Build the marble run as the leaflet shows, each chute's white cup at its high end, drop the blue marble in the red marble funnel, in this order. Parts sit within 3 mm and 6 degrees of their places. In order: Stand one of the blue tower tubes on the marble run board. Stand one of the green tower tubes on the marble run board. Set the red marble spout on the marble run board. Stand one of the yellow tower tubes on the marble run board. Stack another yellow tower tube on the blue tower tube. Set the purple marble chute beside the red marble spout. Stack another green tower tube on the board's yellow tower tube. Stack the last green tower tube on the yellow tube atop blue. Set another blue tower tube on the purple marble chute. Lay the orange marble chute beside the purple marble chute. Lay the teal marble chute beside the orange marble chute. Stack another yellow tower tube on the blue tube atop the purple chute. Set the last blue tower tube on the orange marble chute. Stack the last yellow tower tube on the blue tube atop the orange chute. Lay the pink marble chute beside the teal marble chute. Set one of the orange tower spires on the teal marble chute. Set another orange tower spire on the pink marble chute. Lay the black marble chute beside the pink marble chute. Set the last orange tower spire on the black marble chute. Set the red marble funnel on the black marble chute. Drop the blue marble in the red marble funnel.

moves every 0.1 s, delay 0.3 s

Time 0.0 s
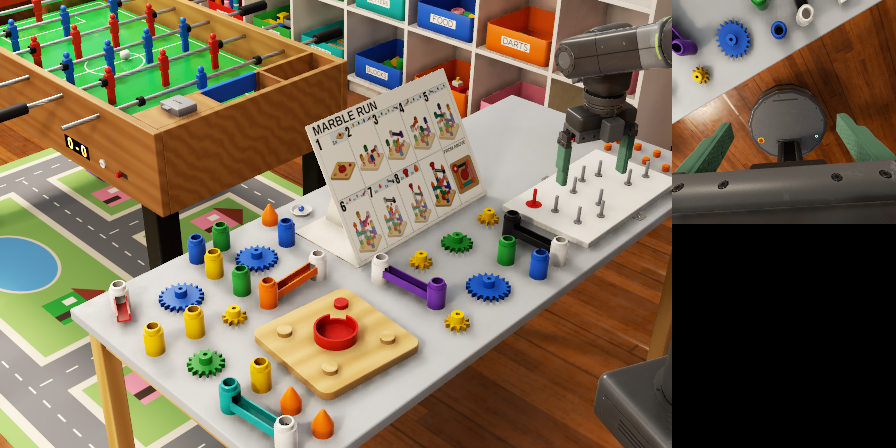C532 R611698606500600500594500535110e634589531

hold
R500497499
R500490499e500491500
R500482500e500482501
R500477500e500478500
R501475500e501479498
R501476499e501479498
R500479499e500479500
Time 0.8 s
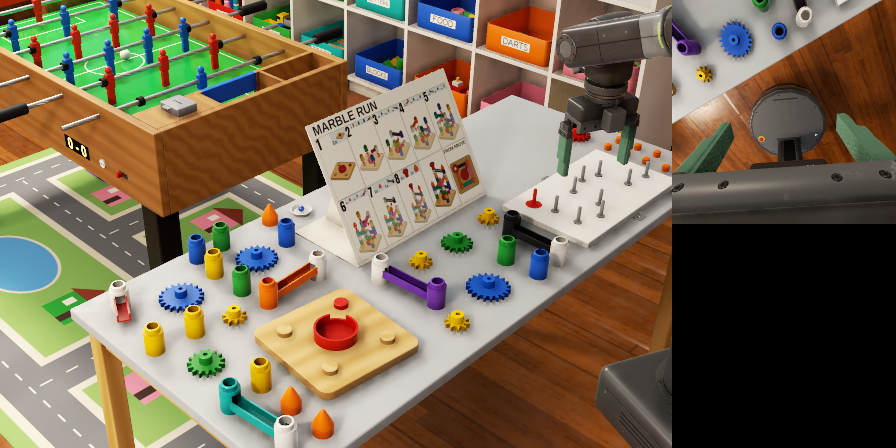C532 R611689606500600500594500535110e634583530

R500482500e499479502
R500488500e498482504
hold
hold
hold
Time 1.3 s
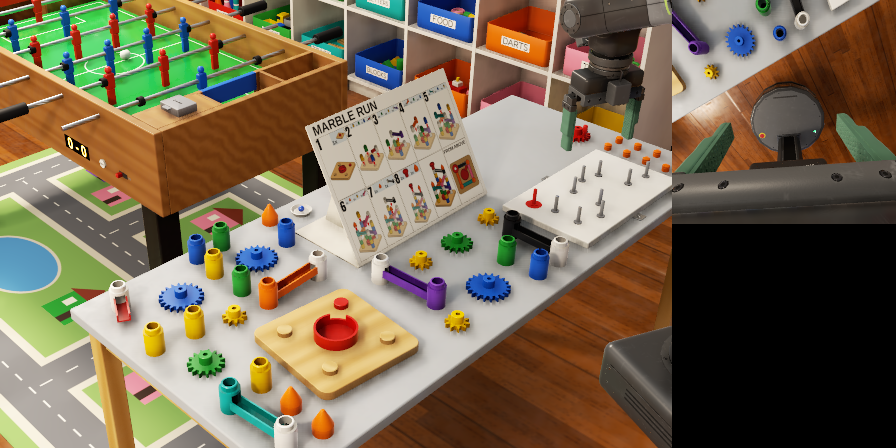C532 R611680606500600500594500535110e634572531

hold
hold
R499508503500501500460
R498518507500502500460
R496528511500502500460
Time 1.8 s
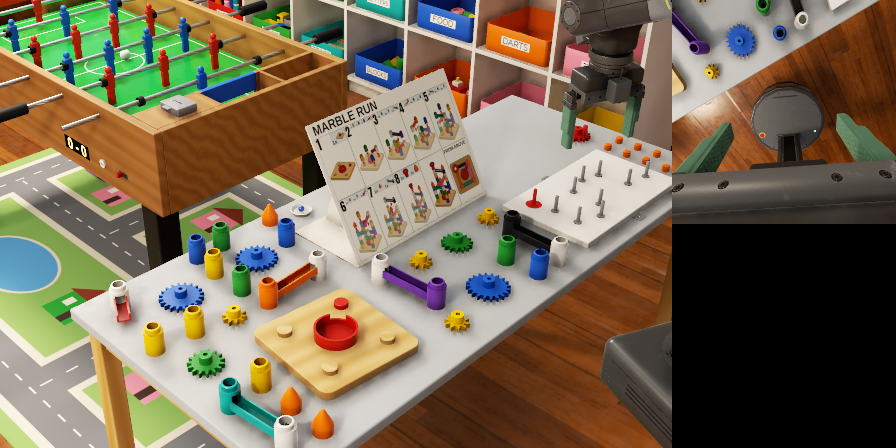C532 R611680606500600500594500535110e634572531

R494535514501503500500
R494541517501504500460
R493544518500504500467
R493545518500504501500
R493545518501504501500
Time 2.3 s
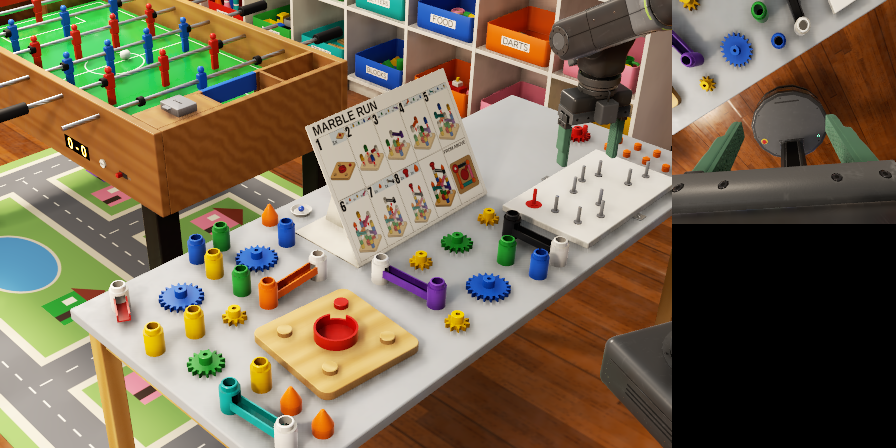C532 R609699613500600500596500530059e626576546

R494544518501504500500
R493544517501504500500
R493544517501504500500
R494543517500504500500
R494538516500503500500
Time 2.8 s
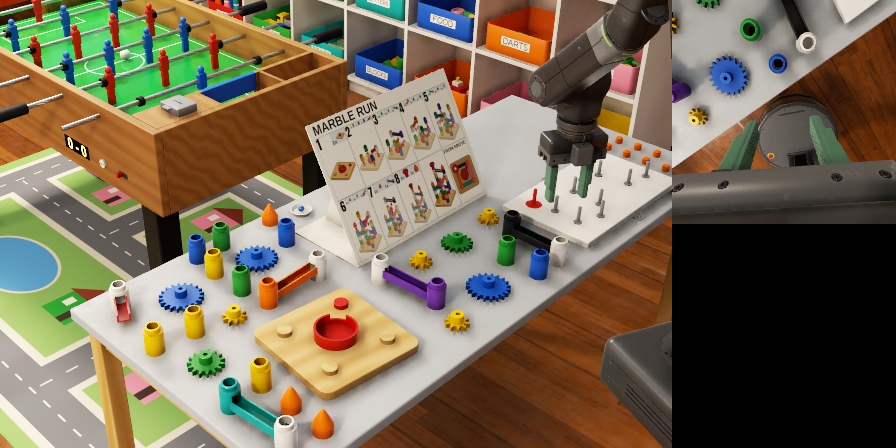C532 R605722623500600500597500523054e615588569

R495532513501503501500
R497523508501502501500
R498515505
R499507502500501500500
hold
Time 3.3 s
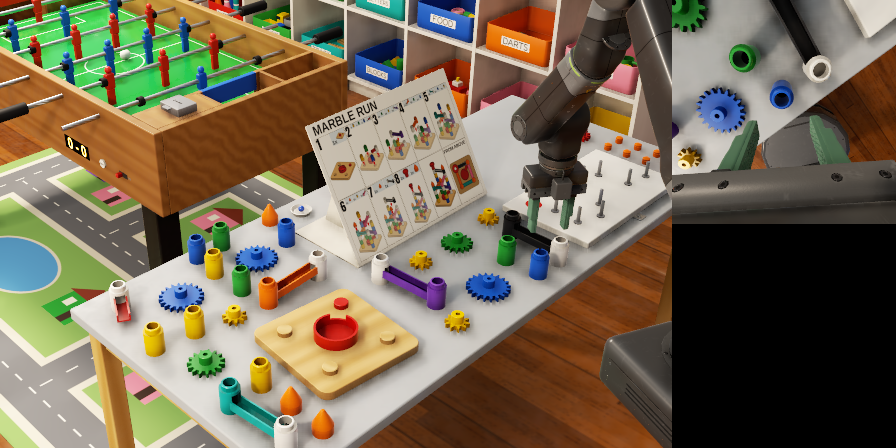C532 R602741631500600500599500517054e607602584

hold
hold
hold
R501499499
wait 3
R500505500
R500513500
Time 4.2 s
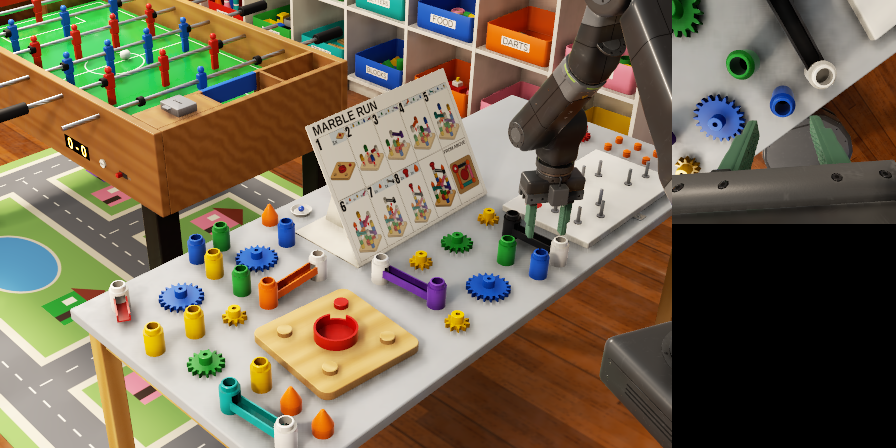C532 R602743631500600500599500516054e607604586

R499520501
R499523501
R500525500
R500525499
R500522499
R500518500
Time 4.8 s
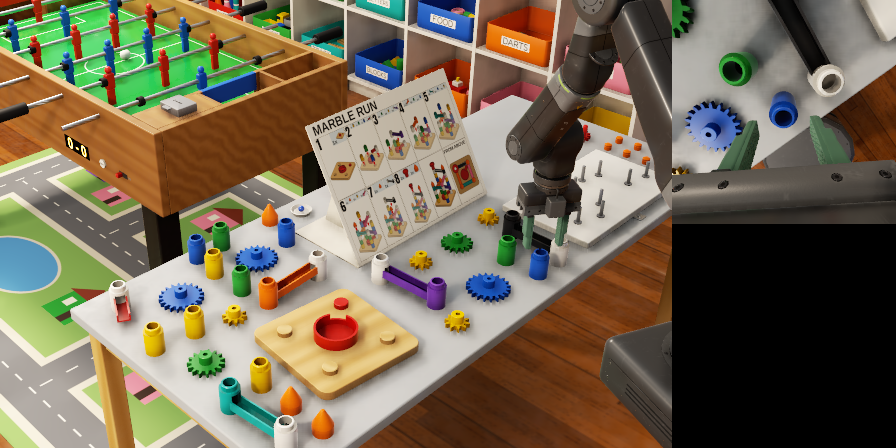C532 R601753632500600500599500516054e603612592

R500512500
R501507499
R501503499
hold
hold
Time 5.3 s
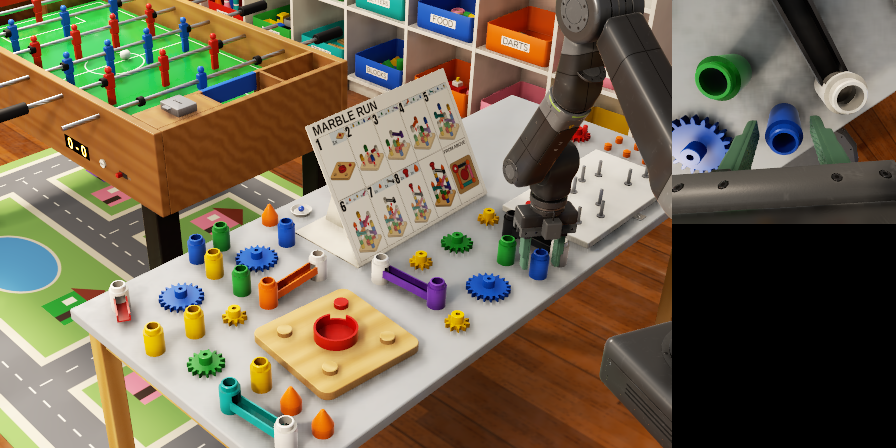C532 R601763632500600500599500516054e601619596

R500499499501500500460
R500499499501500500460
R500499499500500500460
hold
R501500500500500500460
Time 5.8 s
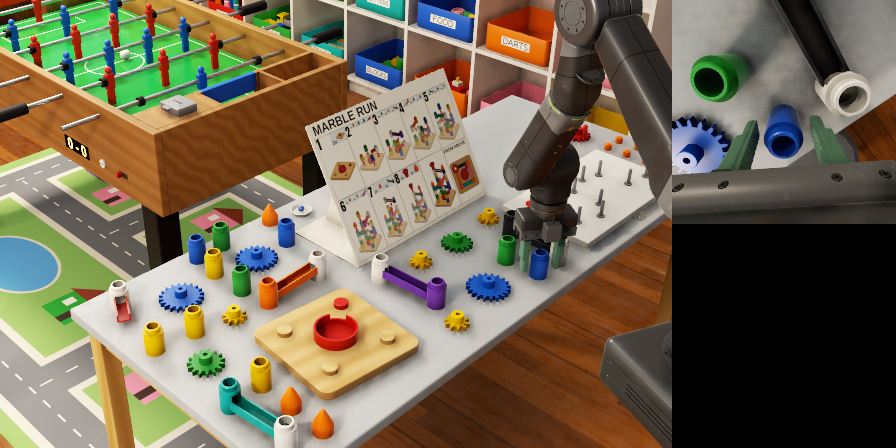C532 R601763632500600501599500516053e601619596

R501500500500500500490
R500498499500500500490
R500489499500500500490
R500478499
R501469499
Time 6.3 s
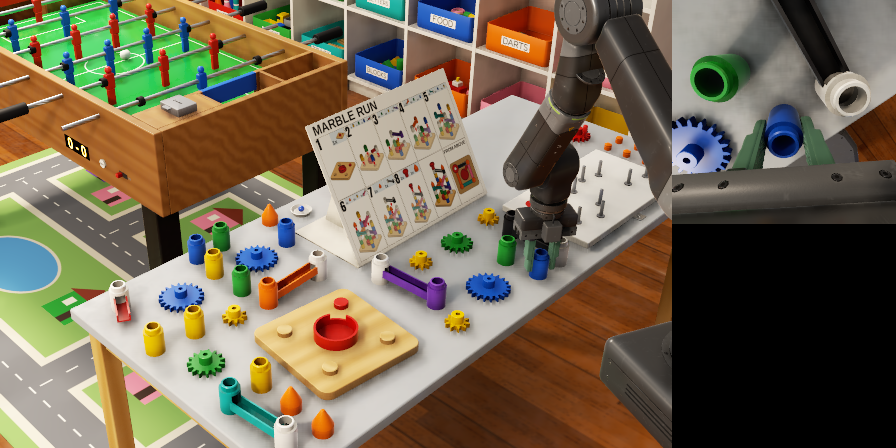C532 R601763632500600500599500516035e601619596

R501465499
R501471499
R500480499
R500490500
hold
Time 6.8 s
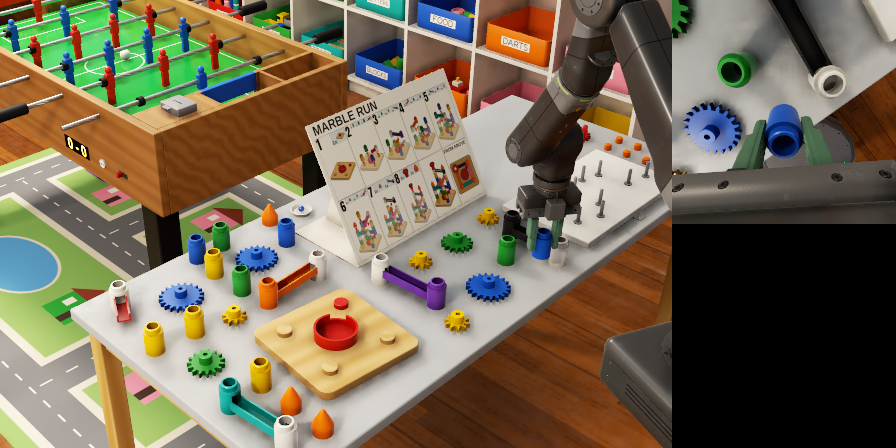C532 R601747632500600500599500516035e605608589

hold
hold
R492497494
R482495489
R472493485
R466491482
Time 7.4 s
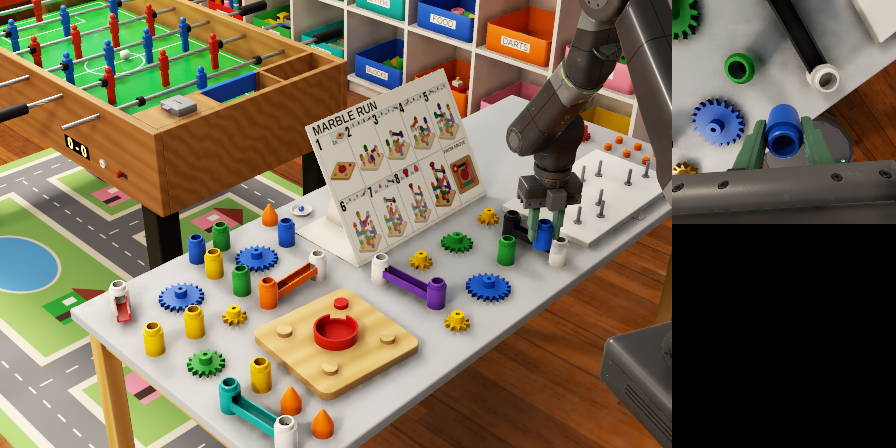C532 R599745631500600500599500516035e605606587

R460490478
R457489476
R457489476
R457489477
R457489477
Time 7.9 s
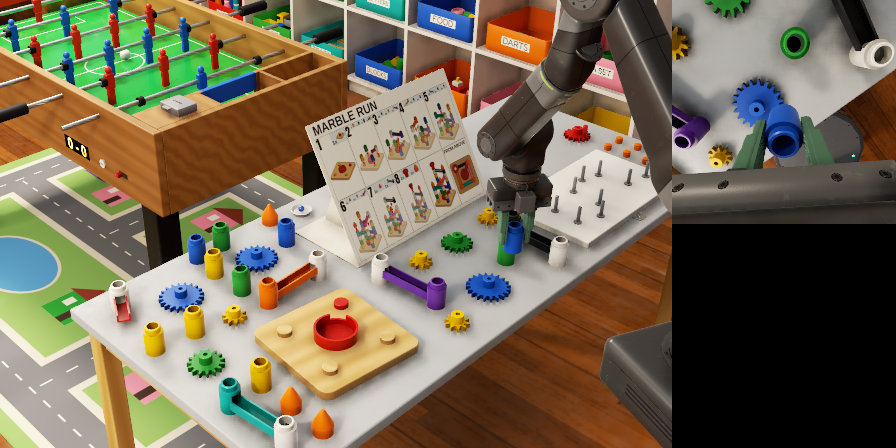C532 R578740620501600500599499516035e594602576

R457489477
R457489476
R456489476
R457489476
R457489477
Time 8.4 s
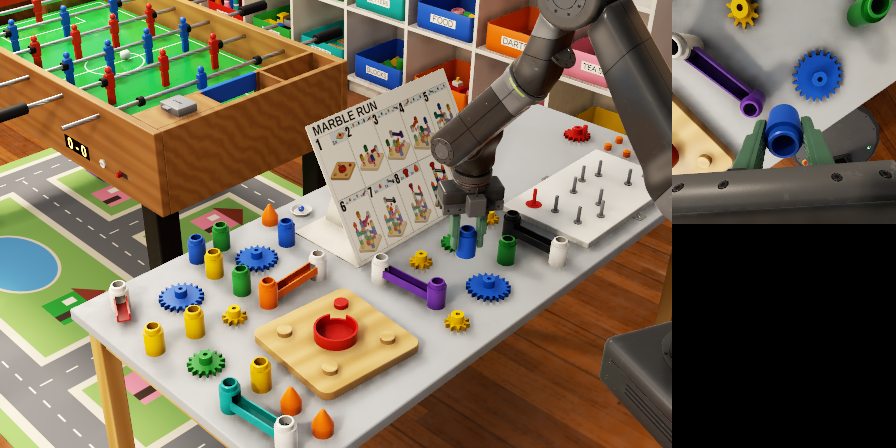C532 R556735609500600500599499516035e584601564

R457489477
R457489477
R458489477
R458489476
R457489476
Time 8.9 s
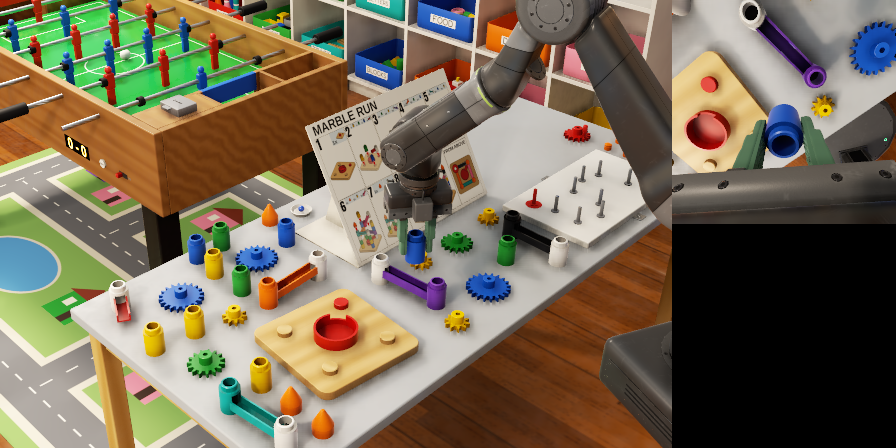C532 R531730596501600500599499516035e575602553

R458489477
R463491480
R469492483
R478493488
R486495492
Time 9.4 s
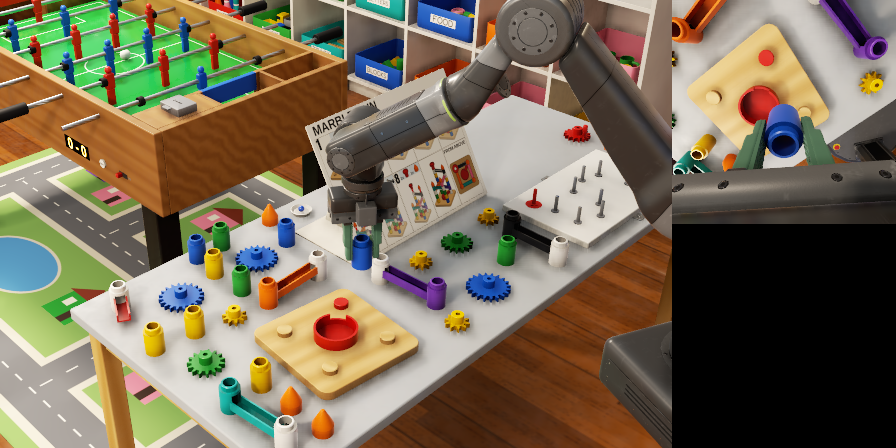C532 R508725584501600500599499516035e567606544

R494497495
hold
hold
R501499500
hold
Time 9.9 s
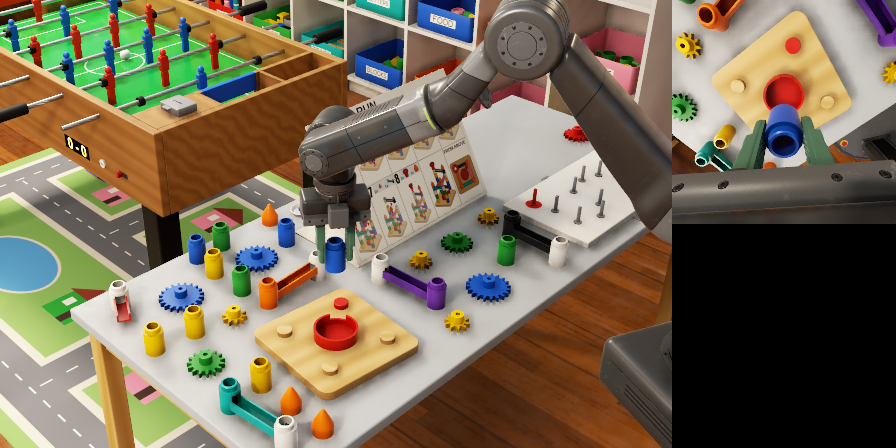C532 R501723580500600500599500516035e564608542

hold
R502499500
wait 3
R507506498
R514514497
R522523496
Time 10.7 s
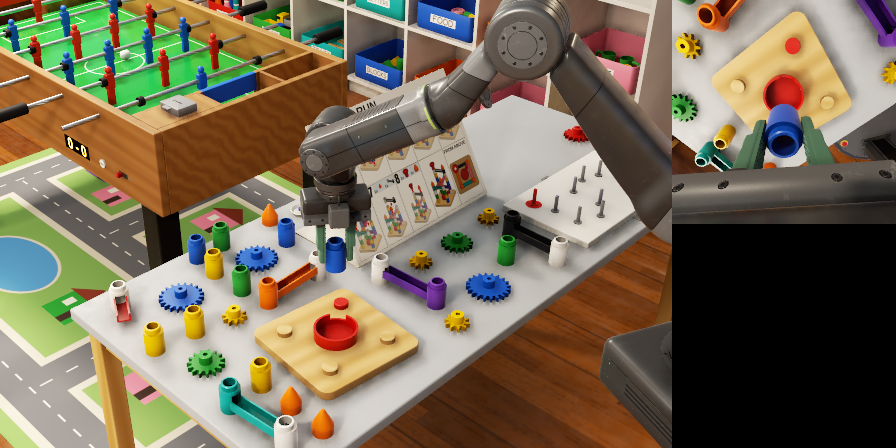C532 R501723580500600500599500516035e564608542

R527529494
R530533493
R531535493
R529532494
R524527495
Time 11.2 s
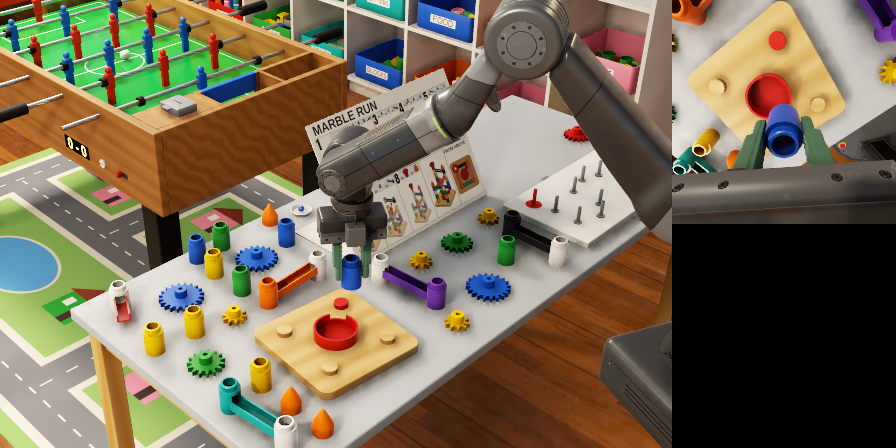C532 R511735578500600500599500516035e564609543

R518519496
R512512497
R507505498
R503501499
hold
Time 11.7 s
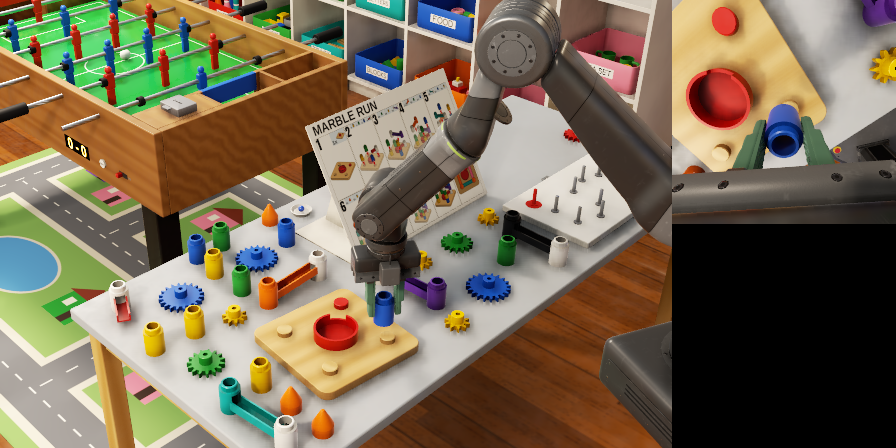C532 R523750576500600500599500516035e561612545

hold
R501504499
R501510499
R500512499
R500510500
R501508500
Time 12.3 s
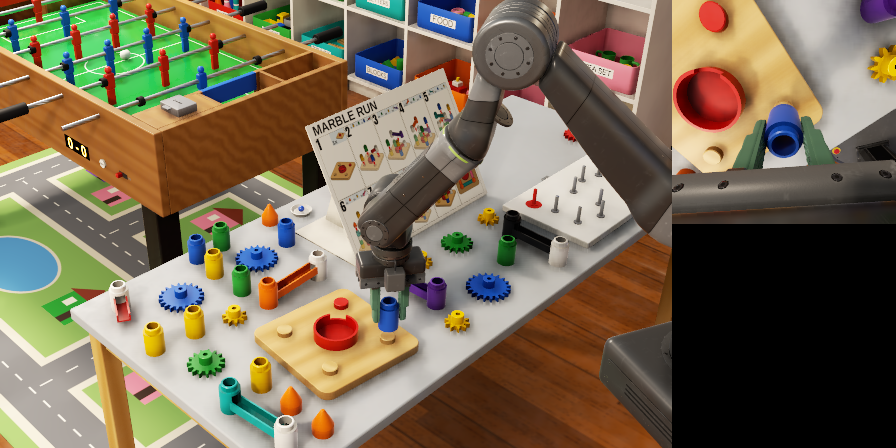C532 R524753575500600500599500516035e560614545

R501507500
R501507499
R501506499
hold
hold
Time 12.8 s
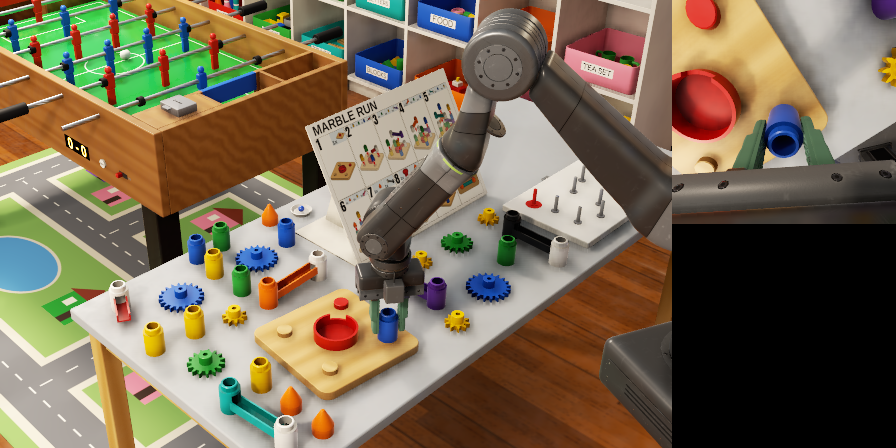C532 R524758575500600500599500516035e558618546

R501502500500500500519
hold
hold
hold
hold
hold
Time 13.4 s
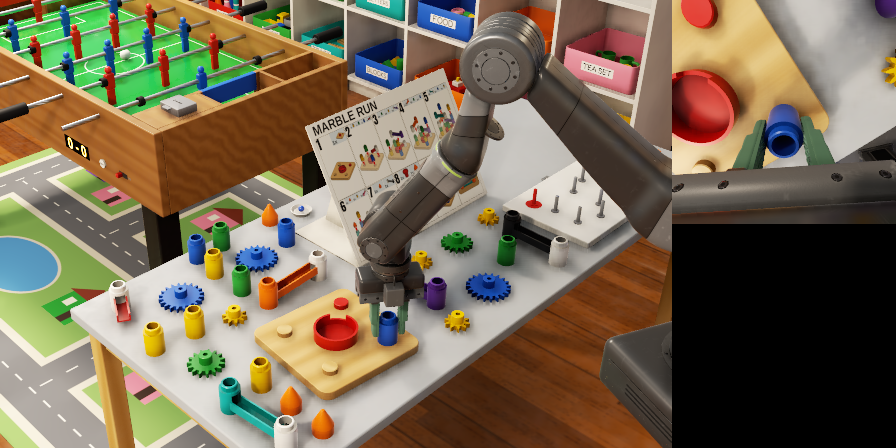C532 R524759575500600500599500516054e557619546

R501493499
R501483499
R502473502
R504464507
R510464517
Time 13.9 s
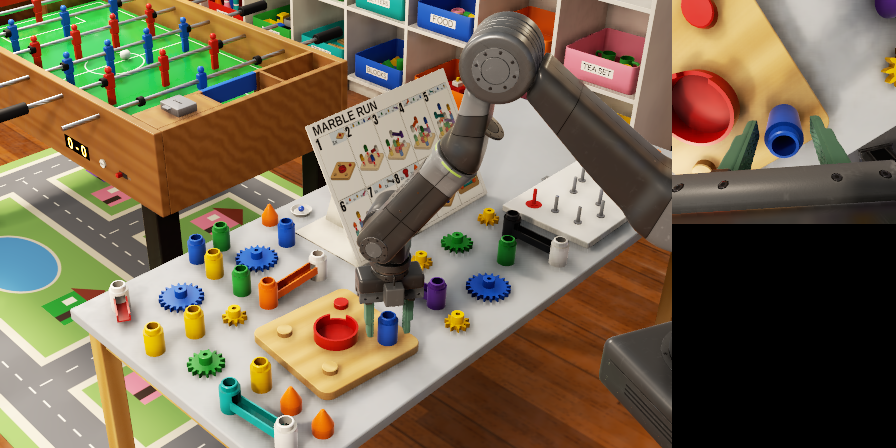C532 R524756575500600500599500516054e559616546

R519472530
R526482539
R530490541
R534496540
R536499539
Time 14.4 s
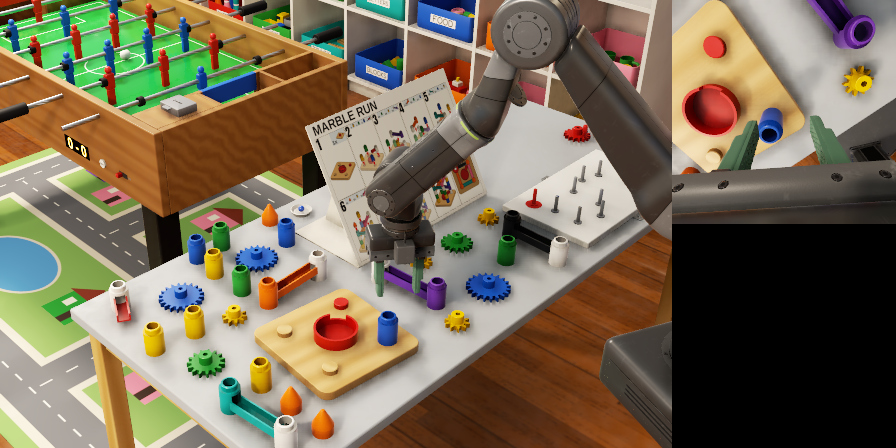C532 R531740588500600500599500516054e570606551

R537501538
R538503537
R539505536
R539505536
R539505535
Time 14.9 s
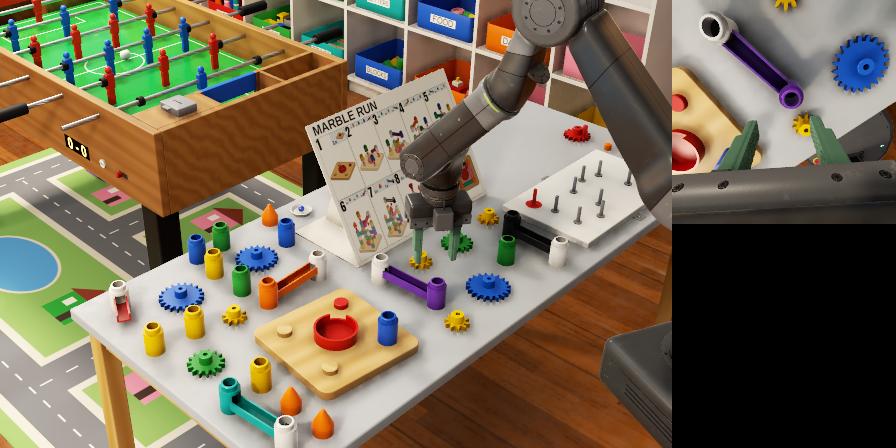C532 R552741611500600500599500516054e580605565

R539506535
R539506535
R539505535
R537505533
R532504529
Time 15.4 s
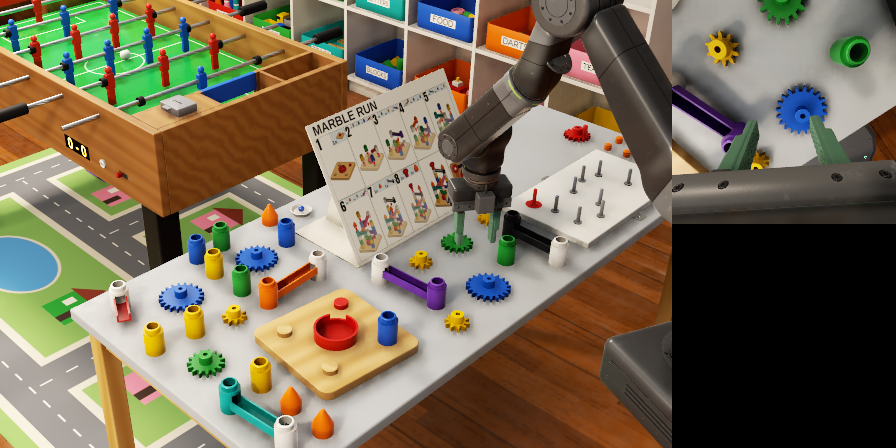C532 R571744629500600500599500516054e590609580

R524503522
R517502515
R510501508
R504499503
R501499500
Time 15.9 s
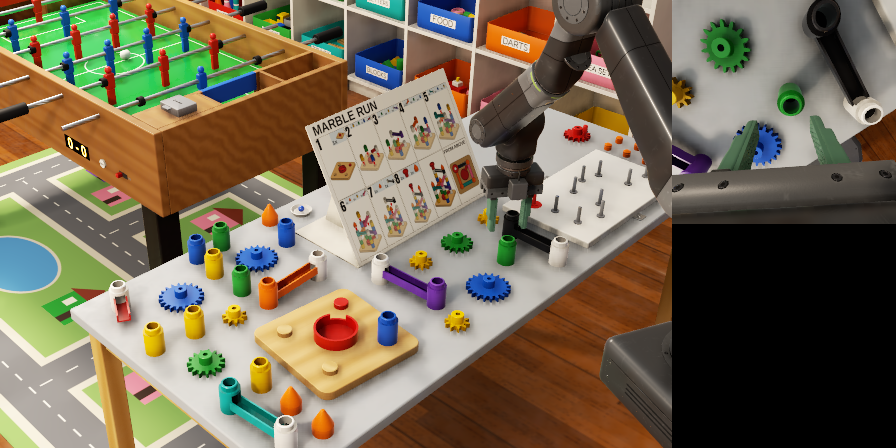C532 R587746643500600500599500516054e599612590

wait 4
R500499499
hold
hold
hold
R500507500
R499516500
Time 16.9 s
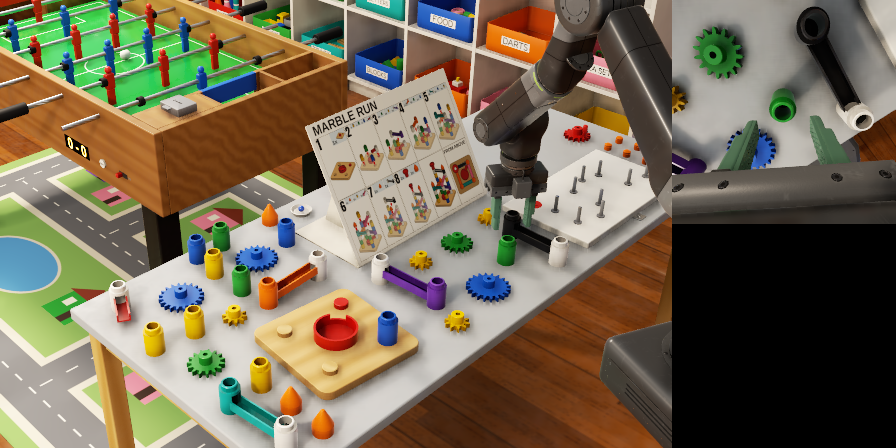C532 R587746644500600500599500516054e599613591

R499523501
R500527500
R501526500
R500521499
R500514499
R501509499
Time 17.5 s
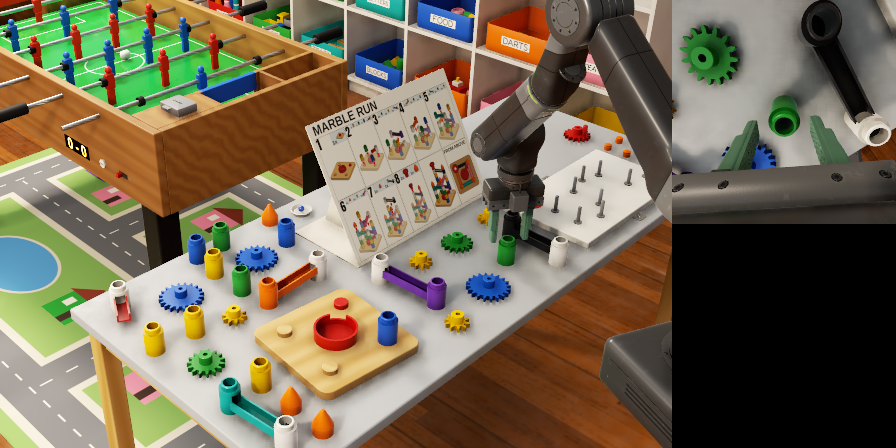C532 R587757644500600500599500516054e596622596

R501504500
hold
hold
R501499499500500500460
R501499499500500500460
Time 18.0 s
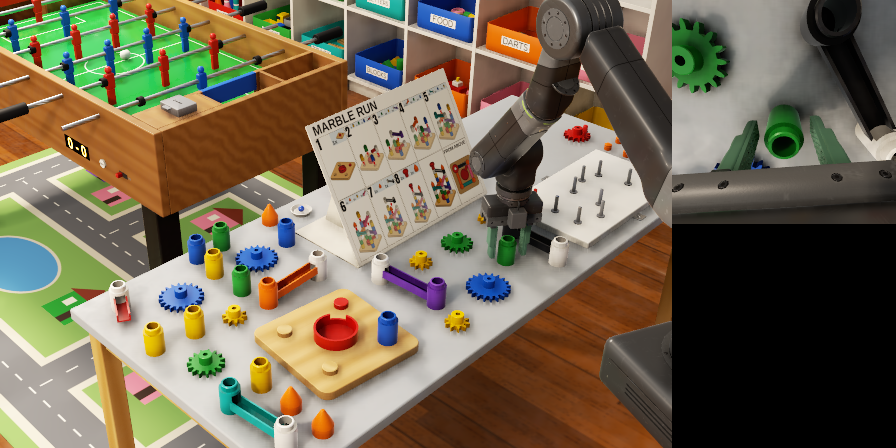C532 R587764645500600500599500516054e595625598

R500500499500500500460
hold
R500499499500500500460
R501499499500500500490
R501497499500500500490
R501490499500500500490
R501480500
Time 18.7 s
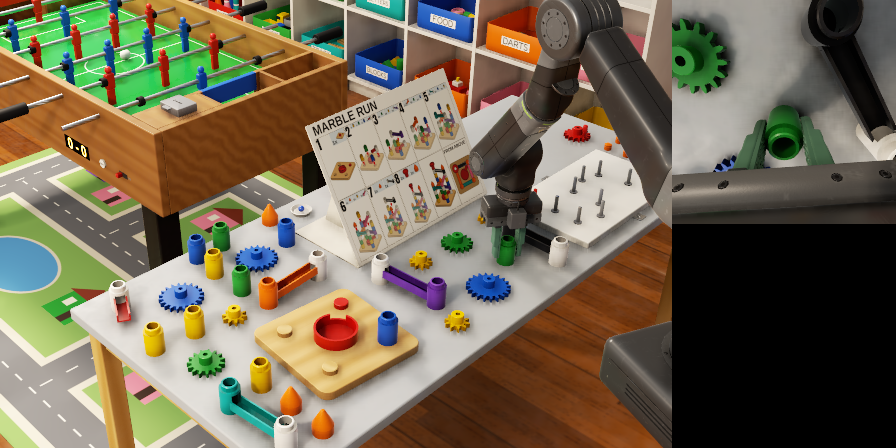C532 R587764644500600500599500516034e595625598

R500468499
R500462497
R497469487
R494481477500500500500
R494489477
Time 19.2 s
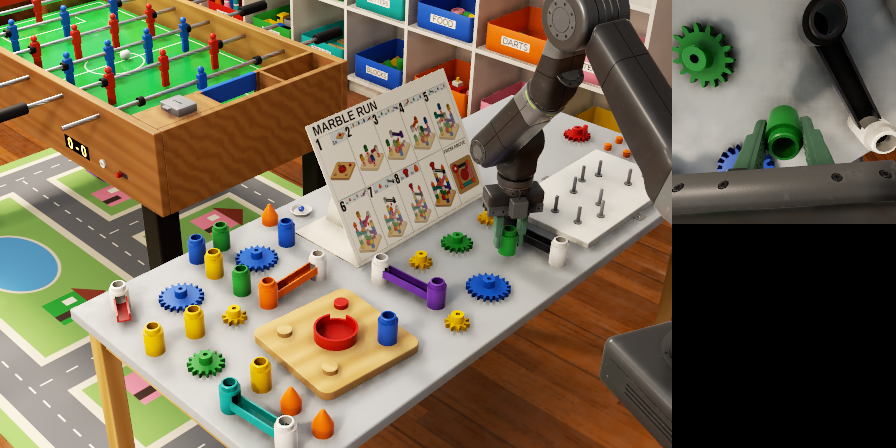C532 R587751644500600500599500516034e598616592

R496493484
R498496492
hold
hold
hold
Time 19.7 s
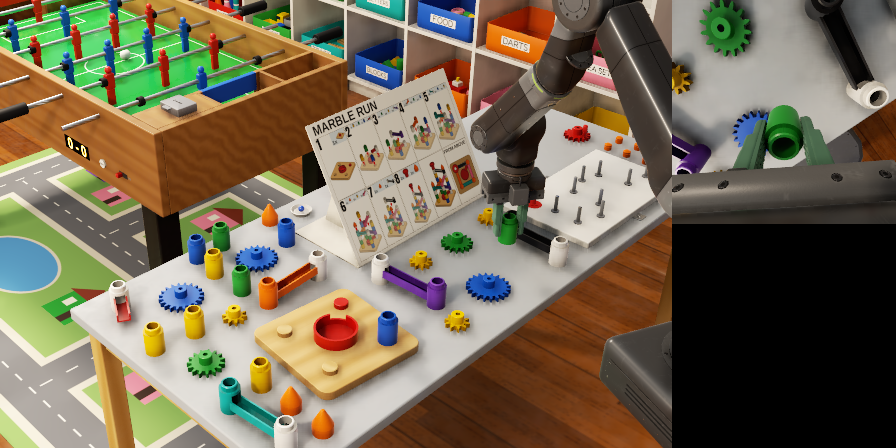C532 R584745635500600500599500516034e597609586

B502502503
B509507510
B518515521
B528524532
B535531542
B541537549
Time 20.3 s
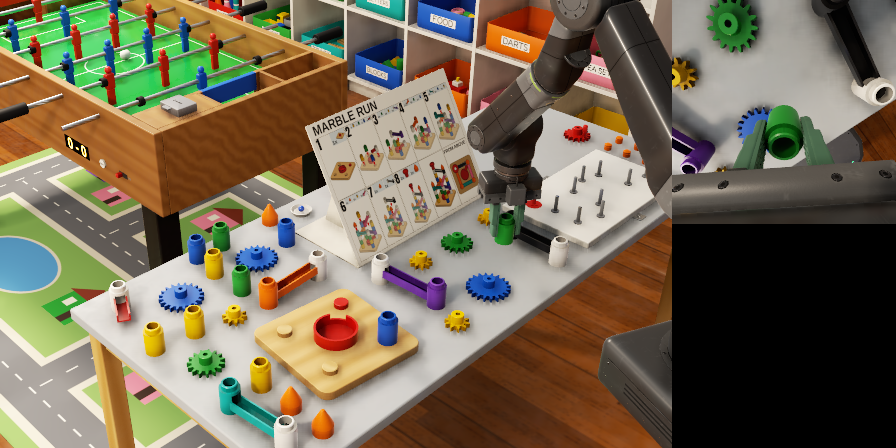C532 R579745635500600500598500518034e590609586

B544540554
B546542556
B547542557
B545541555
B541537550
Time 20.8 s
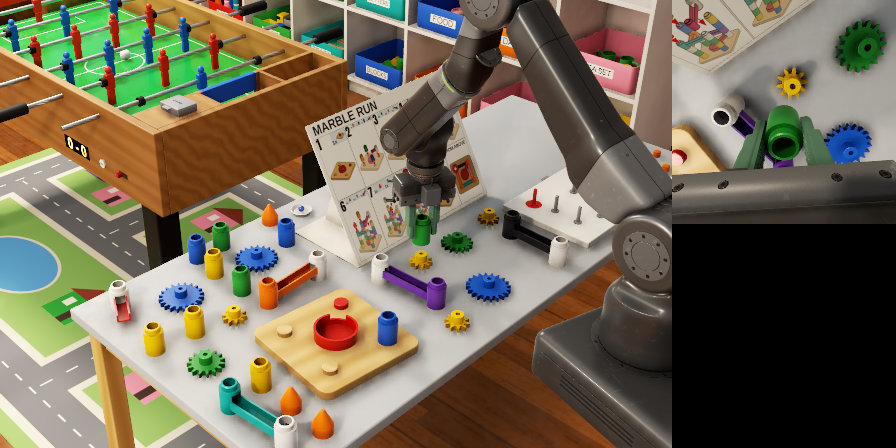C532 R525745632500600500593500538034e548609587

B535532543
B529525534
R502499500500500501500 B520517524
B511509513
hold
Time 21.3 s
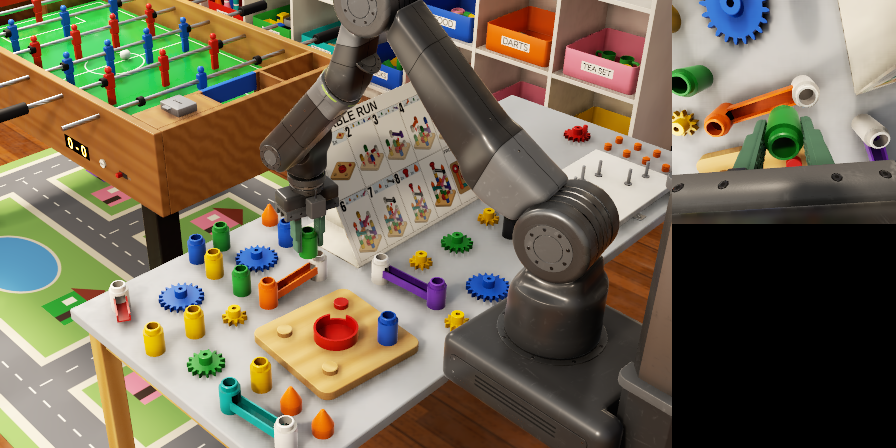C532 R480745621500600500585499552034e509609579

hold
hold
hold
hold
hold
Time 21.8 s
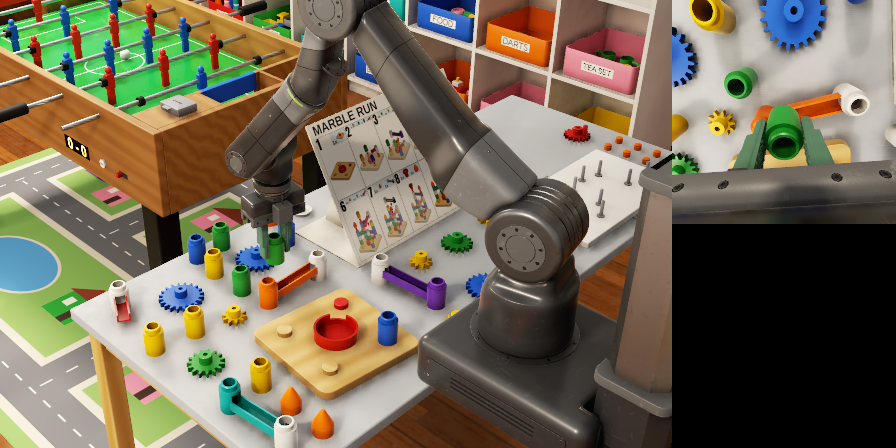C532 R473745618500600500583500555034e504609578

hold
R503499489
R504500478
R506502466
R507504458
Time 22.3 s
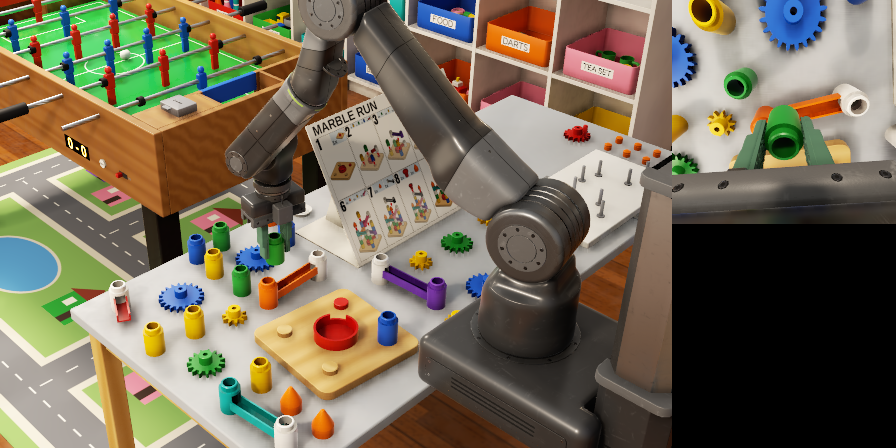C532 R473745617500600500583500555034e504608577

R508507452
R509509451
R508508455
R506507462499500500500
R505505472
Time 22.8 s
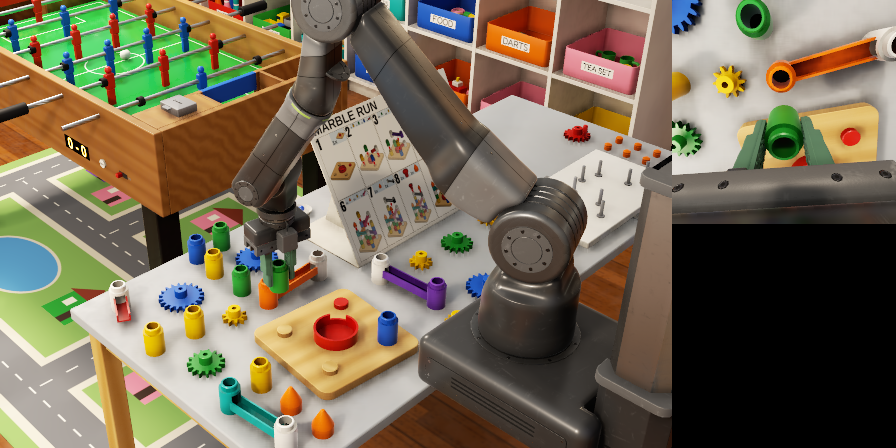C532 R476749594500600501583500555034e501605565

R504503482
R503500491
R502499497
hold
hold
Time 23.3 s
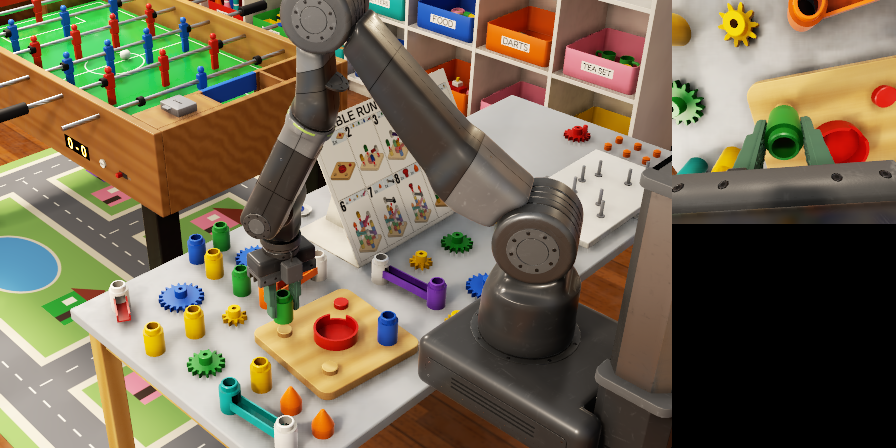C532 R478751580500600500583500555034e498605557

R501504500
R501509499
R501511499
R502510500
R502509500
R501508500
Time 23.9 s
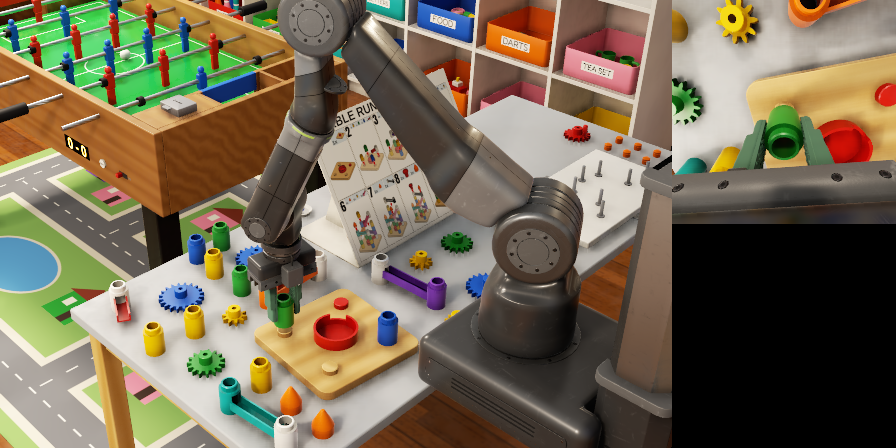C532 R478754580500600500583500555034e496608558

R501507500
R501505500
R501503500
hold
hold
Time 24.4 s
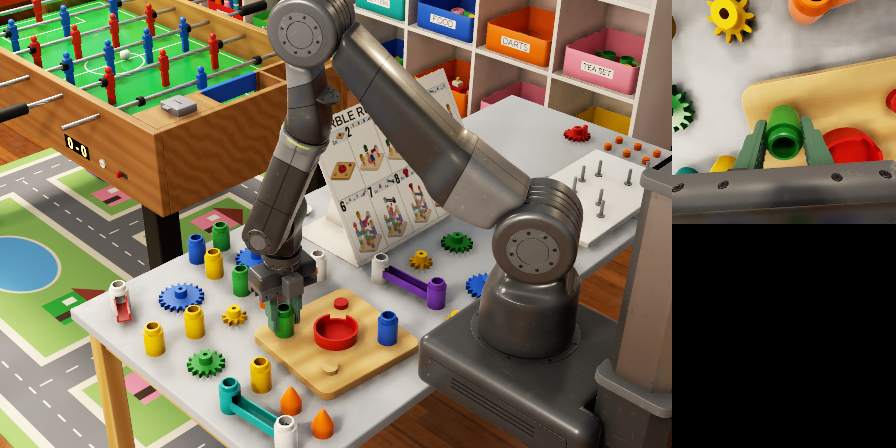C532 R478759580500600500583500555034e493611559

R501502500500500500520
hold
hold
hold
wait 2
R501493499
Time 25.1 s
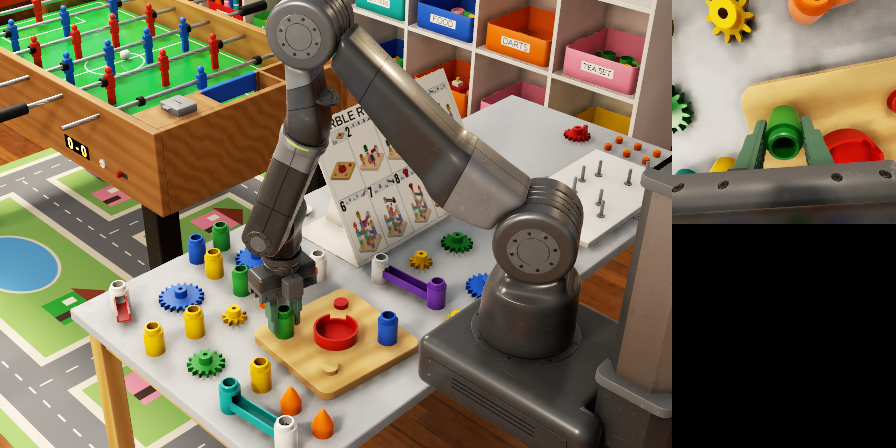C532 R478759580500600500583500555049e493612559

R501483499
R499473502500501500500
R495466506500502500500
R484468512500503500500
R470477519500504500500
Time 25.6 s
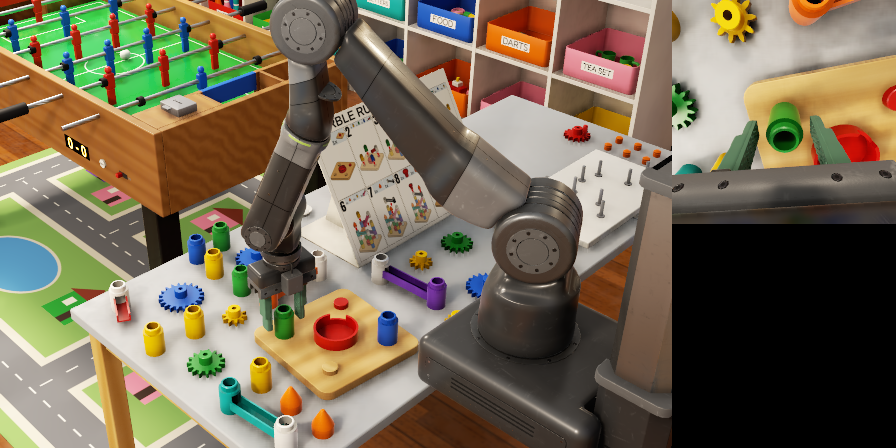C532 R478753580500600500584500555054e497607557

R458487522500505500500
R453494521500505500500
R452498518500505500500
R452501516500505501500
R451503514500506501500
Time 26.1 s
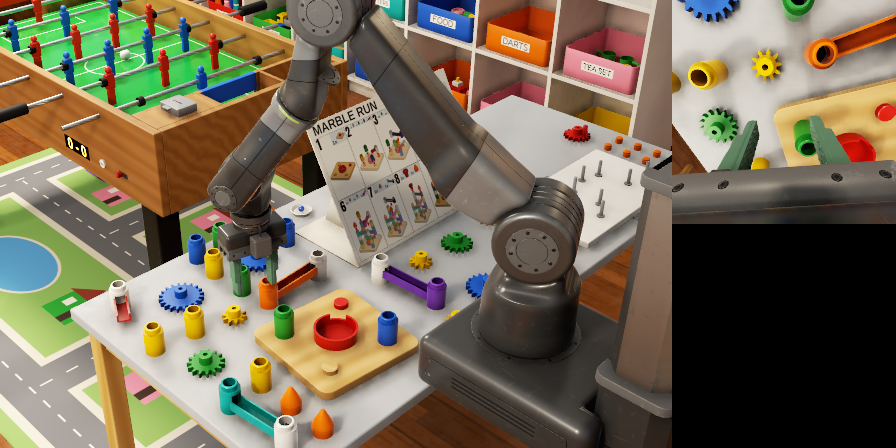C532 R460742590500600500588500548054e498605559

R450503513500506500500
R450503512500505500500
R451504512501505501500
R451504511501505501500
R450504511500505501500
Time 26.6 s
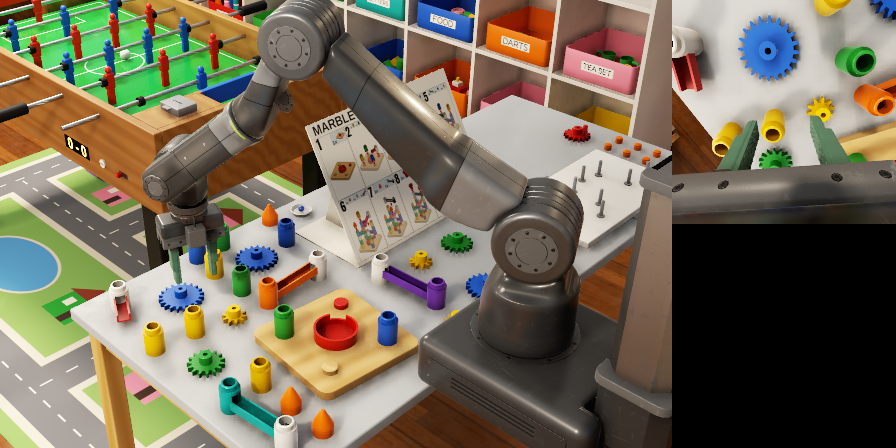C532 R432744598501600499592499538054e487620562

R454503510500505501500
R460503509500504501500
R469502507500503501500
R479501506500502501500
R488499504
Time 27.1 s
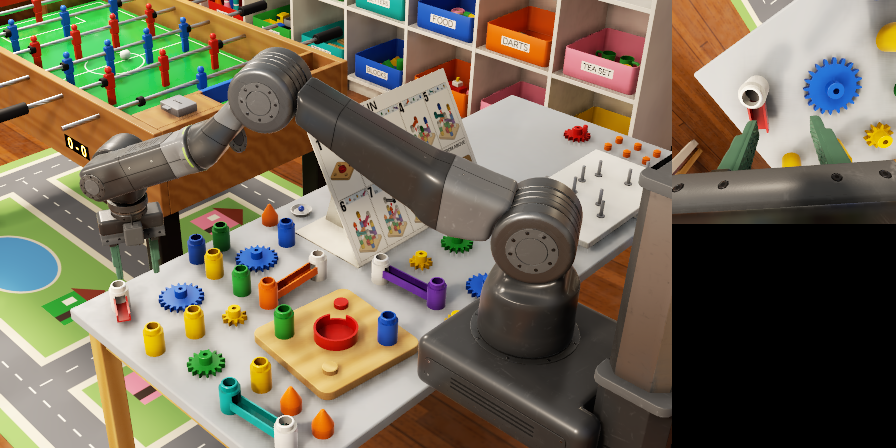C532 R406746604501600500595499530054e476642564

hold
hold
hold
hold
hold
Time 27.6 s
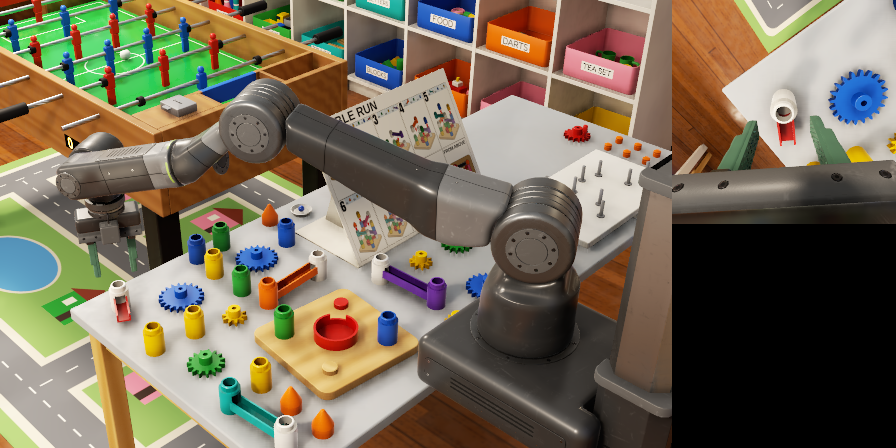C532 R400747606500600500596500528054e474650565

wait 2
R501506501
R501515501500499500500
R501523500500498500500
R501526500
R501524500
R502520500
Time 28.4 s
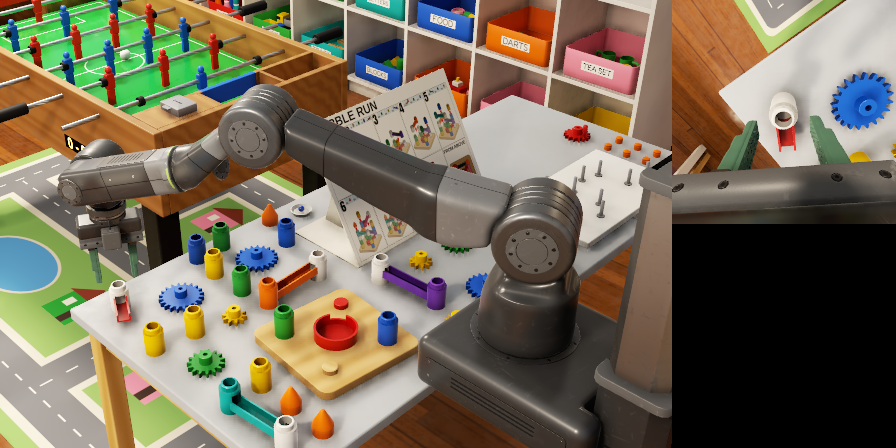C532 R399754606500600500595500530054e473655565

R502514500
R501508500
R501503500
hold
hold
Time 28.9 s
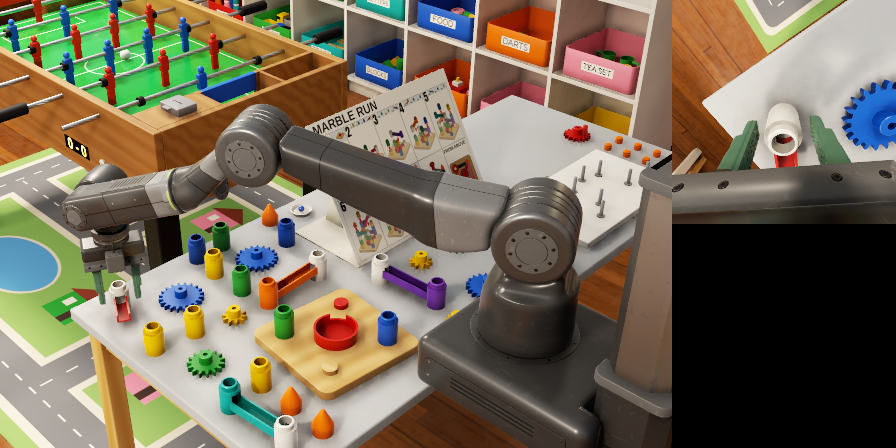C532 R399763606500600500595500530054e472662566

R501499500500500500460
R501499500500500500460
R501499500500500500460
R501498500500500500460
R502499500500500500466
hold
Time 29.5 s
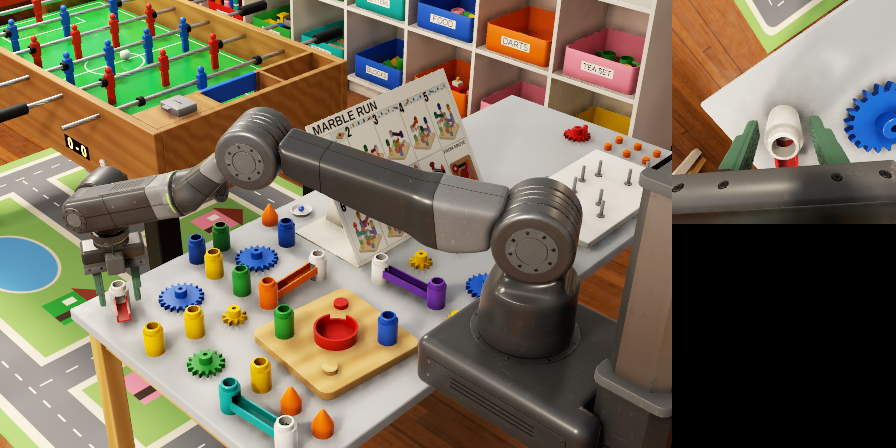C532 R399763606500600500595500530034e472662566

R501493500
R501483500
R502470500
R503460499500501500500
R514463498500503500500
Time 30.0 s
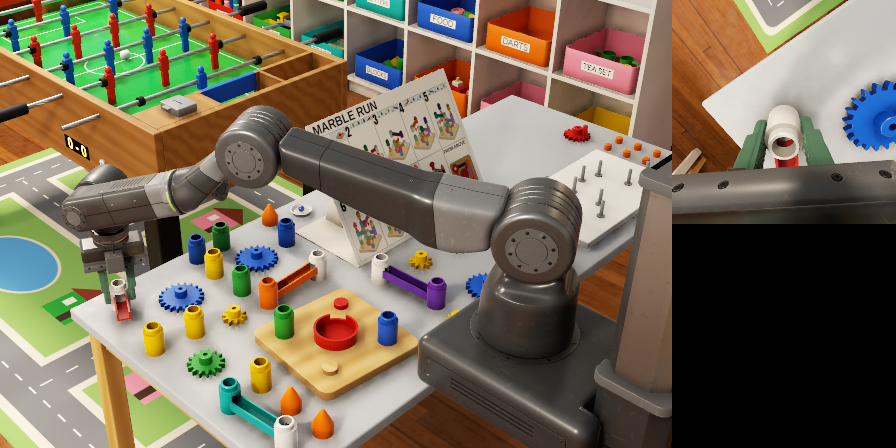C532 R399760606500600500595500530034e472660566

R534478494500507500500
R546490492500509500500
R545494492500508500500
R535496494500506500500
R525496496500504499500
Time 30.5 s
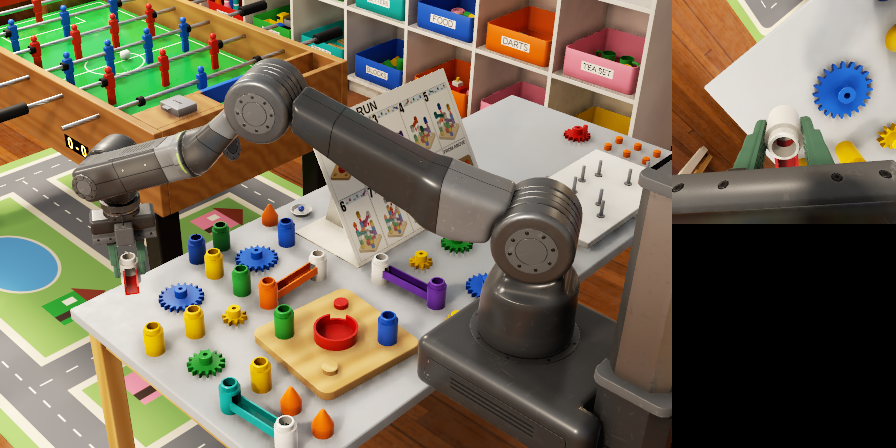C532 R411746604500600500598500521034e479637564

R515496497500502499500
R507498498500501500500
hold
R501499500
hold
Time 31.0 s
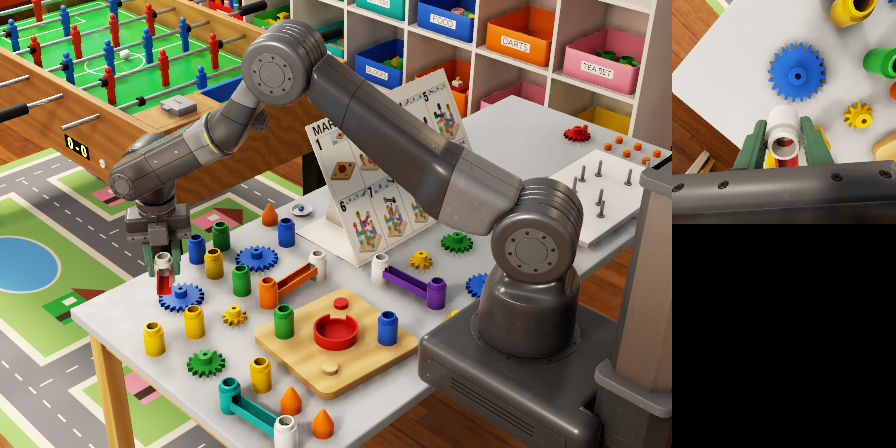C532 R423745602500600500599500514034e484627564

B498497500
B491489500
B482478500
B473467499
B467459499
B464456499
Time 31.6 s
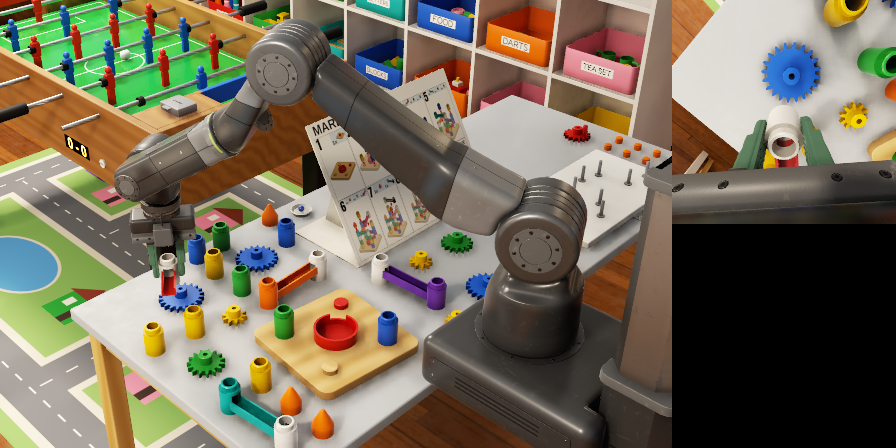C532 R431745602500600500599500514034e490626564

B465456499
B467459499
B472465499
B480475499
B490487500
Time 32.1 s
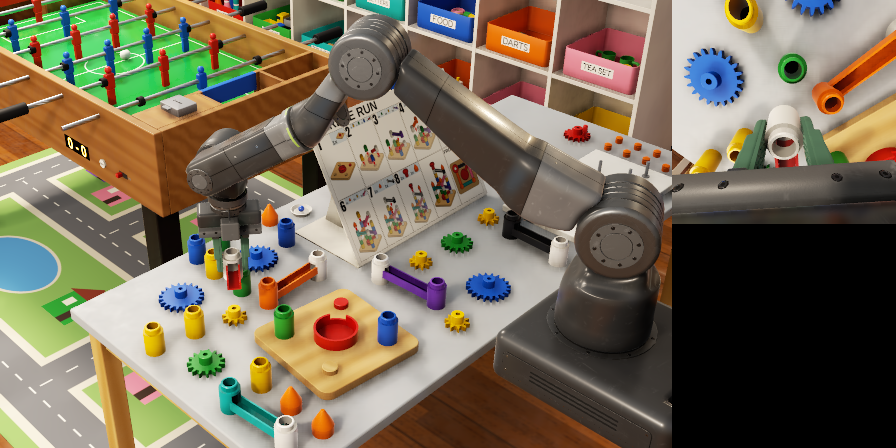C532 R462745606500600500599500514034e519627568

hold
hold
hold
hold
hold
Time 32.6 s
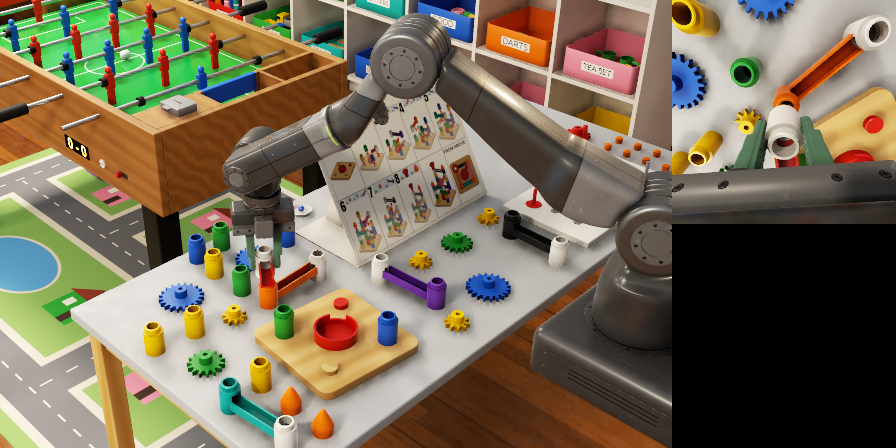C532 R467745607500600500599500514034e528627569

hold
hold
R511499500500502500500
R522499501500504500500
R533500500500506501500
R541502497500507500500
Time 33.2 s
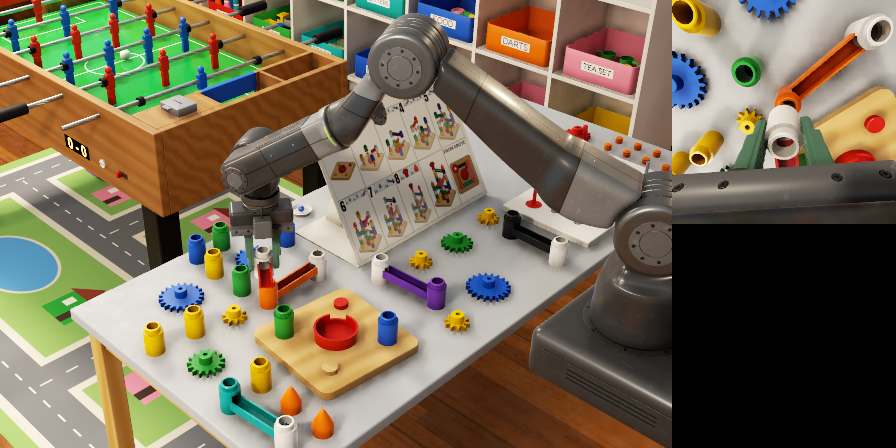C532 R469745607500600500599500513034e529626569

R546505493500508500500
R547508491499509500500
R543508490500509500500
R536507490500507499500
R527505492500505499500
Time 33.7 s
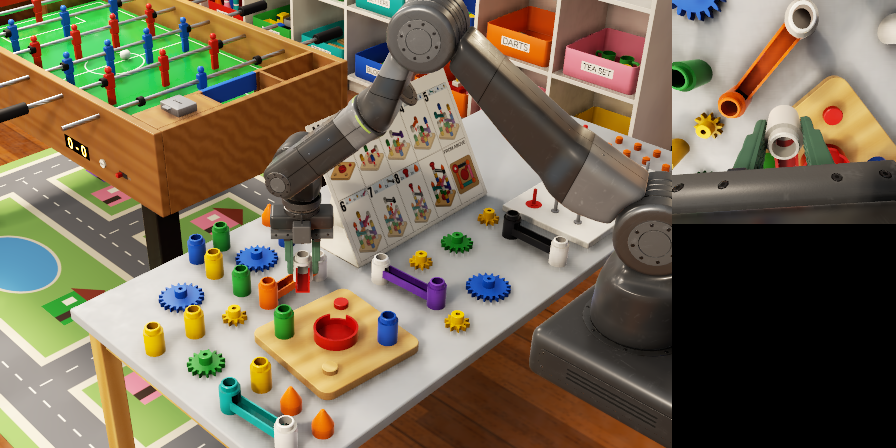C532 R491748604499600500600501499034e536615570

R518503495500503500500
R509501498
R503500499500501500500
hold
hold
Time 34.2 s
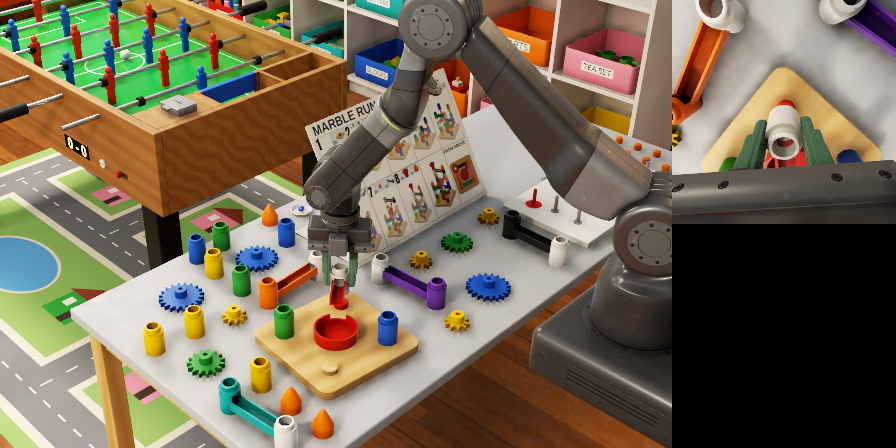C532 R503750601500600500600500490034e539612569

R501506500
R501512500
R501512500
R501509500
R502508500
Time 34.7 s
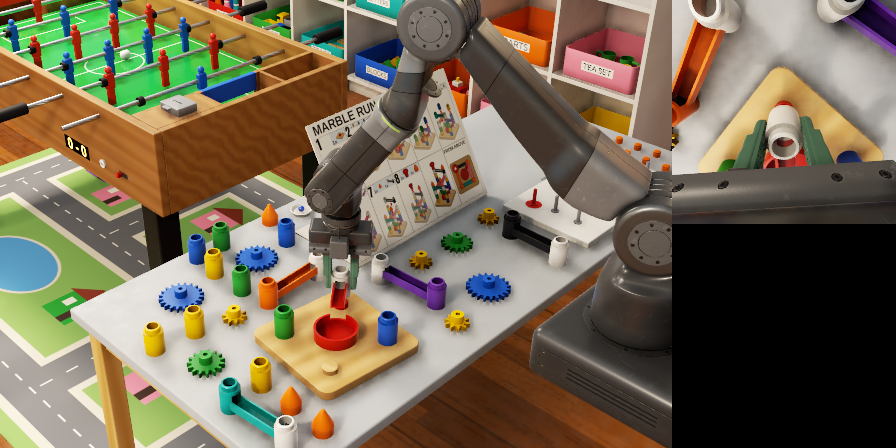C532 R503753601500600500599500490034e537614570

R501508500
R501507500
R501506500
hold
hold
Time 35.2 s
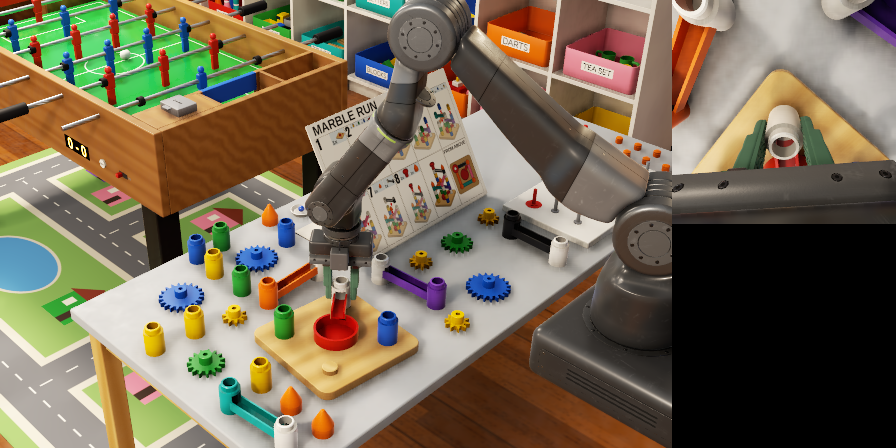C532 R503758601500600500599500490034e535618571

R501503500500500500520
hold
hold
hold
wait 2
R502493500
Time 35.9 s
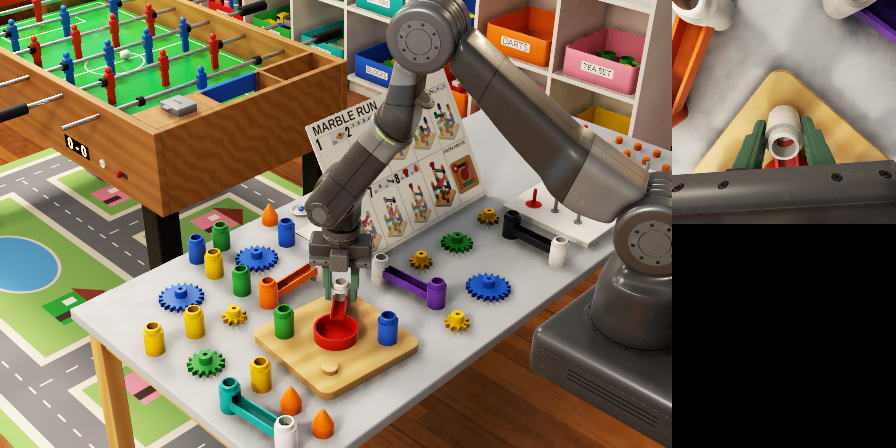C532 R503760601500600500599500490054e534619571

R501484500
R499472499
R496463498
R487462495
R472468491
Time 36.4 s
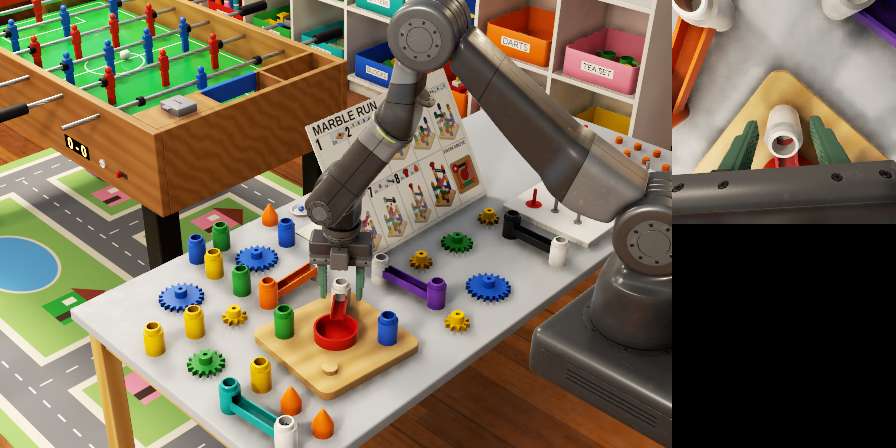C532 R503755601500600500599500490054e537614570

R460478488
R453489487
R451498488
R450503489
R451506489
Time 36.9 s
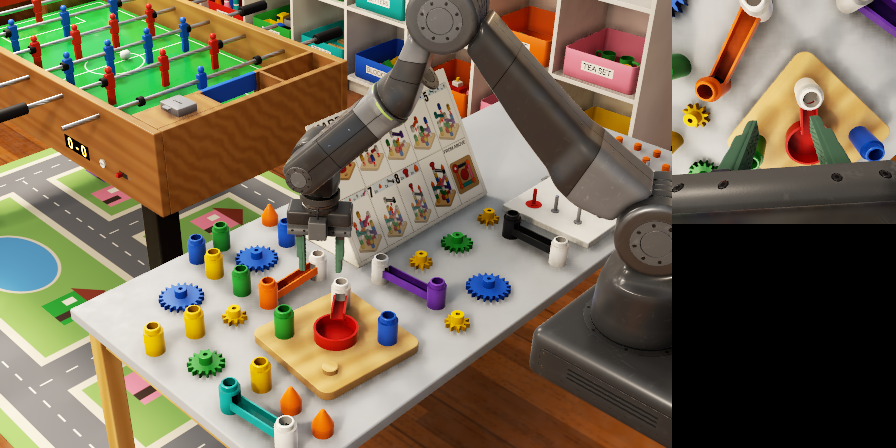C532 R489739597500600500599500490054e538610563

R451508490
R451508491
R451509491
R455509491
R461508492
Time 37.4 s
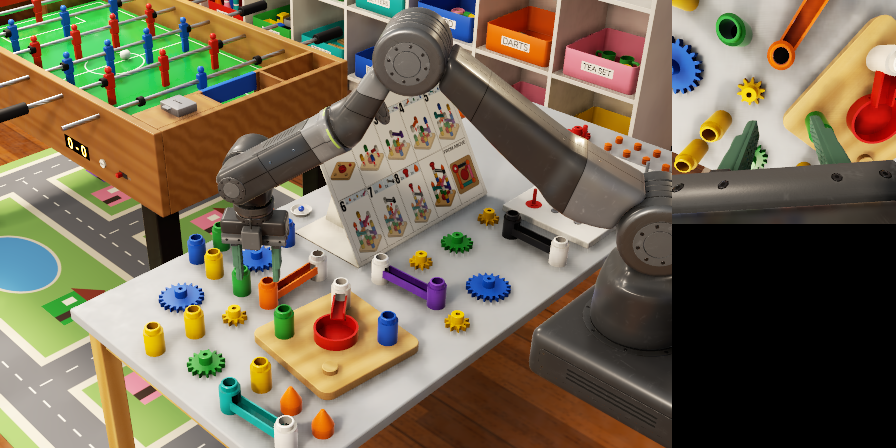C532 R461742591501600500599499490054e525628559

R470505494
R480503496
R488501498
hold
hold
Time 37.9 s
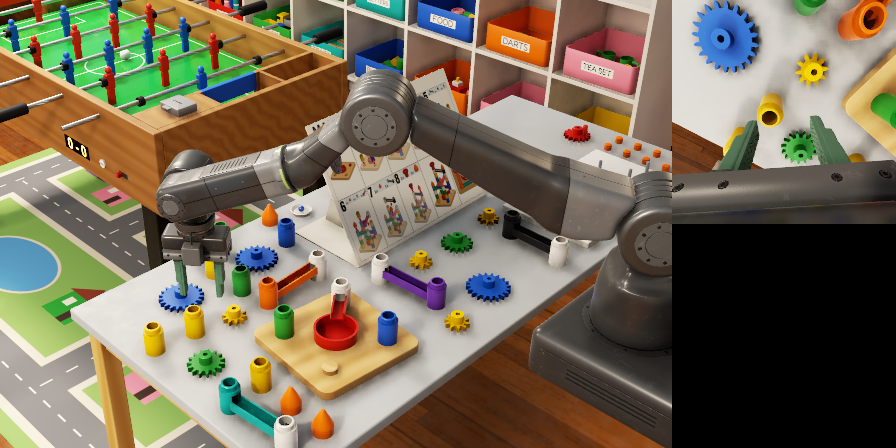C532 R438746587501600500599499490054e516647556

hold
R501506500
R501515500
R501523500
R501526500
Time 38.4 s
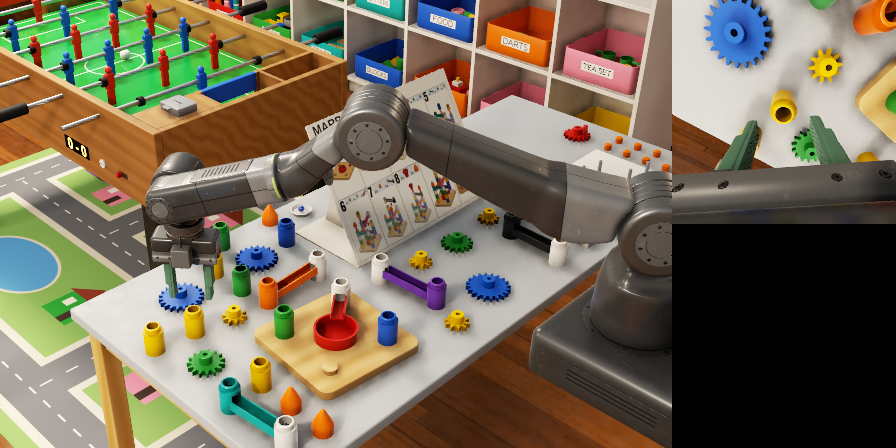C532 R437747587500600500599500490054e515649556

R501525500
R501520500
R502514500
R502509500
R501503500
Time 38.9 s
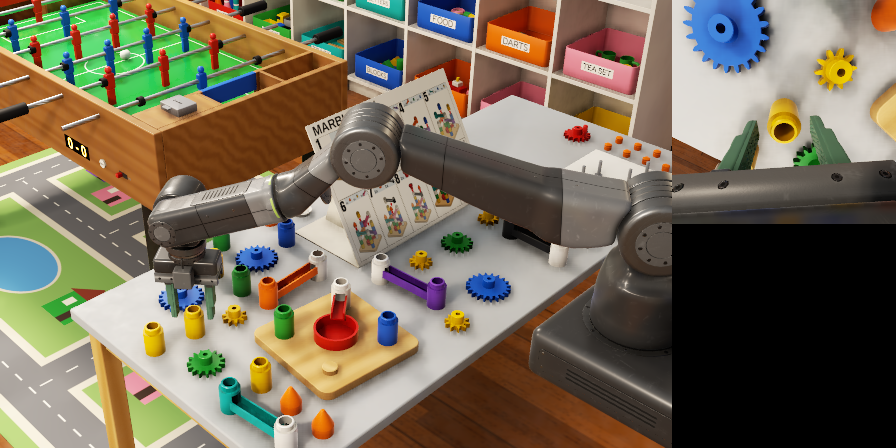C532 R437760587500600500599500490054e513659556

hold
hold
R501499500500500500460
R501499500500500500460
R502499500500500501460
hold
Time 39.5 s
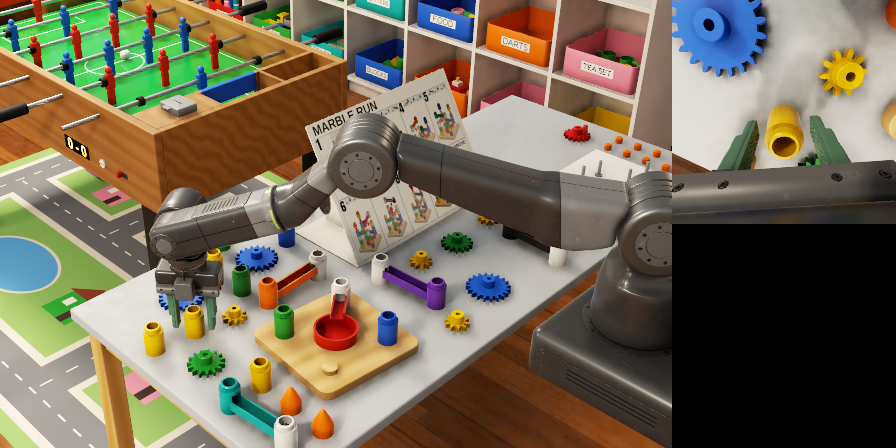C532 R437763587500600500599500490054e513661557

R501498500500500500500
R501499500500500500465
hold
hold
R501493500
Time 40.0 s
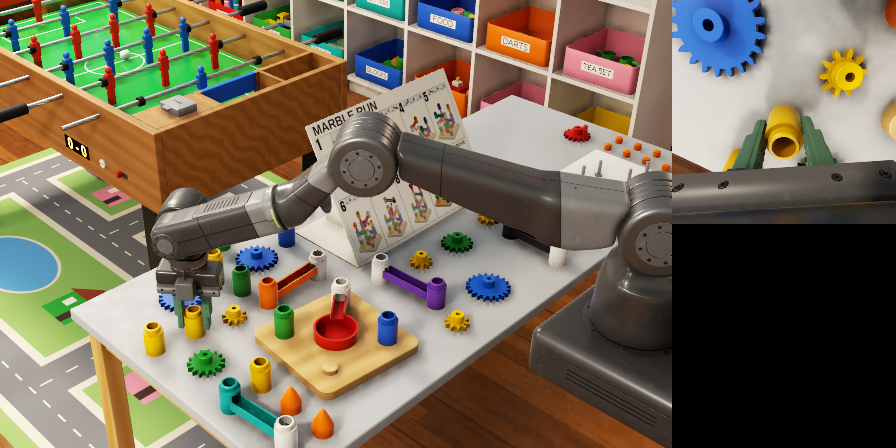C532 R437764587500600500599500490035e513660557

R501483500
R501472500
R502465500
R502466500
R501474500
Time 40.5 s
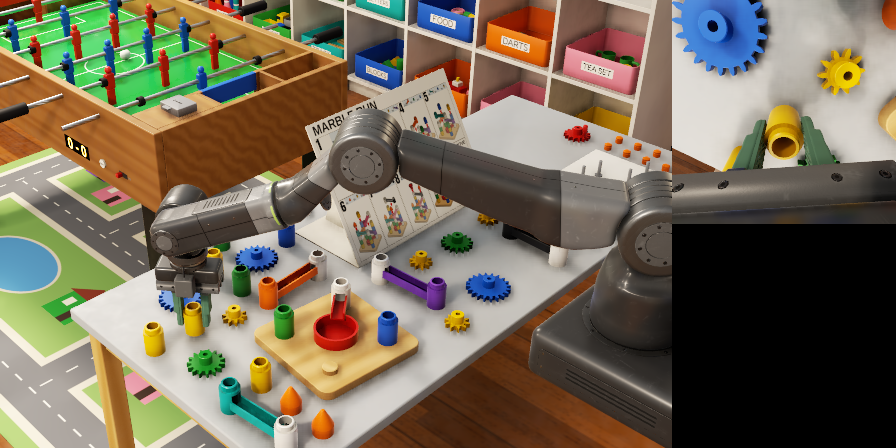C532 R437759587499600500599501490035e514655556

R501485499
hold
R502498500
hold
hold
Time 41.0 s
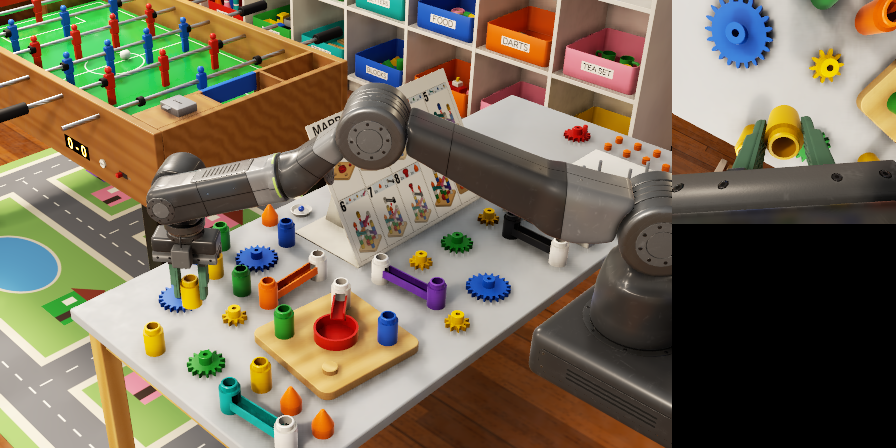C532 R437746586500600500599500490035e516648556

R509497495
R519495489
R528493483
R535494479
R540495477
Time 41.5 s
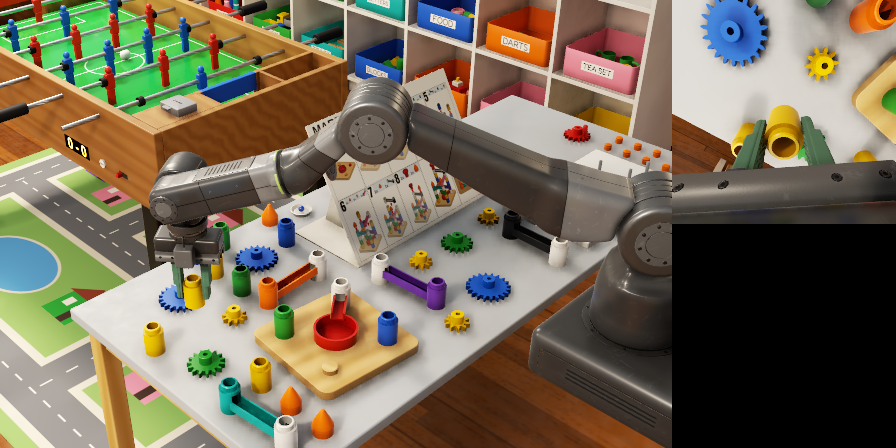C532 R441745584500600500599500490035e517642555

R543497475
R545499474
R545501476
R546504477
R546506478
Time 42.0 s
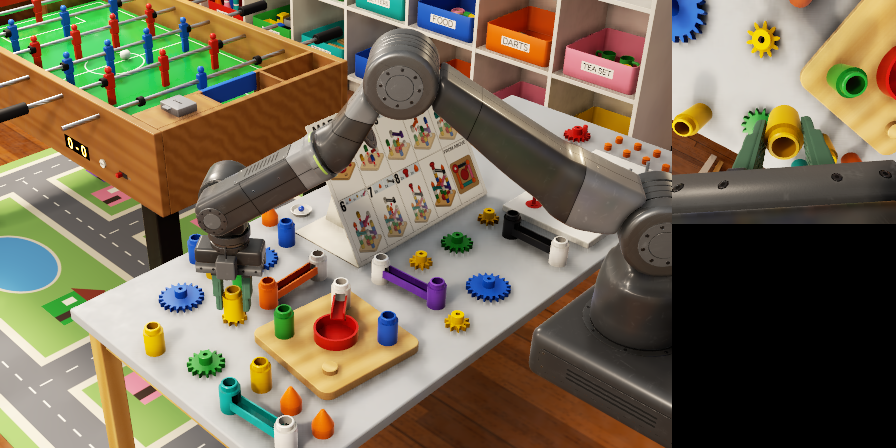C532 R464744570499600500599501490035e526622548

R546507479
R545508480
R541508484
R535507487
R526505492
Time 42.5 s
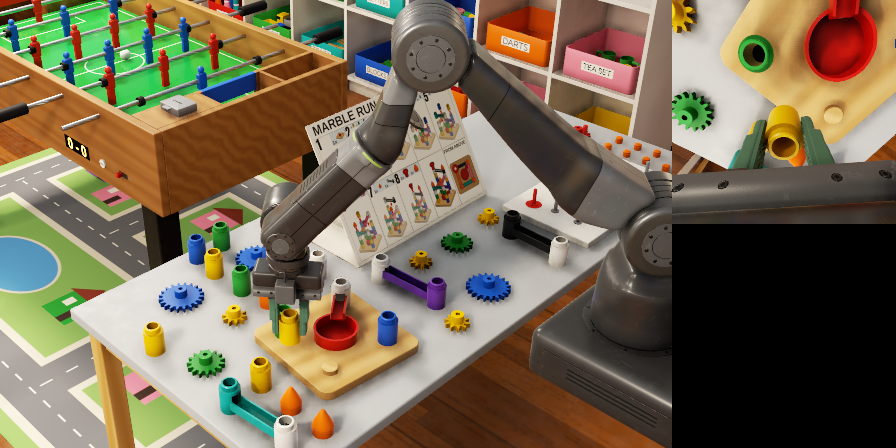C532 R486748559499600500599501490035e534611541

R518503495
R509501497
hold
hold
hold
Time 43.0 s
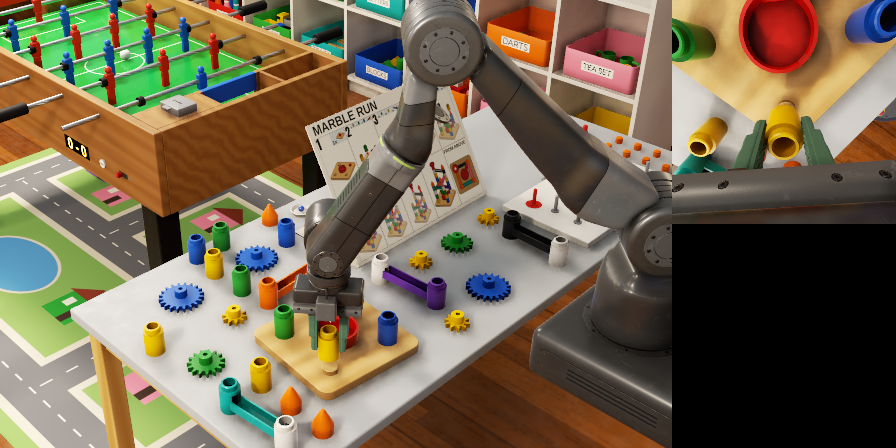C532 R498751555500600500599500490035e536608538

R501505500
R501511500
R501512501
R501510501
R501509500
R501508500
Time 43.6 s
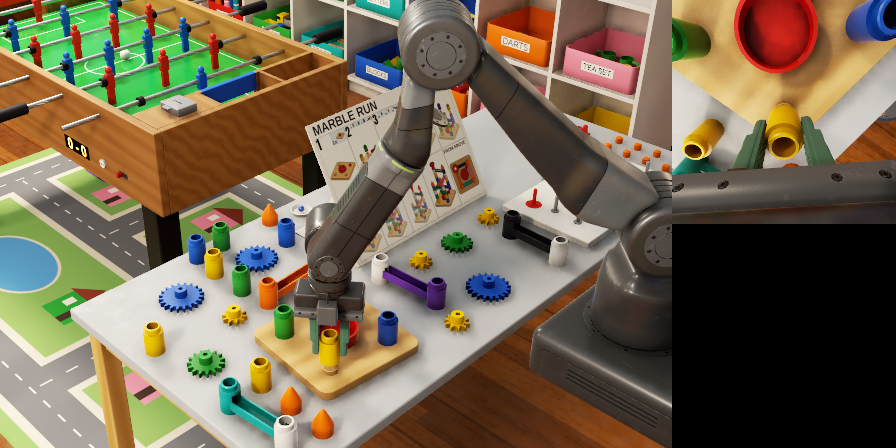C532 R498754555500600500599500490035e533611539

R501506500
R501505500
R501503500
hold
hold
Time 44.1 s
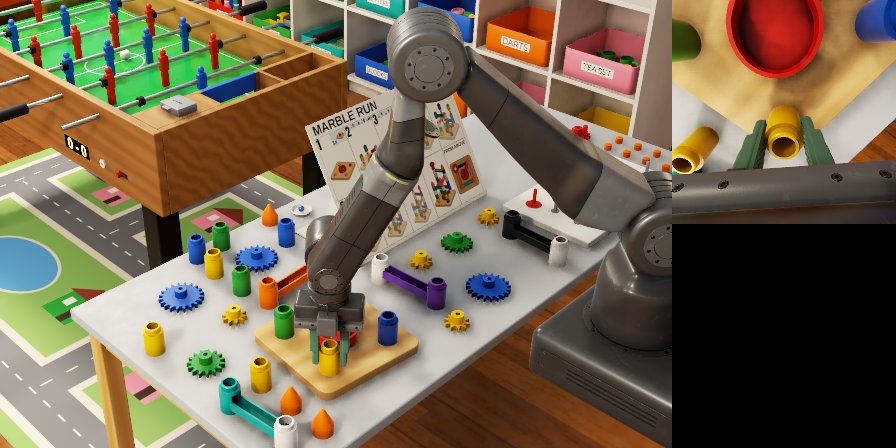C532 R498759555500600500599500490035e531614539

R501502500500500500519
hold
hold
hold
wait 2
R502494500
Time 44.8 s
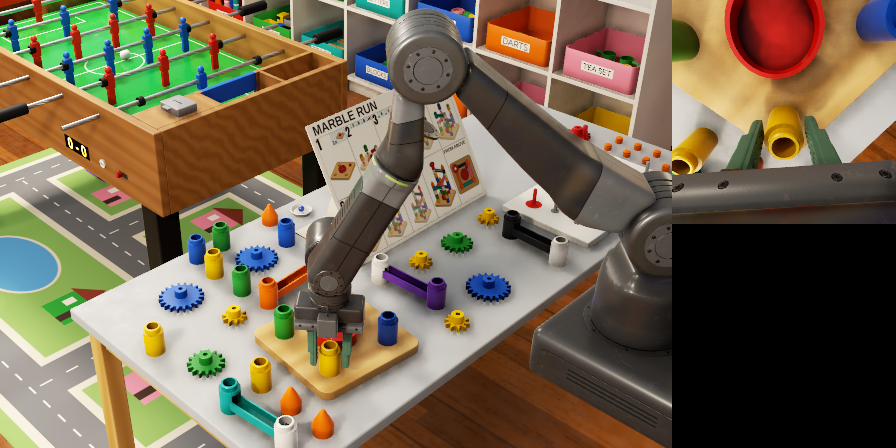C532 R498759555500600500599500490054e530615539

R502485500
R500474499
R498465499
R490464498
R477469495
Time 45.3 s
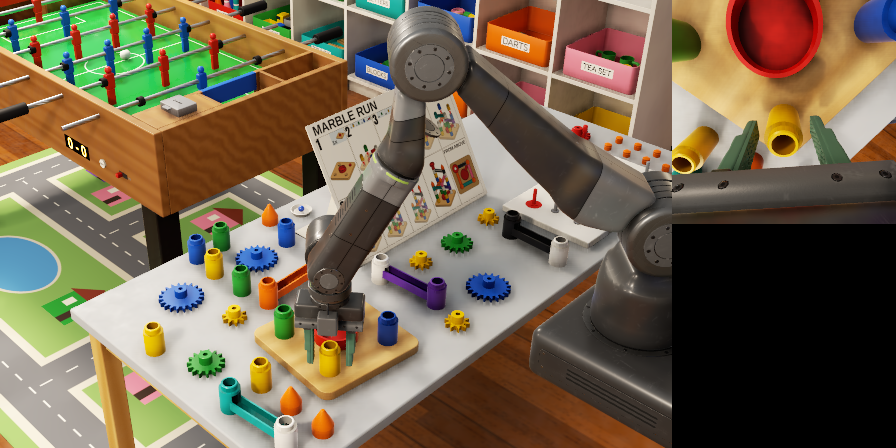C532 R498755555500600500599500490054e534610538

R464481492
R457497492
R459509494
R465513495
R474511496
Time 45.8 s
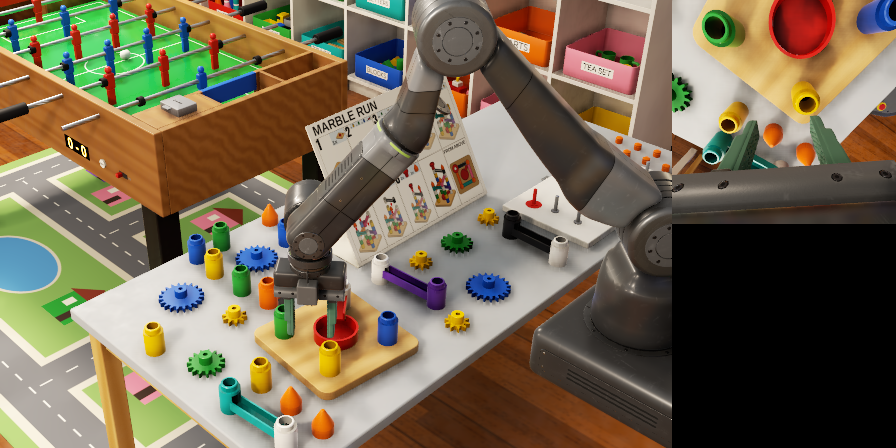C532 R486741552500600500599500490054e536608537

R482508497
R490504498
R496501500
hold
hold
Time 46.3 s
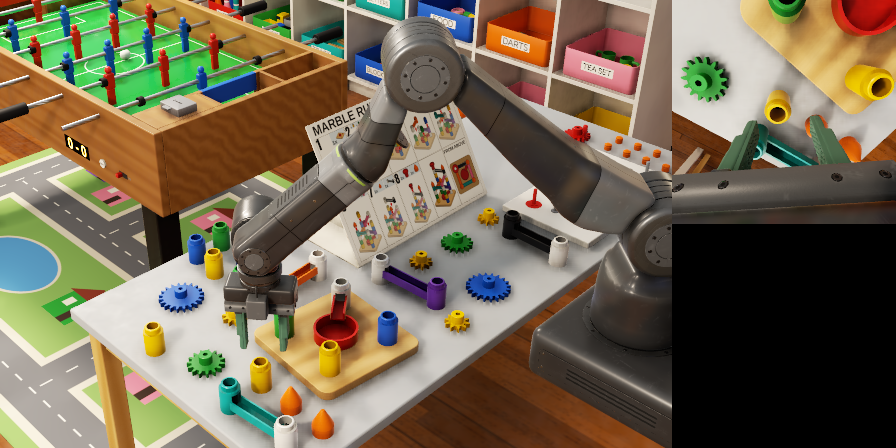C532 R470747550500600500599500490054e529618535

hold
R501506500
R501515500
R501523501
R502526501
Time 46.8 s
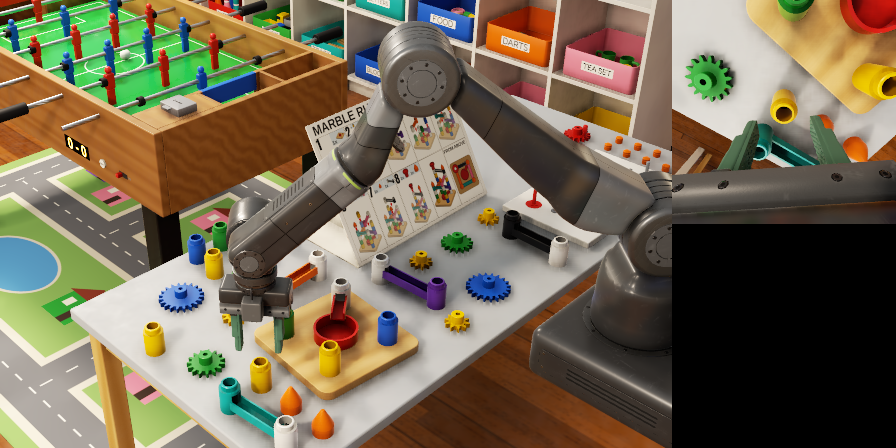C532 R469748550500600500599500490054e528619536

R502524500
R501520500
R501514500
R502509500
R501504500
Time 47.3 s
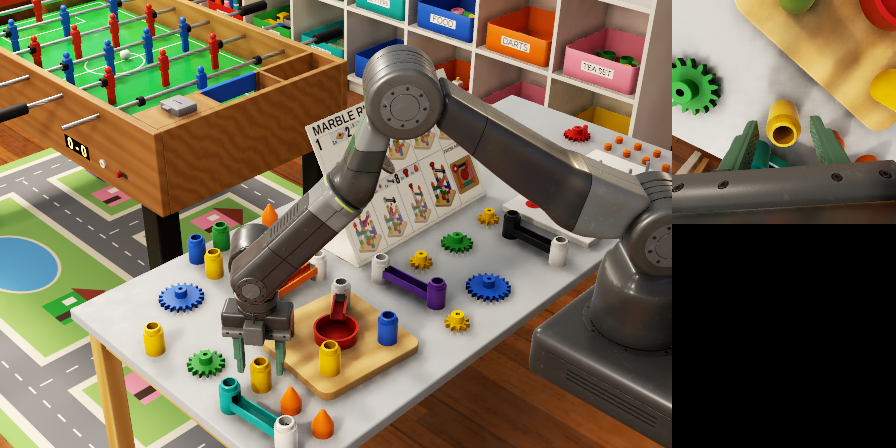C532 R469761550500600500599500490054e523627536

hold
R501499500
R501499500500500500460
R501499500500500500460
R501499500500500500460
R501499500500500500460
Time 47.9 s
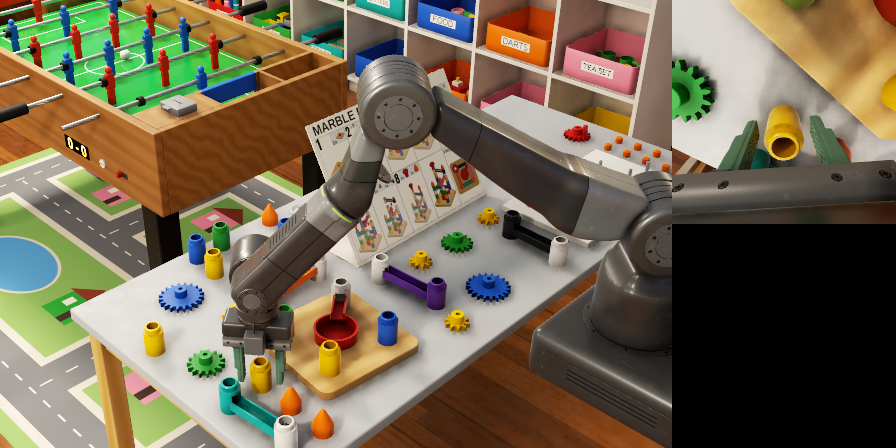C532 R469764551500600500599500490054e522629536

R501499500500500500490
R501499500500500500490
R501497500500500500490
R501488500
R502477500
R502468500
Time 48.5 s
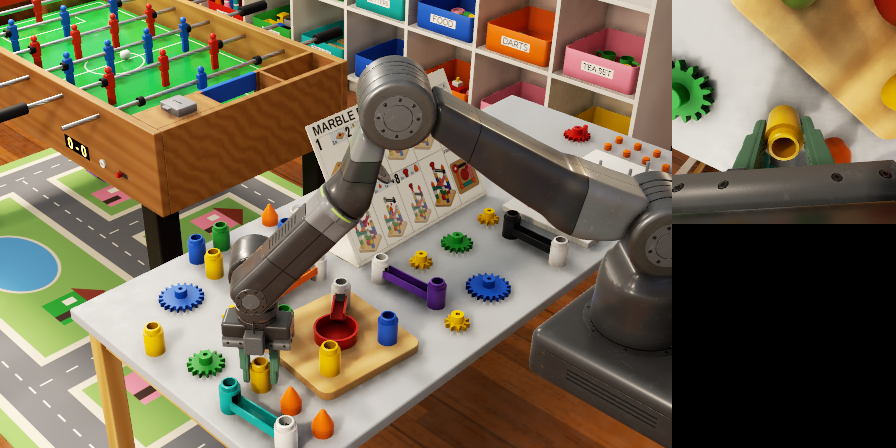C532 R469764551500600500599500490035e522629536

R501465500
R501470500
R501480500
R501490500
R501496500
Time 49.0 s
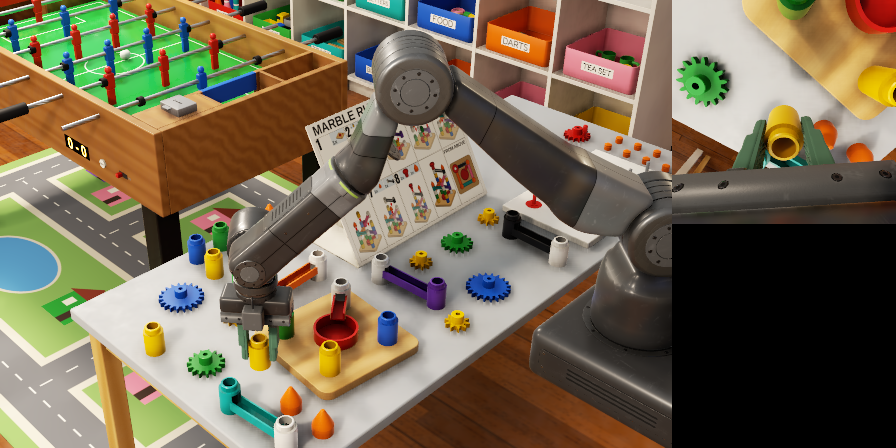C532 R469748551500600500599500490035e528619536

hold
hold
R509496506500497501500
R518493512500495501500
R527489518500493500500
R534488521500491499500
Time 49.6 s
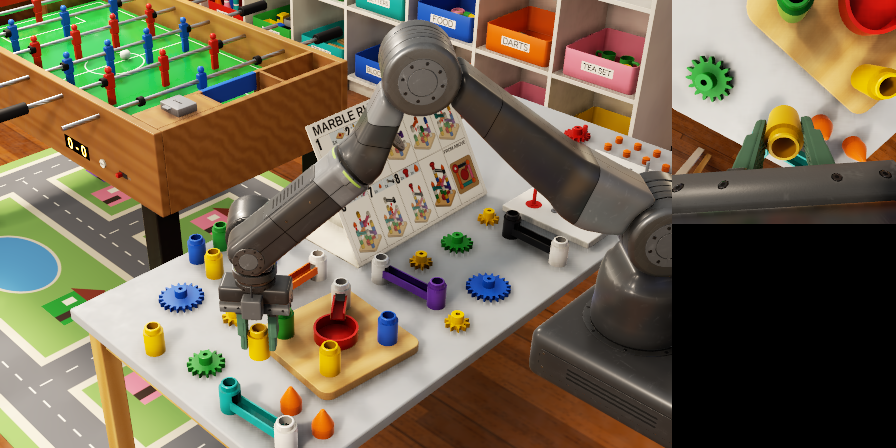C532 R470746551500600500600500490035e529616536

R541488523500489500500
R545489524500488500500
R548491523500488500500
R549494521500488500500
R549496519501488499500
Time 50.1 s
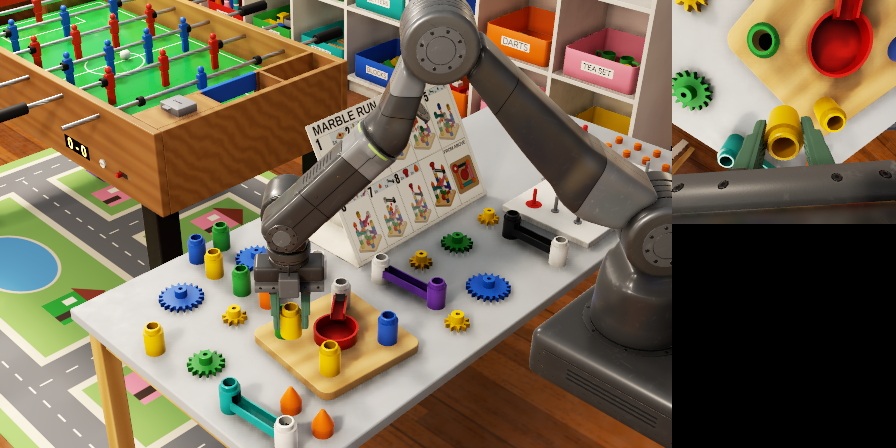C532 R487741562499600500600501507035e539605543

R549498517501488499500
R544500514500490500500
R537501511500492500500
R527502508500493499500
R519502506500495500500
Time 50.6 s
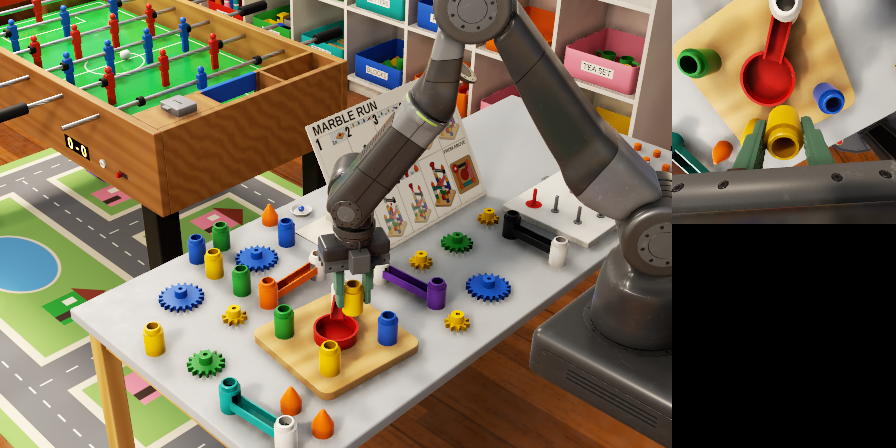C532 R513739572500600500595500530035e549596550

R510501503
hold
hold
hold
hold
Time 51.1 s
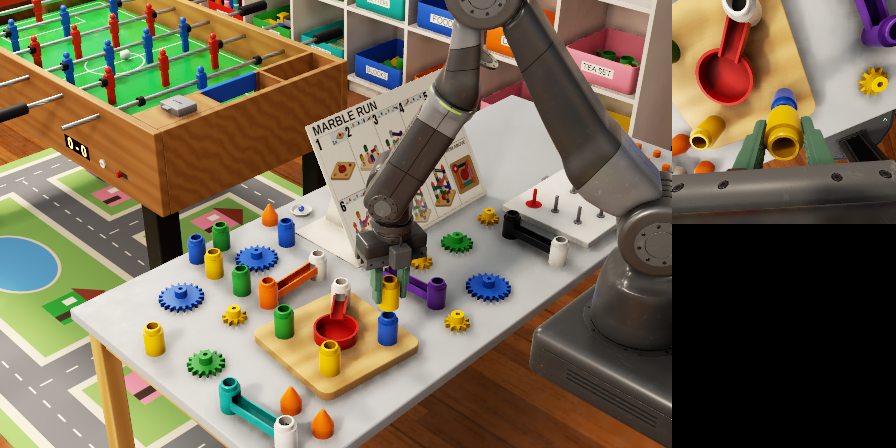C532 R524740575499600500592501538035e551595553

R501505500
R501511500
R501512500
R501510500
R501509500
R501508500
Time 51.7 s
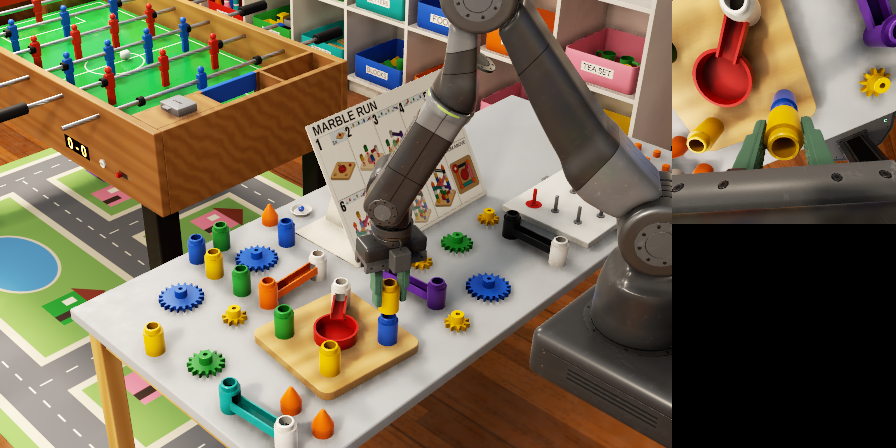C532 R524744575500600500592500538035e548598554

R501507500
R501505500
R501503500
hold
R501503500500500500500
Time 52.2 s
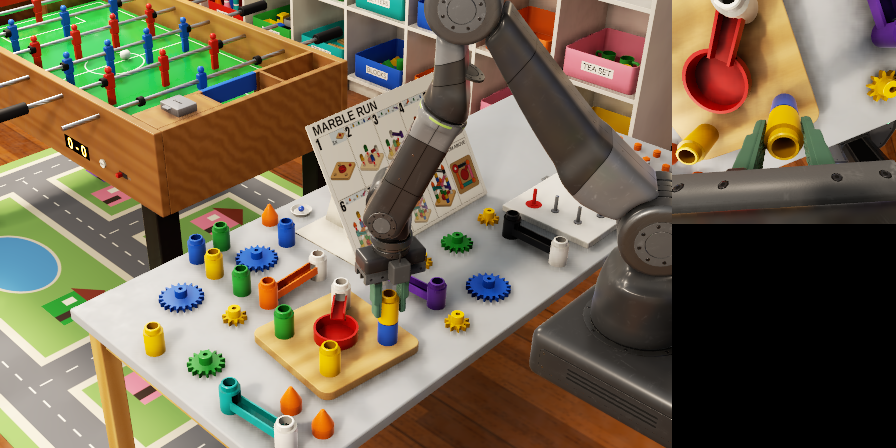C532 R524748575500600500592500538035e544601554

hold
hold
R502503500500500500519
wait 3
R501498500
R501489500
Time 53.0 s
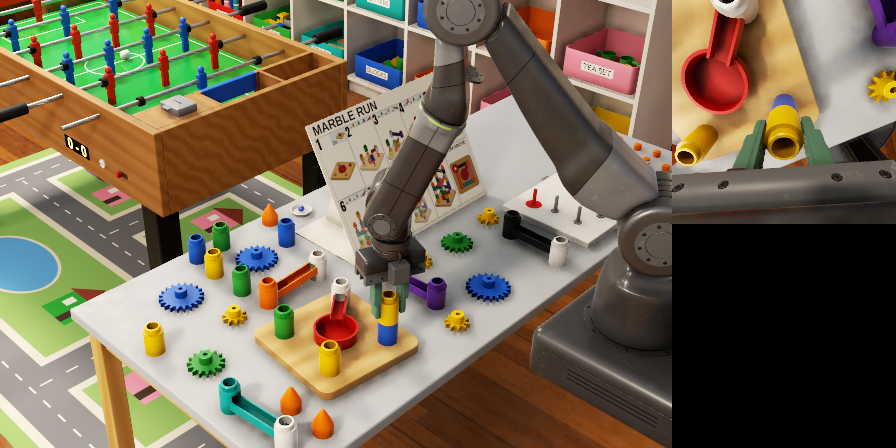C532 R524748575500600500592500538050e544602554

R501479501
R500468504500497500500
R500463510500493500500
R501471526500489500500
R503485542500487500490
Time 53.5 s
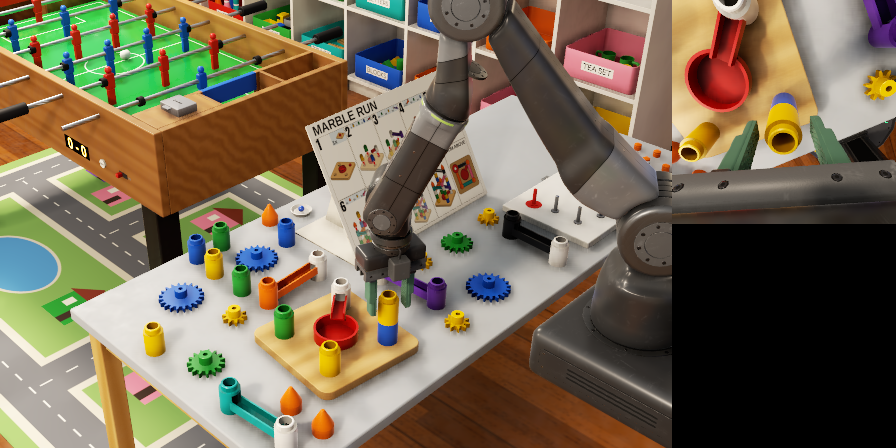C532 R524742576500600500592500539054e550596554

R509500548500486500500
R515510547500485500500
R519517545501485500500
R521520542501486500500
R520519536501487500500
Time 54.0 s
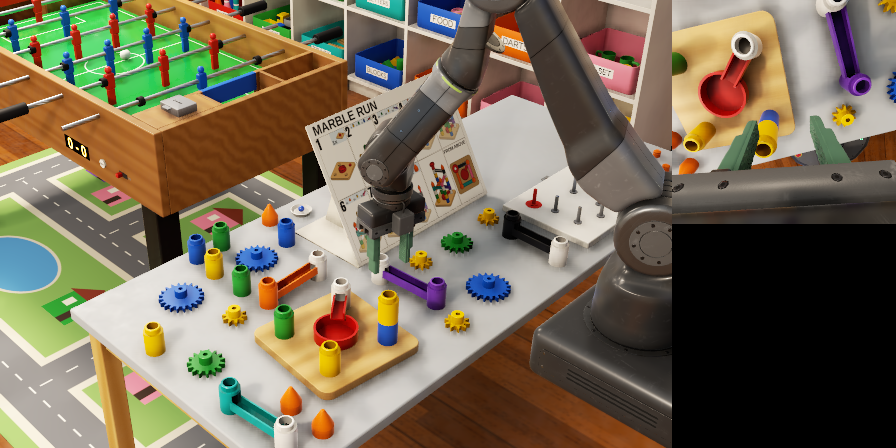C532 R526734594500600499581501559044e557594566

R518517529501489500500
R514512521501492500500
R509508514500495500500
R504503506
hold
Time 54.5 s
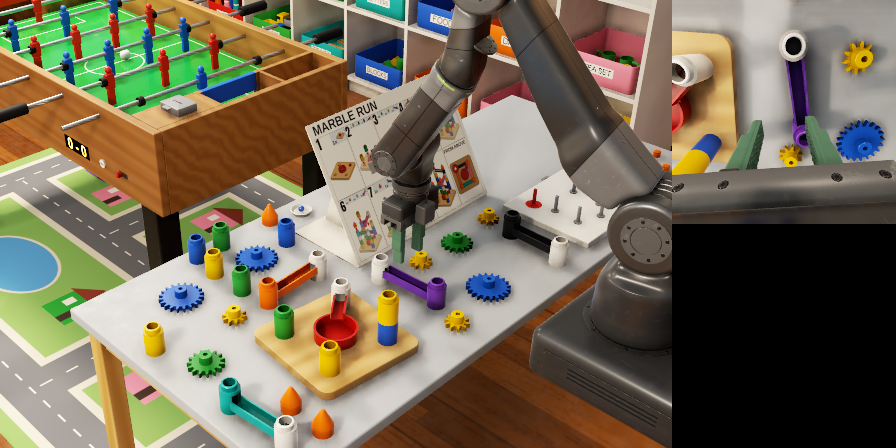C532 R536744615500600500564500577044e556601581

hold
hold
R501500500
hold
R500500500
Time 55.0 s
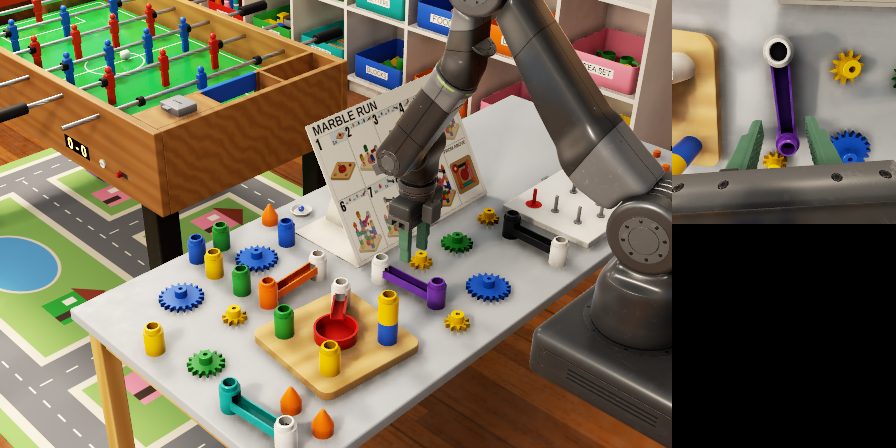C532 R537745617500600500562500578044e556602583

R500500499
hold
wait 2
R500506501
R498513502
R497520503
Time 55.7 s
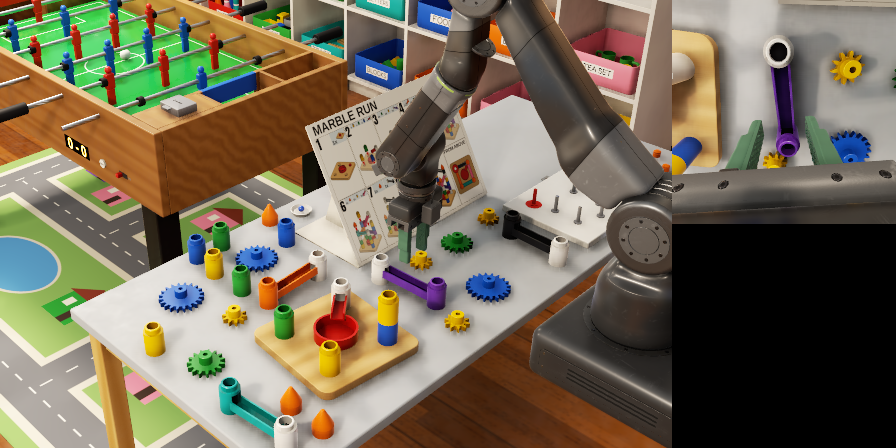C532 R537745617500600500562500578044e556602583

R498524502
R499526501501499500500
R500527500
R500524499
R501519500
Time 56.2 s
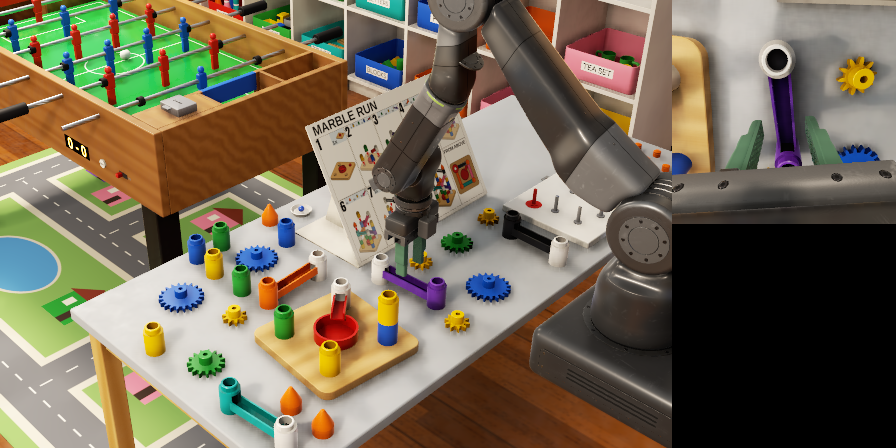C532 R536758618500600500562500579044e549611588

R501512500
R501507499
R500503499
hold
hold
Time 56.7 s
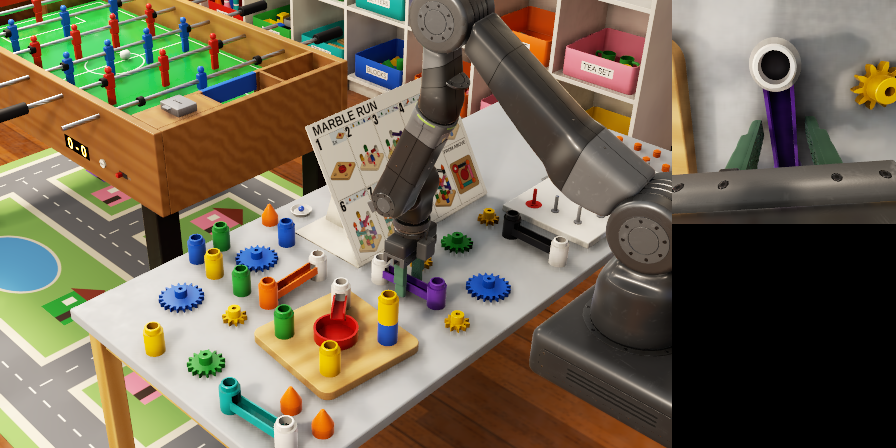C532 R536766618500600500562500579044e545619591

R501499500500500500460
R501499500500500500460
R501500500500500500460
hold
R501499499500500501475
hold
R500498500
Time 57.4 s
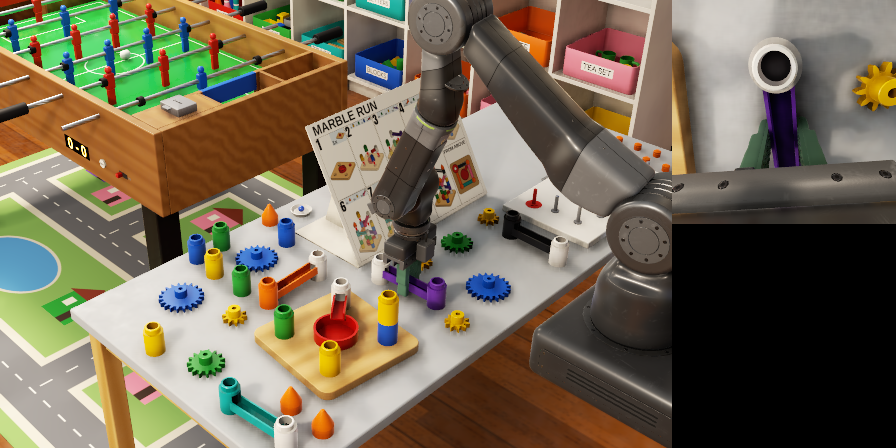C532 R536766618500600500562500579024e545619591

R500489500
R501478500
R501469499
R501465499
R501470499
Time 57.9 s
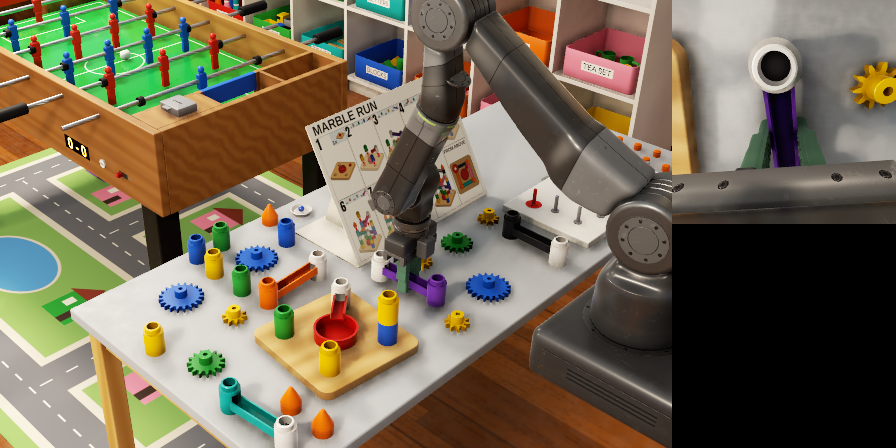C532 R536762618499600500562500579024e547615590

R501480500
R500490500
hold
hold
hold
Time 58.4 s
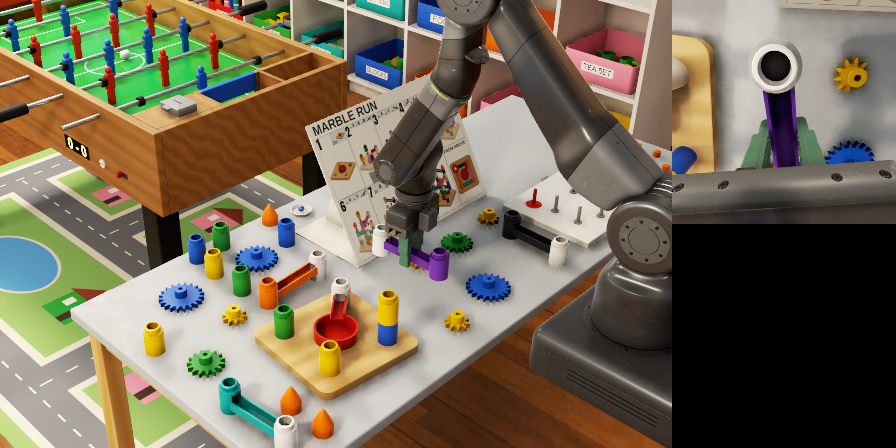C532 R536749618499600500562500579024e554605585

R496497498500497500500
R491495496500492500500
R486493494500488500500
R483492492500485500500
R481491490500483500500
R479491489500482500500
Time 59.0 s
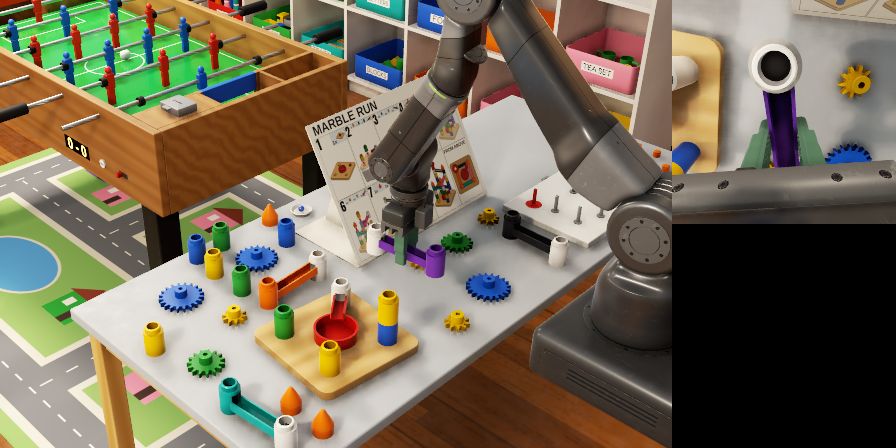C532 R532747617500600500553500585024e553605583

R478491488500482500500
R478492488500481500500
R478493488500481500500
R478494487500481501500
R478495486500481501500
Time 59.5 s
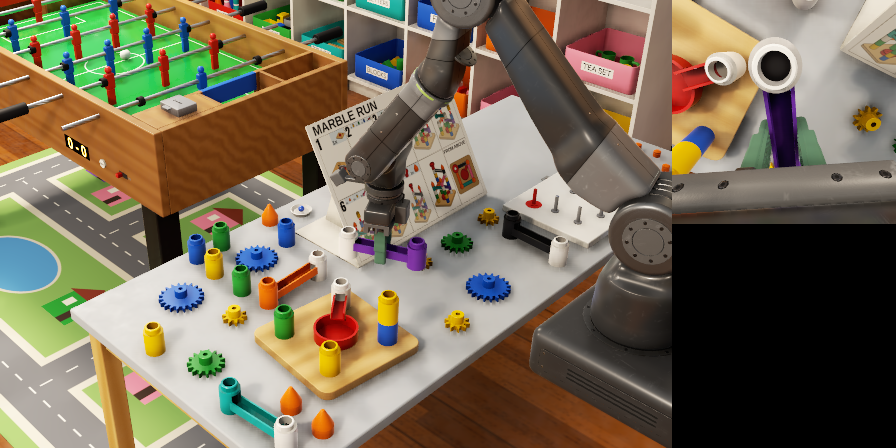C532 R520743611500600500521500598024e550604576

R479495486500481500500
R479497485500481500500
R479498485500482500500
R480499484500482500500
R480500484500481501500
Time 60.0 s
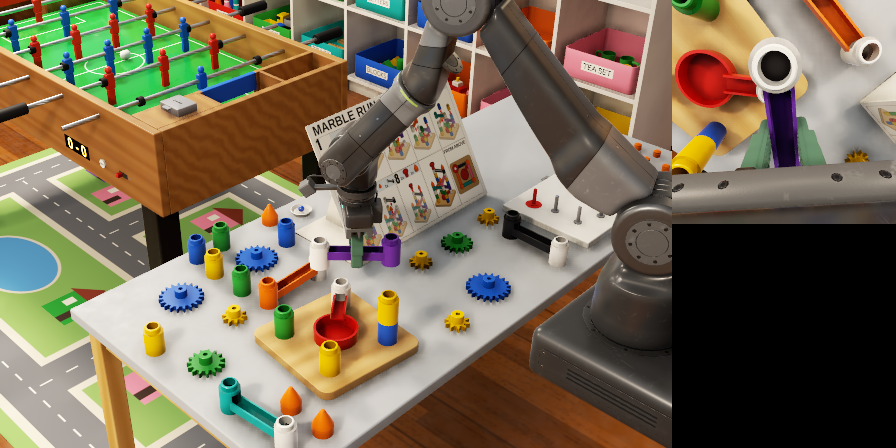C532 R508741603500600500485500599024e546604569

R480501484500481501500
R481502484500482500500
R484502486500484500500
R486502488500486501500
R490501491499490501500
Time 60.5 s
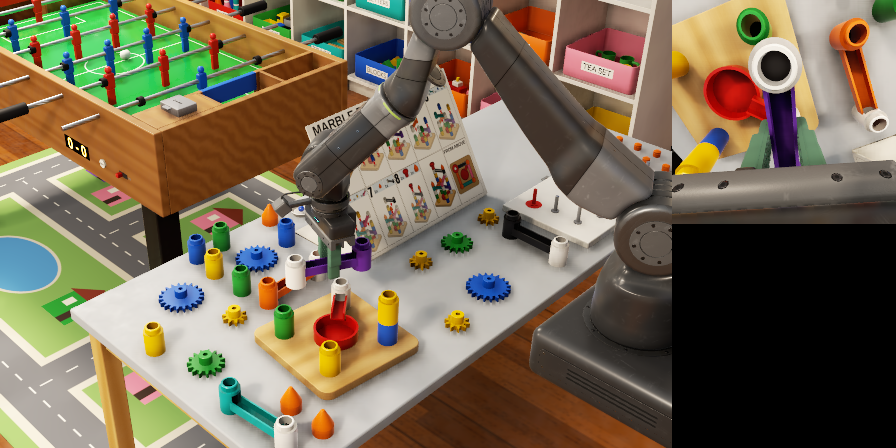C532 R495742594500600500448500586024e540607563

R494501494499493500500
R498500497
hold
hold
hold
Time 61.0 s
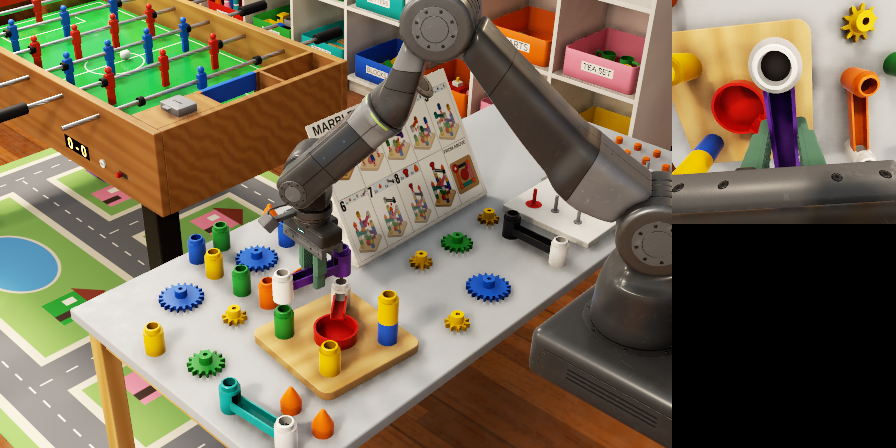C532 R491743590500600499437500578024e538610561

hold
hold
hold
R502498500
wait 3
R501506501
R501512501
R501512501
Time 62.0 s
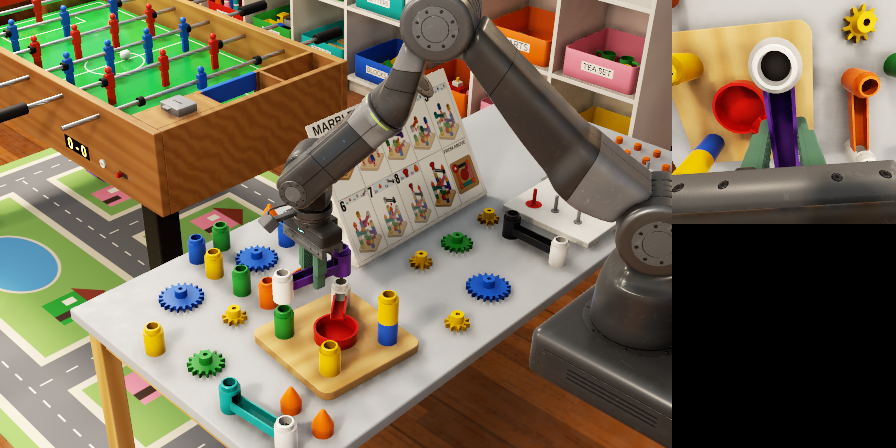C532 R491742590500600500437500578024e538609561

R501509500
R501508500
R501508500
R501507500
R501505500
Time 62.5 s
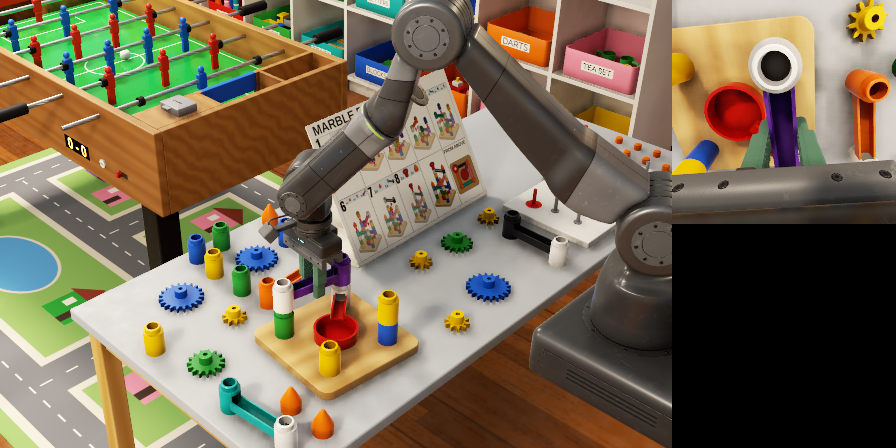C532 R491749591500600499437500578024e535613562

R501503500
R501503500500500500500
hold
hold
R501503500500500500520
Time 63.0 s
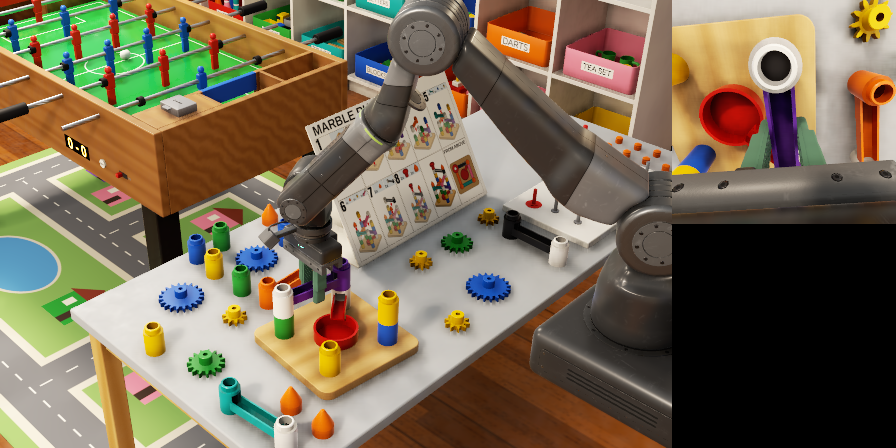C532 R491750591500600500437500578024e534615562

hold
hold
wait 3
R502493500
R502484500
R500473501500501500500
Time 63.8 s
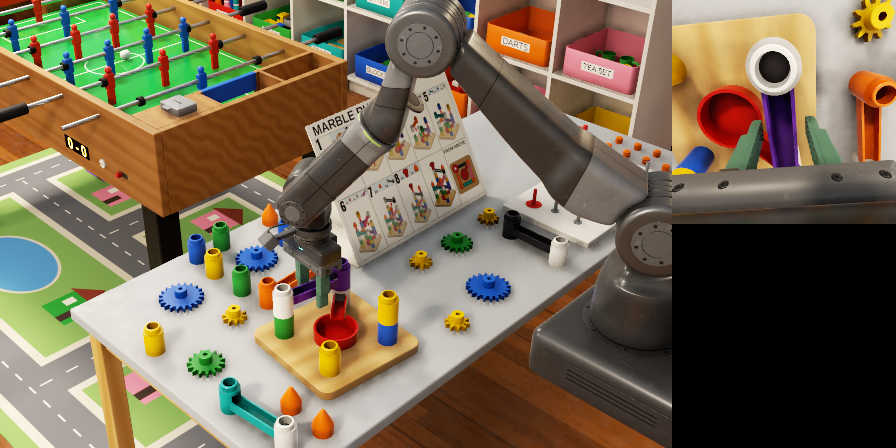C532 R491751591500600500437500578044e533615562

R497463503500502500500
R488466511500505500510
R475479522500507500500
R465494529500508500500
R462506531500509500500
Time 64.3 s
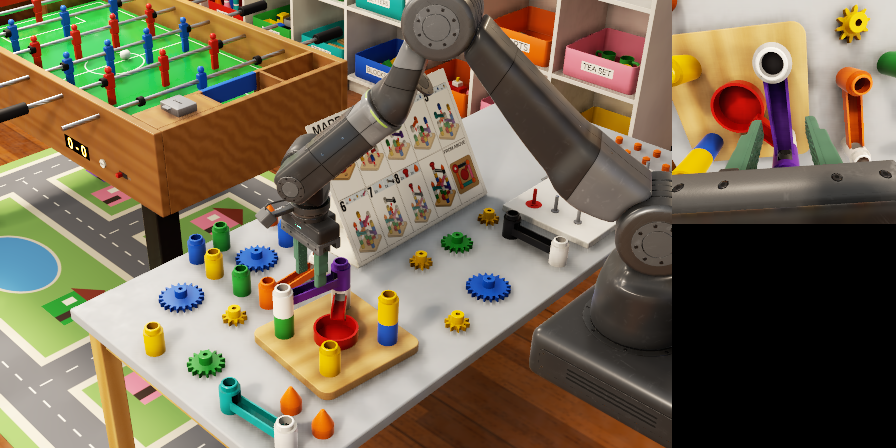C532 R487736594500600500441500581044e539608561

R462514530500509500500
R463518529500508500500
R466518527500508501500
R471515524500507501500
R477511518501505501500
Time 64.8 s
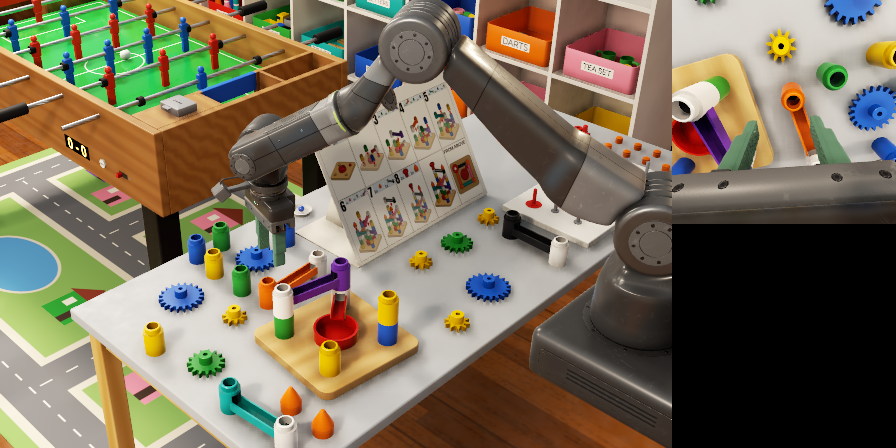C532 R465742611501600500455501589054e529625570

R484508512501504501500
R491504508
hold
hold
hold
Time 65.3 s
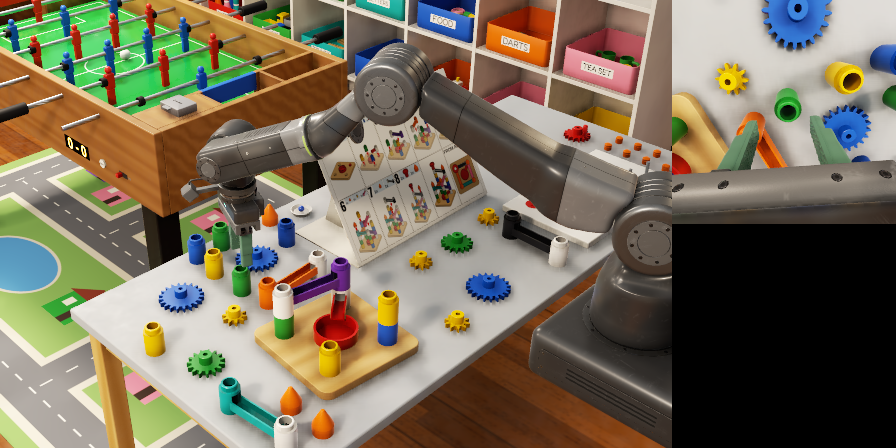C532 R456747618500600500462500592054e523641575

hold
R501507500
R501515500
R501523500
R501525500
R501525500
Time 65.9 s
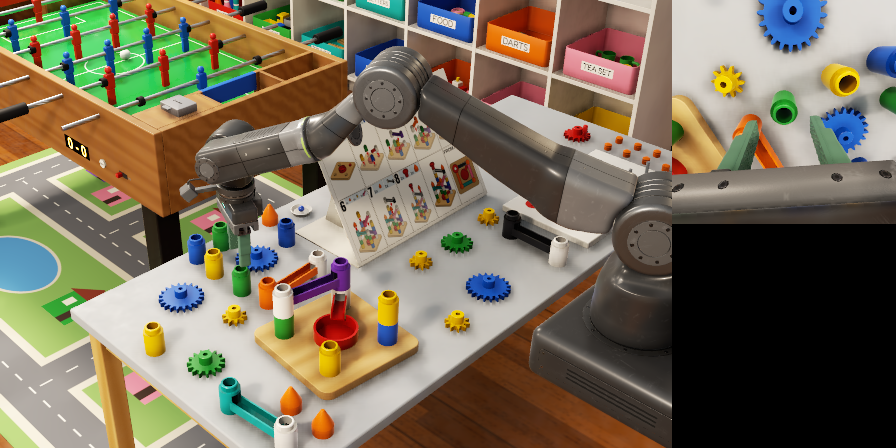C532 R456749619500600500462500592054e522644575

R501520500
R501514500
R501508500
R501504500
R501500500
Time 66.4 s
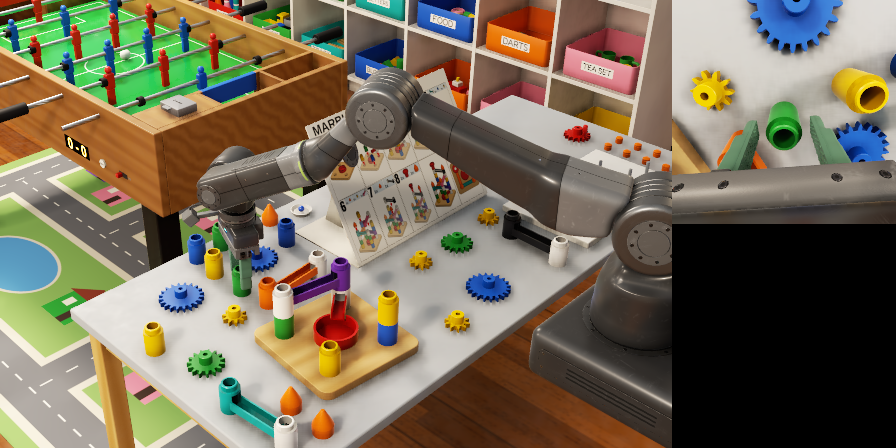C532 R455762619500600500462500592054e520652576

hold
R501498500500500500460
R501499500500500500460
R501499500500500500460
hold
hold
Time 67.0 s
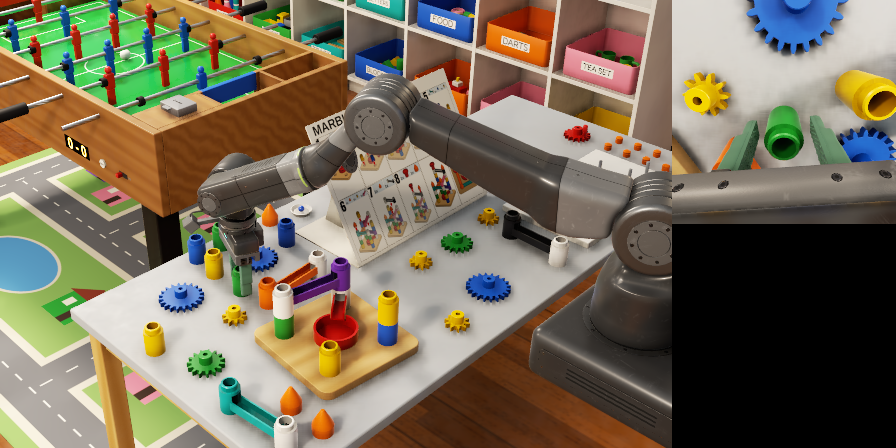C532 R455764619500600500462500592054e520653576

R502499500500500500465
R502497500
R501488500
R501478500
R501468500
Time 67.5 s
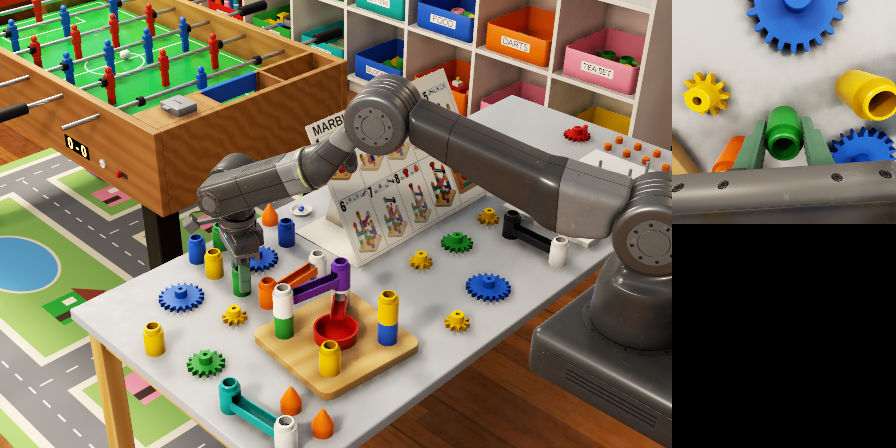C532 R455763619500600500462500592035e520653576

R502465500
R502470500
R501480500
R501490500
R501496500
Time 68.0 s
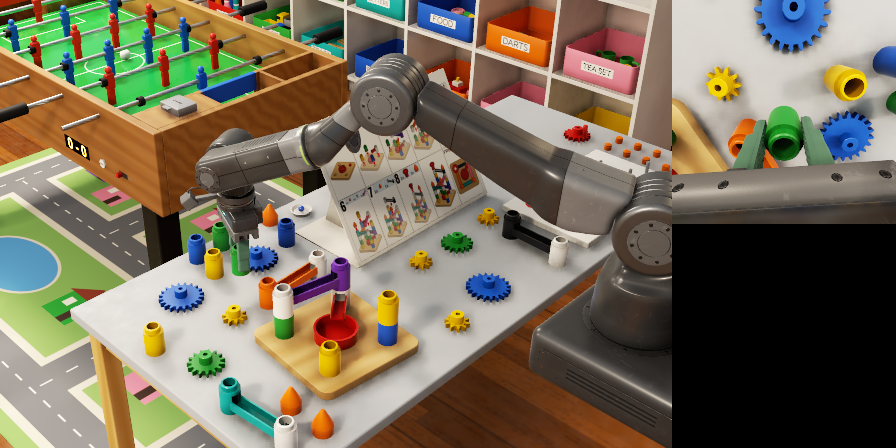C532 R455748619500600500462500592035e523643575

hold
hold
R509495494
R517490487
R524484481
R530481476
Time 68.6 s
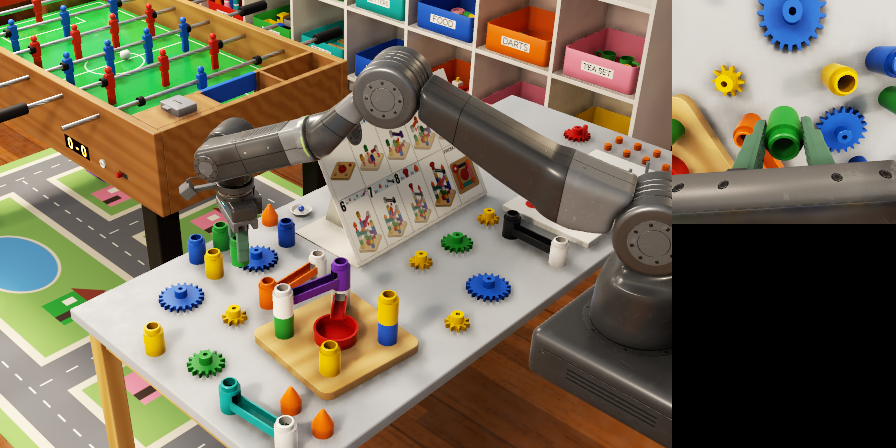C532 R457746618500600500462500592035e524639574

R535479472
R537478469
R537479468
R536482466
R535486463
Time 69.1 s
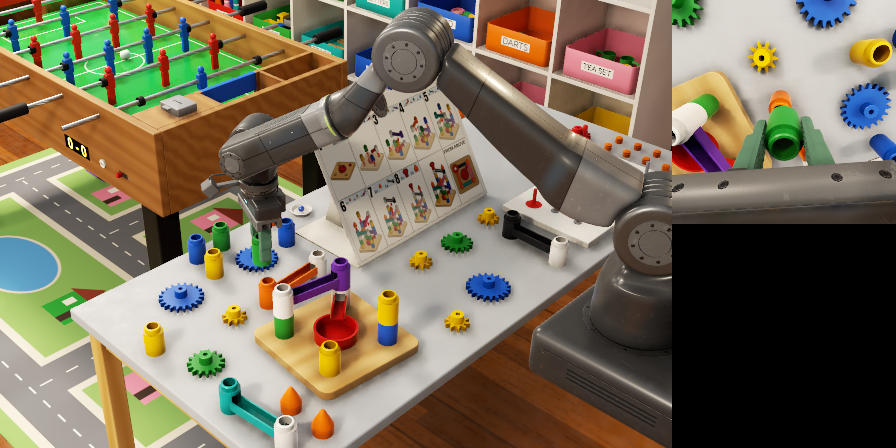C532 R471737606500600500462499592035e533617566

R532490459
R528497456
R524504454
R519510453
R516514454
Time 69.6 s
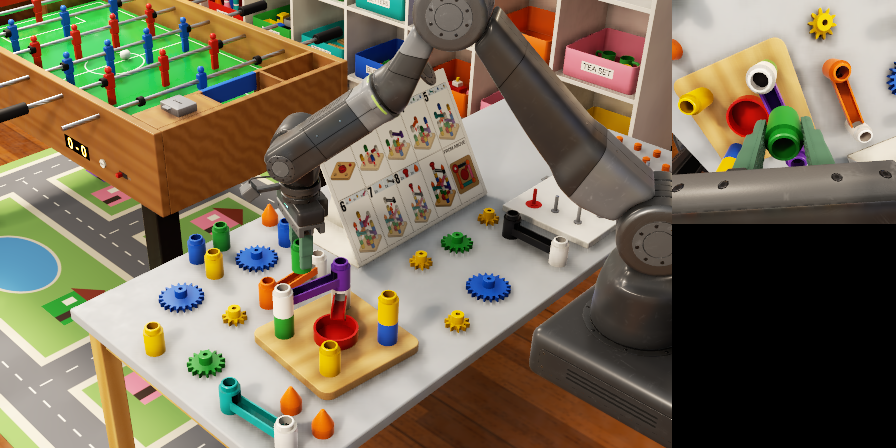C532 R489730585500600501462499592035e544601554

R512515459
R509514466
R507511475
R505507483
R503502492
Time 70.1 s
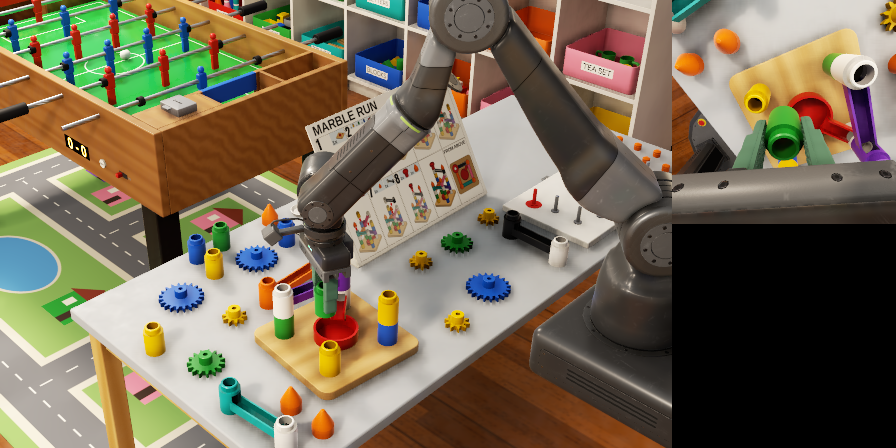C532 R497737560500600501462500592035e543600541

R501500498
hold
hold
R501505500
R501510500
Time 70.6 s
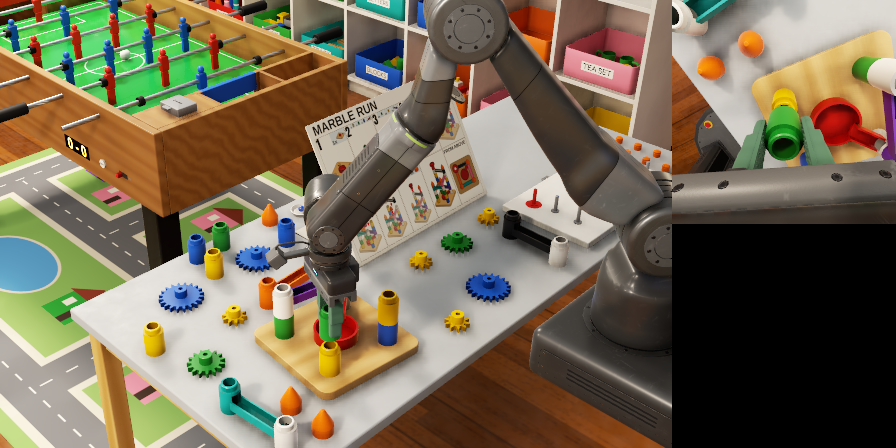C532 R498740555500600500462500592035e542601538

R501511500
R501510500
R501509500
R501508500
R502506500
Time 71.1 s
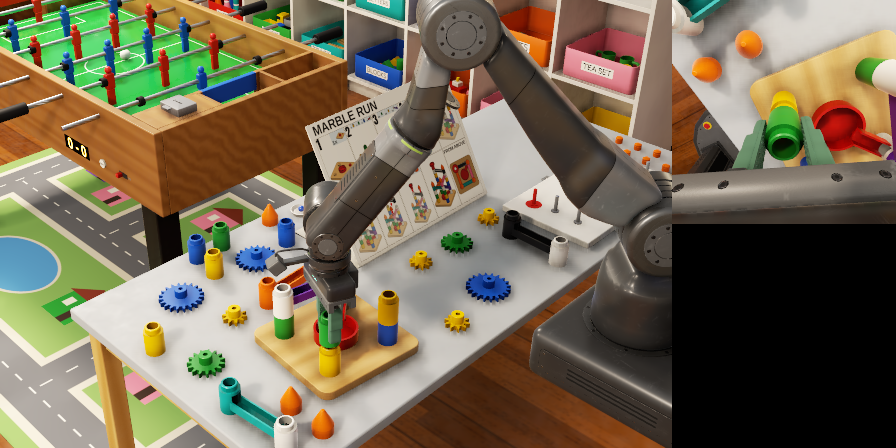C532 R498744555500600500462500592035e539604538

R502505500
R501503500
hold
hold
R501502500500500500519
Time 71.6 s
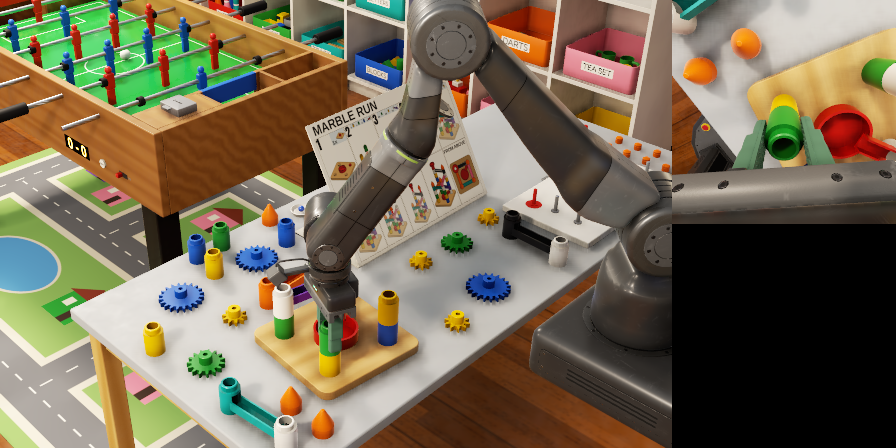C532 R498747555500600500462500592035e537606538

hold
hold
hold
hold
hold
R501494500
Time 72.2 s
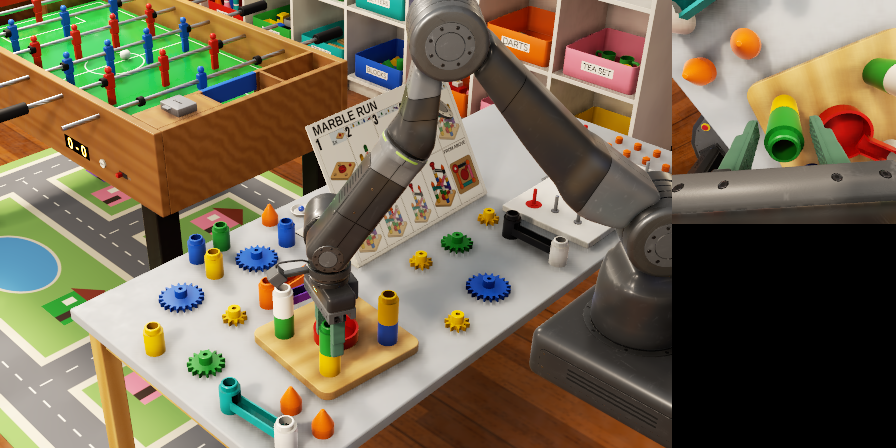C532 R498748555500600500462500592054e537607538

R501485500
R500474501
R497465502500501501500
R487465505
R474471510500502500500
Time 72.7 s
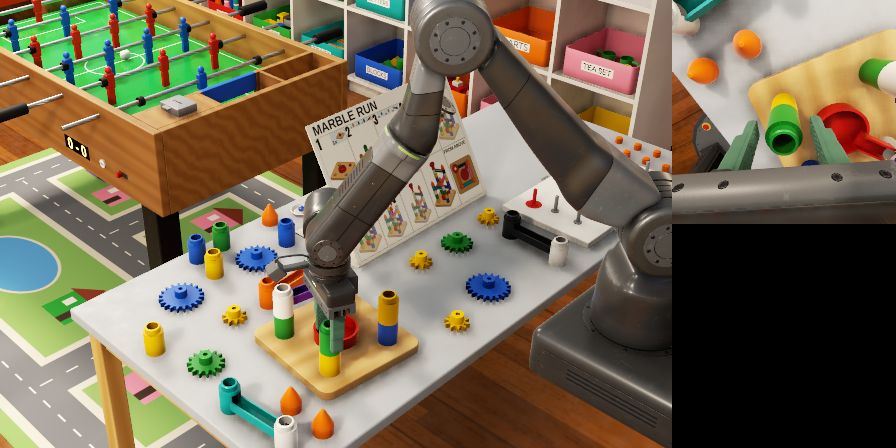C532 R498740555500600500462500592054e541603539

R464480517
R460490522500502500500
R461499526500502500500
R464505529500502500500
R466511532500502500500
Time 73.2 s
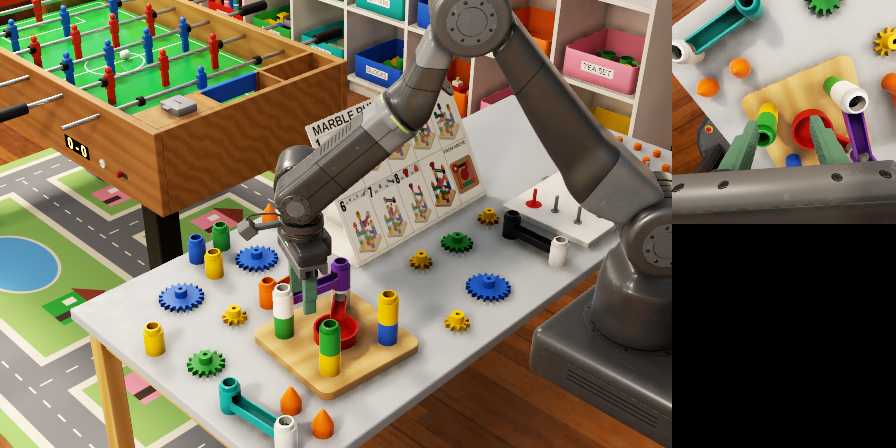C532 R483729562500600500465500594054e542602542

R469515533500502501500
R472519533500502501500
R475521533500502501500
R479522532500502501500
R483520528501502500500
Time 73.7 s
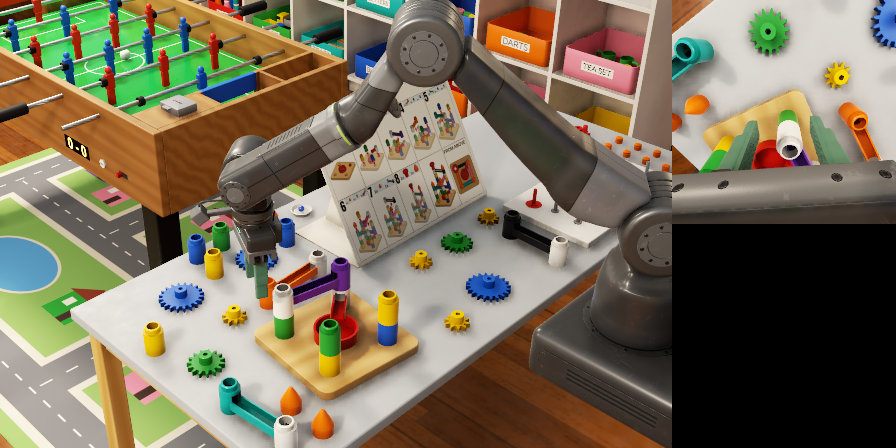C532 R464736579500600500468500595054e530617552

R488516521
R492511514500501501500
R496506509
hold
hold
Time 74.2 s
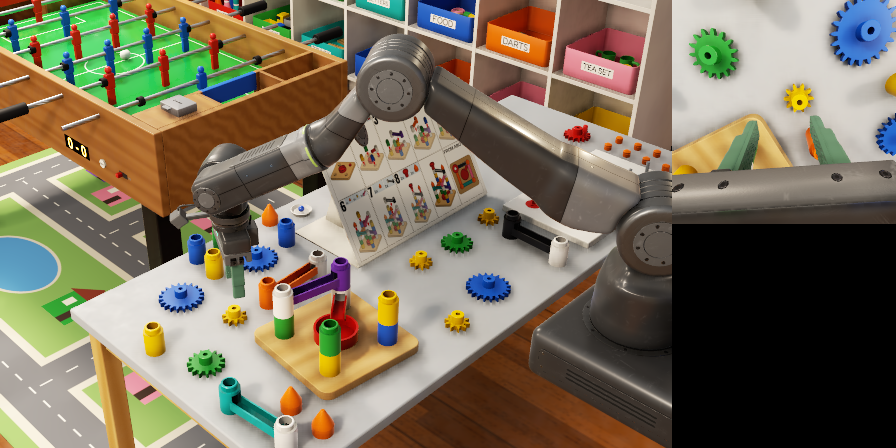C532 R455746593500600500471500596054e523632560

hold
hold
hold
B506497500
B515490500
B526483500
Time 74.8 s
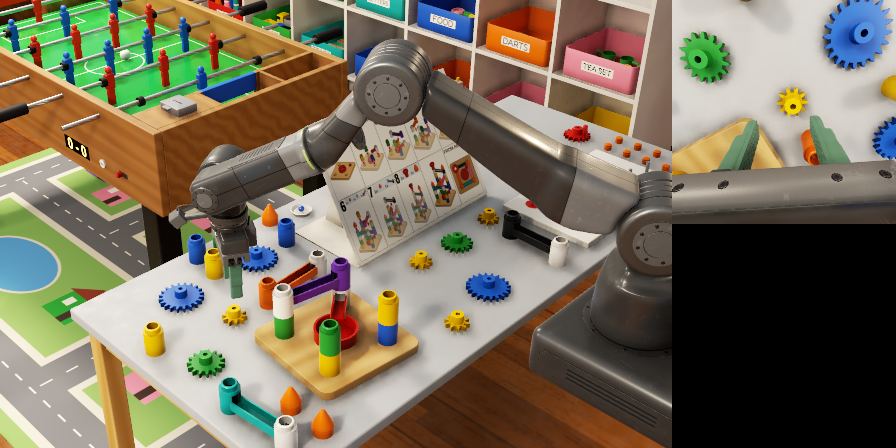C532 R455747594500600500471500596054e522633561

B535477500
B542472500
B548468499
B551465499
B552465500
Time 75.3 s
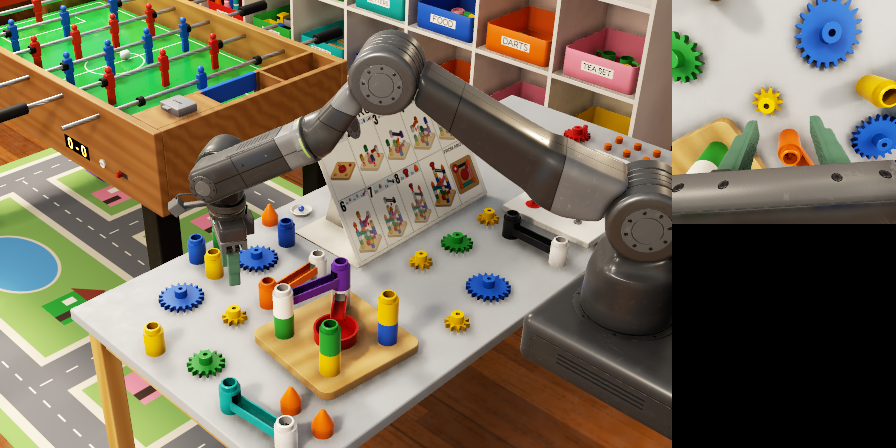C532 R452747609500600500471500596054e519633579

B551466500
B548469500
B542472500
B534477499
B525483499
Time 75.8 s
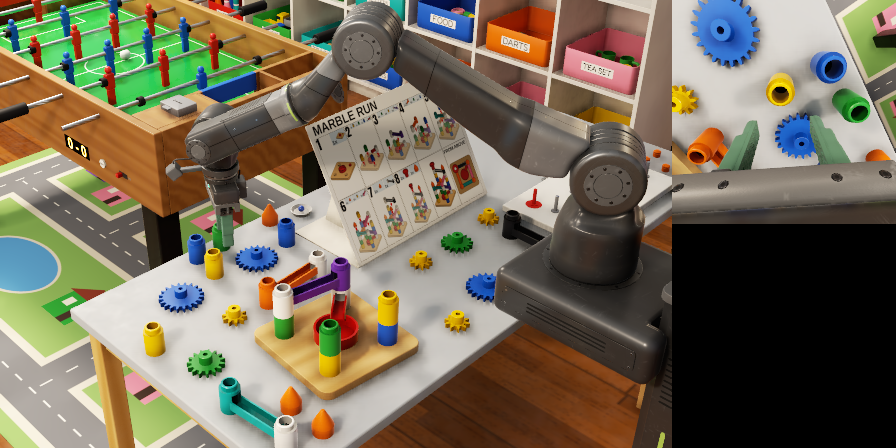C532 R446747642500600500471500596054e513633612

B515490500
hold
hold
hold
hold
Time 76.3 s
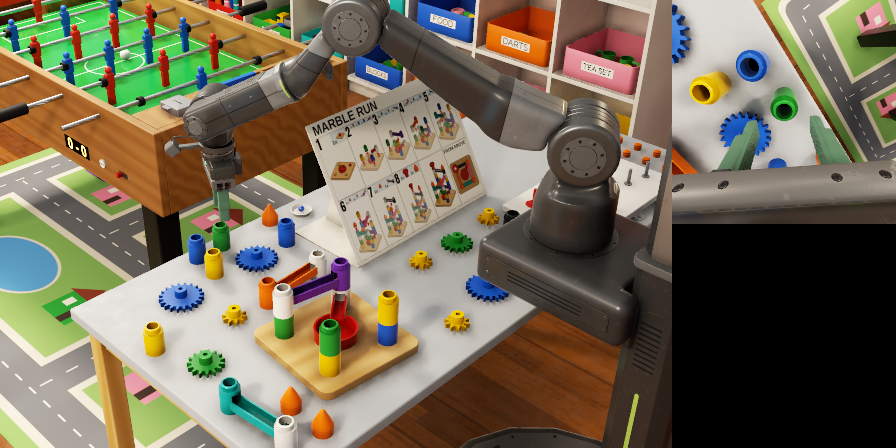C532 R442747659500600500472500596054e510633626

hold
hold
hold
R500506499
R499515499
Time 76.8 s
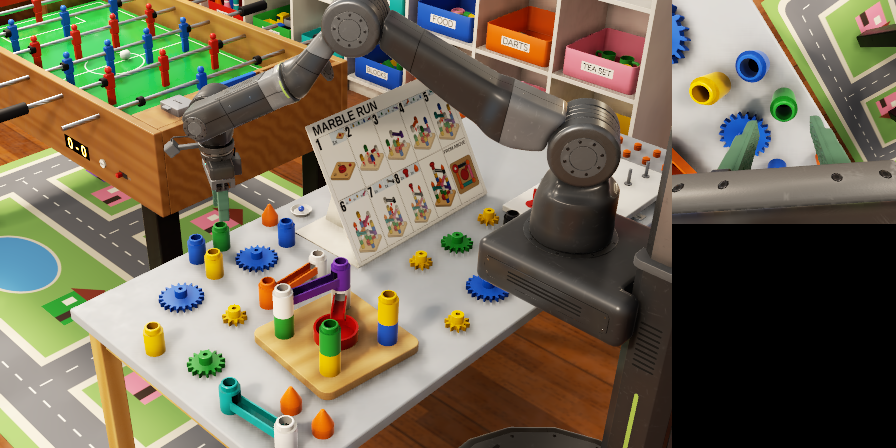C532 R442747659500600500472500596054e510633626

R499522499
R499526500
R500525500
R501521500
R501513500
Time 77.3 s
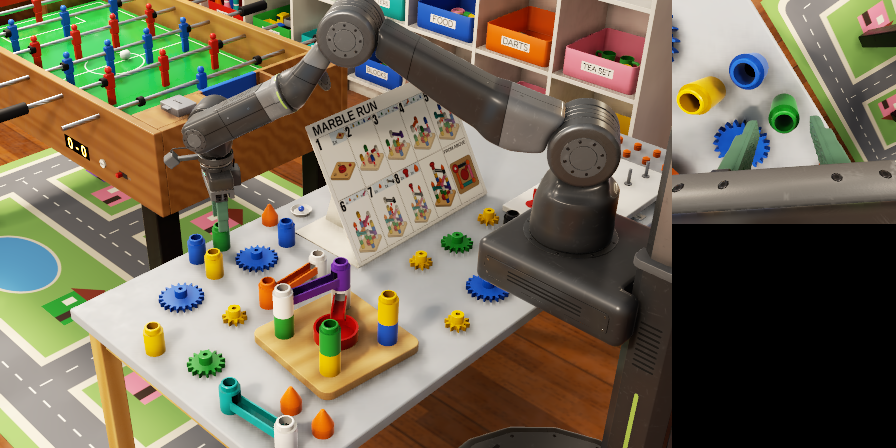C532 R441756658500600500472500596054e507640626

R501508500
hold
hold
R501499500500500500460
R501499500500500500460
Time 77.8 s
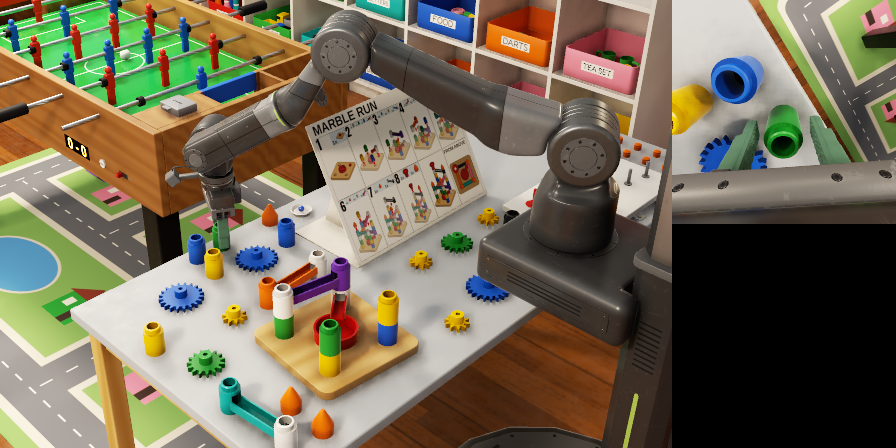C532 R441764658500600500472500596054e505645626

R501499500500500500460
R502499500500500500460
R502499499500500500490
R501499500500500500490
R501497500500500500490
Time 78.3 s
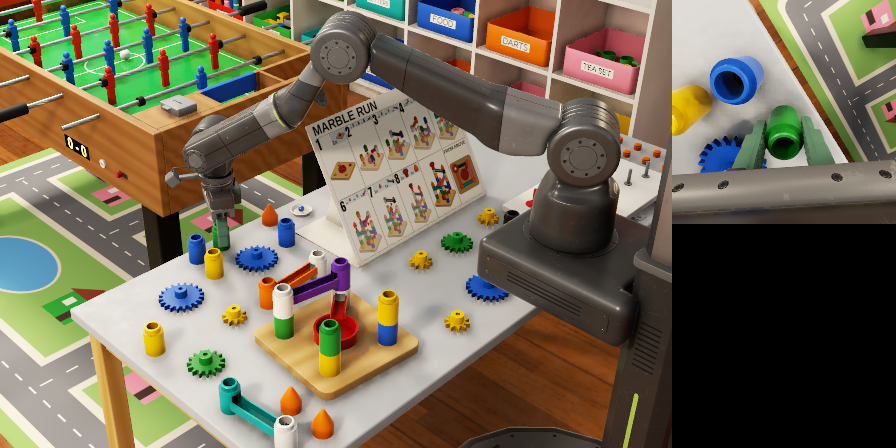C532 R442764658500600500472500596035e505645626

R501488500
R501477500
R501468500
R501464500
R502470500
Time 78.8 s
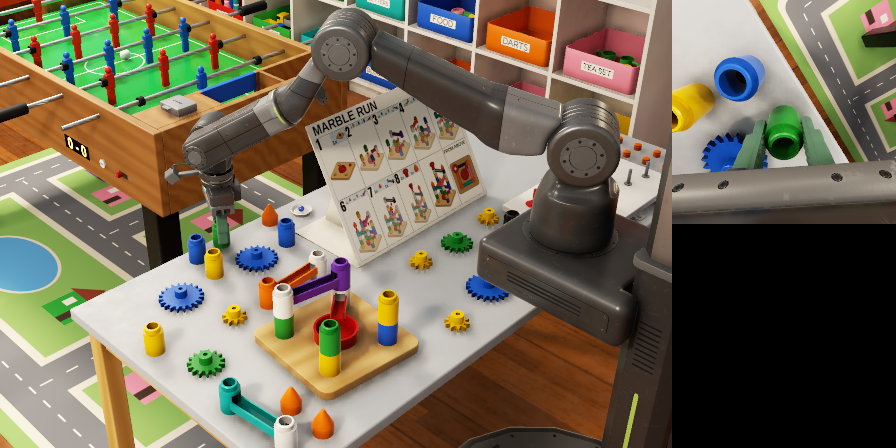C532 R442759658500600500472500596035e507642626

R502480500
R501490500
hold
hold
hold
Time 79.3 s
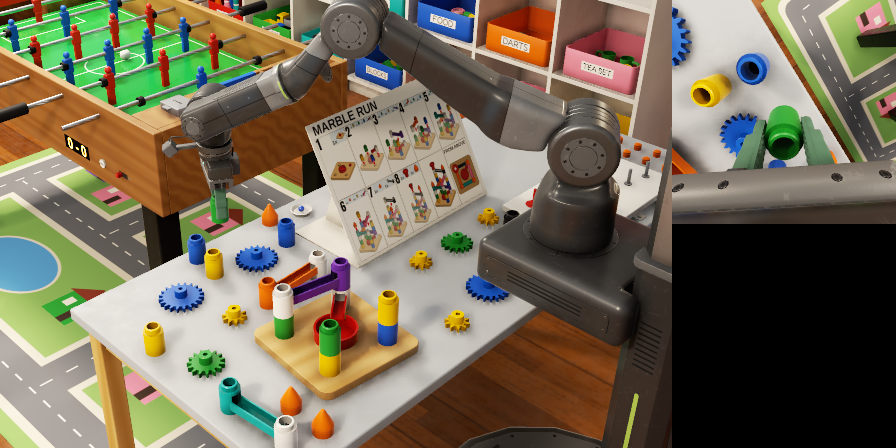C532 R442746658500600500472500596035e510634625

R508496493
R516493484
R523489476
R528487471
R532485466
R534484463
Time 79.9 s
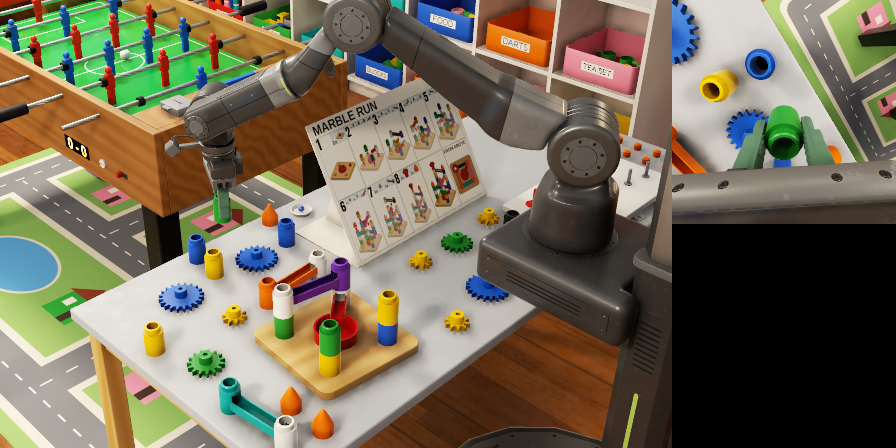C532 R446744654500600500472500596035e513626622

R535484462
R535484463
R534483463
R535484462
R536485462
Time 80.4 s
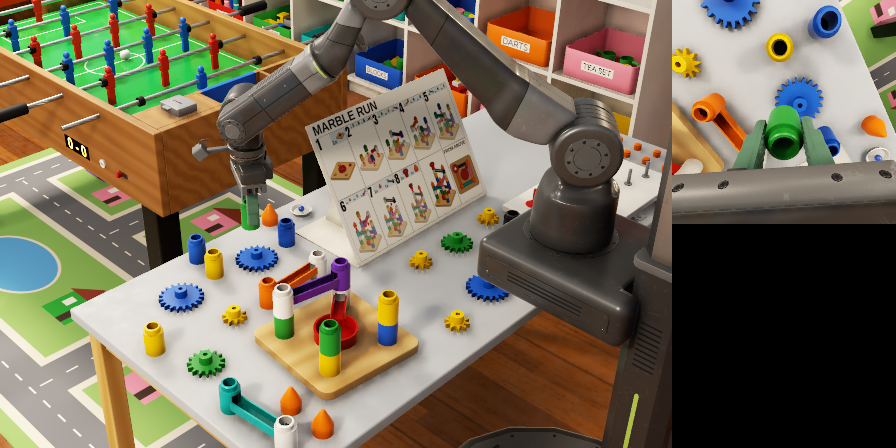C532 R465736632500600500472500596035e524608610

R536486463
R536487463
R537488463
R538490463
R538493463
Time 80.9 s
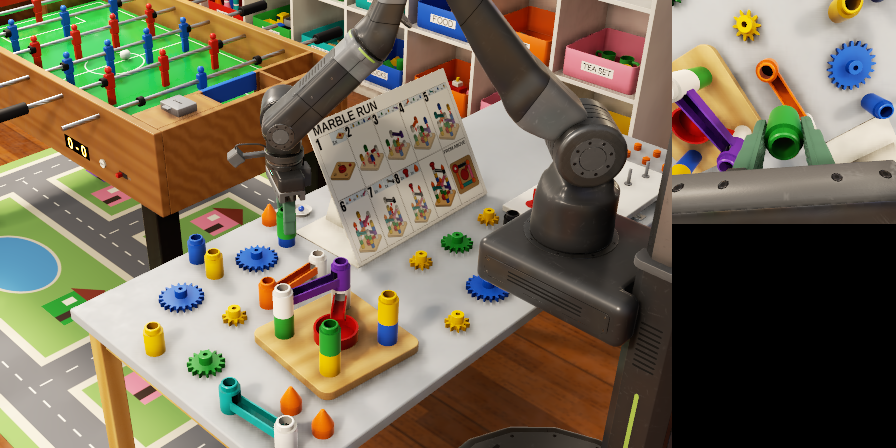C532 R482729614500600500472500596035e537595598

R539496464
R540498465
R540501466
R540503467
R536504472
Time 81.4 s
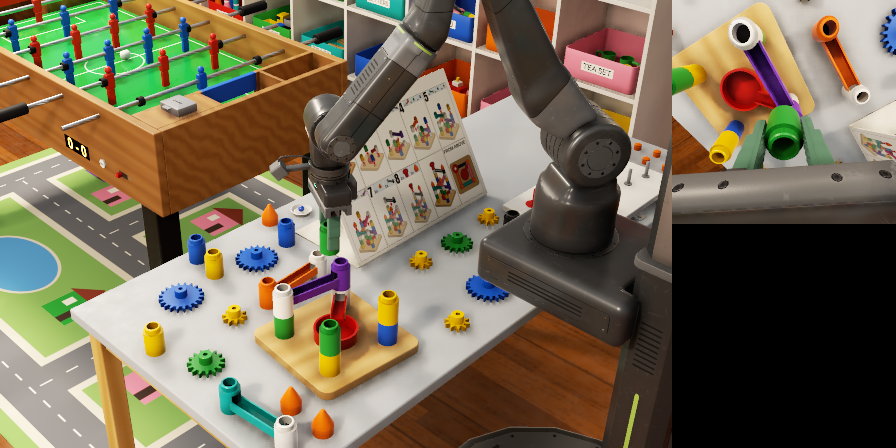C532 R502725593500600500472500596035e551586587

R531505477
R523505484
R515504490
R507502495
hold
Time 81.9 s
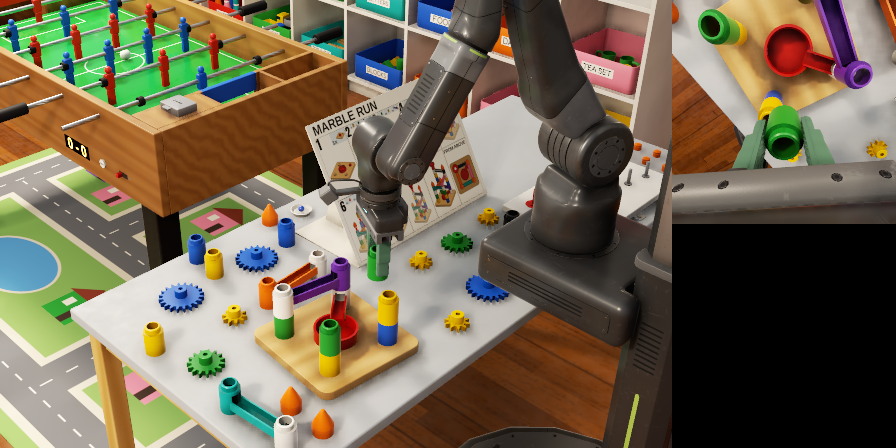C532 R521727577500600500472500596035e559584578

hold
hold
hold
hold
hold
hold
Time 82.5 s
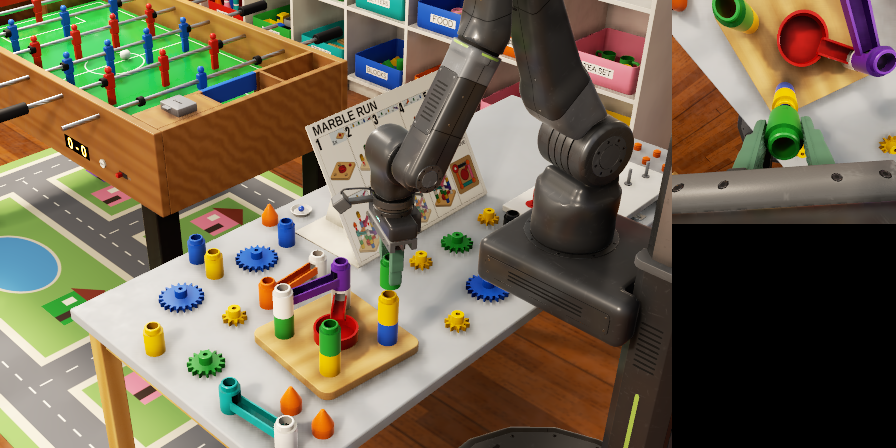C532 R524728575500600500472500596035e560584577

R500506501
R500511502
R499512501
R500510501
R500509501
R501508501
R501507501
R501506501
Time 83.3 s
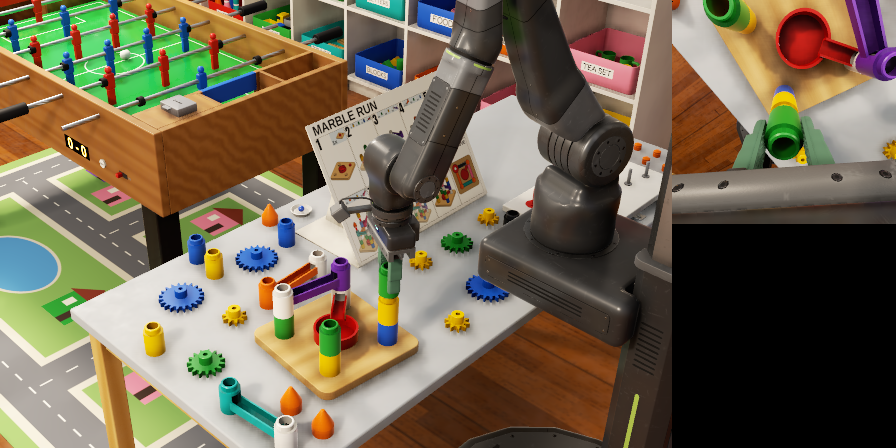C532 R524734576500600500472500596035e554588574

hold
hold
R500503500500500500519
hold
hold
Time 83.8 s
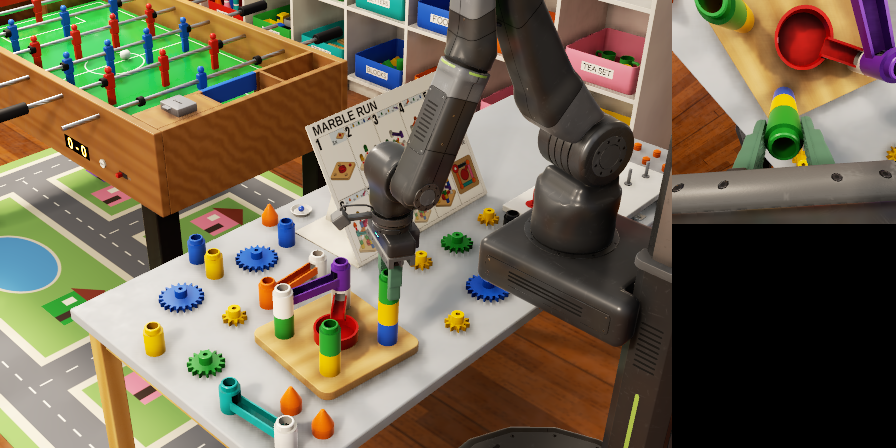C532 R524736576500600500472500596035e552589573

R501501501
R501497501
R501488501
R500479501500501500500
R499473501500504501500
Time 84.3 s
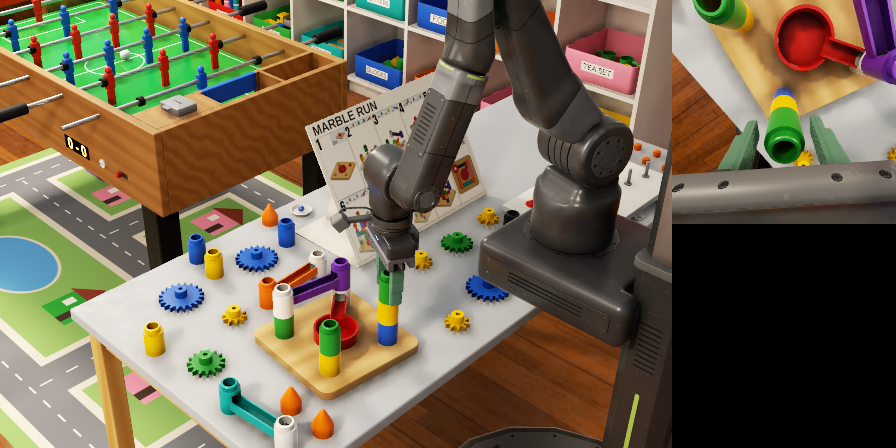C532 R524737576500600500472500596054e551590573

R496471501500509502500
R491475505500514502500
R485481509499517502500
R482488513499518503500
R480493516500518503500
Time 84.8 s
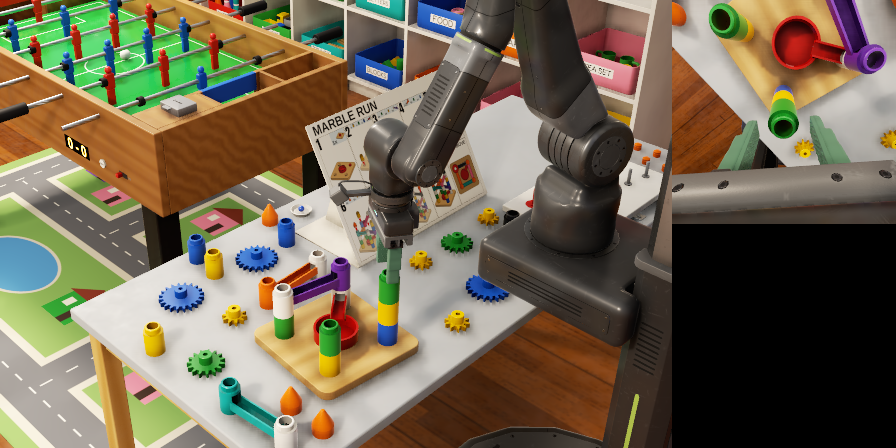C532 R521723576498600500484500599054e563582580

R481497519501519503500
R482500521501519503500
R484502522500518503500
R485504522501518503500
R486505522501519503500
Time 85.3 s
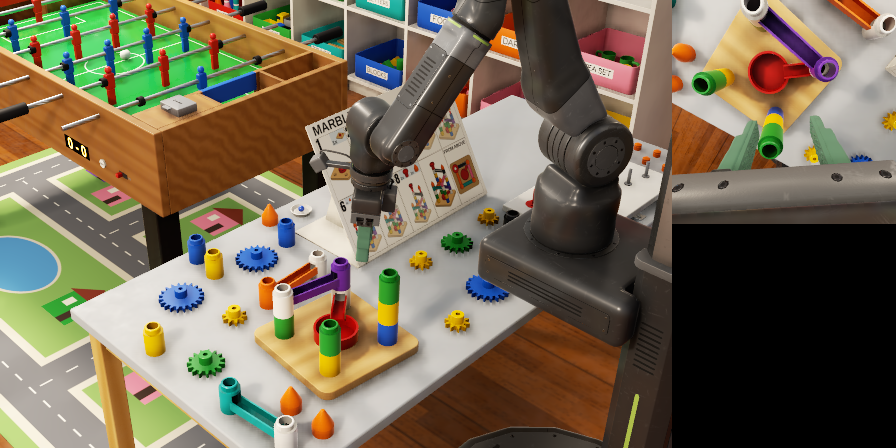C532 R511720585493600502520500598054e561581585

R486505522501519503500
R487506524502518503500
R487507524502518503500
R488507523502519503500
R489507523502519503500
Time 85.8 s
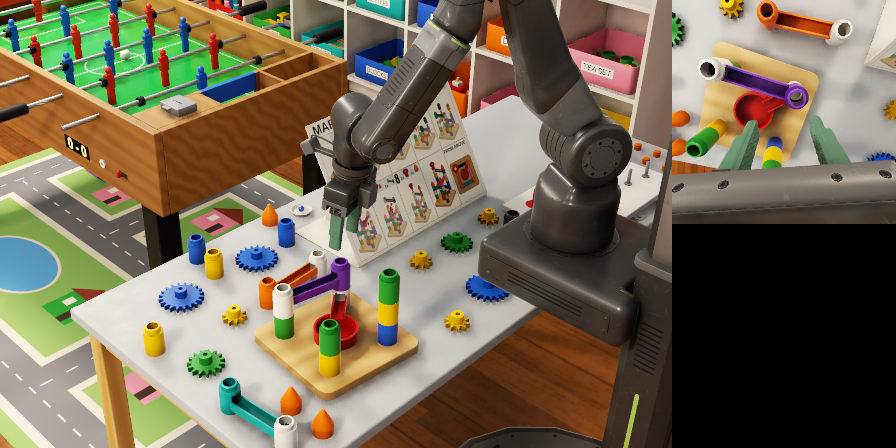C532 R503723598489599507552500585054e554584589

R489507524503518503500
R489507524503518502500
R489507524502518502500
R490508524502519502500
R491508524503519502500
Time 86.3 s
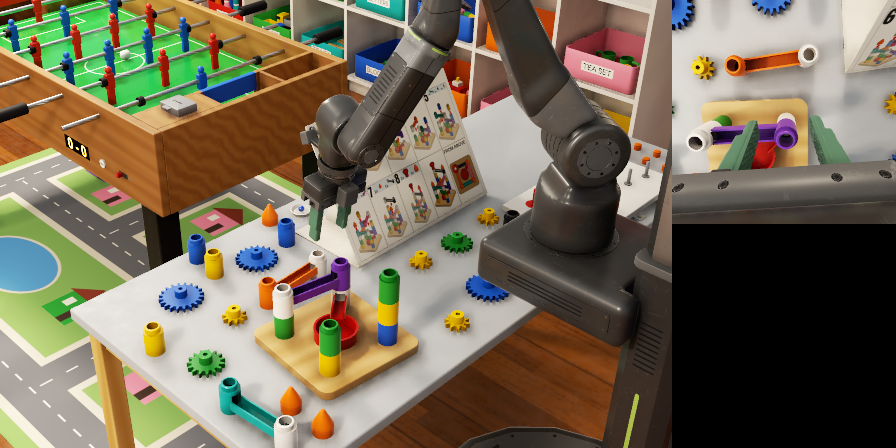C532 R496727610489598515579500561054e546589593

R491508524503518501500
R491507524503518501500
R491508524503518501500
R492508524504519501500
R492508523504519501500
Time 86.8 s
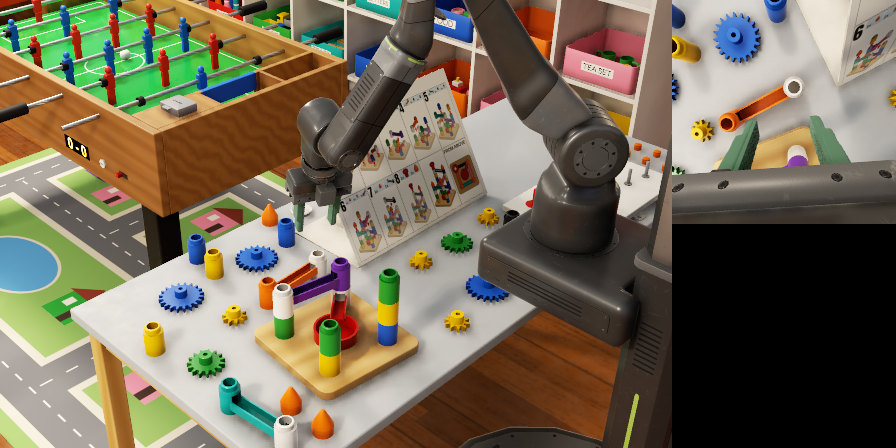C532 R490732624493597523595500530054e537595598

R492508523503518501500
R492508523503518501500
R493508524503519500500
R493508523503518500500
R492507523503518500500
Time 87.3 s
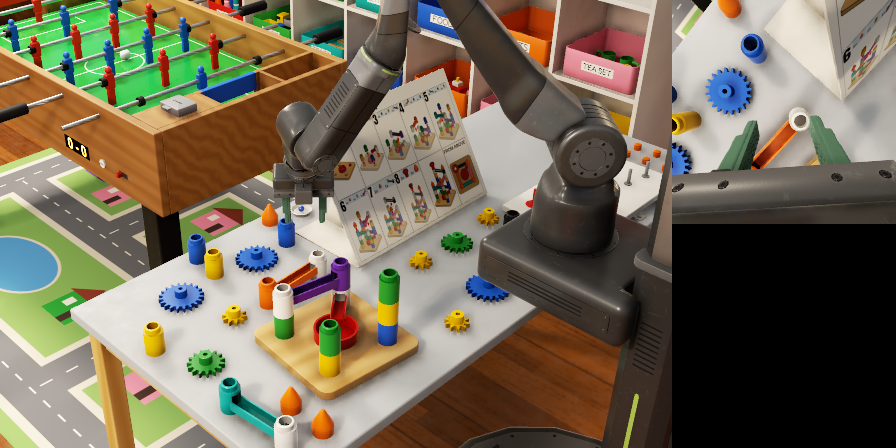C532 R485737637502596530600500494054e529602604

R493507523503518499500
R493508523503519499500
R493508523503519499500
R494507523503518499500
R493507522503517499500
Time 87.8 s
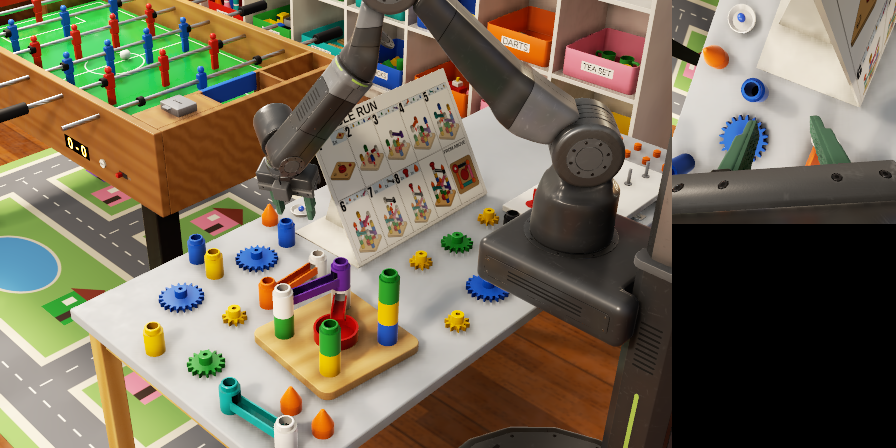C532 R480742651516594532590500456054e521612611

R494507519502516499500
R496506516502514499500
R497503512502510499500
R498501507501506499500
R500500503
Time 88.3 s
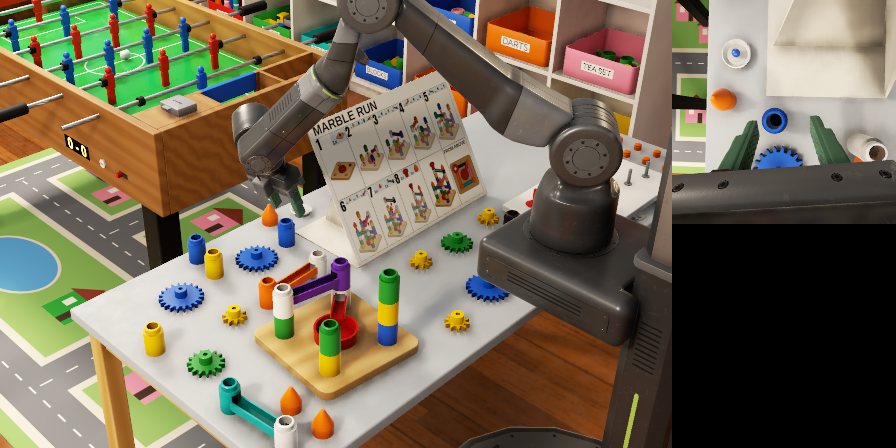C532 R477746661526592529574500433054e515622619

hold
hold
hold
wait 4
R502506501
R502515501
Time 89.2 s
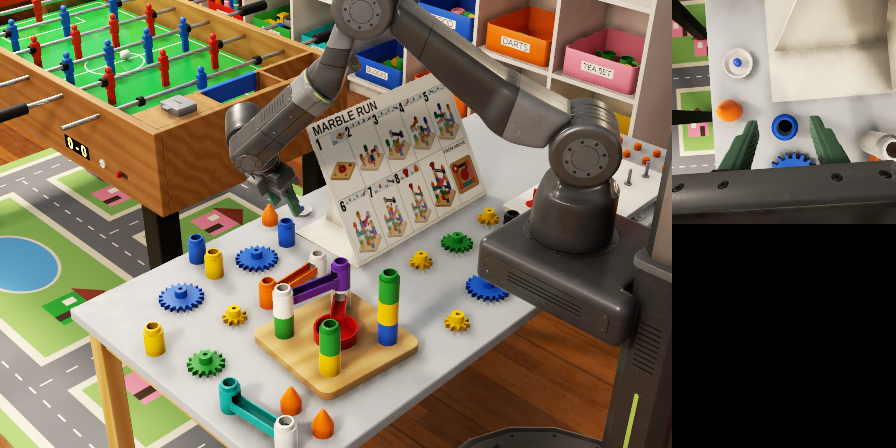C532 R476747662529591529571500429054e514624620

R502523501
R502526501
R502525500
R501521500
R501514500
R501508500
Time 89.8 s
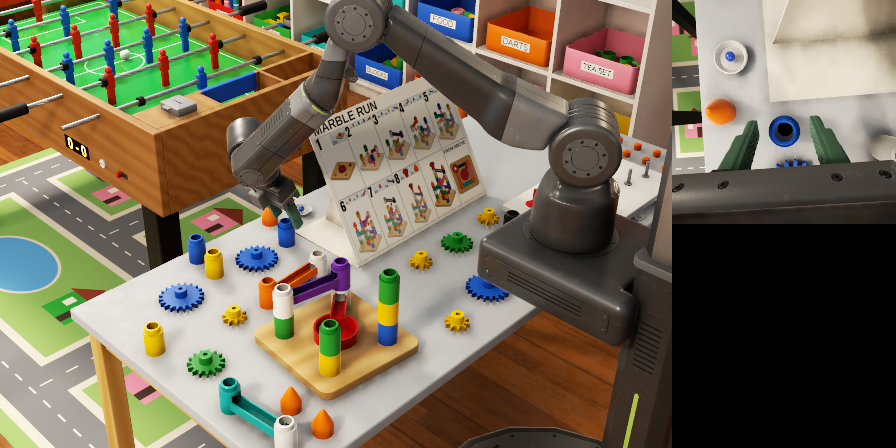C532 R476759663529591529571500429054e510632621

R501504500
hold
hold
R501498500500501500460
R501499500500501500460
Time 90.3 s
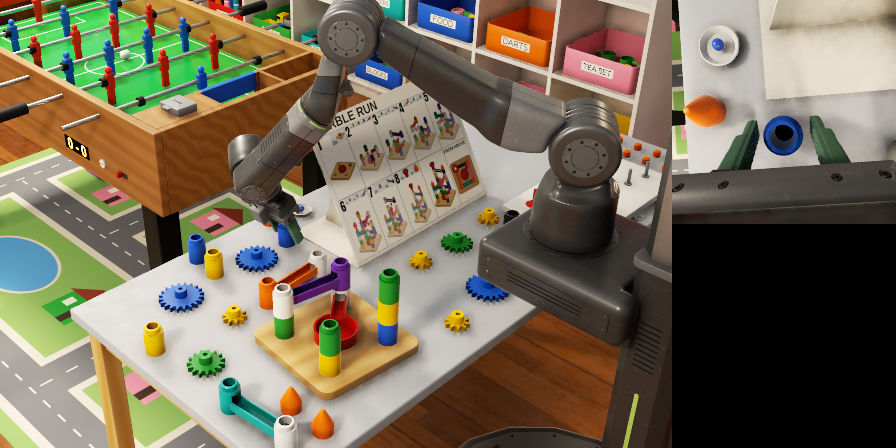C532 R476763663529591529571500429054e508636621

R501499500500500500460
hold
R502499500500500500465
hold
R501497500
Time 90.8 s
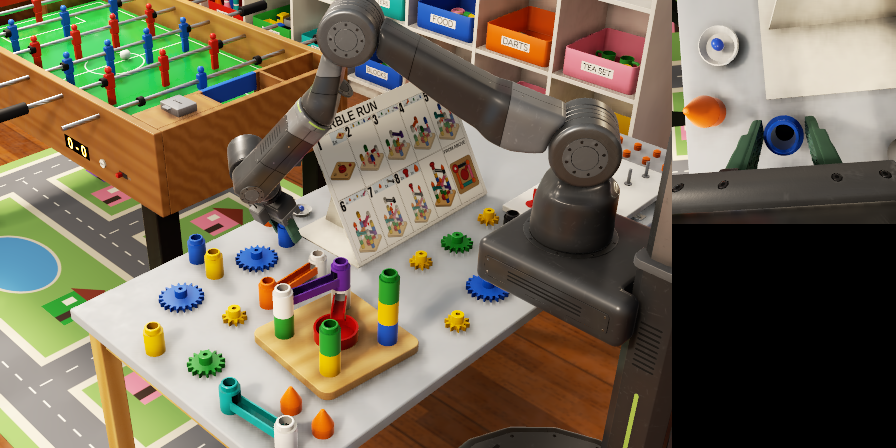C532 R476763663529591529570500429035e508636621

R501488500
R501478500
R501469500
R501465500
R501470499
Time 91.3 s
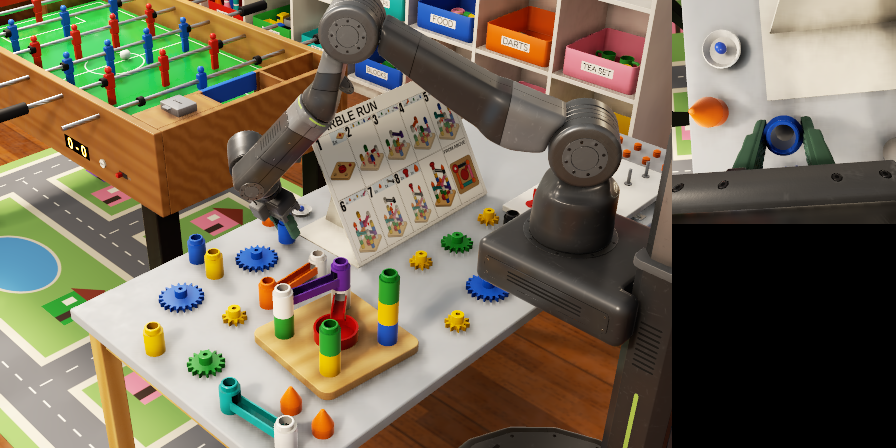C532 R476759663529591529570500429035e510632621

R501480500500500500500
R501490500
hold
hold
hold
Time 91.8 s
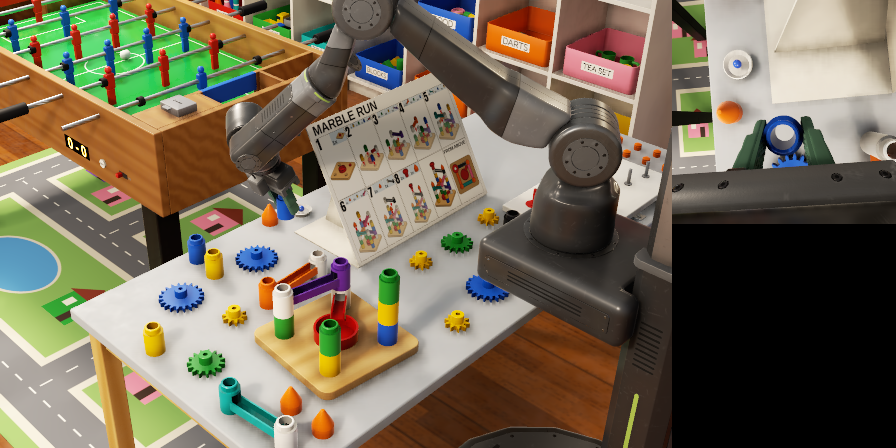C532 R476746663529591529570500429035e514623620

R505496492500496500500
R510492483500492500500
R514487473500489501500
R516485466500486500500
R518483462500484500500
R520482459500483500500
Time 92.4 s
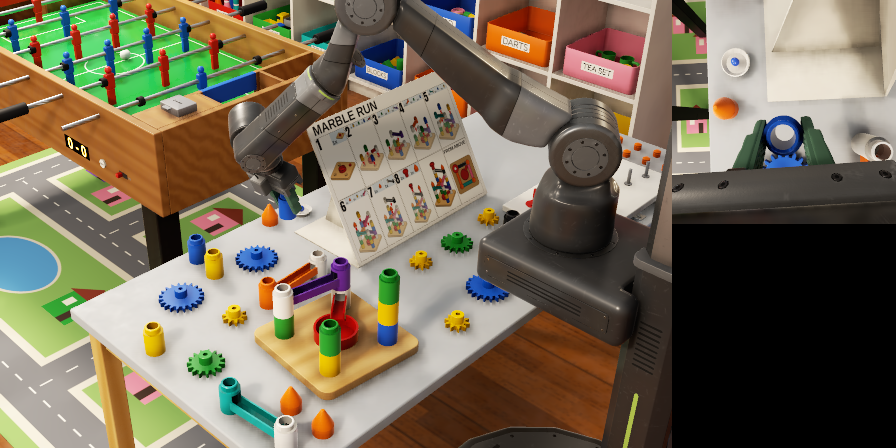C532 R479744658527591531576500435035e517617615

R521482458499482500500
R520482458499481500500
R520483457500482500500
R521484456500482500500
R521486456500482500500
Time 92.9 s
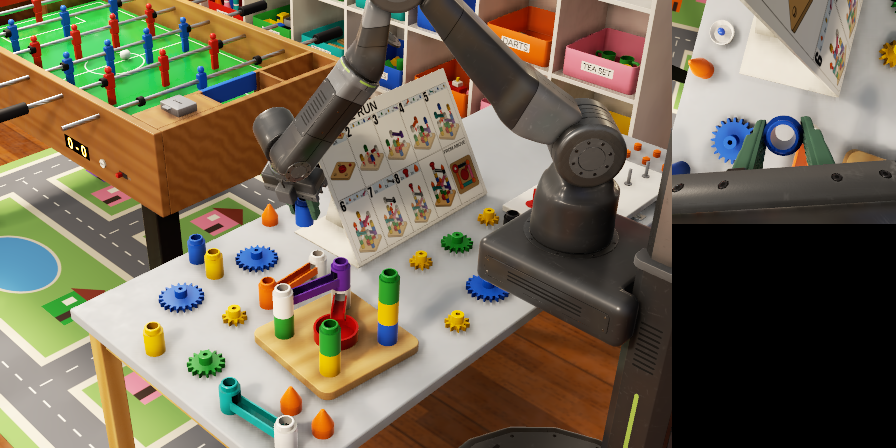C532 R488735636515591538593500462035e529603599

R520489457499483500500
R518494461499485499500
R516498467500487499500
R511501476500490500500
R508502485499493500500
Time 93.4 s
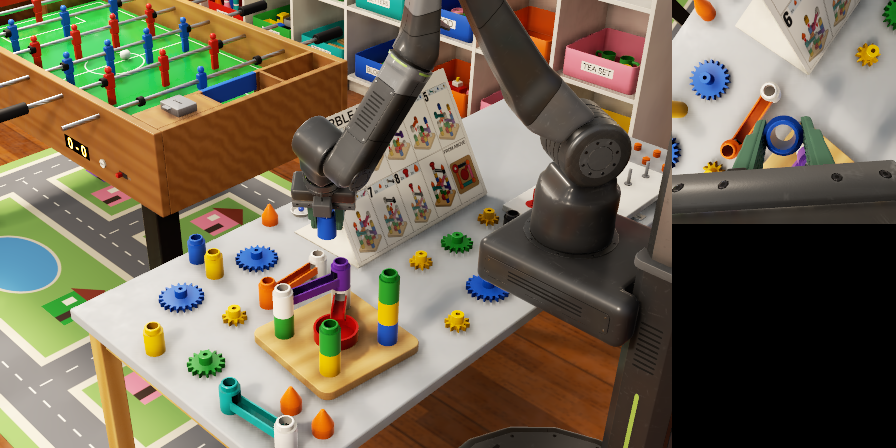C532 R500727610501591541600500498035e542593584

R504501493
hold
hold
hold
hold
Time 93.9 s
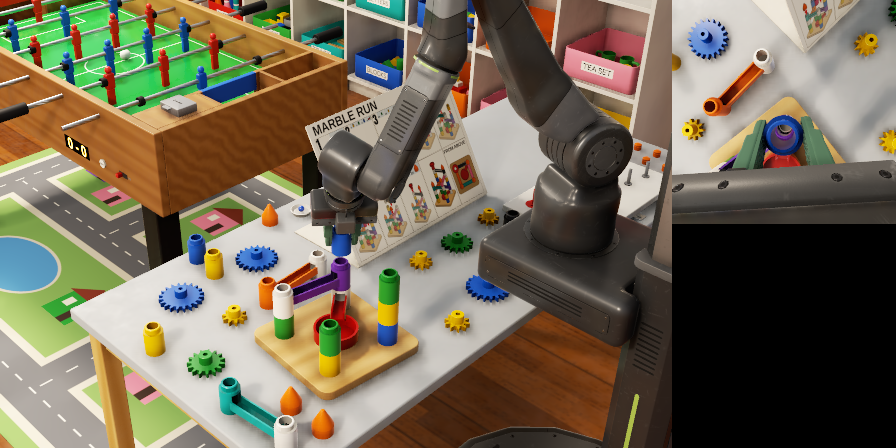C532 R503728602496591540600500509035e545592580

hold
R501506500
R501511500
R501512500
R501510500
R501509501
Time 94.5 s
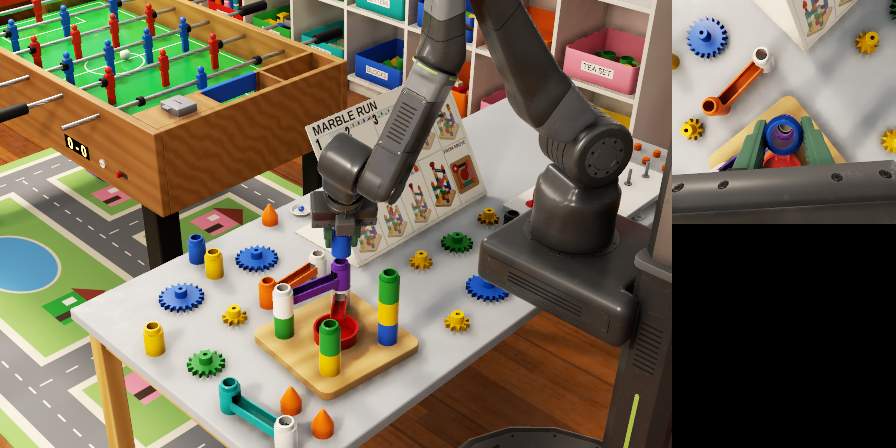C532 R503730602497591540600500509035e543594579

R501508501
R501507500
R500506500
R500504501
hold
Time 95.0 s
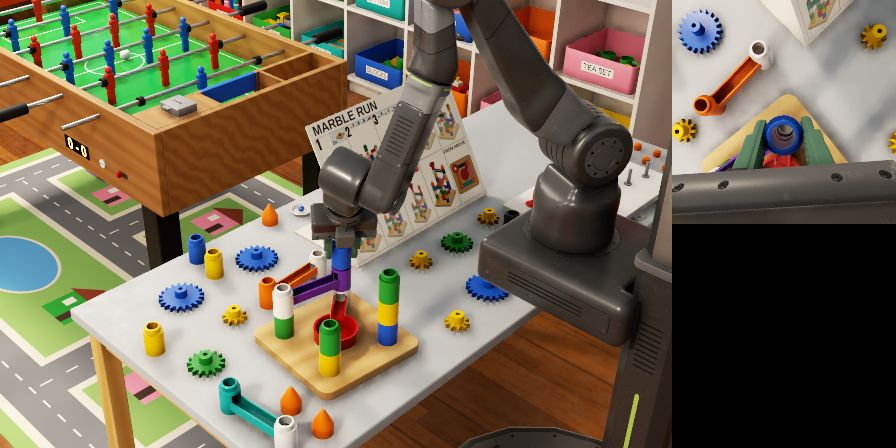C532 R503736602496591540600500509035e539597578

hold
R500503501500500500519
hold
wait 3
R501501501
R502493500
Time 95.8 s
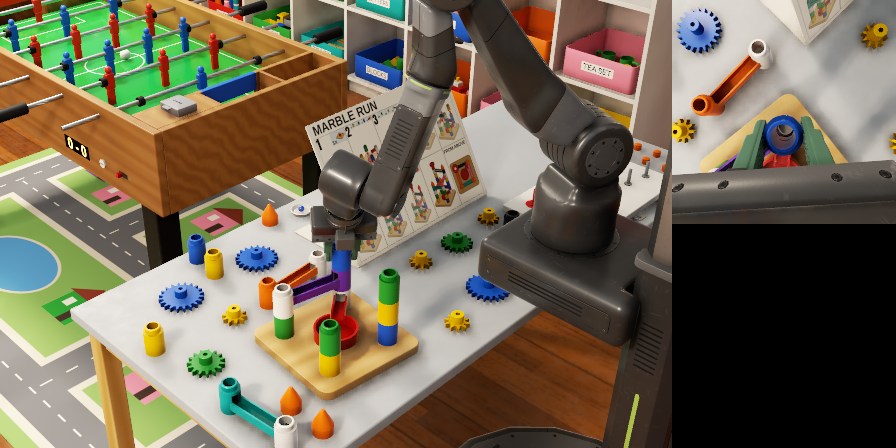C532 R503736602496591541600500509038e538598578

R501483500
R501477501499498500500
R500476501499494500500
R499480501498489500500
R498485502498485500500
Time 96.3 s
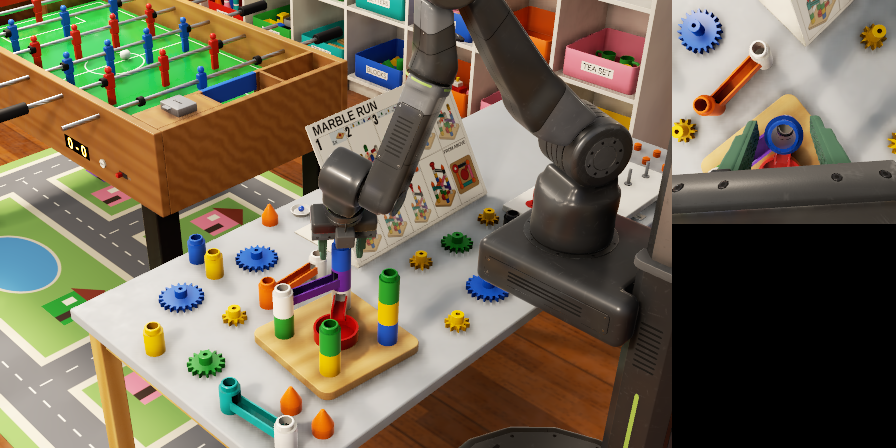C532 R503731602496592540599500510054e543594579

R496490504497483499500
R494493506497483499500
R493495507497483499500
R493497508497482499500
R493500508497482499500
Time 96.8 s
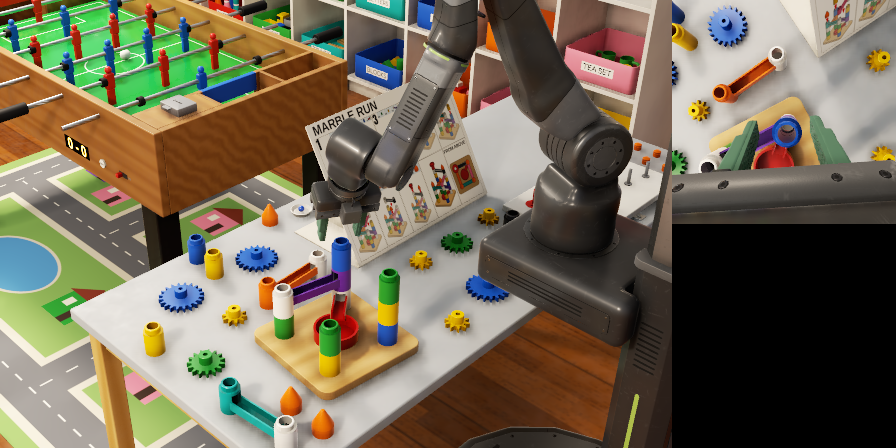C532 R501723604487593533593500537054e550588585

R492501508497482498500
R492502507498482498490
R493504507498483498500
R494505507498483498500
R493505506498482498500
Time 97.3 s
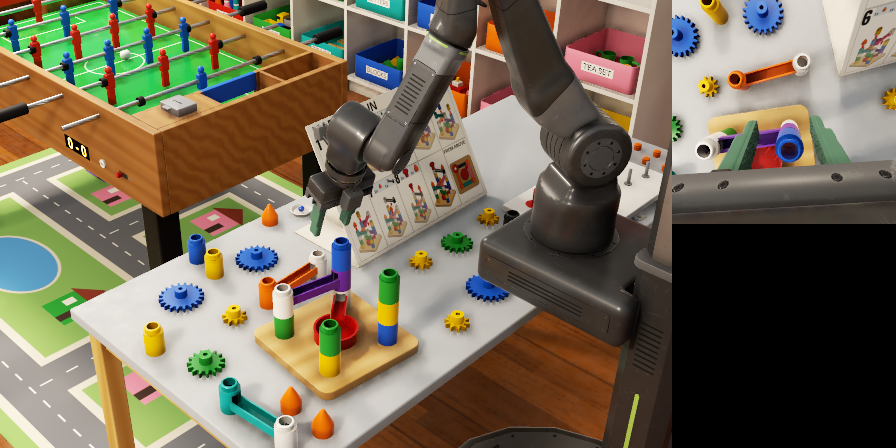C532 R497723607481595523577500564054e550587591

R493505506498482497500
R494506506498482497500
R495506505498482497500
R495507505499482497500
R495507505499482497500
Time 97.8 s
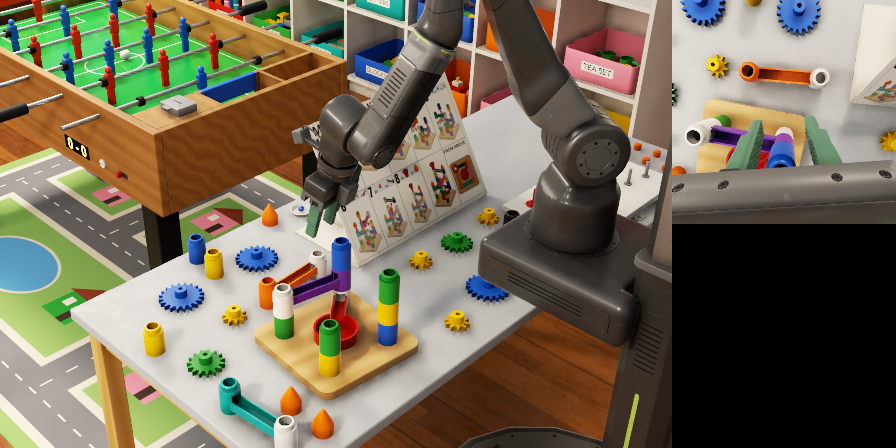C532 R493726611479597513552500585044e546589595

R495507505499482497500
R496507505499482497500
R496508505500482497500
R495507505500483497500
R496508505500483496500
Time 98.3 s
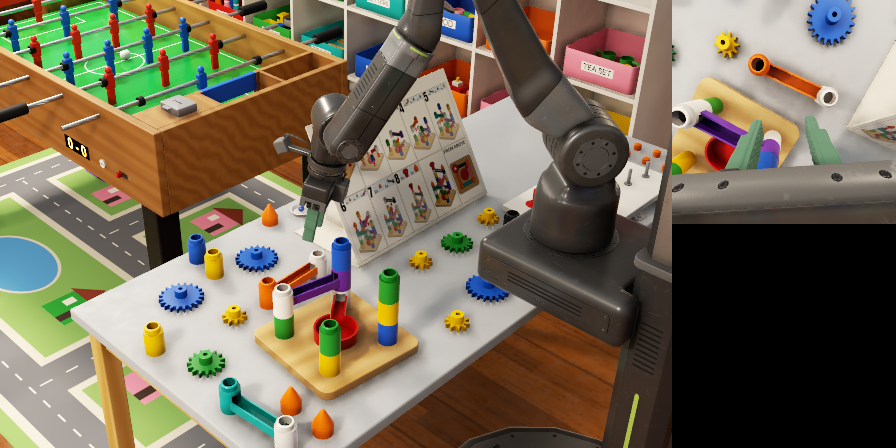C532 R489731613482598503520500598044e541592598

R496508505500482496500
R496508505500482497500
R497508505501482497500
R497508505501482497500
R497508505501482497500
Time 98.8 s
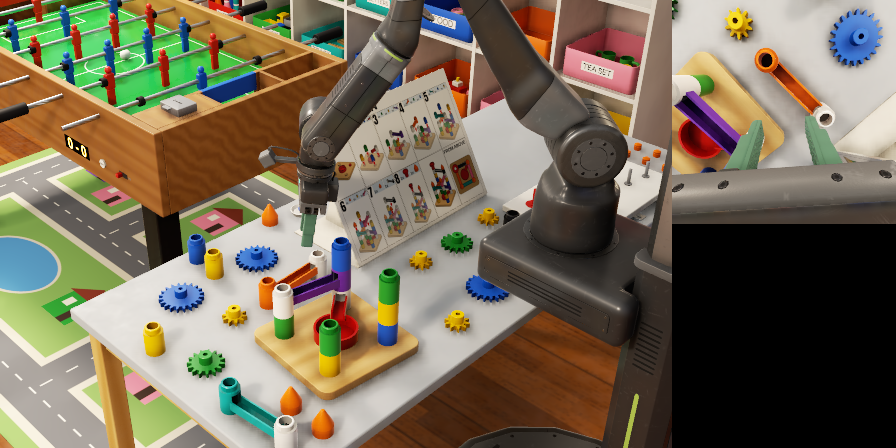C532 R486735616488599498487500599044e535597602

R496508506502483497500
R497509506502483497500
R496508505502482498500
R498507505502483498500
R498506504501486498500
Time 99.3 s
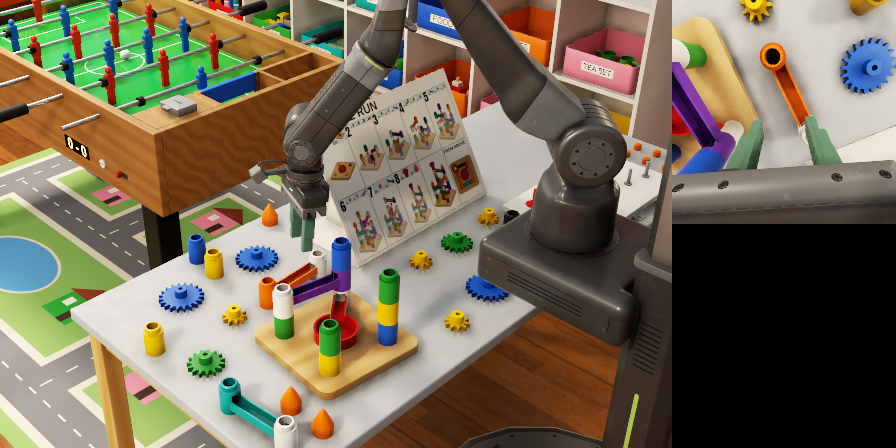C532 R484740619495600498454500589044e529602604

R498505504501489498500
R499504503501493499500
R500501501501496500500
R501500500
hold
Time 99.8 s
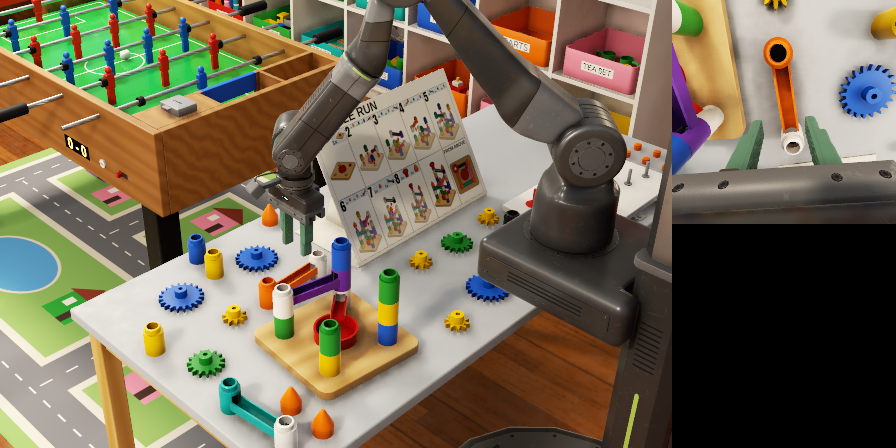C532 R482744621500600499432501574044e526606604

hold
hold
R500505499
R498513498500499500500
R498520498
R499524498500499500500
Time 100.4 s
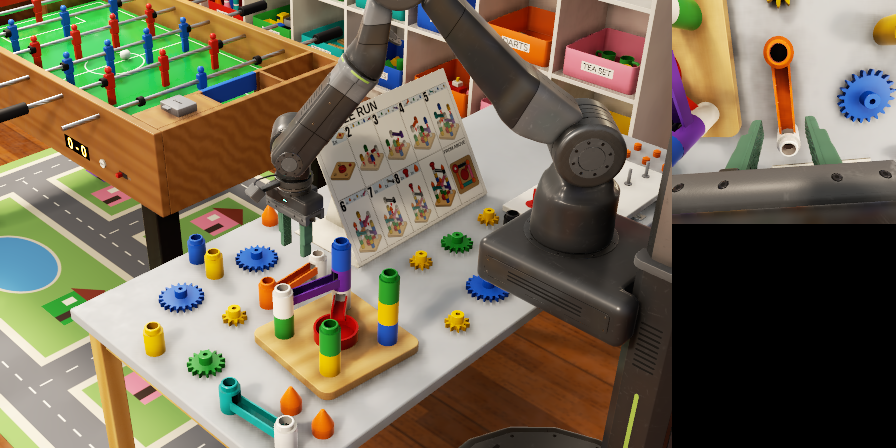C532 R482747621500600500431500572044e525607604

R500527499
R500527500
R501523500
R501519500
R501513500
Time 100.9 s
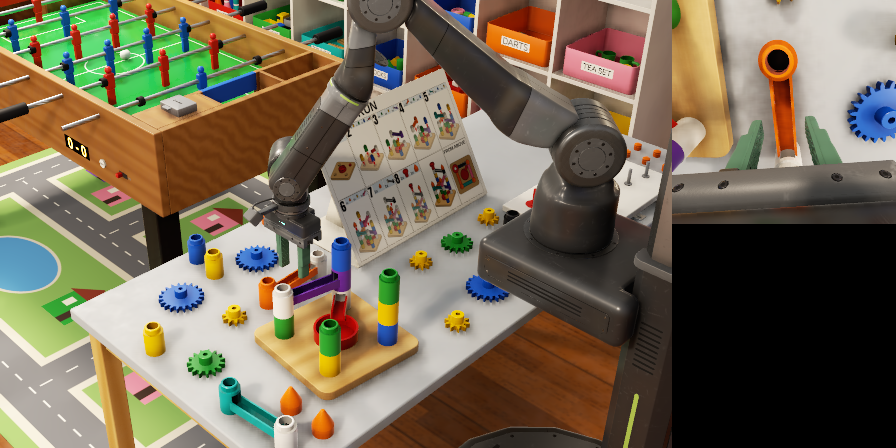C532 R480759620501600500430500571044e517617604

R501508500
R501503500
hold
hold
R501499500500500500460
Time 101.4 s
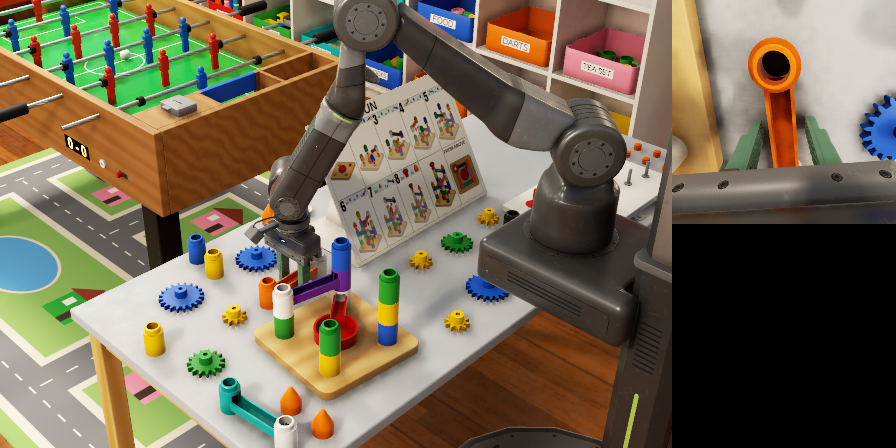C532 R480766620500600500430500571044e513622604

R501499500500500500460
R501499500500500501460
R501499500500500501460
R501499500500500500500
hold
R501497500
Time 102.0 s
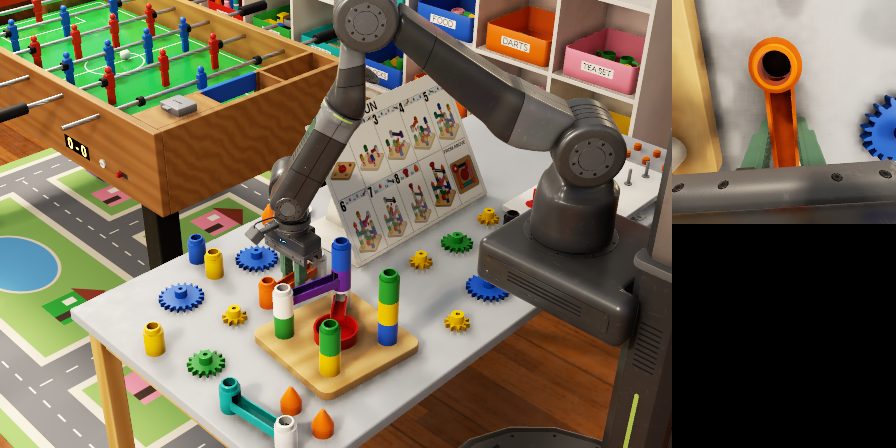C532 R481766620500600500430500571024e513622604

R501488500
R502478500
R502469500
R501465500
R501470500
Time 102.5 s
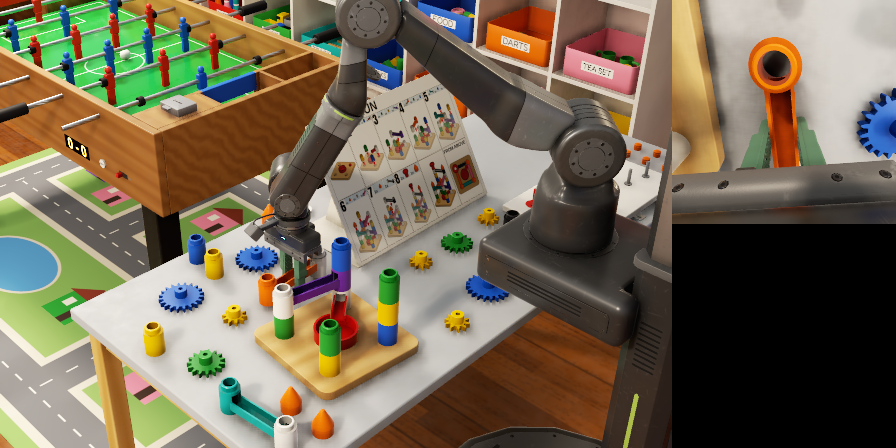C532 R480762620500600500430500571024e516619604

R501479500
R501490500
hold
R501499500
hold
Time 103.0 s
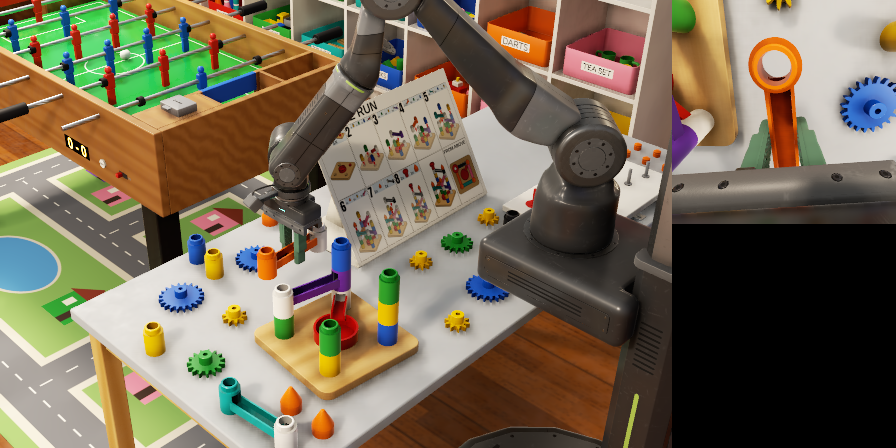C532 R481749620500600500430500571024e523609604

R501499499
R499497496500503500500
R496495493500507500500
R493492489500511500500
R491490487500514500500
R490488484500516500500
R490487483500517500500
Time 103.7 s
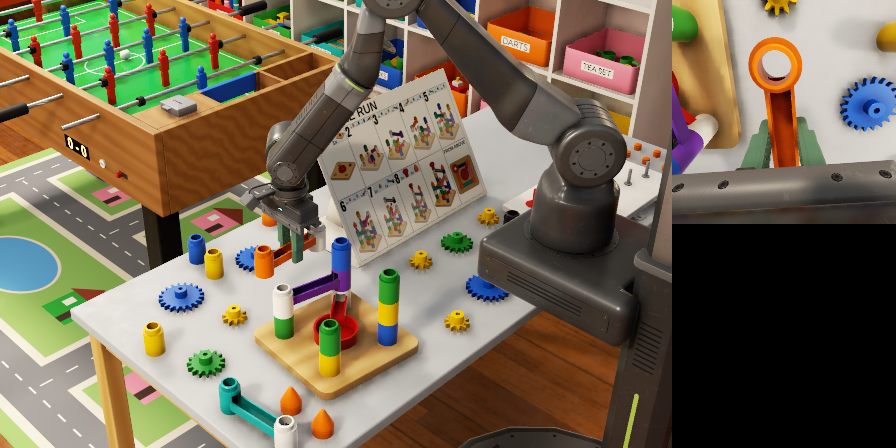C532 R479748618500600500435500576024e523609602

R491486482500517501500
R492486481499518501500
R493486481499518500500
R494486481500517500500
R496486481500517500500
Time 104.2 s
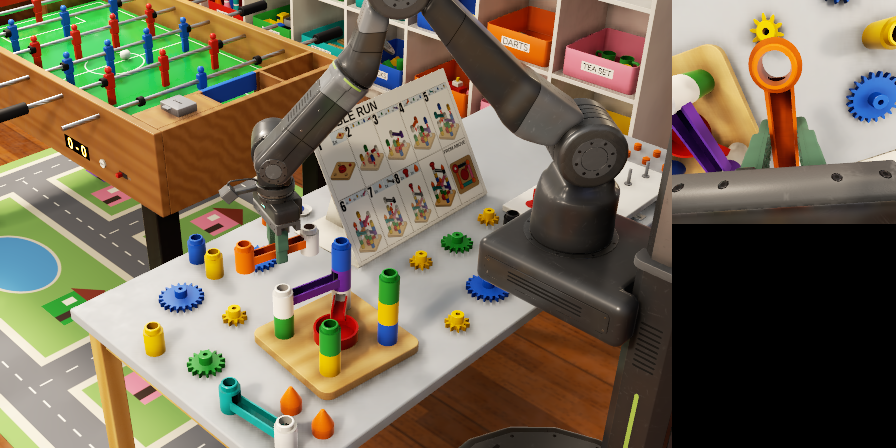C532 R473741609500600500462500592024e526606596

R498486480500518500500
R501487479500518500500
R504488479500517500500
R507489479499517500500
R509490479499517500500
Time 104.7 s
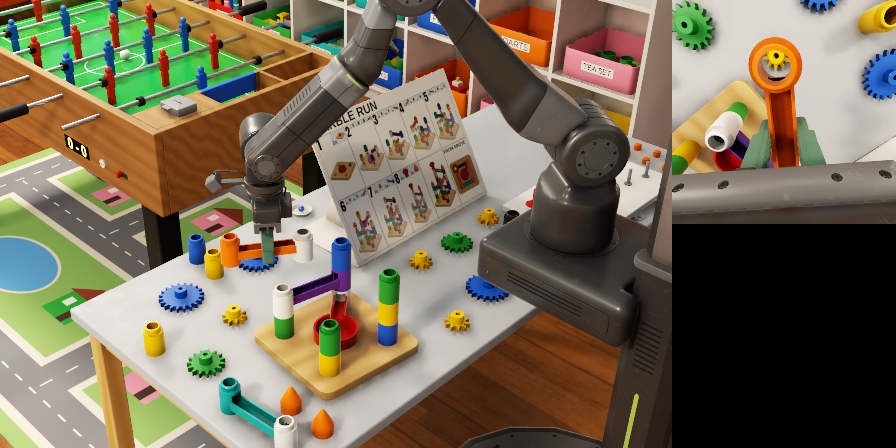C532 R470733597500600500499500600024e529603590

R511492479500518500500
R512494479500518500500
R514496480500517500500
R515498481500517500500
R516499481499518500500
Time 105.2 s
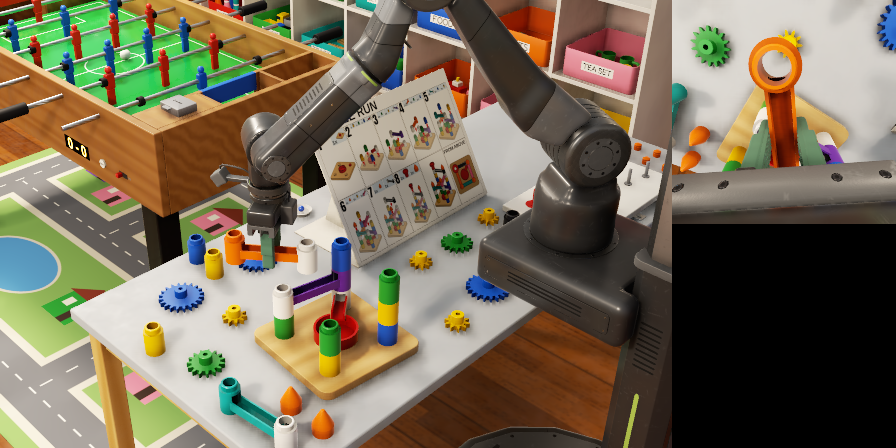C532 R475729585500600500532500595024e535599584

R516500481499518500500
R516502481500517500500
R516503482500517500500
R514503485500515500500
R512502487500513500500
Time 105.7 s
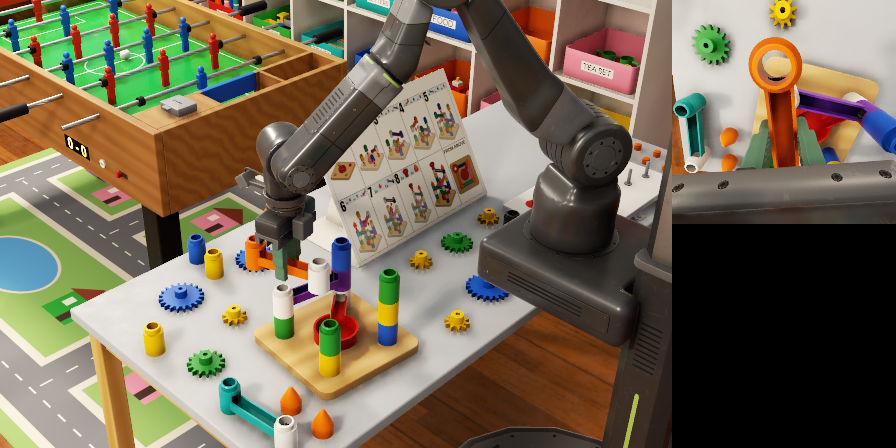C532 R482729576500600500559500581024e539597578

R509502491499510500500
R506501494499506500500
R503500497500503500500
hold
hold
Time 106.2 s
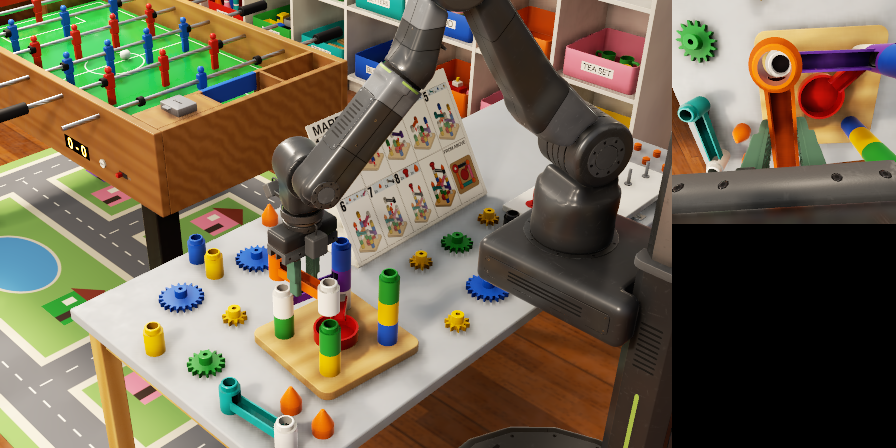C532 R488731568500600500577500564024e541596574

hold
R500506501
R500512501
R501512501
R501510500
R501509500
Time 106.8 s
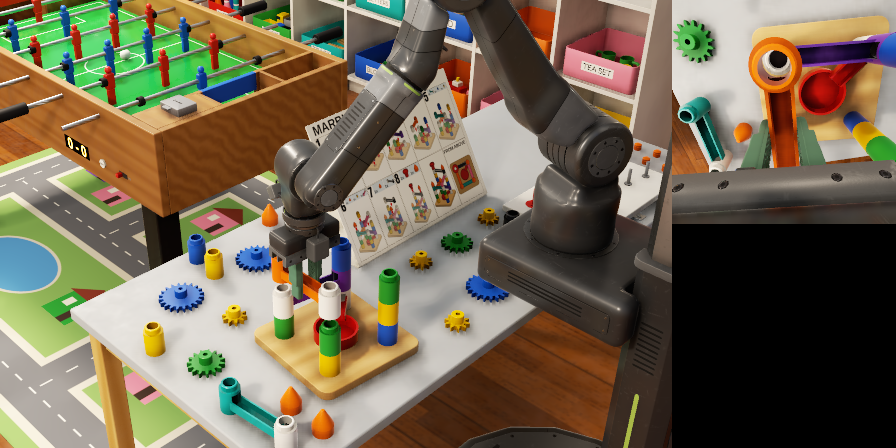C532 R488733568500600500578500563024e540598573

R501508500
R500506501
R500505501
R501503501
hold
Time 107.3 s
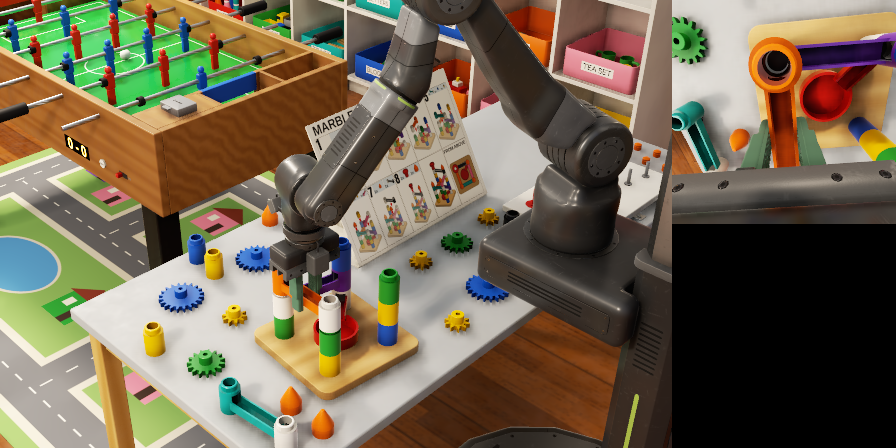C532 R488739568500600500578500563024e537601572

hold
R501503500500500500520
hold
hold
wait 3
R501494501
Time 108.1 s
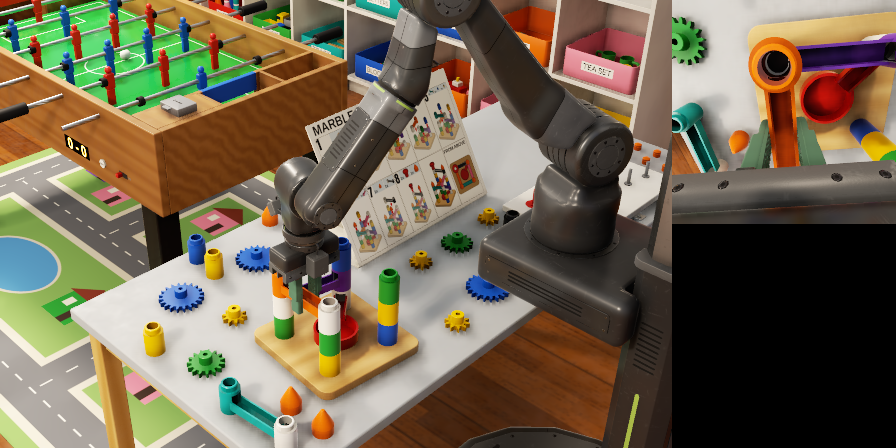C532 R488739568500600500578500563030e536602571

R501485501
R501475500
R499466498500499500500
R493467489500498500500
R486476475500497500500
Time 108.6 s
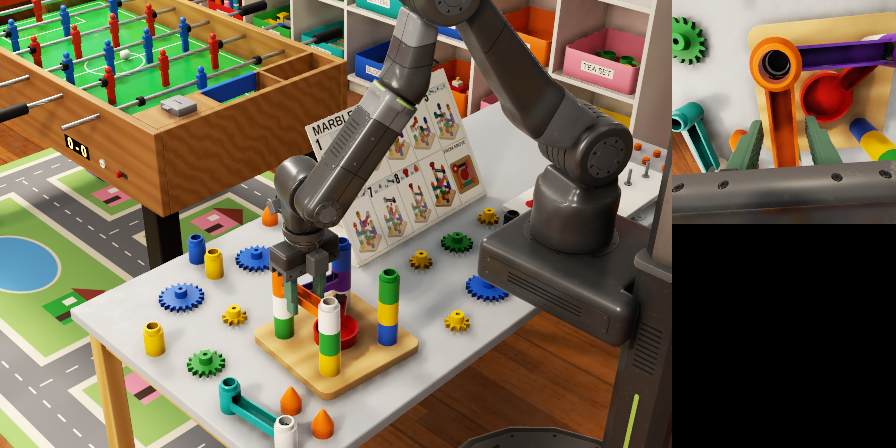C532 R488736568500600500578500563044e540598573

R481491465500497500500
R481505461500497500500
R484516461500497500500
R486522462500496500500
R488525463499496500500
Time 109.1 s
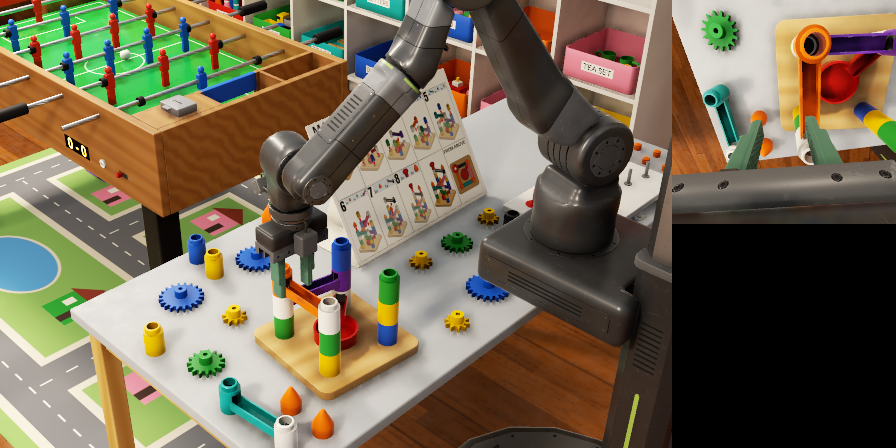C532 R480725554500600500574500567044e542598568

R489526463499497500500
R491525465499497501500
R493522470500497501500
R495516478
R496511485499499500500
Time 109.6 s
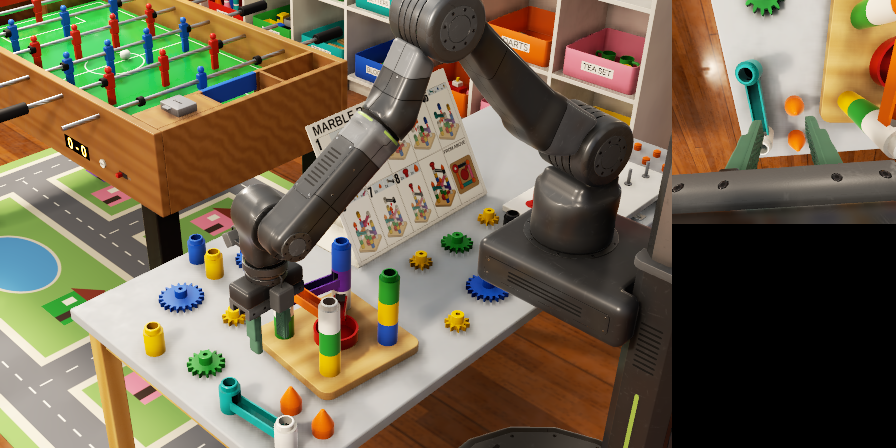C532 R474737535501600500570499571044e534613554

R498507491499499500500
hold
hold
hold
hold
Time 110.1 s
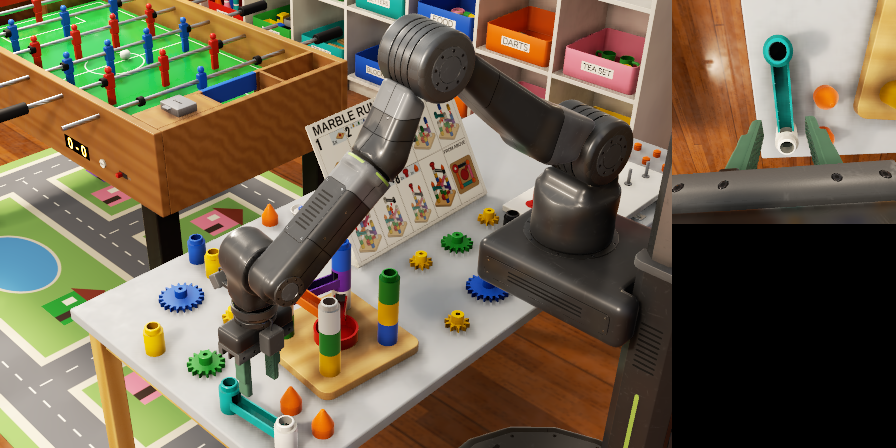C532 R471745525500600500568500573044e532620549

hold
R500500501
hold
R500499501
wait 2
R499506503
R498513504
R498520505
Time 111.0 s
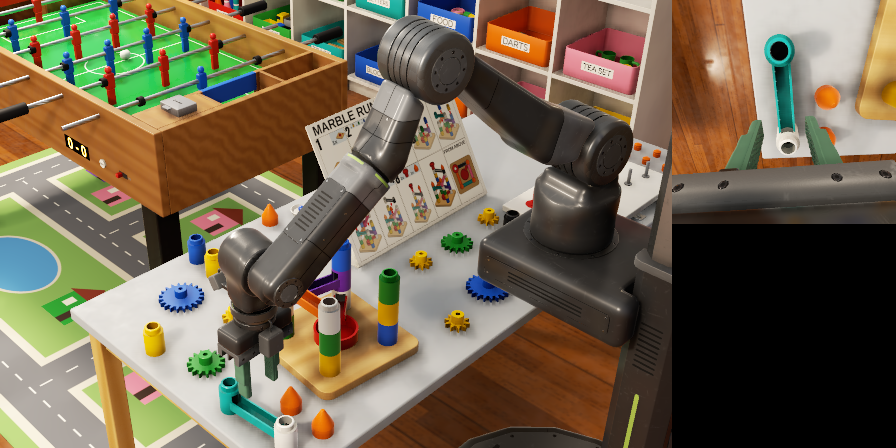C532 R471745525500600500568500573044e532620549

R498524504
R499528503
R499528501
R501524501
R501519500
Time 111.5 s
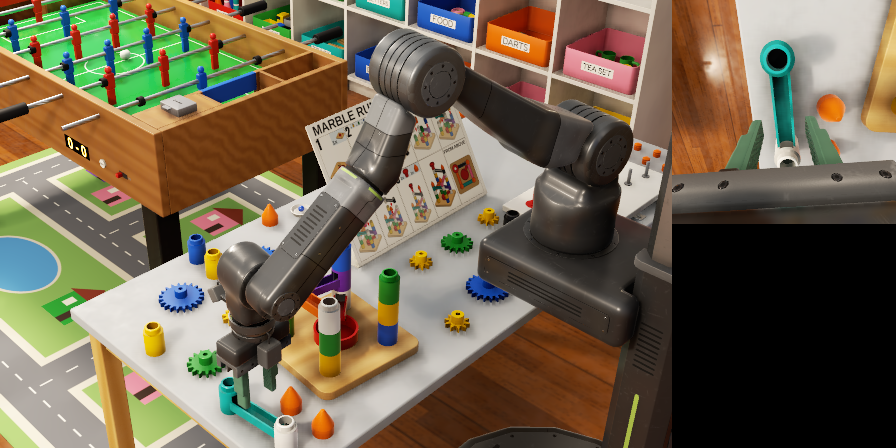C532 R470756527500600500568500573044e527628548

R501513500
R501508500
R500503501
hold
hold
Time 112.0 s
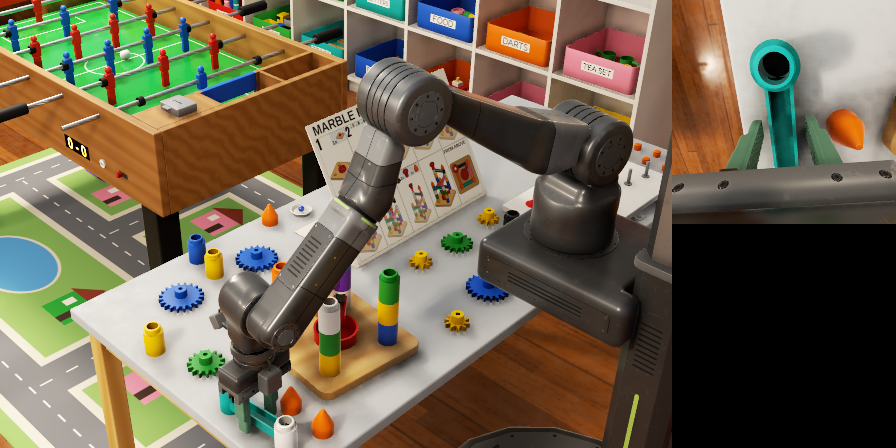C532 R470766527500600500568500573044e525635546

R501499500500500500460
R501499500500500500460
R501499500500500500460
hold
R501500501500500500460
hold
R500498501
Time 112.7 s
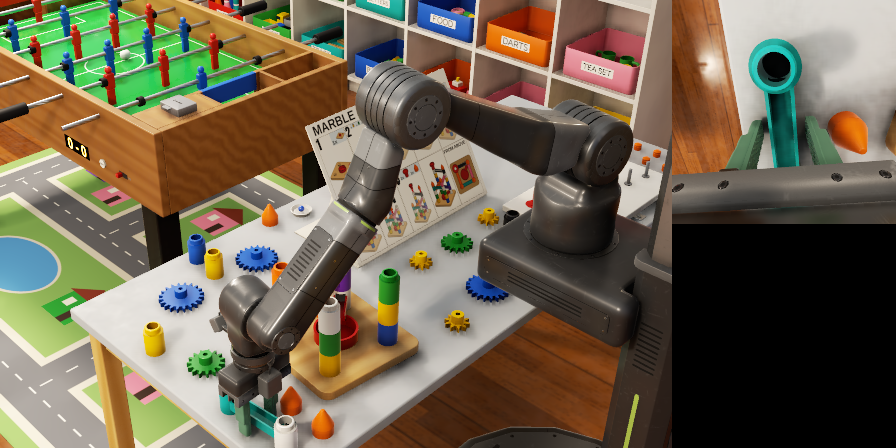C532 R470766527500600500568500573030e525635546

R500489501
R500478501
R501468500
R501464500
R501470500
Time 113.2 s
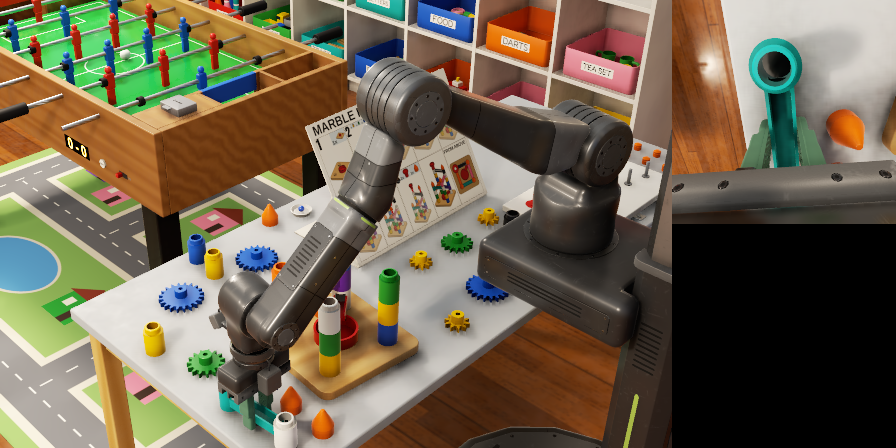C532 R470762527500600500568500573024e526632547

R501480501
R500490501
hold
hold
hold
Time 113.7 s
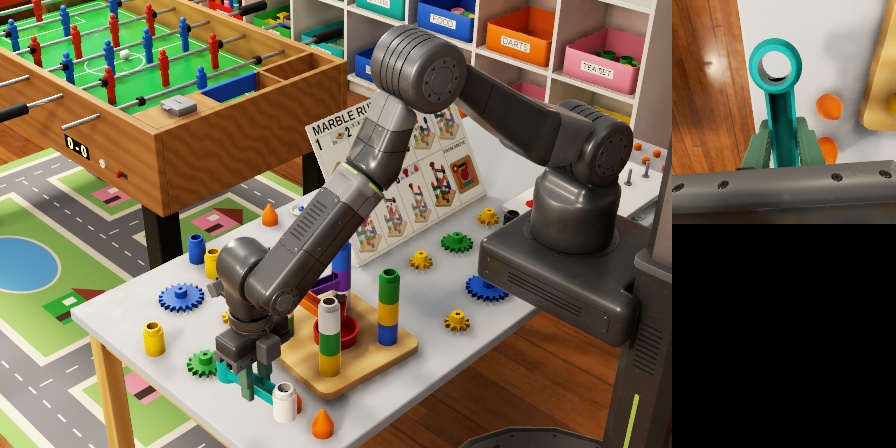C532 R470749527500600500568500573024e530623549

R504495503500497500500
R507490505500493500500
R510484508500489501500
R513480511500485500500
R515477512500483500500
R515476513500483500500
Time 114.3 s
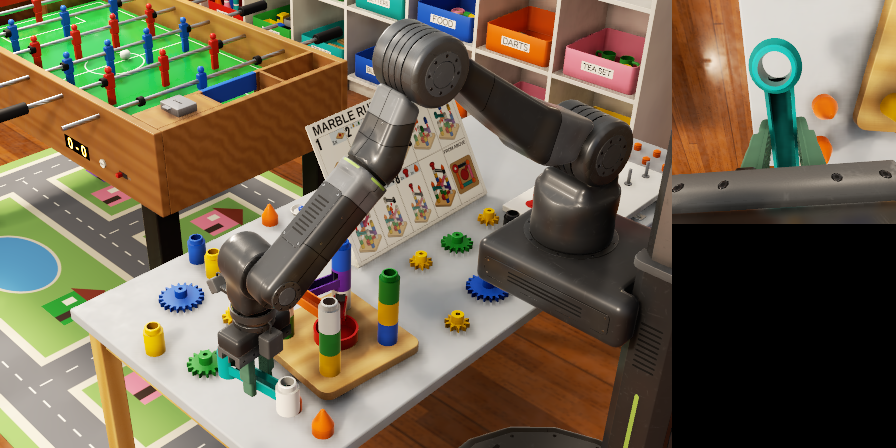C532 R471746528500600500563500578024e532618551

R515476513500482500500
R516476514500482499500
R516477514500482499500
R516477515500482500500
R517478516501482500500
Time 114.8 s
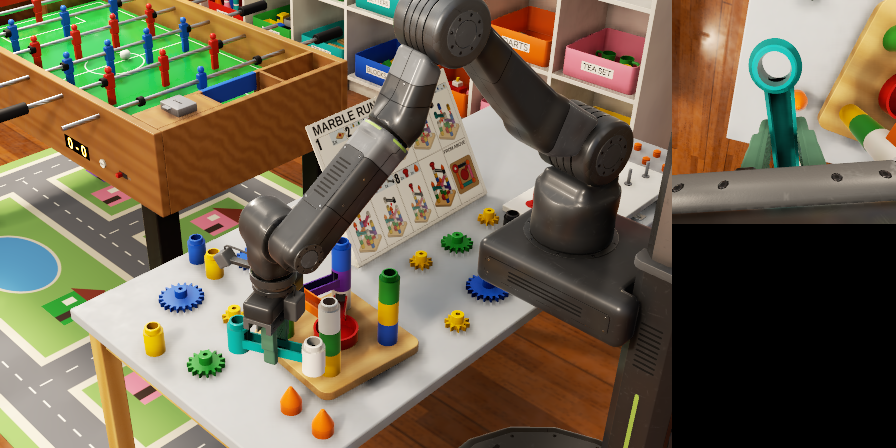C532 R479734535500600500534500594024e540606557

R518479517501482500500
R518481517500482500500
R519483518500482500500
R520487520500482499500
R521491521500482499500
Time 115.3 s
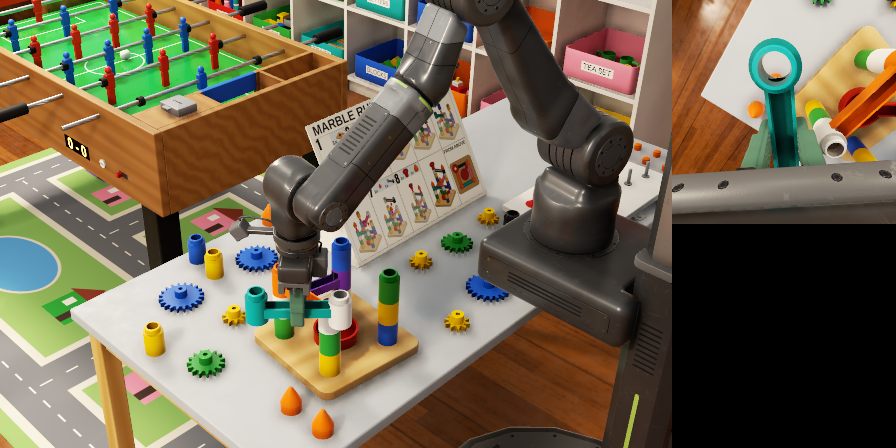C532 R488722543500600500500500600024e549594565

R522495522500482500500
R523498522500483500500
R522501522501483500500
R521503521501482500500
R519504519500484500500
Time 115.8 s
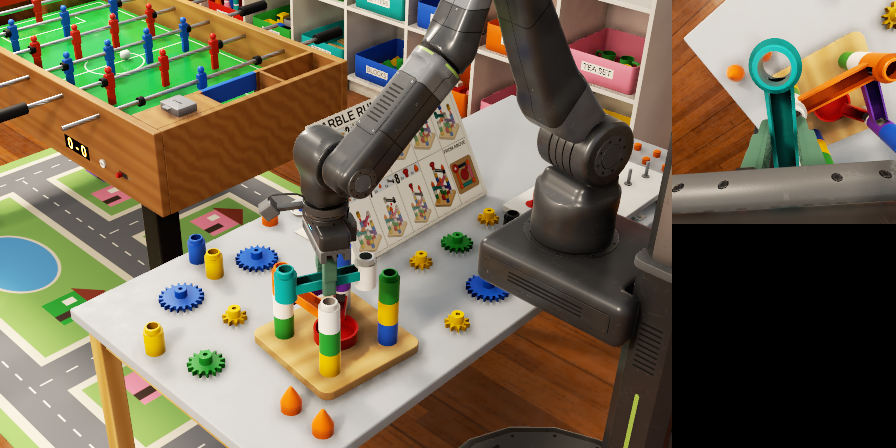C532 R501717555500600499463500593024e557587572

R517504516500487500500
R512503512500491500500
R508502508500494500500
R504501504500497500500
hold
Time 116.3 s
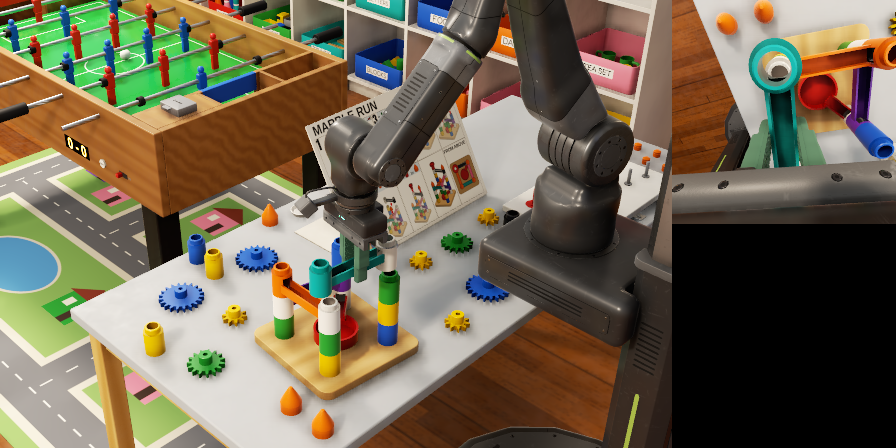C532 R510719564500600500440500580024e561584576

hold
R500506501
R500511502
R500512502
R501510501
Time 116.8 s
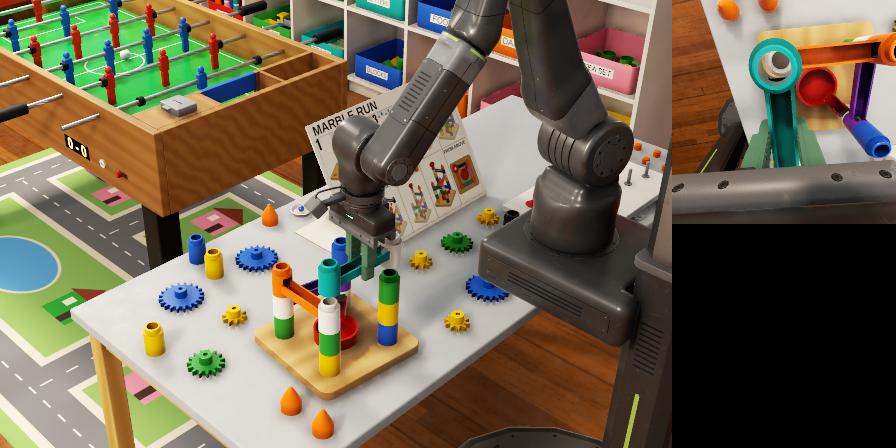C532 R511721565500600500437500578024e560584576

R501509501
R500508501
R500507501
R501506500
R501503500
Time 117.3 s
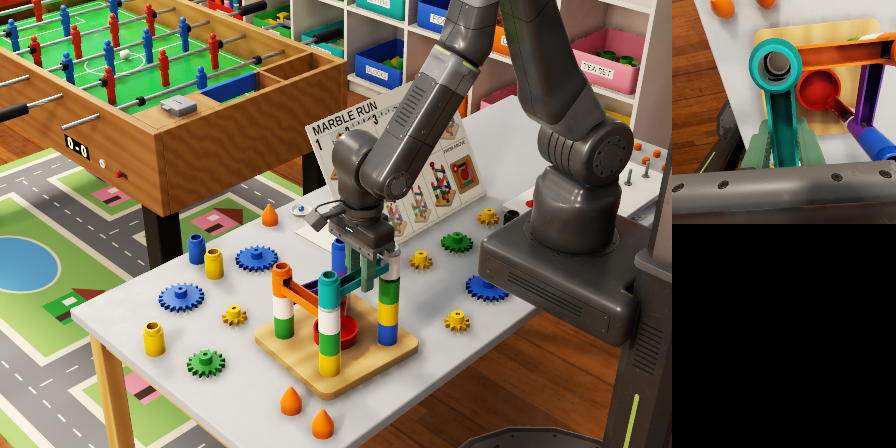C532 R511727566500600500437500578024e556587573

hold
hold
R501503501500500500520
hold
hold
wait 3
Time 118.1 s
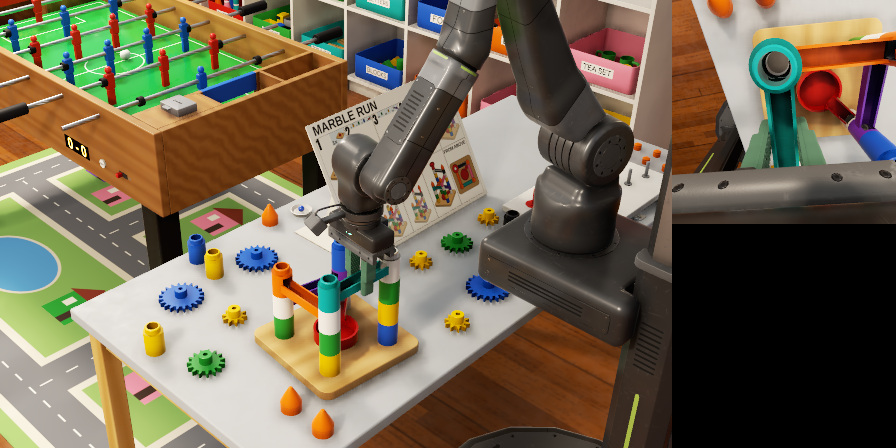C532 R511728566500600500437500578041e555588573

R501493501
R500484500
R499474501500499500500
R497465504500498500500
R487467513500496500510
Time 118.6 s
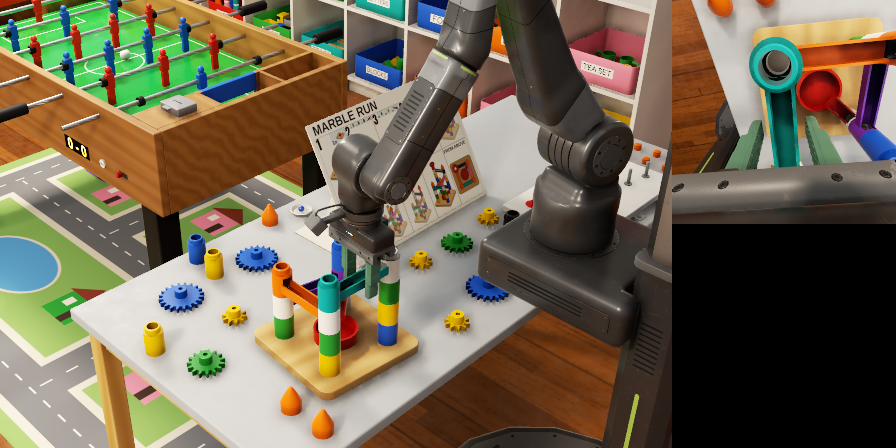C532 R511724566500600500437500578044e557586574

R475479525500495500500
R466494532500494500500
R463505535500493500500
R464512536500493500500
R466516536500493500500
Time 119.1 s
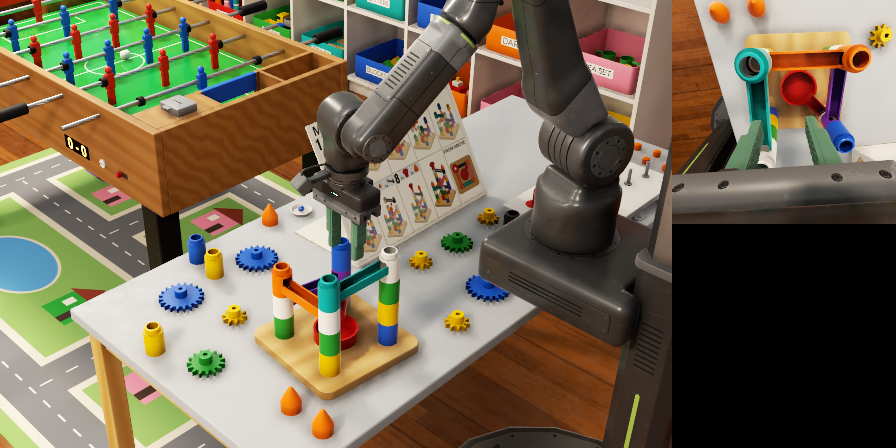C532 R501713575500600500431500573044e560583583

R467518535500493500500
R467519534501494501500
R466520534501494501500
R466520533500493501500
R467520533500493501500
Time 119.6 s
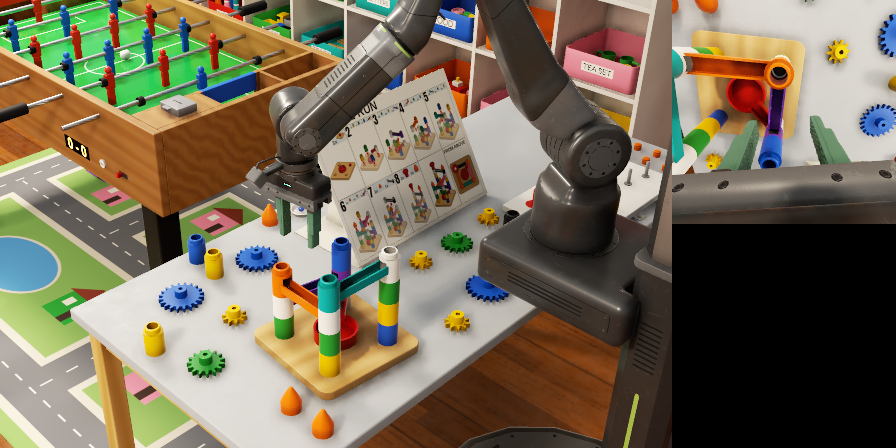C532 R481721594501600500422501563054e542592590

R468520533501493500500
R468521533501493500500
R467521533500494501500
R467520533500494501500
R467520532500493501500
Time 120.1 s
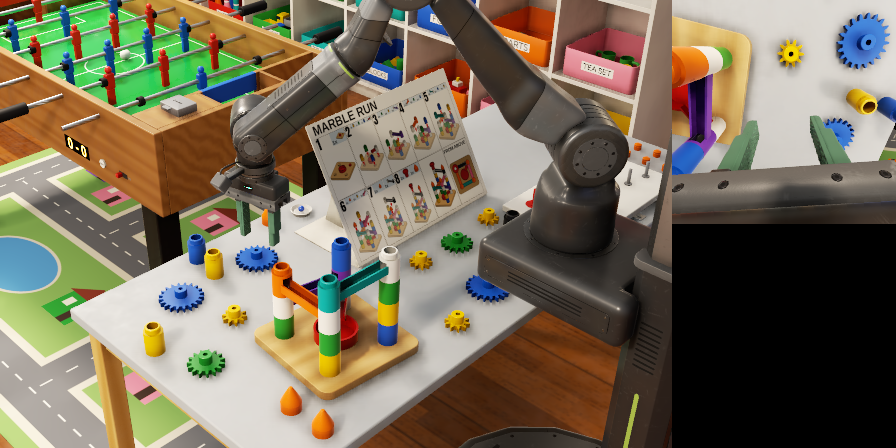C532 R463733612501600500415501552054e525607599

R469519530500494501500
R474516526500495501500
R480512520501496501500
R486508514501497501500
R492504508500498500500
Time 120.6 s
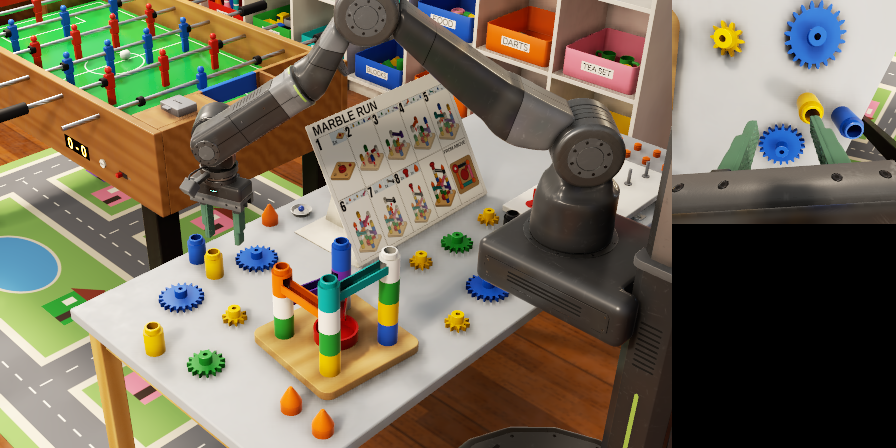C532 R445744629500600499409501542054e512625609

hold
hold
hold
hold
hold
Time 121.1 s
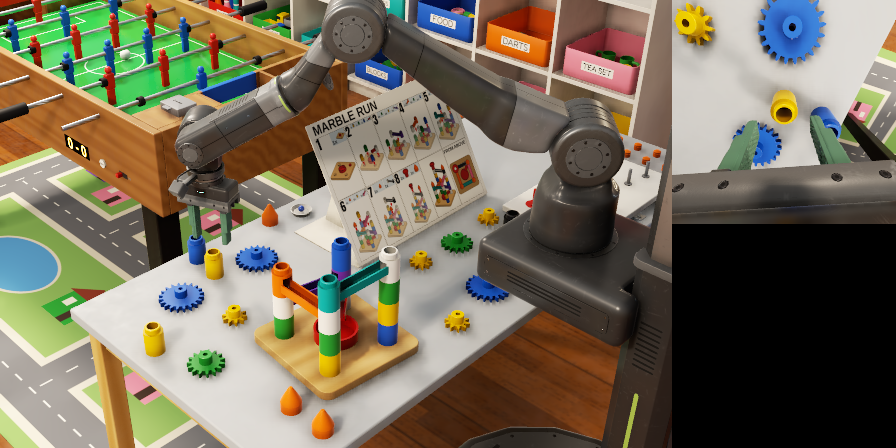C532 R441747633500600500408501539054e509630611

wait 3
R501506499
R501514499
R501522500
R501526500
R502526500
R502521500
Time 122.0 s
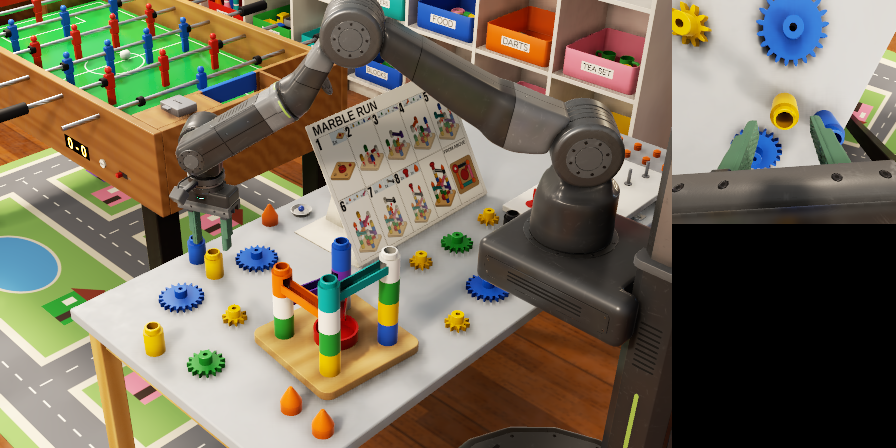C532 R441753633500600500408500539054e508634611

R501514500
R501508500
R501503500
hold
hold
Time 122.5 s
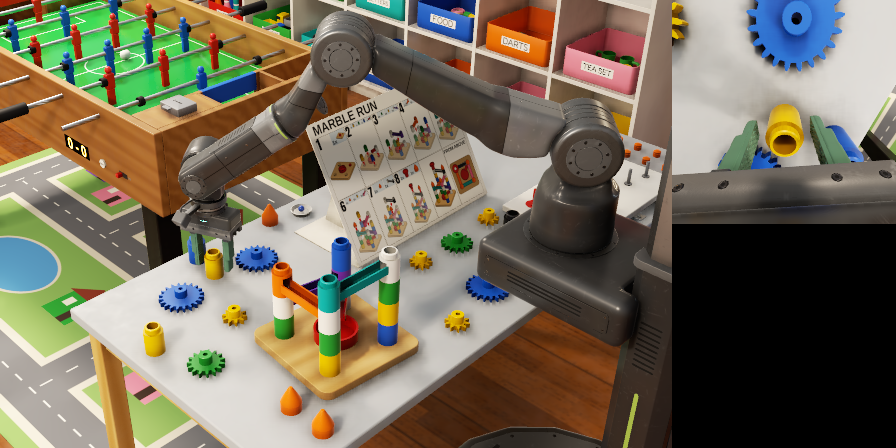C532 R441763633501600500408501539054e505641611

R501499500500500501460
R501499500500500501460
R502499500500500500460
hold
R501499500500500500460
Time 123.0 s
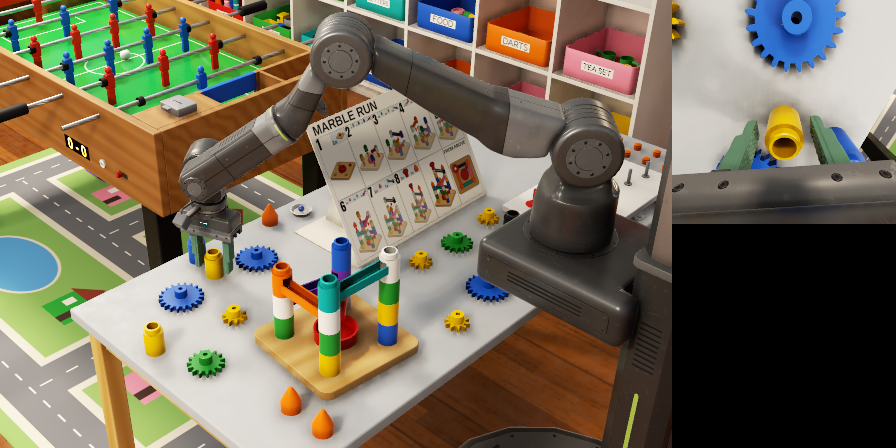C532 R441764633500600500408500539054e505641611

R501499500500500500466
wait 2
R501493500
R501483500
R501472500
R501465500
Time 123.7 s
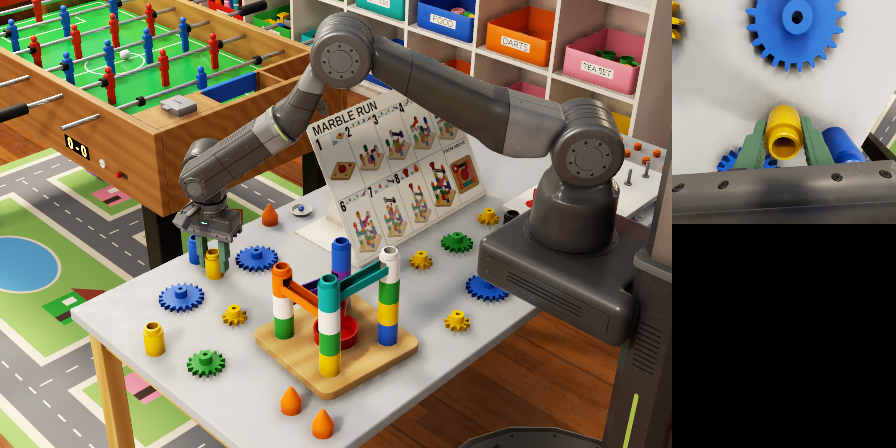C532 R441763633500600500408500539034e505640611

R501467500
R501475500
R501485500
R501493500
hold
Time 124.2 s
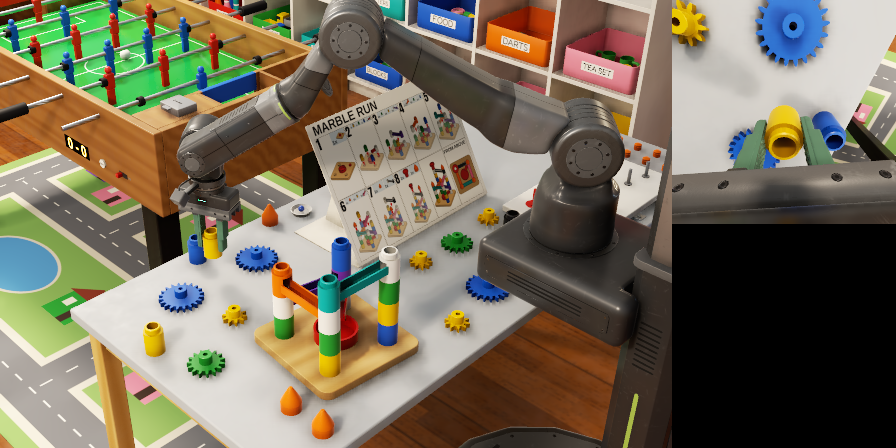C532 R441748633500600500408500539034e509630611

hold
R509494496
R517489492
R525484488
R532482485
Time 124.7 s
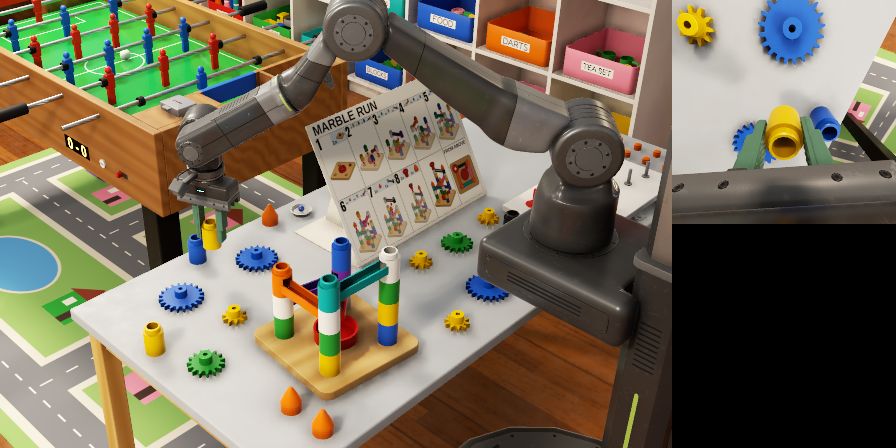C532 R442746633500600500408500539034e510628610

R536479482
R538477481
R539476481
R539476481
R539476481
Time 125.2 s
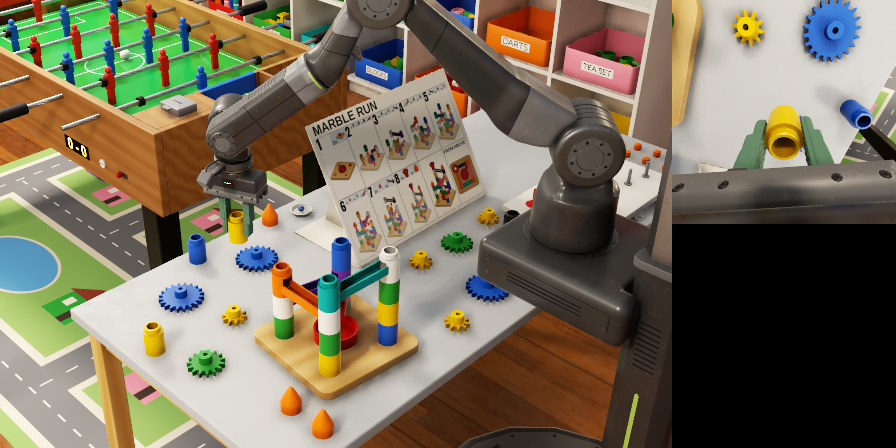C532 R459735624500600500408500539034e521611605

R539477481
R540478481
R540478480
R541480480
R540484480
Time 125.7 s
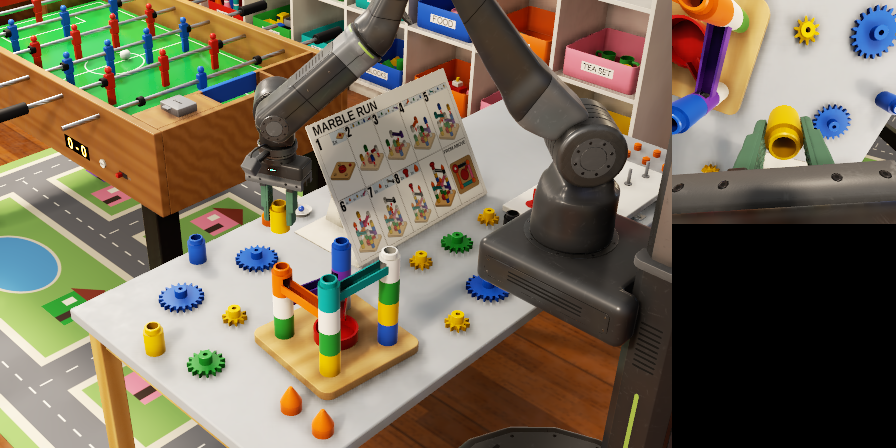C532 R480723613500600500408500539034e538594600

R536490482
R531495485
R523499489
R516502492
R508502496
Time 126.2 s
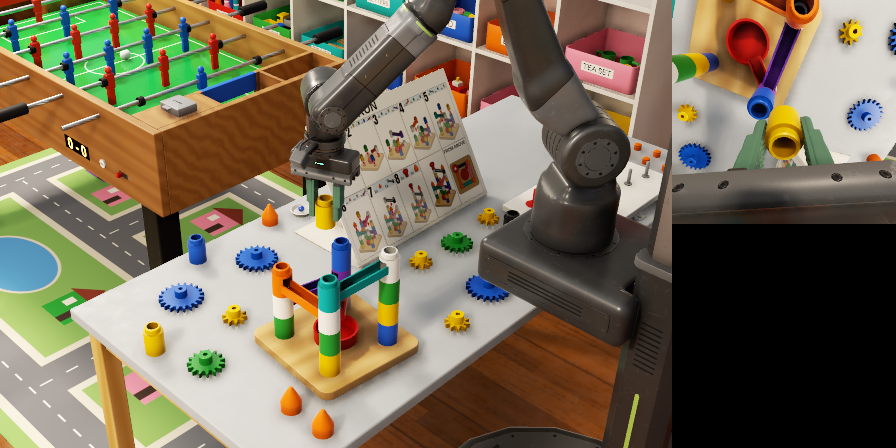C532 R501716602500600500408500539034e555583595

R503500499
hold
R501499501
hold
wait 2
R500500501
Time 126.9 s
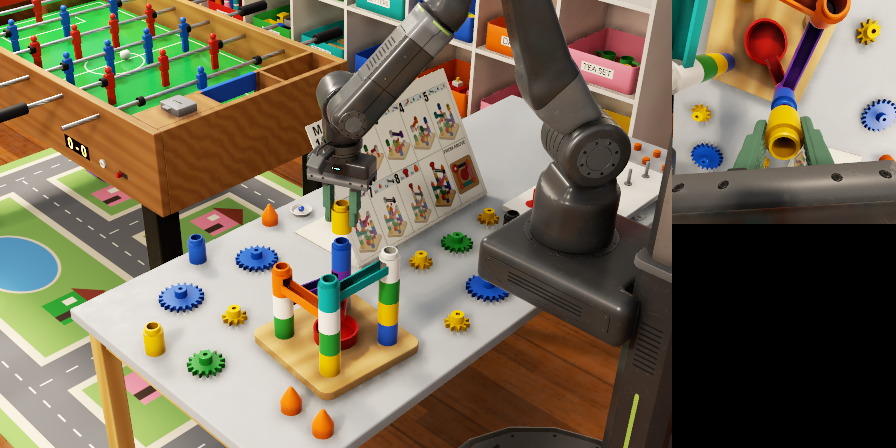C532 R503717601500600500408500539034e557583594

hold
R501499501
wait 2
R501506500
R501512500
R501512500
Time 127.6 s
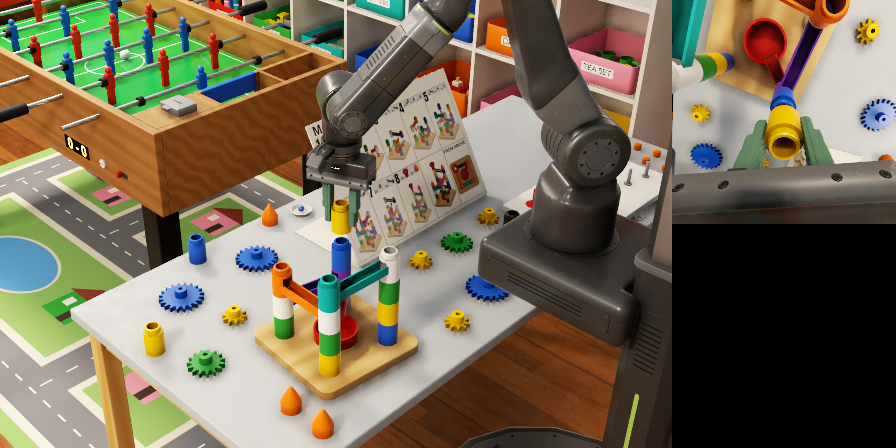C532 R503717601500600500408500539034e557583594

R501510500
R501509500
R501508501
R501507501
R501506500
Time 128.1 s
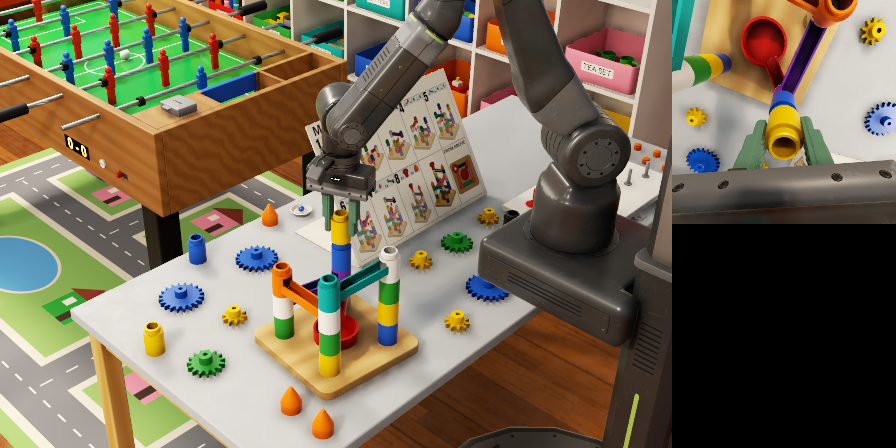C532 R503723601500600500408500539034e551585593

R501503500
hold
hold
R501503501500500500520
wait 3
R501502500
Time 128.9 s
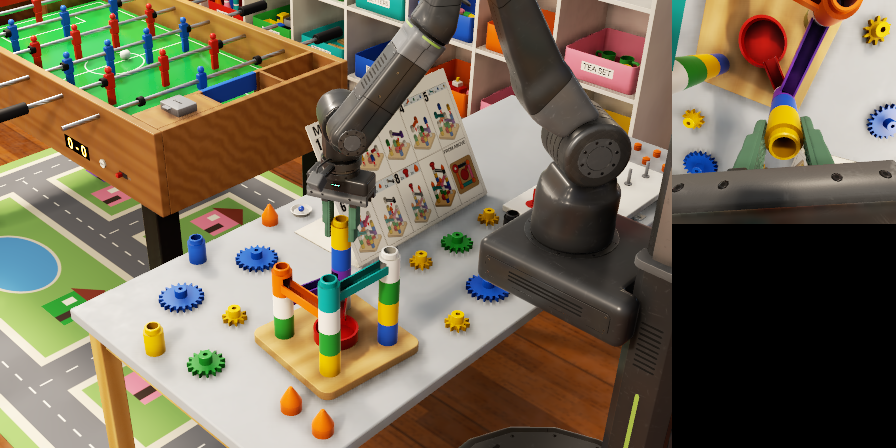C532 R503725601500600500408500539034e550587593

hold
R501493500
R501483501
R500471502
R498461503
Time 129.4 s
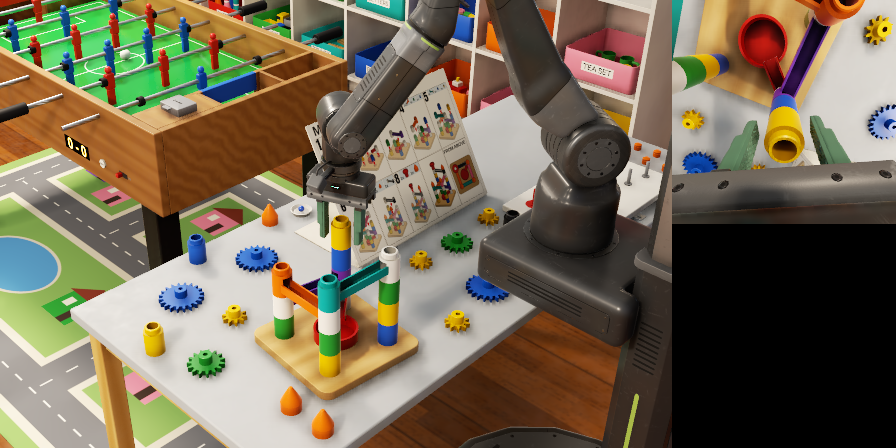C532 R503725601500600500408500539054e550586593

R488463509
R473473519
R461489526
R457505528
R457516527
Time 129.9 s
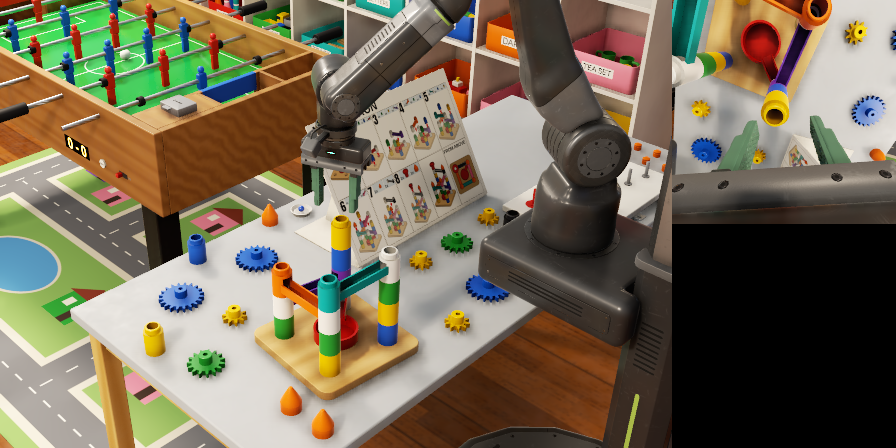C532 R497708605500600500408500539054e559581597

R459522526
R460525526
R460526525
R461527525
R461527524
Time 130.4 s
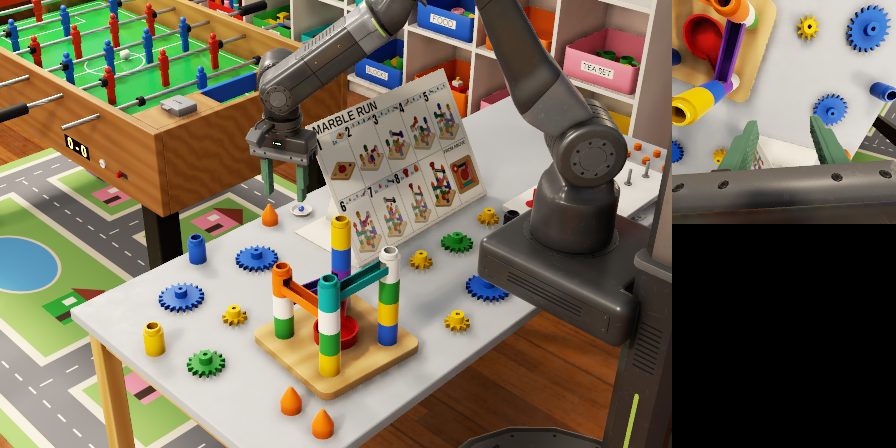C532 R471718621501600500408501539054e539594603

R461527524
R461528524
R461528524
R461528524
R464526522
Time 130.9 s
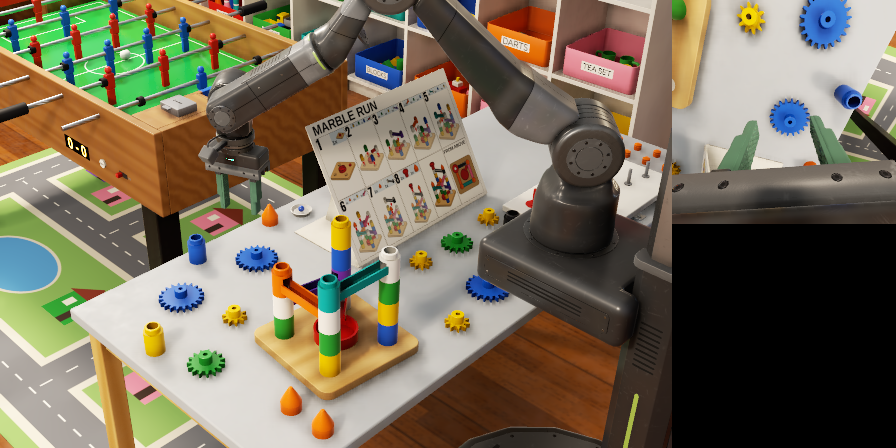C532 R449733635501600500408501539054e519614611

R469522519
R476516515
R484511510
R491506506
hold
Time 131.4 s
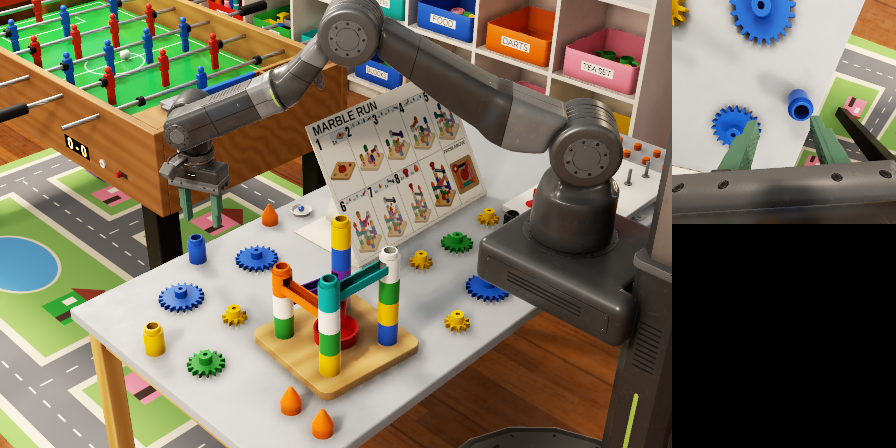C532 R433745645501600500408501539054e507637617

R500499501
hold
hold
R502507500
R502515500
R502523500
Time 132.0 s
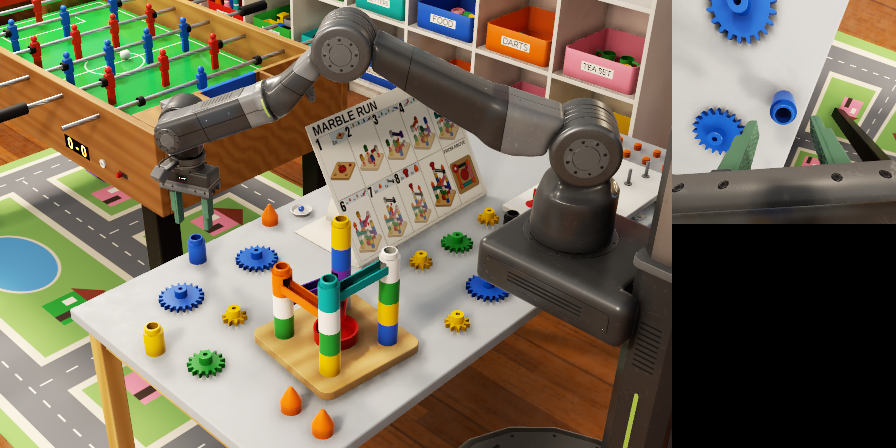C532 R430747646500600500408500539054e505641618

R502525500
R502525500
R501520500
R501514500
R501508500
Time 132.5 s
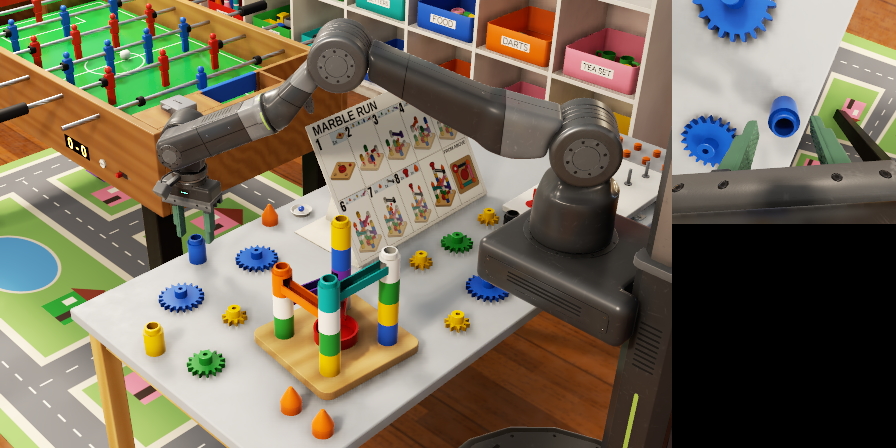C532 R431758646500600500408500539054e503649619

R501504500
hold
hold
R502498500500500500460
R502498500500500500460
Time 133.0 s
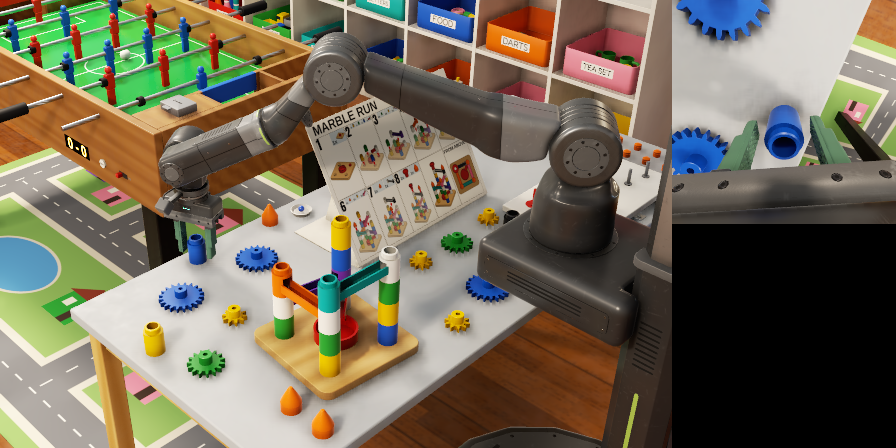C532 R430764646500600500408500539054e502652619

R501499500500500500460
R501499500500500500460
R501499500500500500464
hold
R501497500
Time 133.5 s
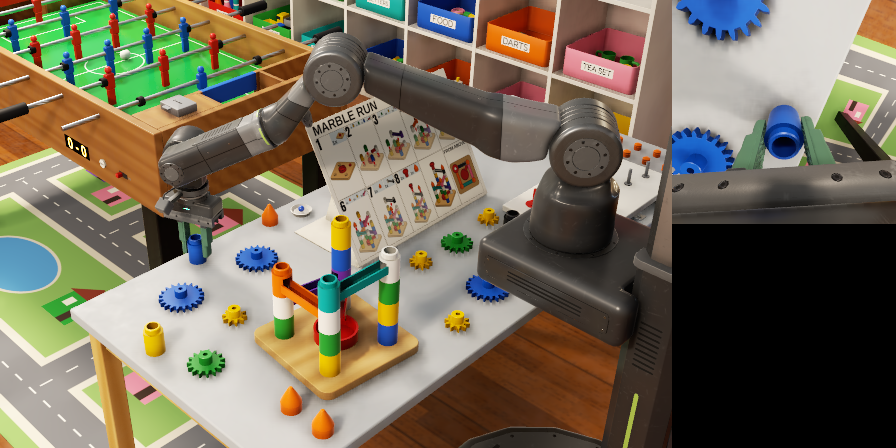C532 R430764646500600500408501539035e502652619

R501489500
R501478500
R502468500
R502464500
R501470500
R501480500
R501489500
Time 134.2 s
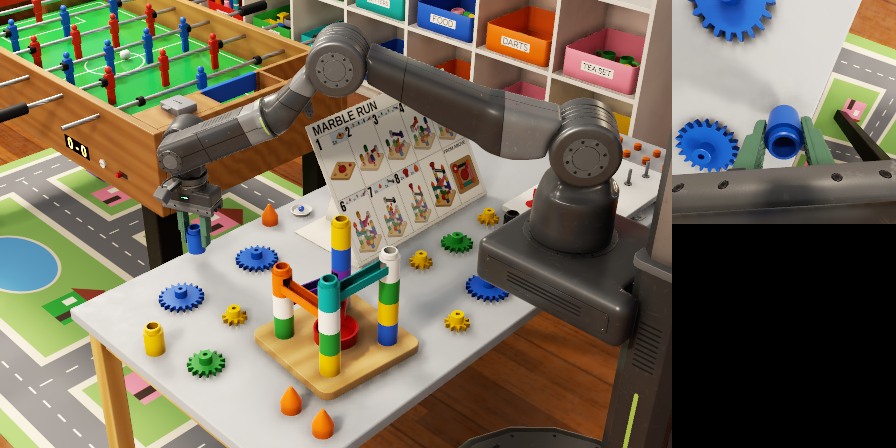C532 R430753646500600500408500539035e504644618

hold
hold
hold
hold
hold
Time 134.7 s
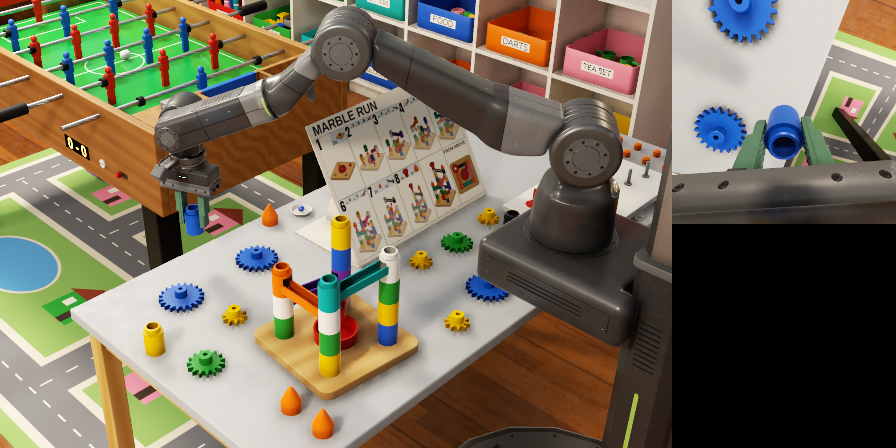C532 R430746646501600500408501539035e505641618

R502499499
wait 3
R507494493
R513490484
R520485474
R525482467
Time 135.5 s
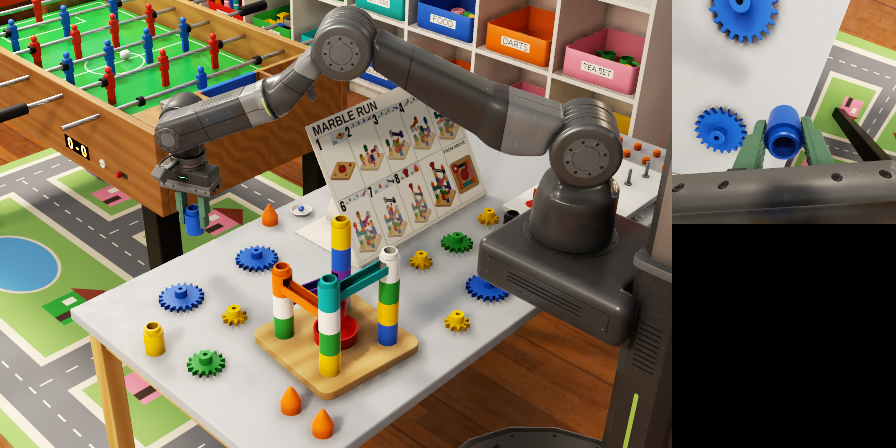C532 R432745644500600500408500539035e506639617

R528479463
R529478461
R530477461
R531476461
R530476461
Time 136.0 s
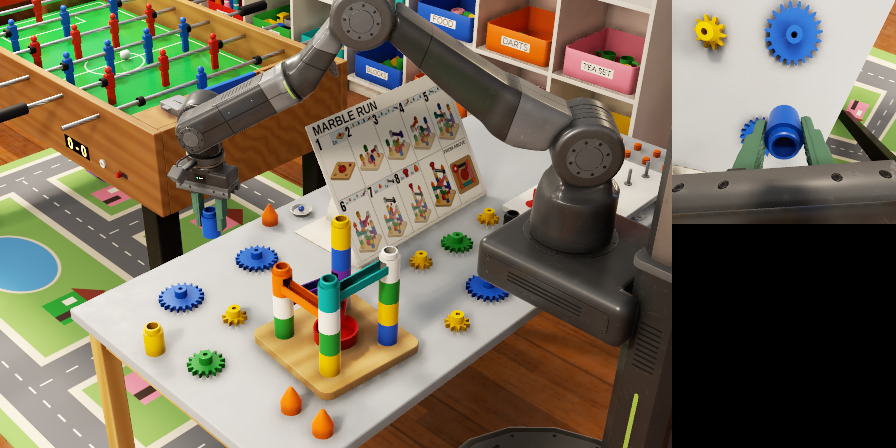C532 R444736627500600500408500539035e515620607

R530476460
R530477460
R531478460
R531479460
R530482460
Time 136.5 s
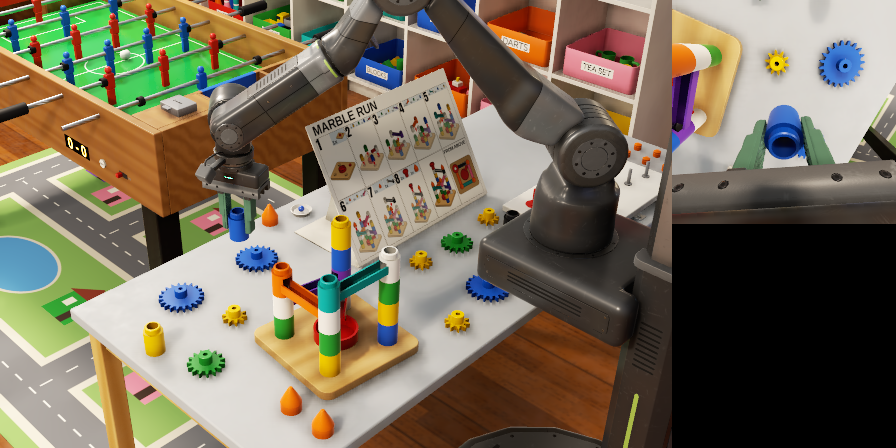C532 R462723603500600500408500539035e529603595

R528488463
R524494469
R517499477
R511501485
R506501493
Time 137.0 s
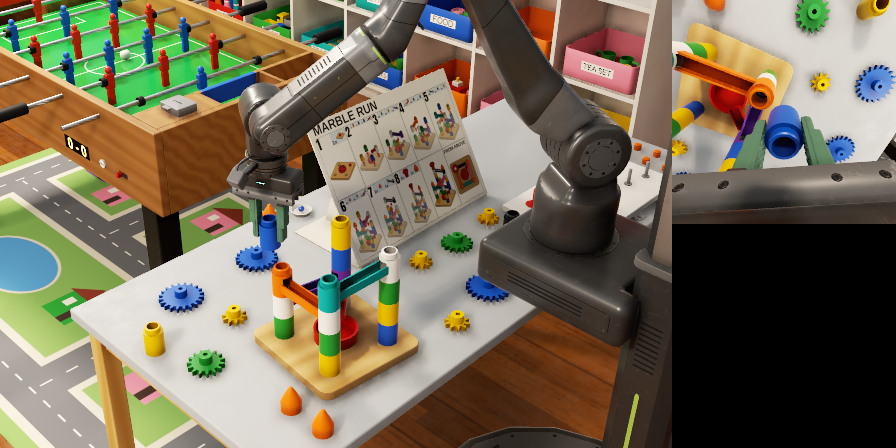C532 R475716585500600500408500539035e542593586

hold
hold
hold
hold
hold
hold
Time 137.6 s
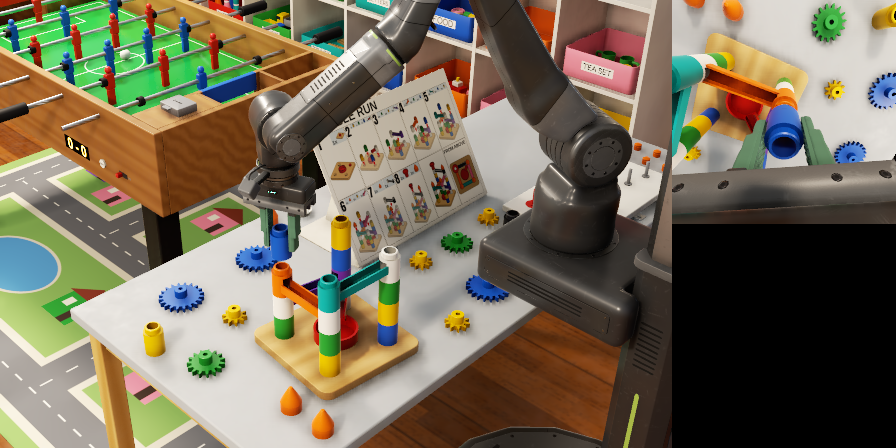C532 R478717581500600500408500539035e543592584

hold
R501506500
R501512500
R501512500
R501510500500500501500
R501509501
R501508501
R501507500
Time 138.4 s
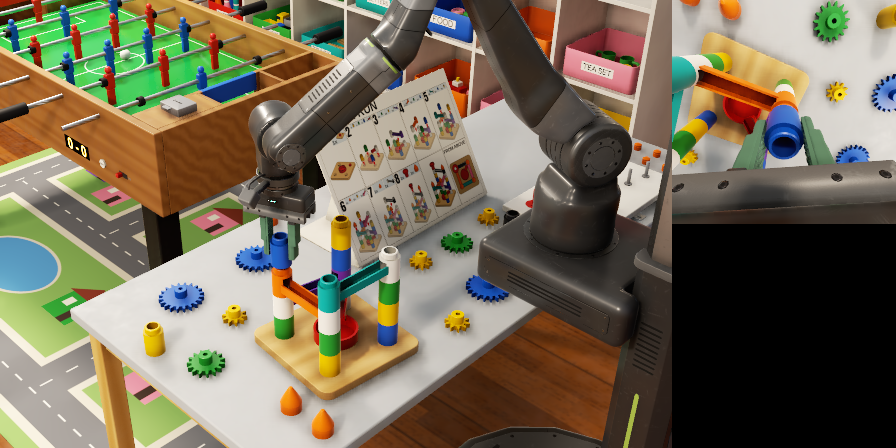C532 R478722581500600500408500539035e540594583

R501506500
hold
hold
R501502500500500500519
hold
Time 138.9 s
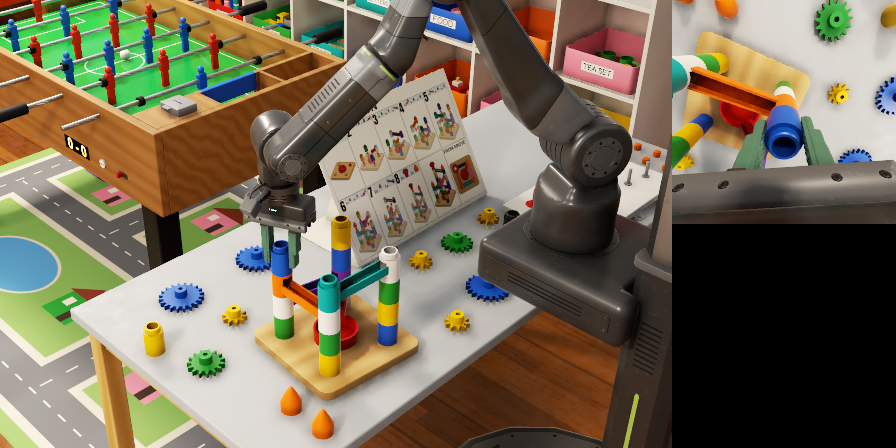C532 R478725581500600500408500539035e539596582

hold
hold
hold
hold
R501493501
R501484501
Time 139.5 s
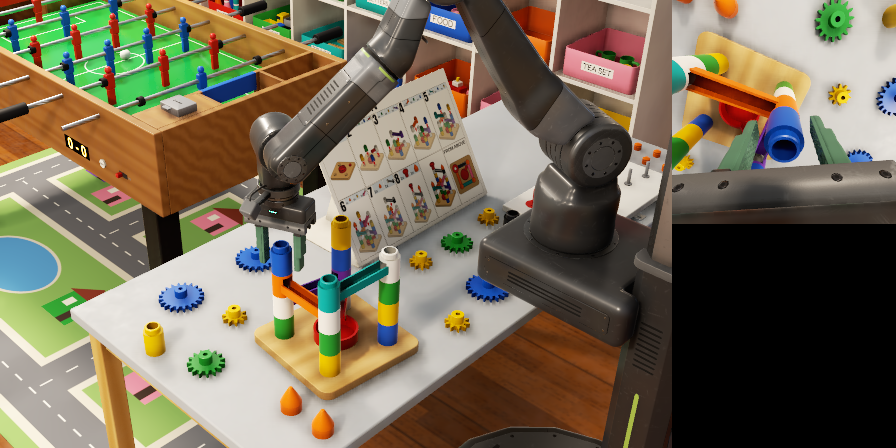C532 R478726581500600500408500539054e538596582

R499473498
R496464493
R486467486
R471482479
R460500479
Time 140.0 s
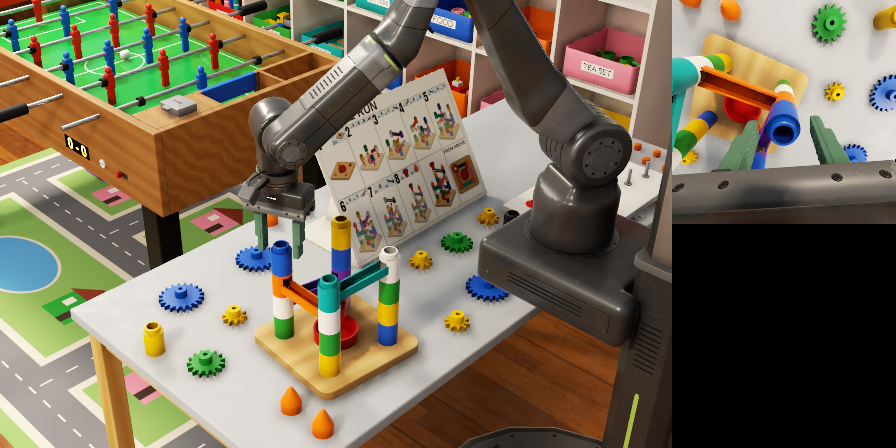C532 R477715579500600500408500539054e544592583

R456516486
R456526494
R458531499
R459533503
R460534505
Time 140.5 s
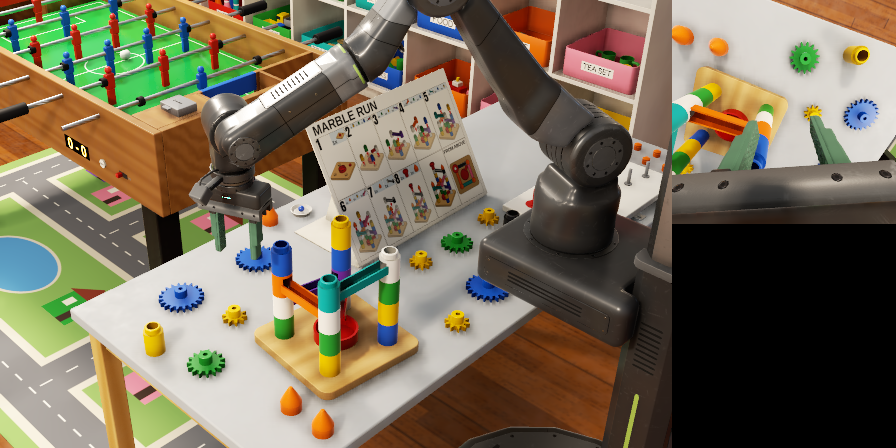C532 R456717571501600500408500539054e531604578

R460535505
R460535505
R463532506
R469528505
R476522504
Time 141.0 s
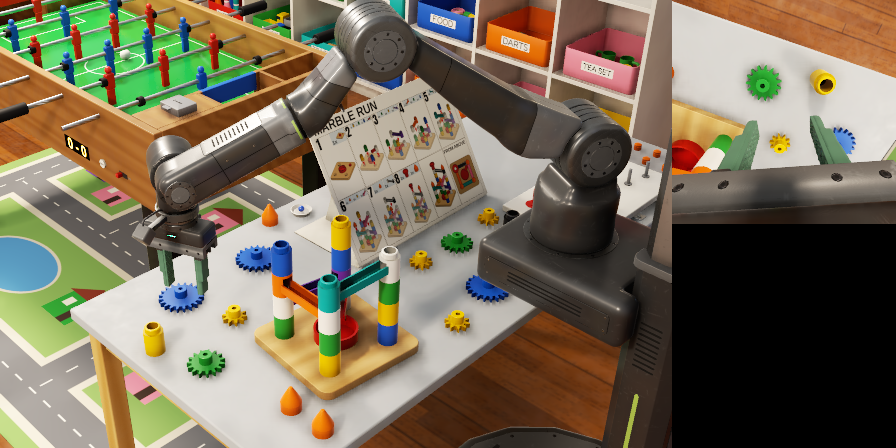C532 R433736573501600500408501539054e513629577

R483515503
R491508501
R497502500
hold
hold
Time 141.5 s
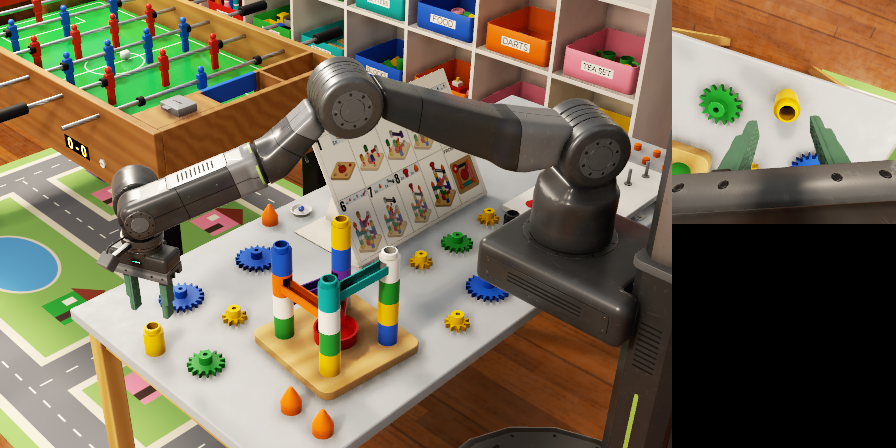C532 R421747574501600500408501539054e505648578

hold
R502507501
R502515501
R502523501
R501525500
R501525500
R501520500
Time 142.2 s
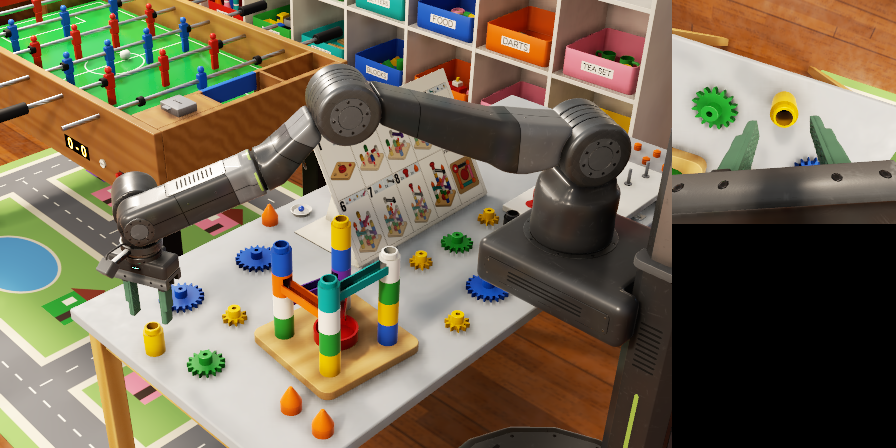C532 R421753575500600500408500539054e504652578

R502514500
R502509500
hold
R501500500
R501498500500500500460
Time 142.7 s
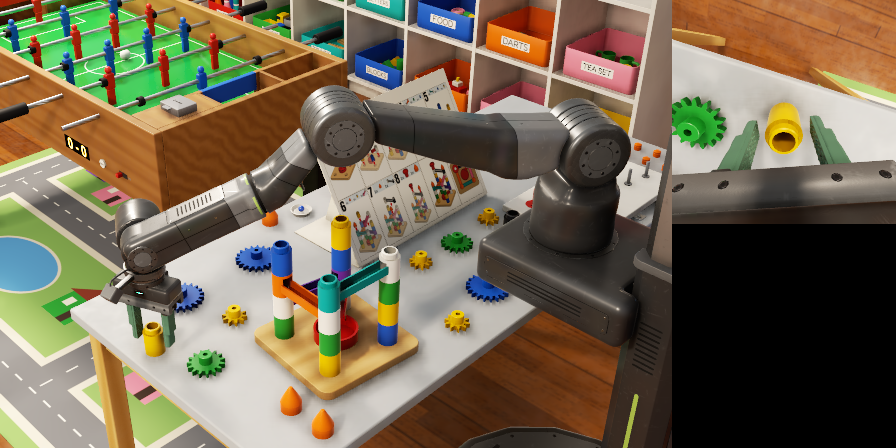C532 R421763575500600500408500539054e502659578

R501499500500500500460
R501499500500500500460
R501499500500500500460
R501498500500500501465
hold
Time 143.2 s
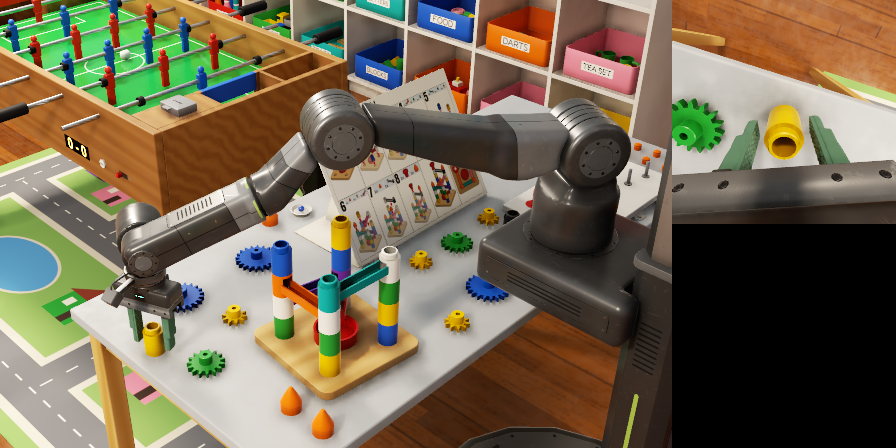C532 R421764575500600500408500539035e502660578

R502497500500500500500
R502489500
R501478500
R501468500
R501464500
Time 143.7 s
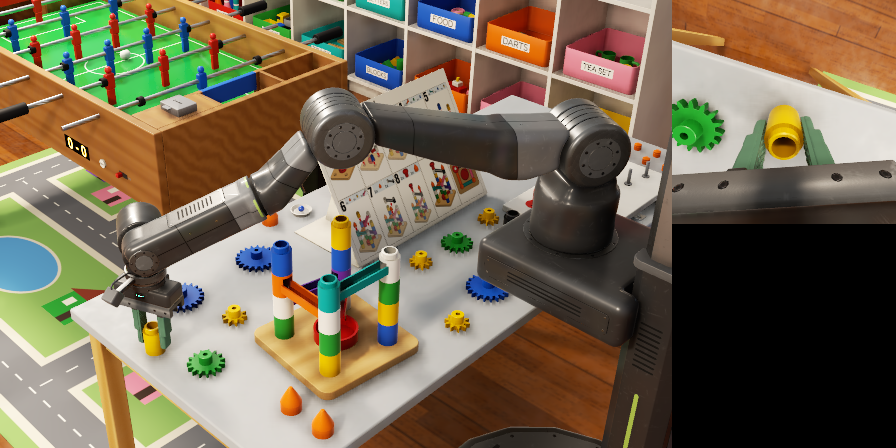C532 R421762575500600500408500539035e502658578

R502469500
R502480500
R501490500
R501496500
hold
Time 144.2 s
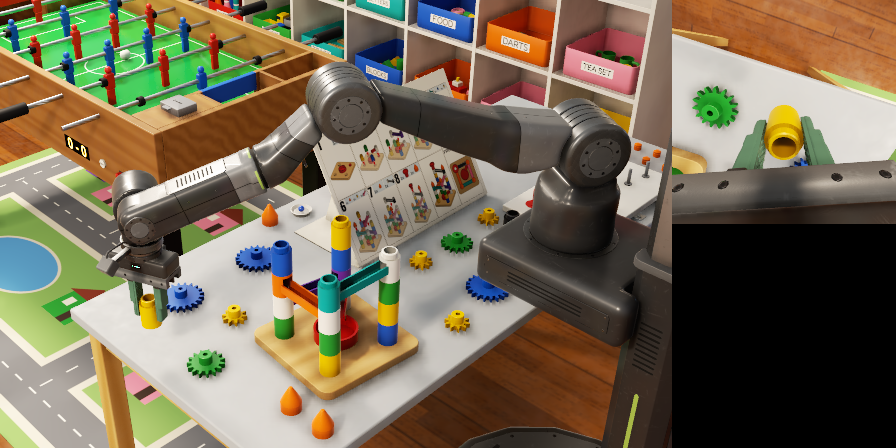C532 R421746575500600500408500539035e505648578

hold
R509492501
R517484502
R525474503
R532470503
R536465504
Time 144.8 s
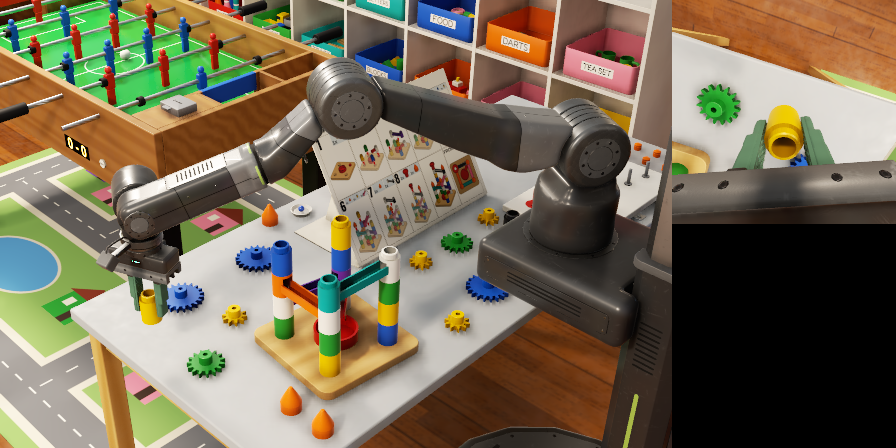C532 R423744575500600500408500539035e507641579

R538462504
R538461505
R538462505
R539462505
R540463505
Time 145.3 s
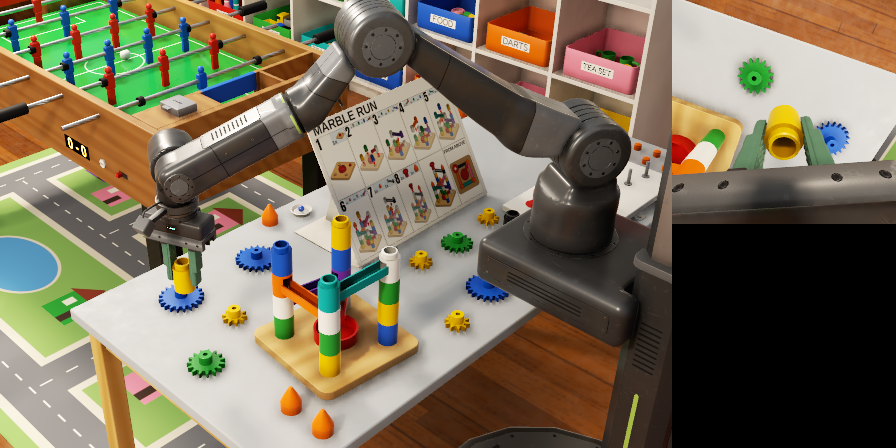C532 R443725577499600500408499539035e521615581

R543467505
R545473504
R542483504
R537493503
R528499503
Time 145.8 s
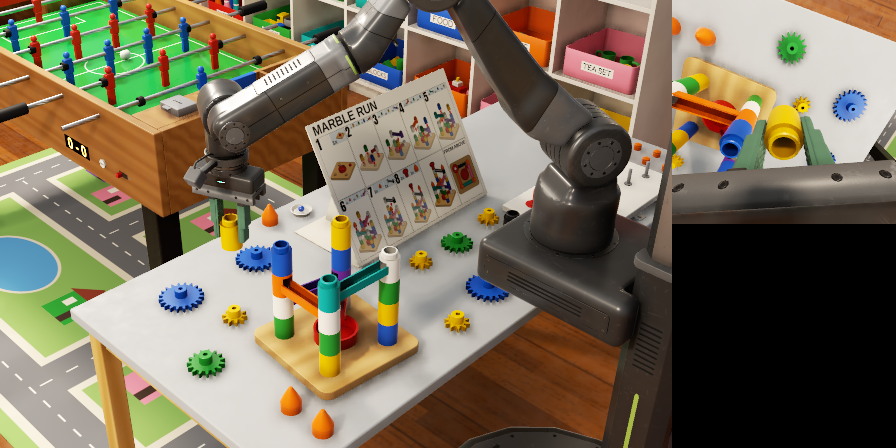C532 R463708580499600500408500539035e541594584

R519501502
R510501501
hold
hold
hold
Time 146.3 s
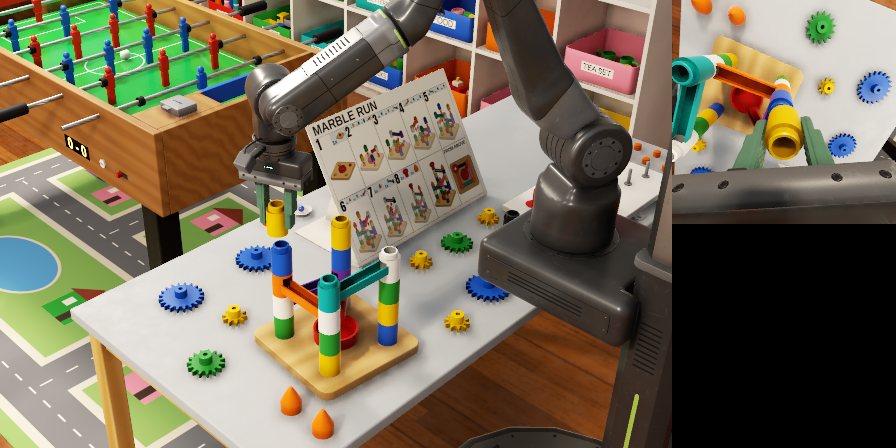C532 R478706581500600500408500539035e549588585

R501506500
R501512500
R501512501
R501510501
R501509500
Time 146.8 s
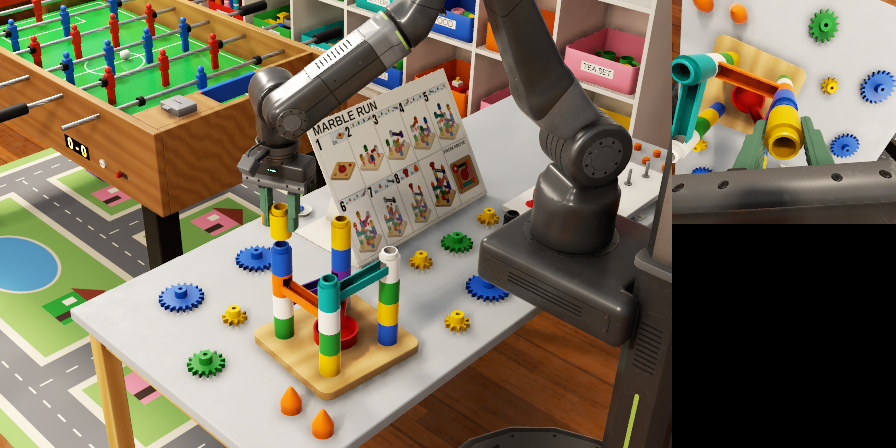C532 R478709581500600500408500539035e548589585

R500508500
R501507500
R501506501
hold
hold
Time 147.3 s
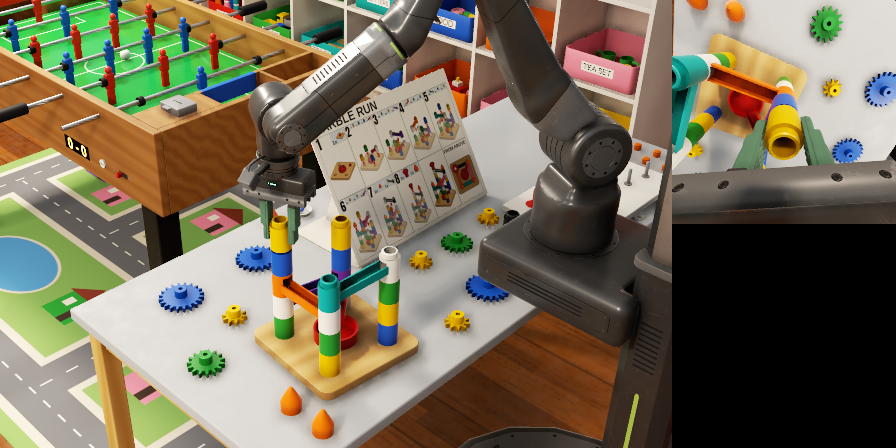C532 R478714581500600500408500539035e545591584

R501502500500500500519
hold
hold
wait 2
R501499501
R501493501
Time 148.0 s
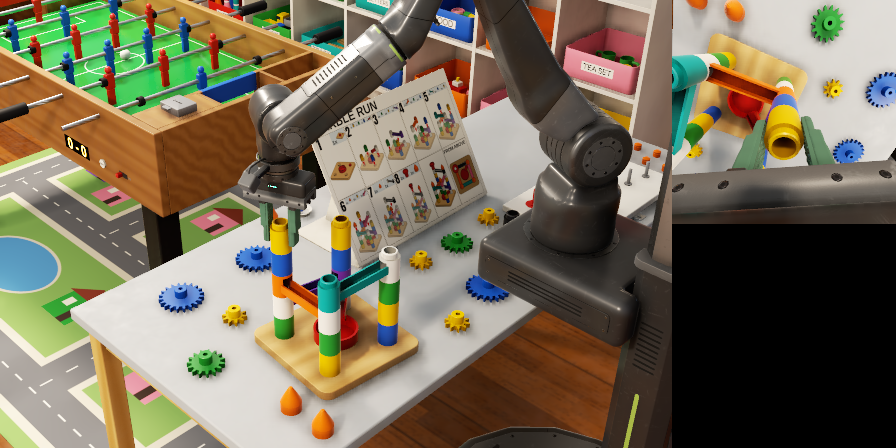C532 R478715581500600500408500539054e544591584

R501483501
R501474505
R502467514500501500500
R504467527500502500500
R505473541500503500500
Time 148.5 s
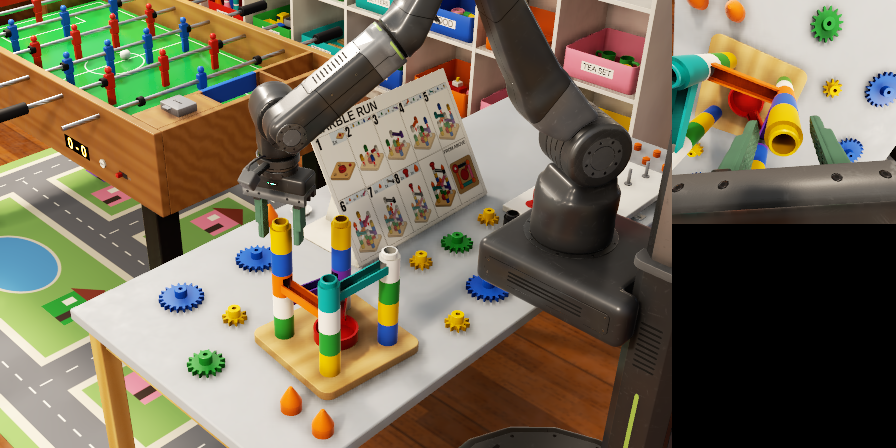C532 R478710581500600500408500539054e548589585

R505479550500503500490
R504483553500503500500
R505485553501503500500
R505487553501503500500
R506489554500503500500
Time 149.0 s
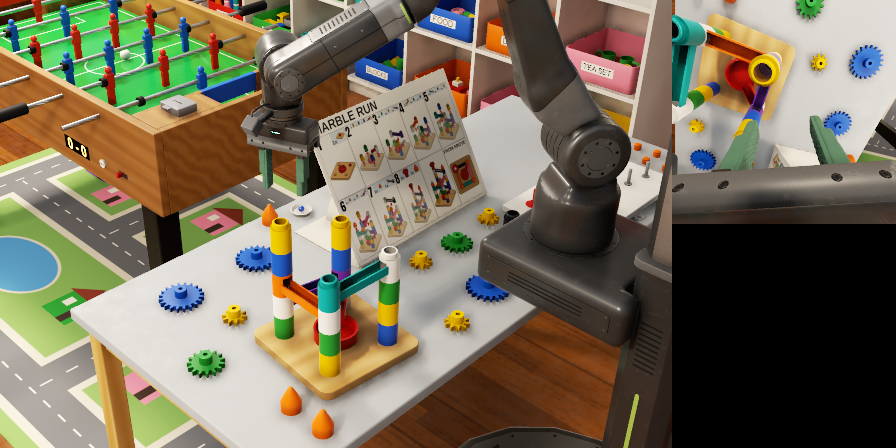C532 R480694603500600499410500544054e556583597

R506491555500503500500
R506493555501503500500
R506494554501503500500
R507496554501503500500
R508498554501504500500
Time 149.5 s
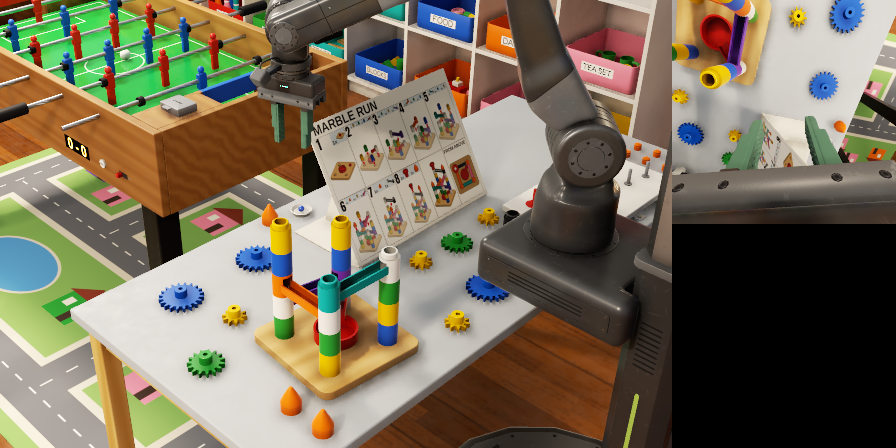C532 R482689630500600499412500548044e558582608

R510500554500504500500
R510502554500503500500
R511505554501503500500
R513508553501503500500
R514510552501503500500
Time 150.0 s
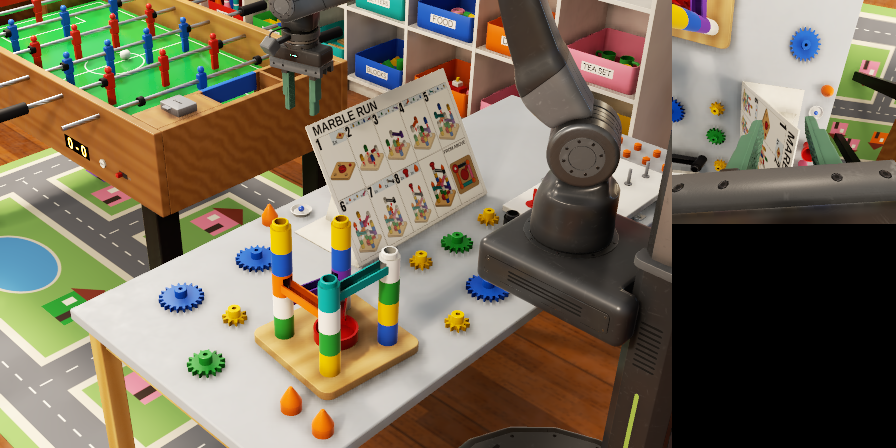C532 R486688660500600499416500554044e555585621

R515512551501503500500
R517515549500503500500
R519518548500503500500
R521521546501503500500
R522523544501503500500
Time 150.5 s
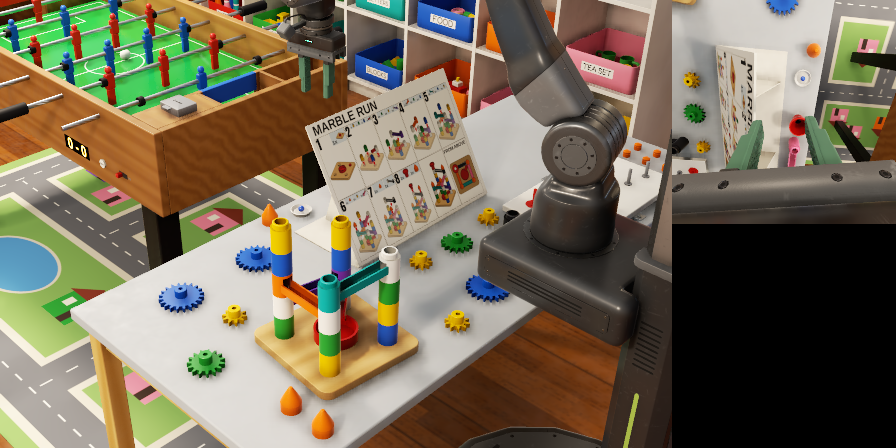C532 R493694689500600500419500558044e552591636

R523526541501503501500
R524528539501503500500
R525530537500503500500
R526532535500503500500
R528534533501504500500
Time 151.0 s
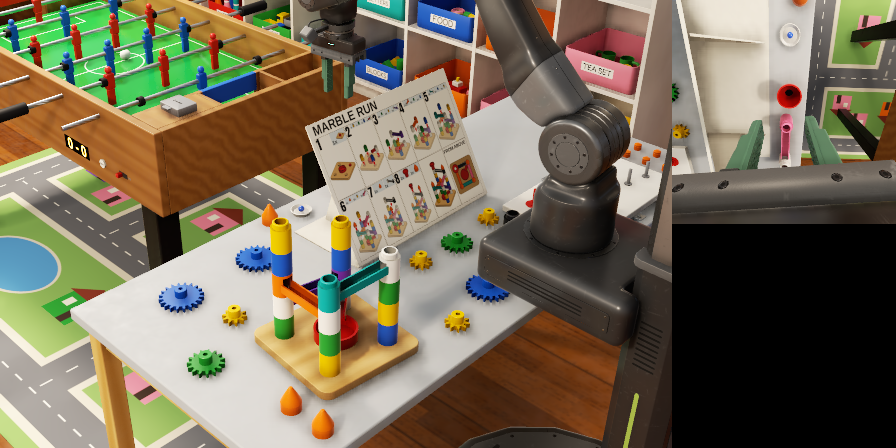C532 R505707714500600500422500563044e551600652

R529535530501503500500
R529536528501503500500
R529537526501503500500
R528535522500503500500
R525530518500503500500
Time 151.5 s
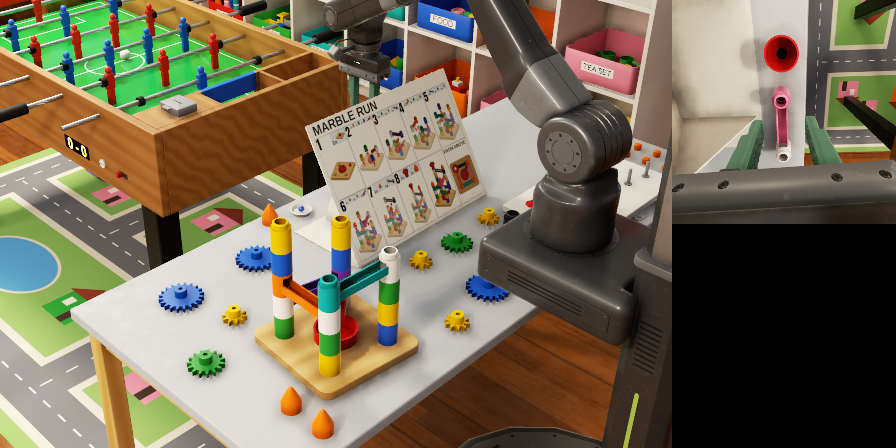C532 R520726732500600499426500567044e552611669

R519523514501502500500
R514516508501501500500
R509510504
hold
hold
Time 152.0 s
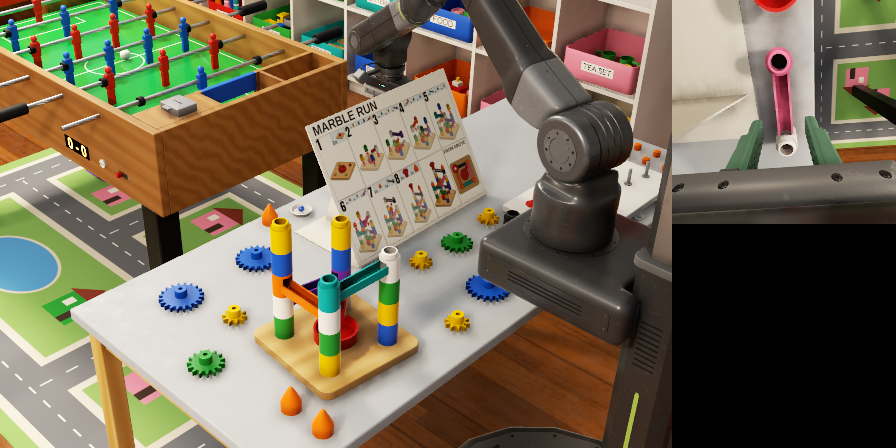C532 R533744743500600500430500571044e555621679

hold
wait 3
R500499498
hold
hold
R500499499
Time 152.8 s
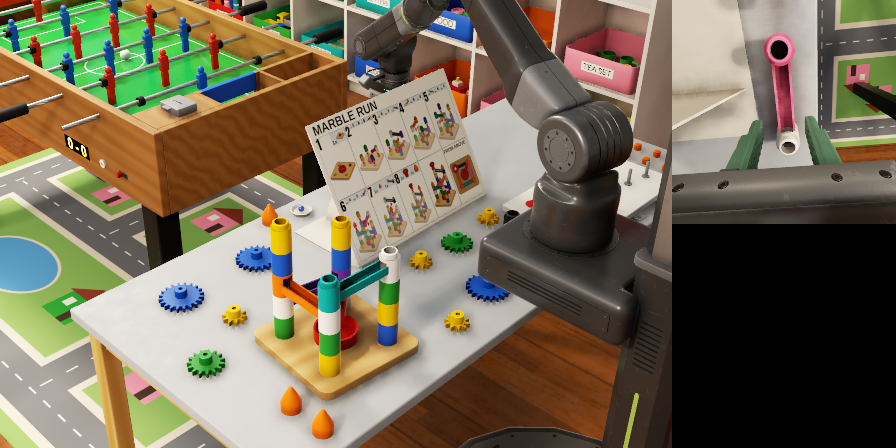C532 R534745743500600500430500571044e556622680

hold
R499500499
R498505498
R497512496
R496520496
R497525497
R498527498
R499527498
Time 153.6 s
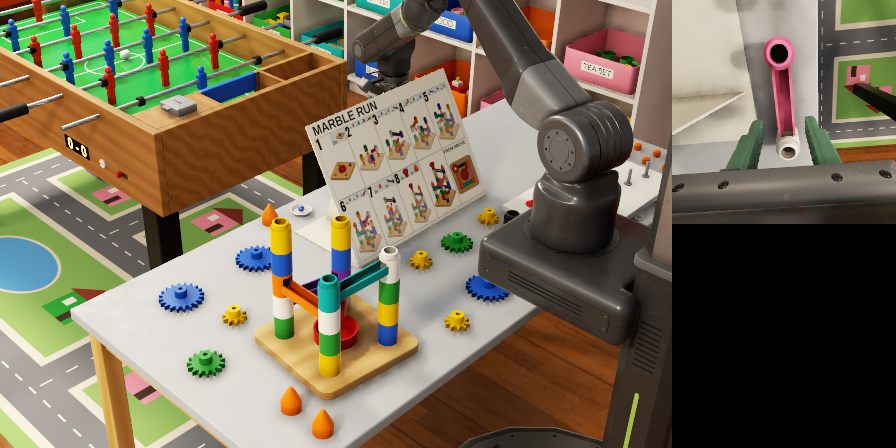C532 R533749743500600500430500571044e554625681

R500523499
R500518499
R501513499
R501508499
R501504499
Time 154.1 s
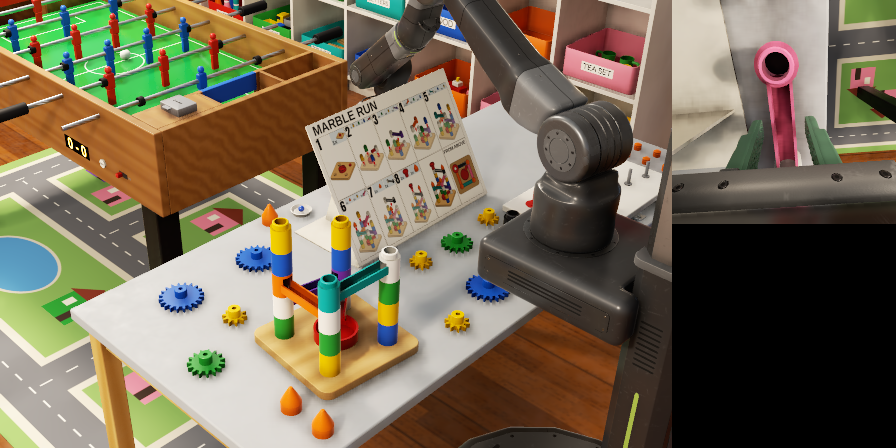C532 R532763742500600500430500571044e551635685

hold
hold
R500498499500500500460
R500499499500500500460
R500499499500500500460
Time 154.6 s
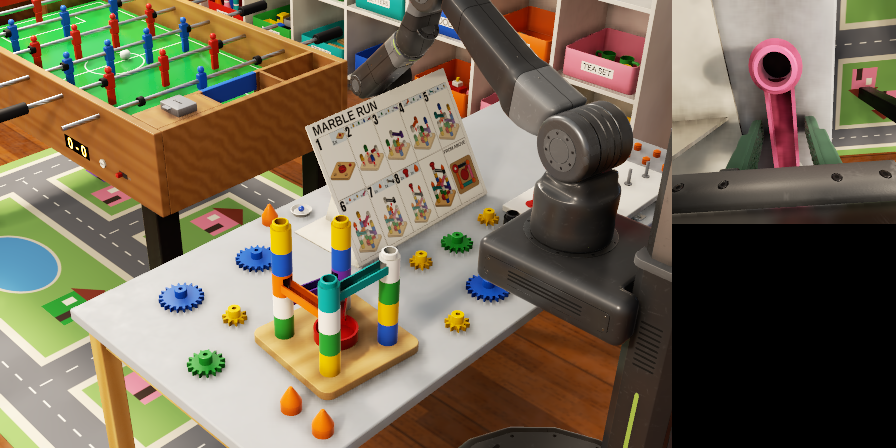C532 R532766742500600500430500571044e550636685

R500499499500500500467
hold
hold
R500497500
R500489499
R501479499
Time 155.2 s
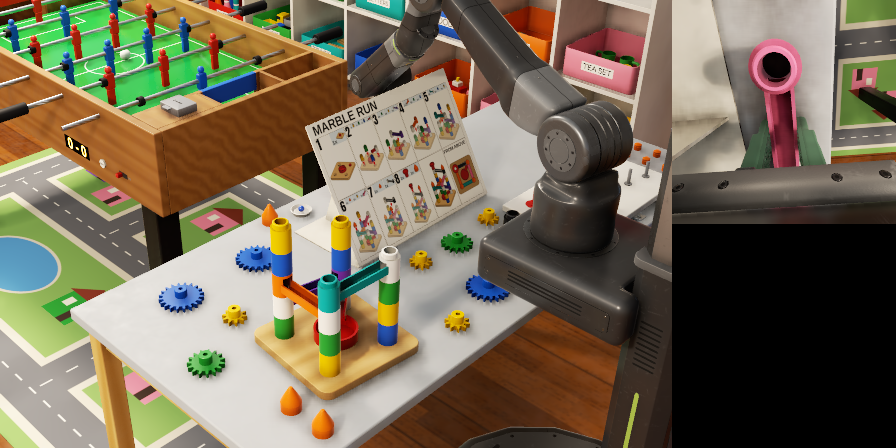C532 R532766742500600500430500571024e550636685

R500467499500499500500
R499458499500498500500
R493453495500493500500
R487451492500488500500
R482451489500486500500
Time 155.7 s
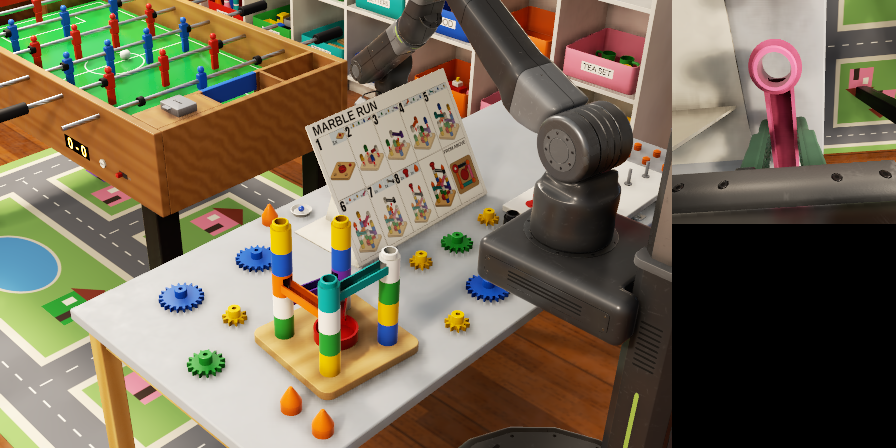C532 R532753742500600500429500570024e553627681

R480453487500486500500
R480454485500486500500
R481454483500486500500
R481455480500486500500
R482456478499486500500
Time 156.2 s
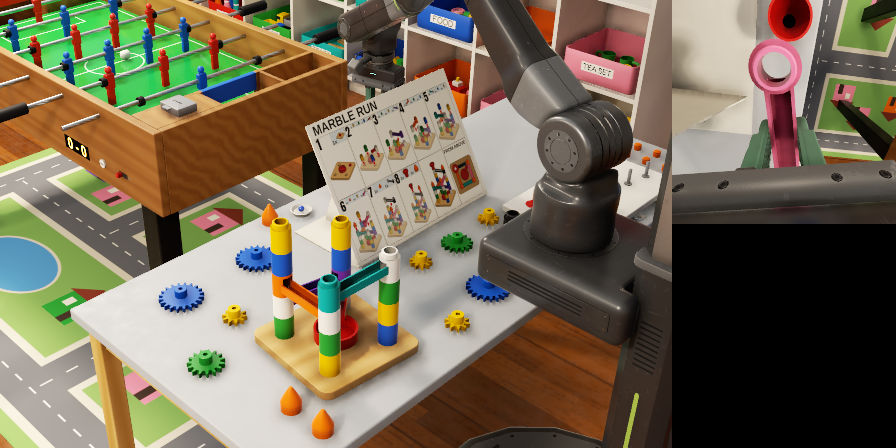C532 R522727736500600500413500550024e553612669

R483458475499486500500
R484459471500486500500
R486463465500486500500
R489467461500486500500
R492472457500486500500
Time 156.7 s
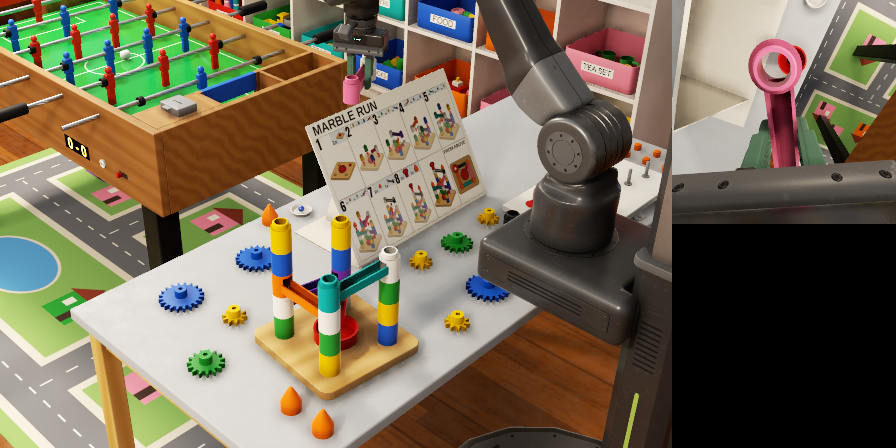C532 R512704724500600500403500525024e555599655

R495477454500486500500
R499483451499486500500
R502489449499486500500
R506495448500486500500
R508499448500486500500
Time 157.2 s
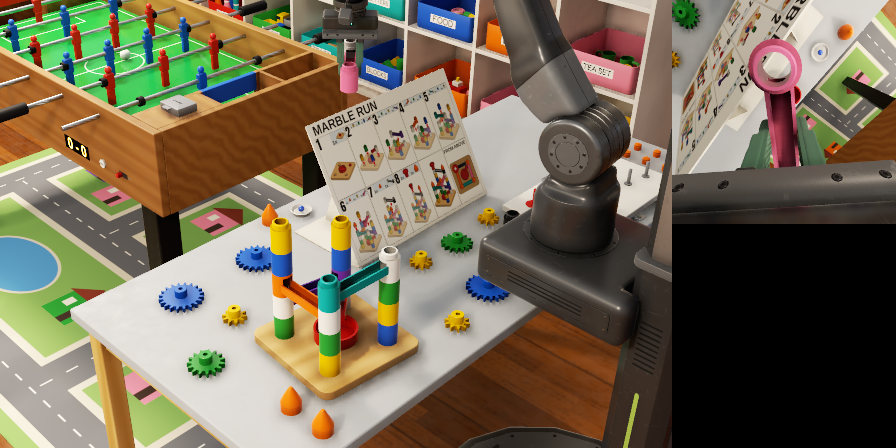C532 R508690700500600500400500498024e561587638

R509502449499486500500
R510505449499486500500
R512508450500486500500
R513510451500486500500
R512510457499488500500
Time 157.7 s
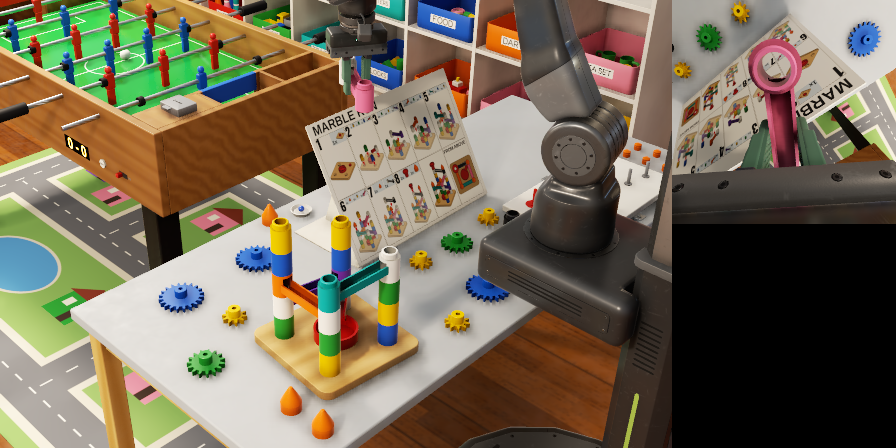C532 R512690669500600500405500469024e570578622

R511508464499490500500
R508506474499492500500
R505504483500495500500
R503502492500498500500
hold
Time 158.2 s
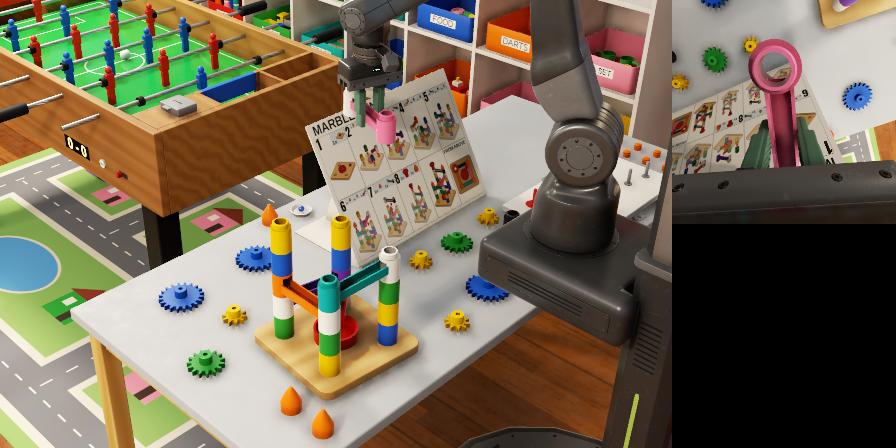C532 R517695650500600500412500452024e576575613

hold
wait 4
R501500501
hold
hold
hold
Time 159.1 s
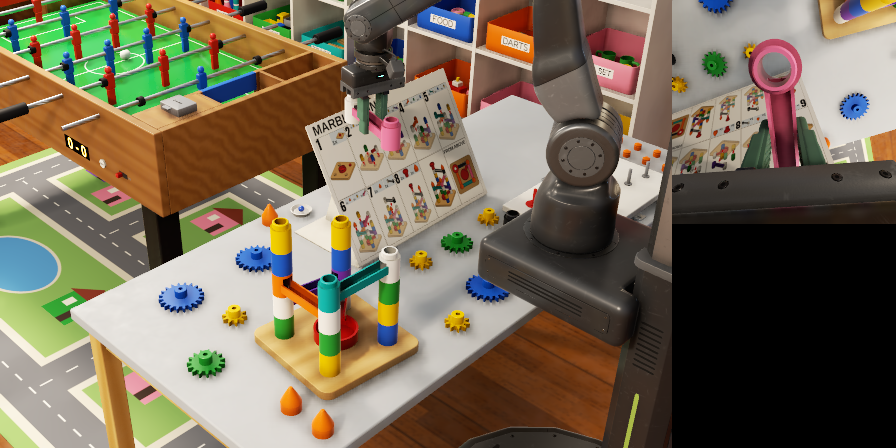C532 R518696648500600500413500450024e576575612

B498502500
B492509500
B483519500
B474529500
B467537500
B463542500
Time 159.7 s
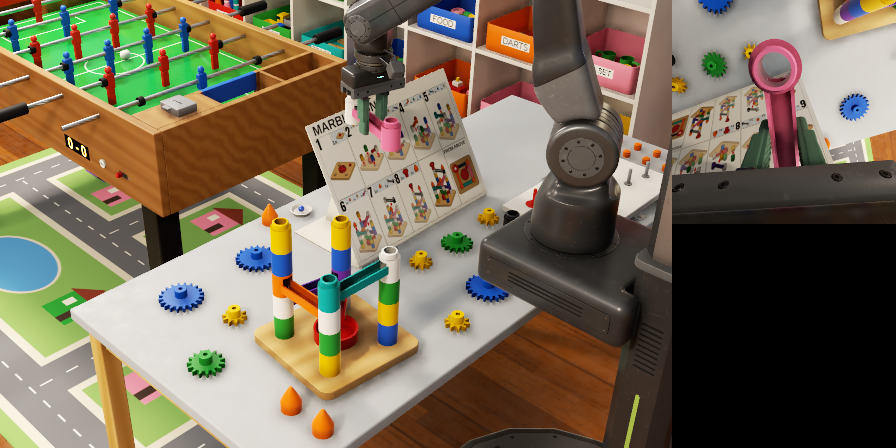C532 R518696646500600500413500450024e576575607

B460545500
B459546500
B460545500
B463541501
B469535501
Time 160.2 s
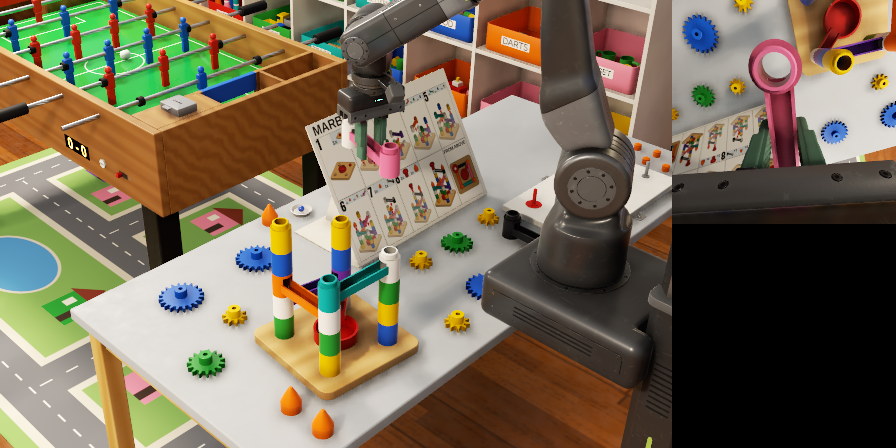C532 R515696613500600500413500450024e574575576

B476527500
B484518500
B492509500
hold
hold
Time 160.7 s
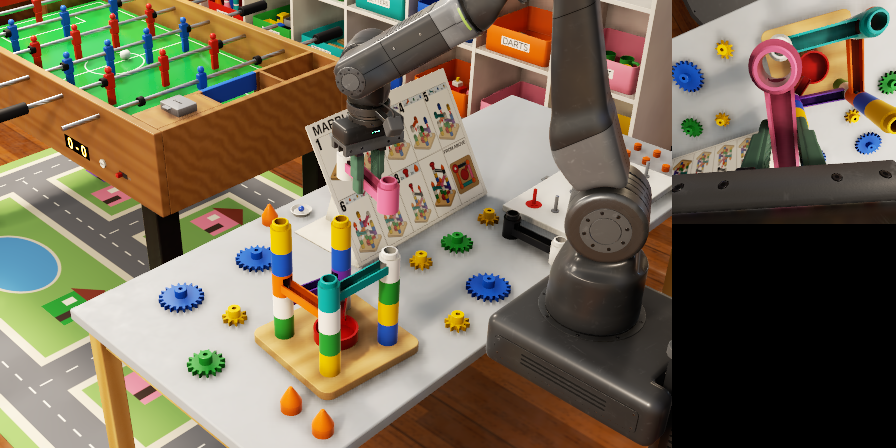C532 R514696590500600500413500450024e572575553

hold
hold
hold
hold
R501507500500497500500
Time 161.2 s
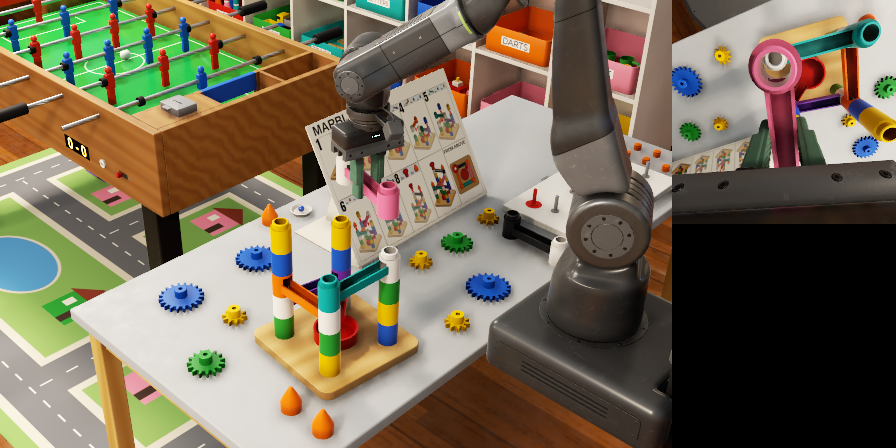C532 R514696589500600500413500450024e572575552

R501515499500494500500
R500522499500493500500
R500524499500492500500
R501520499500493500500
R501513499500495501500
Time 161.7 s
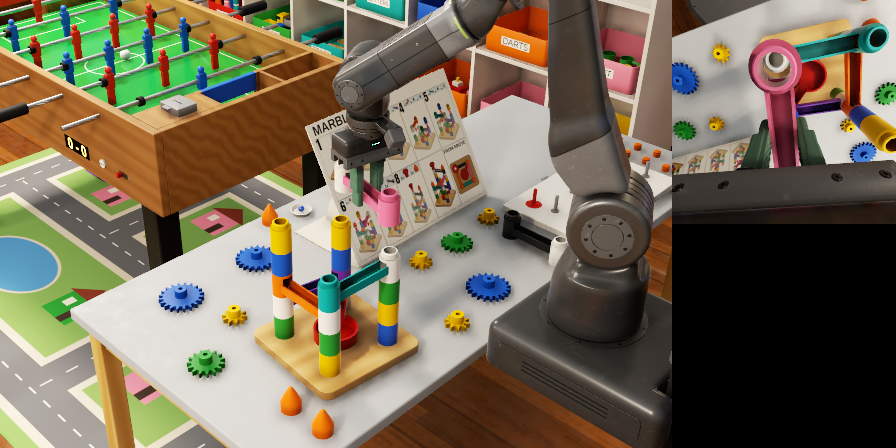C532 R514702588500600500417500444024e567576554

R501506499500497501500
R501502500
hold
R501499500
R501500500
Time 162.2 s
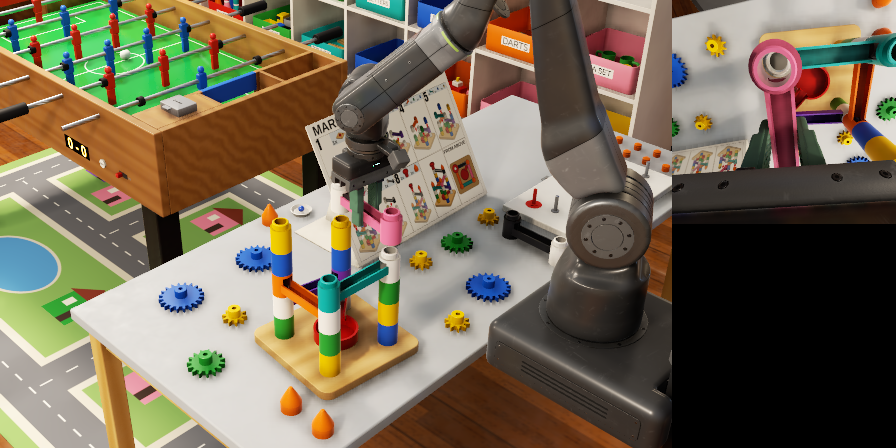C532 R513709588500600500422500437024e563578555

R501505500
R501510500
R501511500
R501510500
R501508500
R501508500
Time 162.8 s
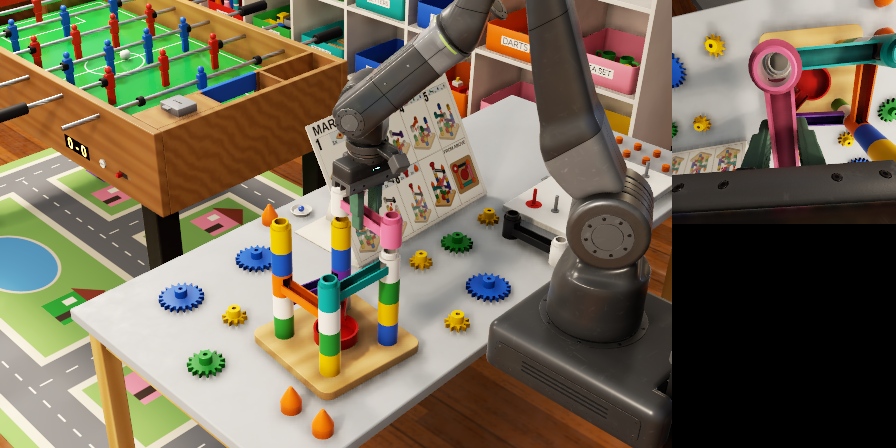C532 R513712588500600500422500437024e560580556

R501507500
R501506500
hold
hold
R501502500500500500520
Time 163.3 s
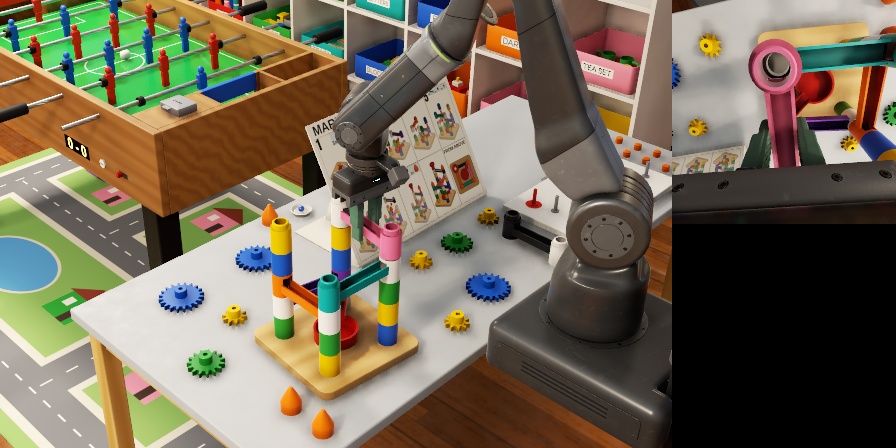C532 R513716588500600500422500437024e556581557

hold
hold
hold
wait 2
R501498499
R501489499
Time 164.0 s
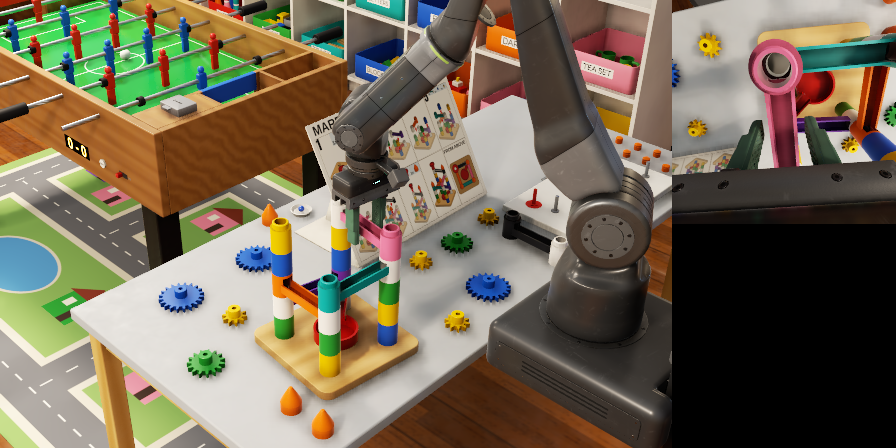C532 R513717588500600500422500437044e556582557

R501479500500501500500
R500472499500504500500
R498471496500508500510
R493475490500512500500
R489481485500516500500
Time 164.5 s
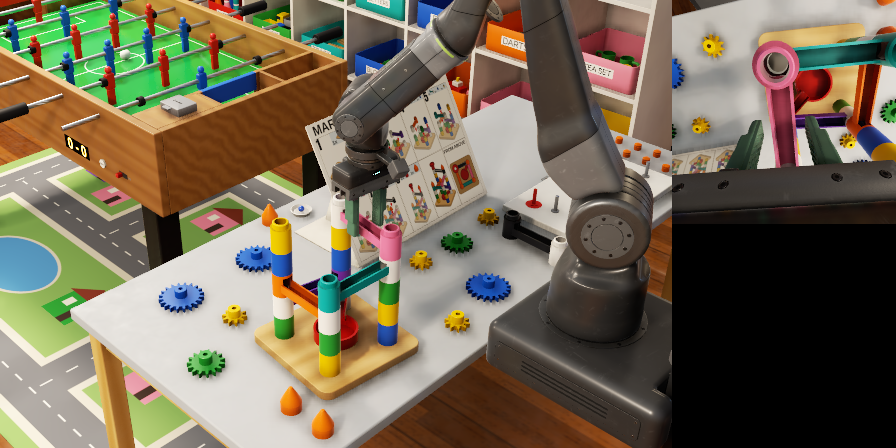C532 R513709588500600500421500439044e562579555

R486486481500518500500
R486490479500518500500
R486494478500518500500
R486496478500518500500
R486498477499518500500
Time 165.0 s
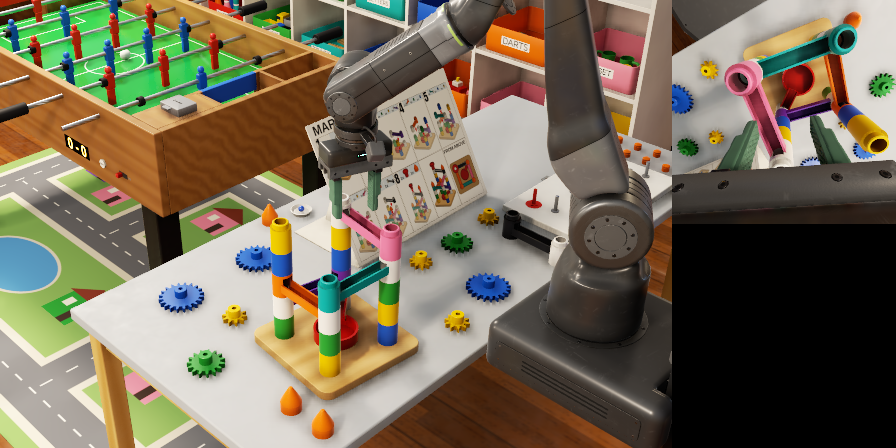C532 R507700580500600500406500465054e567576550

R486500477499518500500
R486503477500518500500
R486504477500518501500
R487506478500518501500
R488508479499518500500
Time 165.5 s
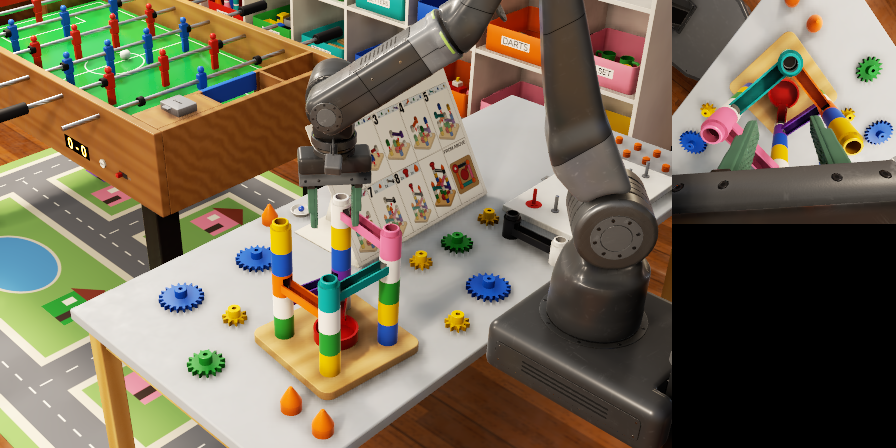C532 R498700566500600501400500503054e563578545

R489511479499518500500
R489512479500518500500
R490514480500518500500
R491516481500518501500
R491518483500518501500
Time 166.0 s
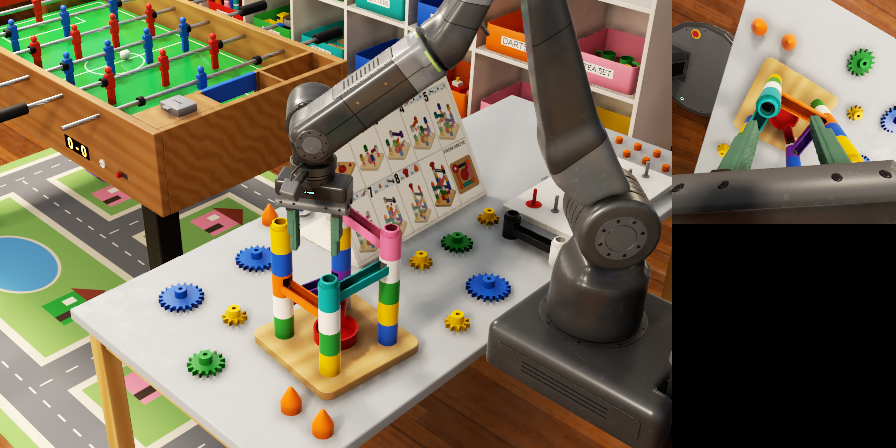C532 R492704555501600500406500533054e556581541

R492519484499518500500
R493520485499518500500
R494521487500518501500
R495523488500518501500
R496524490500518500500
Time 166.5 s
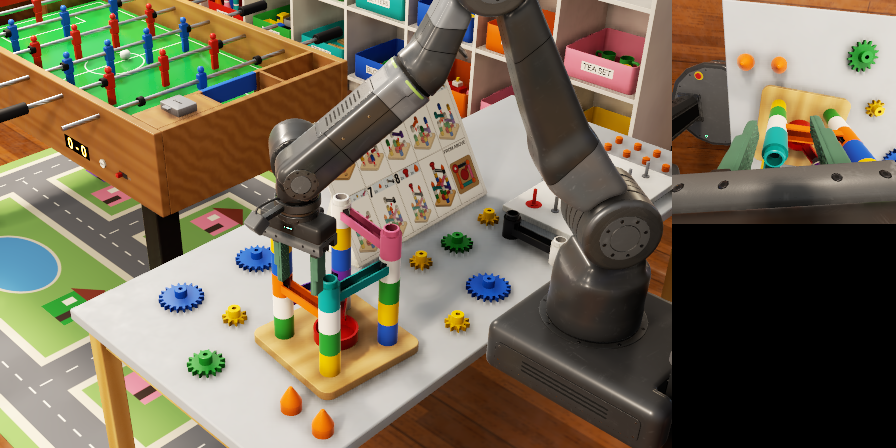C532 R486715545501600500423500564054e546586536

R497524491500518500500
R497525492499518500500
R498525493499518500500
R499526495500518501500
R500526496500518501500
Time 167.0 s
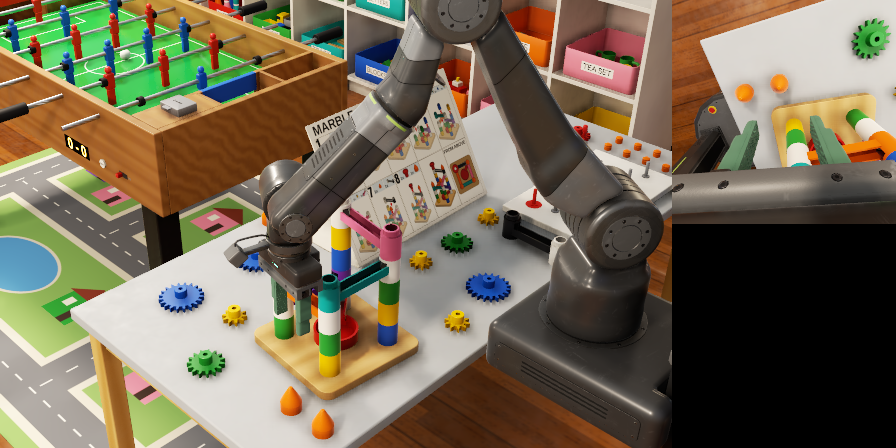C532 R483729540501600500449500586054e535594532

R501526497500518500500
R500523498500516500500
R501519498500513500500
R501513499500509501500
R501508500500506501500
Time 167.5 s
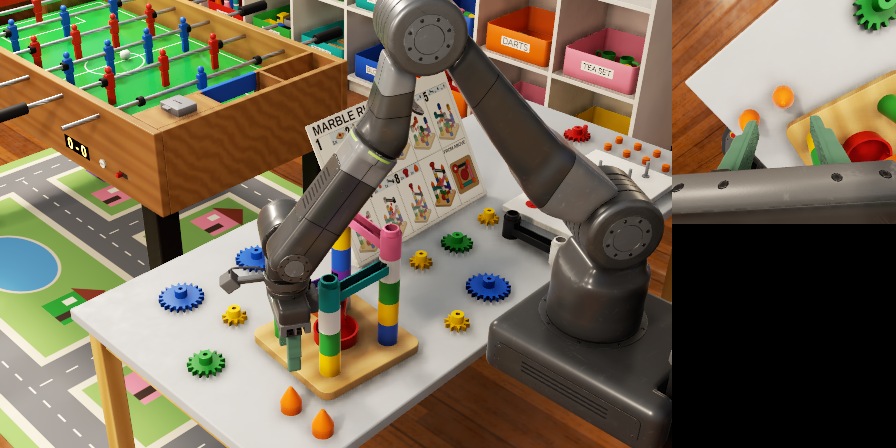C532 R483743538501600500481500598054e526603529

R501504500500503500500
hold
hold
hold
hold
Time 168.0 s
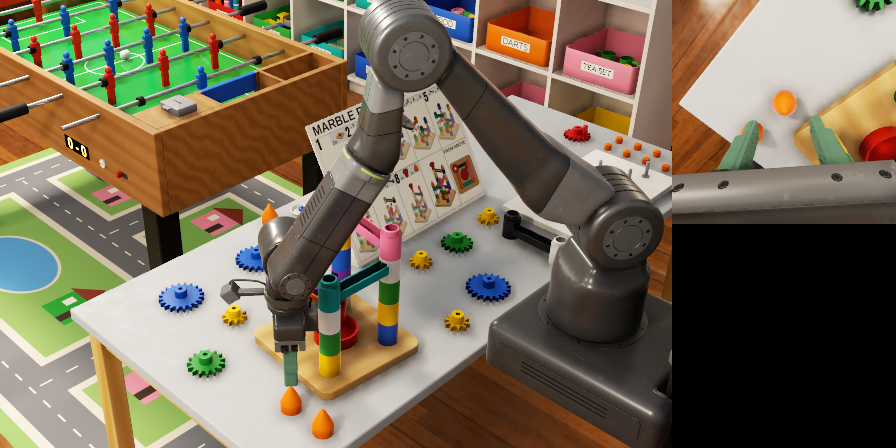C532 R483747537500600500491500600054e523606528

R501508501
R501518502
R501527501
R501530501
R501529501
R501524500
R501517500
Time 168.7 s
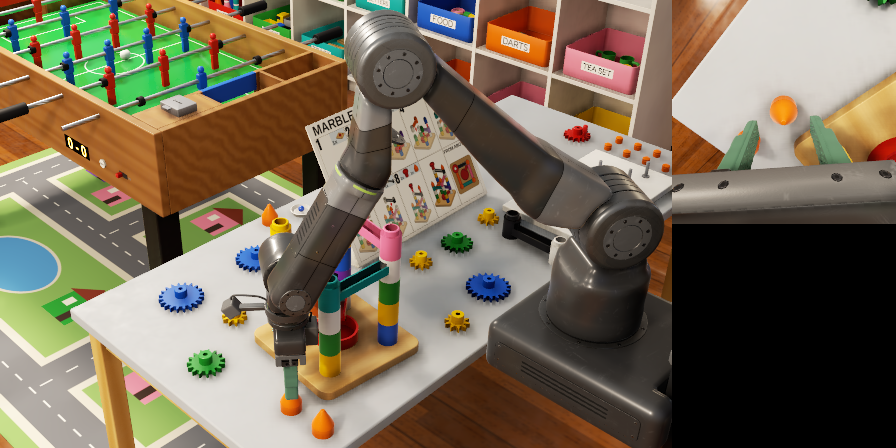C532 R483758538500600500491500600054e516614527

R501511500
hold
hold
R501499500500500501460
R501500500500500500460
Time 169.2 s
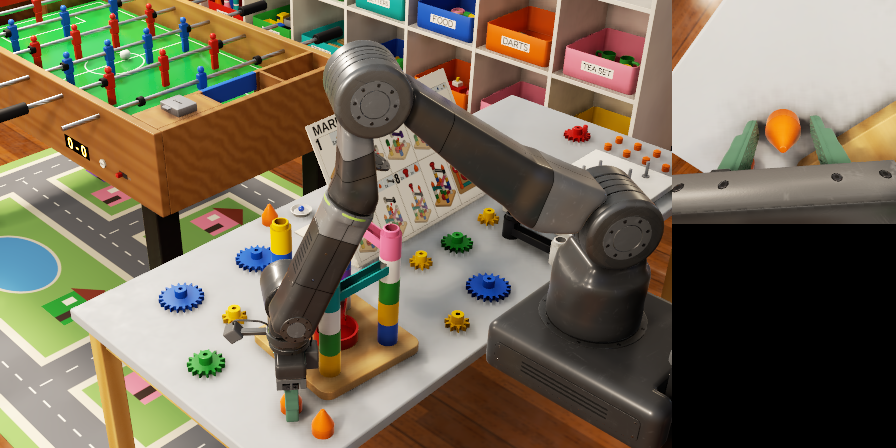C532 R483767538500600500491500600054e511621526

R501499500500500500460
hold
R501499500500500500464
hold
R501498500
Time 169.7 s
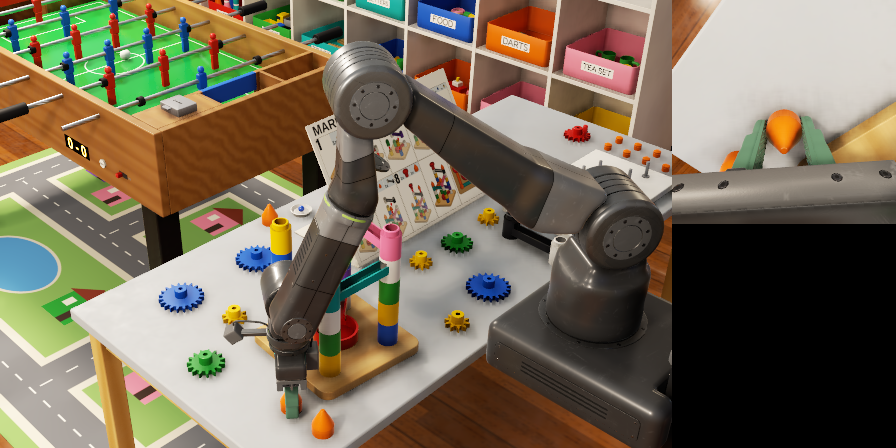C532 R483767538500600500491500600035e511621526

R501489500
R501478500
R501469501
R501465501
R501470500
R501480500
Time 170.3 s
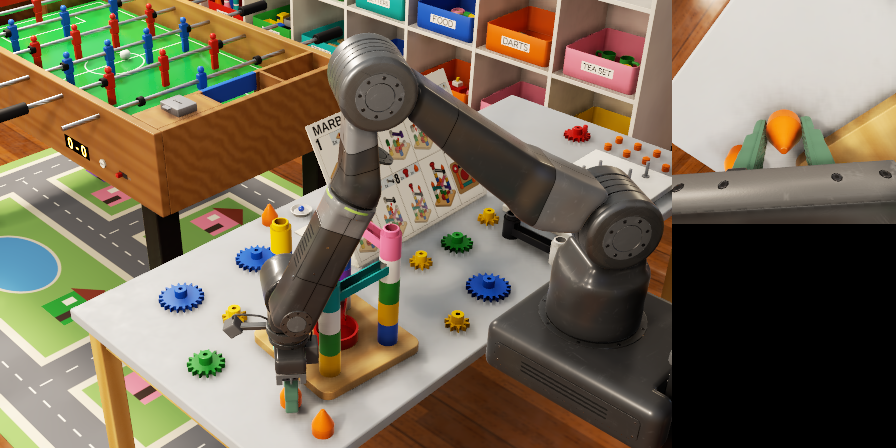C532 R483759538500600500491500600035e516614527

R501490500
hold
hold
hold
R498491501
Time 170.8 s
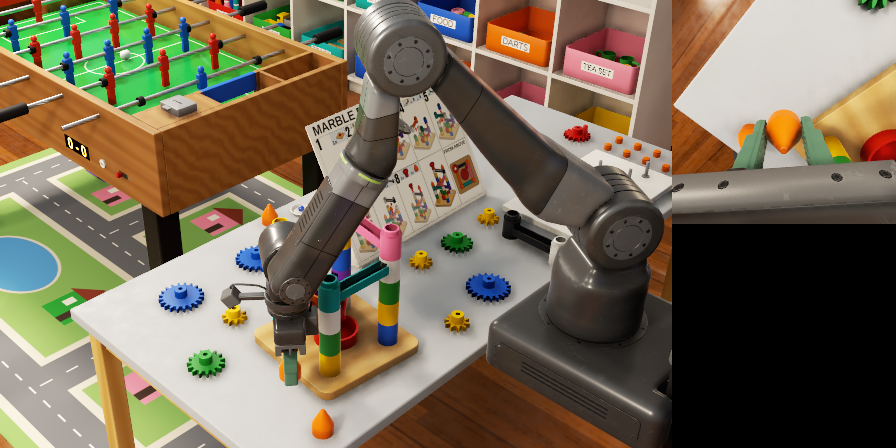C532 R483749538500600500491500600035e522607528

R495480501
R496469503
R497462505
R500457508
R504454510
R509453513
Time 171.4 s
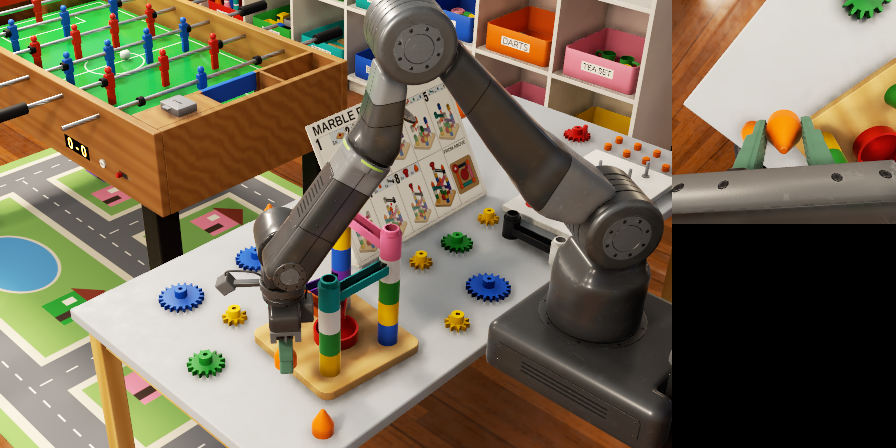C532 R481740539500600500491500600035e528600530

R514455515
R520460518
R525467521
R528481520
R527493518
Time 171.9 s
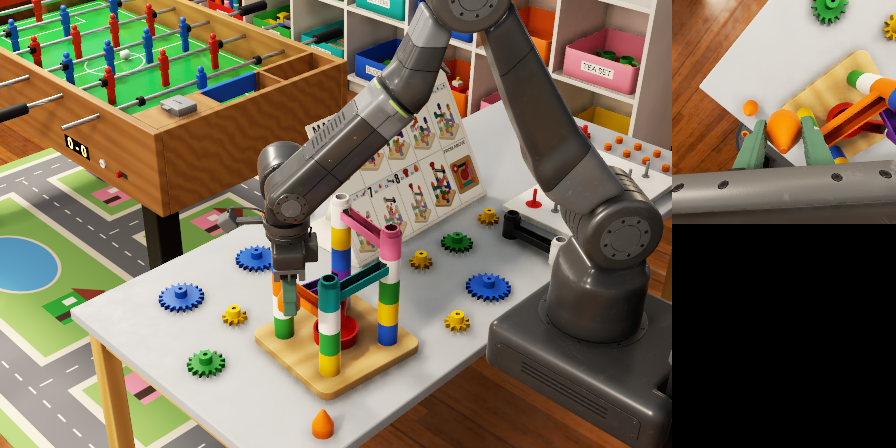C532 R485715545500600500491500600035e547585537

R521500514
R515502509
R508502504
hold
hold
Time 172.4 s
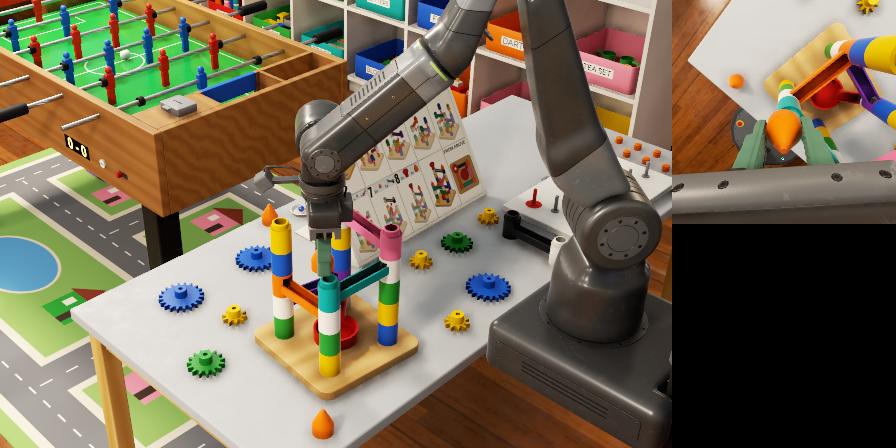C532 R498709555500600500491500600035e557580541

R501505501
R501511501
R501512501
R501511501
R501509500
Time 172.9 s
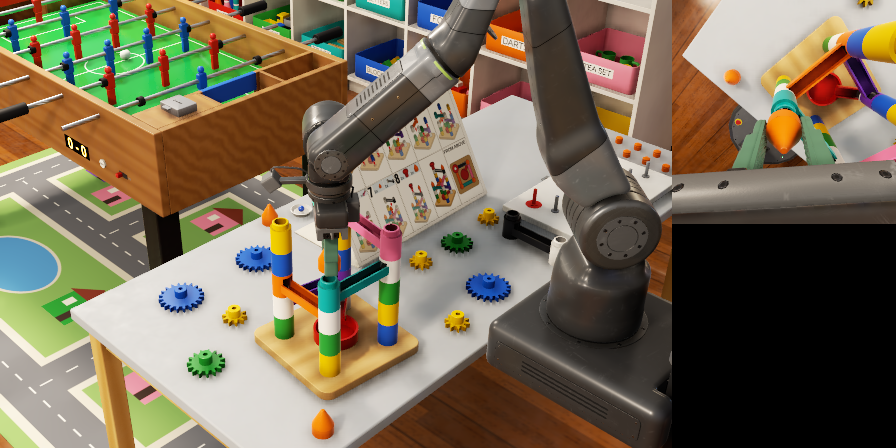C532 R499711555500600500491500600035e555581541

R501508500
R501507500
R501506501
hold
hold
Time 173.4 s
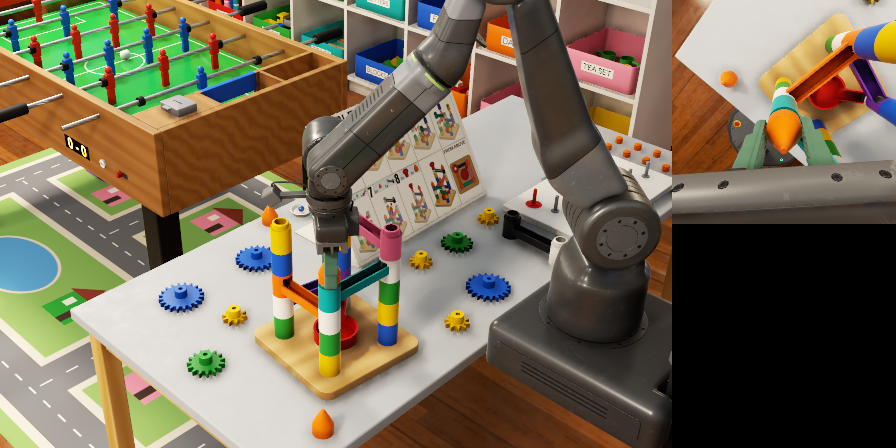C532 R499716555500600500491500600035e551583541

R501502500500500500519
hold
hold
R501501501
hold
hold
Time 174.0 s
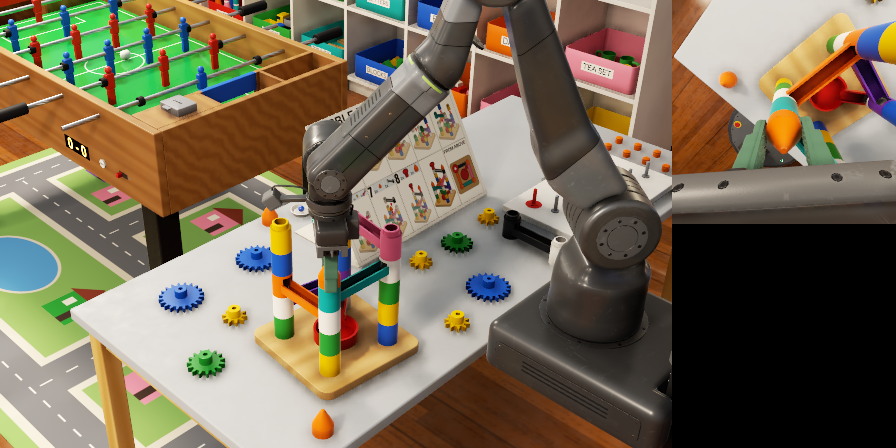C532 R499718555500600500491500600054e550584541

R502494500
R501485500
R498475500
R493468500
R482473496
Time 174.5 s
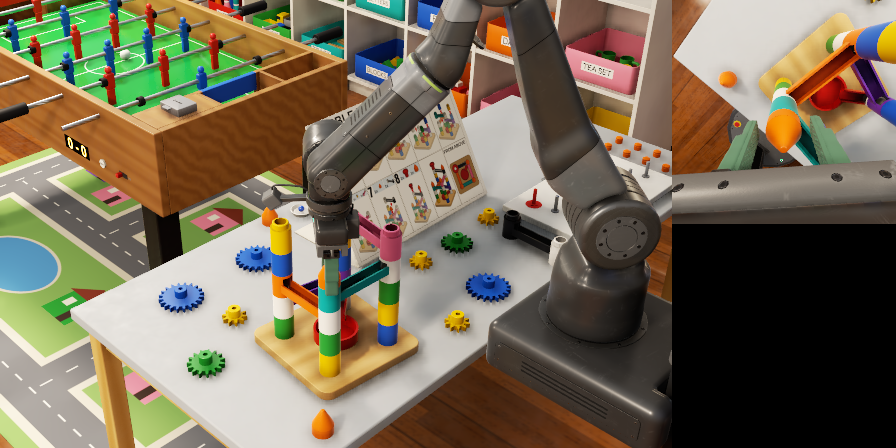C532 R499715555500600500491500600054e552582541

R468489489
R464507481
R472522474
R485530470
R497535468
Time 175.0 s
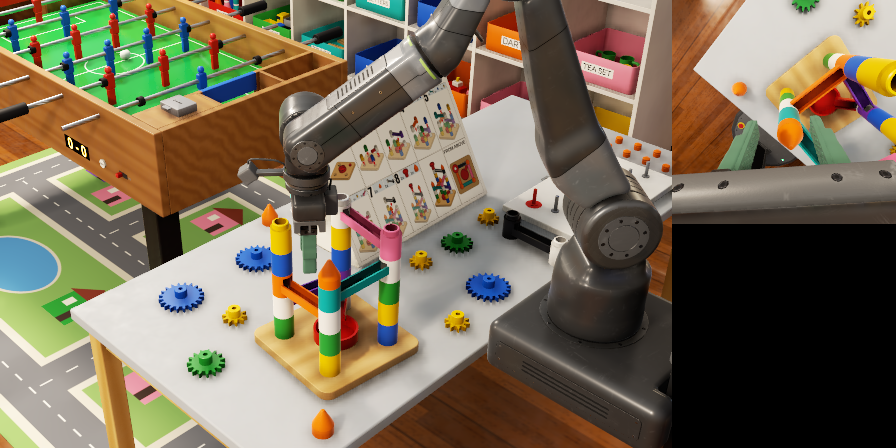C532 R485708549501600500491500600054e551583539

R506537470
R512539473
R517539475
R520539477
R520536481
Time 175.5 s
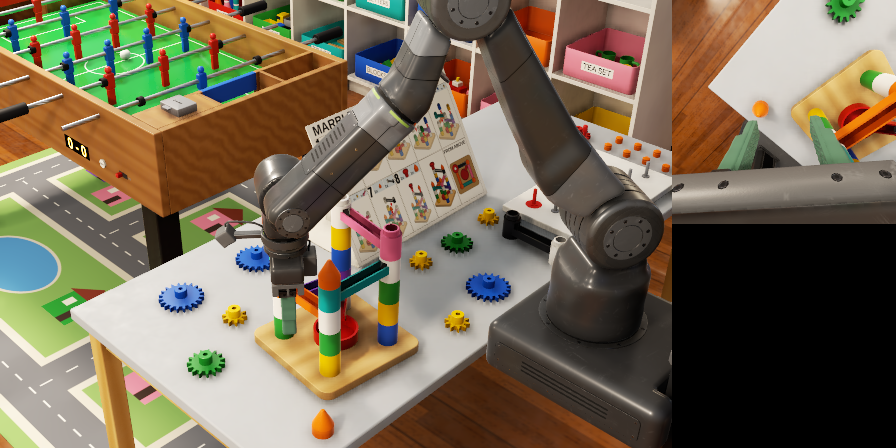C532 R484726534501600500491500600054e538592529

R519532486
R517524491
R513517494
R507509496
R503504499
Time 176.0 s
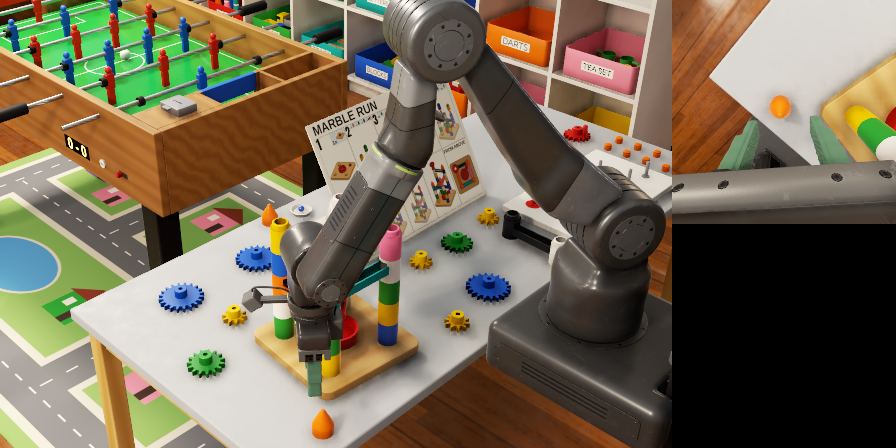C532 R494745525501600500491500600054e530601519

hold
hold
hold
R501508501
R502518501
R501526501
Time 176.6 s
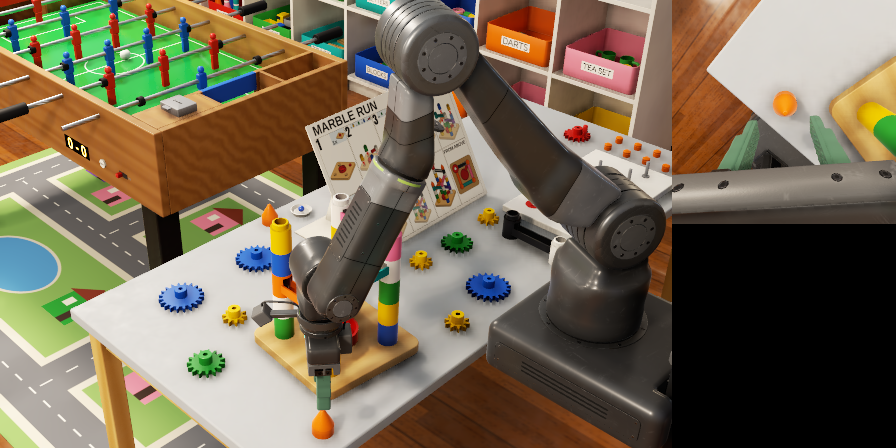C532 R496747524500600500491500600054e529602518

R501531501
R501530501
R501524501
R501516501
R501511501
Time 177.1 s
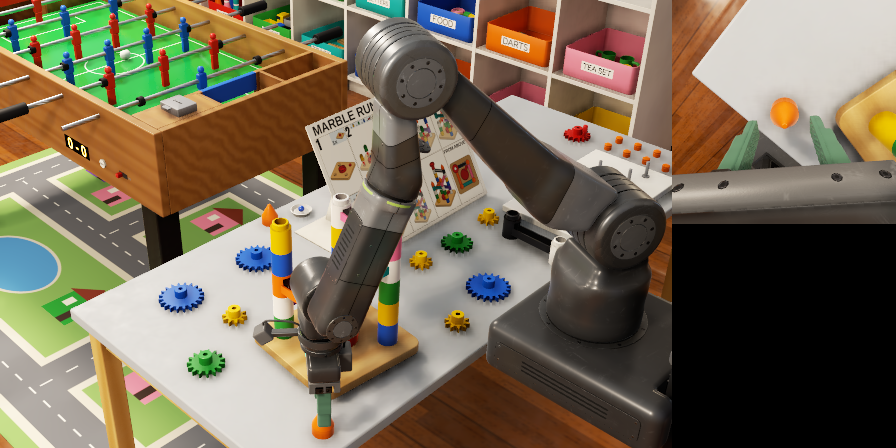C532 R496762524501600500491500600054e519614515

hold
R501501500
R501499500500500501460
R501499500500500500460
R501499500500500500460
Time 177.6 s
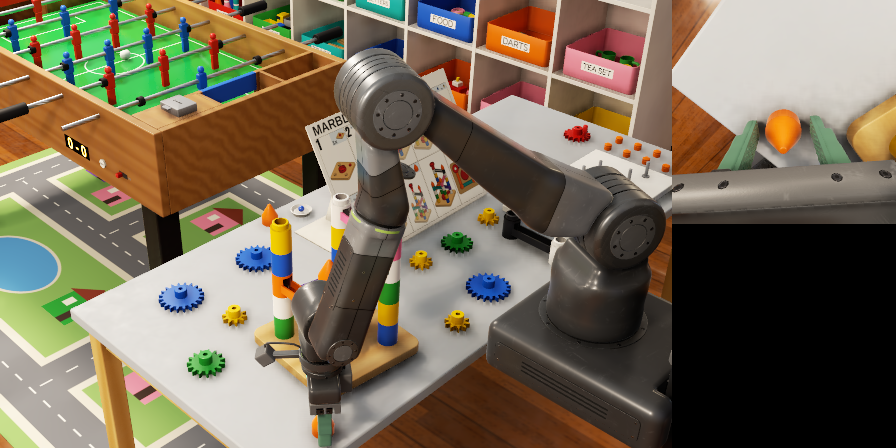C532 R496767524500600500491500600054e516619514

hold
hold
R500499500500500500463
R500498500
R501489501
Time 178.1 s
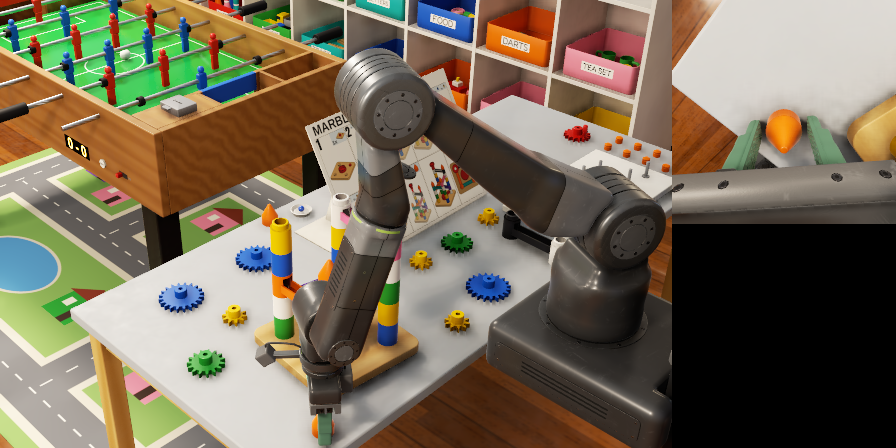C532 R496767524500600500491500600035e516619514

R501478501
R501469500
R501465500
R501471500
R501481501
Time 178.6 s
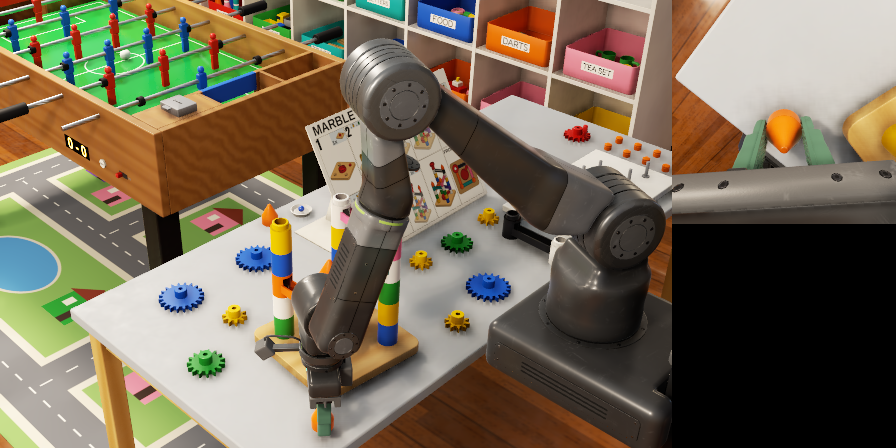C532 R496759524500600500491500600035e521611516

R500490500
hold
R501500500
hold
hold
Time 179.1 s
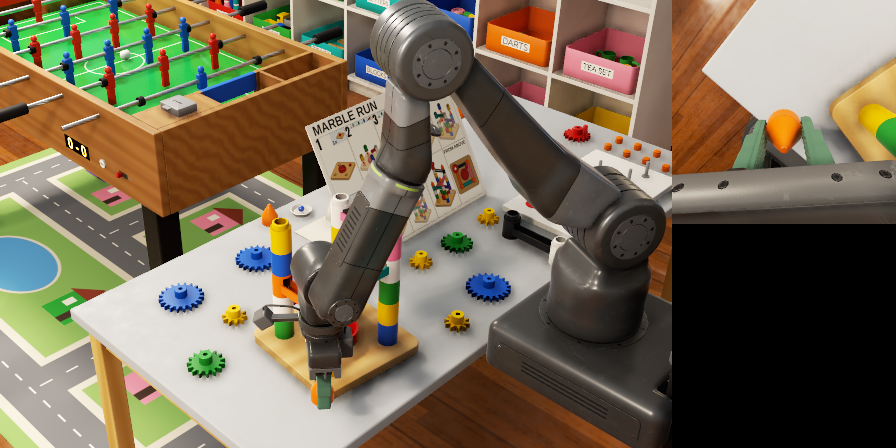C532 R496749524500600500491500600035e527604518

hold
R504490502
R509478503
R513467505
R516460509
R518456514
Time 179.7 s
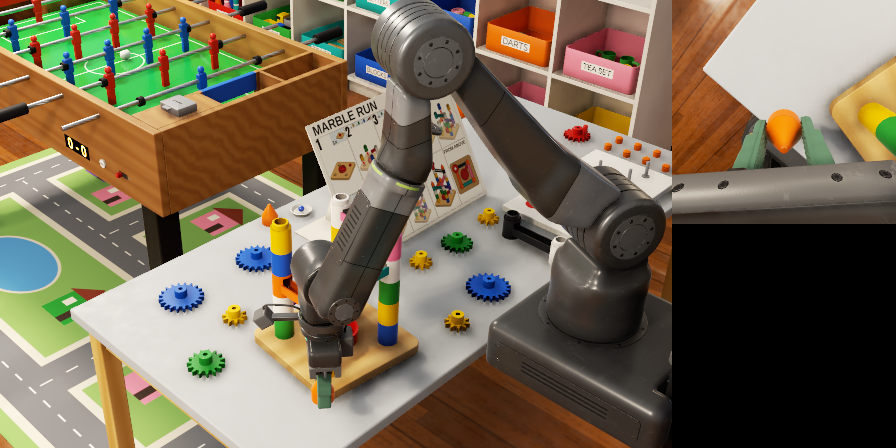C532 R497747525500600500491500600035e531600519

R519454518
R519454523
R519456527
R518458531
R517461534
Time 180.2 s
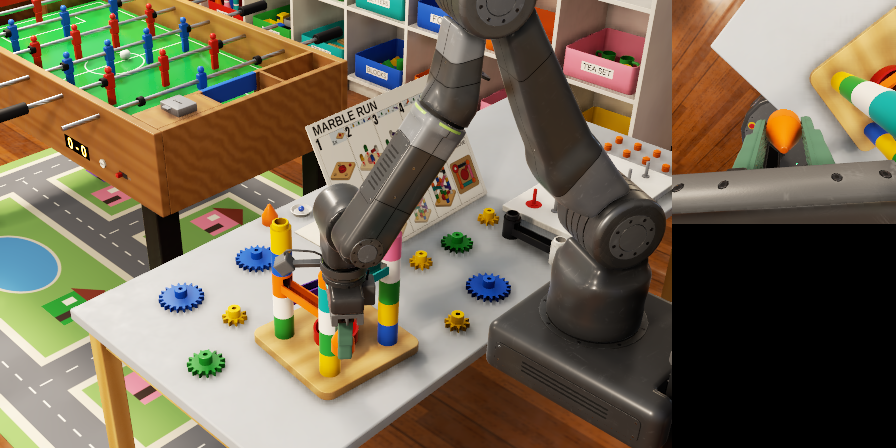C532 R507721533500600500491500600035e553583529

R517465538
R517469542
R516475546
R516482547
R514491544
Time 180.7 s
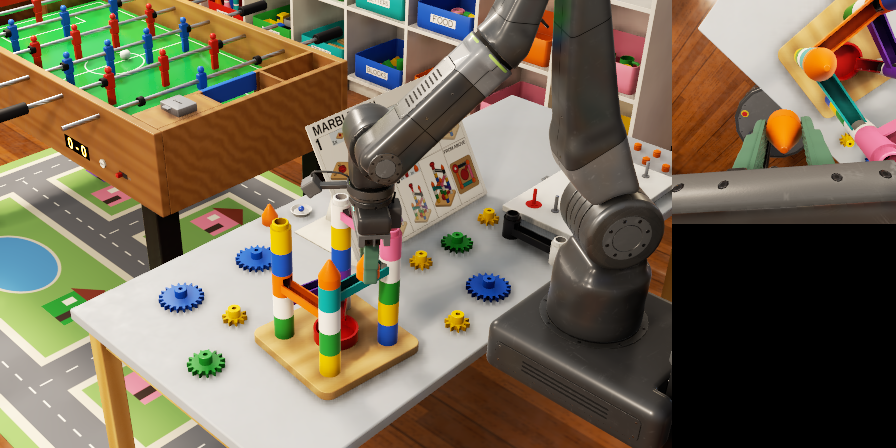C532 R515703550500600500491500600035e577573541

R512499538
R509504529
R506505519
R503503509
R501501503
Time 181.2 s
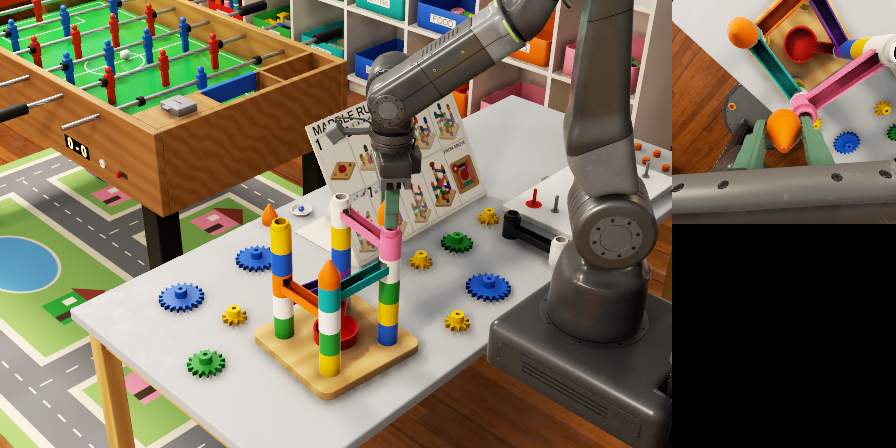C532 R523696572500600499491501600035e582572546

hold
R500500500
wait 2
R500506500
R500511500
R500512500
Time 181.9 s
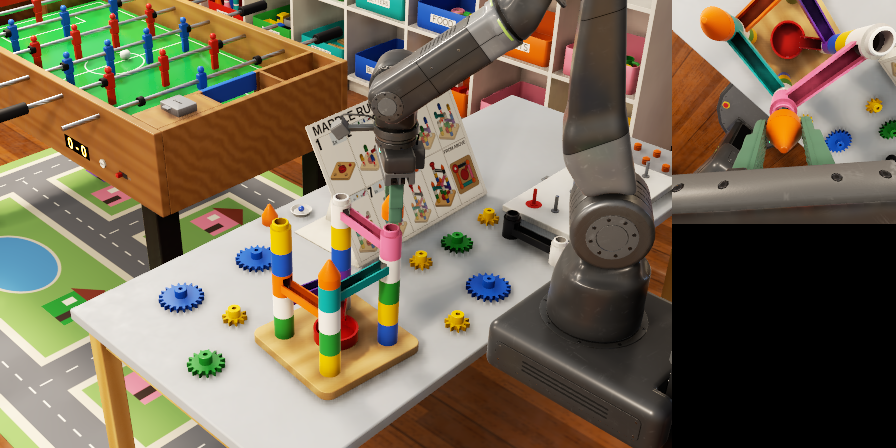C532 R524698576500600500491500600035e581572547

R501511500
R501509500
R500508500
R501507500
R501506500
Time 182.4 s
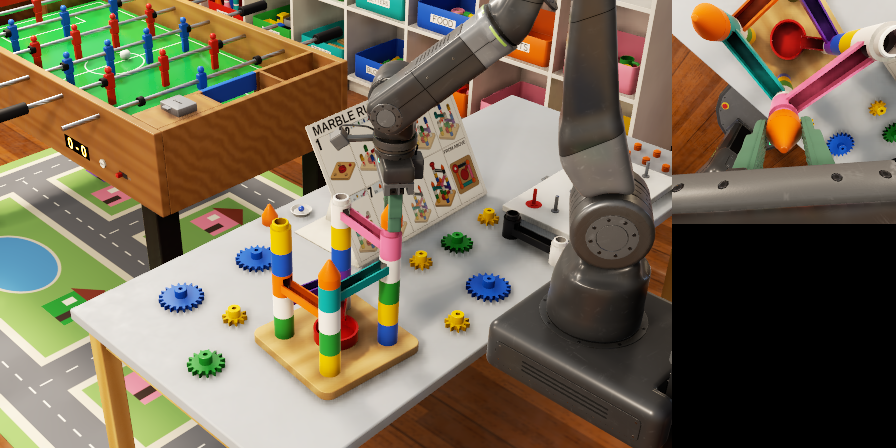C532 R524703576500600500491500600035e576574548

R501504500
hold
hold
R500502500500500500519
hold
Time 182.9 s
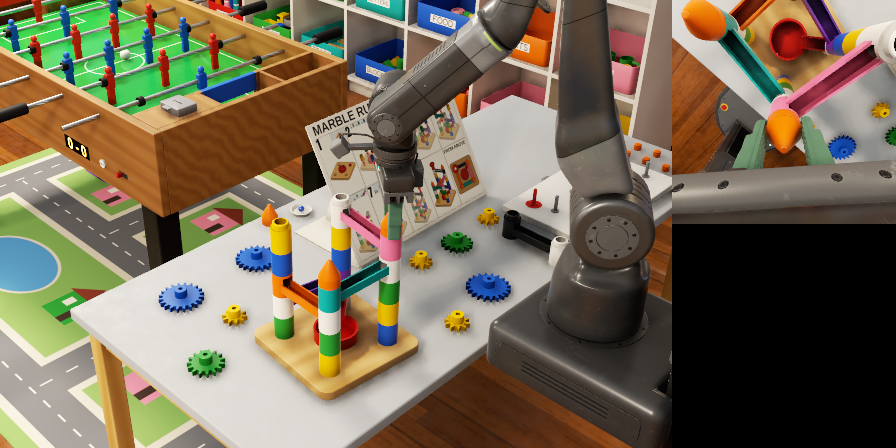C532 R524706576500600500491500600035e574574548

hold
hold
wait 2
R501494500
R501485500
R505475499500502500500
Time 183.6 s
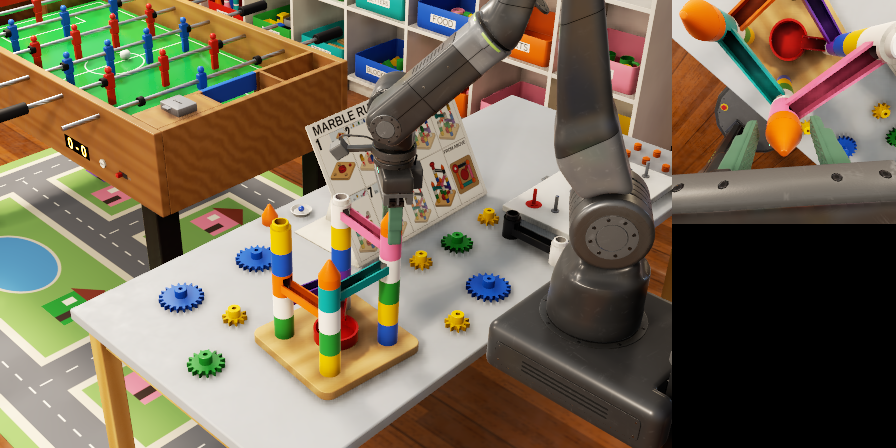C532 R524706576500600500491500600054e573574548

R512469499500504500500
R524475502500506500500
R538491508500509500500
R544506516500511500490
R543514523500511500500
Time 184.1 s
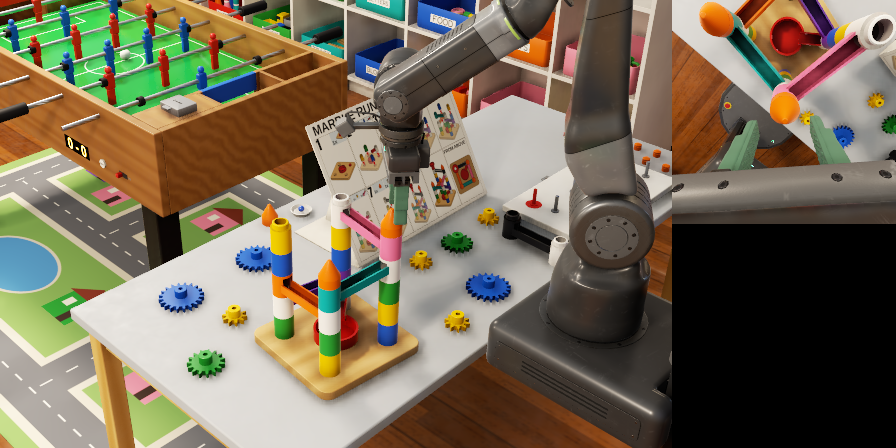C532 R531694576500600500498500600054e588571546

R540518527500511499500
R537520530500511499500
R534522533500512500500
R532523535501512500500
R531523535501511499500
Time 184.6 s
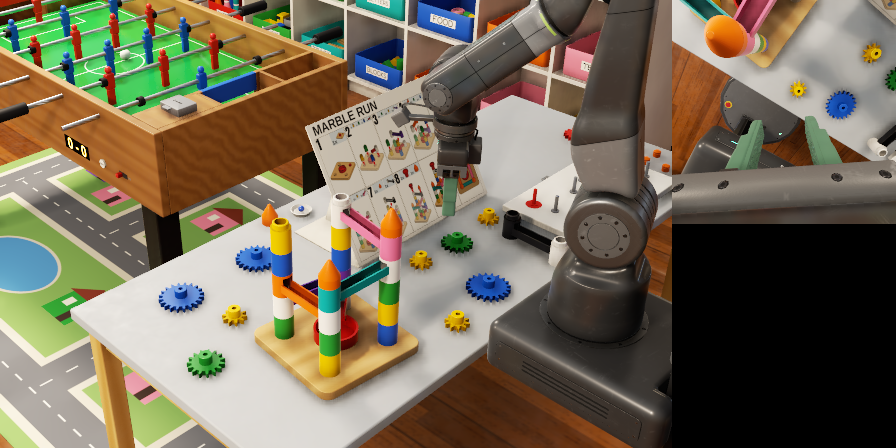C532 R554703590500600499519501598044e593571547

R530523536501511499500
R529523537501511499500
R529523537501511499500
R528524537501511499500
R528524538501511500500
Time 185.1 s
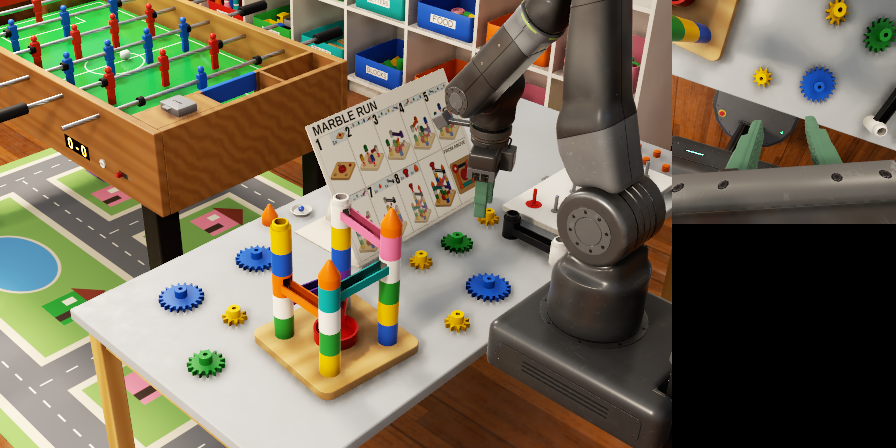C532 R568714607500600499538501592044e583574565

R528524538501511500500
R528524538501511499500
R527524537500511499500
R527523538501511500500
R528523537501511500500
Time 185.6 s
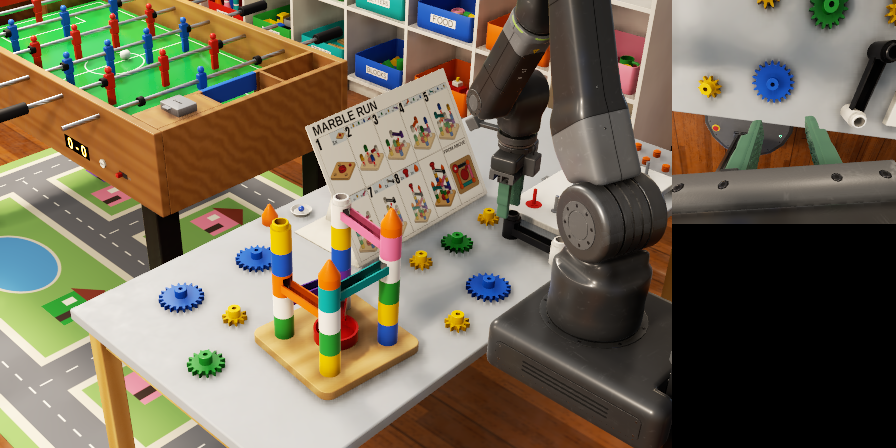C532 R584727627500600500557501582044e582583590

R528524536501511499500
R526522534501511499500
R522519530500509499500
R518515523500507500500
R513510515501505500500
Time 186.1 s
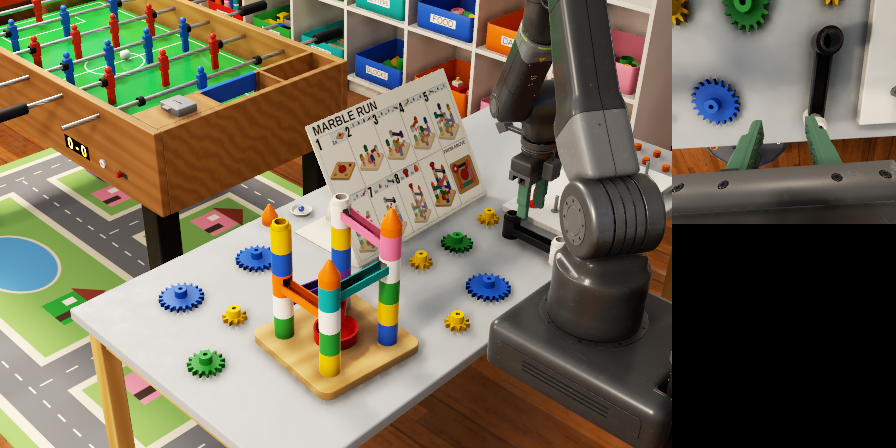C532 R599740647500600500573500568044e589596611

R507505508
hold
hold
R500499499500501500500
hold
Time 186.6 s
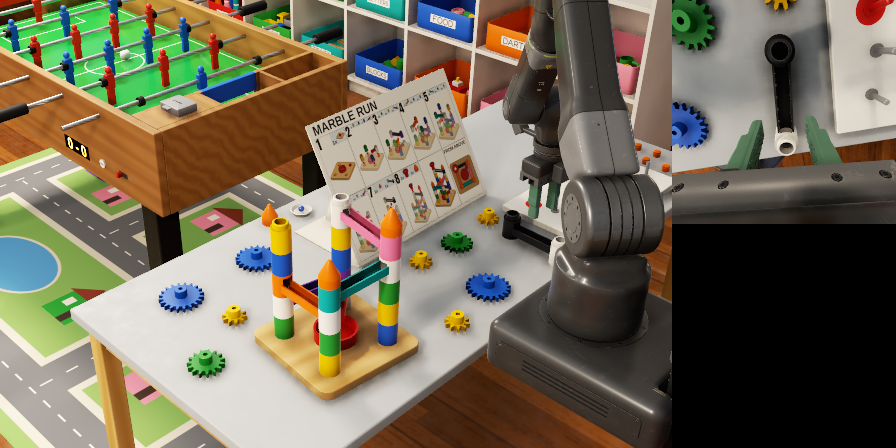C532 R605745655500600500578500563044e593602618

hold
hold
hold
R499499498
hold
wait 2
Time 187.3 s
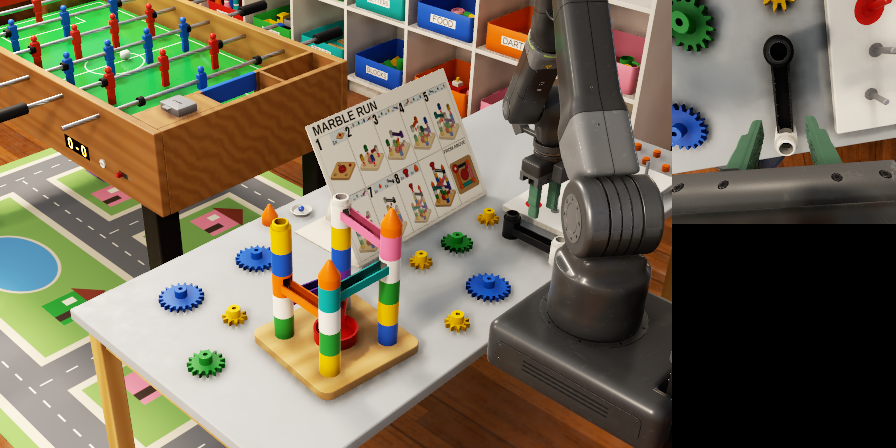C532 R605745655500600500578500562044e593602618

R499506500
R497513502
R497520503500501500500
R497524502
R498527500501501500500
R499527500
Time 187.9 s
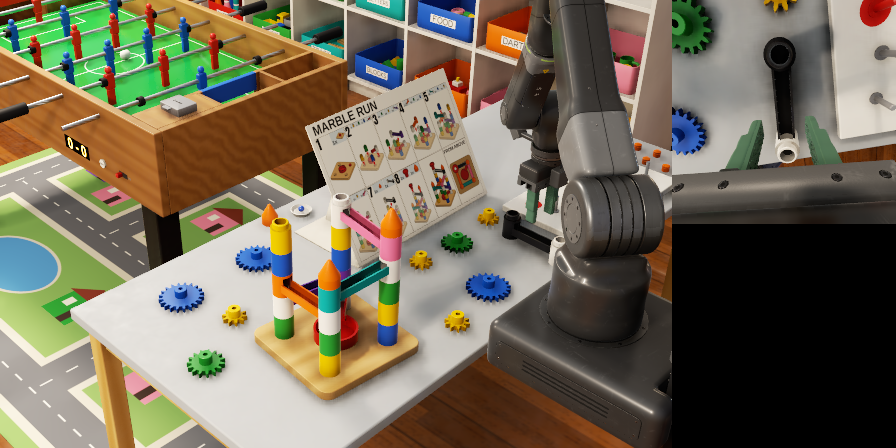C532 R604752656500600499579501561044e591606622

R500524499
R500519499500500500500
R501513498
R500508499
R500503499
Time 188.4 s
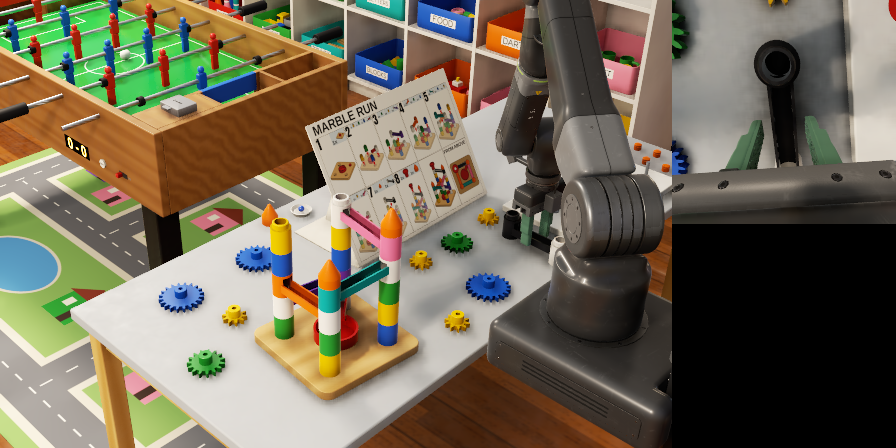C532 R603764656500600500579500561044e590617631

hold
R500499499500500500460
R500499499500500500460
R500499499500500500460
hold
R500499499500500500460
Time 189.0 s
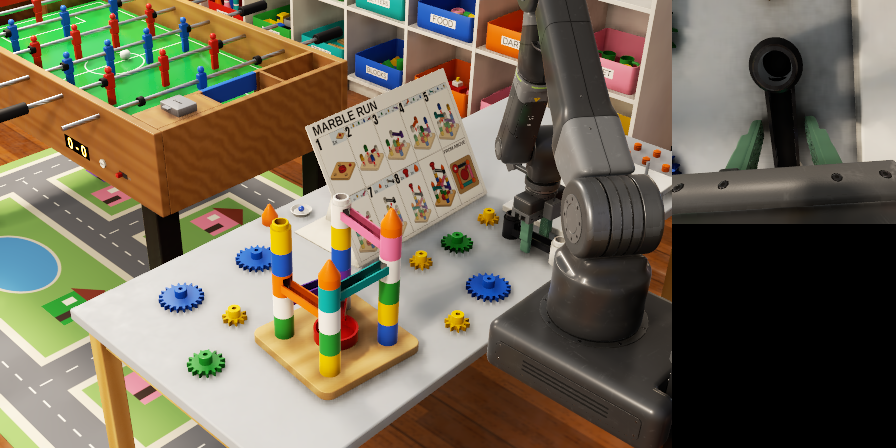C532 R603766656500600500579500561044e590619632

R500499499500500500476
R500498499
R500489499
R500478499
R500468499
R500465498
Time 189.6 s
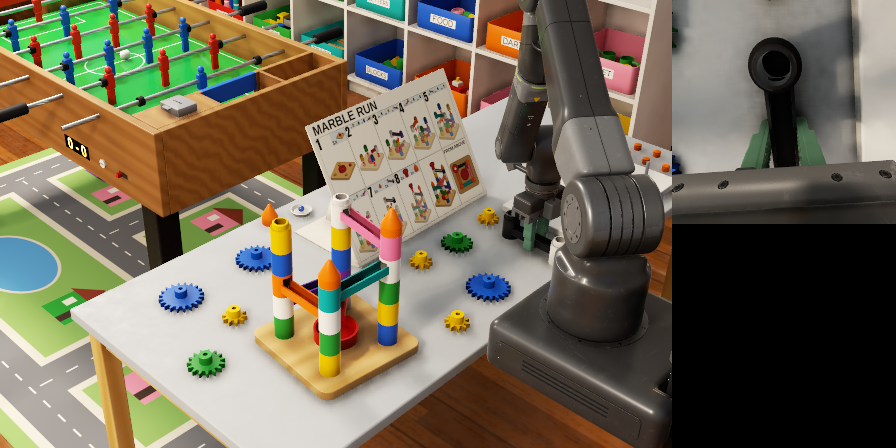C532 R603766656500600499579501561024e590618631

R500470498
R500480499
R500490500
R500496499
hold
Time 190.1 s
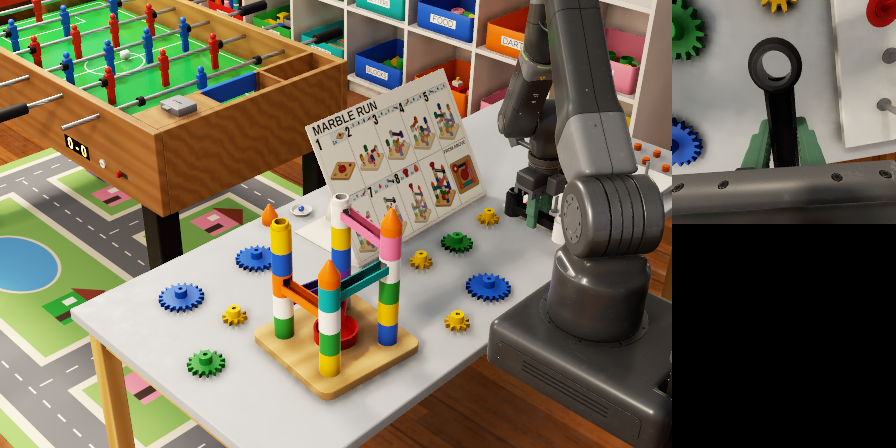C532 R603750656500600500579500561024e591606622

hold
R492495494501503500500
R483489489501507500500
R474483483500510500500
R468480480500513500500
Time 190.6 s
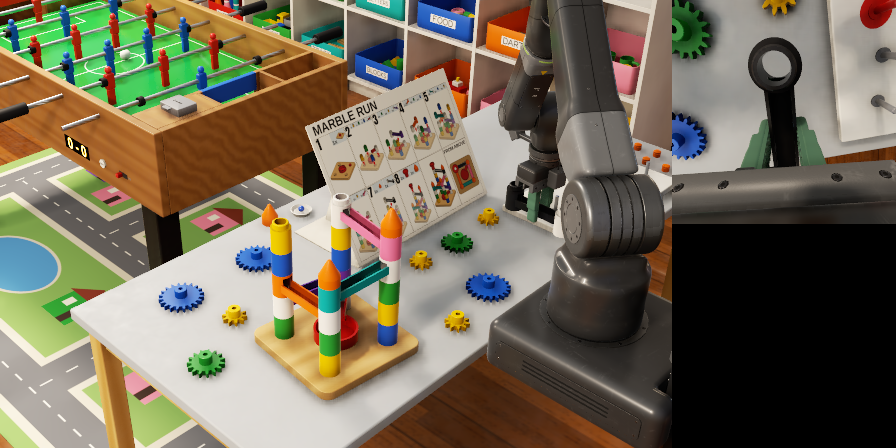C532 R602748655500600500580500559024e590604620

R464477477500515500500
R462475475499516500500
R461474475499516501500
R460473475500516501500
R460473474500516500500
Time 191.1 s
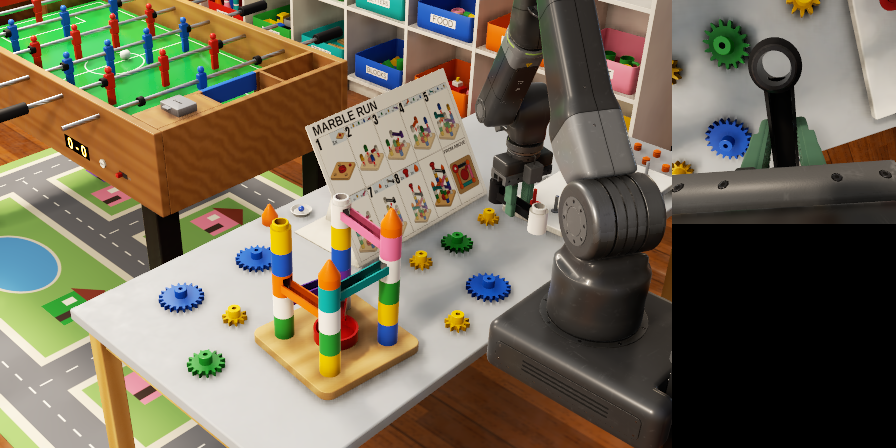C532 R587738646501600500592499540024e580594607

R461473474500516500500
R461473475500516501500
R461473475499516501500
R461474475499516501500
R460474475499517501500
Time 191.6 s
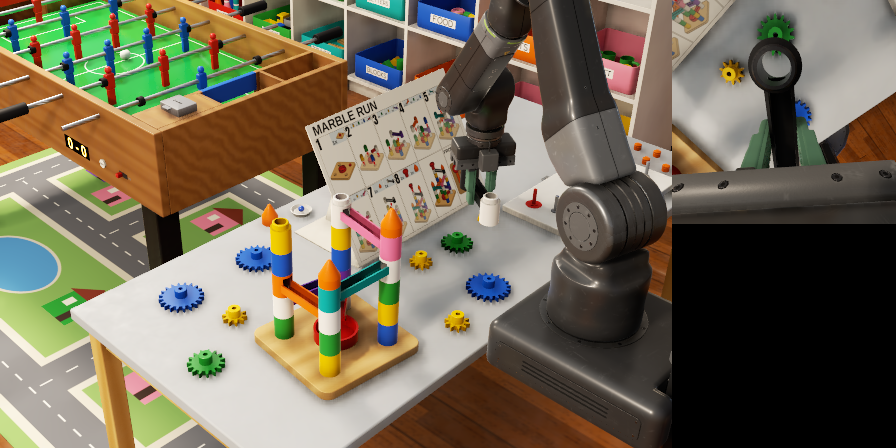C532 R563723632500600501600499507024e573584586

R460474475500517500500
R460474475500516500500
R460475475499516501500
R459476475499516501500
R458478476500516501500
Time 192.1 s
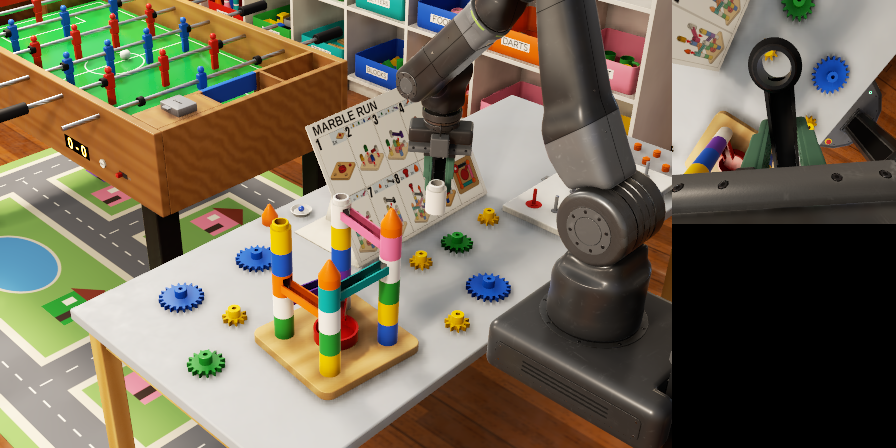C532 R543710619501600501598499479024e572578569

R457480475500516501500
R457482475499517500500
R456485475499517500500
R454491475500516501500
R455496475500516501500
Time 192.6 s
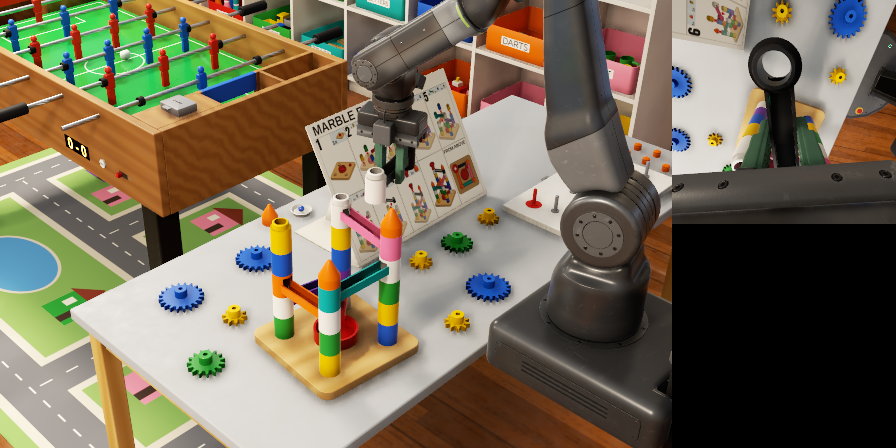C532 R520698606500600501587500450024e569577559

R460501478499514501500
R467505482499512501500
R476506488500509500500
R485504492500506500500
R493502496
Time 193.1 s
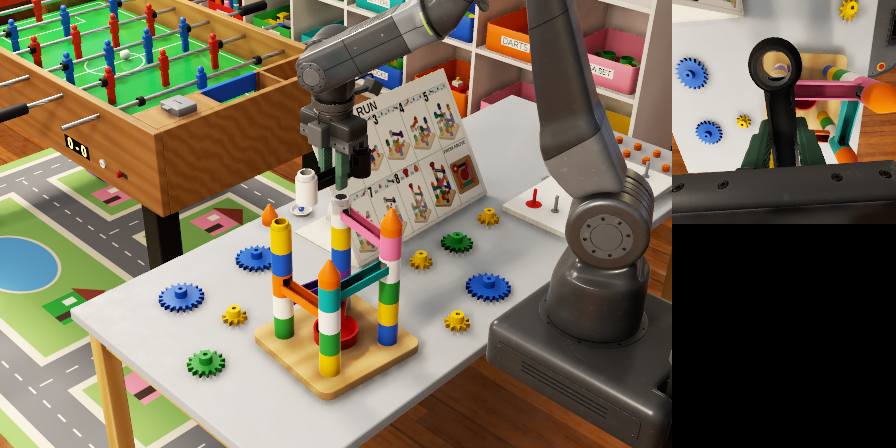C532 R496696593500600500569500427024e558580556

hold
R502499500500500501500
R502499500
hold
hold
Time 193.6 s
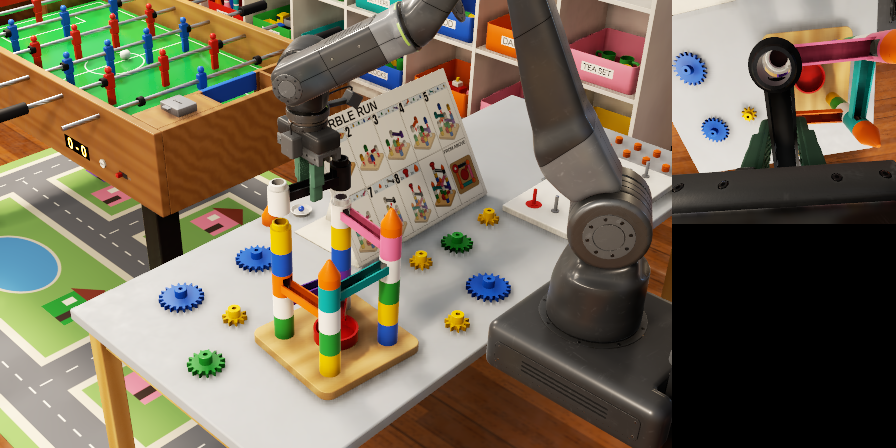C532 R490697590500600500563500422024e555582555

hold
R502499501
R503499501
hold
hold
hold
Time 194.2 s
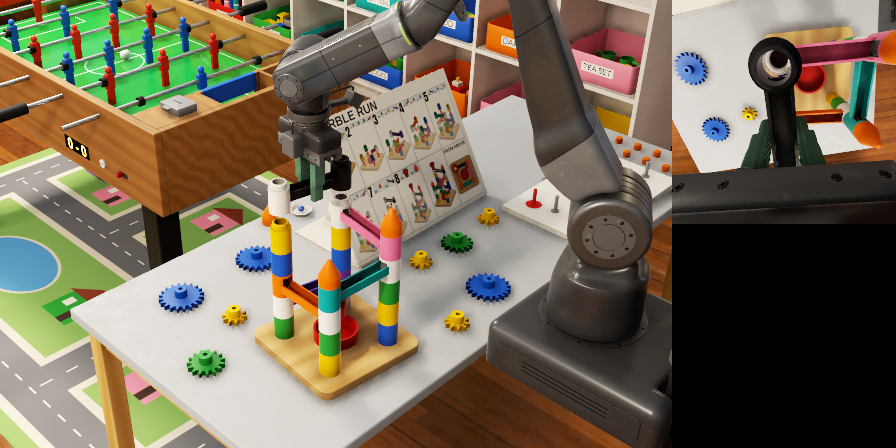C532 R491697590500600500563500422024e555582556

R501505500
R501510500
R501511500
R501510500
R501509500
R501508500
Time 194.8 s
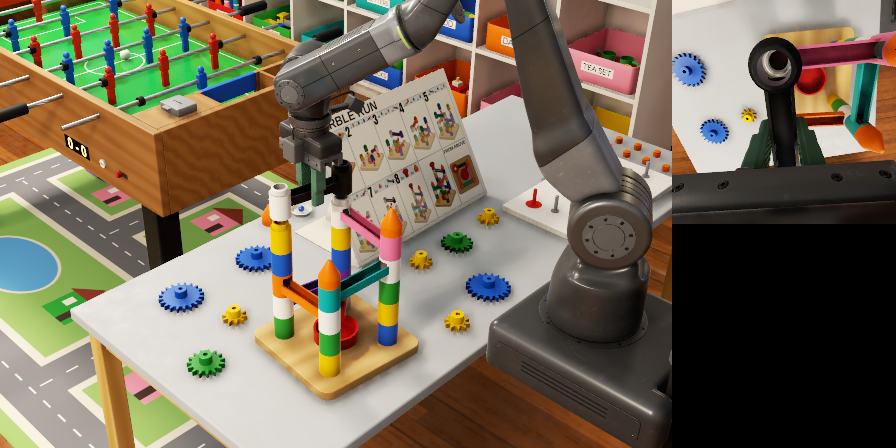C532 R491701591500600500563500422024e553583556

R501507500
R501505499
R501502499
hold
hold
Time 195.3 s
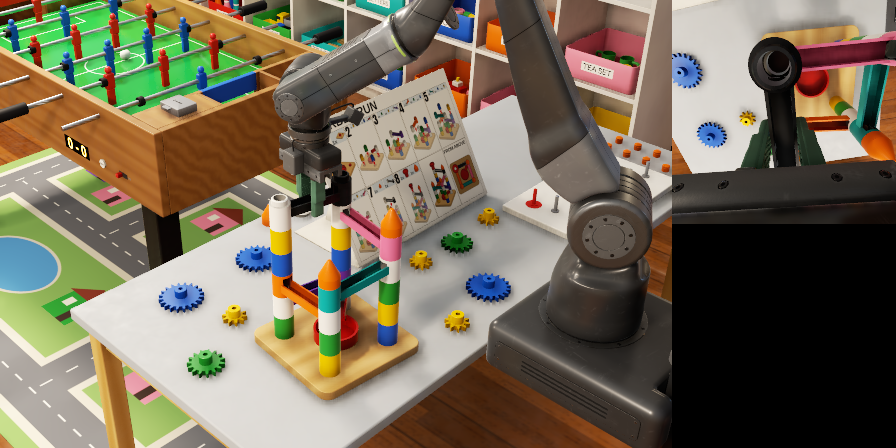C532 R490705591500600500563500422024e550584557

R501503500500500500520
hold
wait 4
R501500500
hold
R502493499
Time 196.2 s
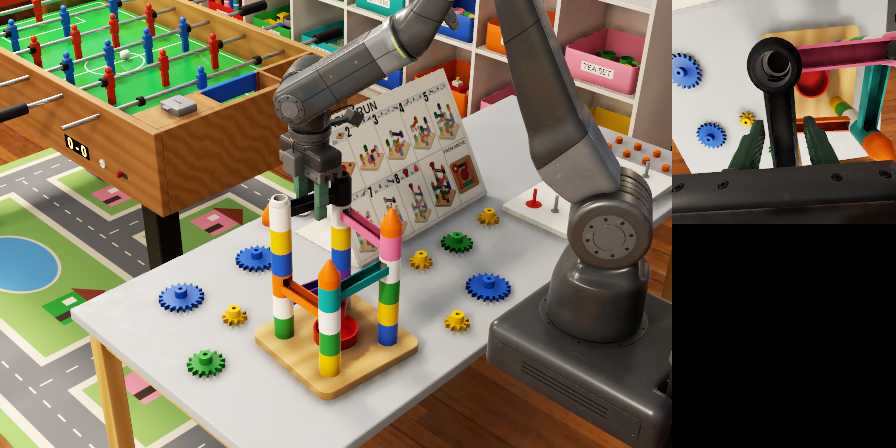C532 R490706591500600500563500422044e550585557

R501484499
R500472502
R499463506
R494467517500500500510
R487482533
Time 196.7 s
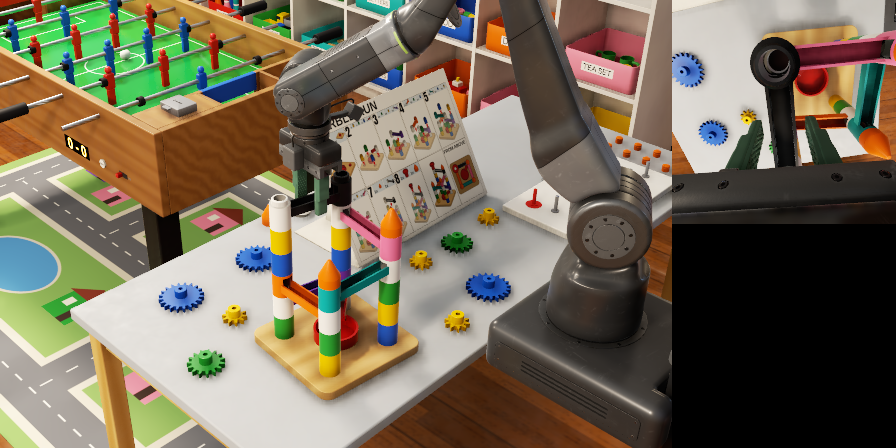C532 R490697591500600500563500422044e554583556

R485501543
R489518546
R495525541
R501525534
R504520525
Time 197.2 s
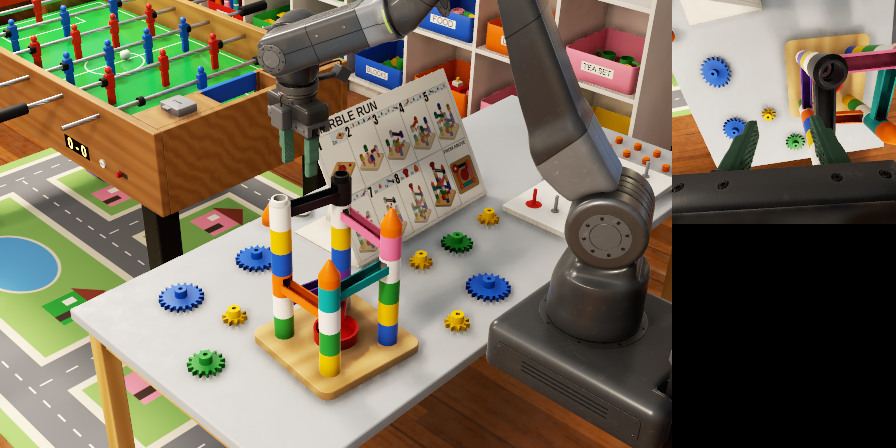C532 R484696611500600500563500422054e549586564

R505514517
R504509509
R502503504
hold
hold
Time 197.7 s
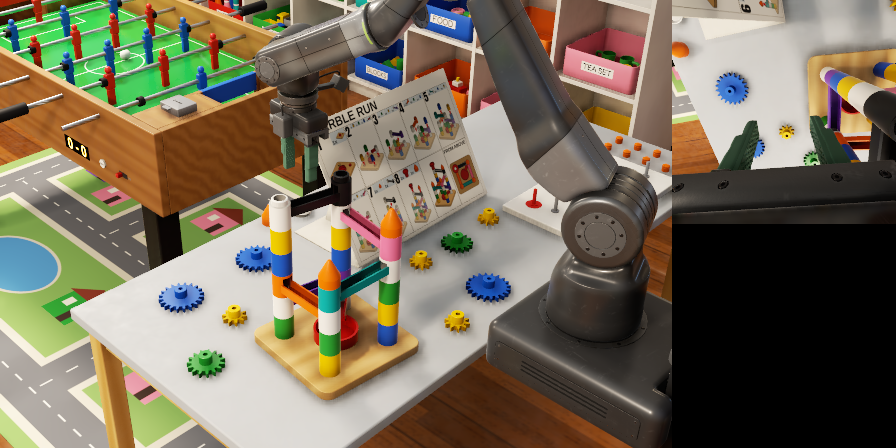C532 R485704621500600500563500422054e544592572

hold
B503498500
B513494500
B527488500
B539483500
B547479501
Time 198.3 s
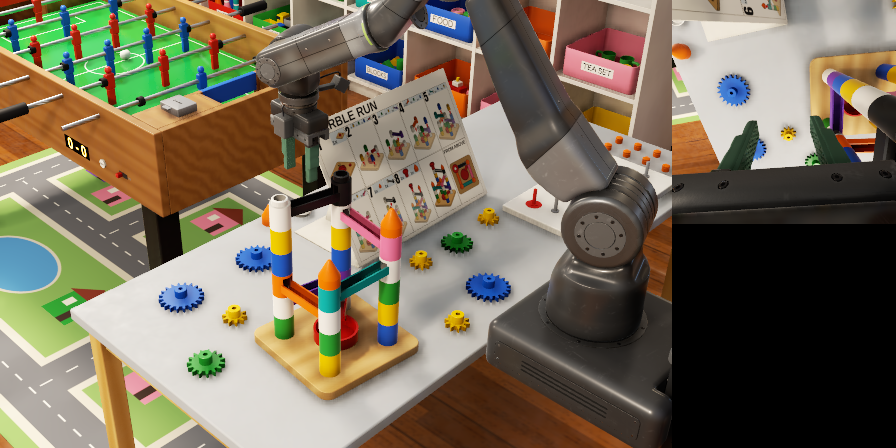C532 R485704623500600501563501422054e543592575

B551477501
B551477500
B547479500
B539483500
B528488500
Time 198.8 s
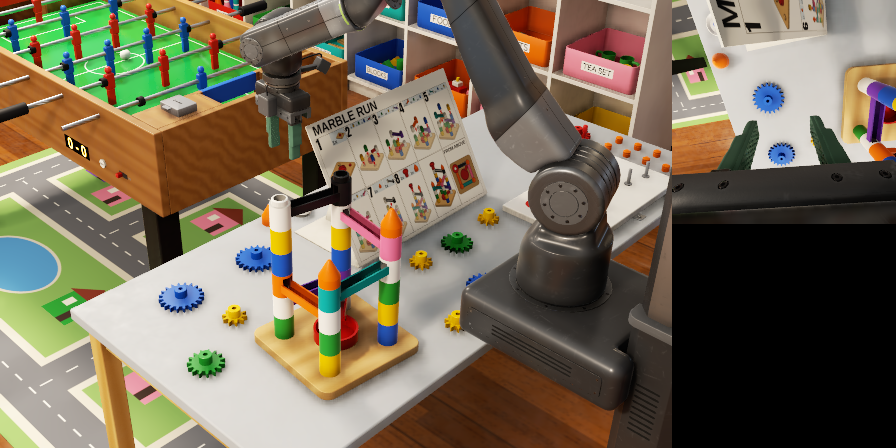C532 R473705652500600500563500422054e533592601

B515493500
hold
hold
hold
R500501501
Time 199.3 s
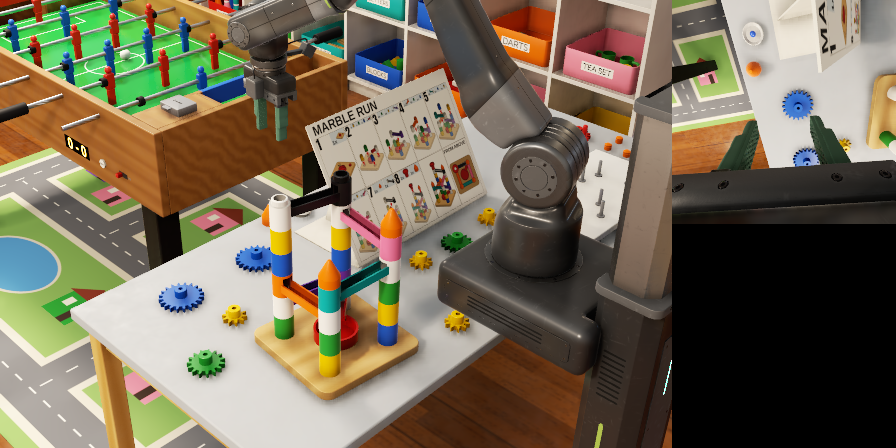C532 R470704663500600500563500422054e528592614

hold
hold
hold
R497506505
R493515512
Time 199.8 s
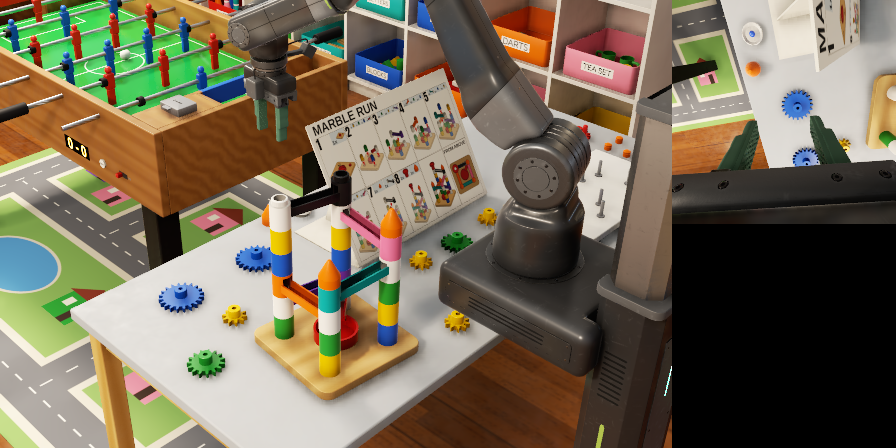C532 R470705662500600500563500422054e528592614

R490524519
R489531522
R490538523
R493542523
R497545521
R502546518
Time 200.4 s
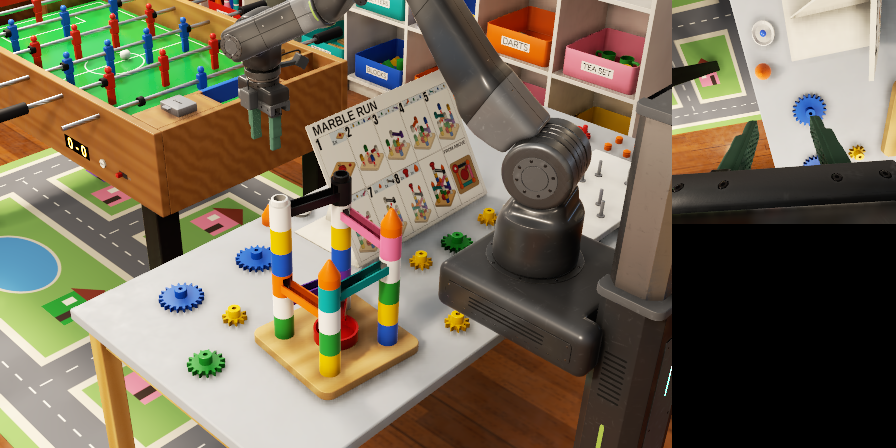C532 R465717671500600500563500422054e518604623

R505542513
R506534510
R505524507
R504516504
R502508501
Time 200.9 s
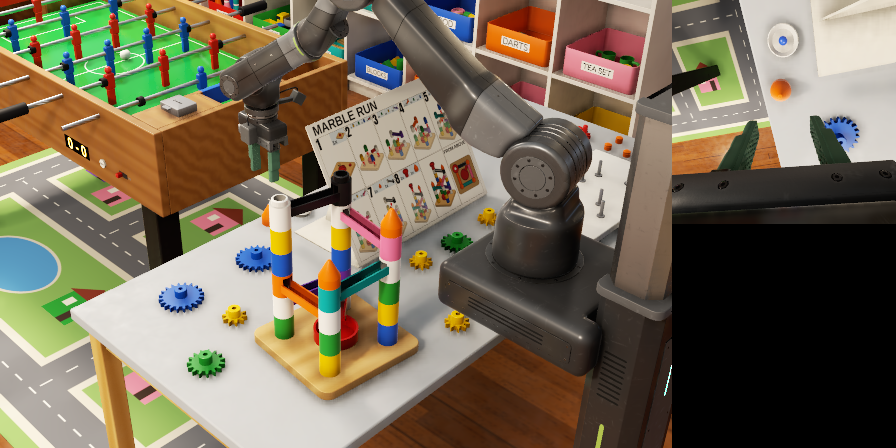C532 R464741681500600500563500422054e510619633

R501502500
hold
hold
R501508499
R500518499
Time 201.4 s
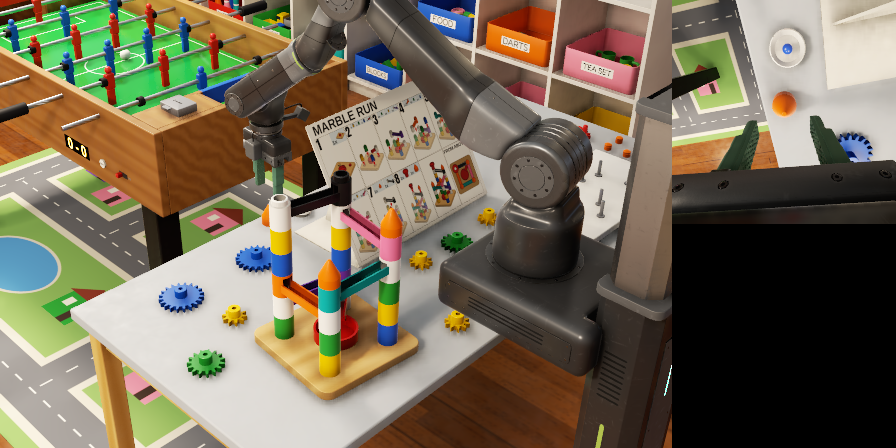C532 R465747683500600500563500422054e509622634

R500527499
R501530499
R501529499
R501524499
R500517499
R501511500
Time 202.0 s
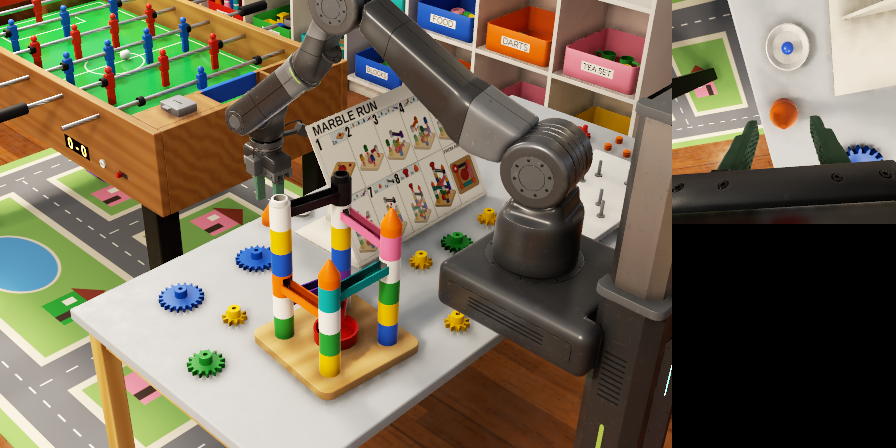C532 R465760682500600500563500422054e505632637

R501505500
hold
hold
R501499500500500500460
R501499500500500500460
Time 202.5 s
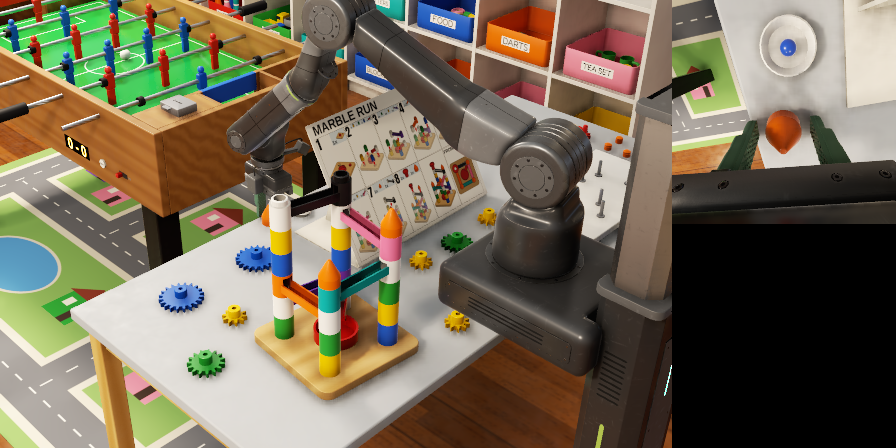C532 R465767682500600500563500422054e503636638

R501499499500500500460
hold
R501499500500500500460
R501499500500500500490
R501493500500500500490
R500483500500500500490
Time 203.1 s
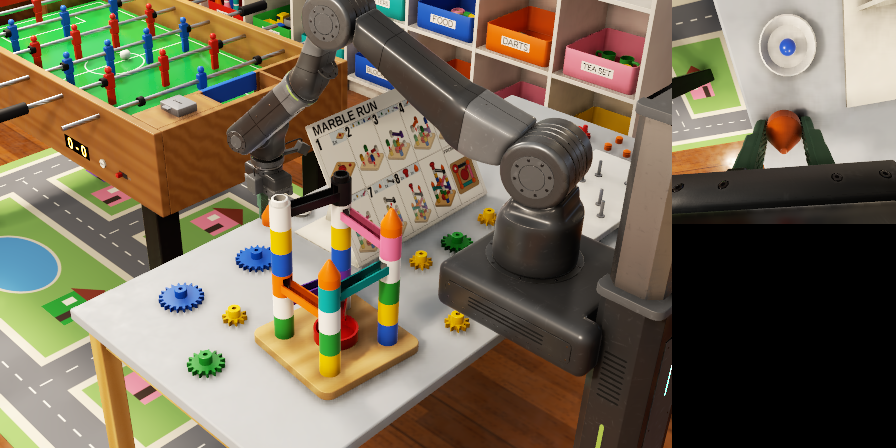C532 R465767682500600500563500422034e503636638

R501473500
R501466499
R501467499
R501475500
R501485500
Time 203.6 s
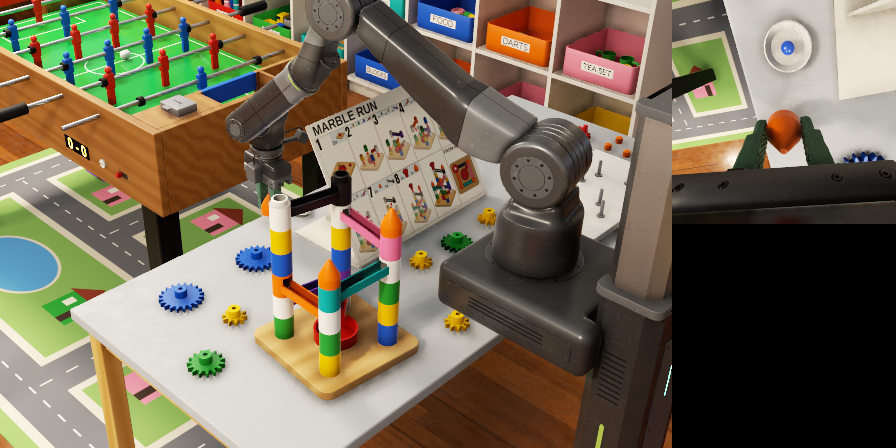C532 R465757682500600500563500422034e506628636

hold
hold
hold
hold
R499494491
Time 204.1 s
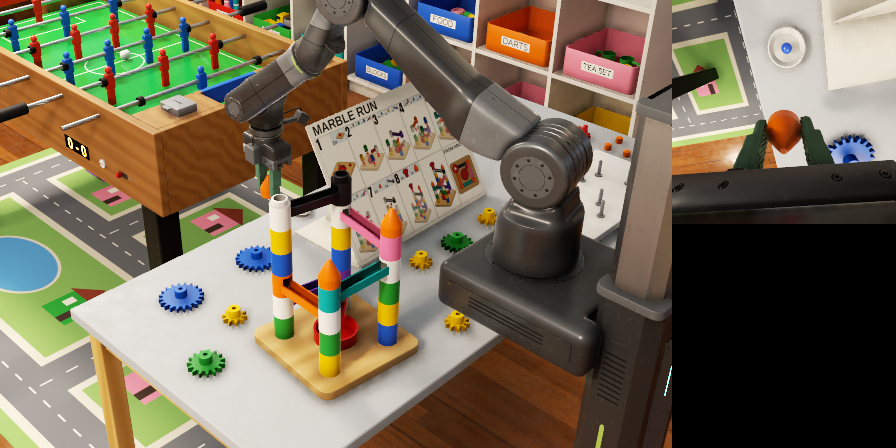C532 R465750682500600500563500422034e508624635

R497488482
R496481473
R497476467
R500471462
R503467461
R507464462
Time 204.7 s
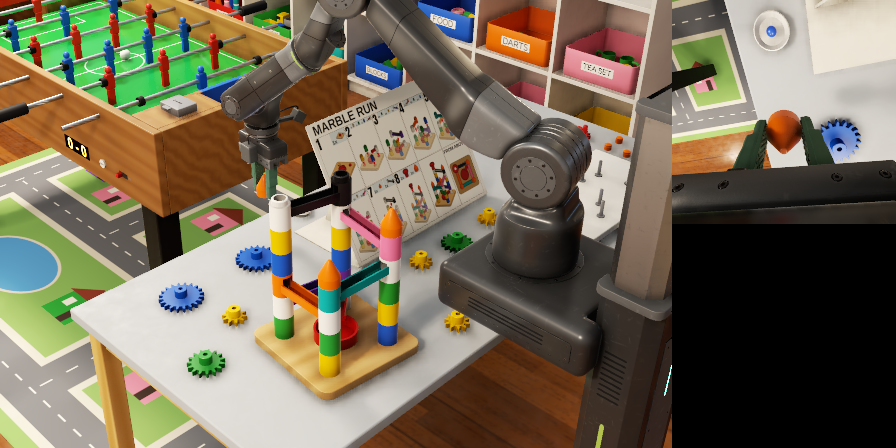C532 R463742671500600500563500422034e509616627

R511463464
R514463466
R515463467
R517463467
R519463468
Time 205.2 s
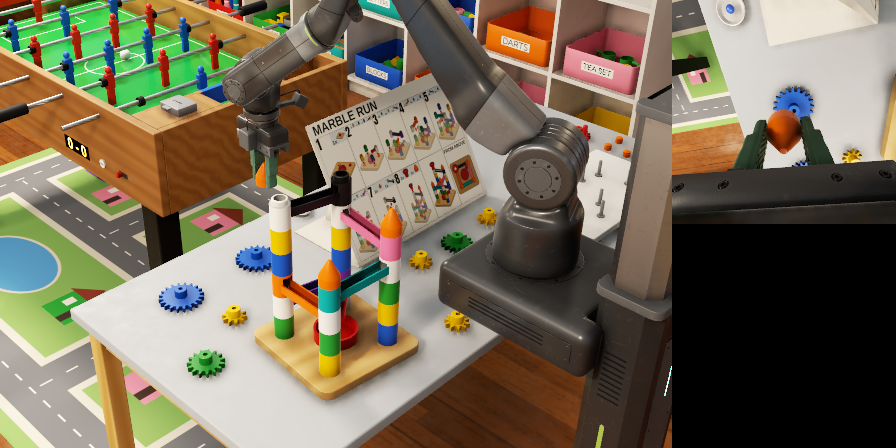C532 R467723651500600501563500422034e519598612

R521464468
R522464469
R523465469
R525467468
R527469467
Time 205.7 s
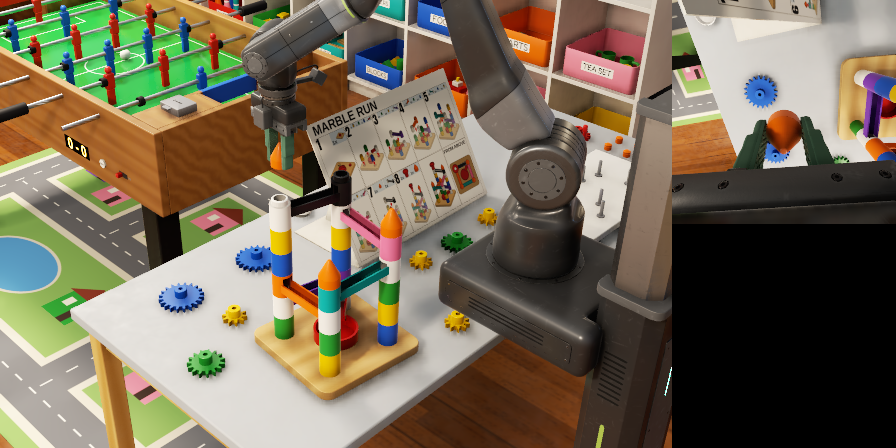C532 R478701632500600501563501422034e537583598

R528471466
R529476464
R531483464499500500500
R528491467
R524498472
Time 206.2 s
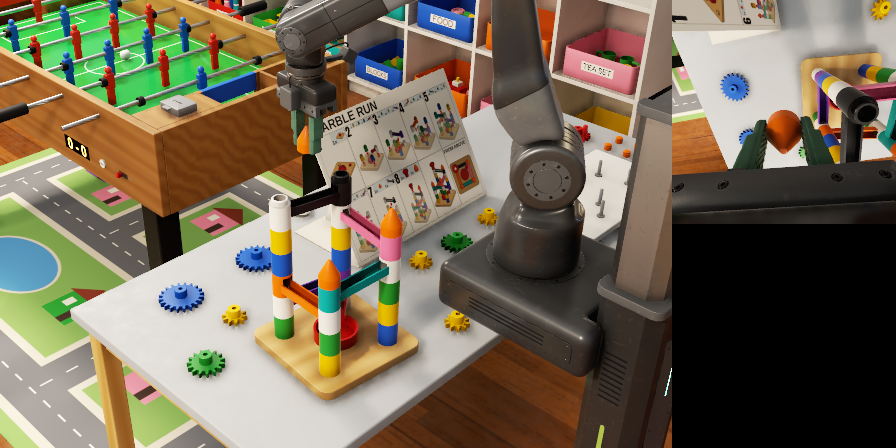C532 R492687615500600501563501422034e561573588

R517503479
R511504486
R506502494
hold
R500500500
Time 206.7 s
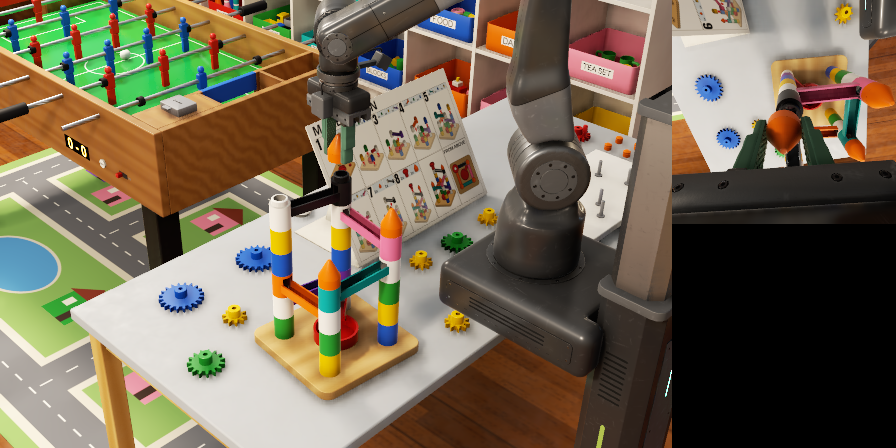C532 R503686601500600500563500422034e574571584

R500500500
hold
hold
R501506501
R500511501
R500512501
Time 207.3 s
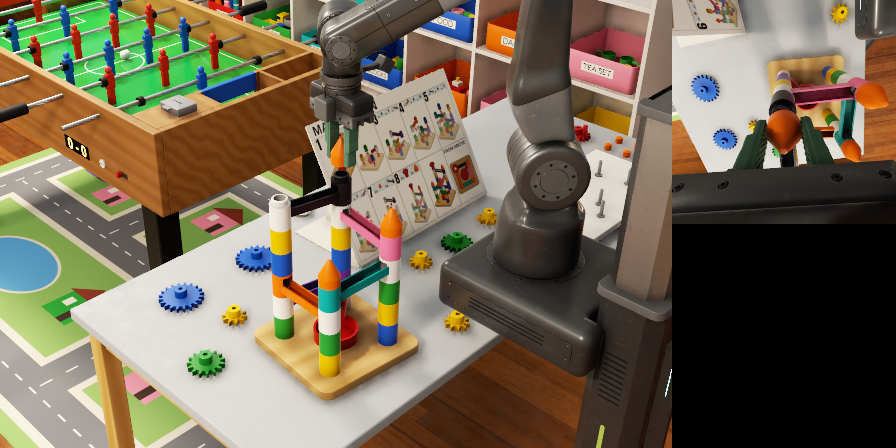C532 R503687601500600500563500422034e575571584

R501511500
R501509500
R500508500
R500508501
R501507500
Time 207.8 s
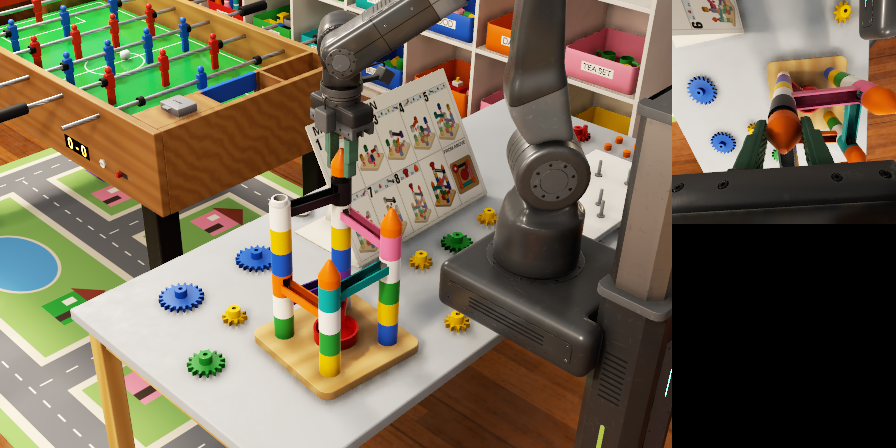C532 R503692601500600500563500422034e570572584

R501503500
hold
hold
R501502500500500500520
hold
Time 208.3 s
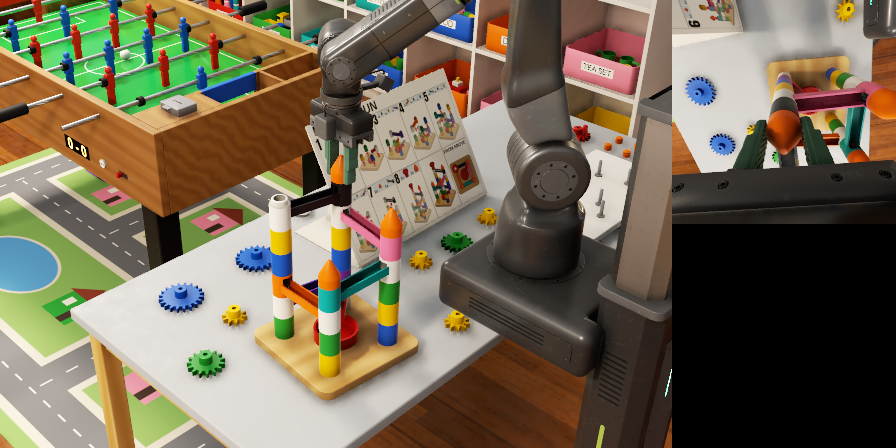C532 R503695601500600500563500422034e568572584

hold
hold
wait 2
R501493500
R501483500
R501472502500501500500
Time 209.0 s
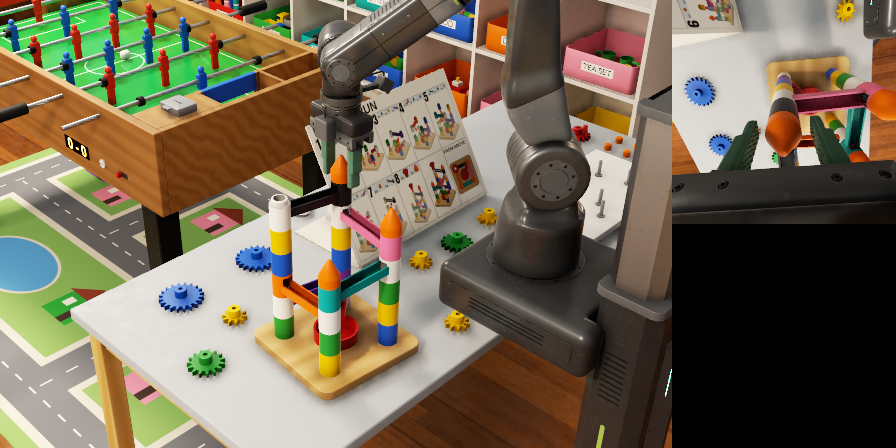C532 R503695601500600500563500422054e567572584

R501462505500503500500
R499459515500505500523
R496463529500507500500
R492473542500508500500
R488484549500509500500
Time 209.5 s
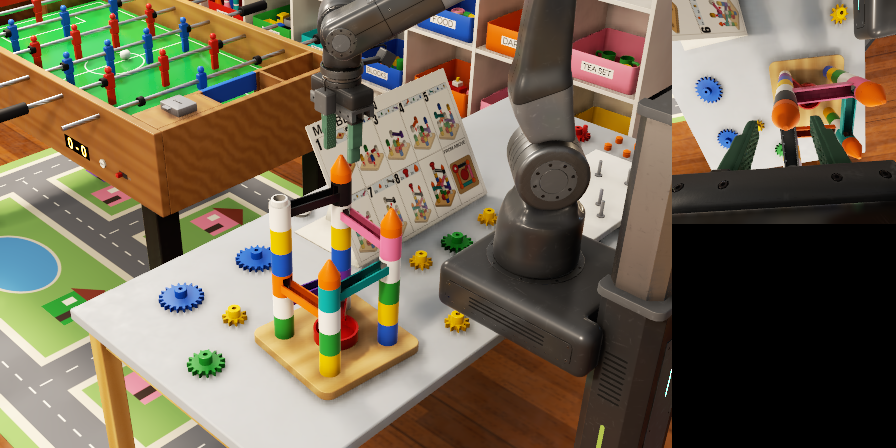C532 R503677605500600500559500419054e579571584

R486493552500509499500
R486499553500508499500
R487504554501508500500
R488508554501509500500
R488511553501509500500
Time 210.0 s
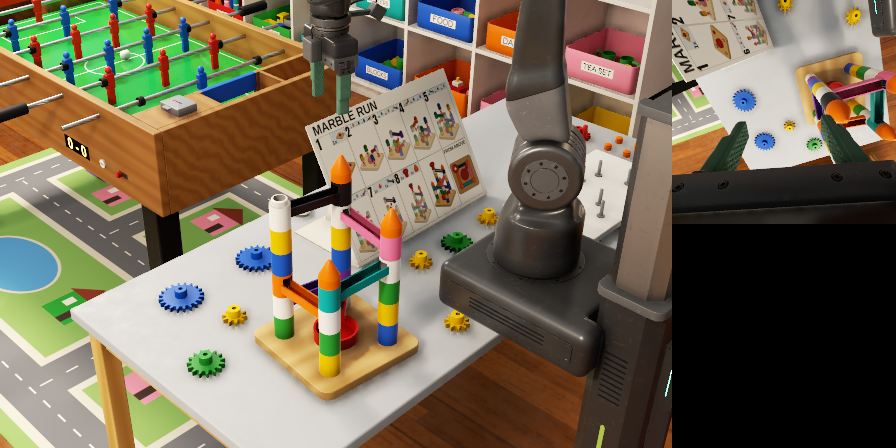C532 R497671629500600499546499411077e570572589

R489515552501509500500
R490518551501508500500
R491521550501508500500
R493524549501508500500
R496527547501509500500
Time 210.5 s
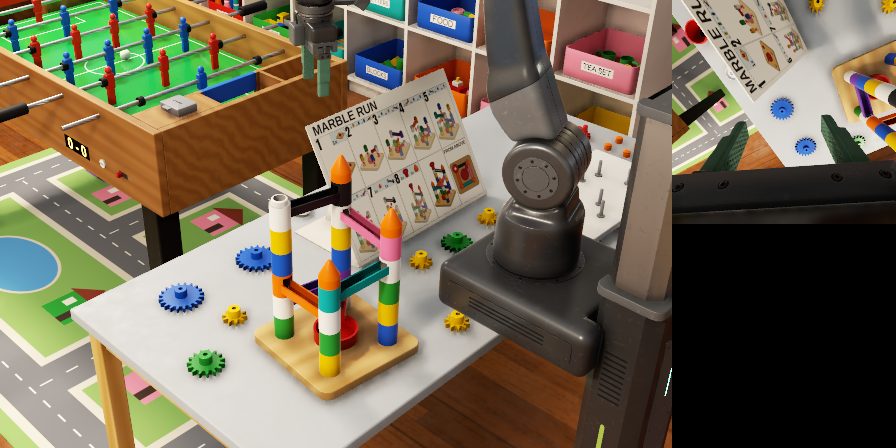C532 R491677658500600499531499405077e553578603

R498529545501509501500
R499532544500508501500
R502534542500508500500
R504537540501509500500
R507539537501509500500
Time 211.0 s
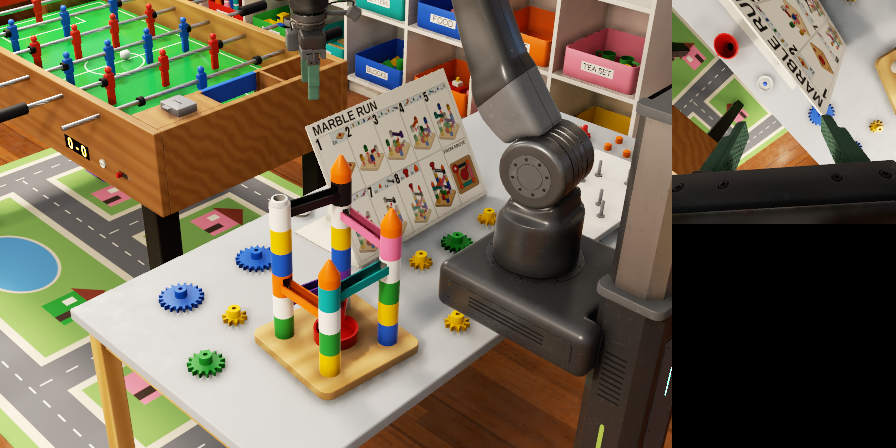C532 R488692684500600499515499401077e540589622

R510541534501508500500
R513542530501508500500
R515543527501509501500
R517545524501509501500
R519546521500508500500
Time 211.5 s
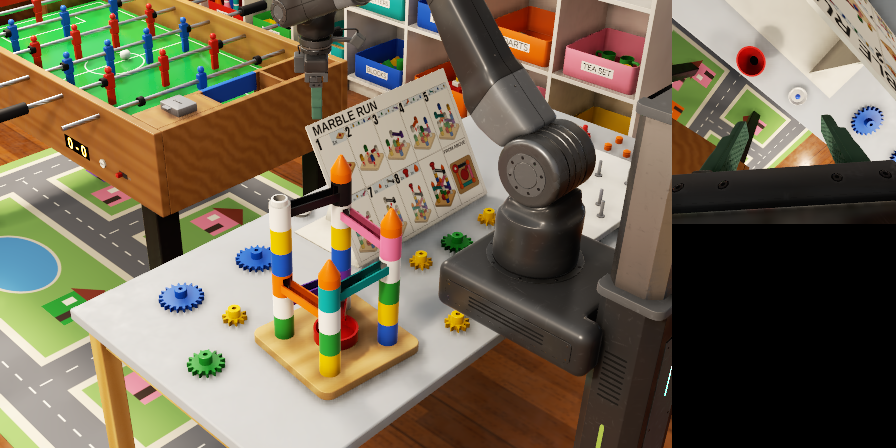C532 R492714704500600499499499400077e532603639

R520542517500508500500
R519536512501507500500
R516528508501505500500
R511520504501503500500
R507512502500502500500
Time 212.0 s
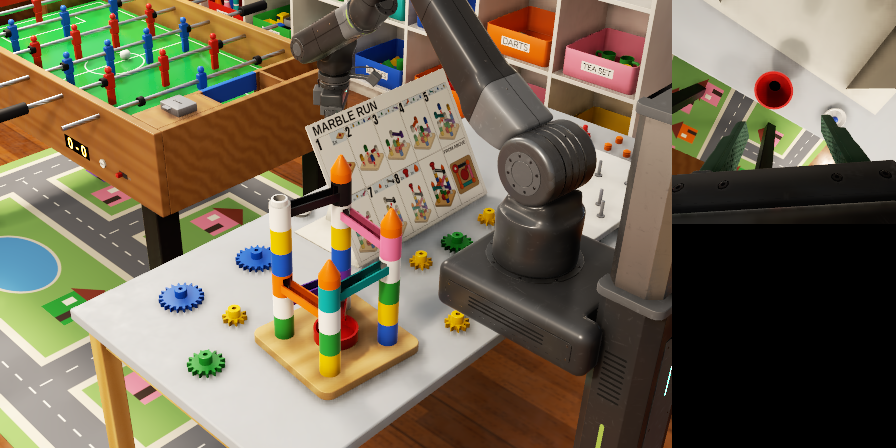C532 R503739715500600500483500402077e531616653

hold
hold
hold
hold
hold
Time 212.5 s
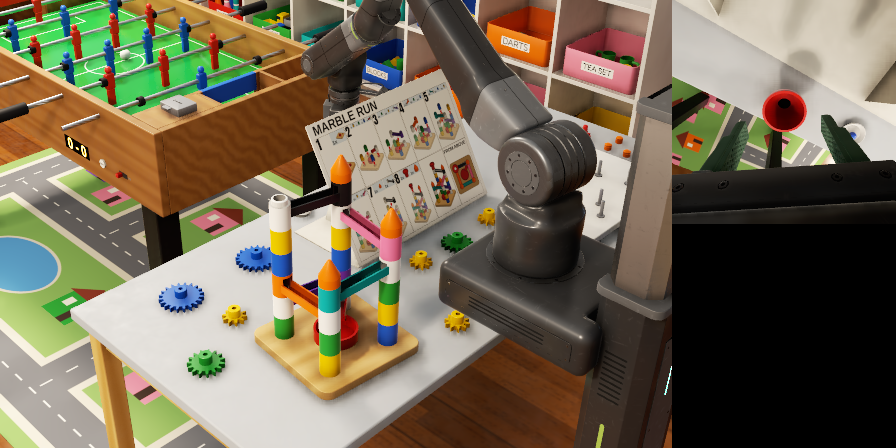C532 R505744717500600500480500402077e531620656

R499499498
hold
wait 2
R500507499
R500515500
R500522500
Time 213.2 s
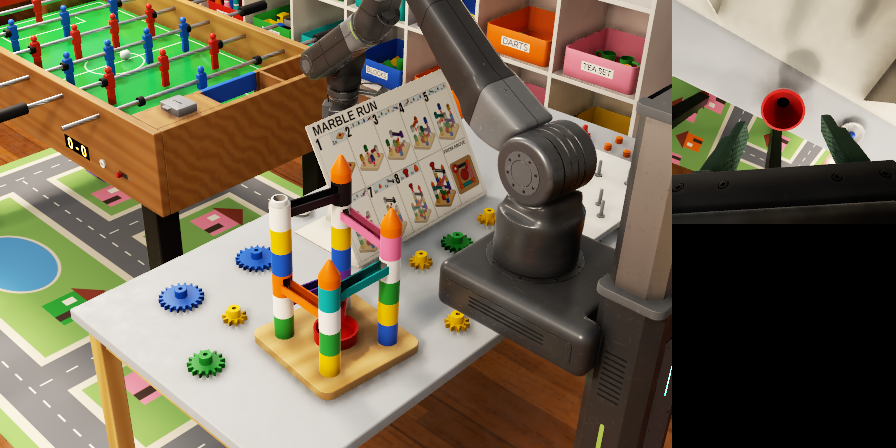C532 R505744716500600500480500402077e531620656

R500525500
R500525499
R500521499
R500514499
R500509499
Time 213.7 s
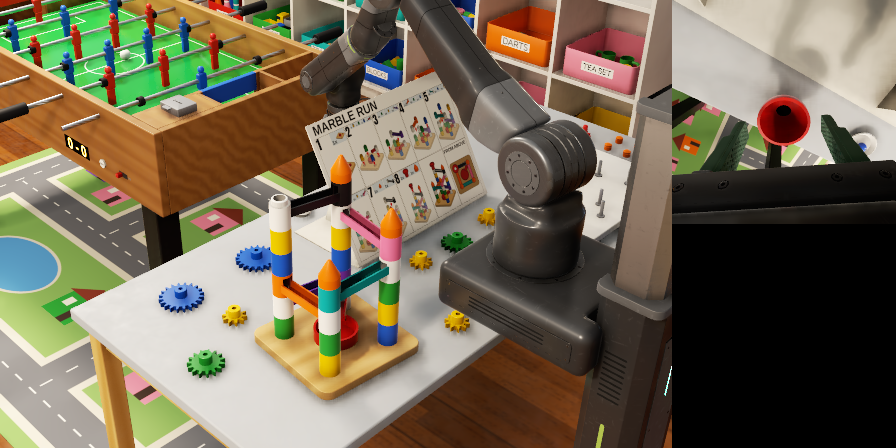C532 R505756716500600499480499402077e528628659

hold
hold
R501499500501500500460
R501499499501500500460
R500499499500500500460
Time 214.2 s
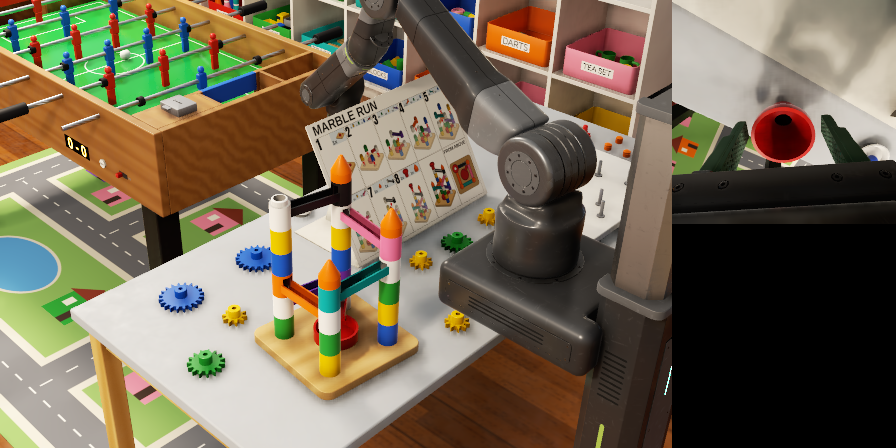C532 R505760716500600500480500402077e527631661

hold
hold
R501499499500500500460
R501498499500500500490
R501489499500500500490
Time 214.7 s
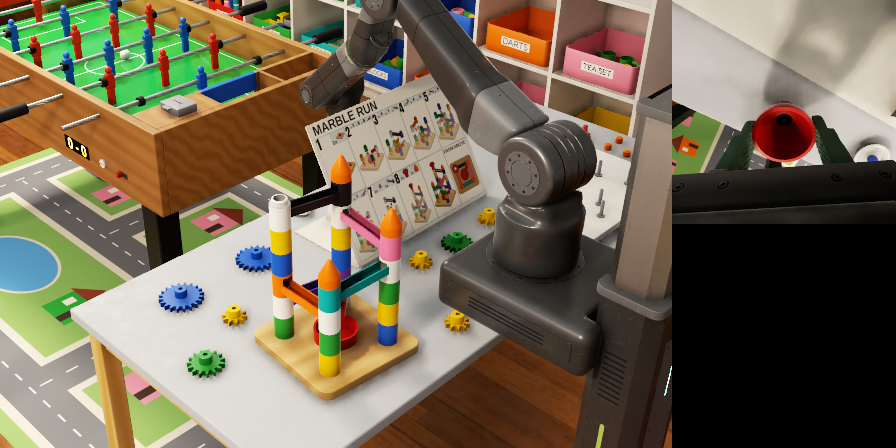C532 R505760716500600500480500402058e527631661

R500478499500500501490
R500468500
R501465499
R501471499
R500480499
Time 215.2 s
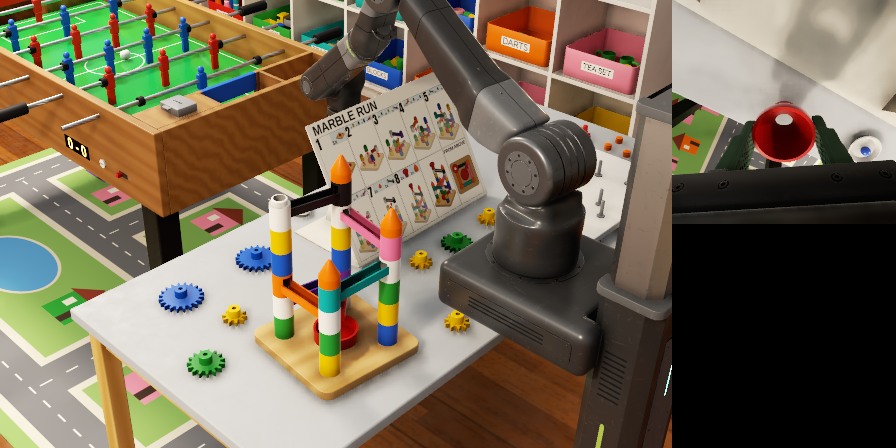C532 R505752717499600500480500402058e529625658

R500490500
R500496499
hold
hold
R493494495500499500500
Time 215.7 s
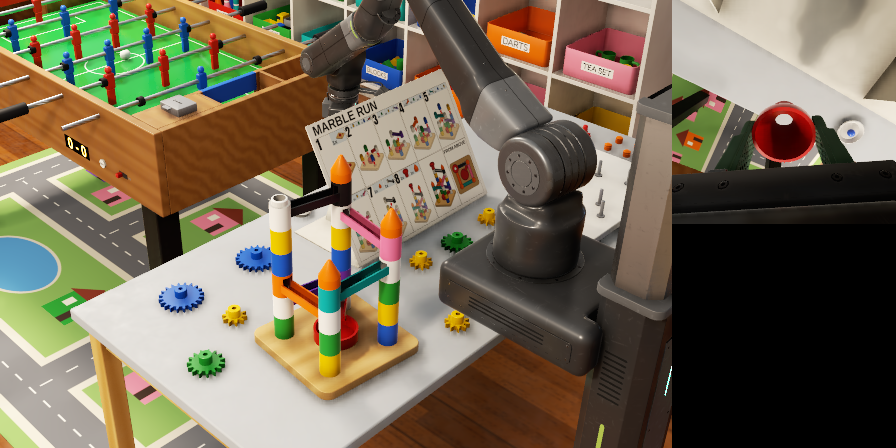C532 R505743717499600500480500402058e531619656

R485488490500497500500
R478481484501496500500
R473477478500495500500
R469473473500493500500
R468472471500493500500
R471472467500493500500
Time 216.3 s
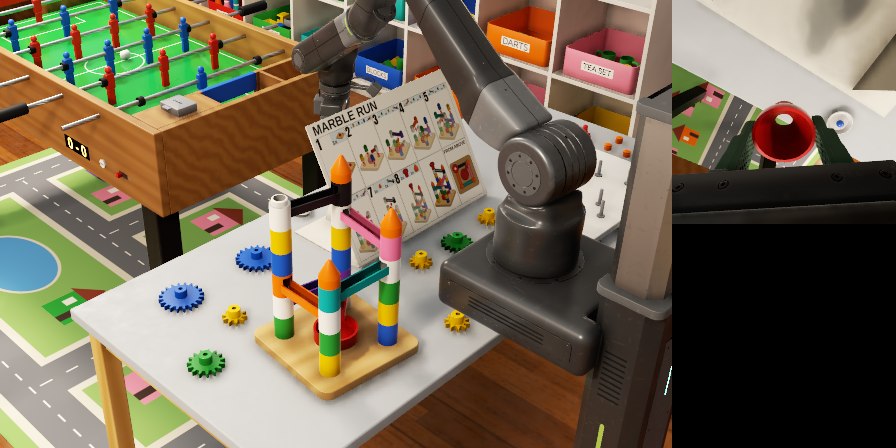C532 R496736710500600500486500401058e528615649

R474472465500493500500
R477471462499493500500
R479472460499493500500
R482473459500493500500
R485474458500493500500
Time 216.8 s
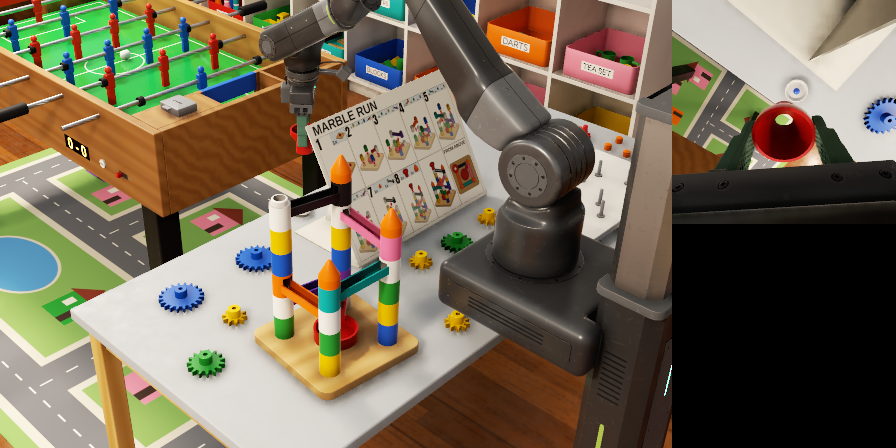C532 R480720692500600500500500400058e525605634

R489474456499493500500
R491474455499493500500
R494475454500493500500
R496477453500493500500
R499477453499493500500
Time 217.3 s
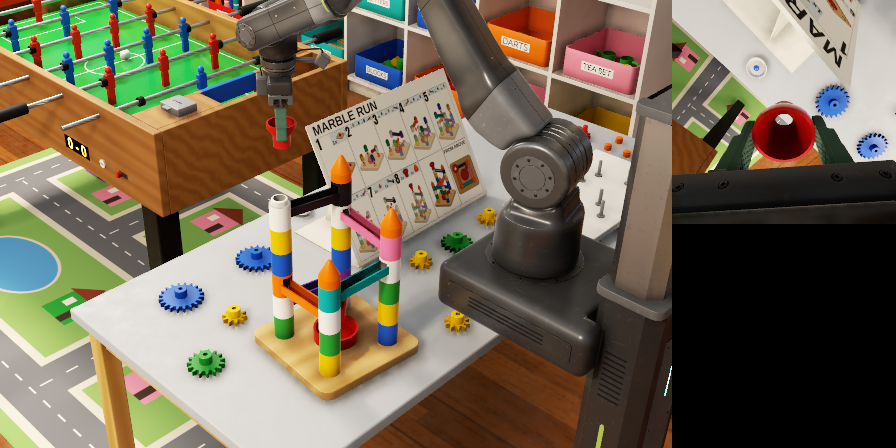C532 R472706669500600500513500401058e528594618

R501477453499493500500
R502478452500492500500
R503480452500492500500
R505481452499493500500
R506482451499493500500
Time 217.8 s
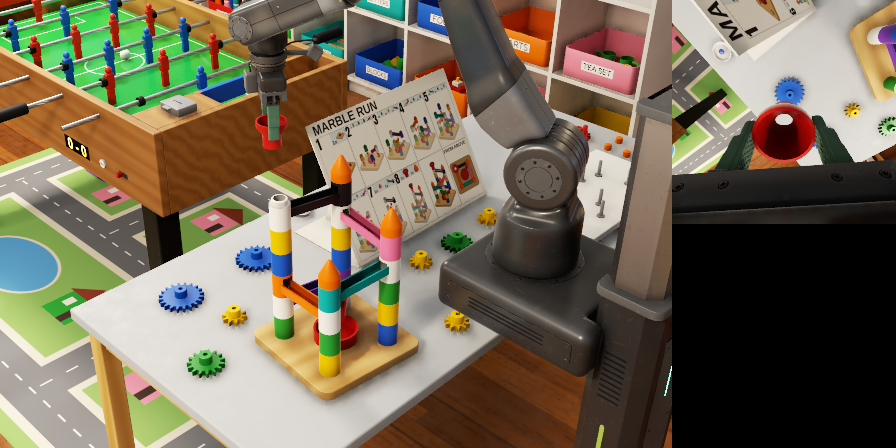C532 R470695645500600500525500403058e536584602

R507483451500493500500
R508484450500493500500
R508486450499493500500
R508487450499493500500
R509490450499493500500
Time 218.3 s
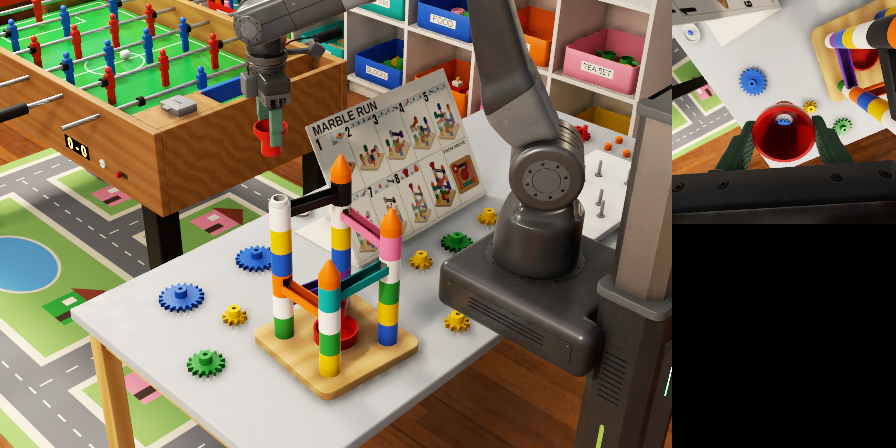C532 R473685619500600501539501408058e548578589

R509493450499493500500
R508496456499494500500
R506498463500495500500
R504500473500496500500
R503500483
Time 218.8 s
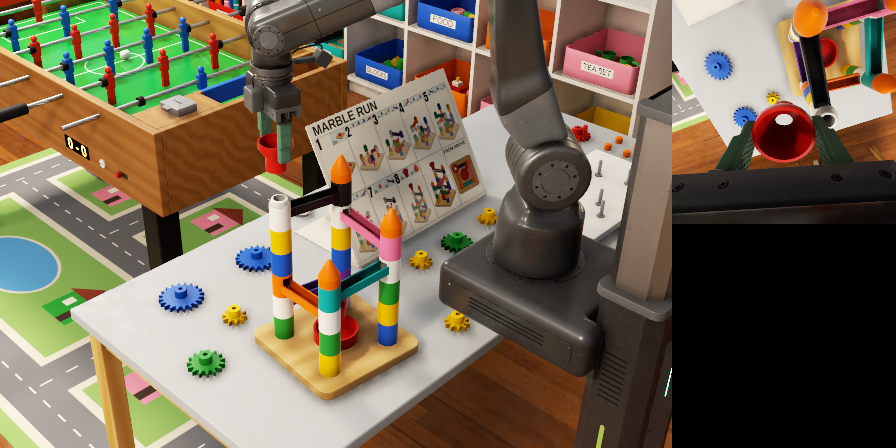C532 R477680591500600500551500414058e557575581

R502500492499499500500
hold
hold
hold
hold
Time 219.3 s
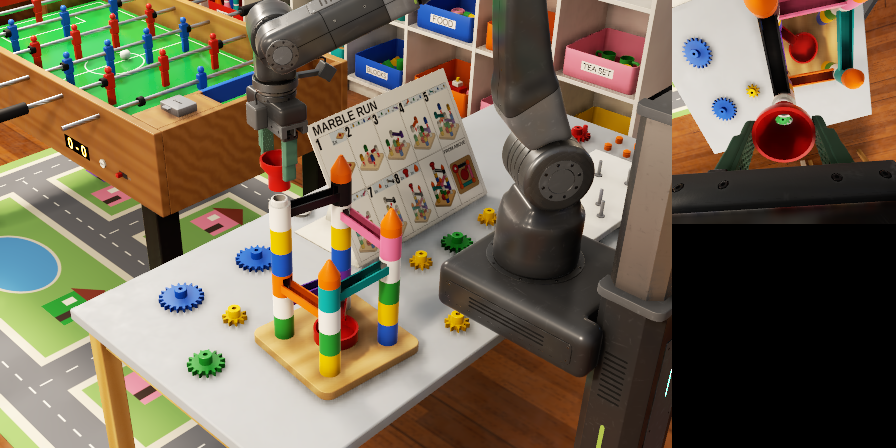C532 R478680580500600500555500417058e558574578

R501499501
R501499502
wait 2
R502500501
hold
R501500501
R501505500
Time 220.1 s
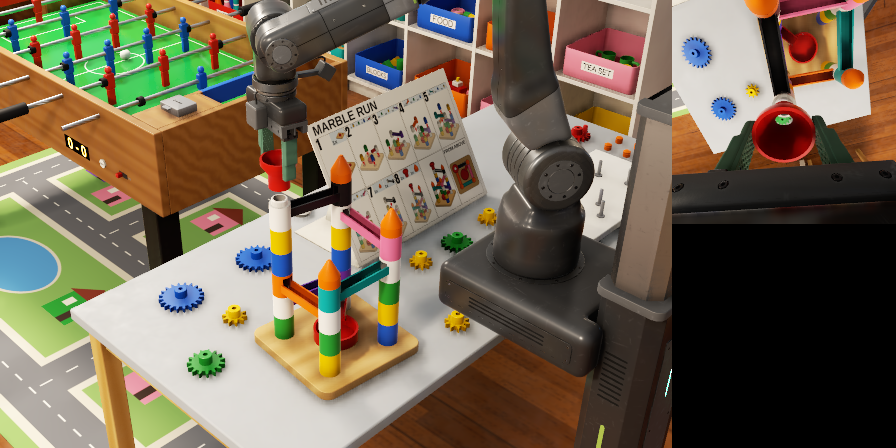C532 R478680580500600500555500416058e558574579

R501511500
R501512500
R501510501
R501509501
R501508501
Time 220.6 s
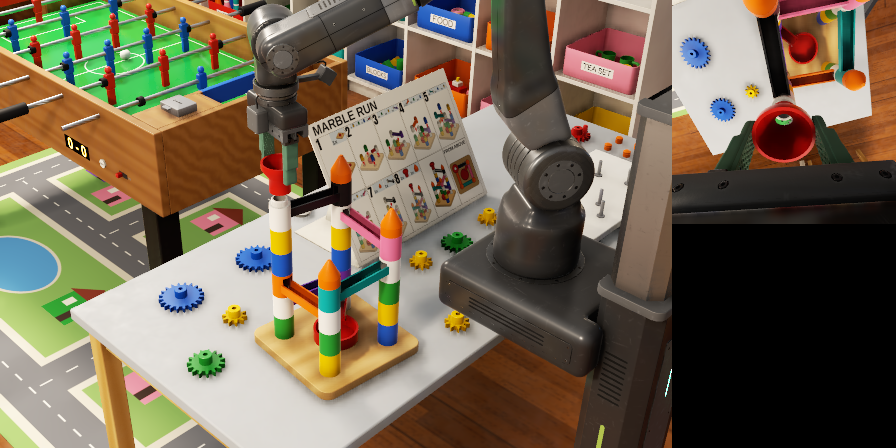C532 R478684580500600500555500416058e556575578

R501507500
R501506500
hold
hold
R501503501500500500519
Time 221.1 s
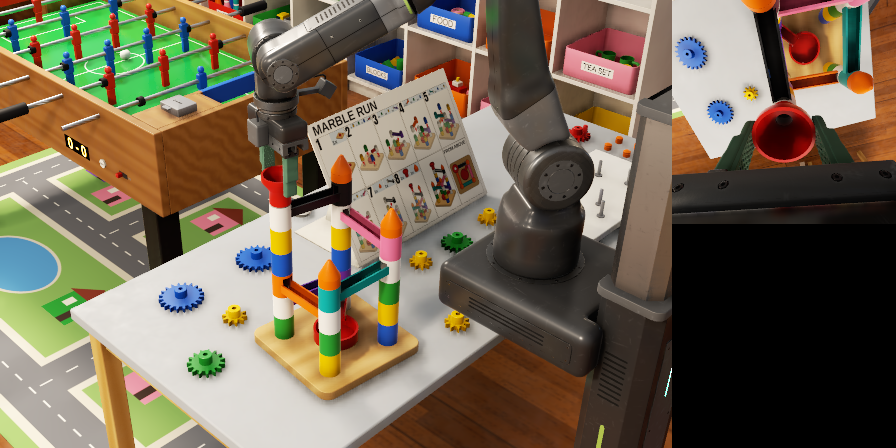C532 R478688580500600500555500416058e554576578

hold
hold
hold
hold
hold
R502497500
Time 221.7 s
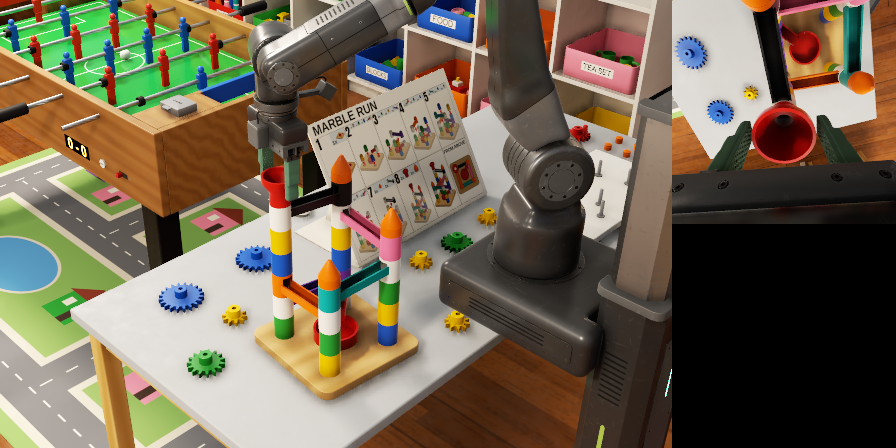C532 R478689581500600500555500417077e553576578

R502489500
R501479502
R498471511500499500500
R495468522500499500460
R491476536500499500460
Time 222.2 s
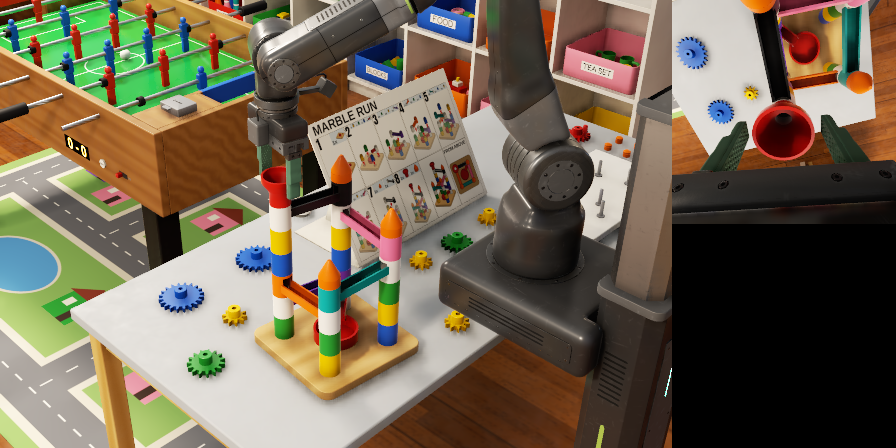C532 R478683581500600500555501417077e556575578

R488487546500498500460
R487497552500498499500
R487503553500498500460
R488509552500498500477
R490513551501498500500
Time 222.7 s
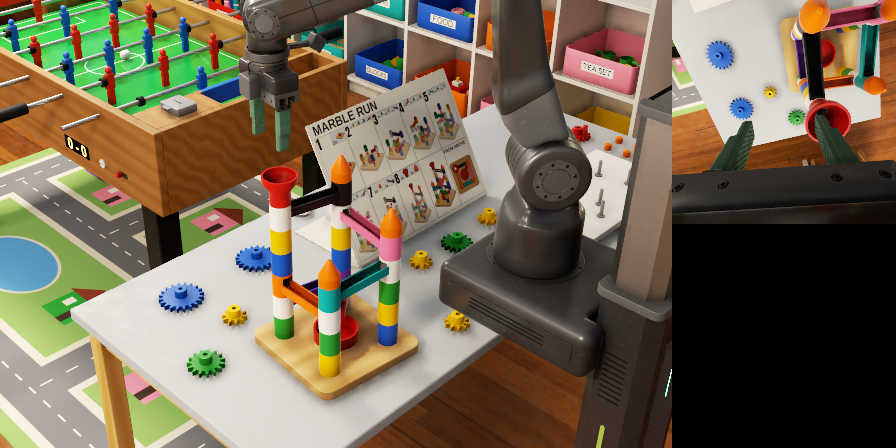C532 R473674601500600500558500418043e554575584

R490517550501498500500
R491519549501498501500
R493522548501498501500
R495524547501498500500
R496527546500498500500
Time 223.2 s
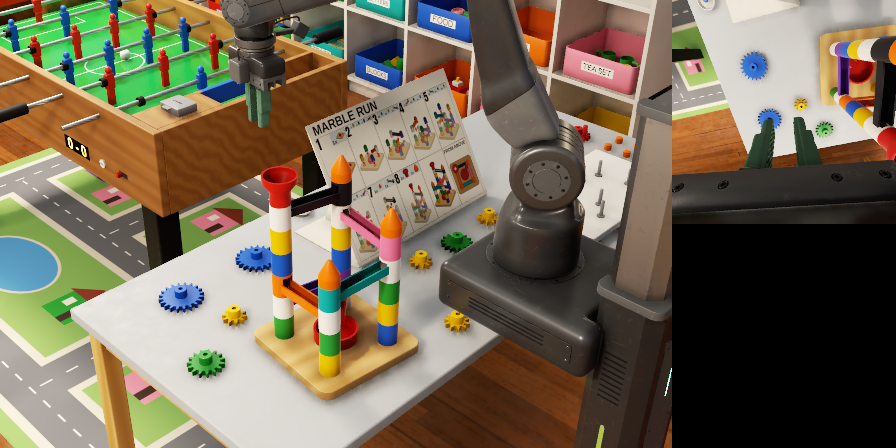C532 R466682629500600500561500421020e541581594

R497529545500498500500
R500531544501498501500
R501532542501498501500
R504533540500498500500
R505535539500498500500
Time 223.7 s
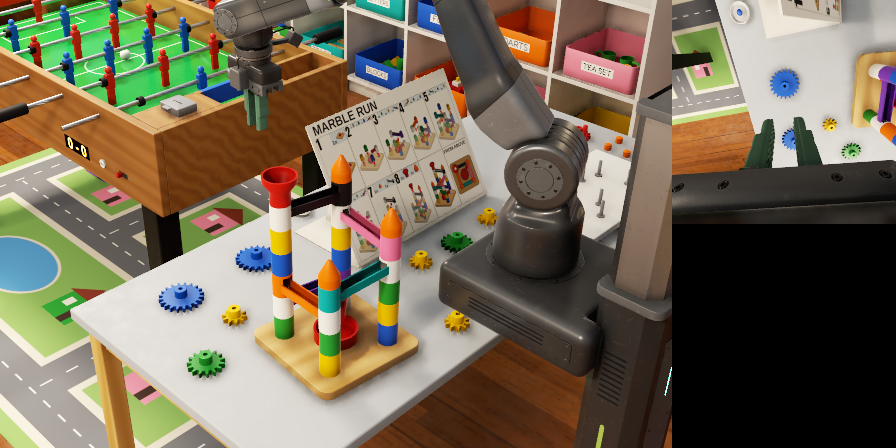C532 R464698654500600500564500423020e529590609

R508537537501498501500
R510538535501498501500
R514539532501498500500
R516540530501498500500
R519541527500498500500
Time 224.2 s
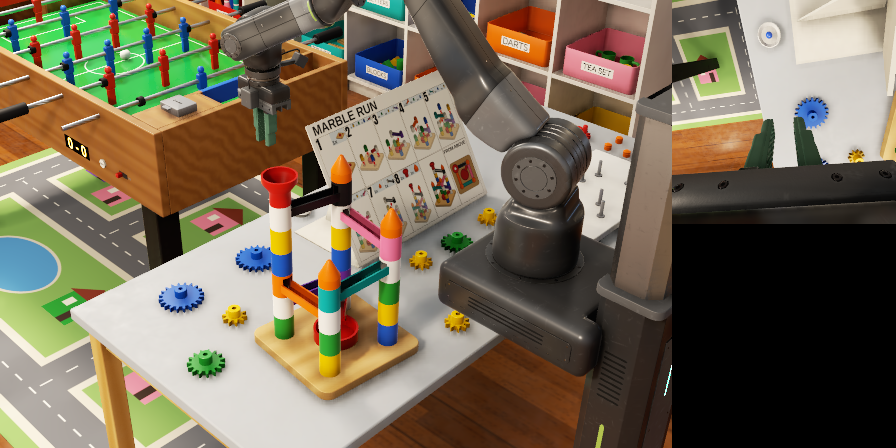C532 R468720677500600499567500426020e520603624

R521541524500498500500
R521537519
R520530514501499501500
R516521509
R511514505500499500500
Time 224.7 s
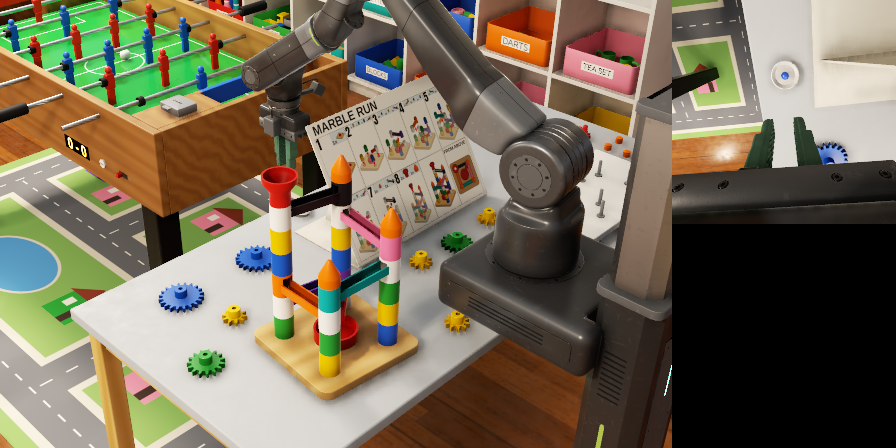C532 R478742690500600499569500428020e517616638

R506507502
hold
hold
hold
hold
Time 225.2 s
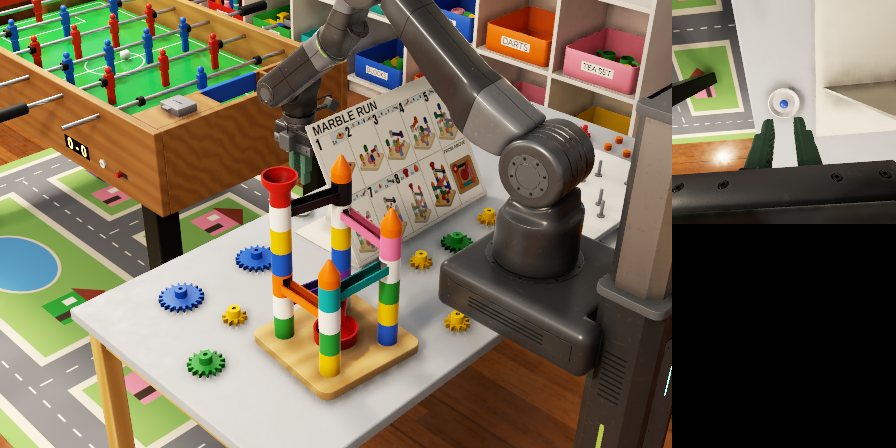C532 R482747692500600500570500429020e517619642

R500499499
R500499498
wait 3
R501507500
R501516500
R501525500
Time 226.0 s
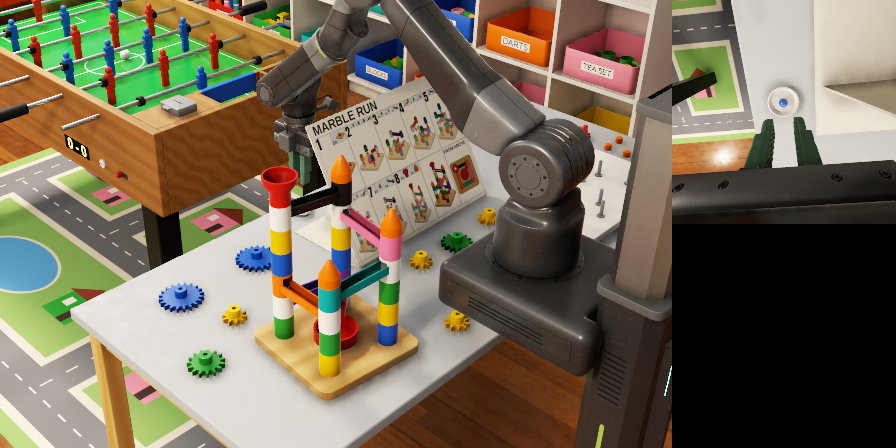C532 R482747692500600500570500429020e517619642

R500529500
R501528500
R501523500
R501516500
R500510500
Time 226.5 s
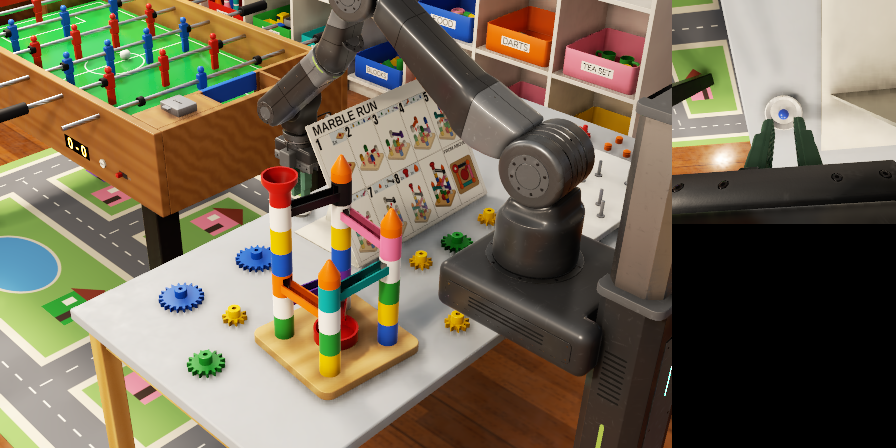C532 R482760692500600499570500429020e513628645

hold
R501501499
R501501499500500500480
hold
hold
hold
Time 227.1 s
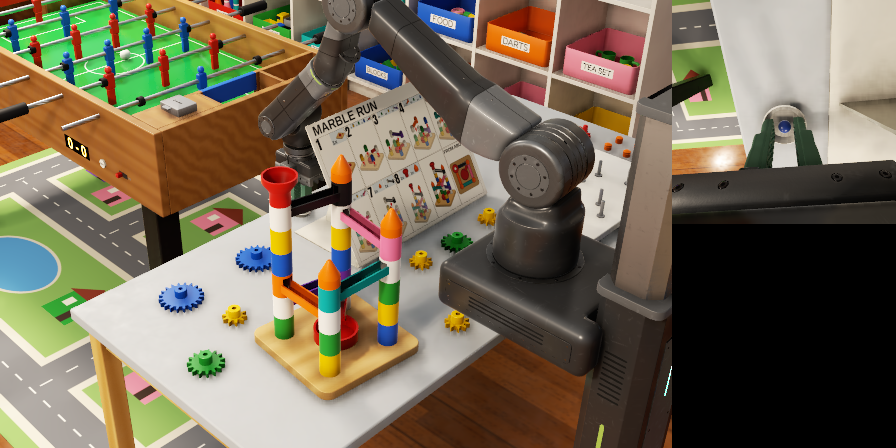C532 R482765693500600500570500429020e511632646

R501499499
R501490499
R501479499
R501468499
R501464499
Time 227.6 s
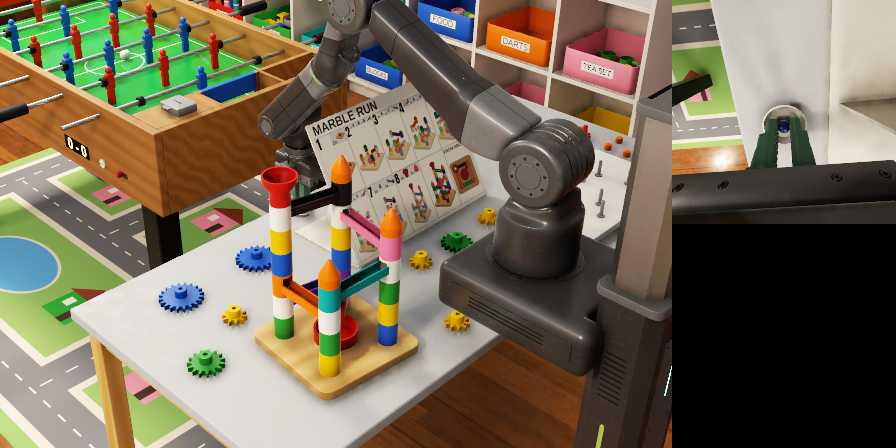C532 R482765692500600500570500429012e512631646

R500470500
R500480500
R500490500
hold
hold
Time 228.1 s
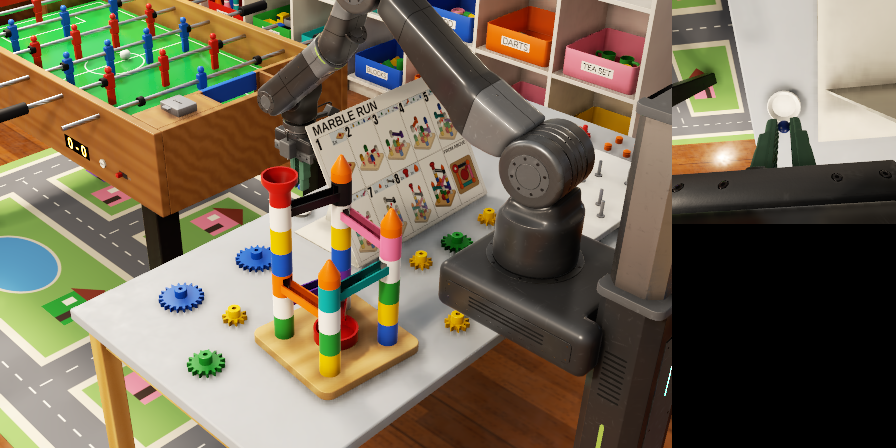C532 R482749692500600500570500429012e516620642

R496491497
R489481493
R484471489
R481465485
R480460479
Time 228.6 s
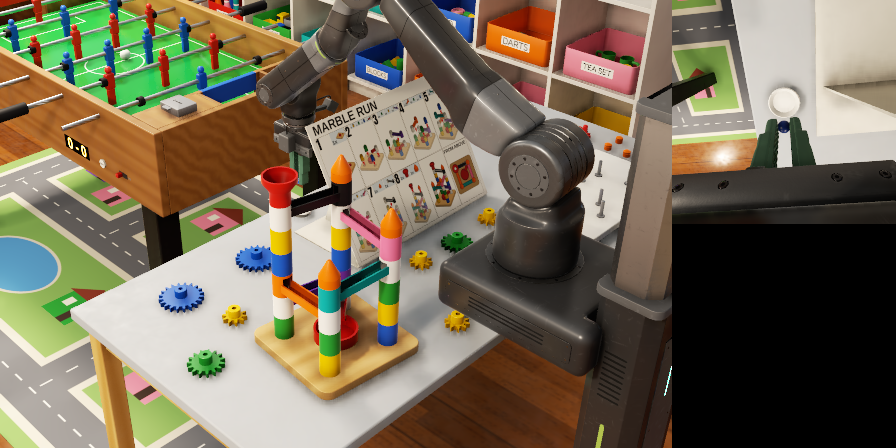C532 R479744691500600500570500429012e517618640

R482458474
R485458469
R488459466
R492461463
R495463461
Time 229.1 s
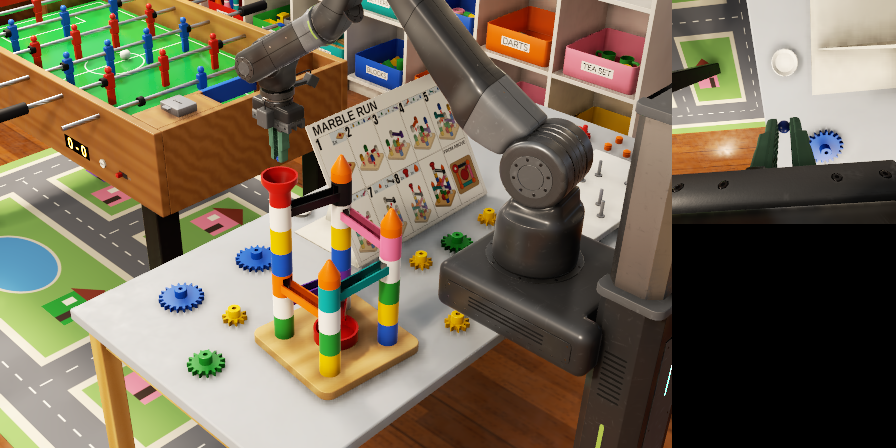C532 R470725681500600500570500429012e519606627

R498465459
R500467457
R502469456
R504470455
R506471454
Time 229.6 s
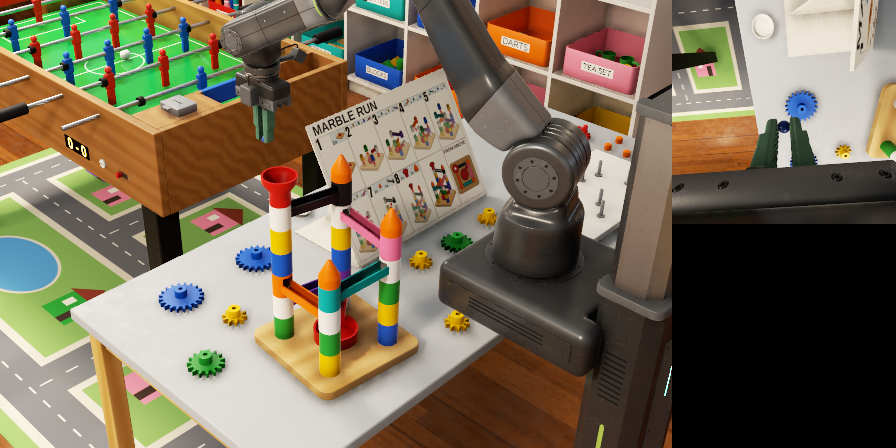C532 R466703657500600500570500429012e527592611

R507473453
R508474453
R509475453
R510476452
R510478451
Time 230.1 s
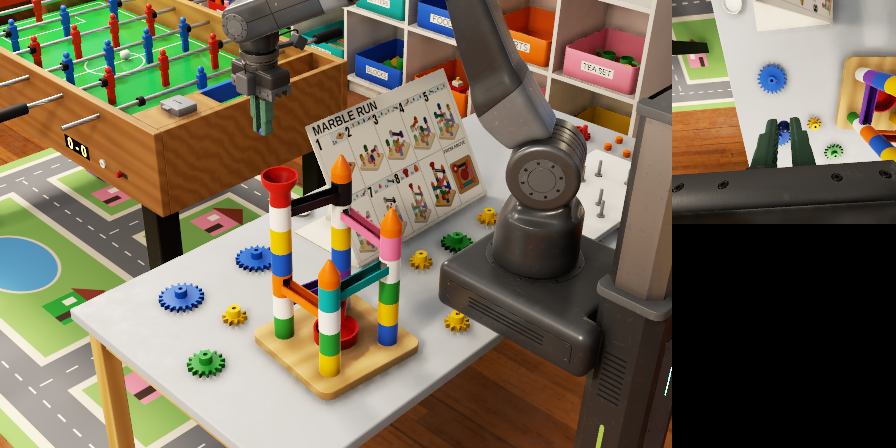C532 R468689635500600500570500429012e540582596

R510480451
R511482450
R511484449
R511487450
R510492455
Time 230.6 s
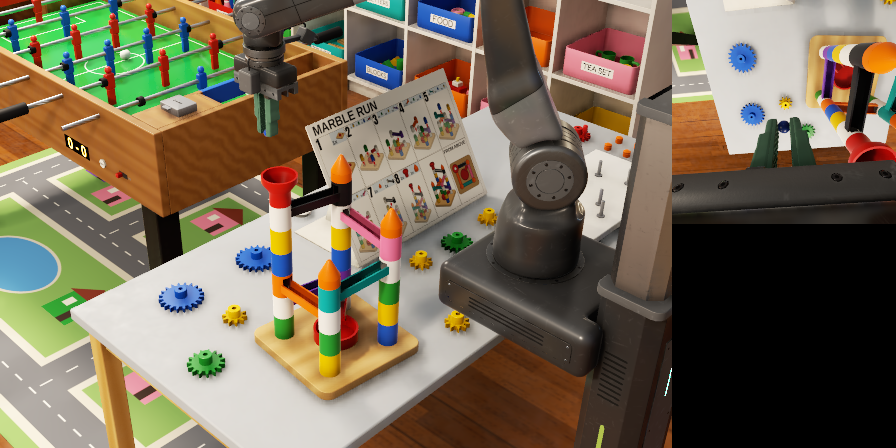C532 R473678608500600500570500429012e553576585

R508498462
R506501473
R504503483
R502502492
hold
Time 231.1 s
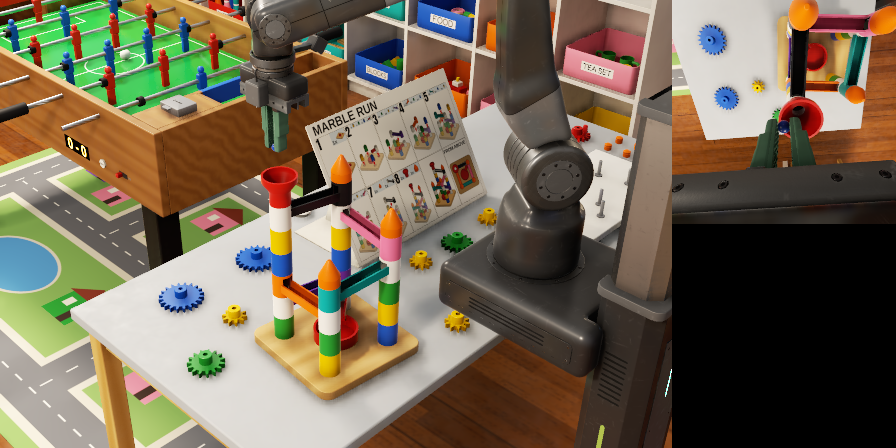C532 R477673583500600500570500429012e561574580

hold
R501500501
hold
hold
hold
R502500502
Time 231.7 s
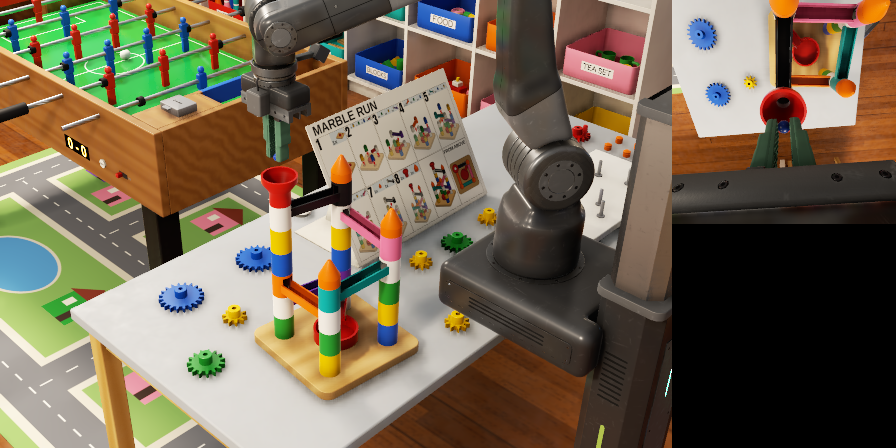C532 R478674580500600500570500429012e561574579

hold
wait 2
R500505500
R500512500
R500515500
R500513500
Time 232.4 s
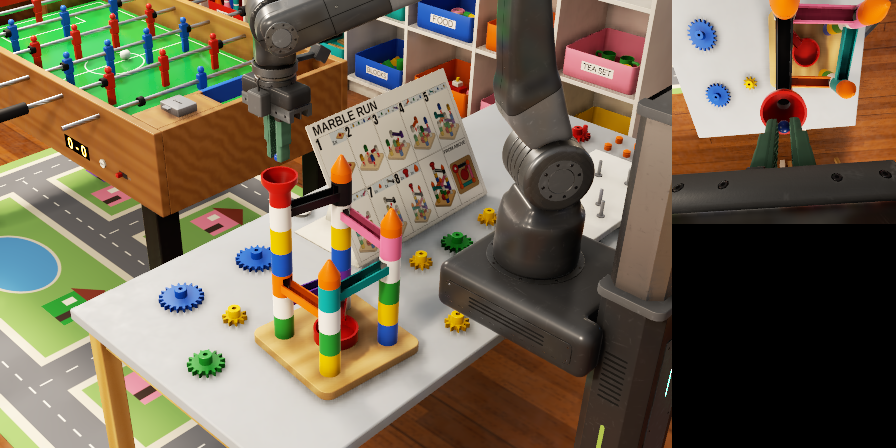C532 R478674580500600500570500429012e560574579

R501510500
R501507501
R501503501
hold
hold
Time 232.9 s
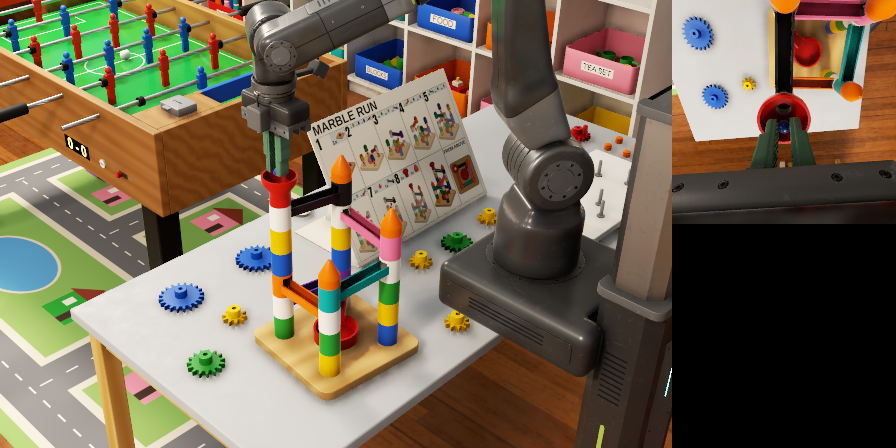C532 R478682580500600500570500429012e557575578

R501500500500500500512
hold
hold
hold
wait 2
R501494501
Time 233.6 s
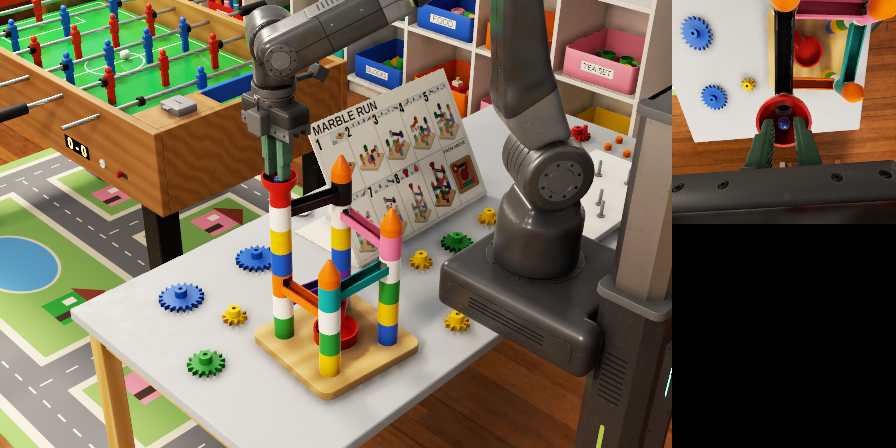C532 R478682580500600500570500429024e556575578

R501484501
R508475501
R521470501
R533469502500500500540
R543471502500500500540
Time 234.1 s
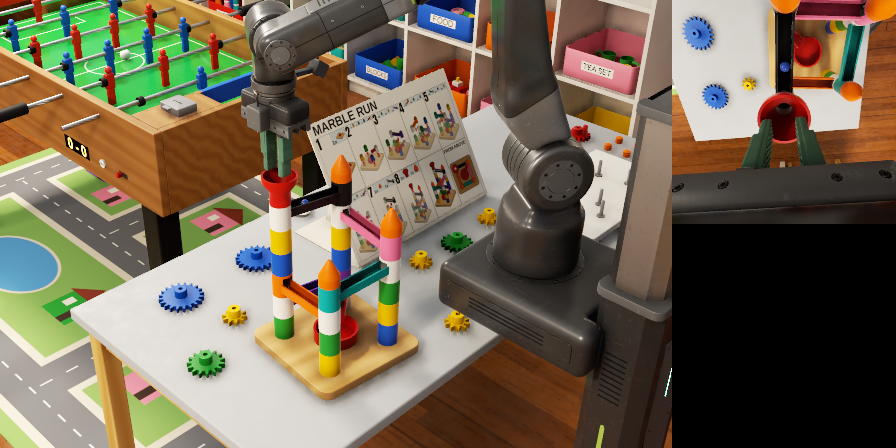C532 R478678580500600500570500429024e560574579

R543474502500500500540
R538477502500500500540
R529481502500500499540
R520486501500500499540
R511492501500500500540
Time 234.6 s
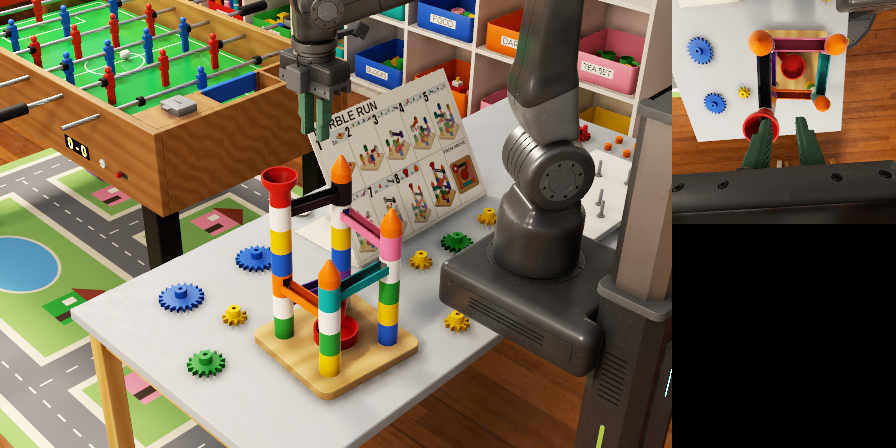C532 R497662581499600500570500429030e586570584

R504497501500500500531
hold
hold
hold
hold
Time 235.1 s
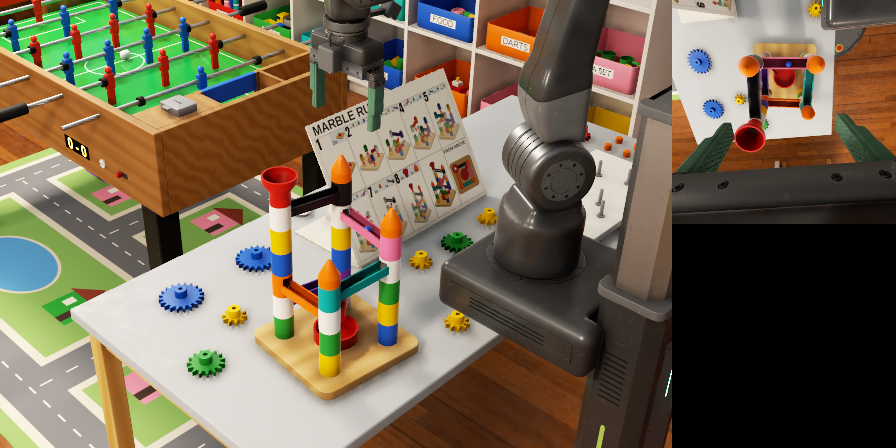C532 R505657581499600500570500429110e593571585

hold
hold
hold
hold
hold
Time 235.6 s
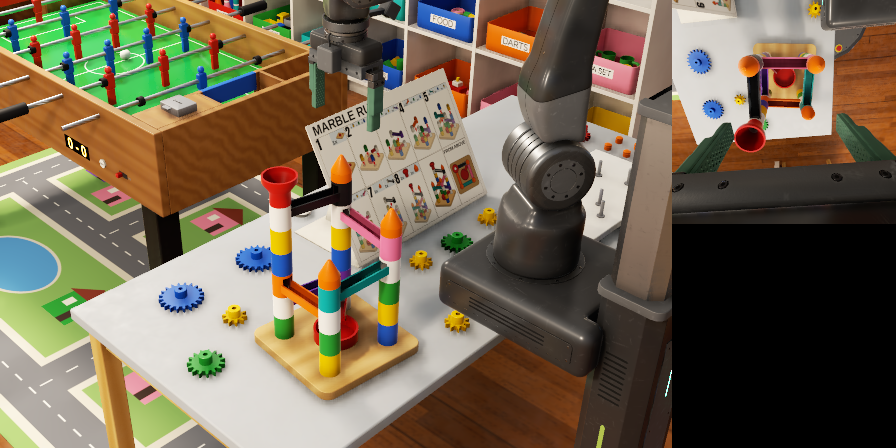C532 R505657581500600500570500429110e593571585

hold
hold
hold
hold
hold
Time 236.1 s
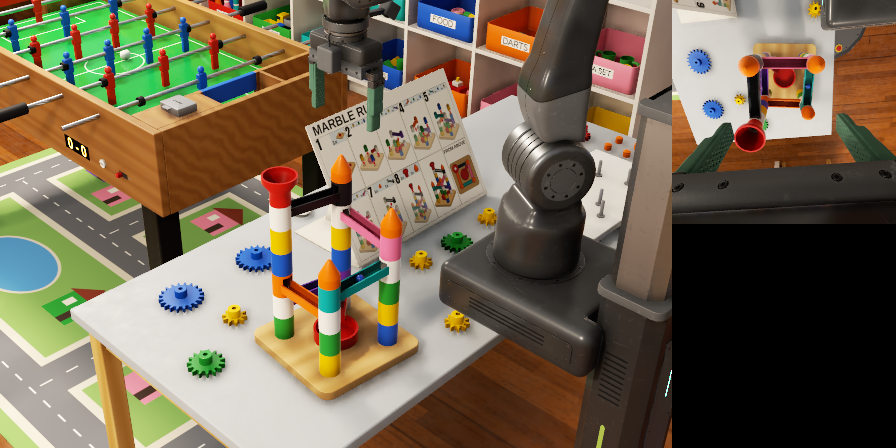C532 R505657581500600500570500429110e593571585

hold
hold
hold
hold
hold
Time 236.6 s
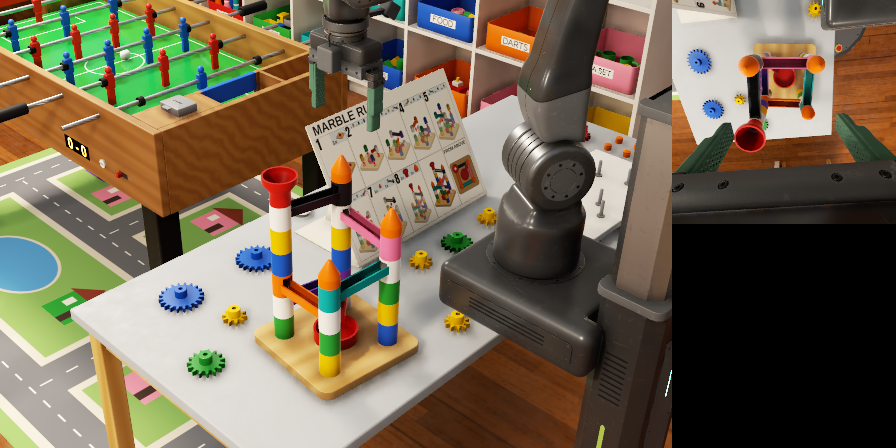C532 R505657581500600500570500429110e593571585

hold
hold
hold
hold
hold
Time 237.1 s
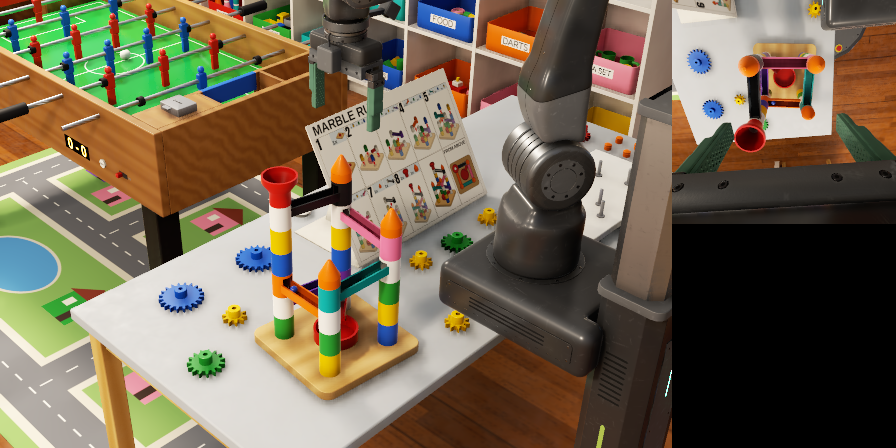C532 R505657581500600500570500429110e593571585

hold
hold
hold
hold
hold
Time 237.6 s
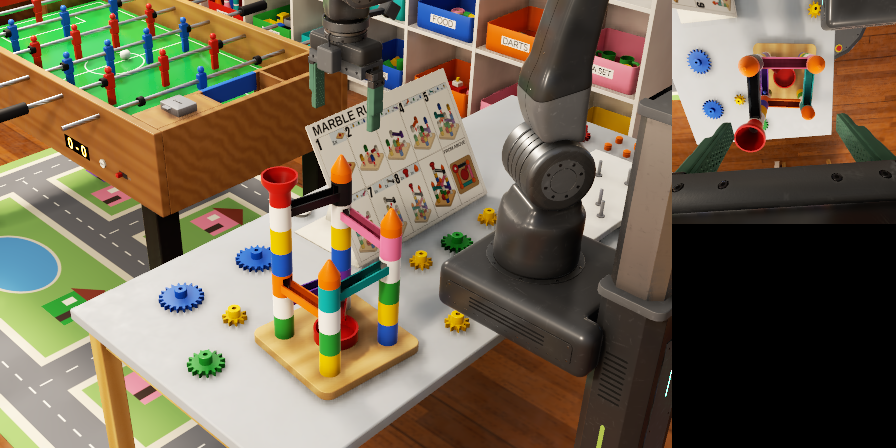C532 R505657581500600500570500429110e593571585

hold
hold
hold
hold
hold
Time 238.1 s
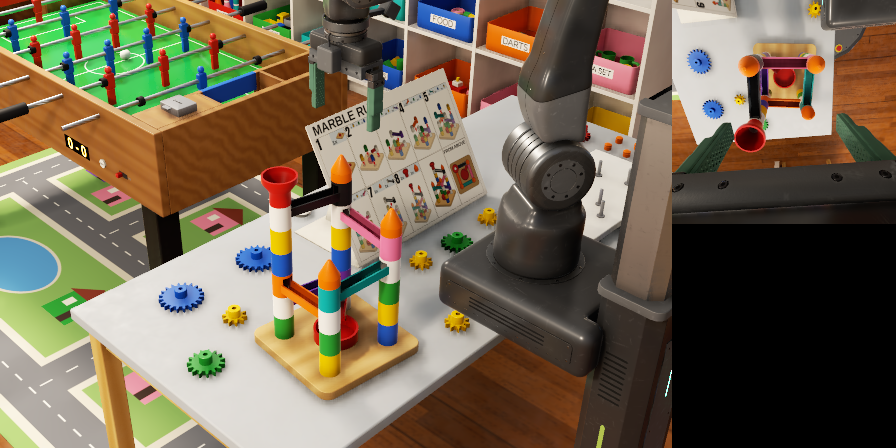C532 R505657581500600500570500429110e593571585

hold
hold
hold
hold
hold
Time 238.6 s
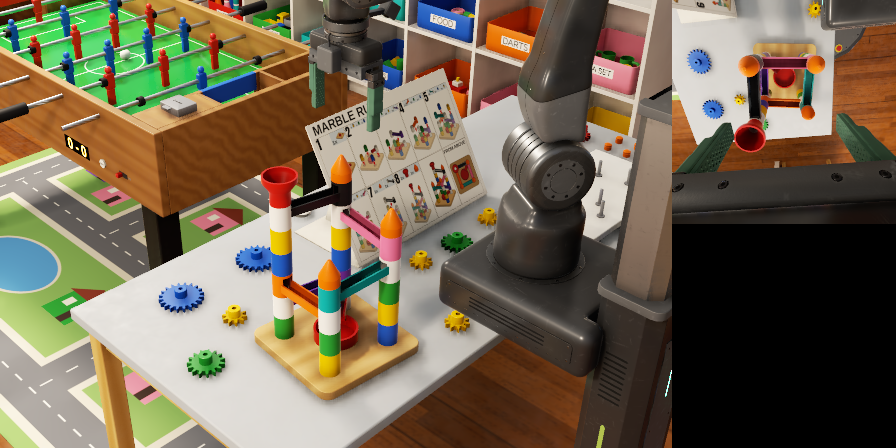C532 R505657581500600500570500429110e593571585

hold
hold
hold
hold
hold
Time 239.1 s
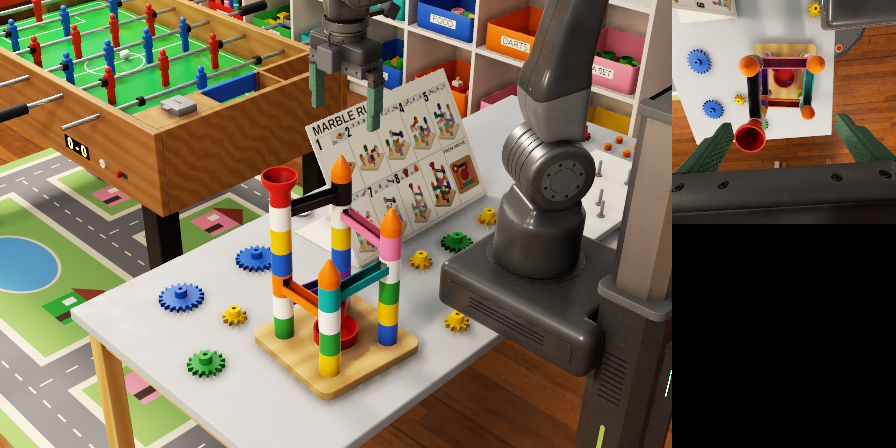C532 R505657581500600500570500429110e593571585

hold
hold
hold
hold
hold
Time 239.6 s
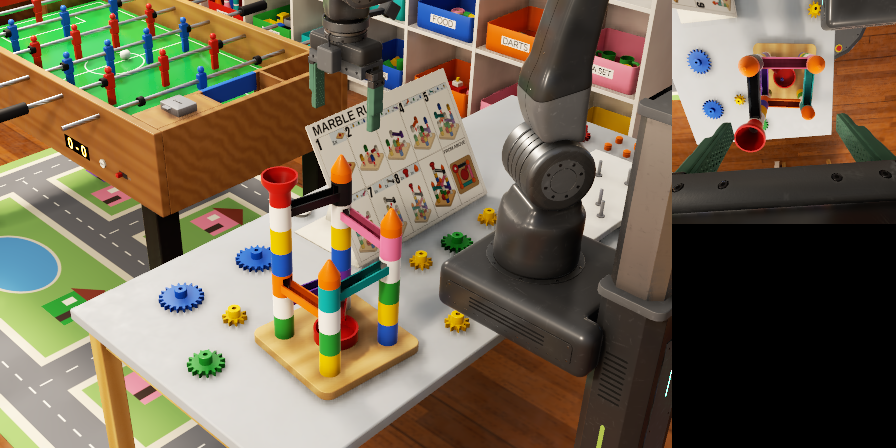C532 R505657581500600500570500429110e593571585

hold
hold
hold
hold
hold
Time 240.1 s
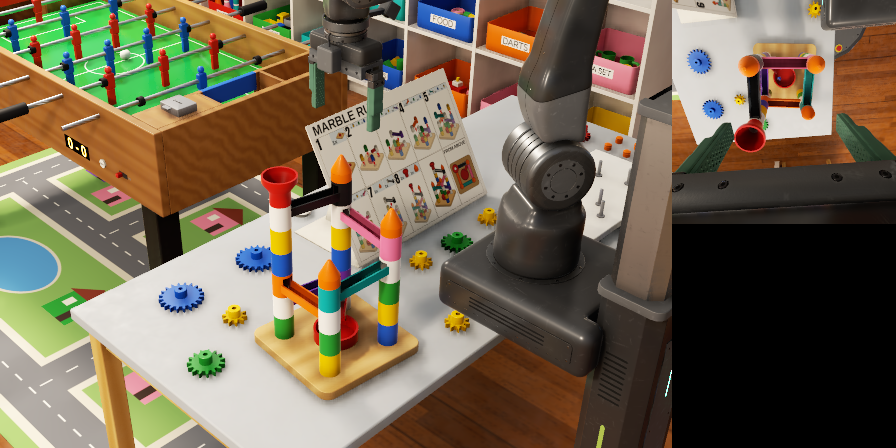C532 R505657581500600500570500429110e593571585

hold
hold
hold
hold
hold
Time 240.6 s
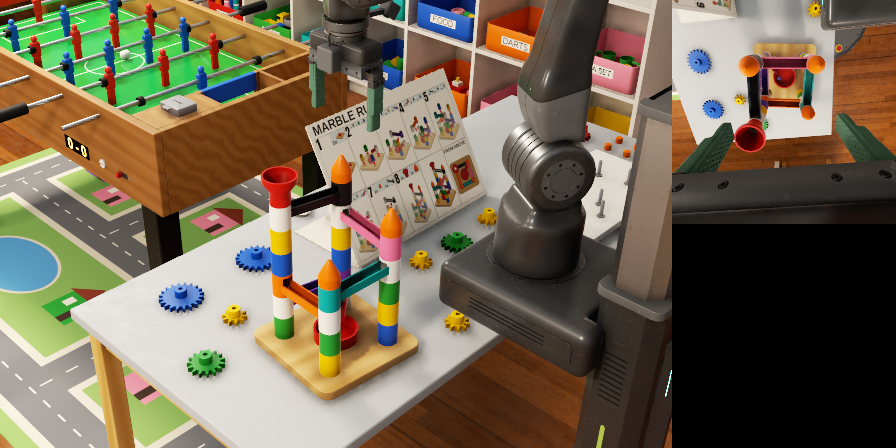C532 R505657581500600500570500429110e593571585

hold
hold
hold
hold
hold
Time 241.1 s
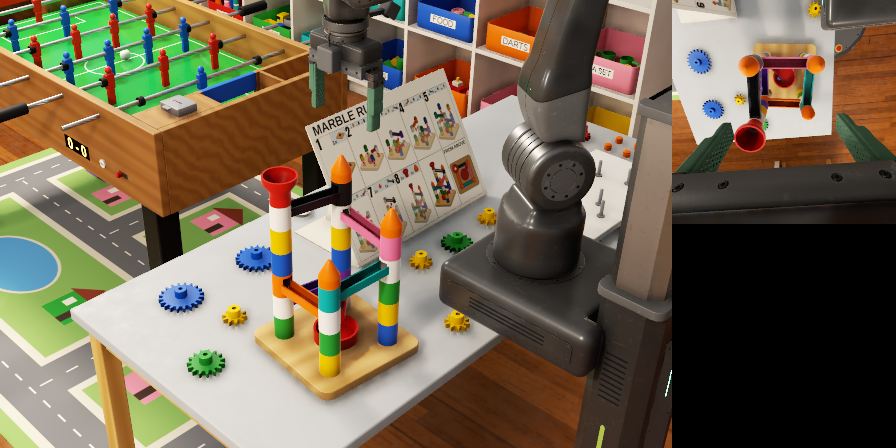C532 R505657581500600500570500429110e593571585

done
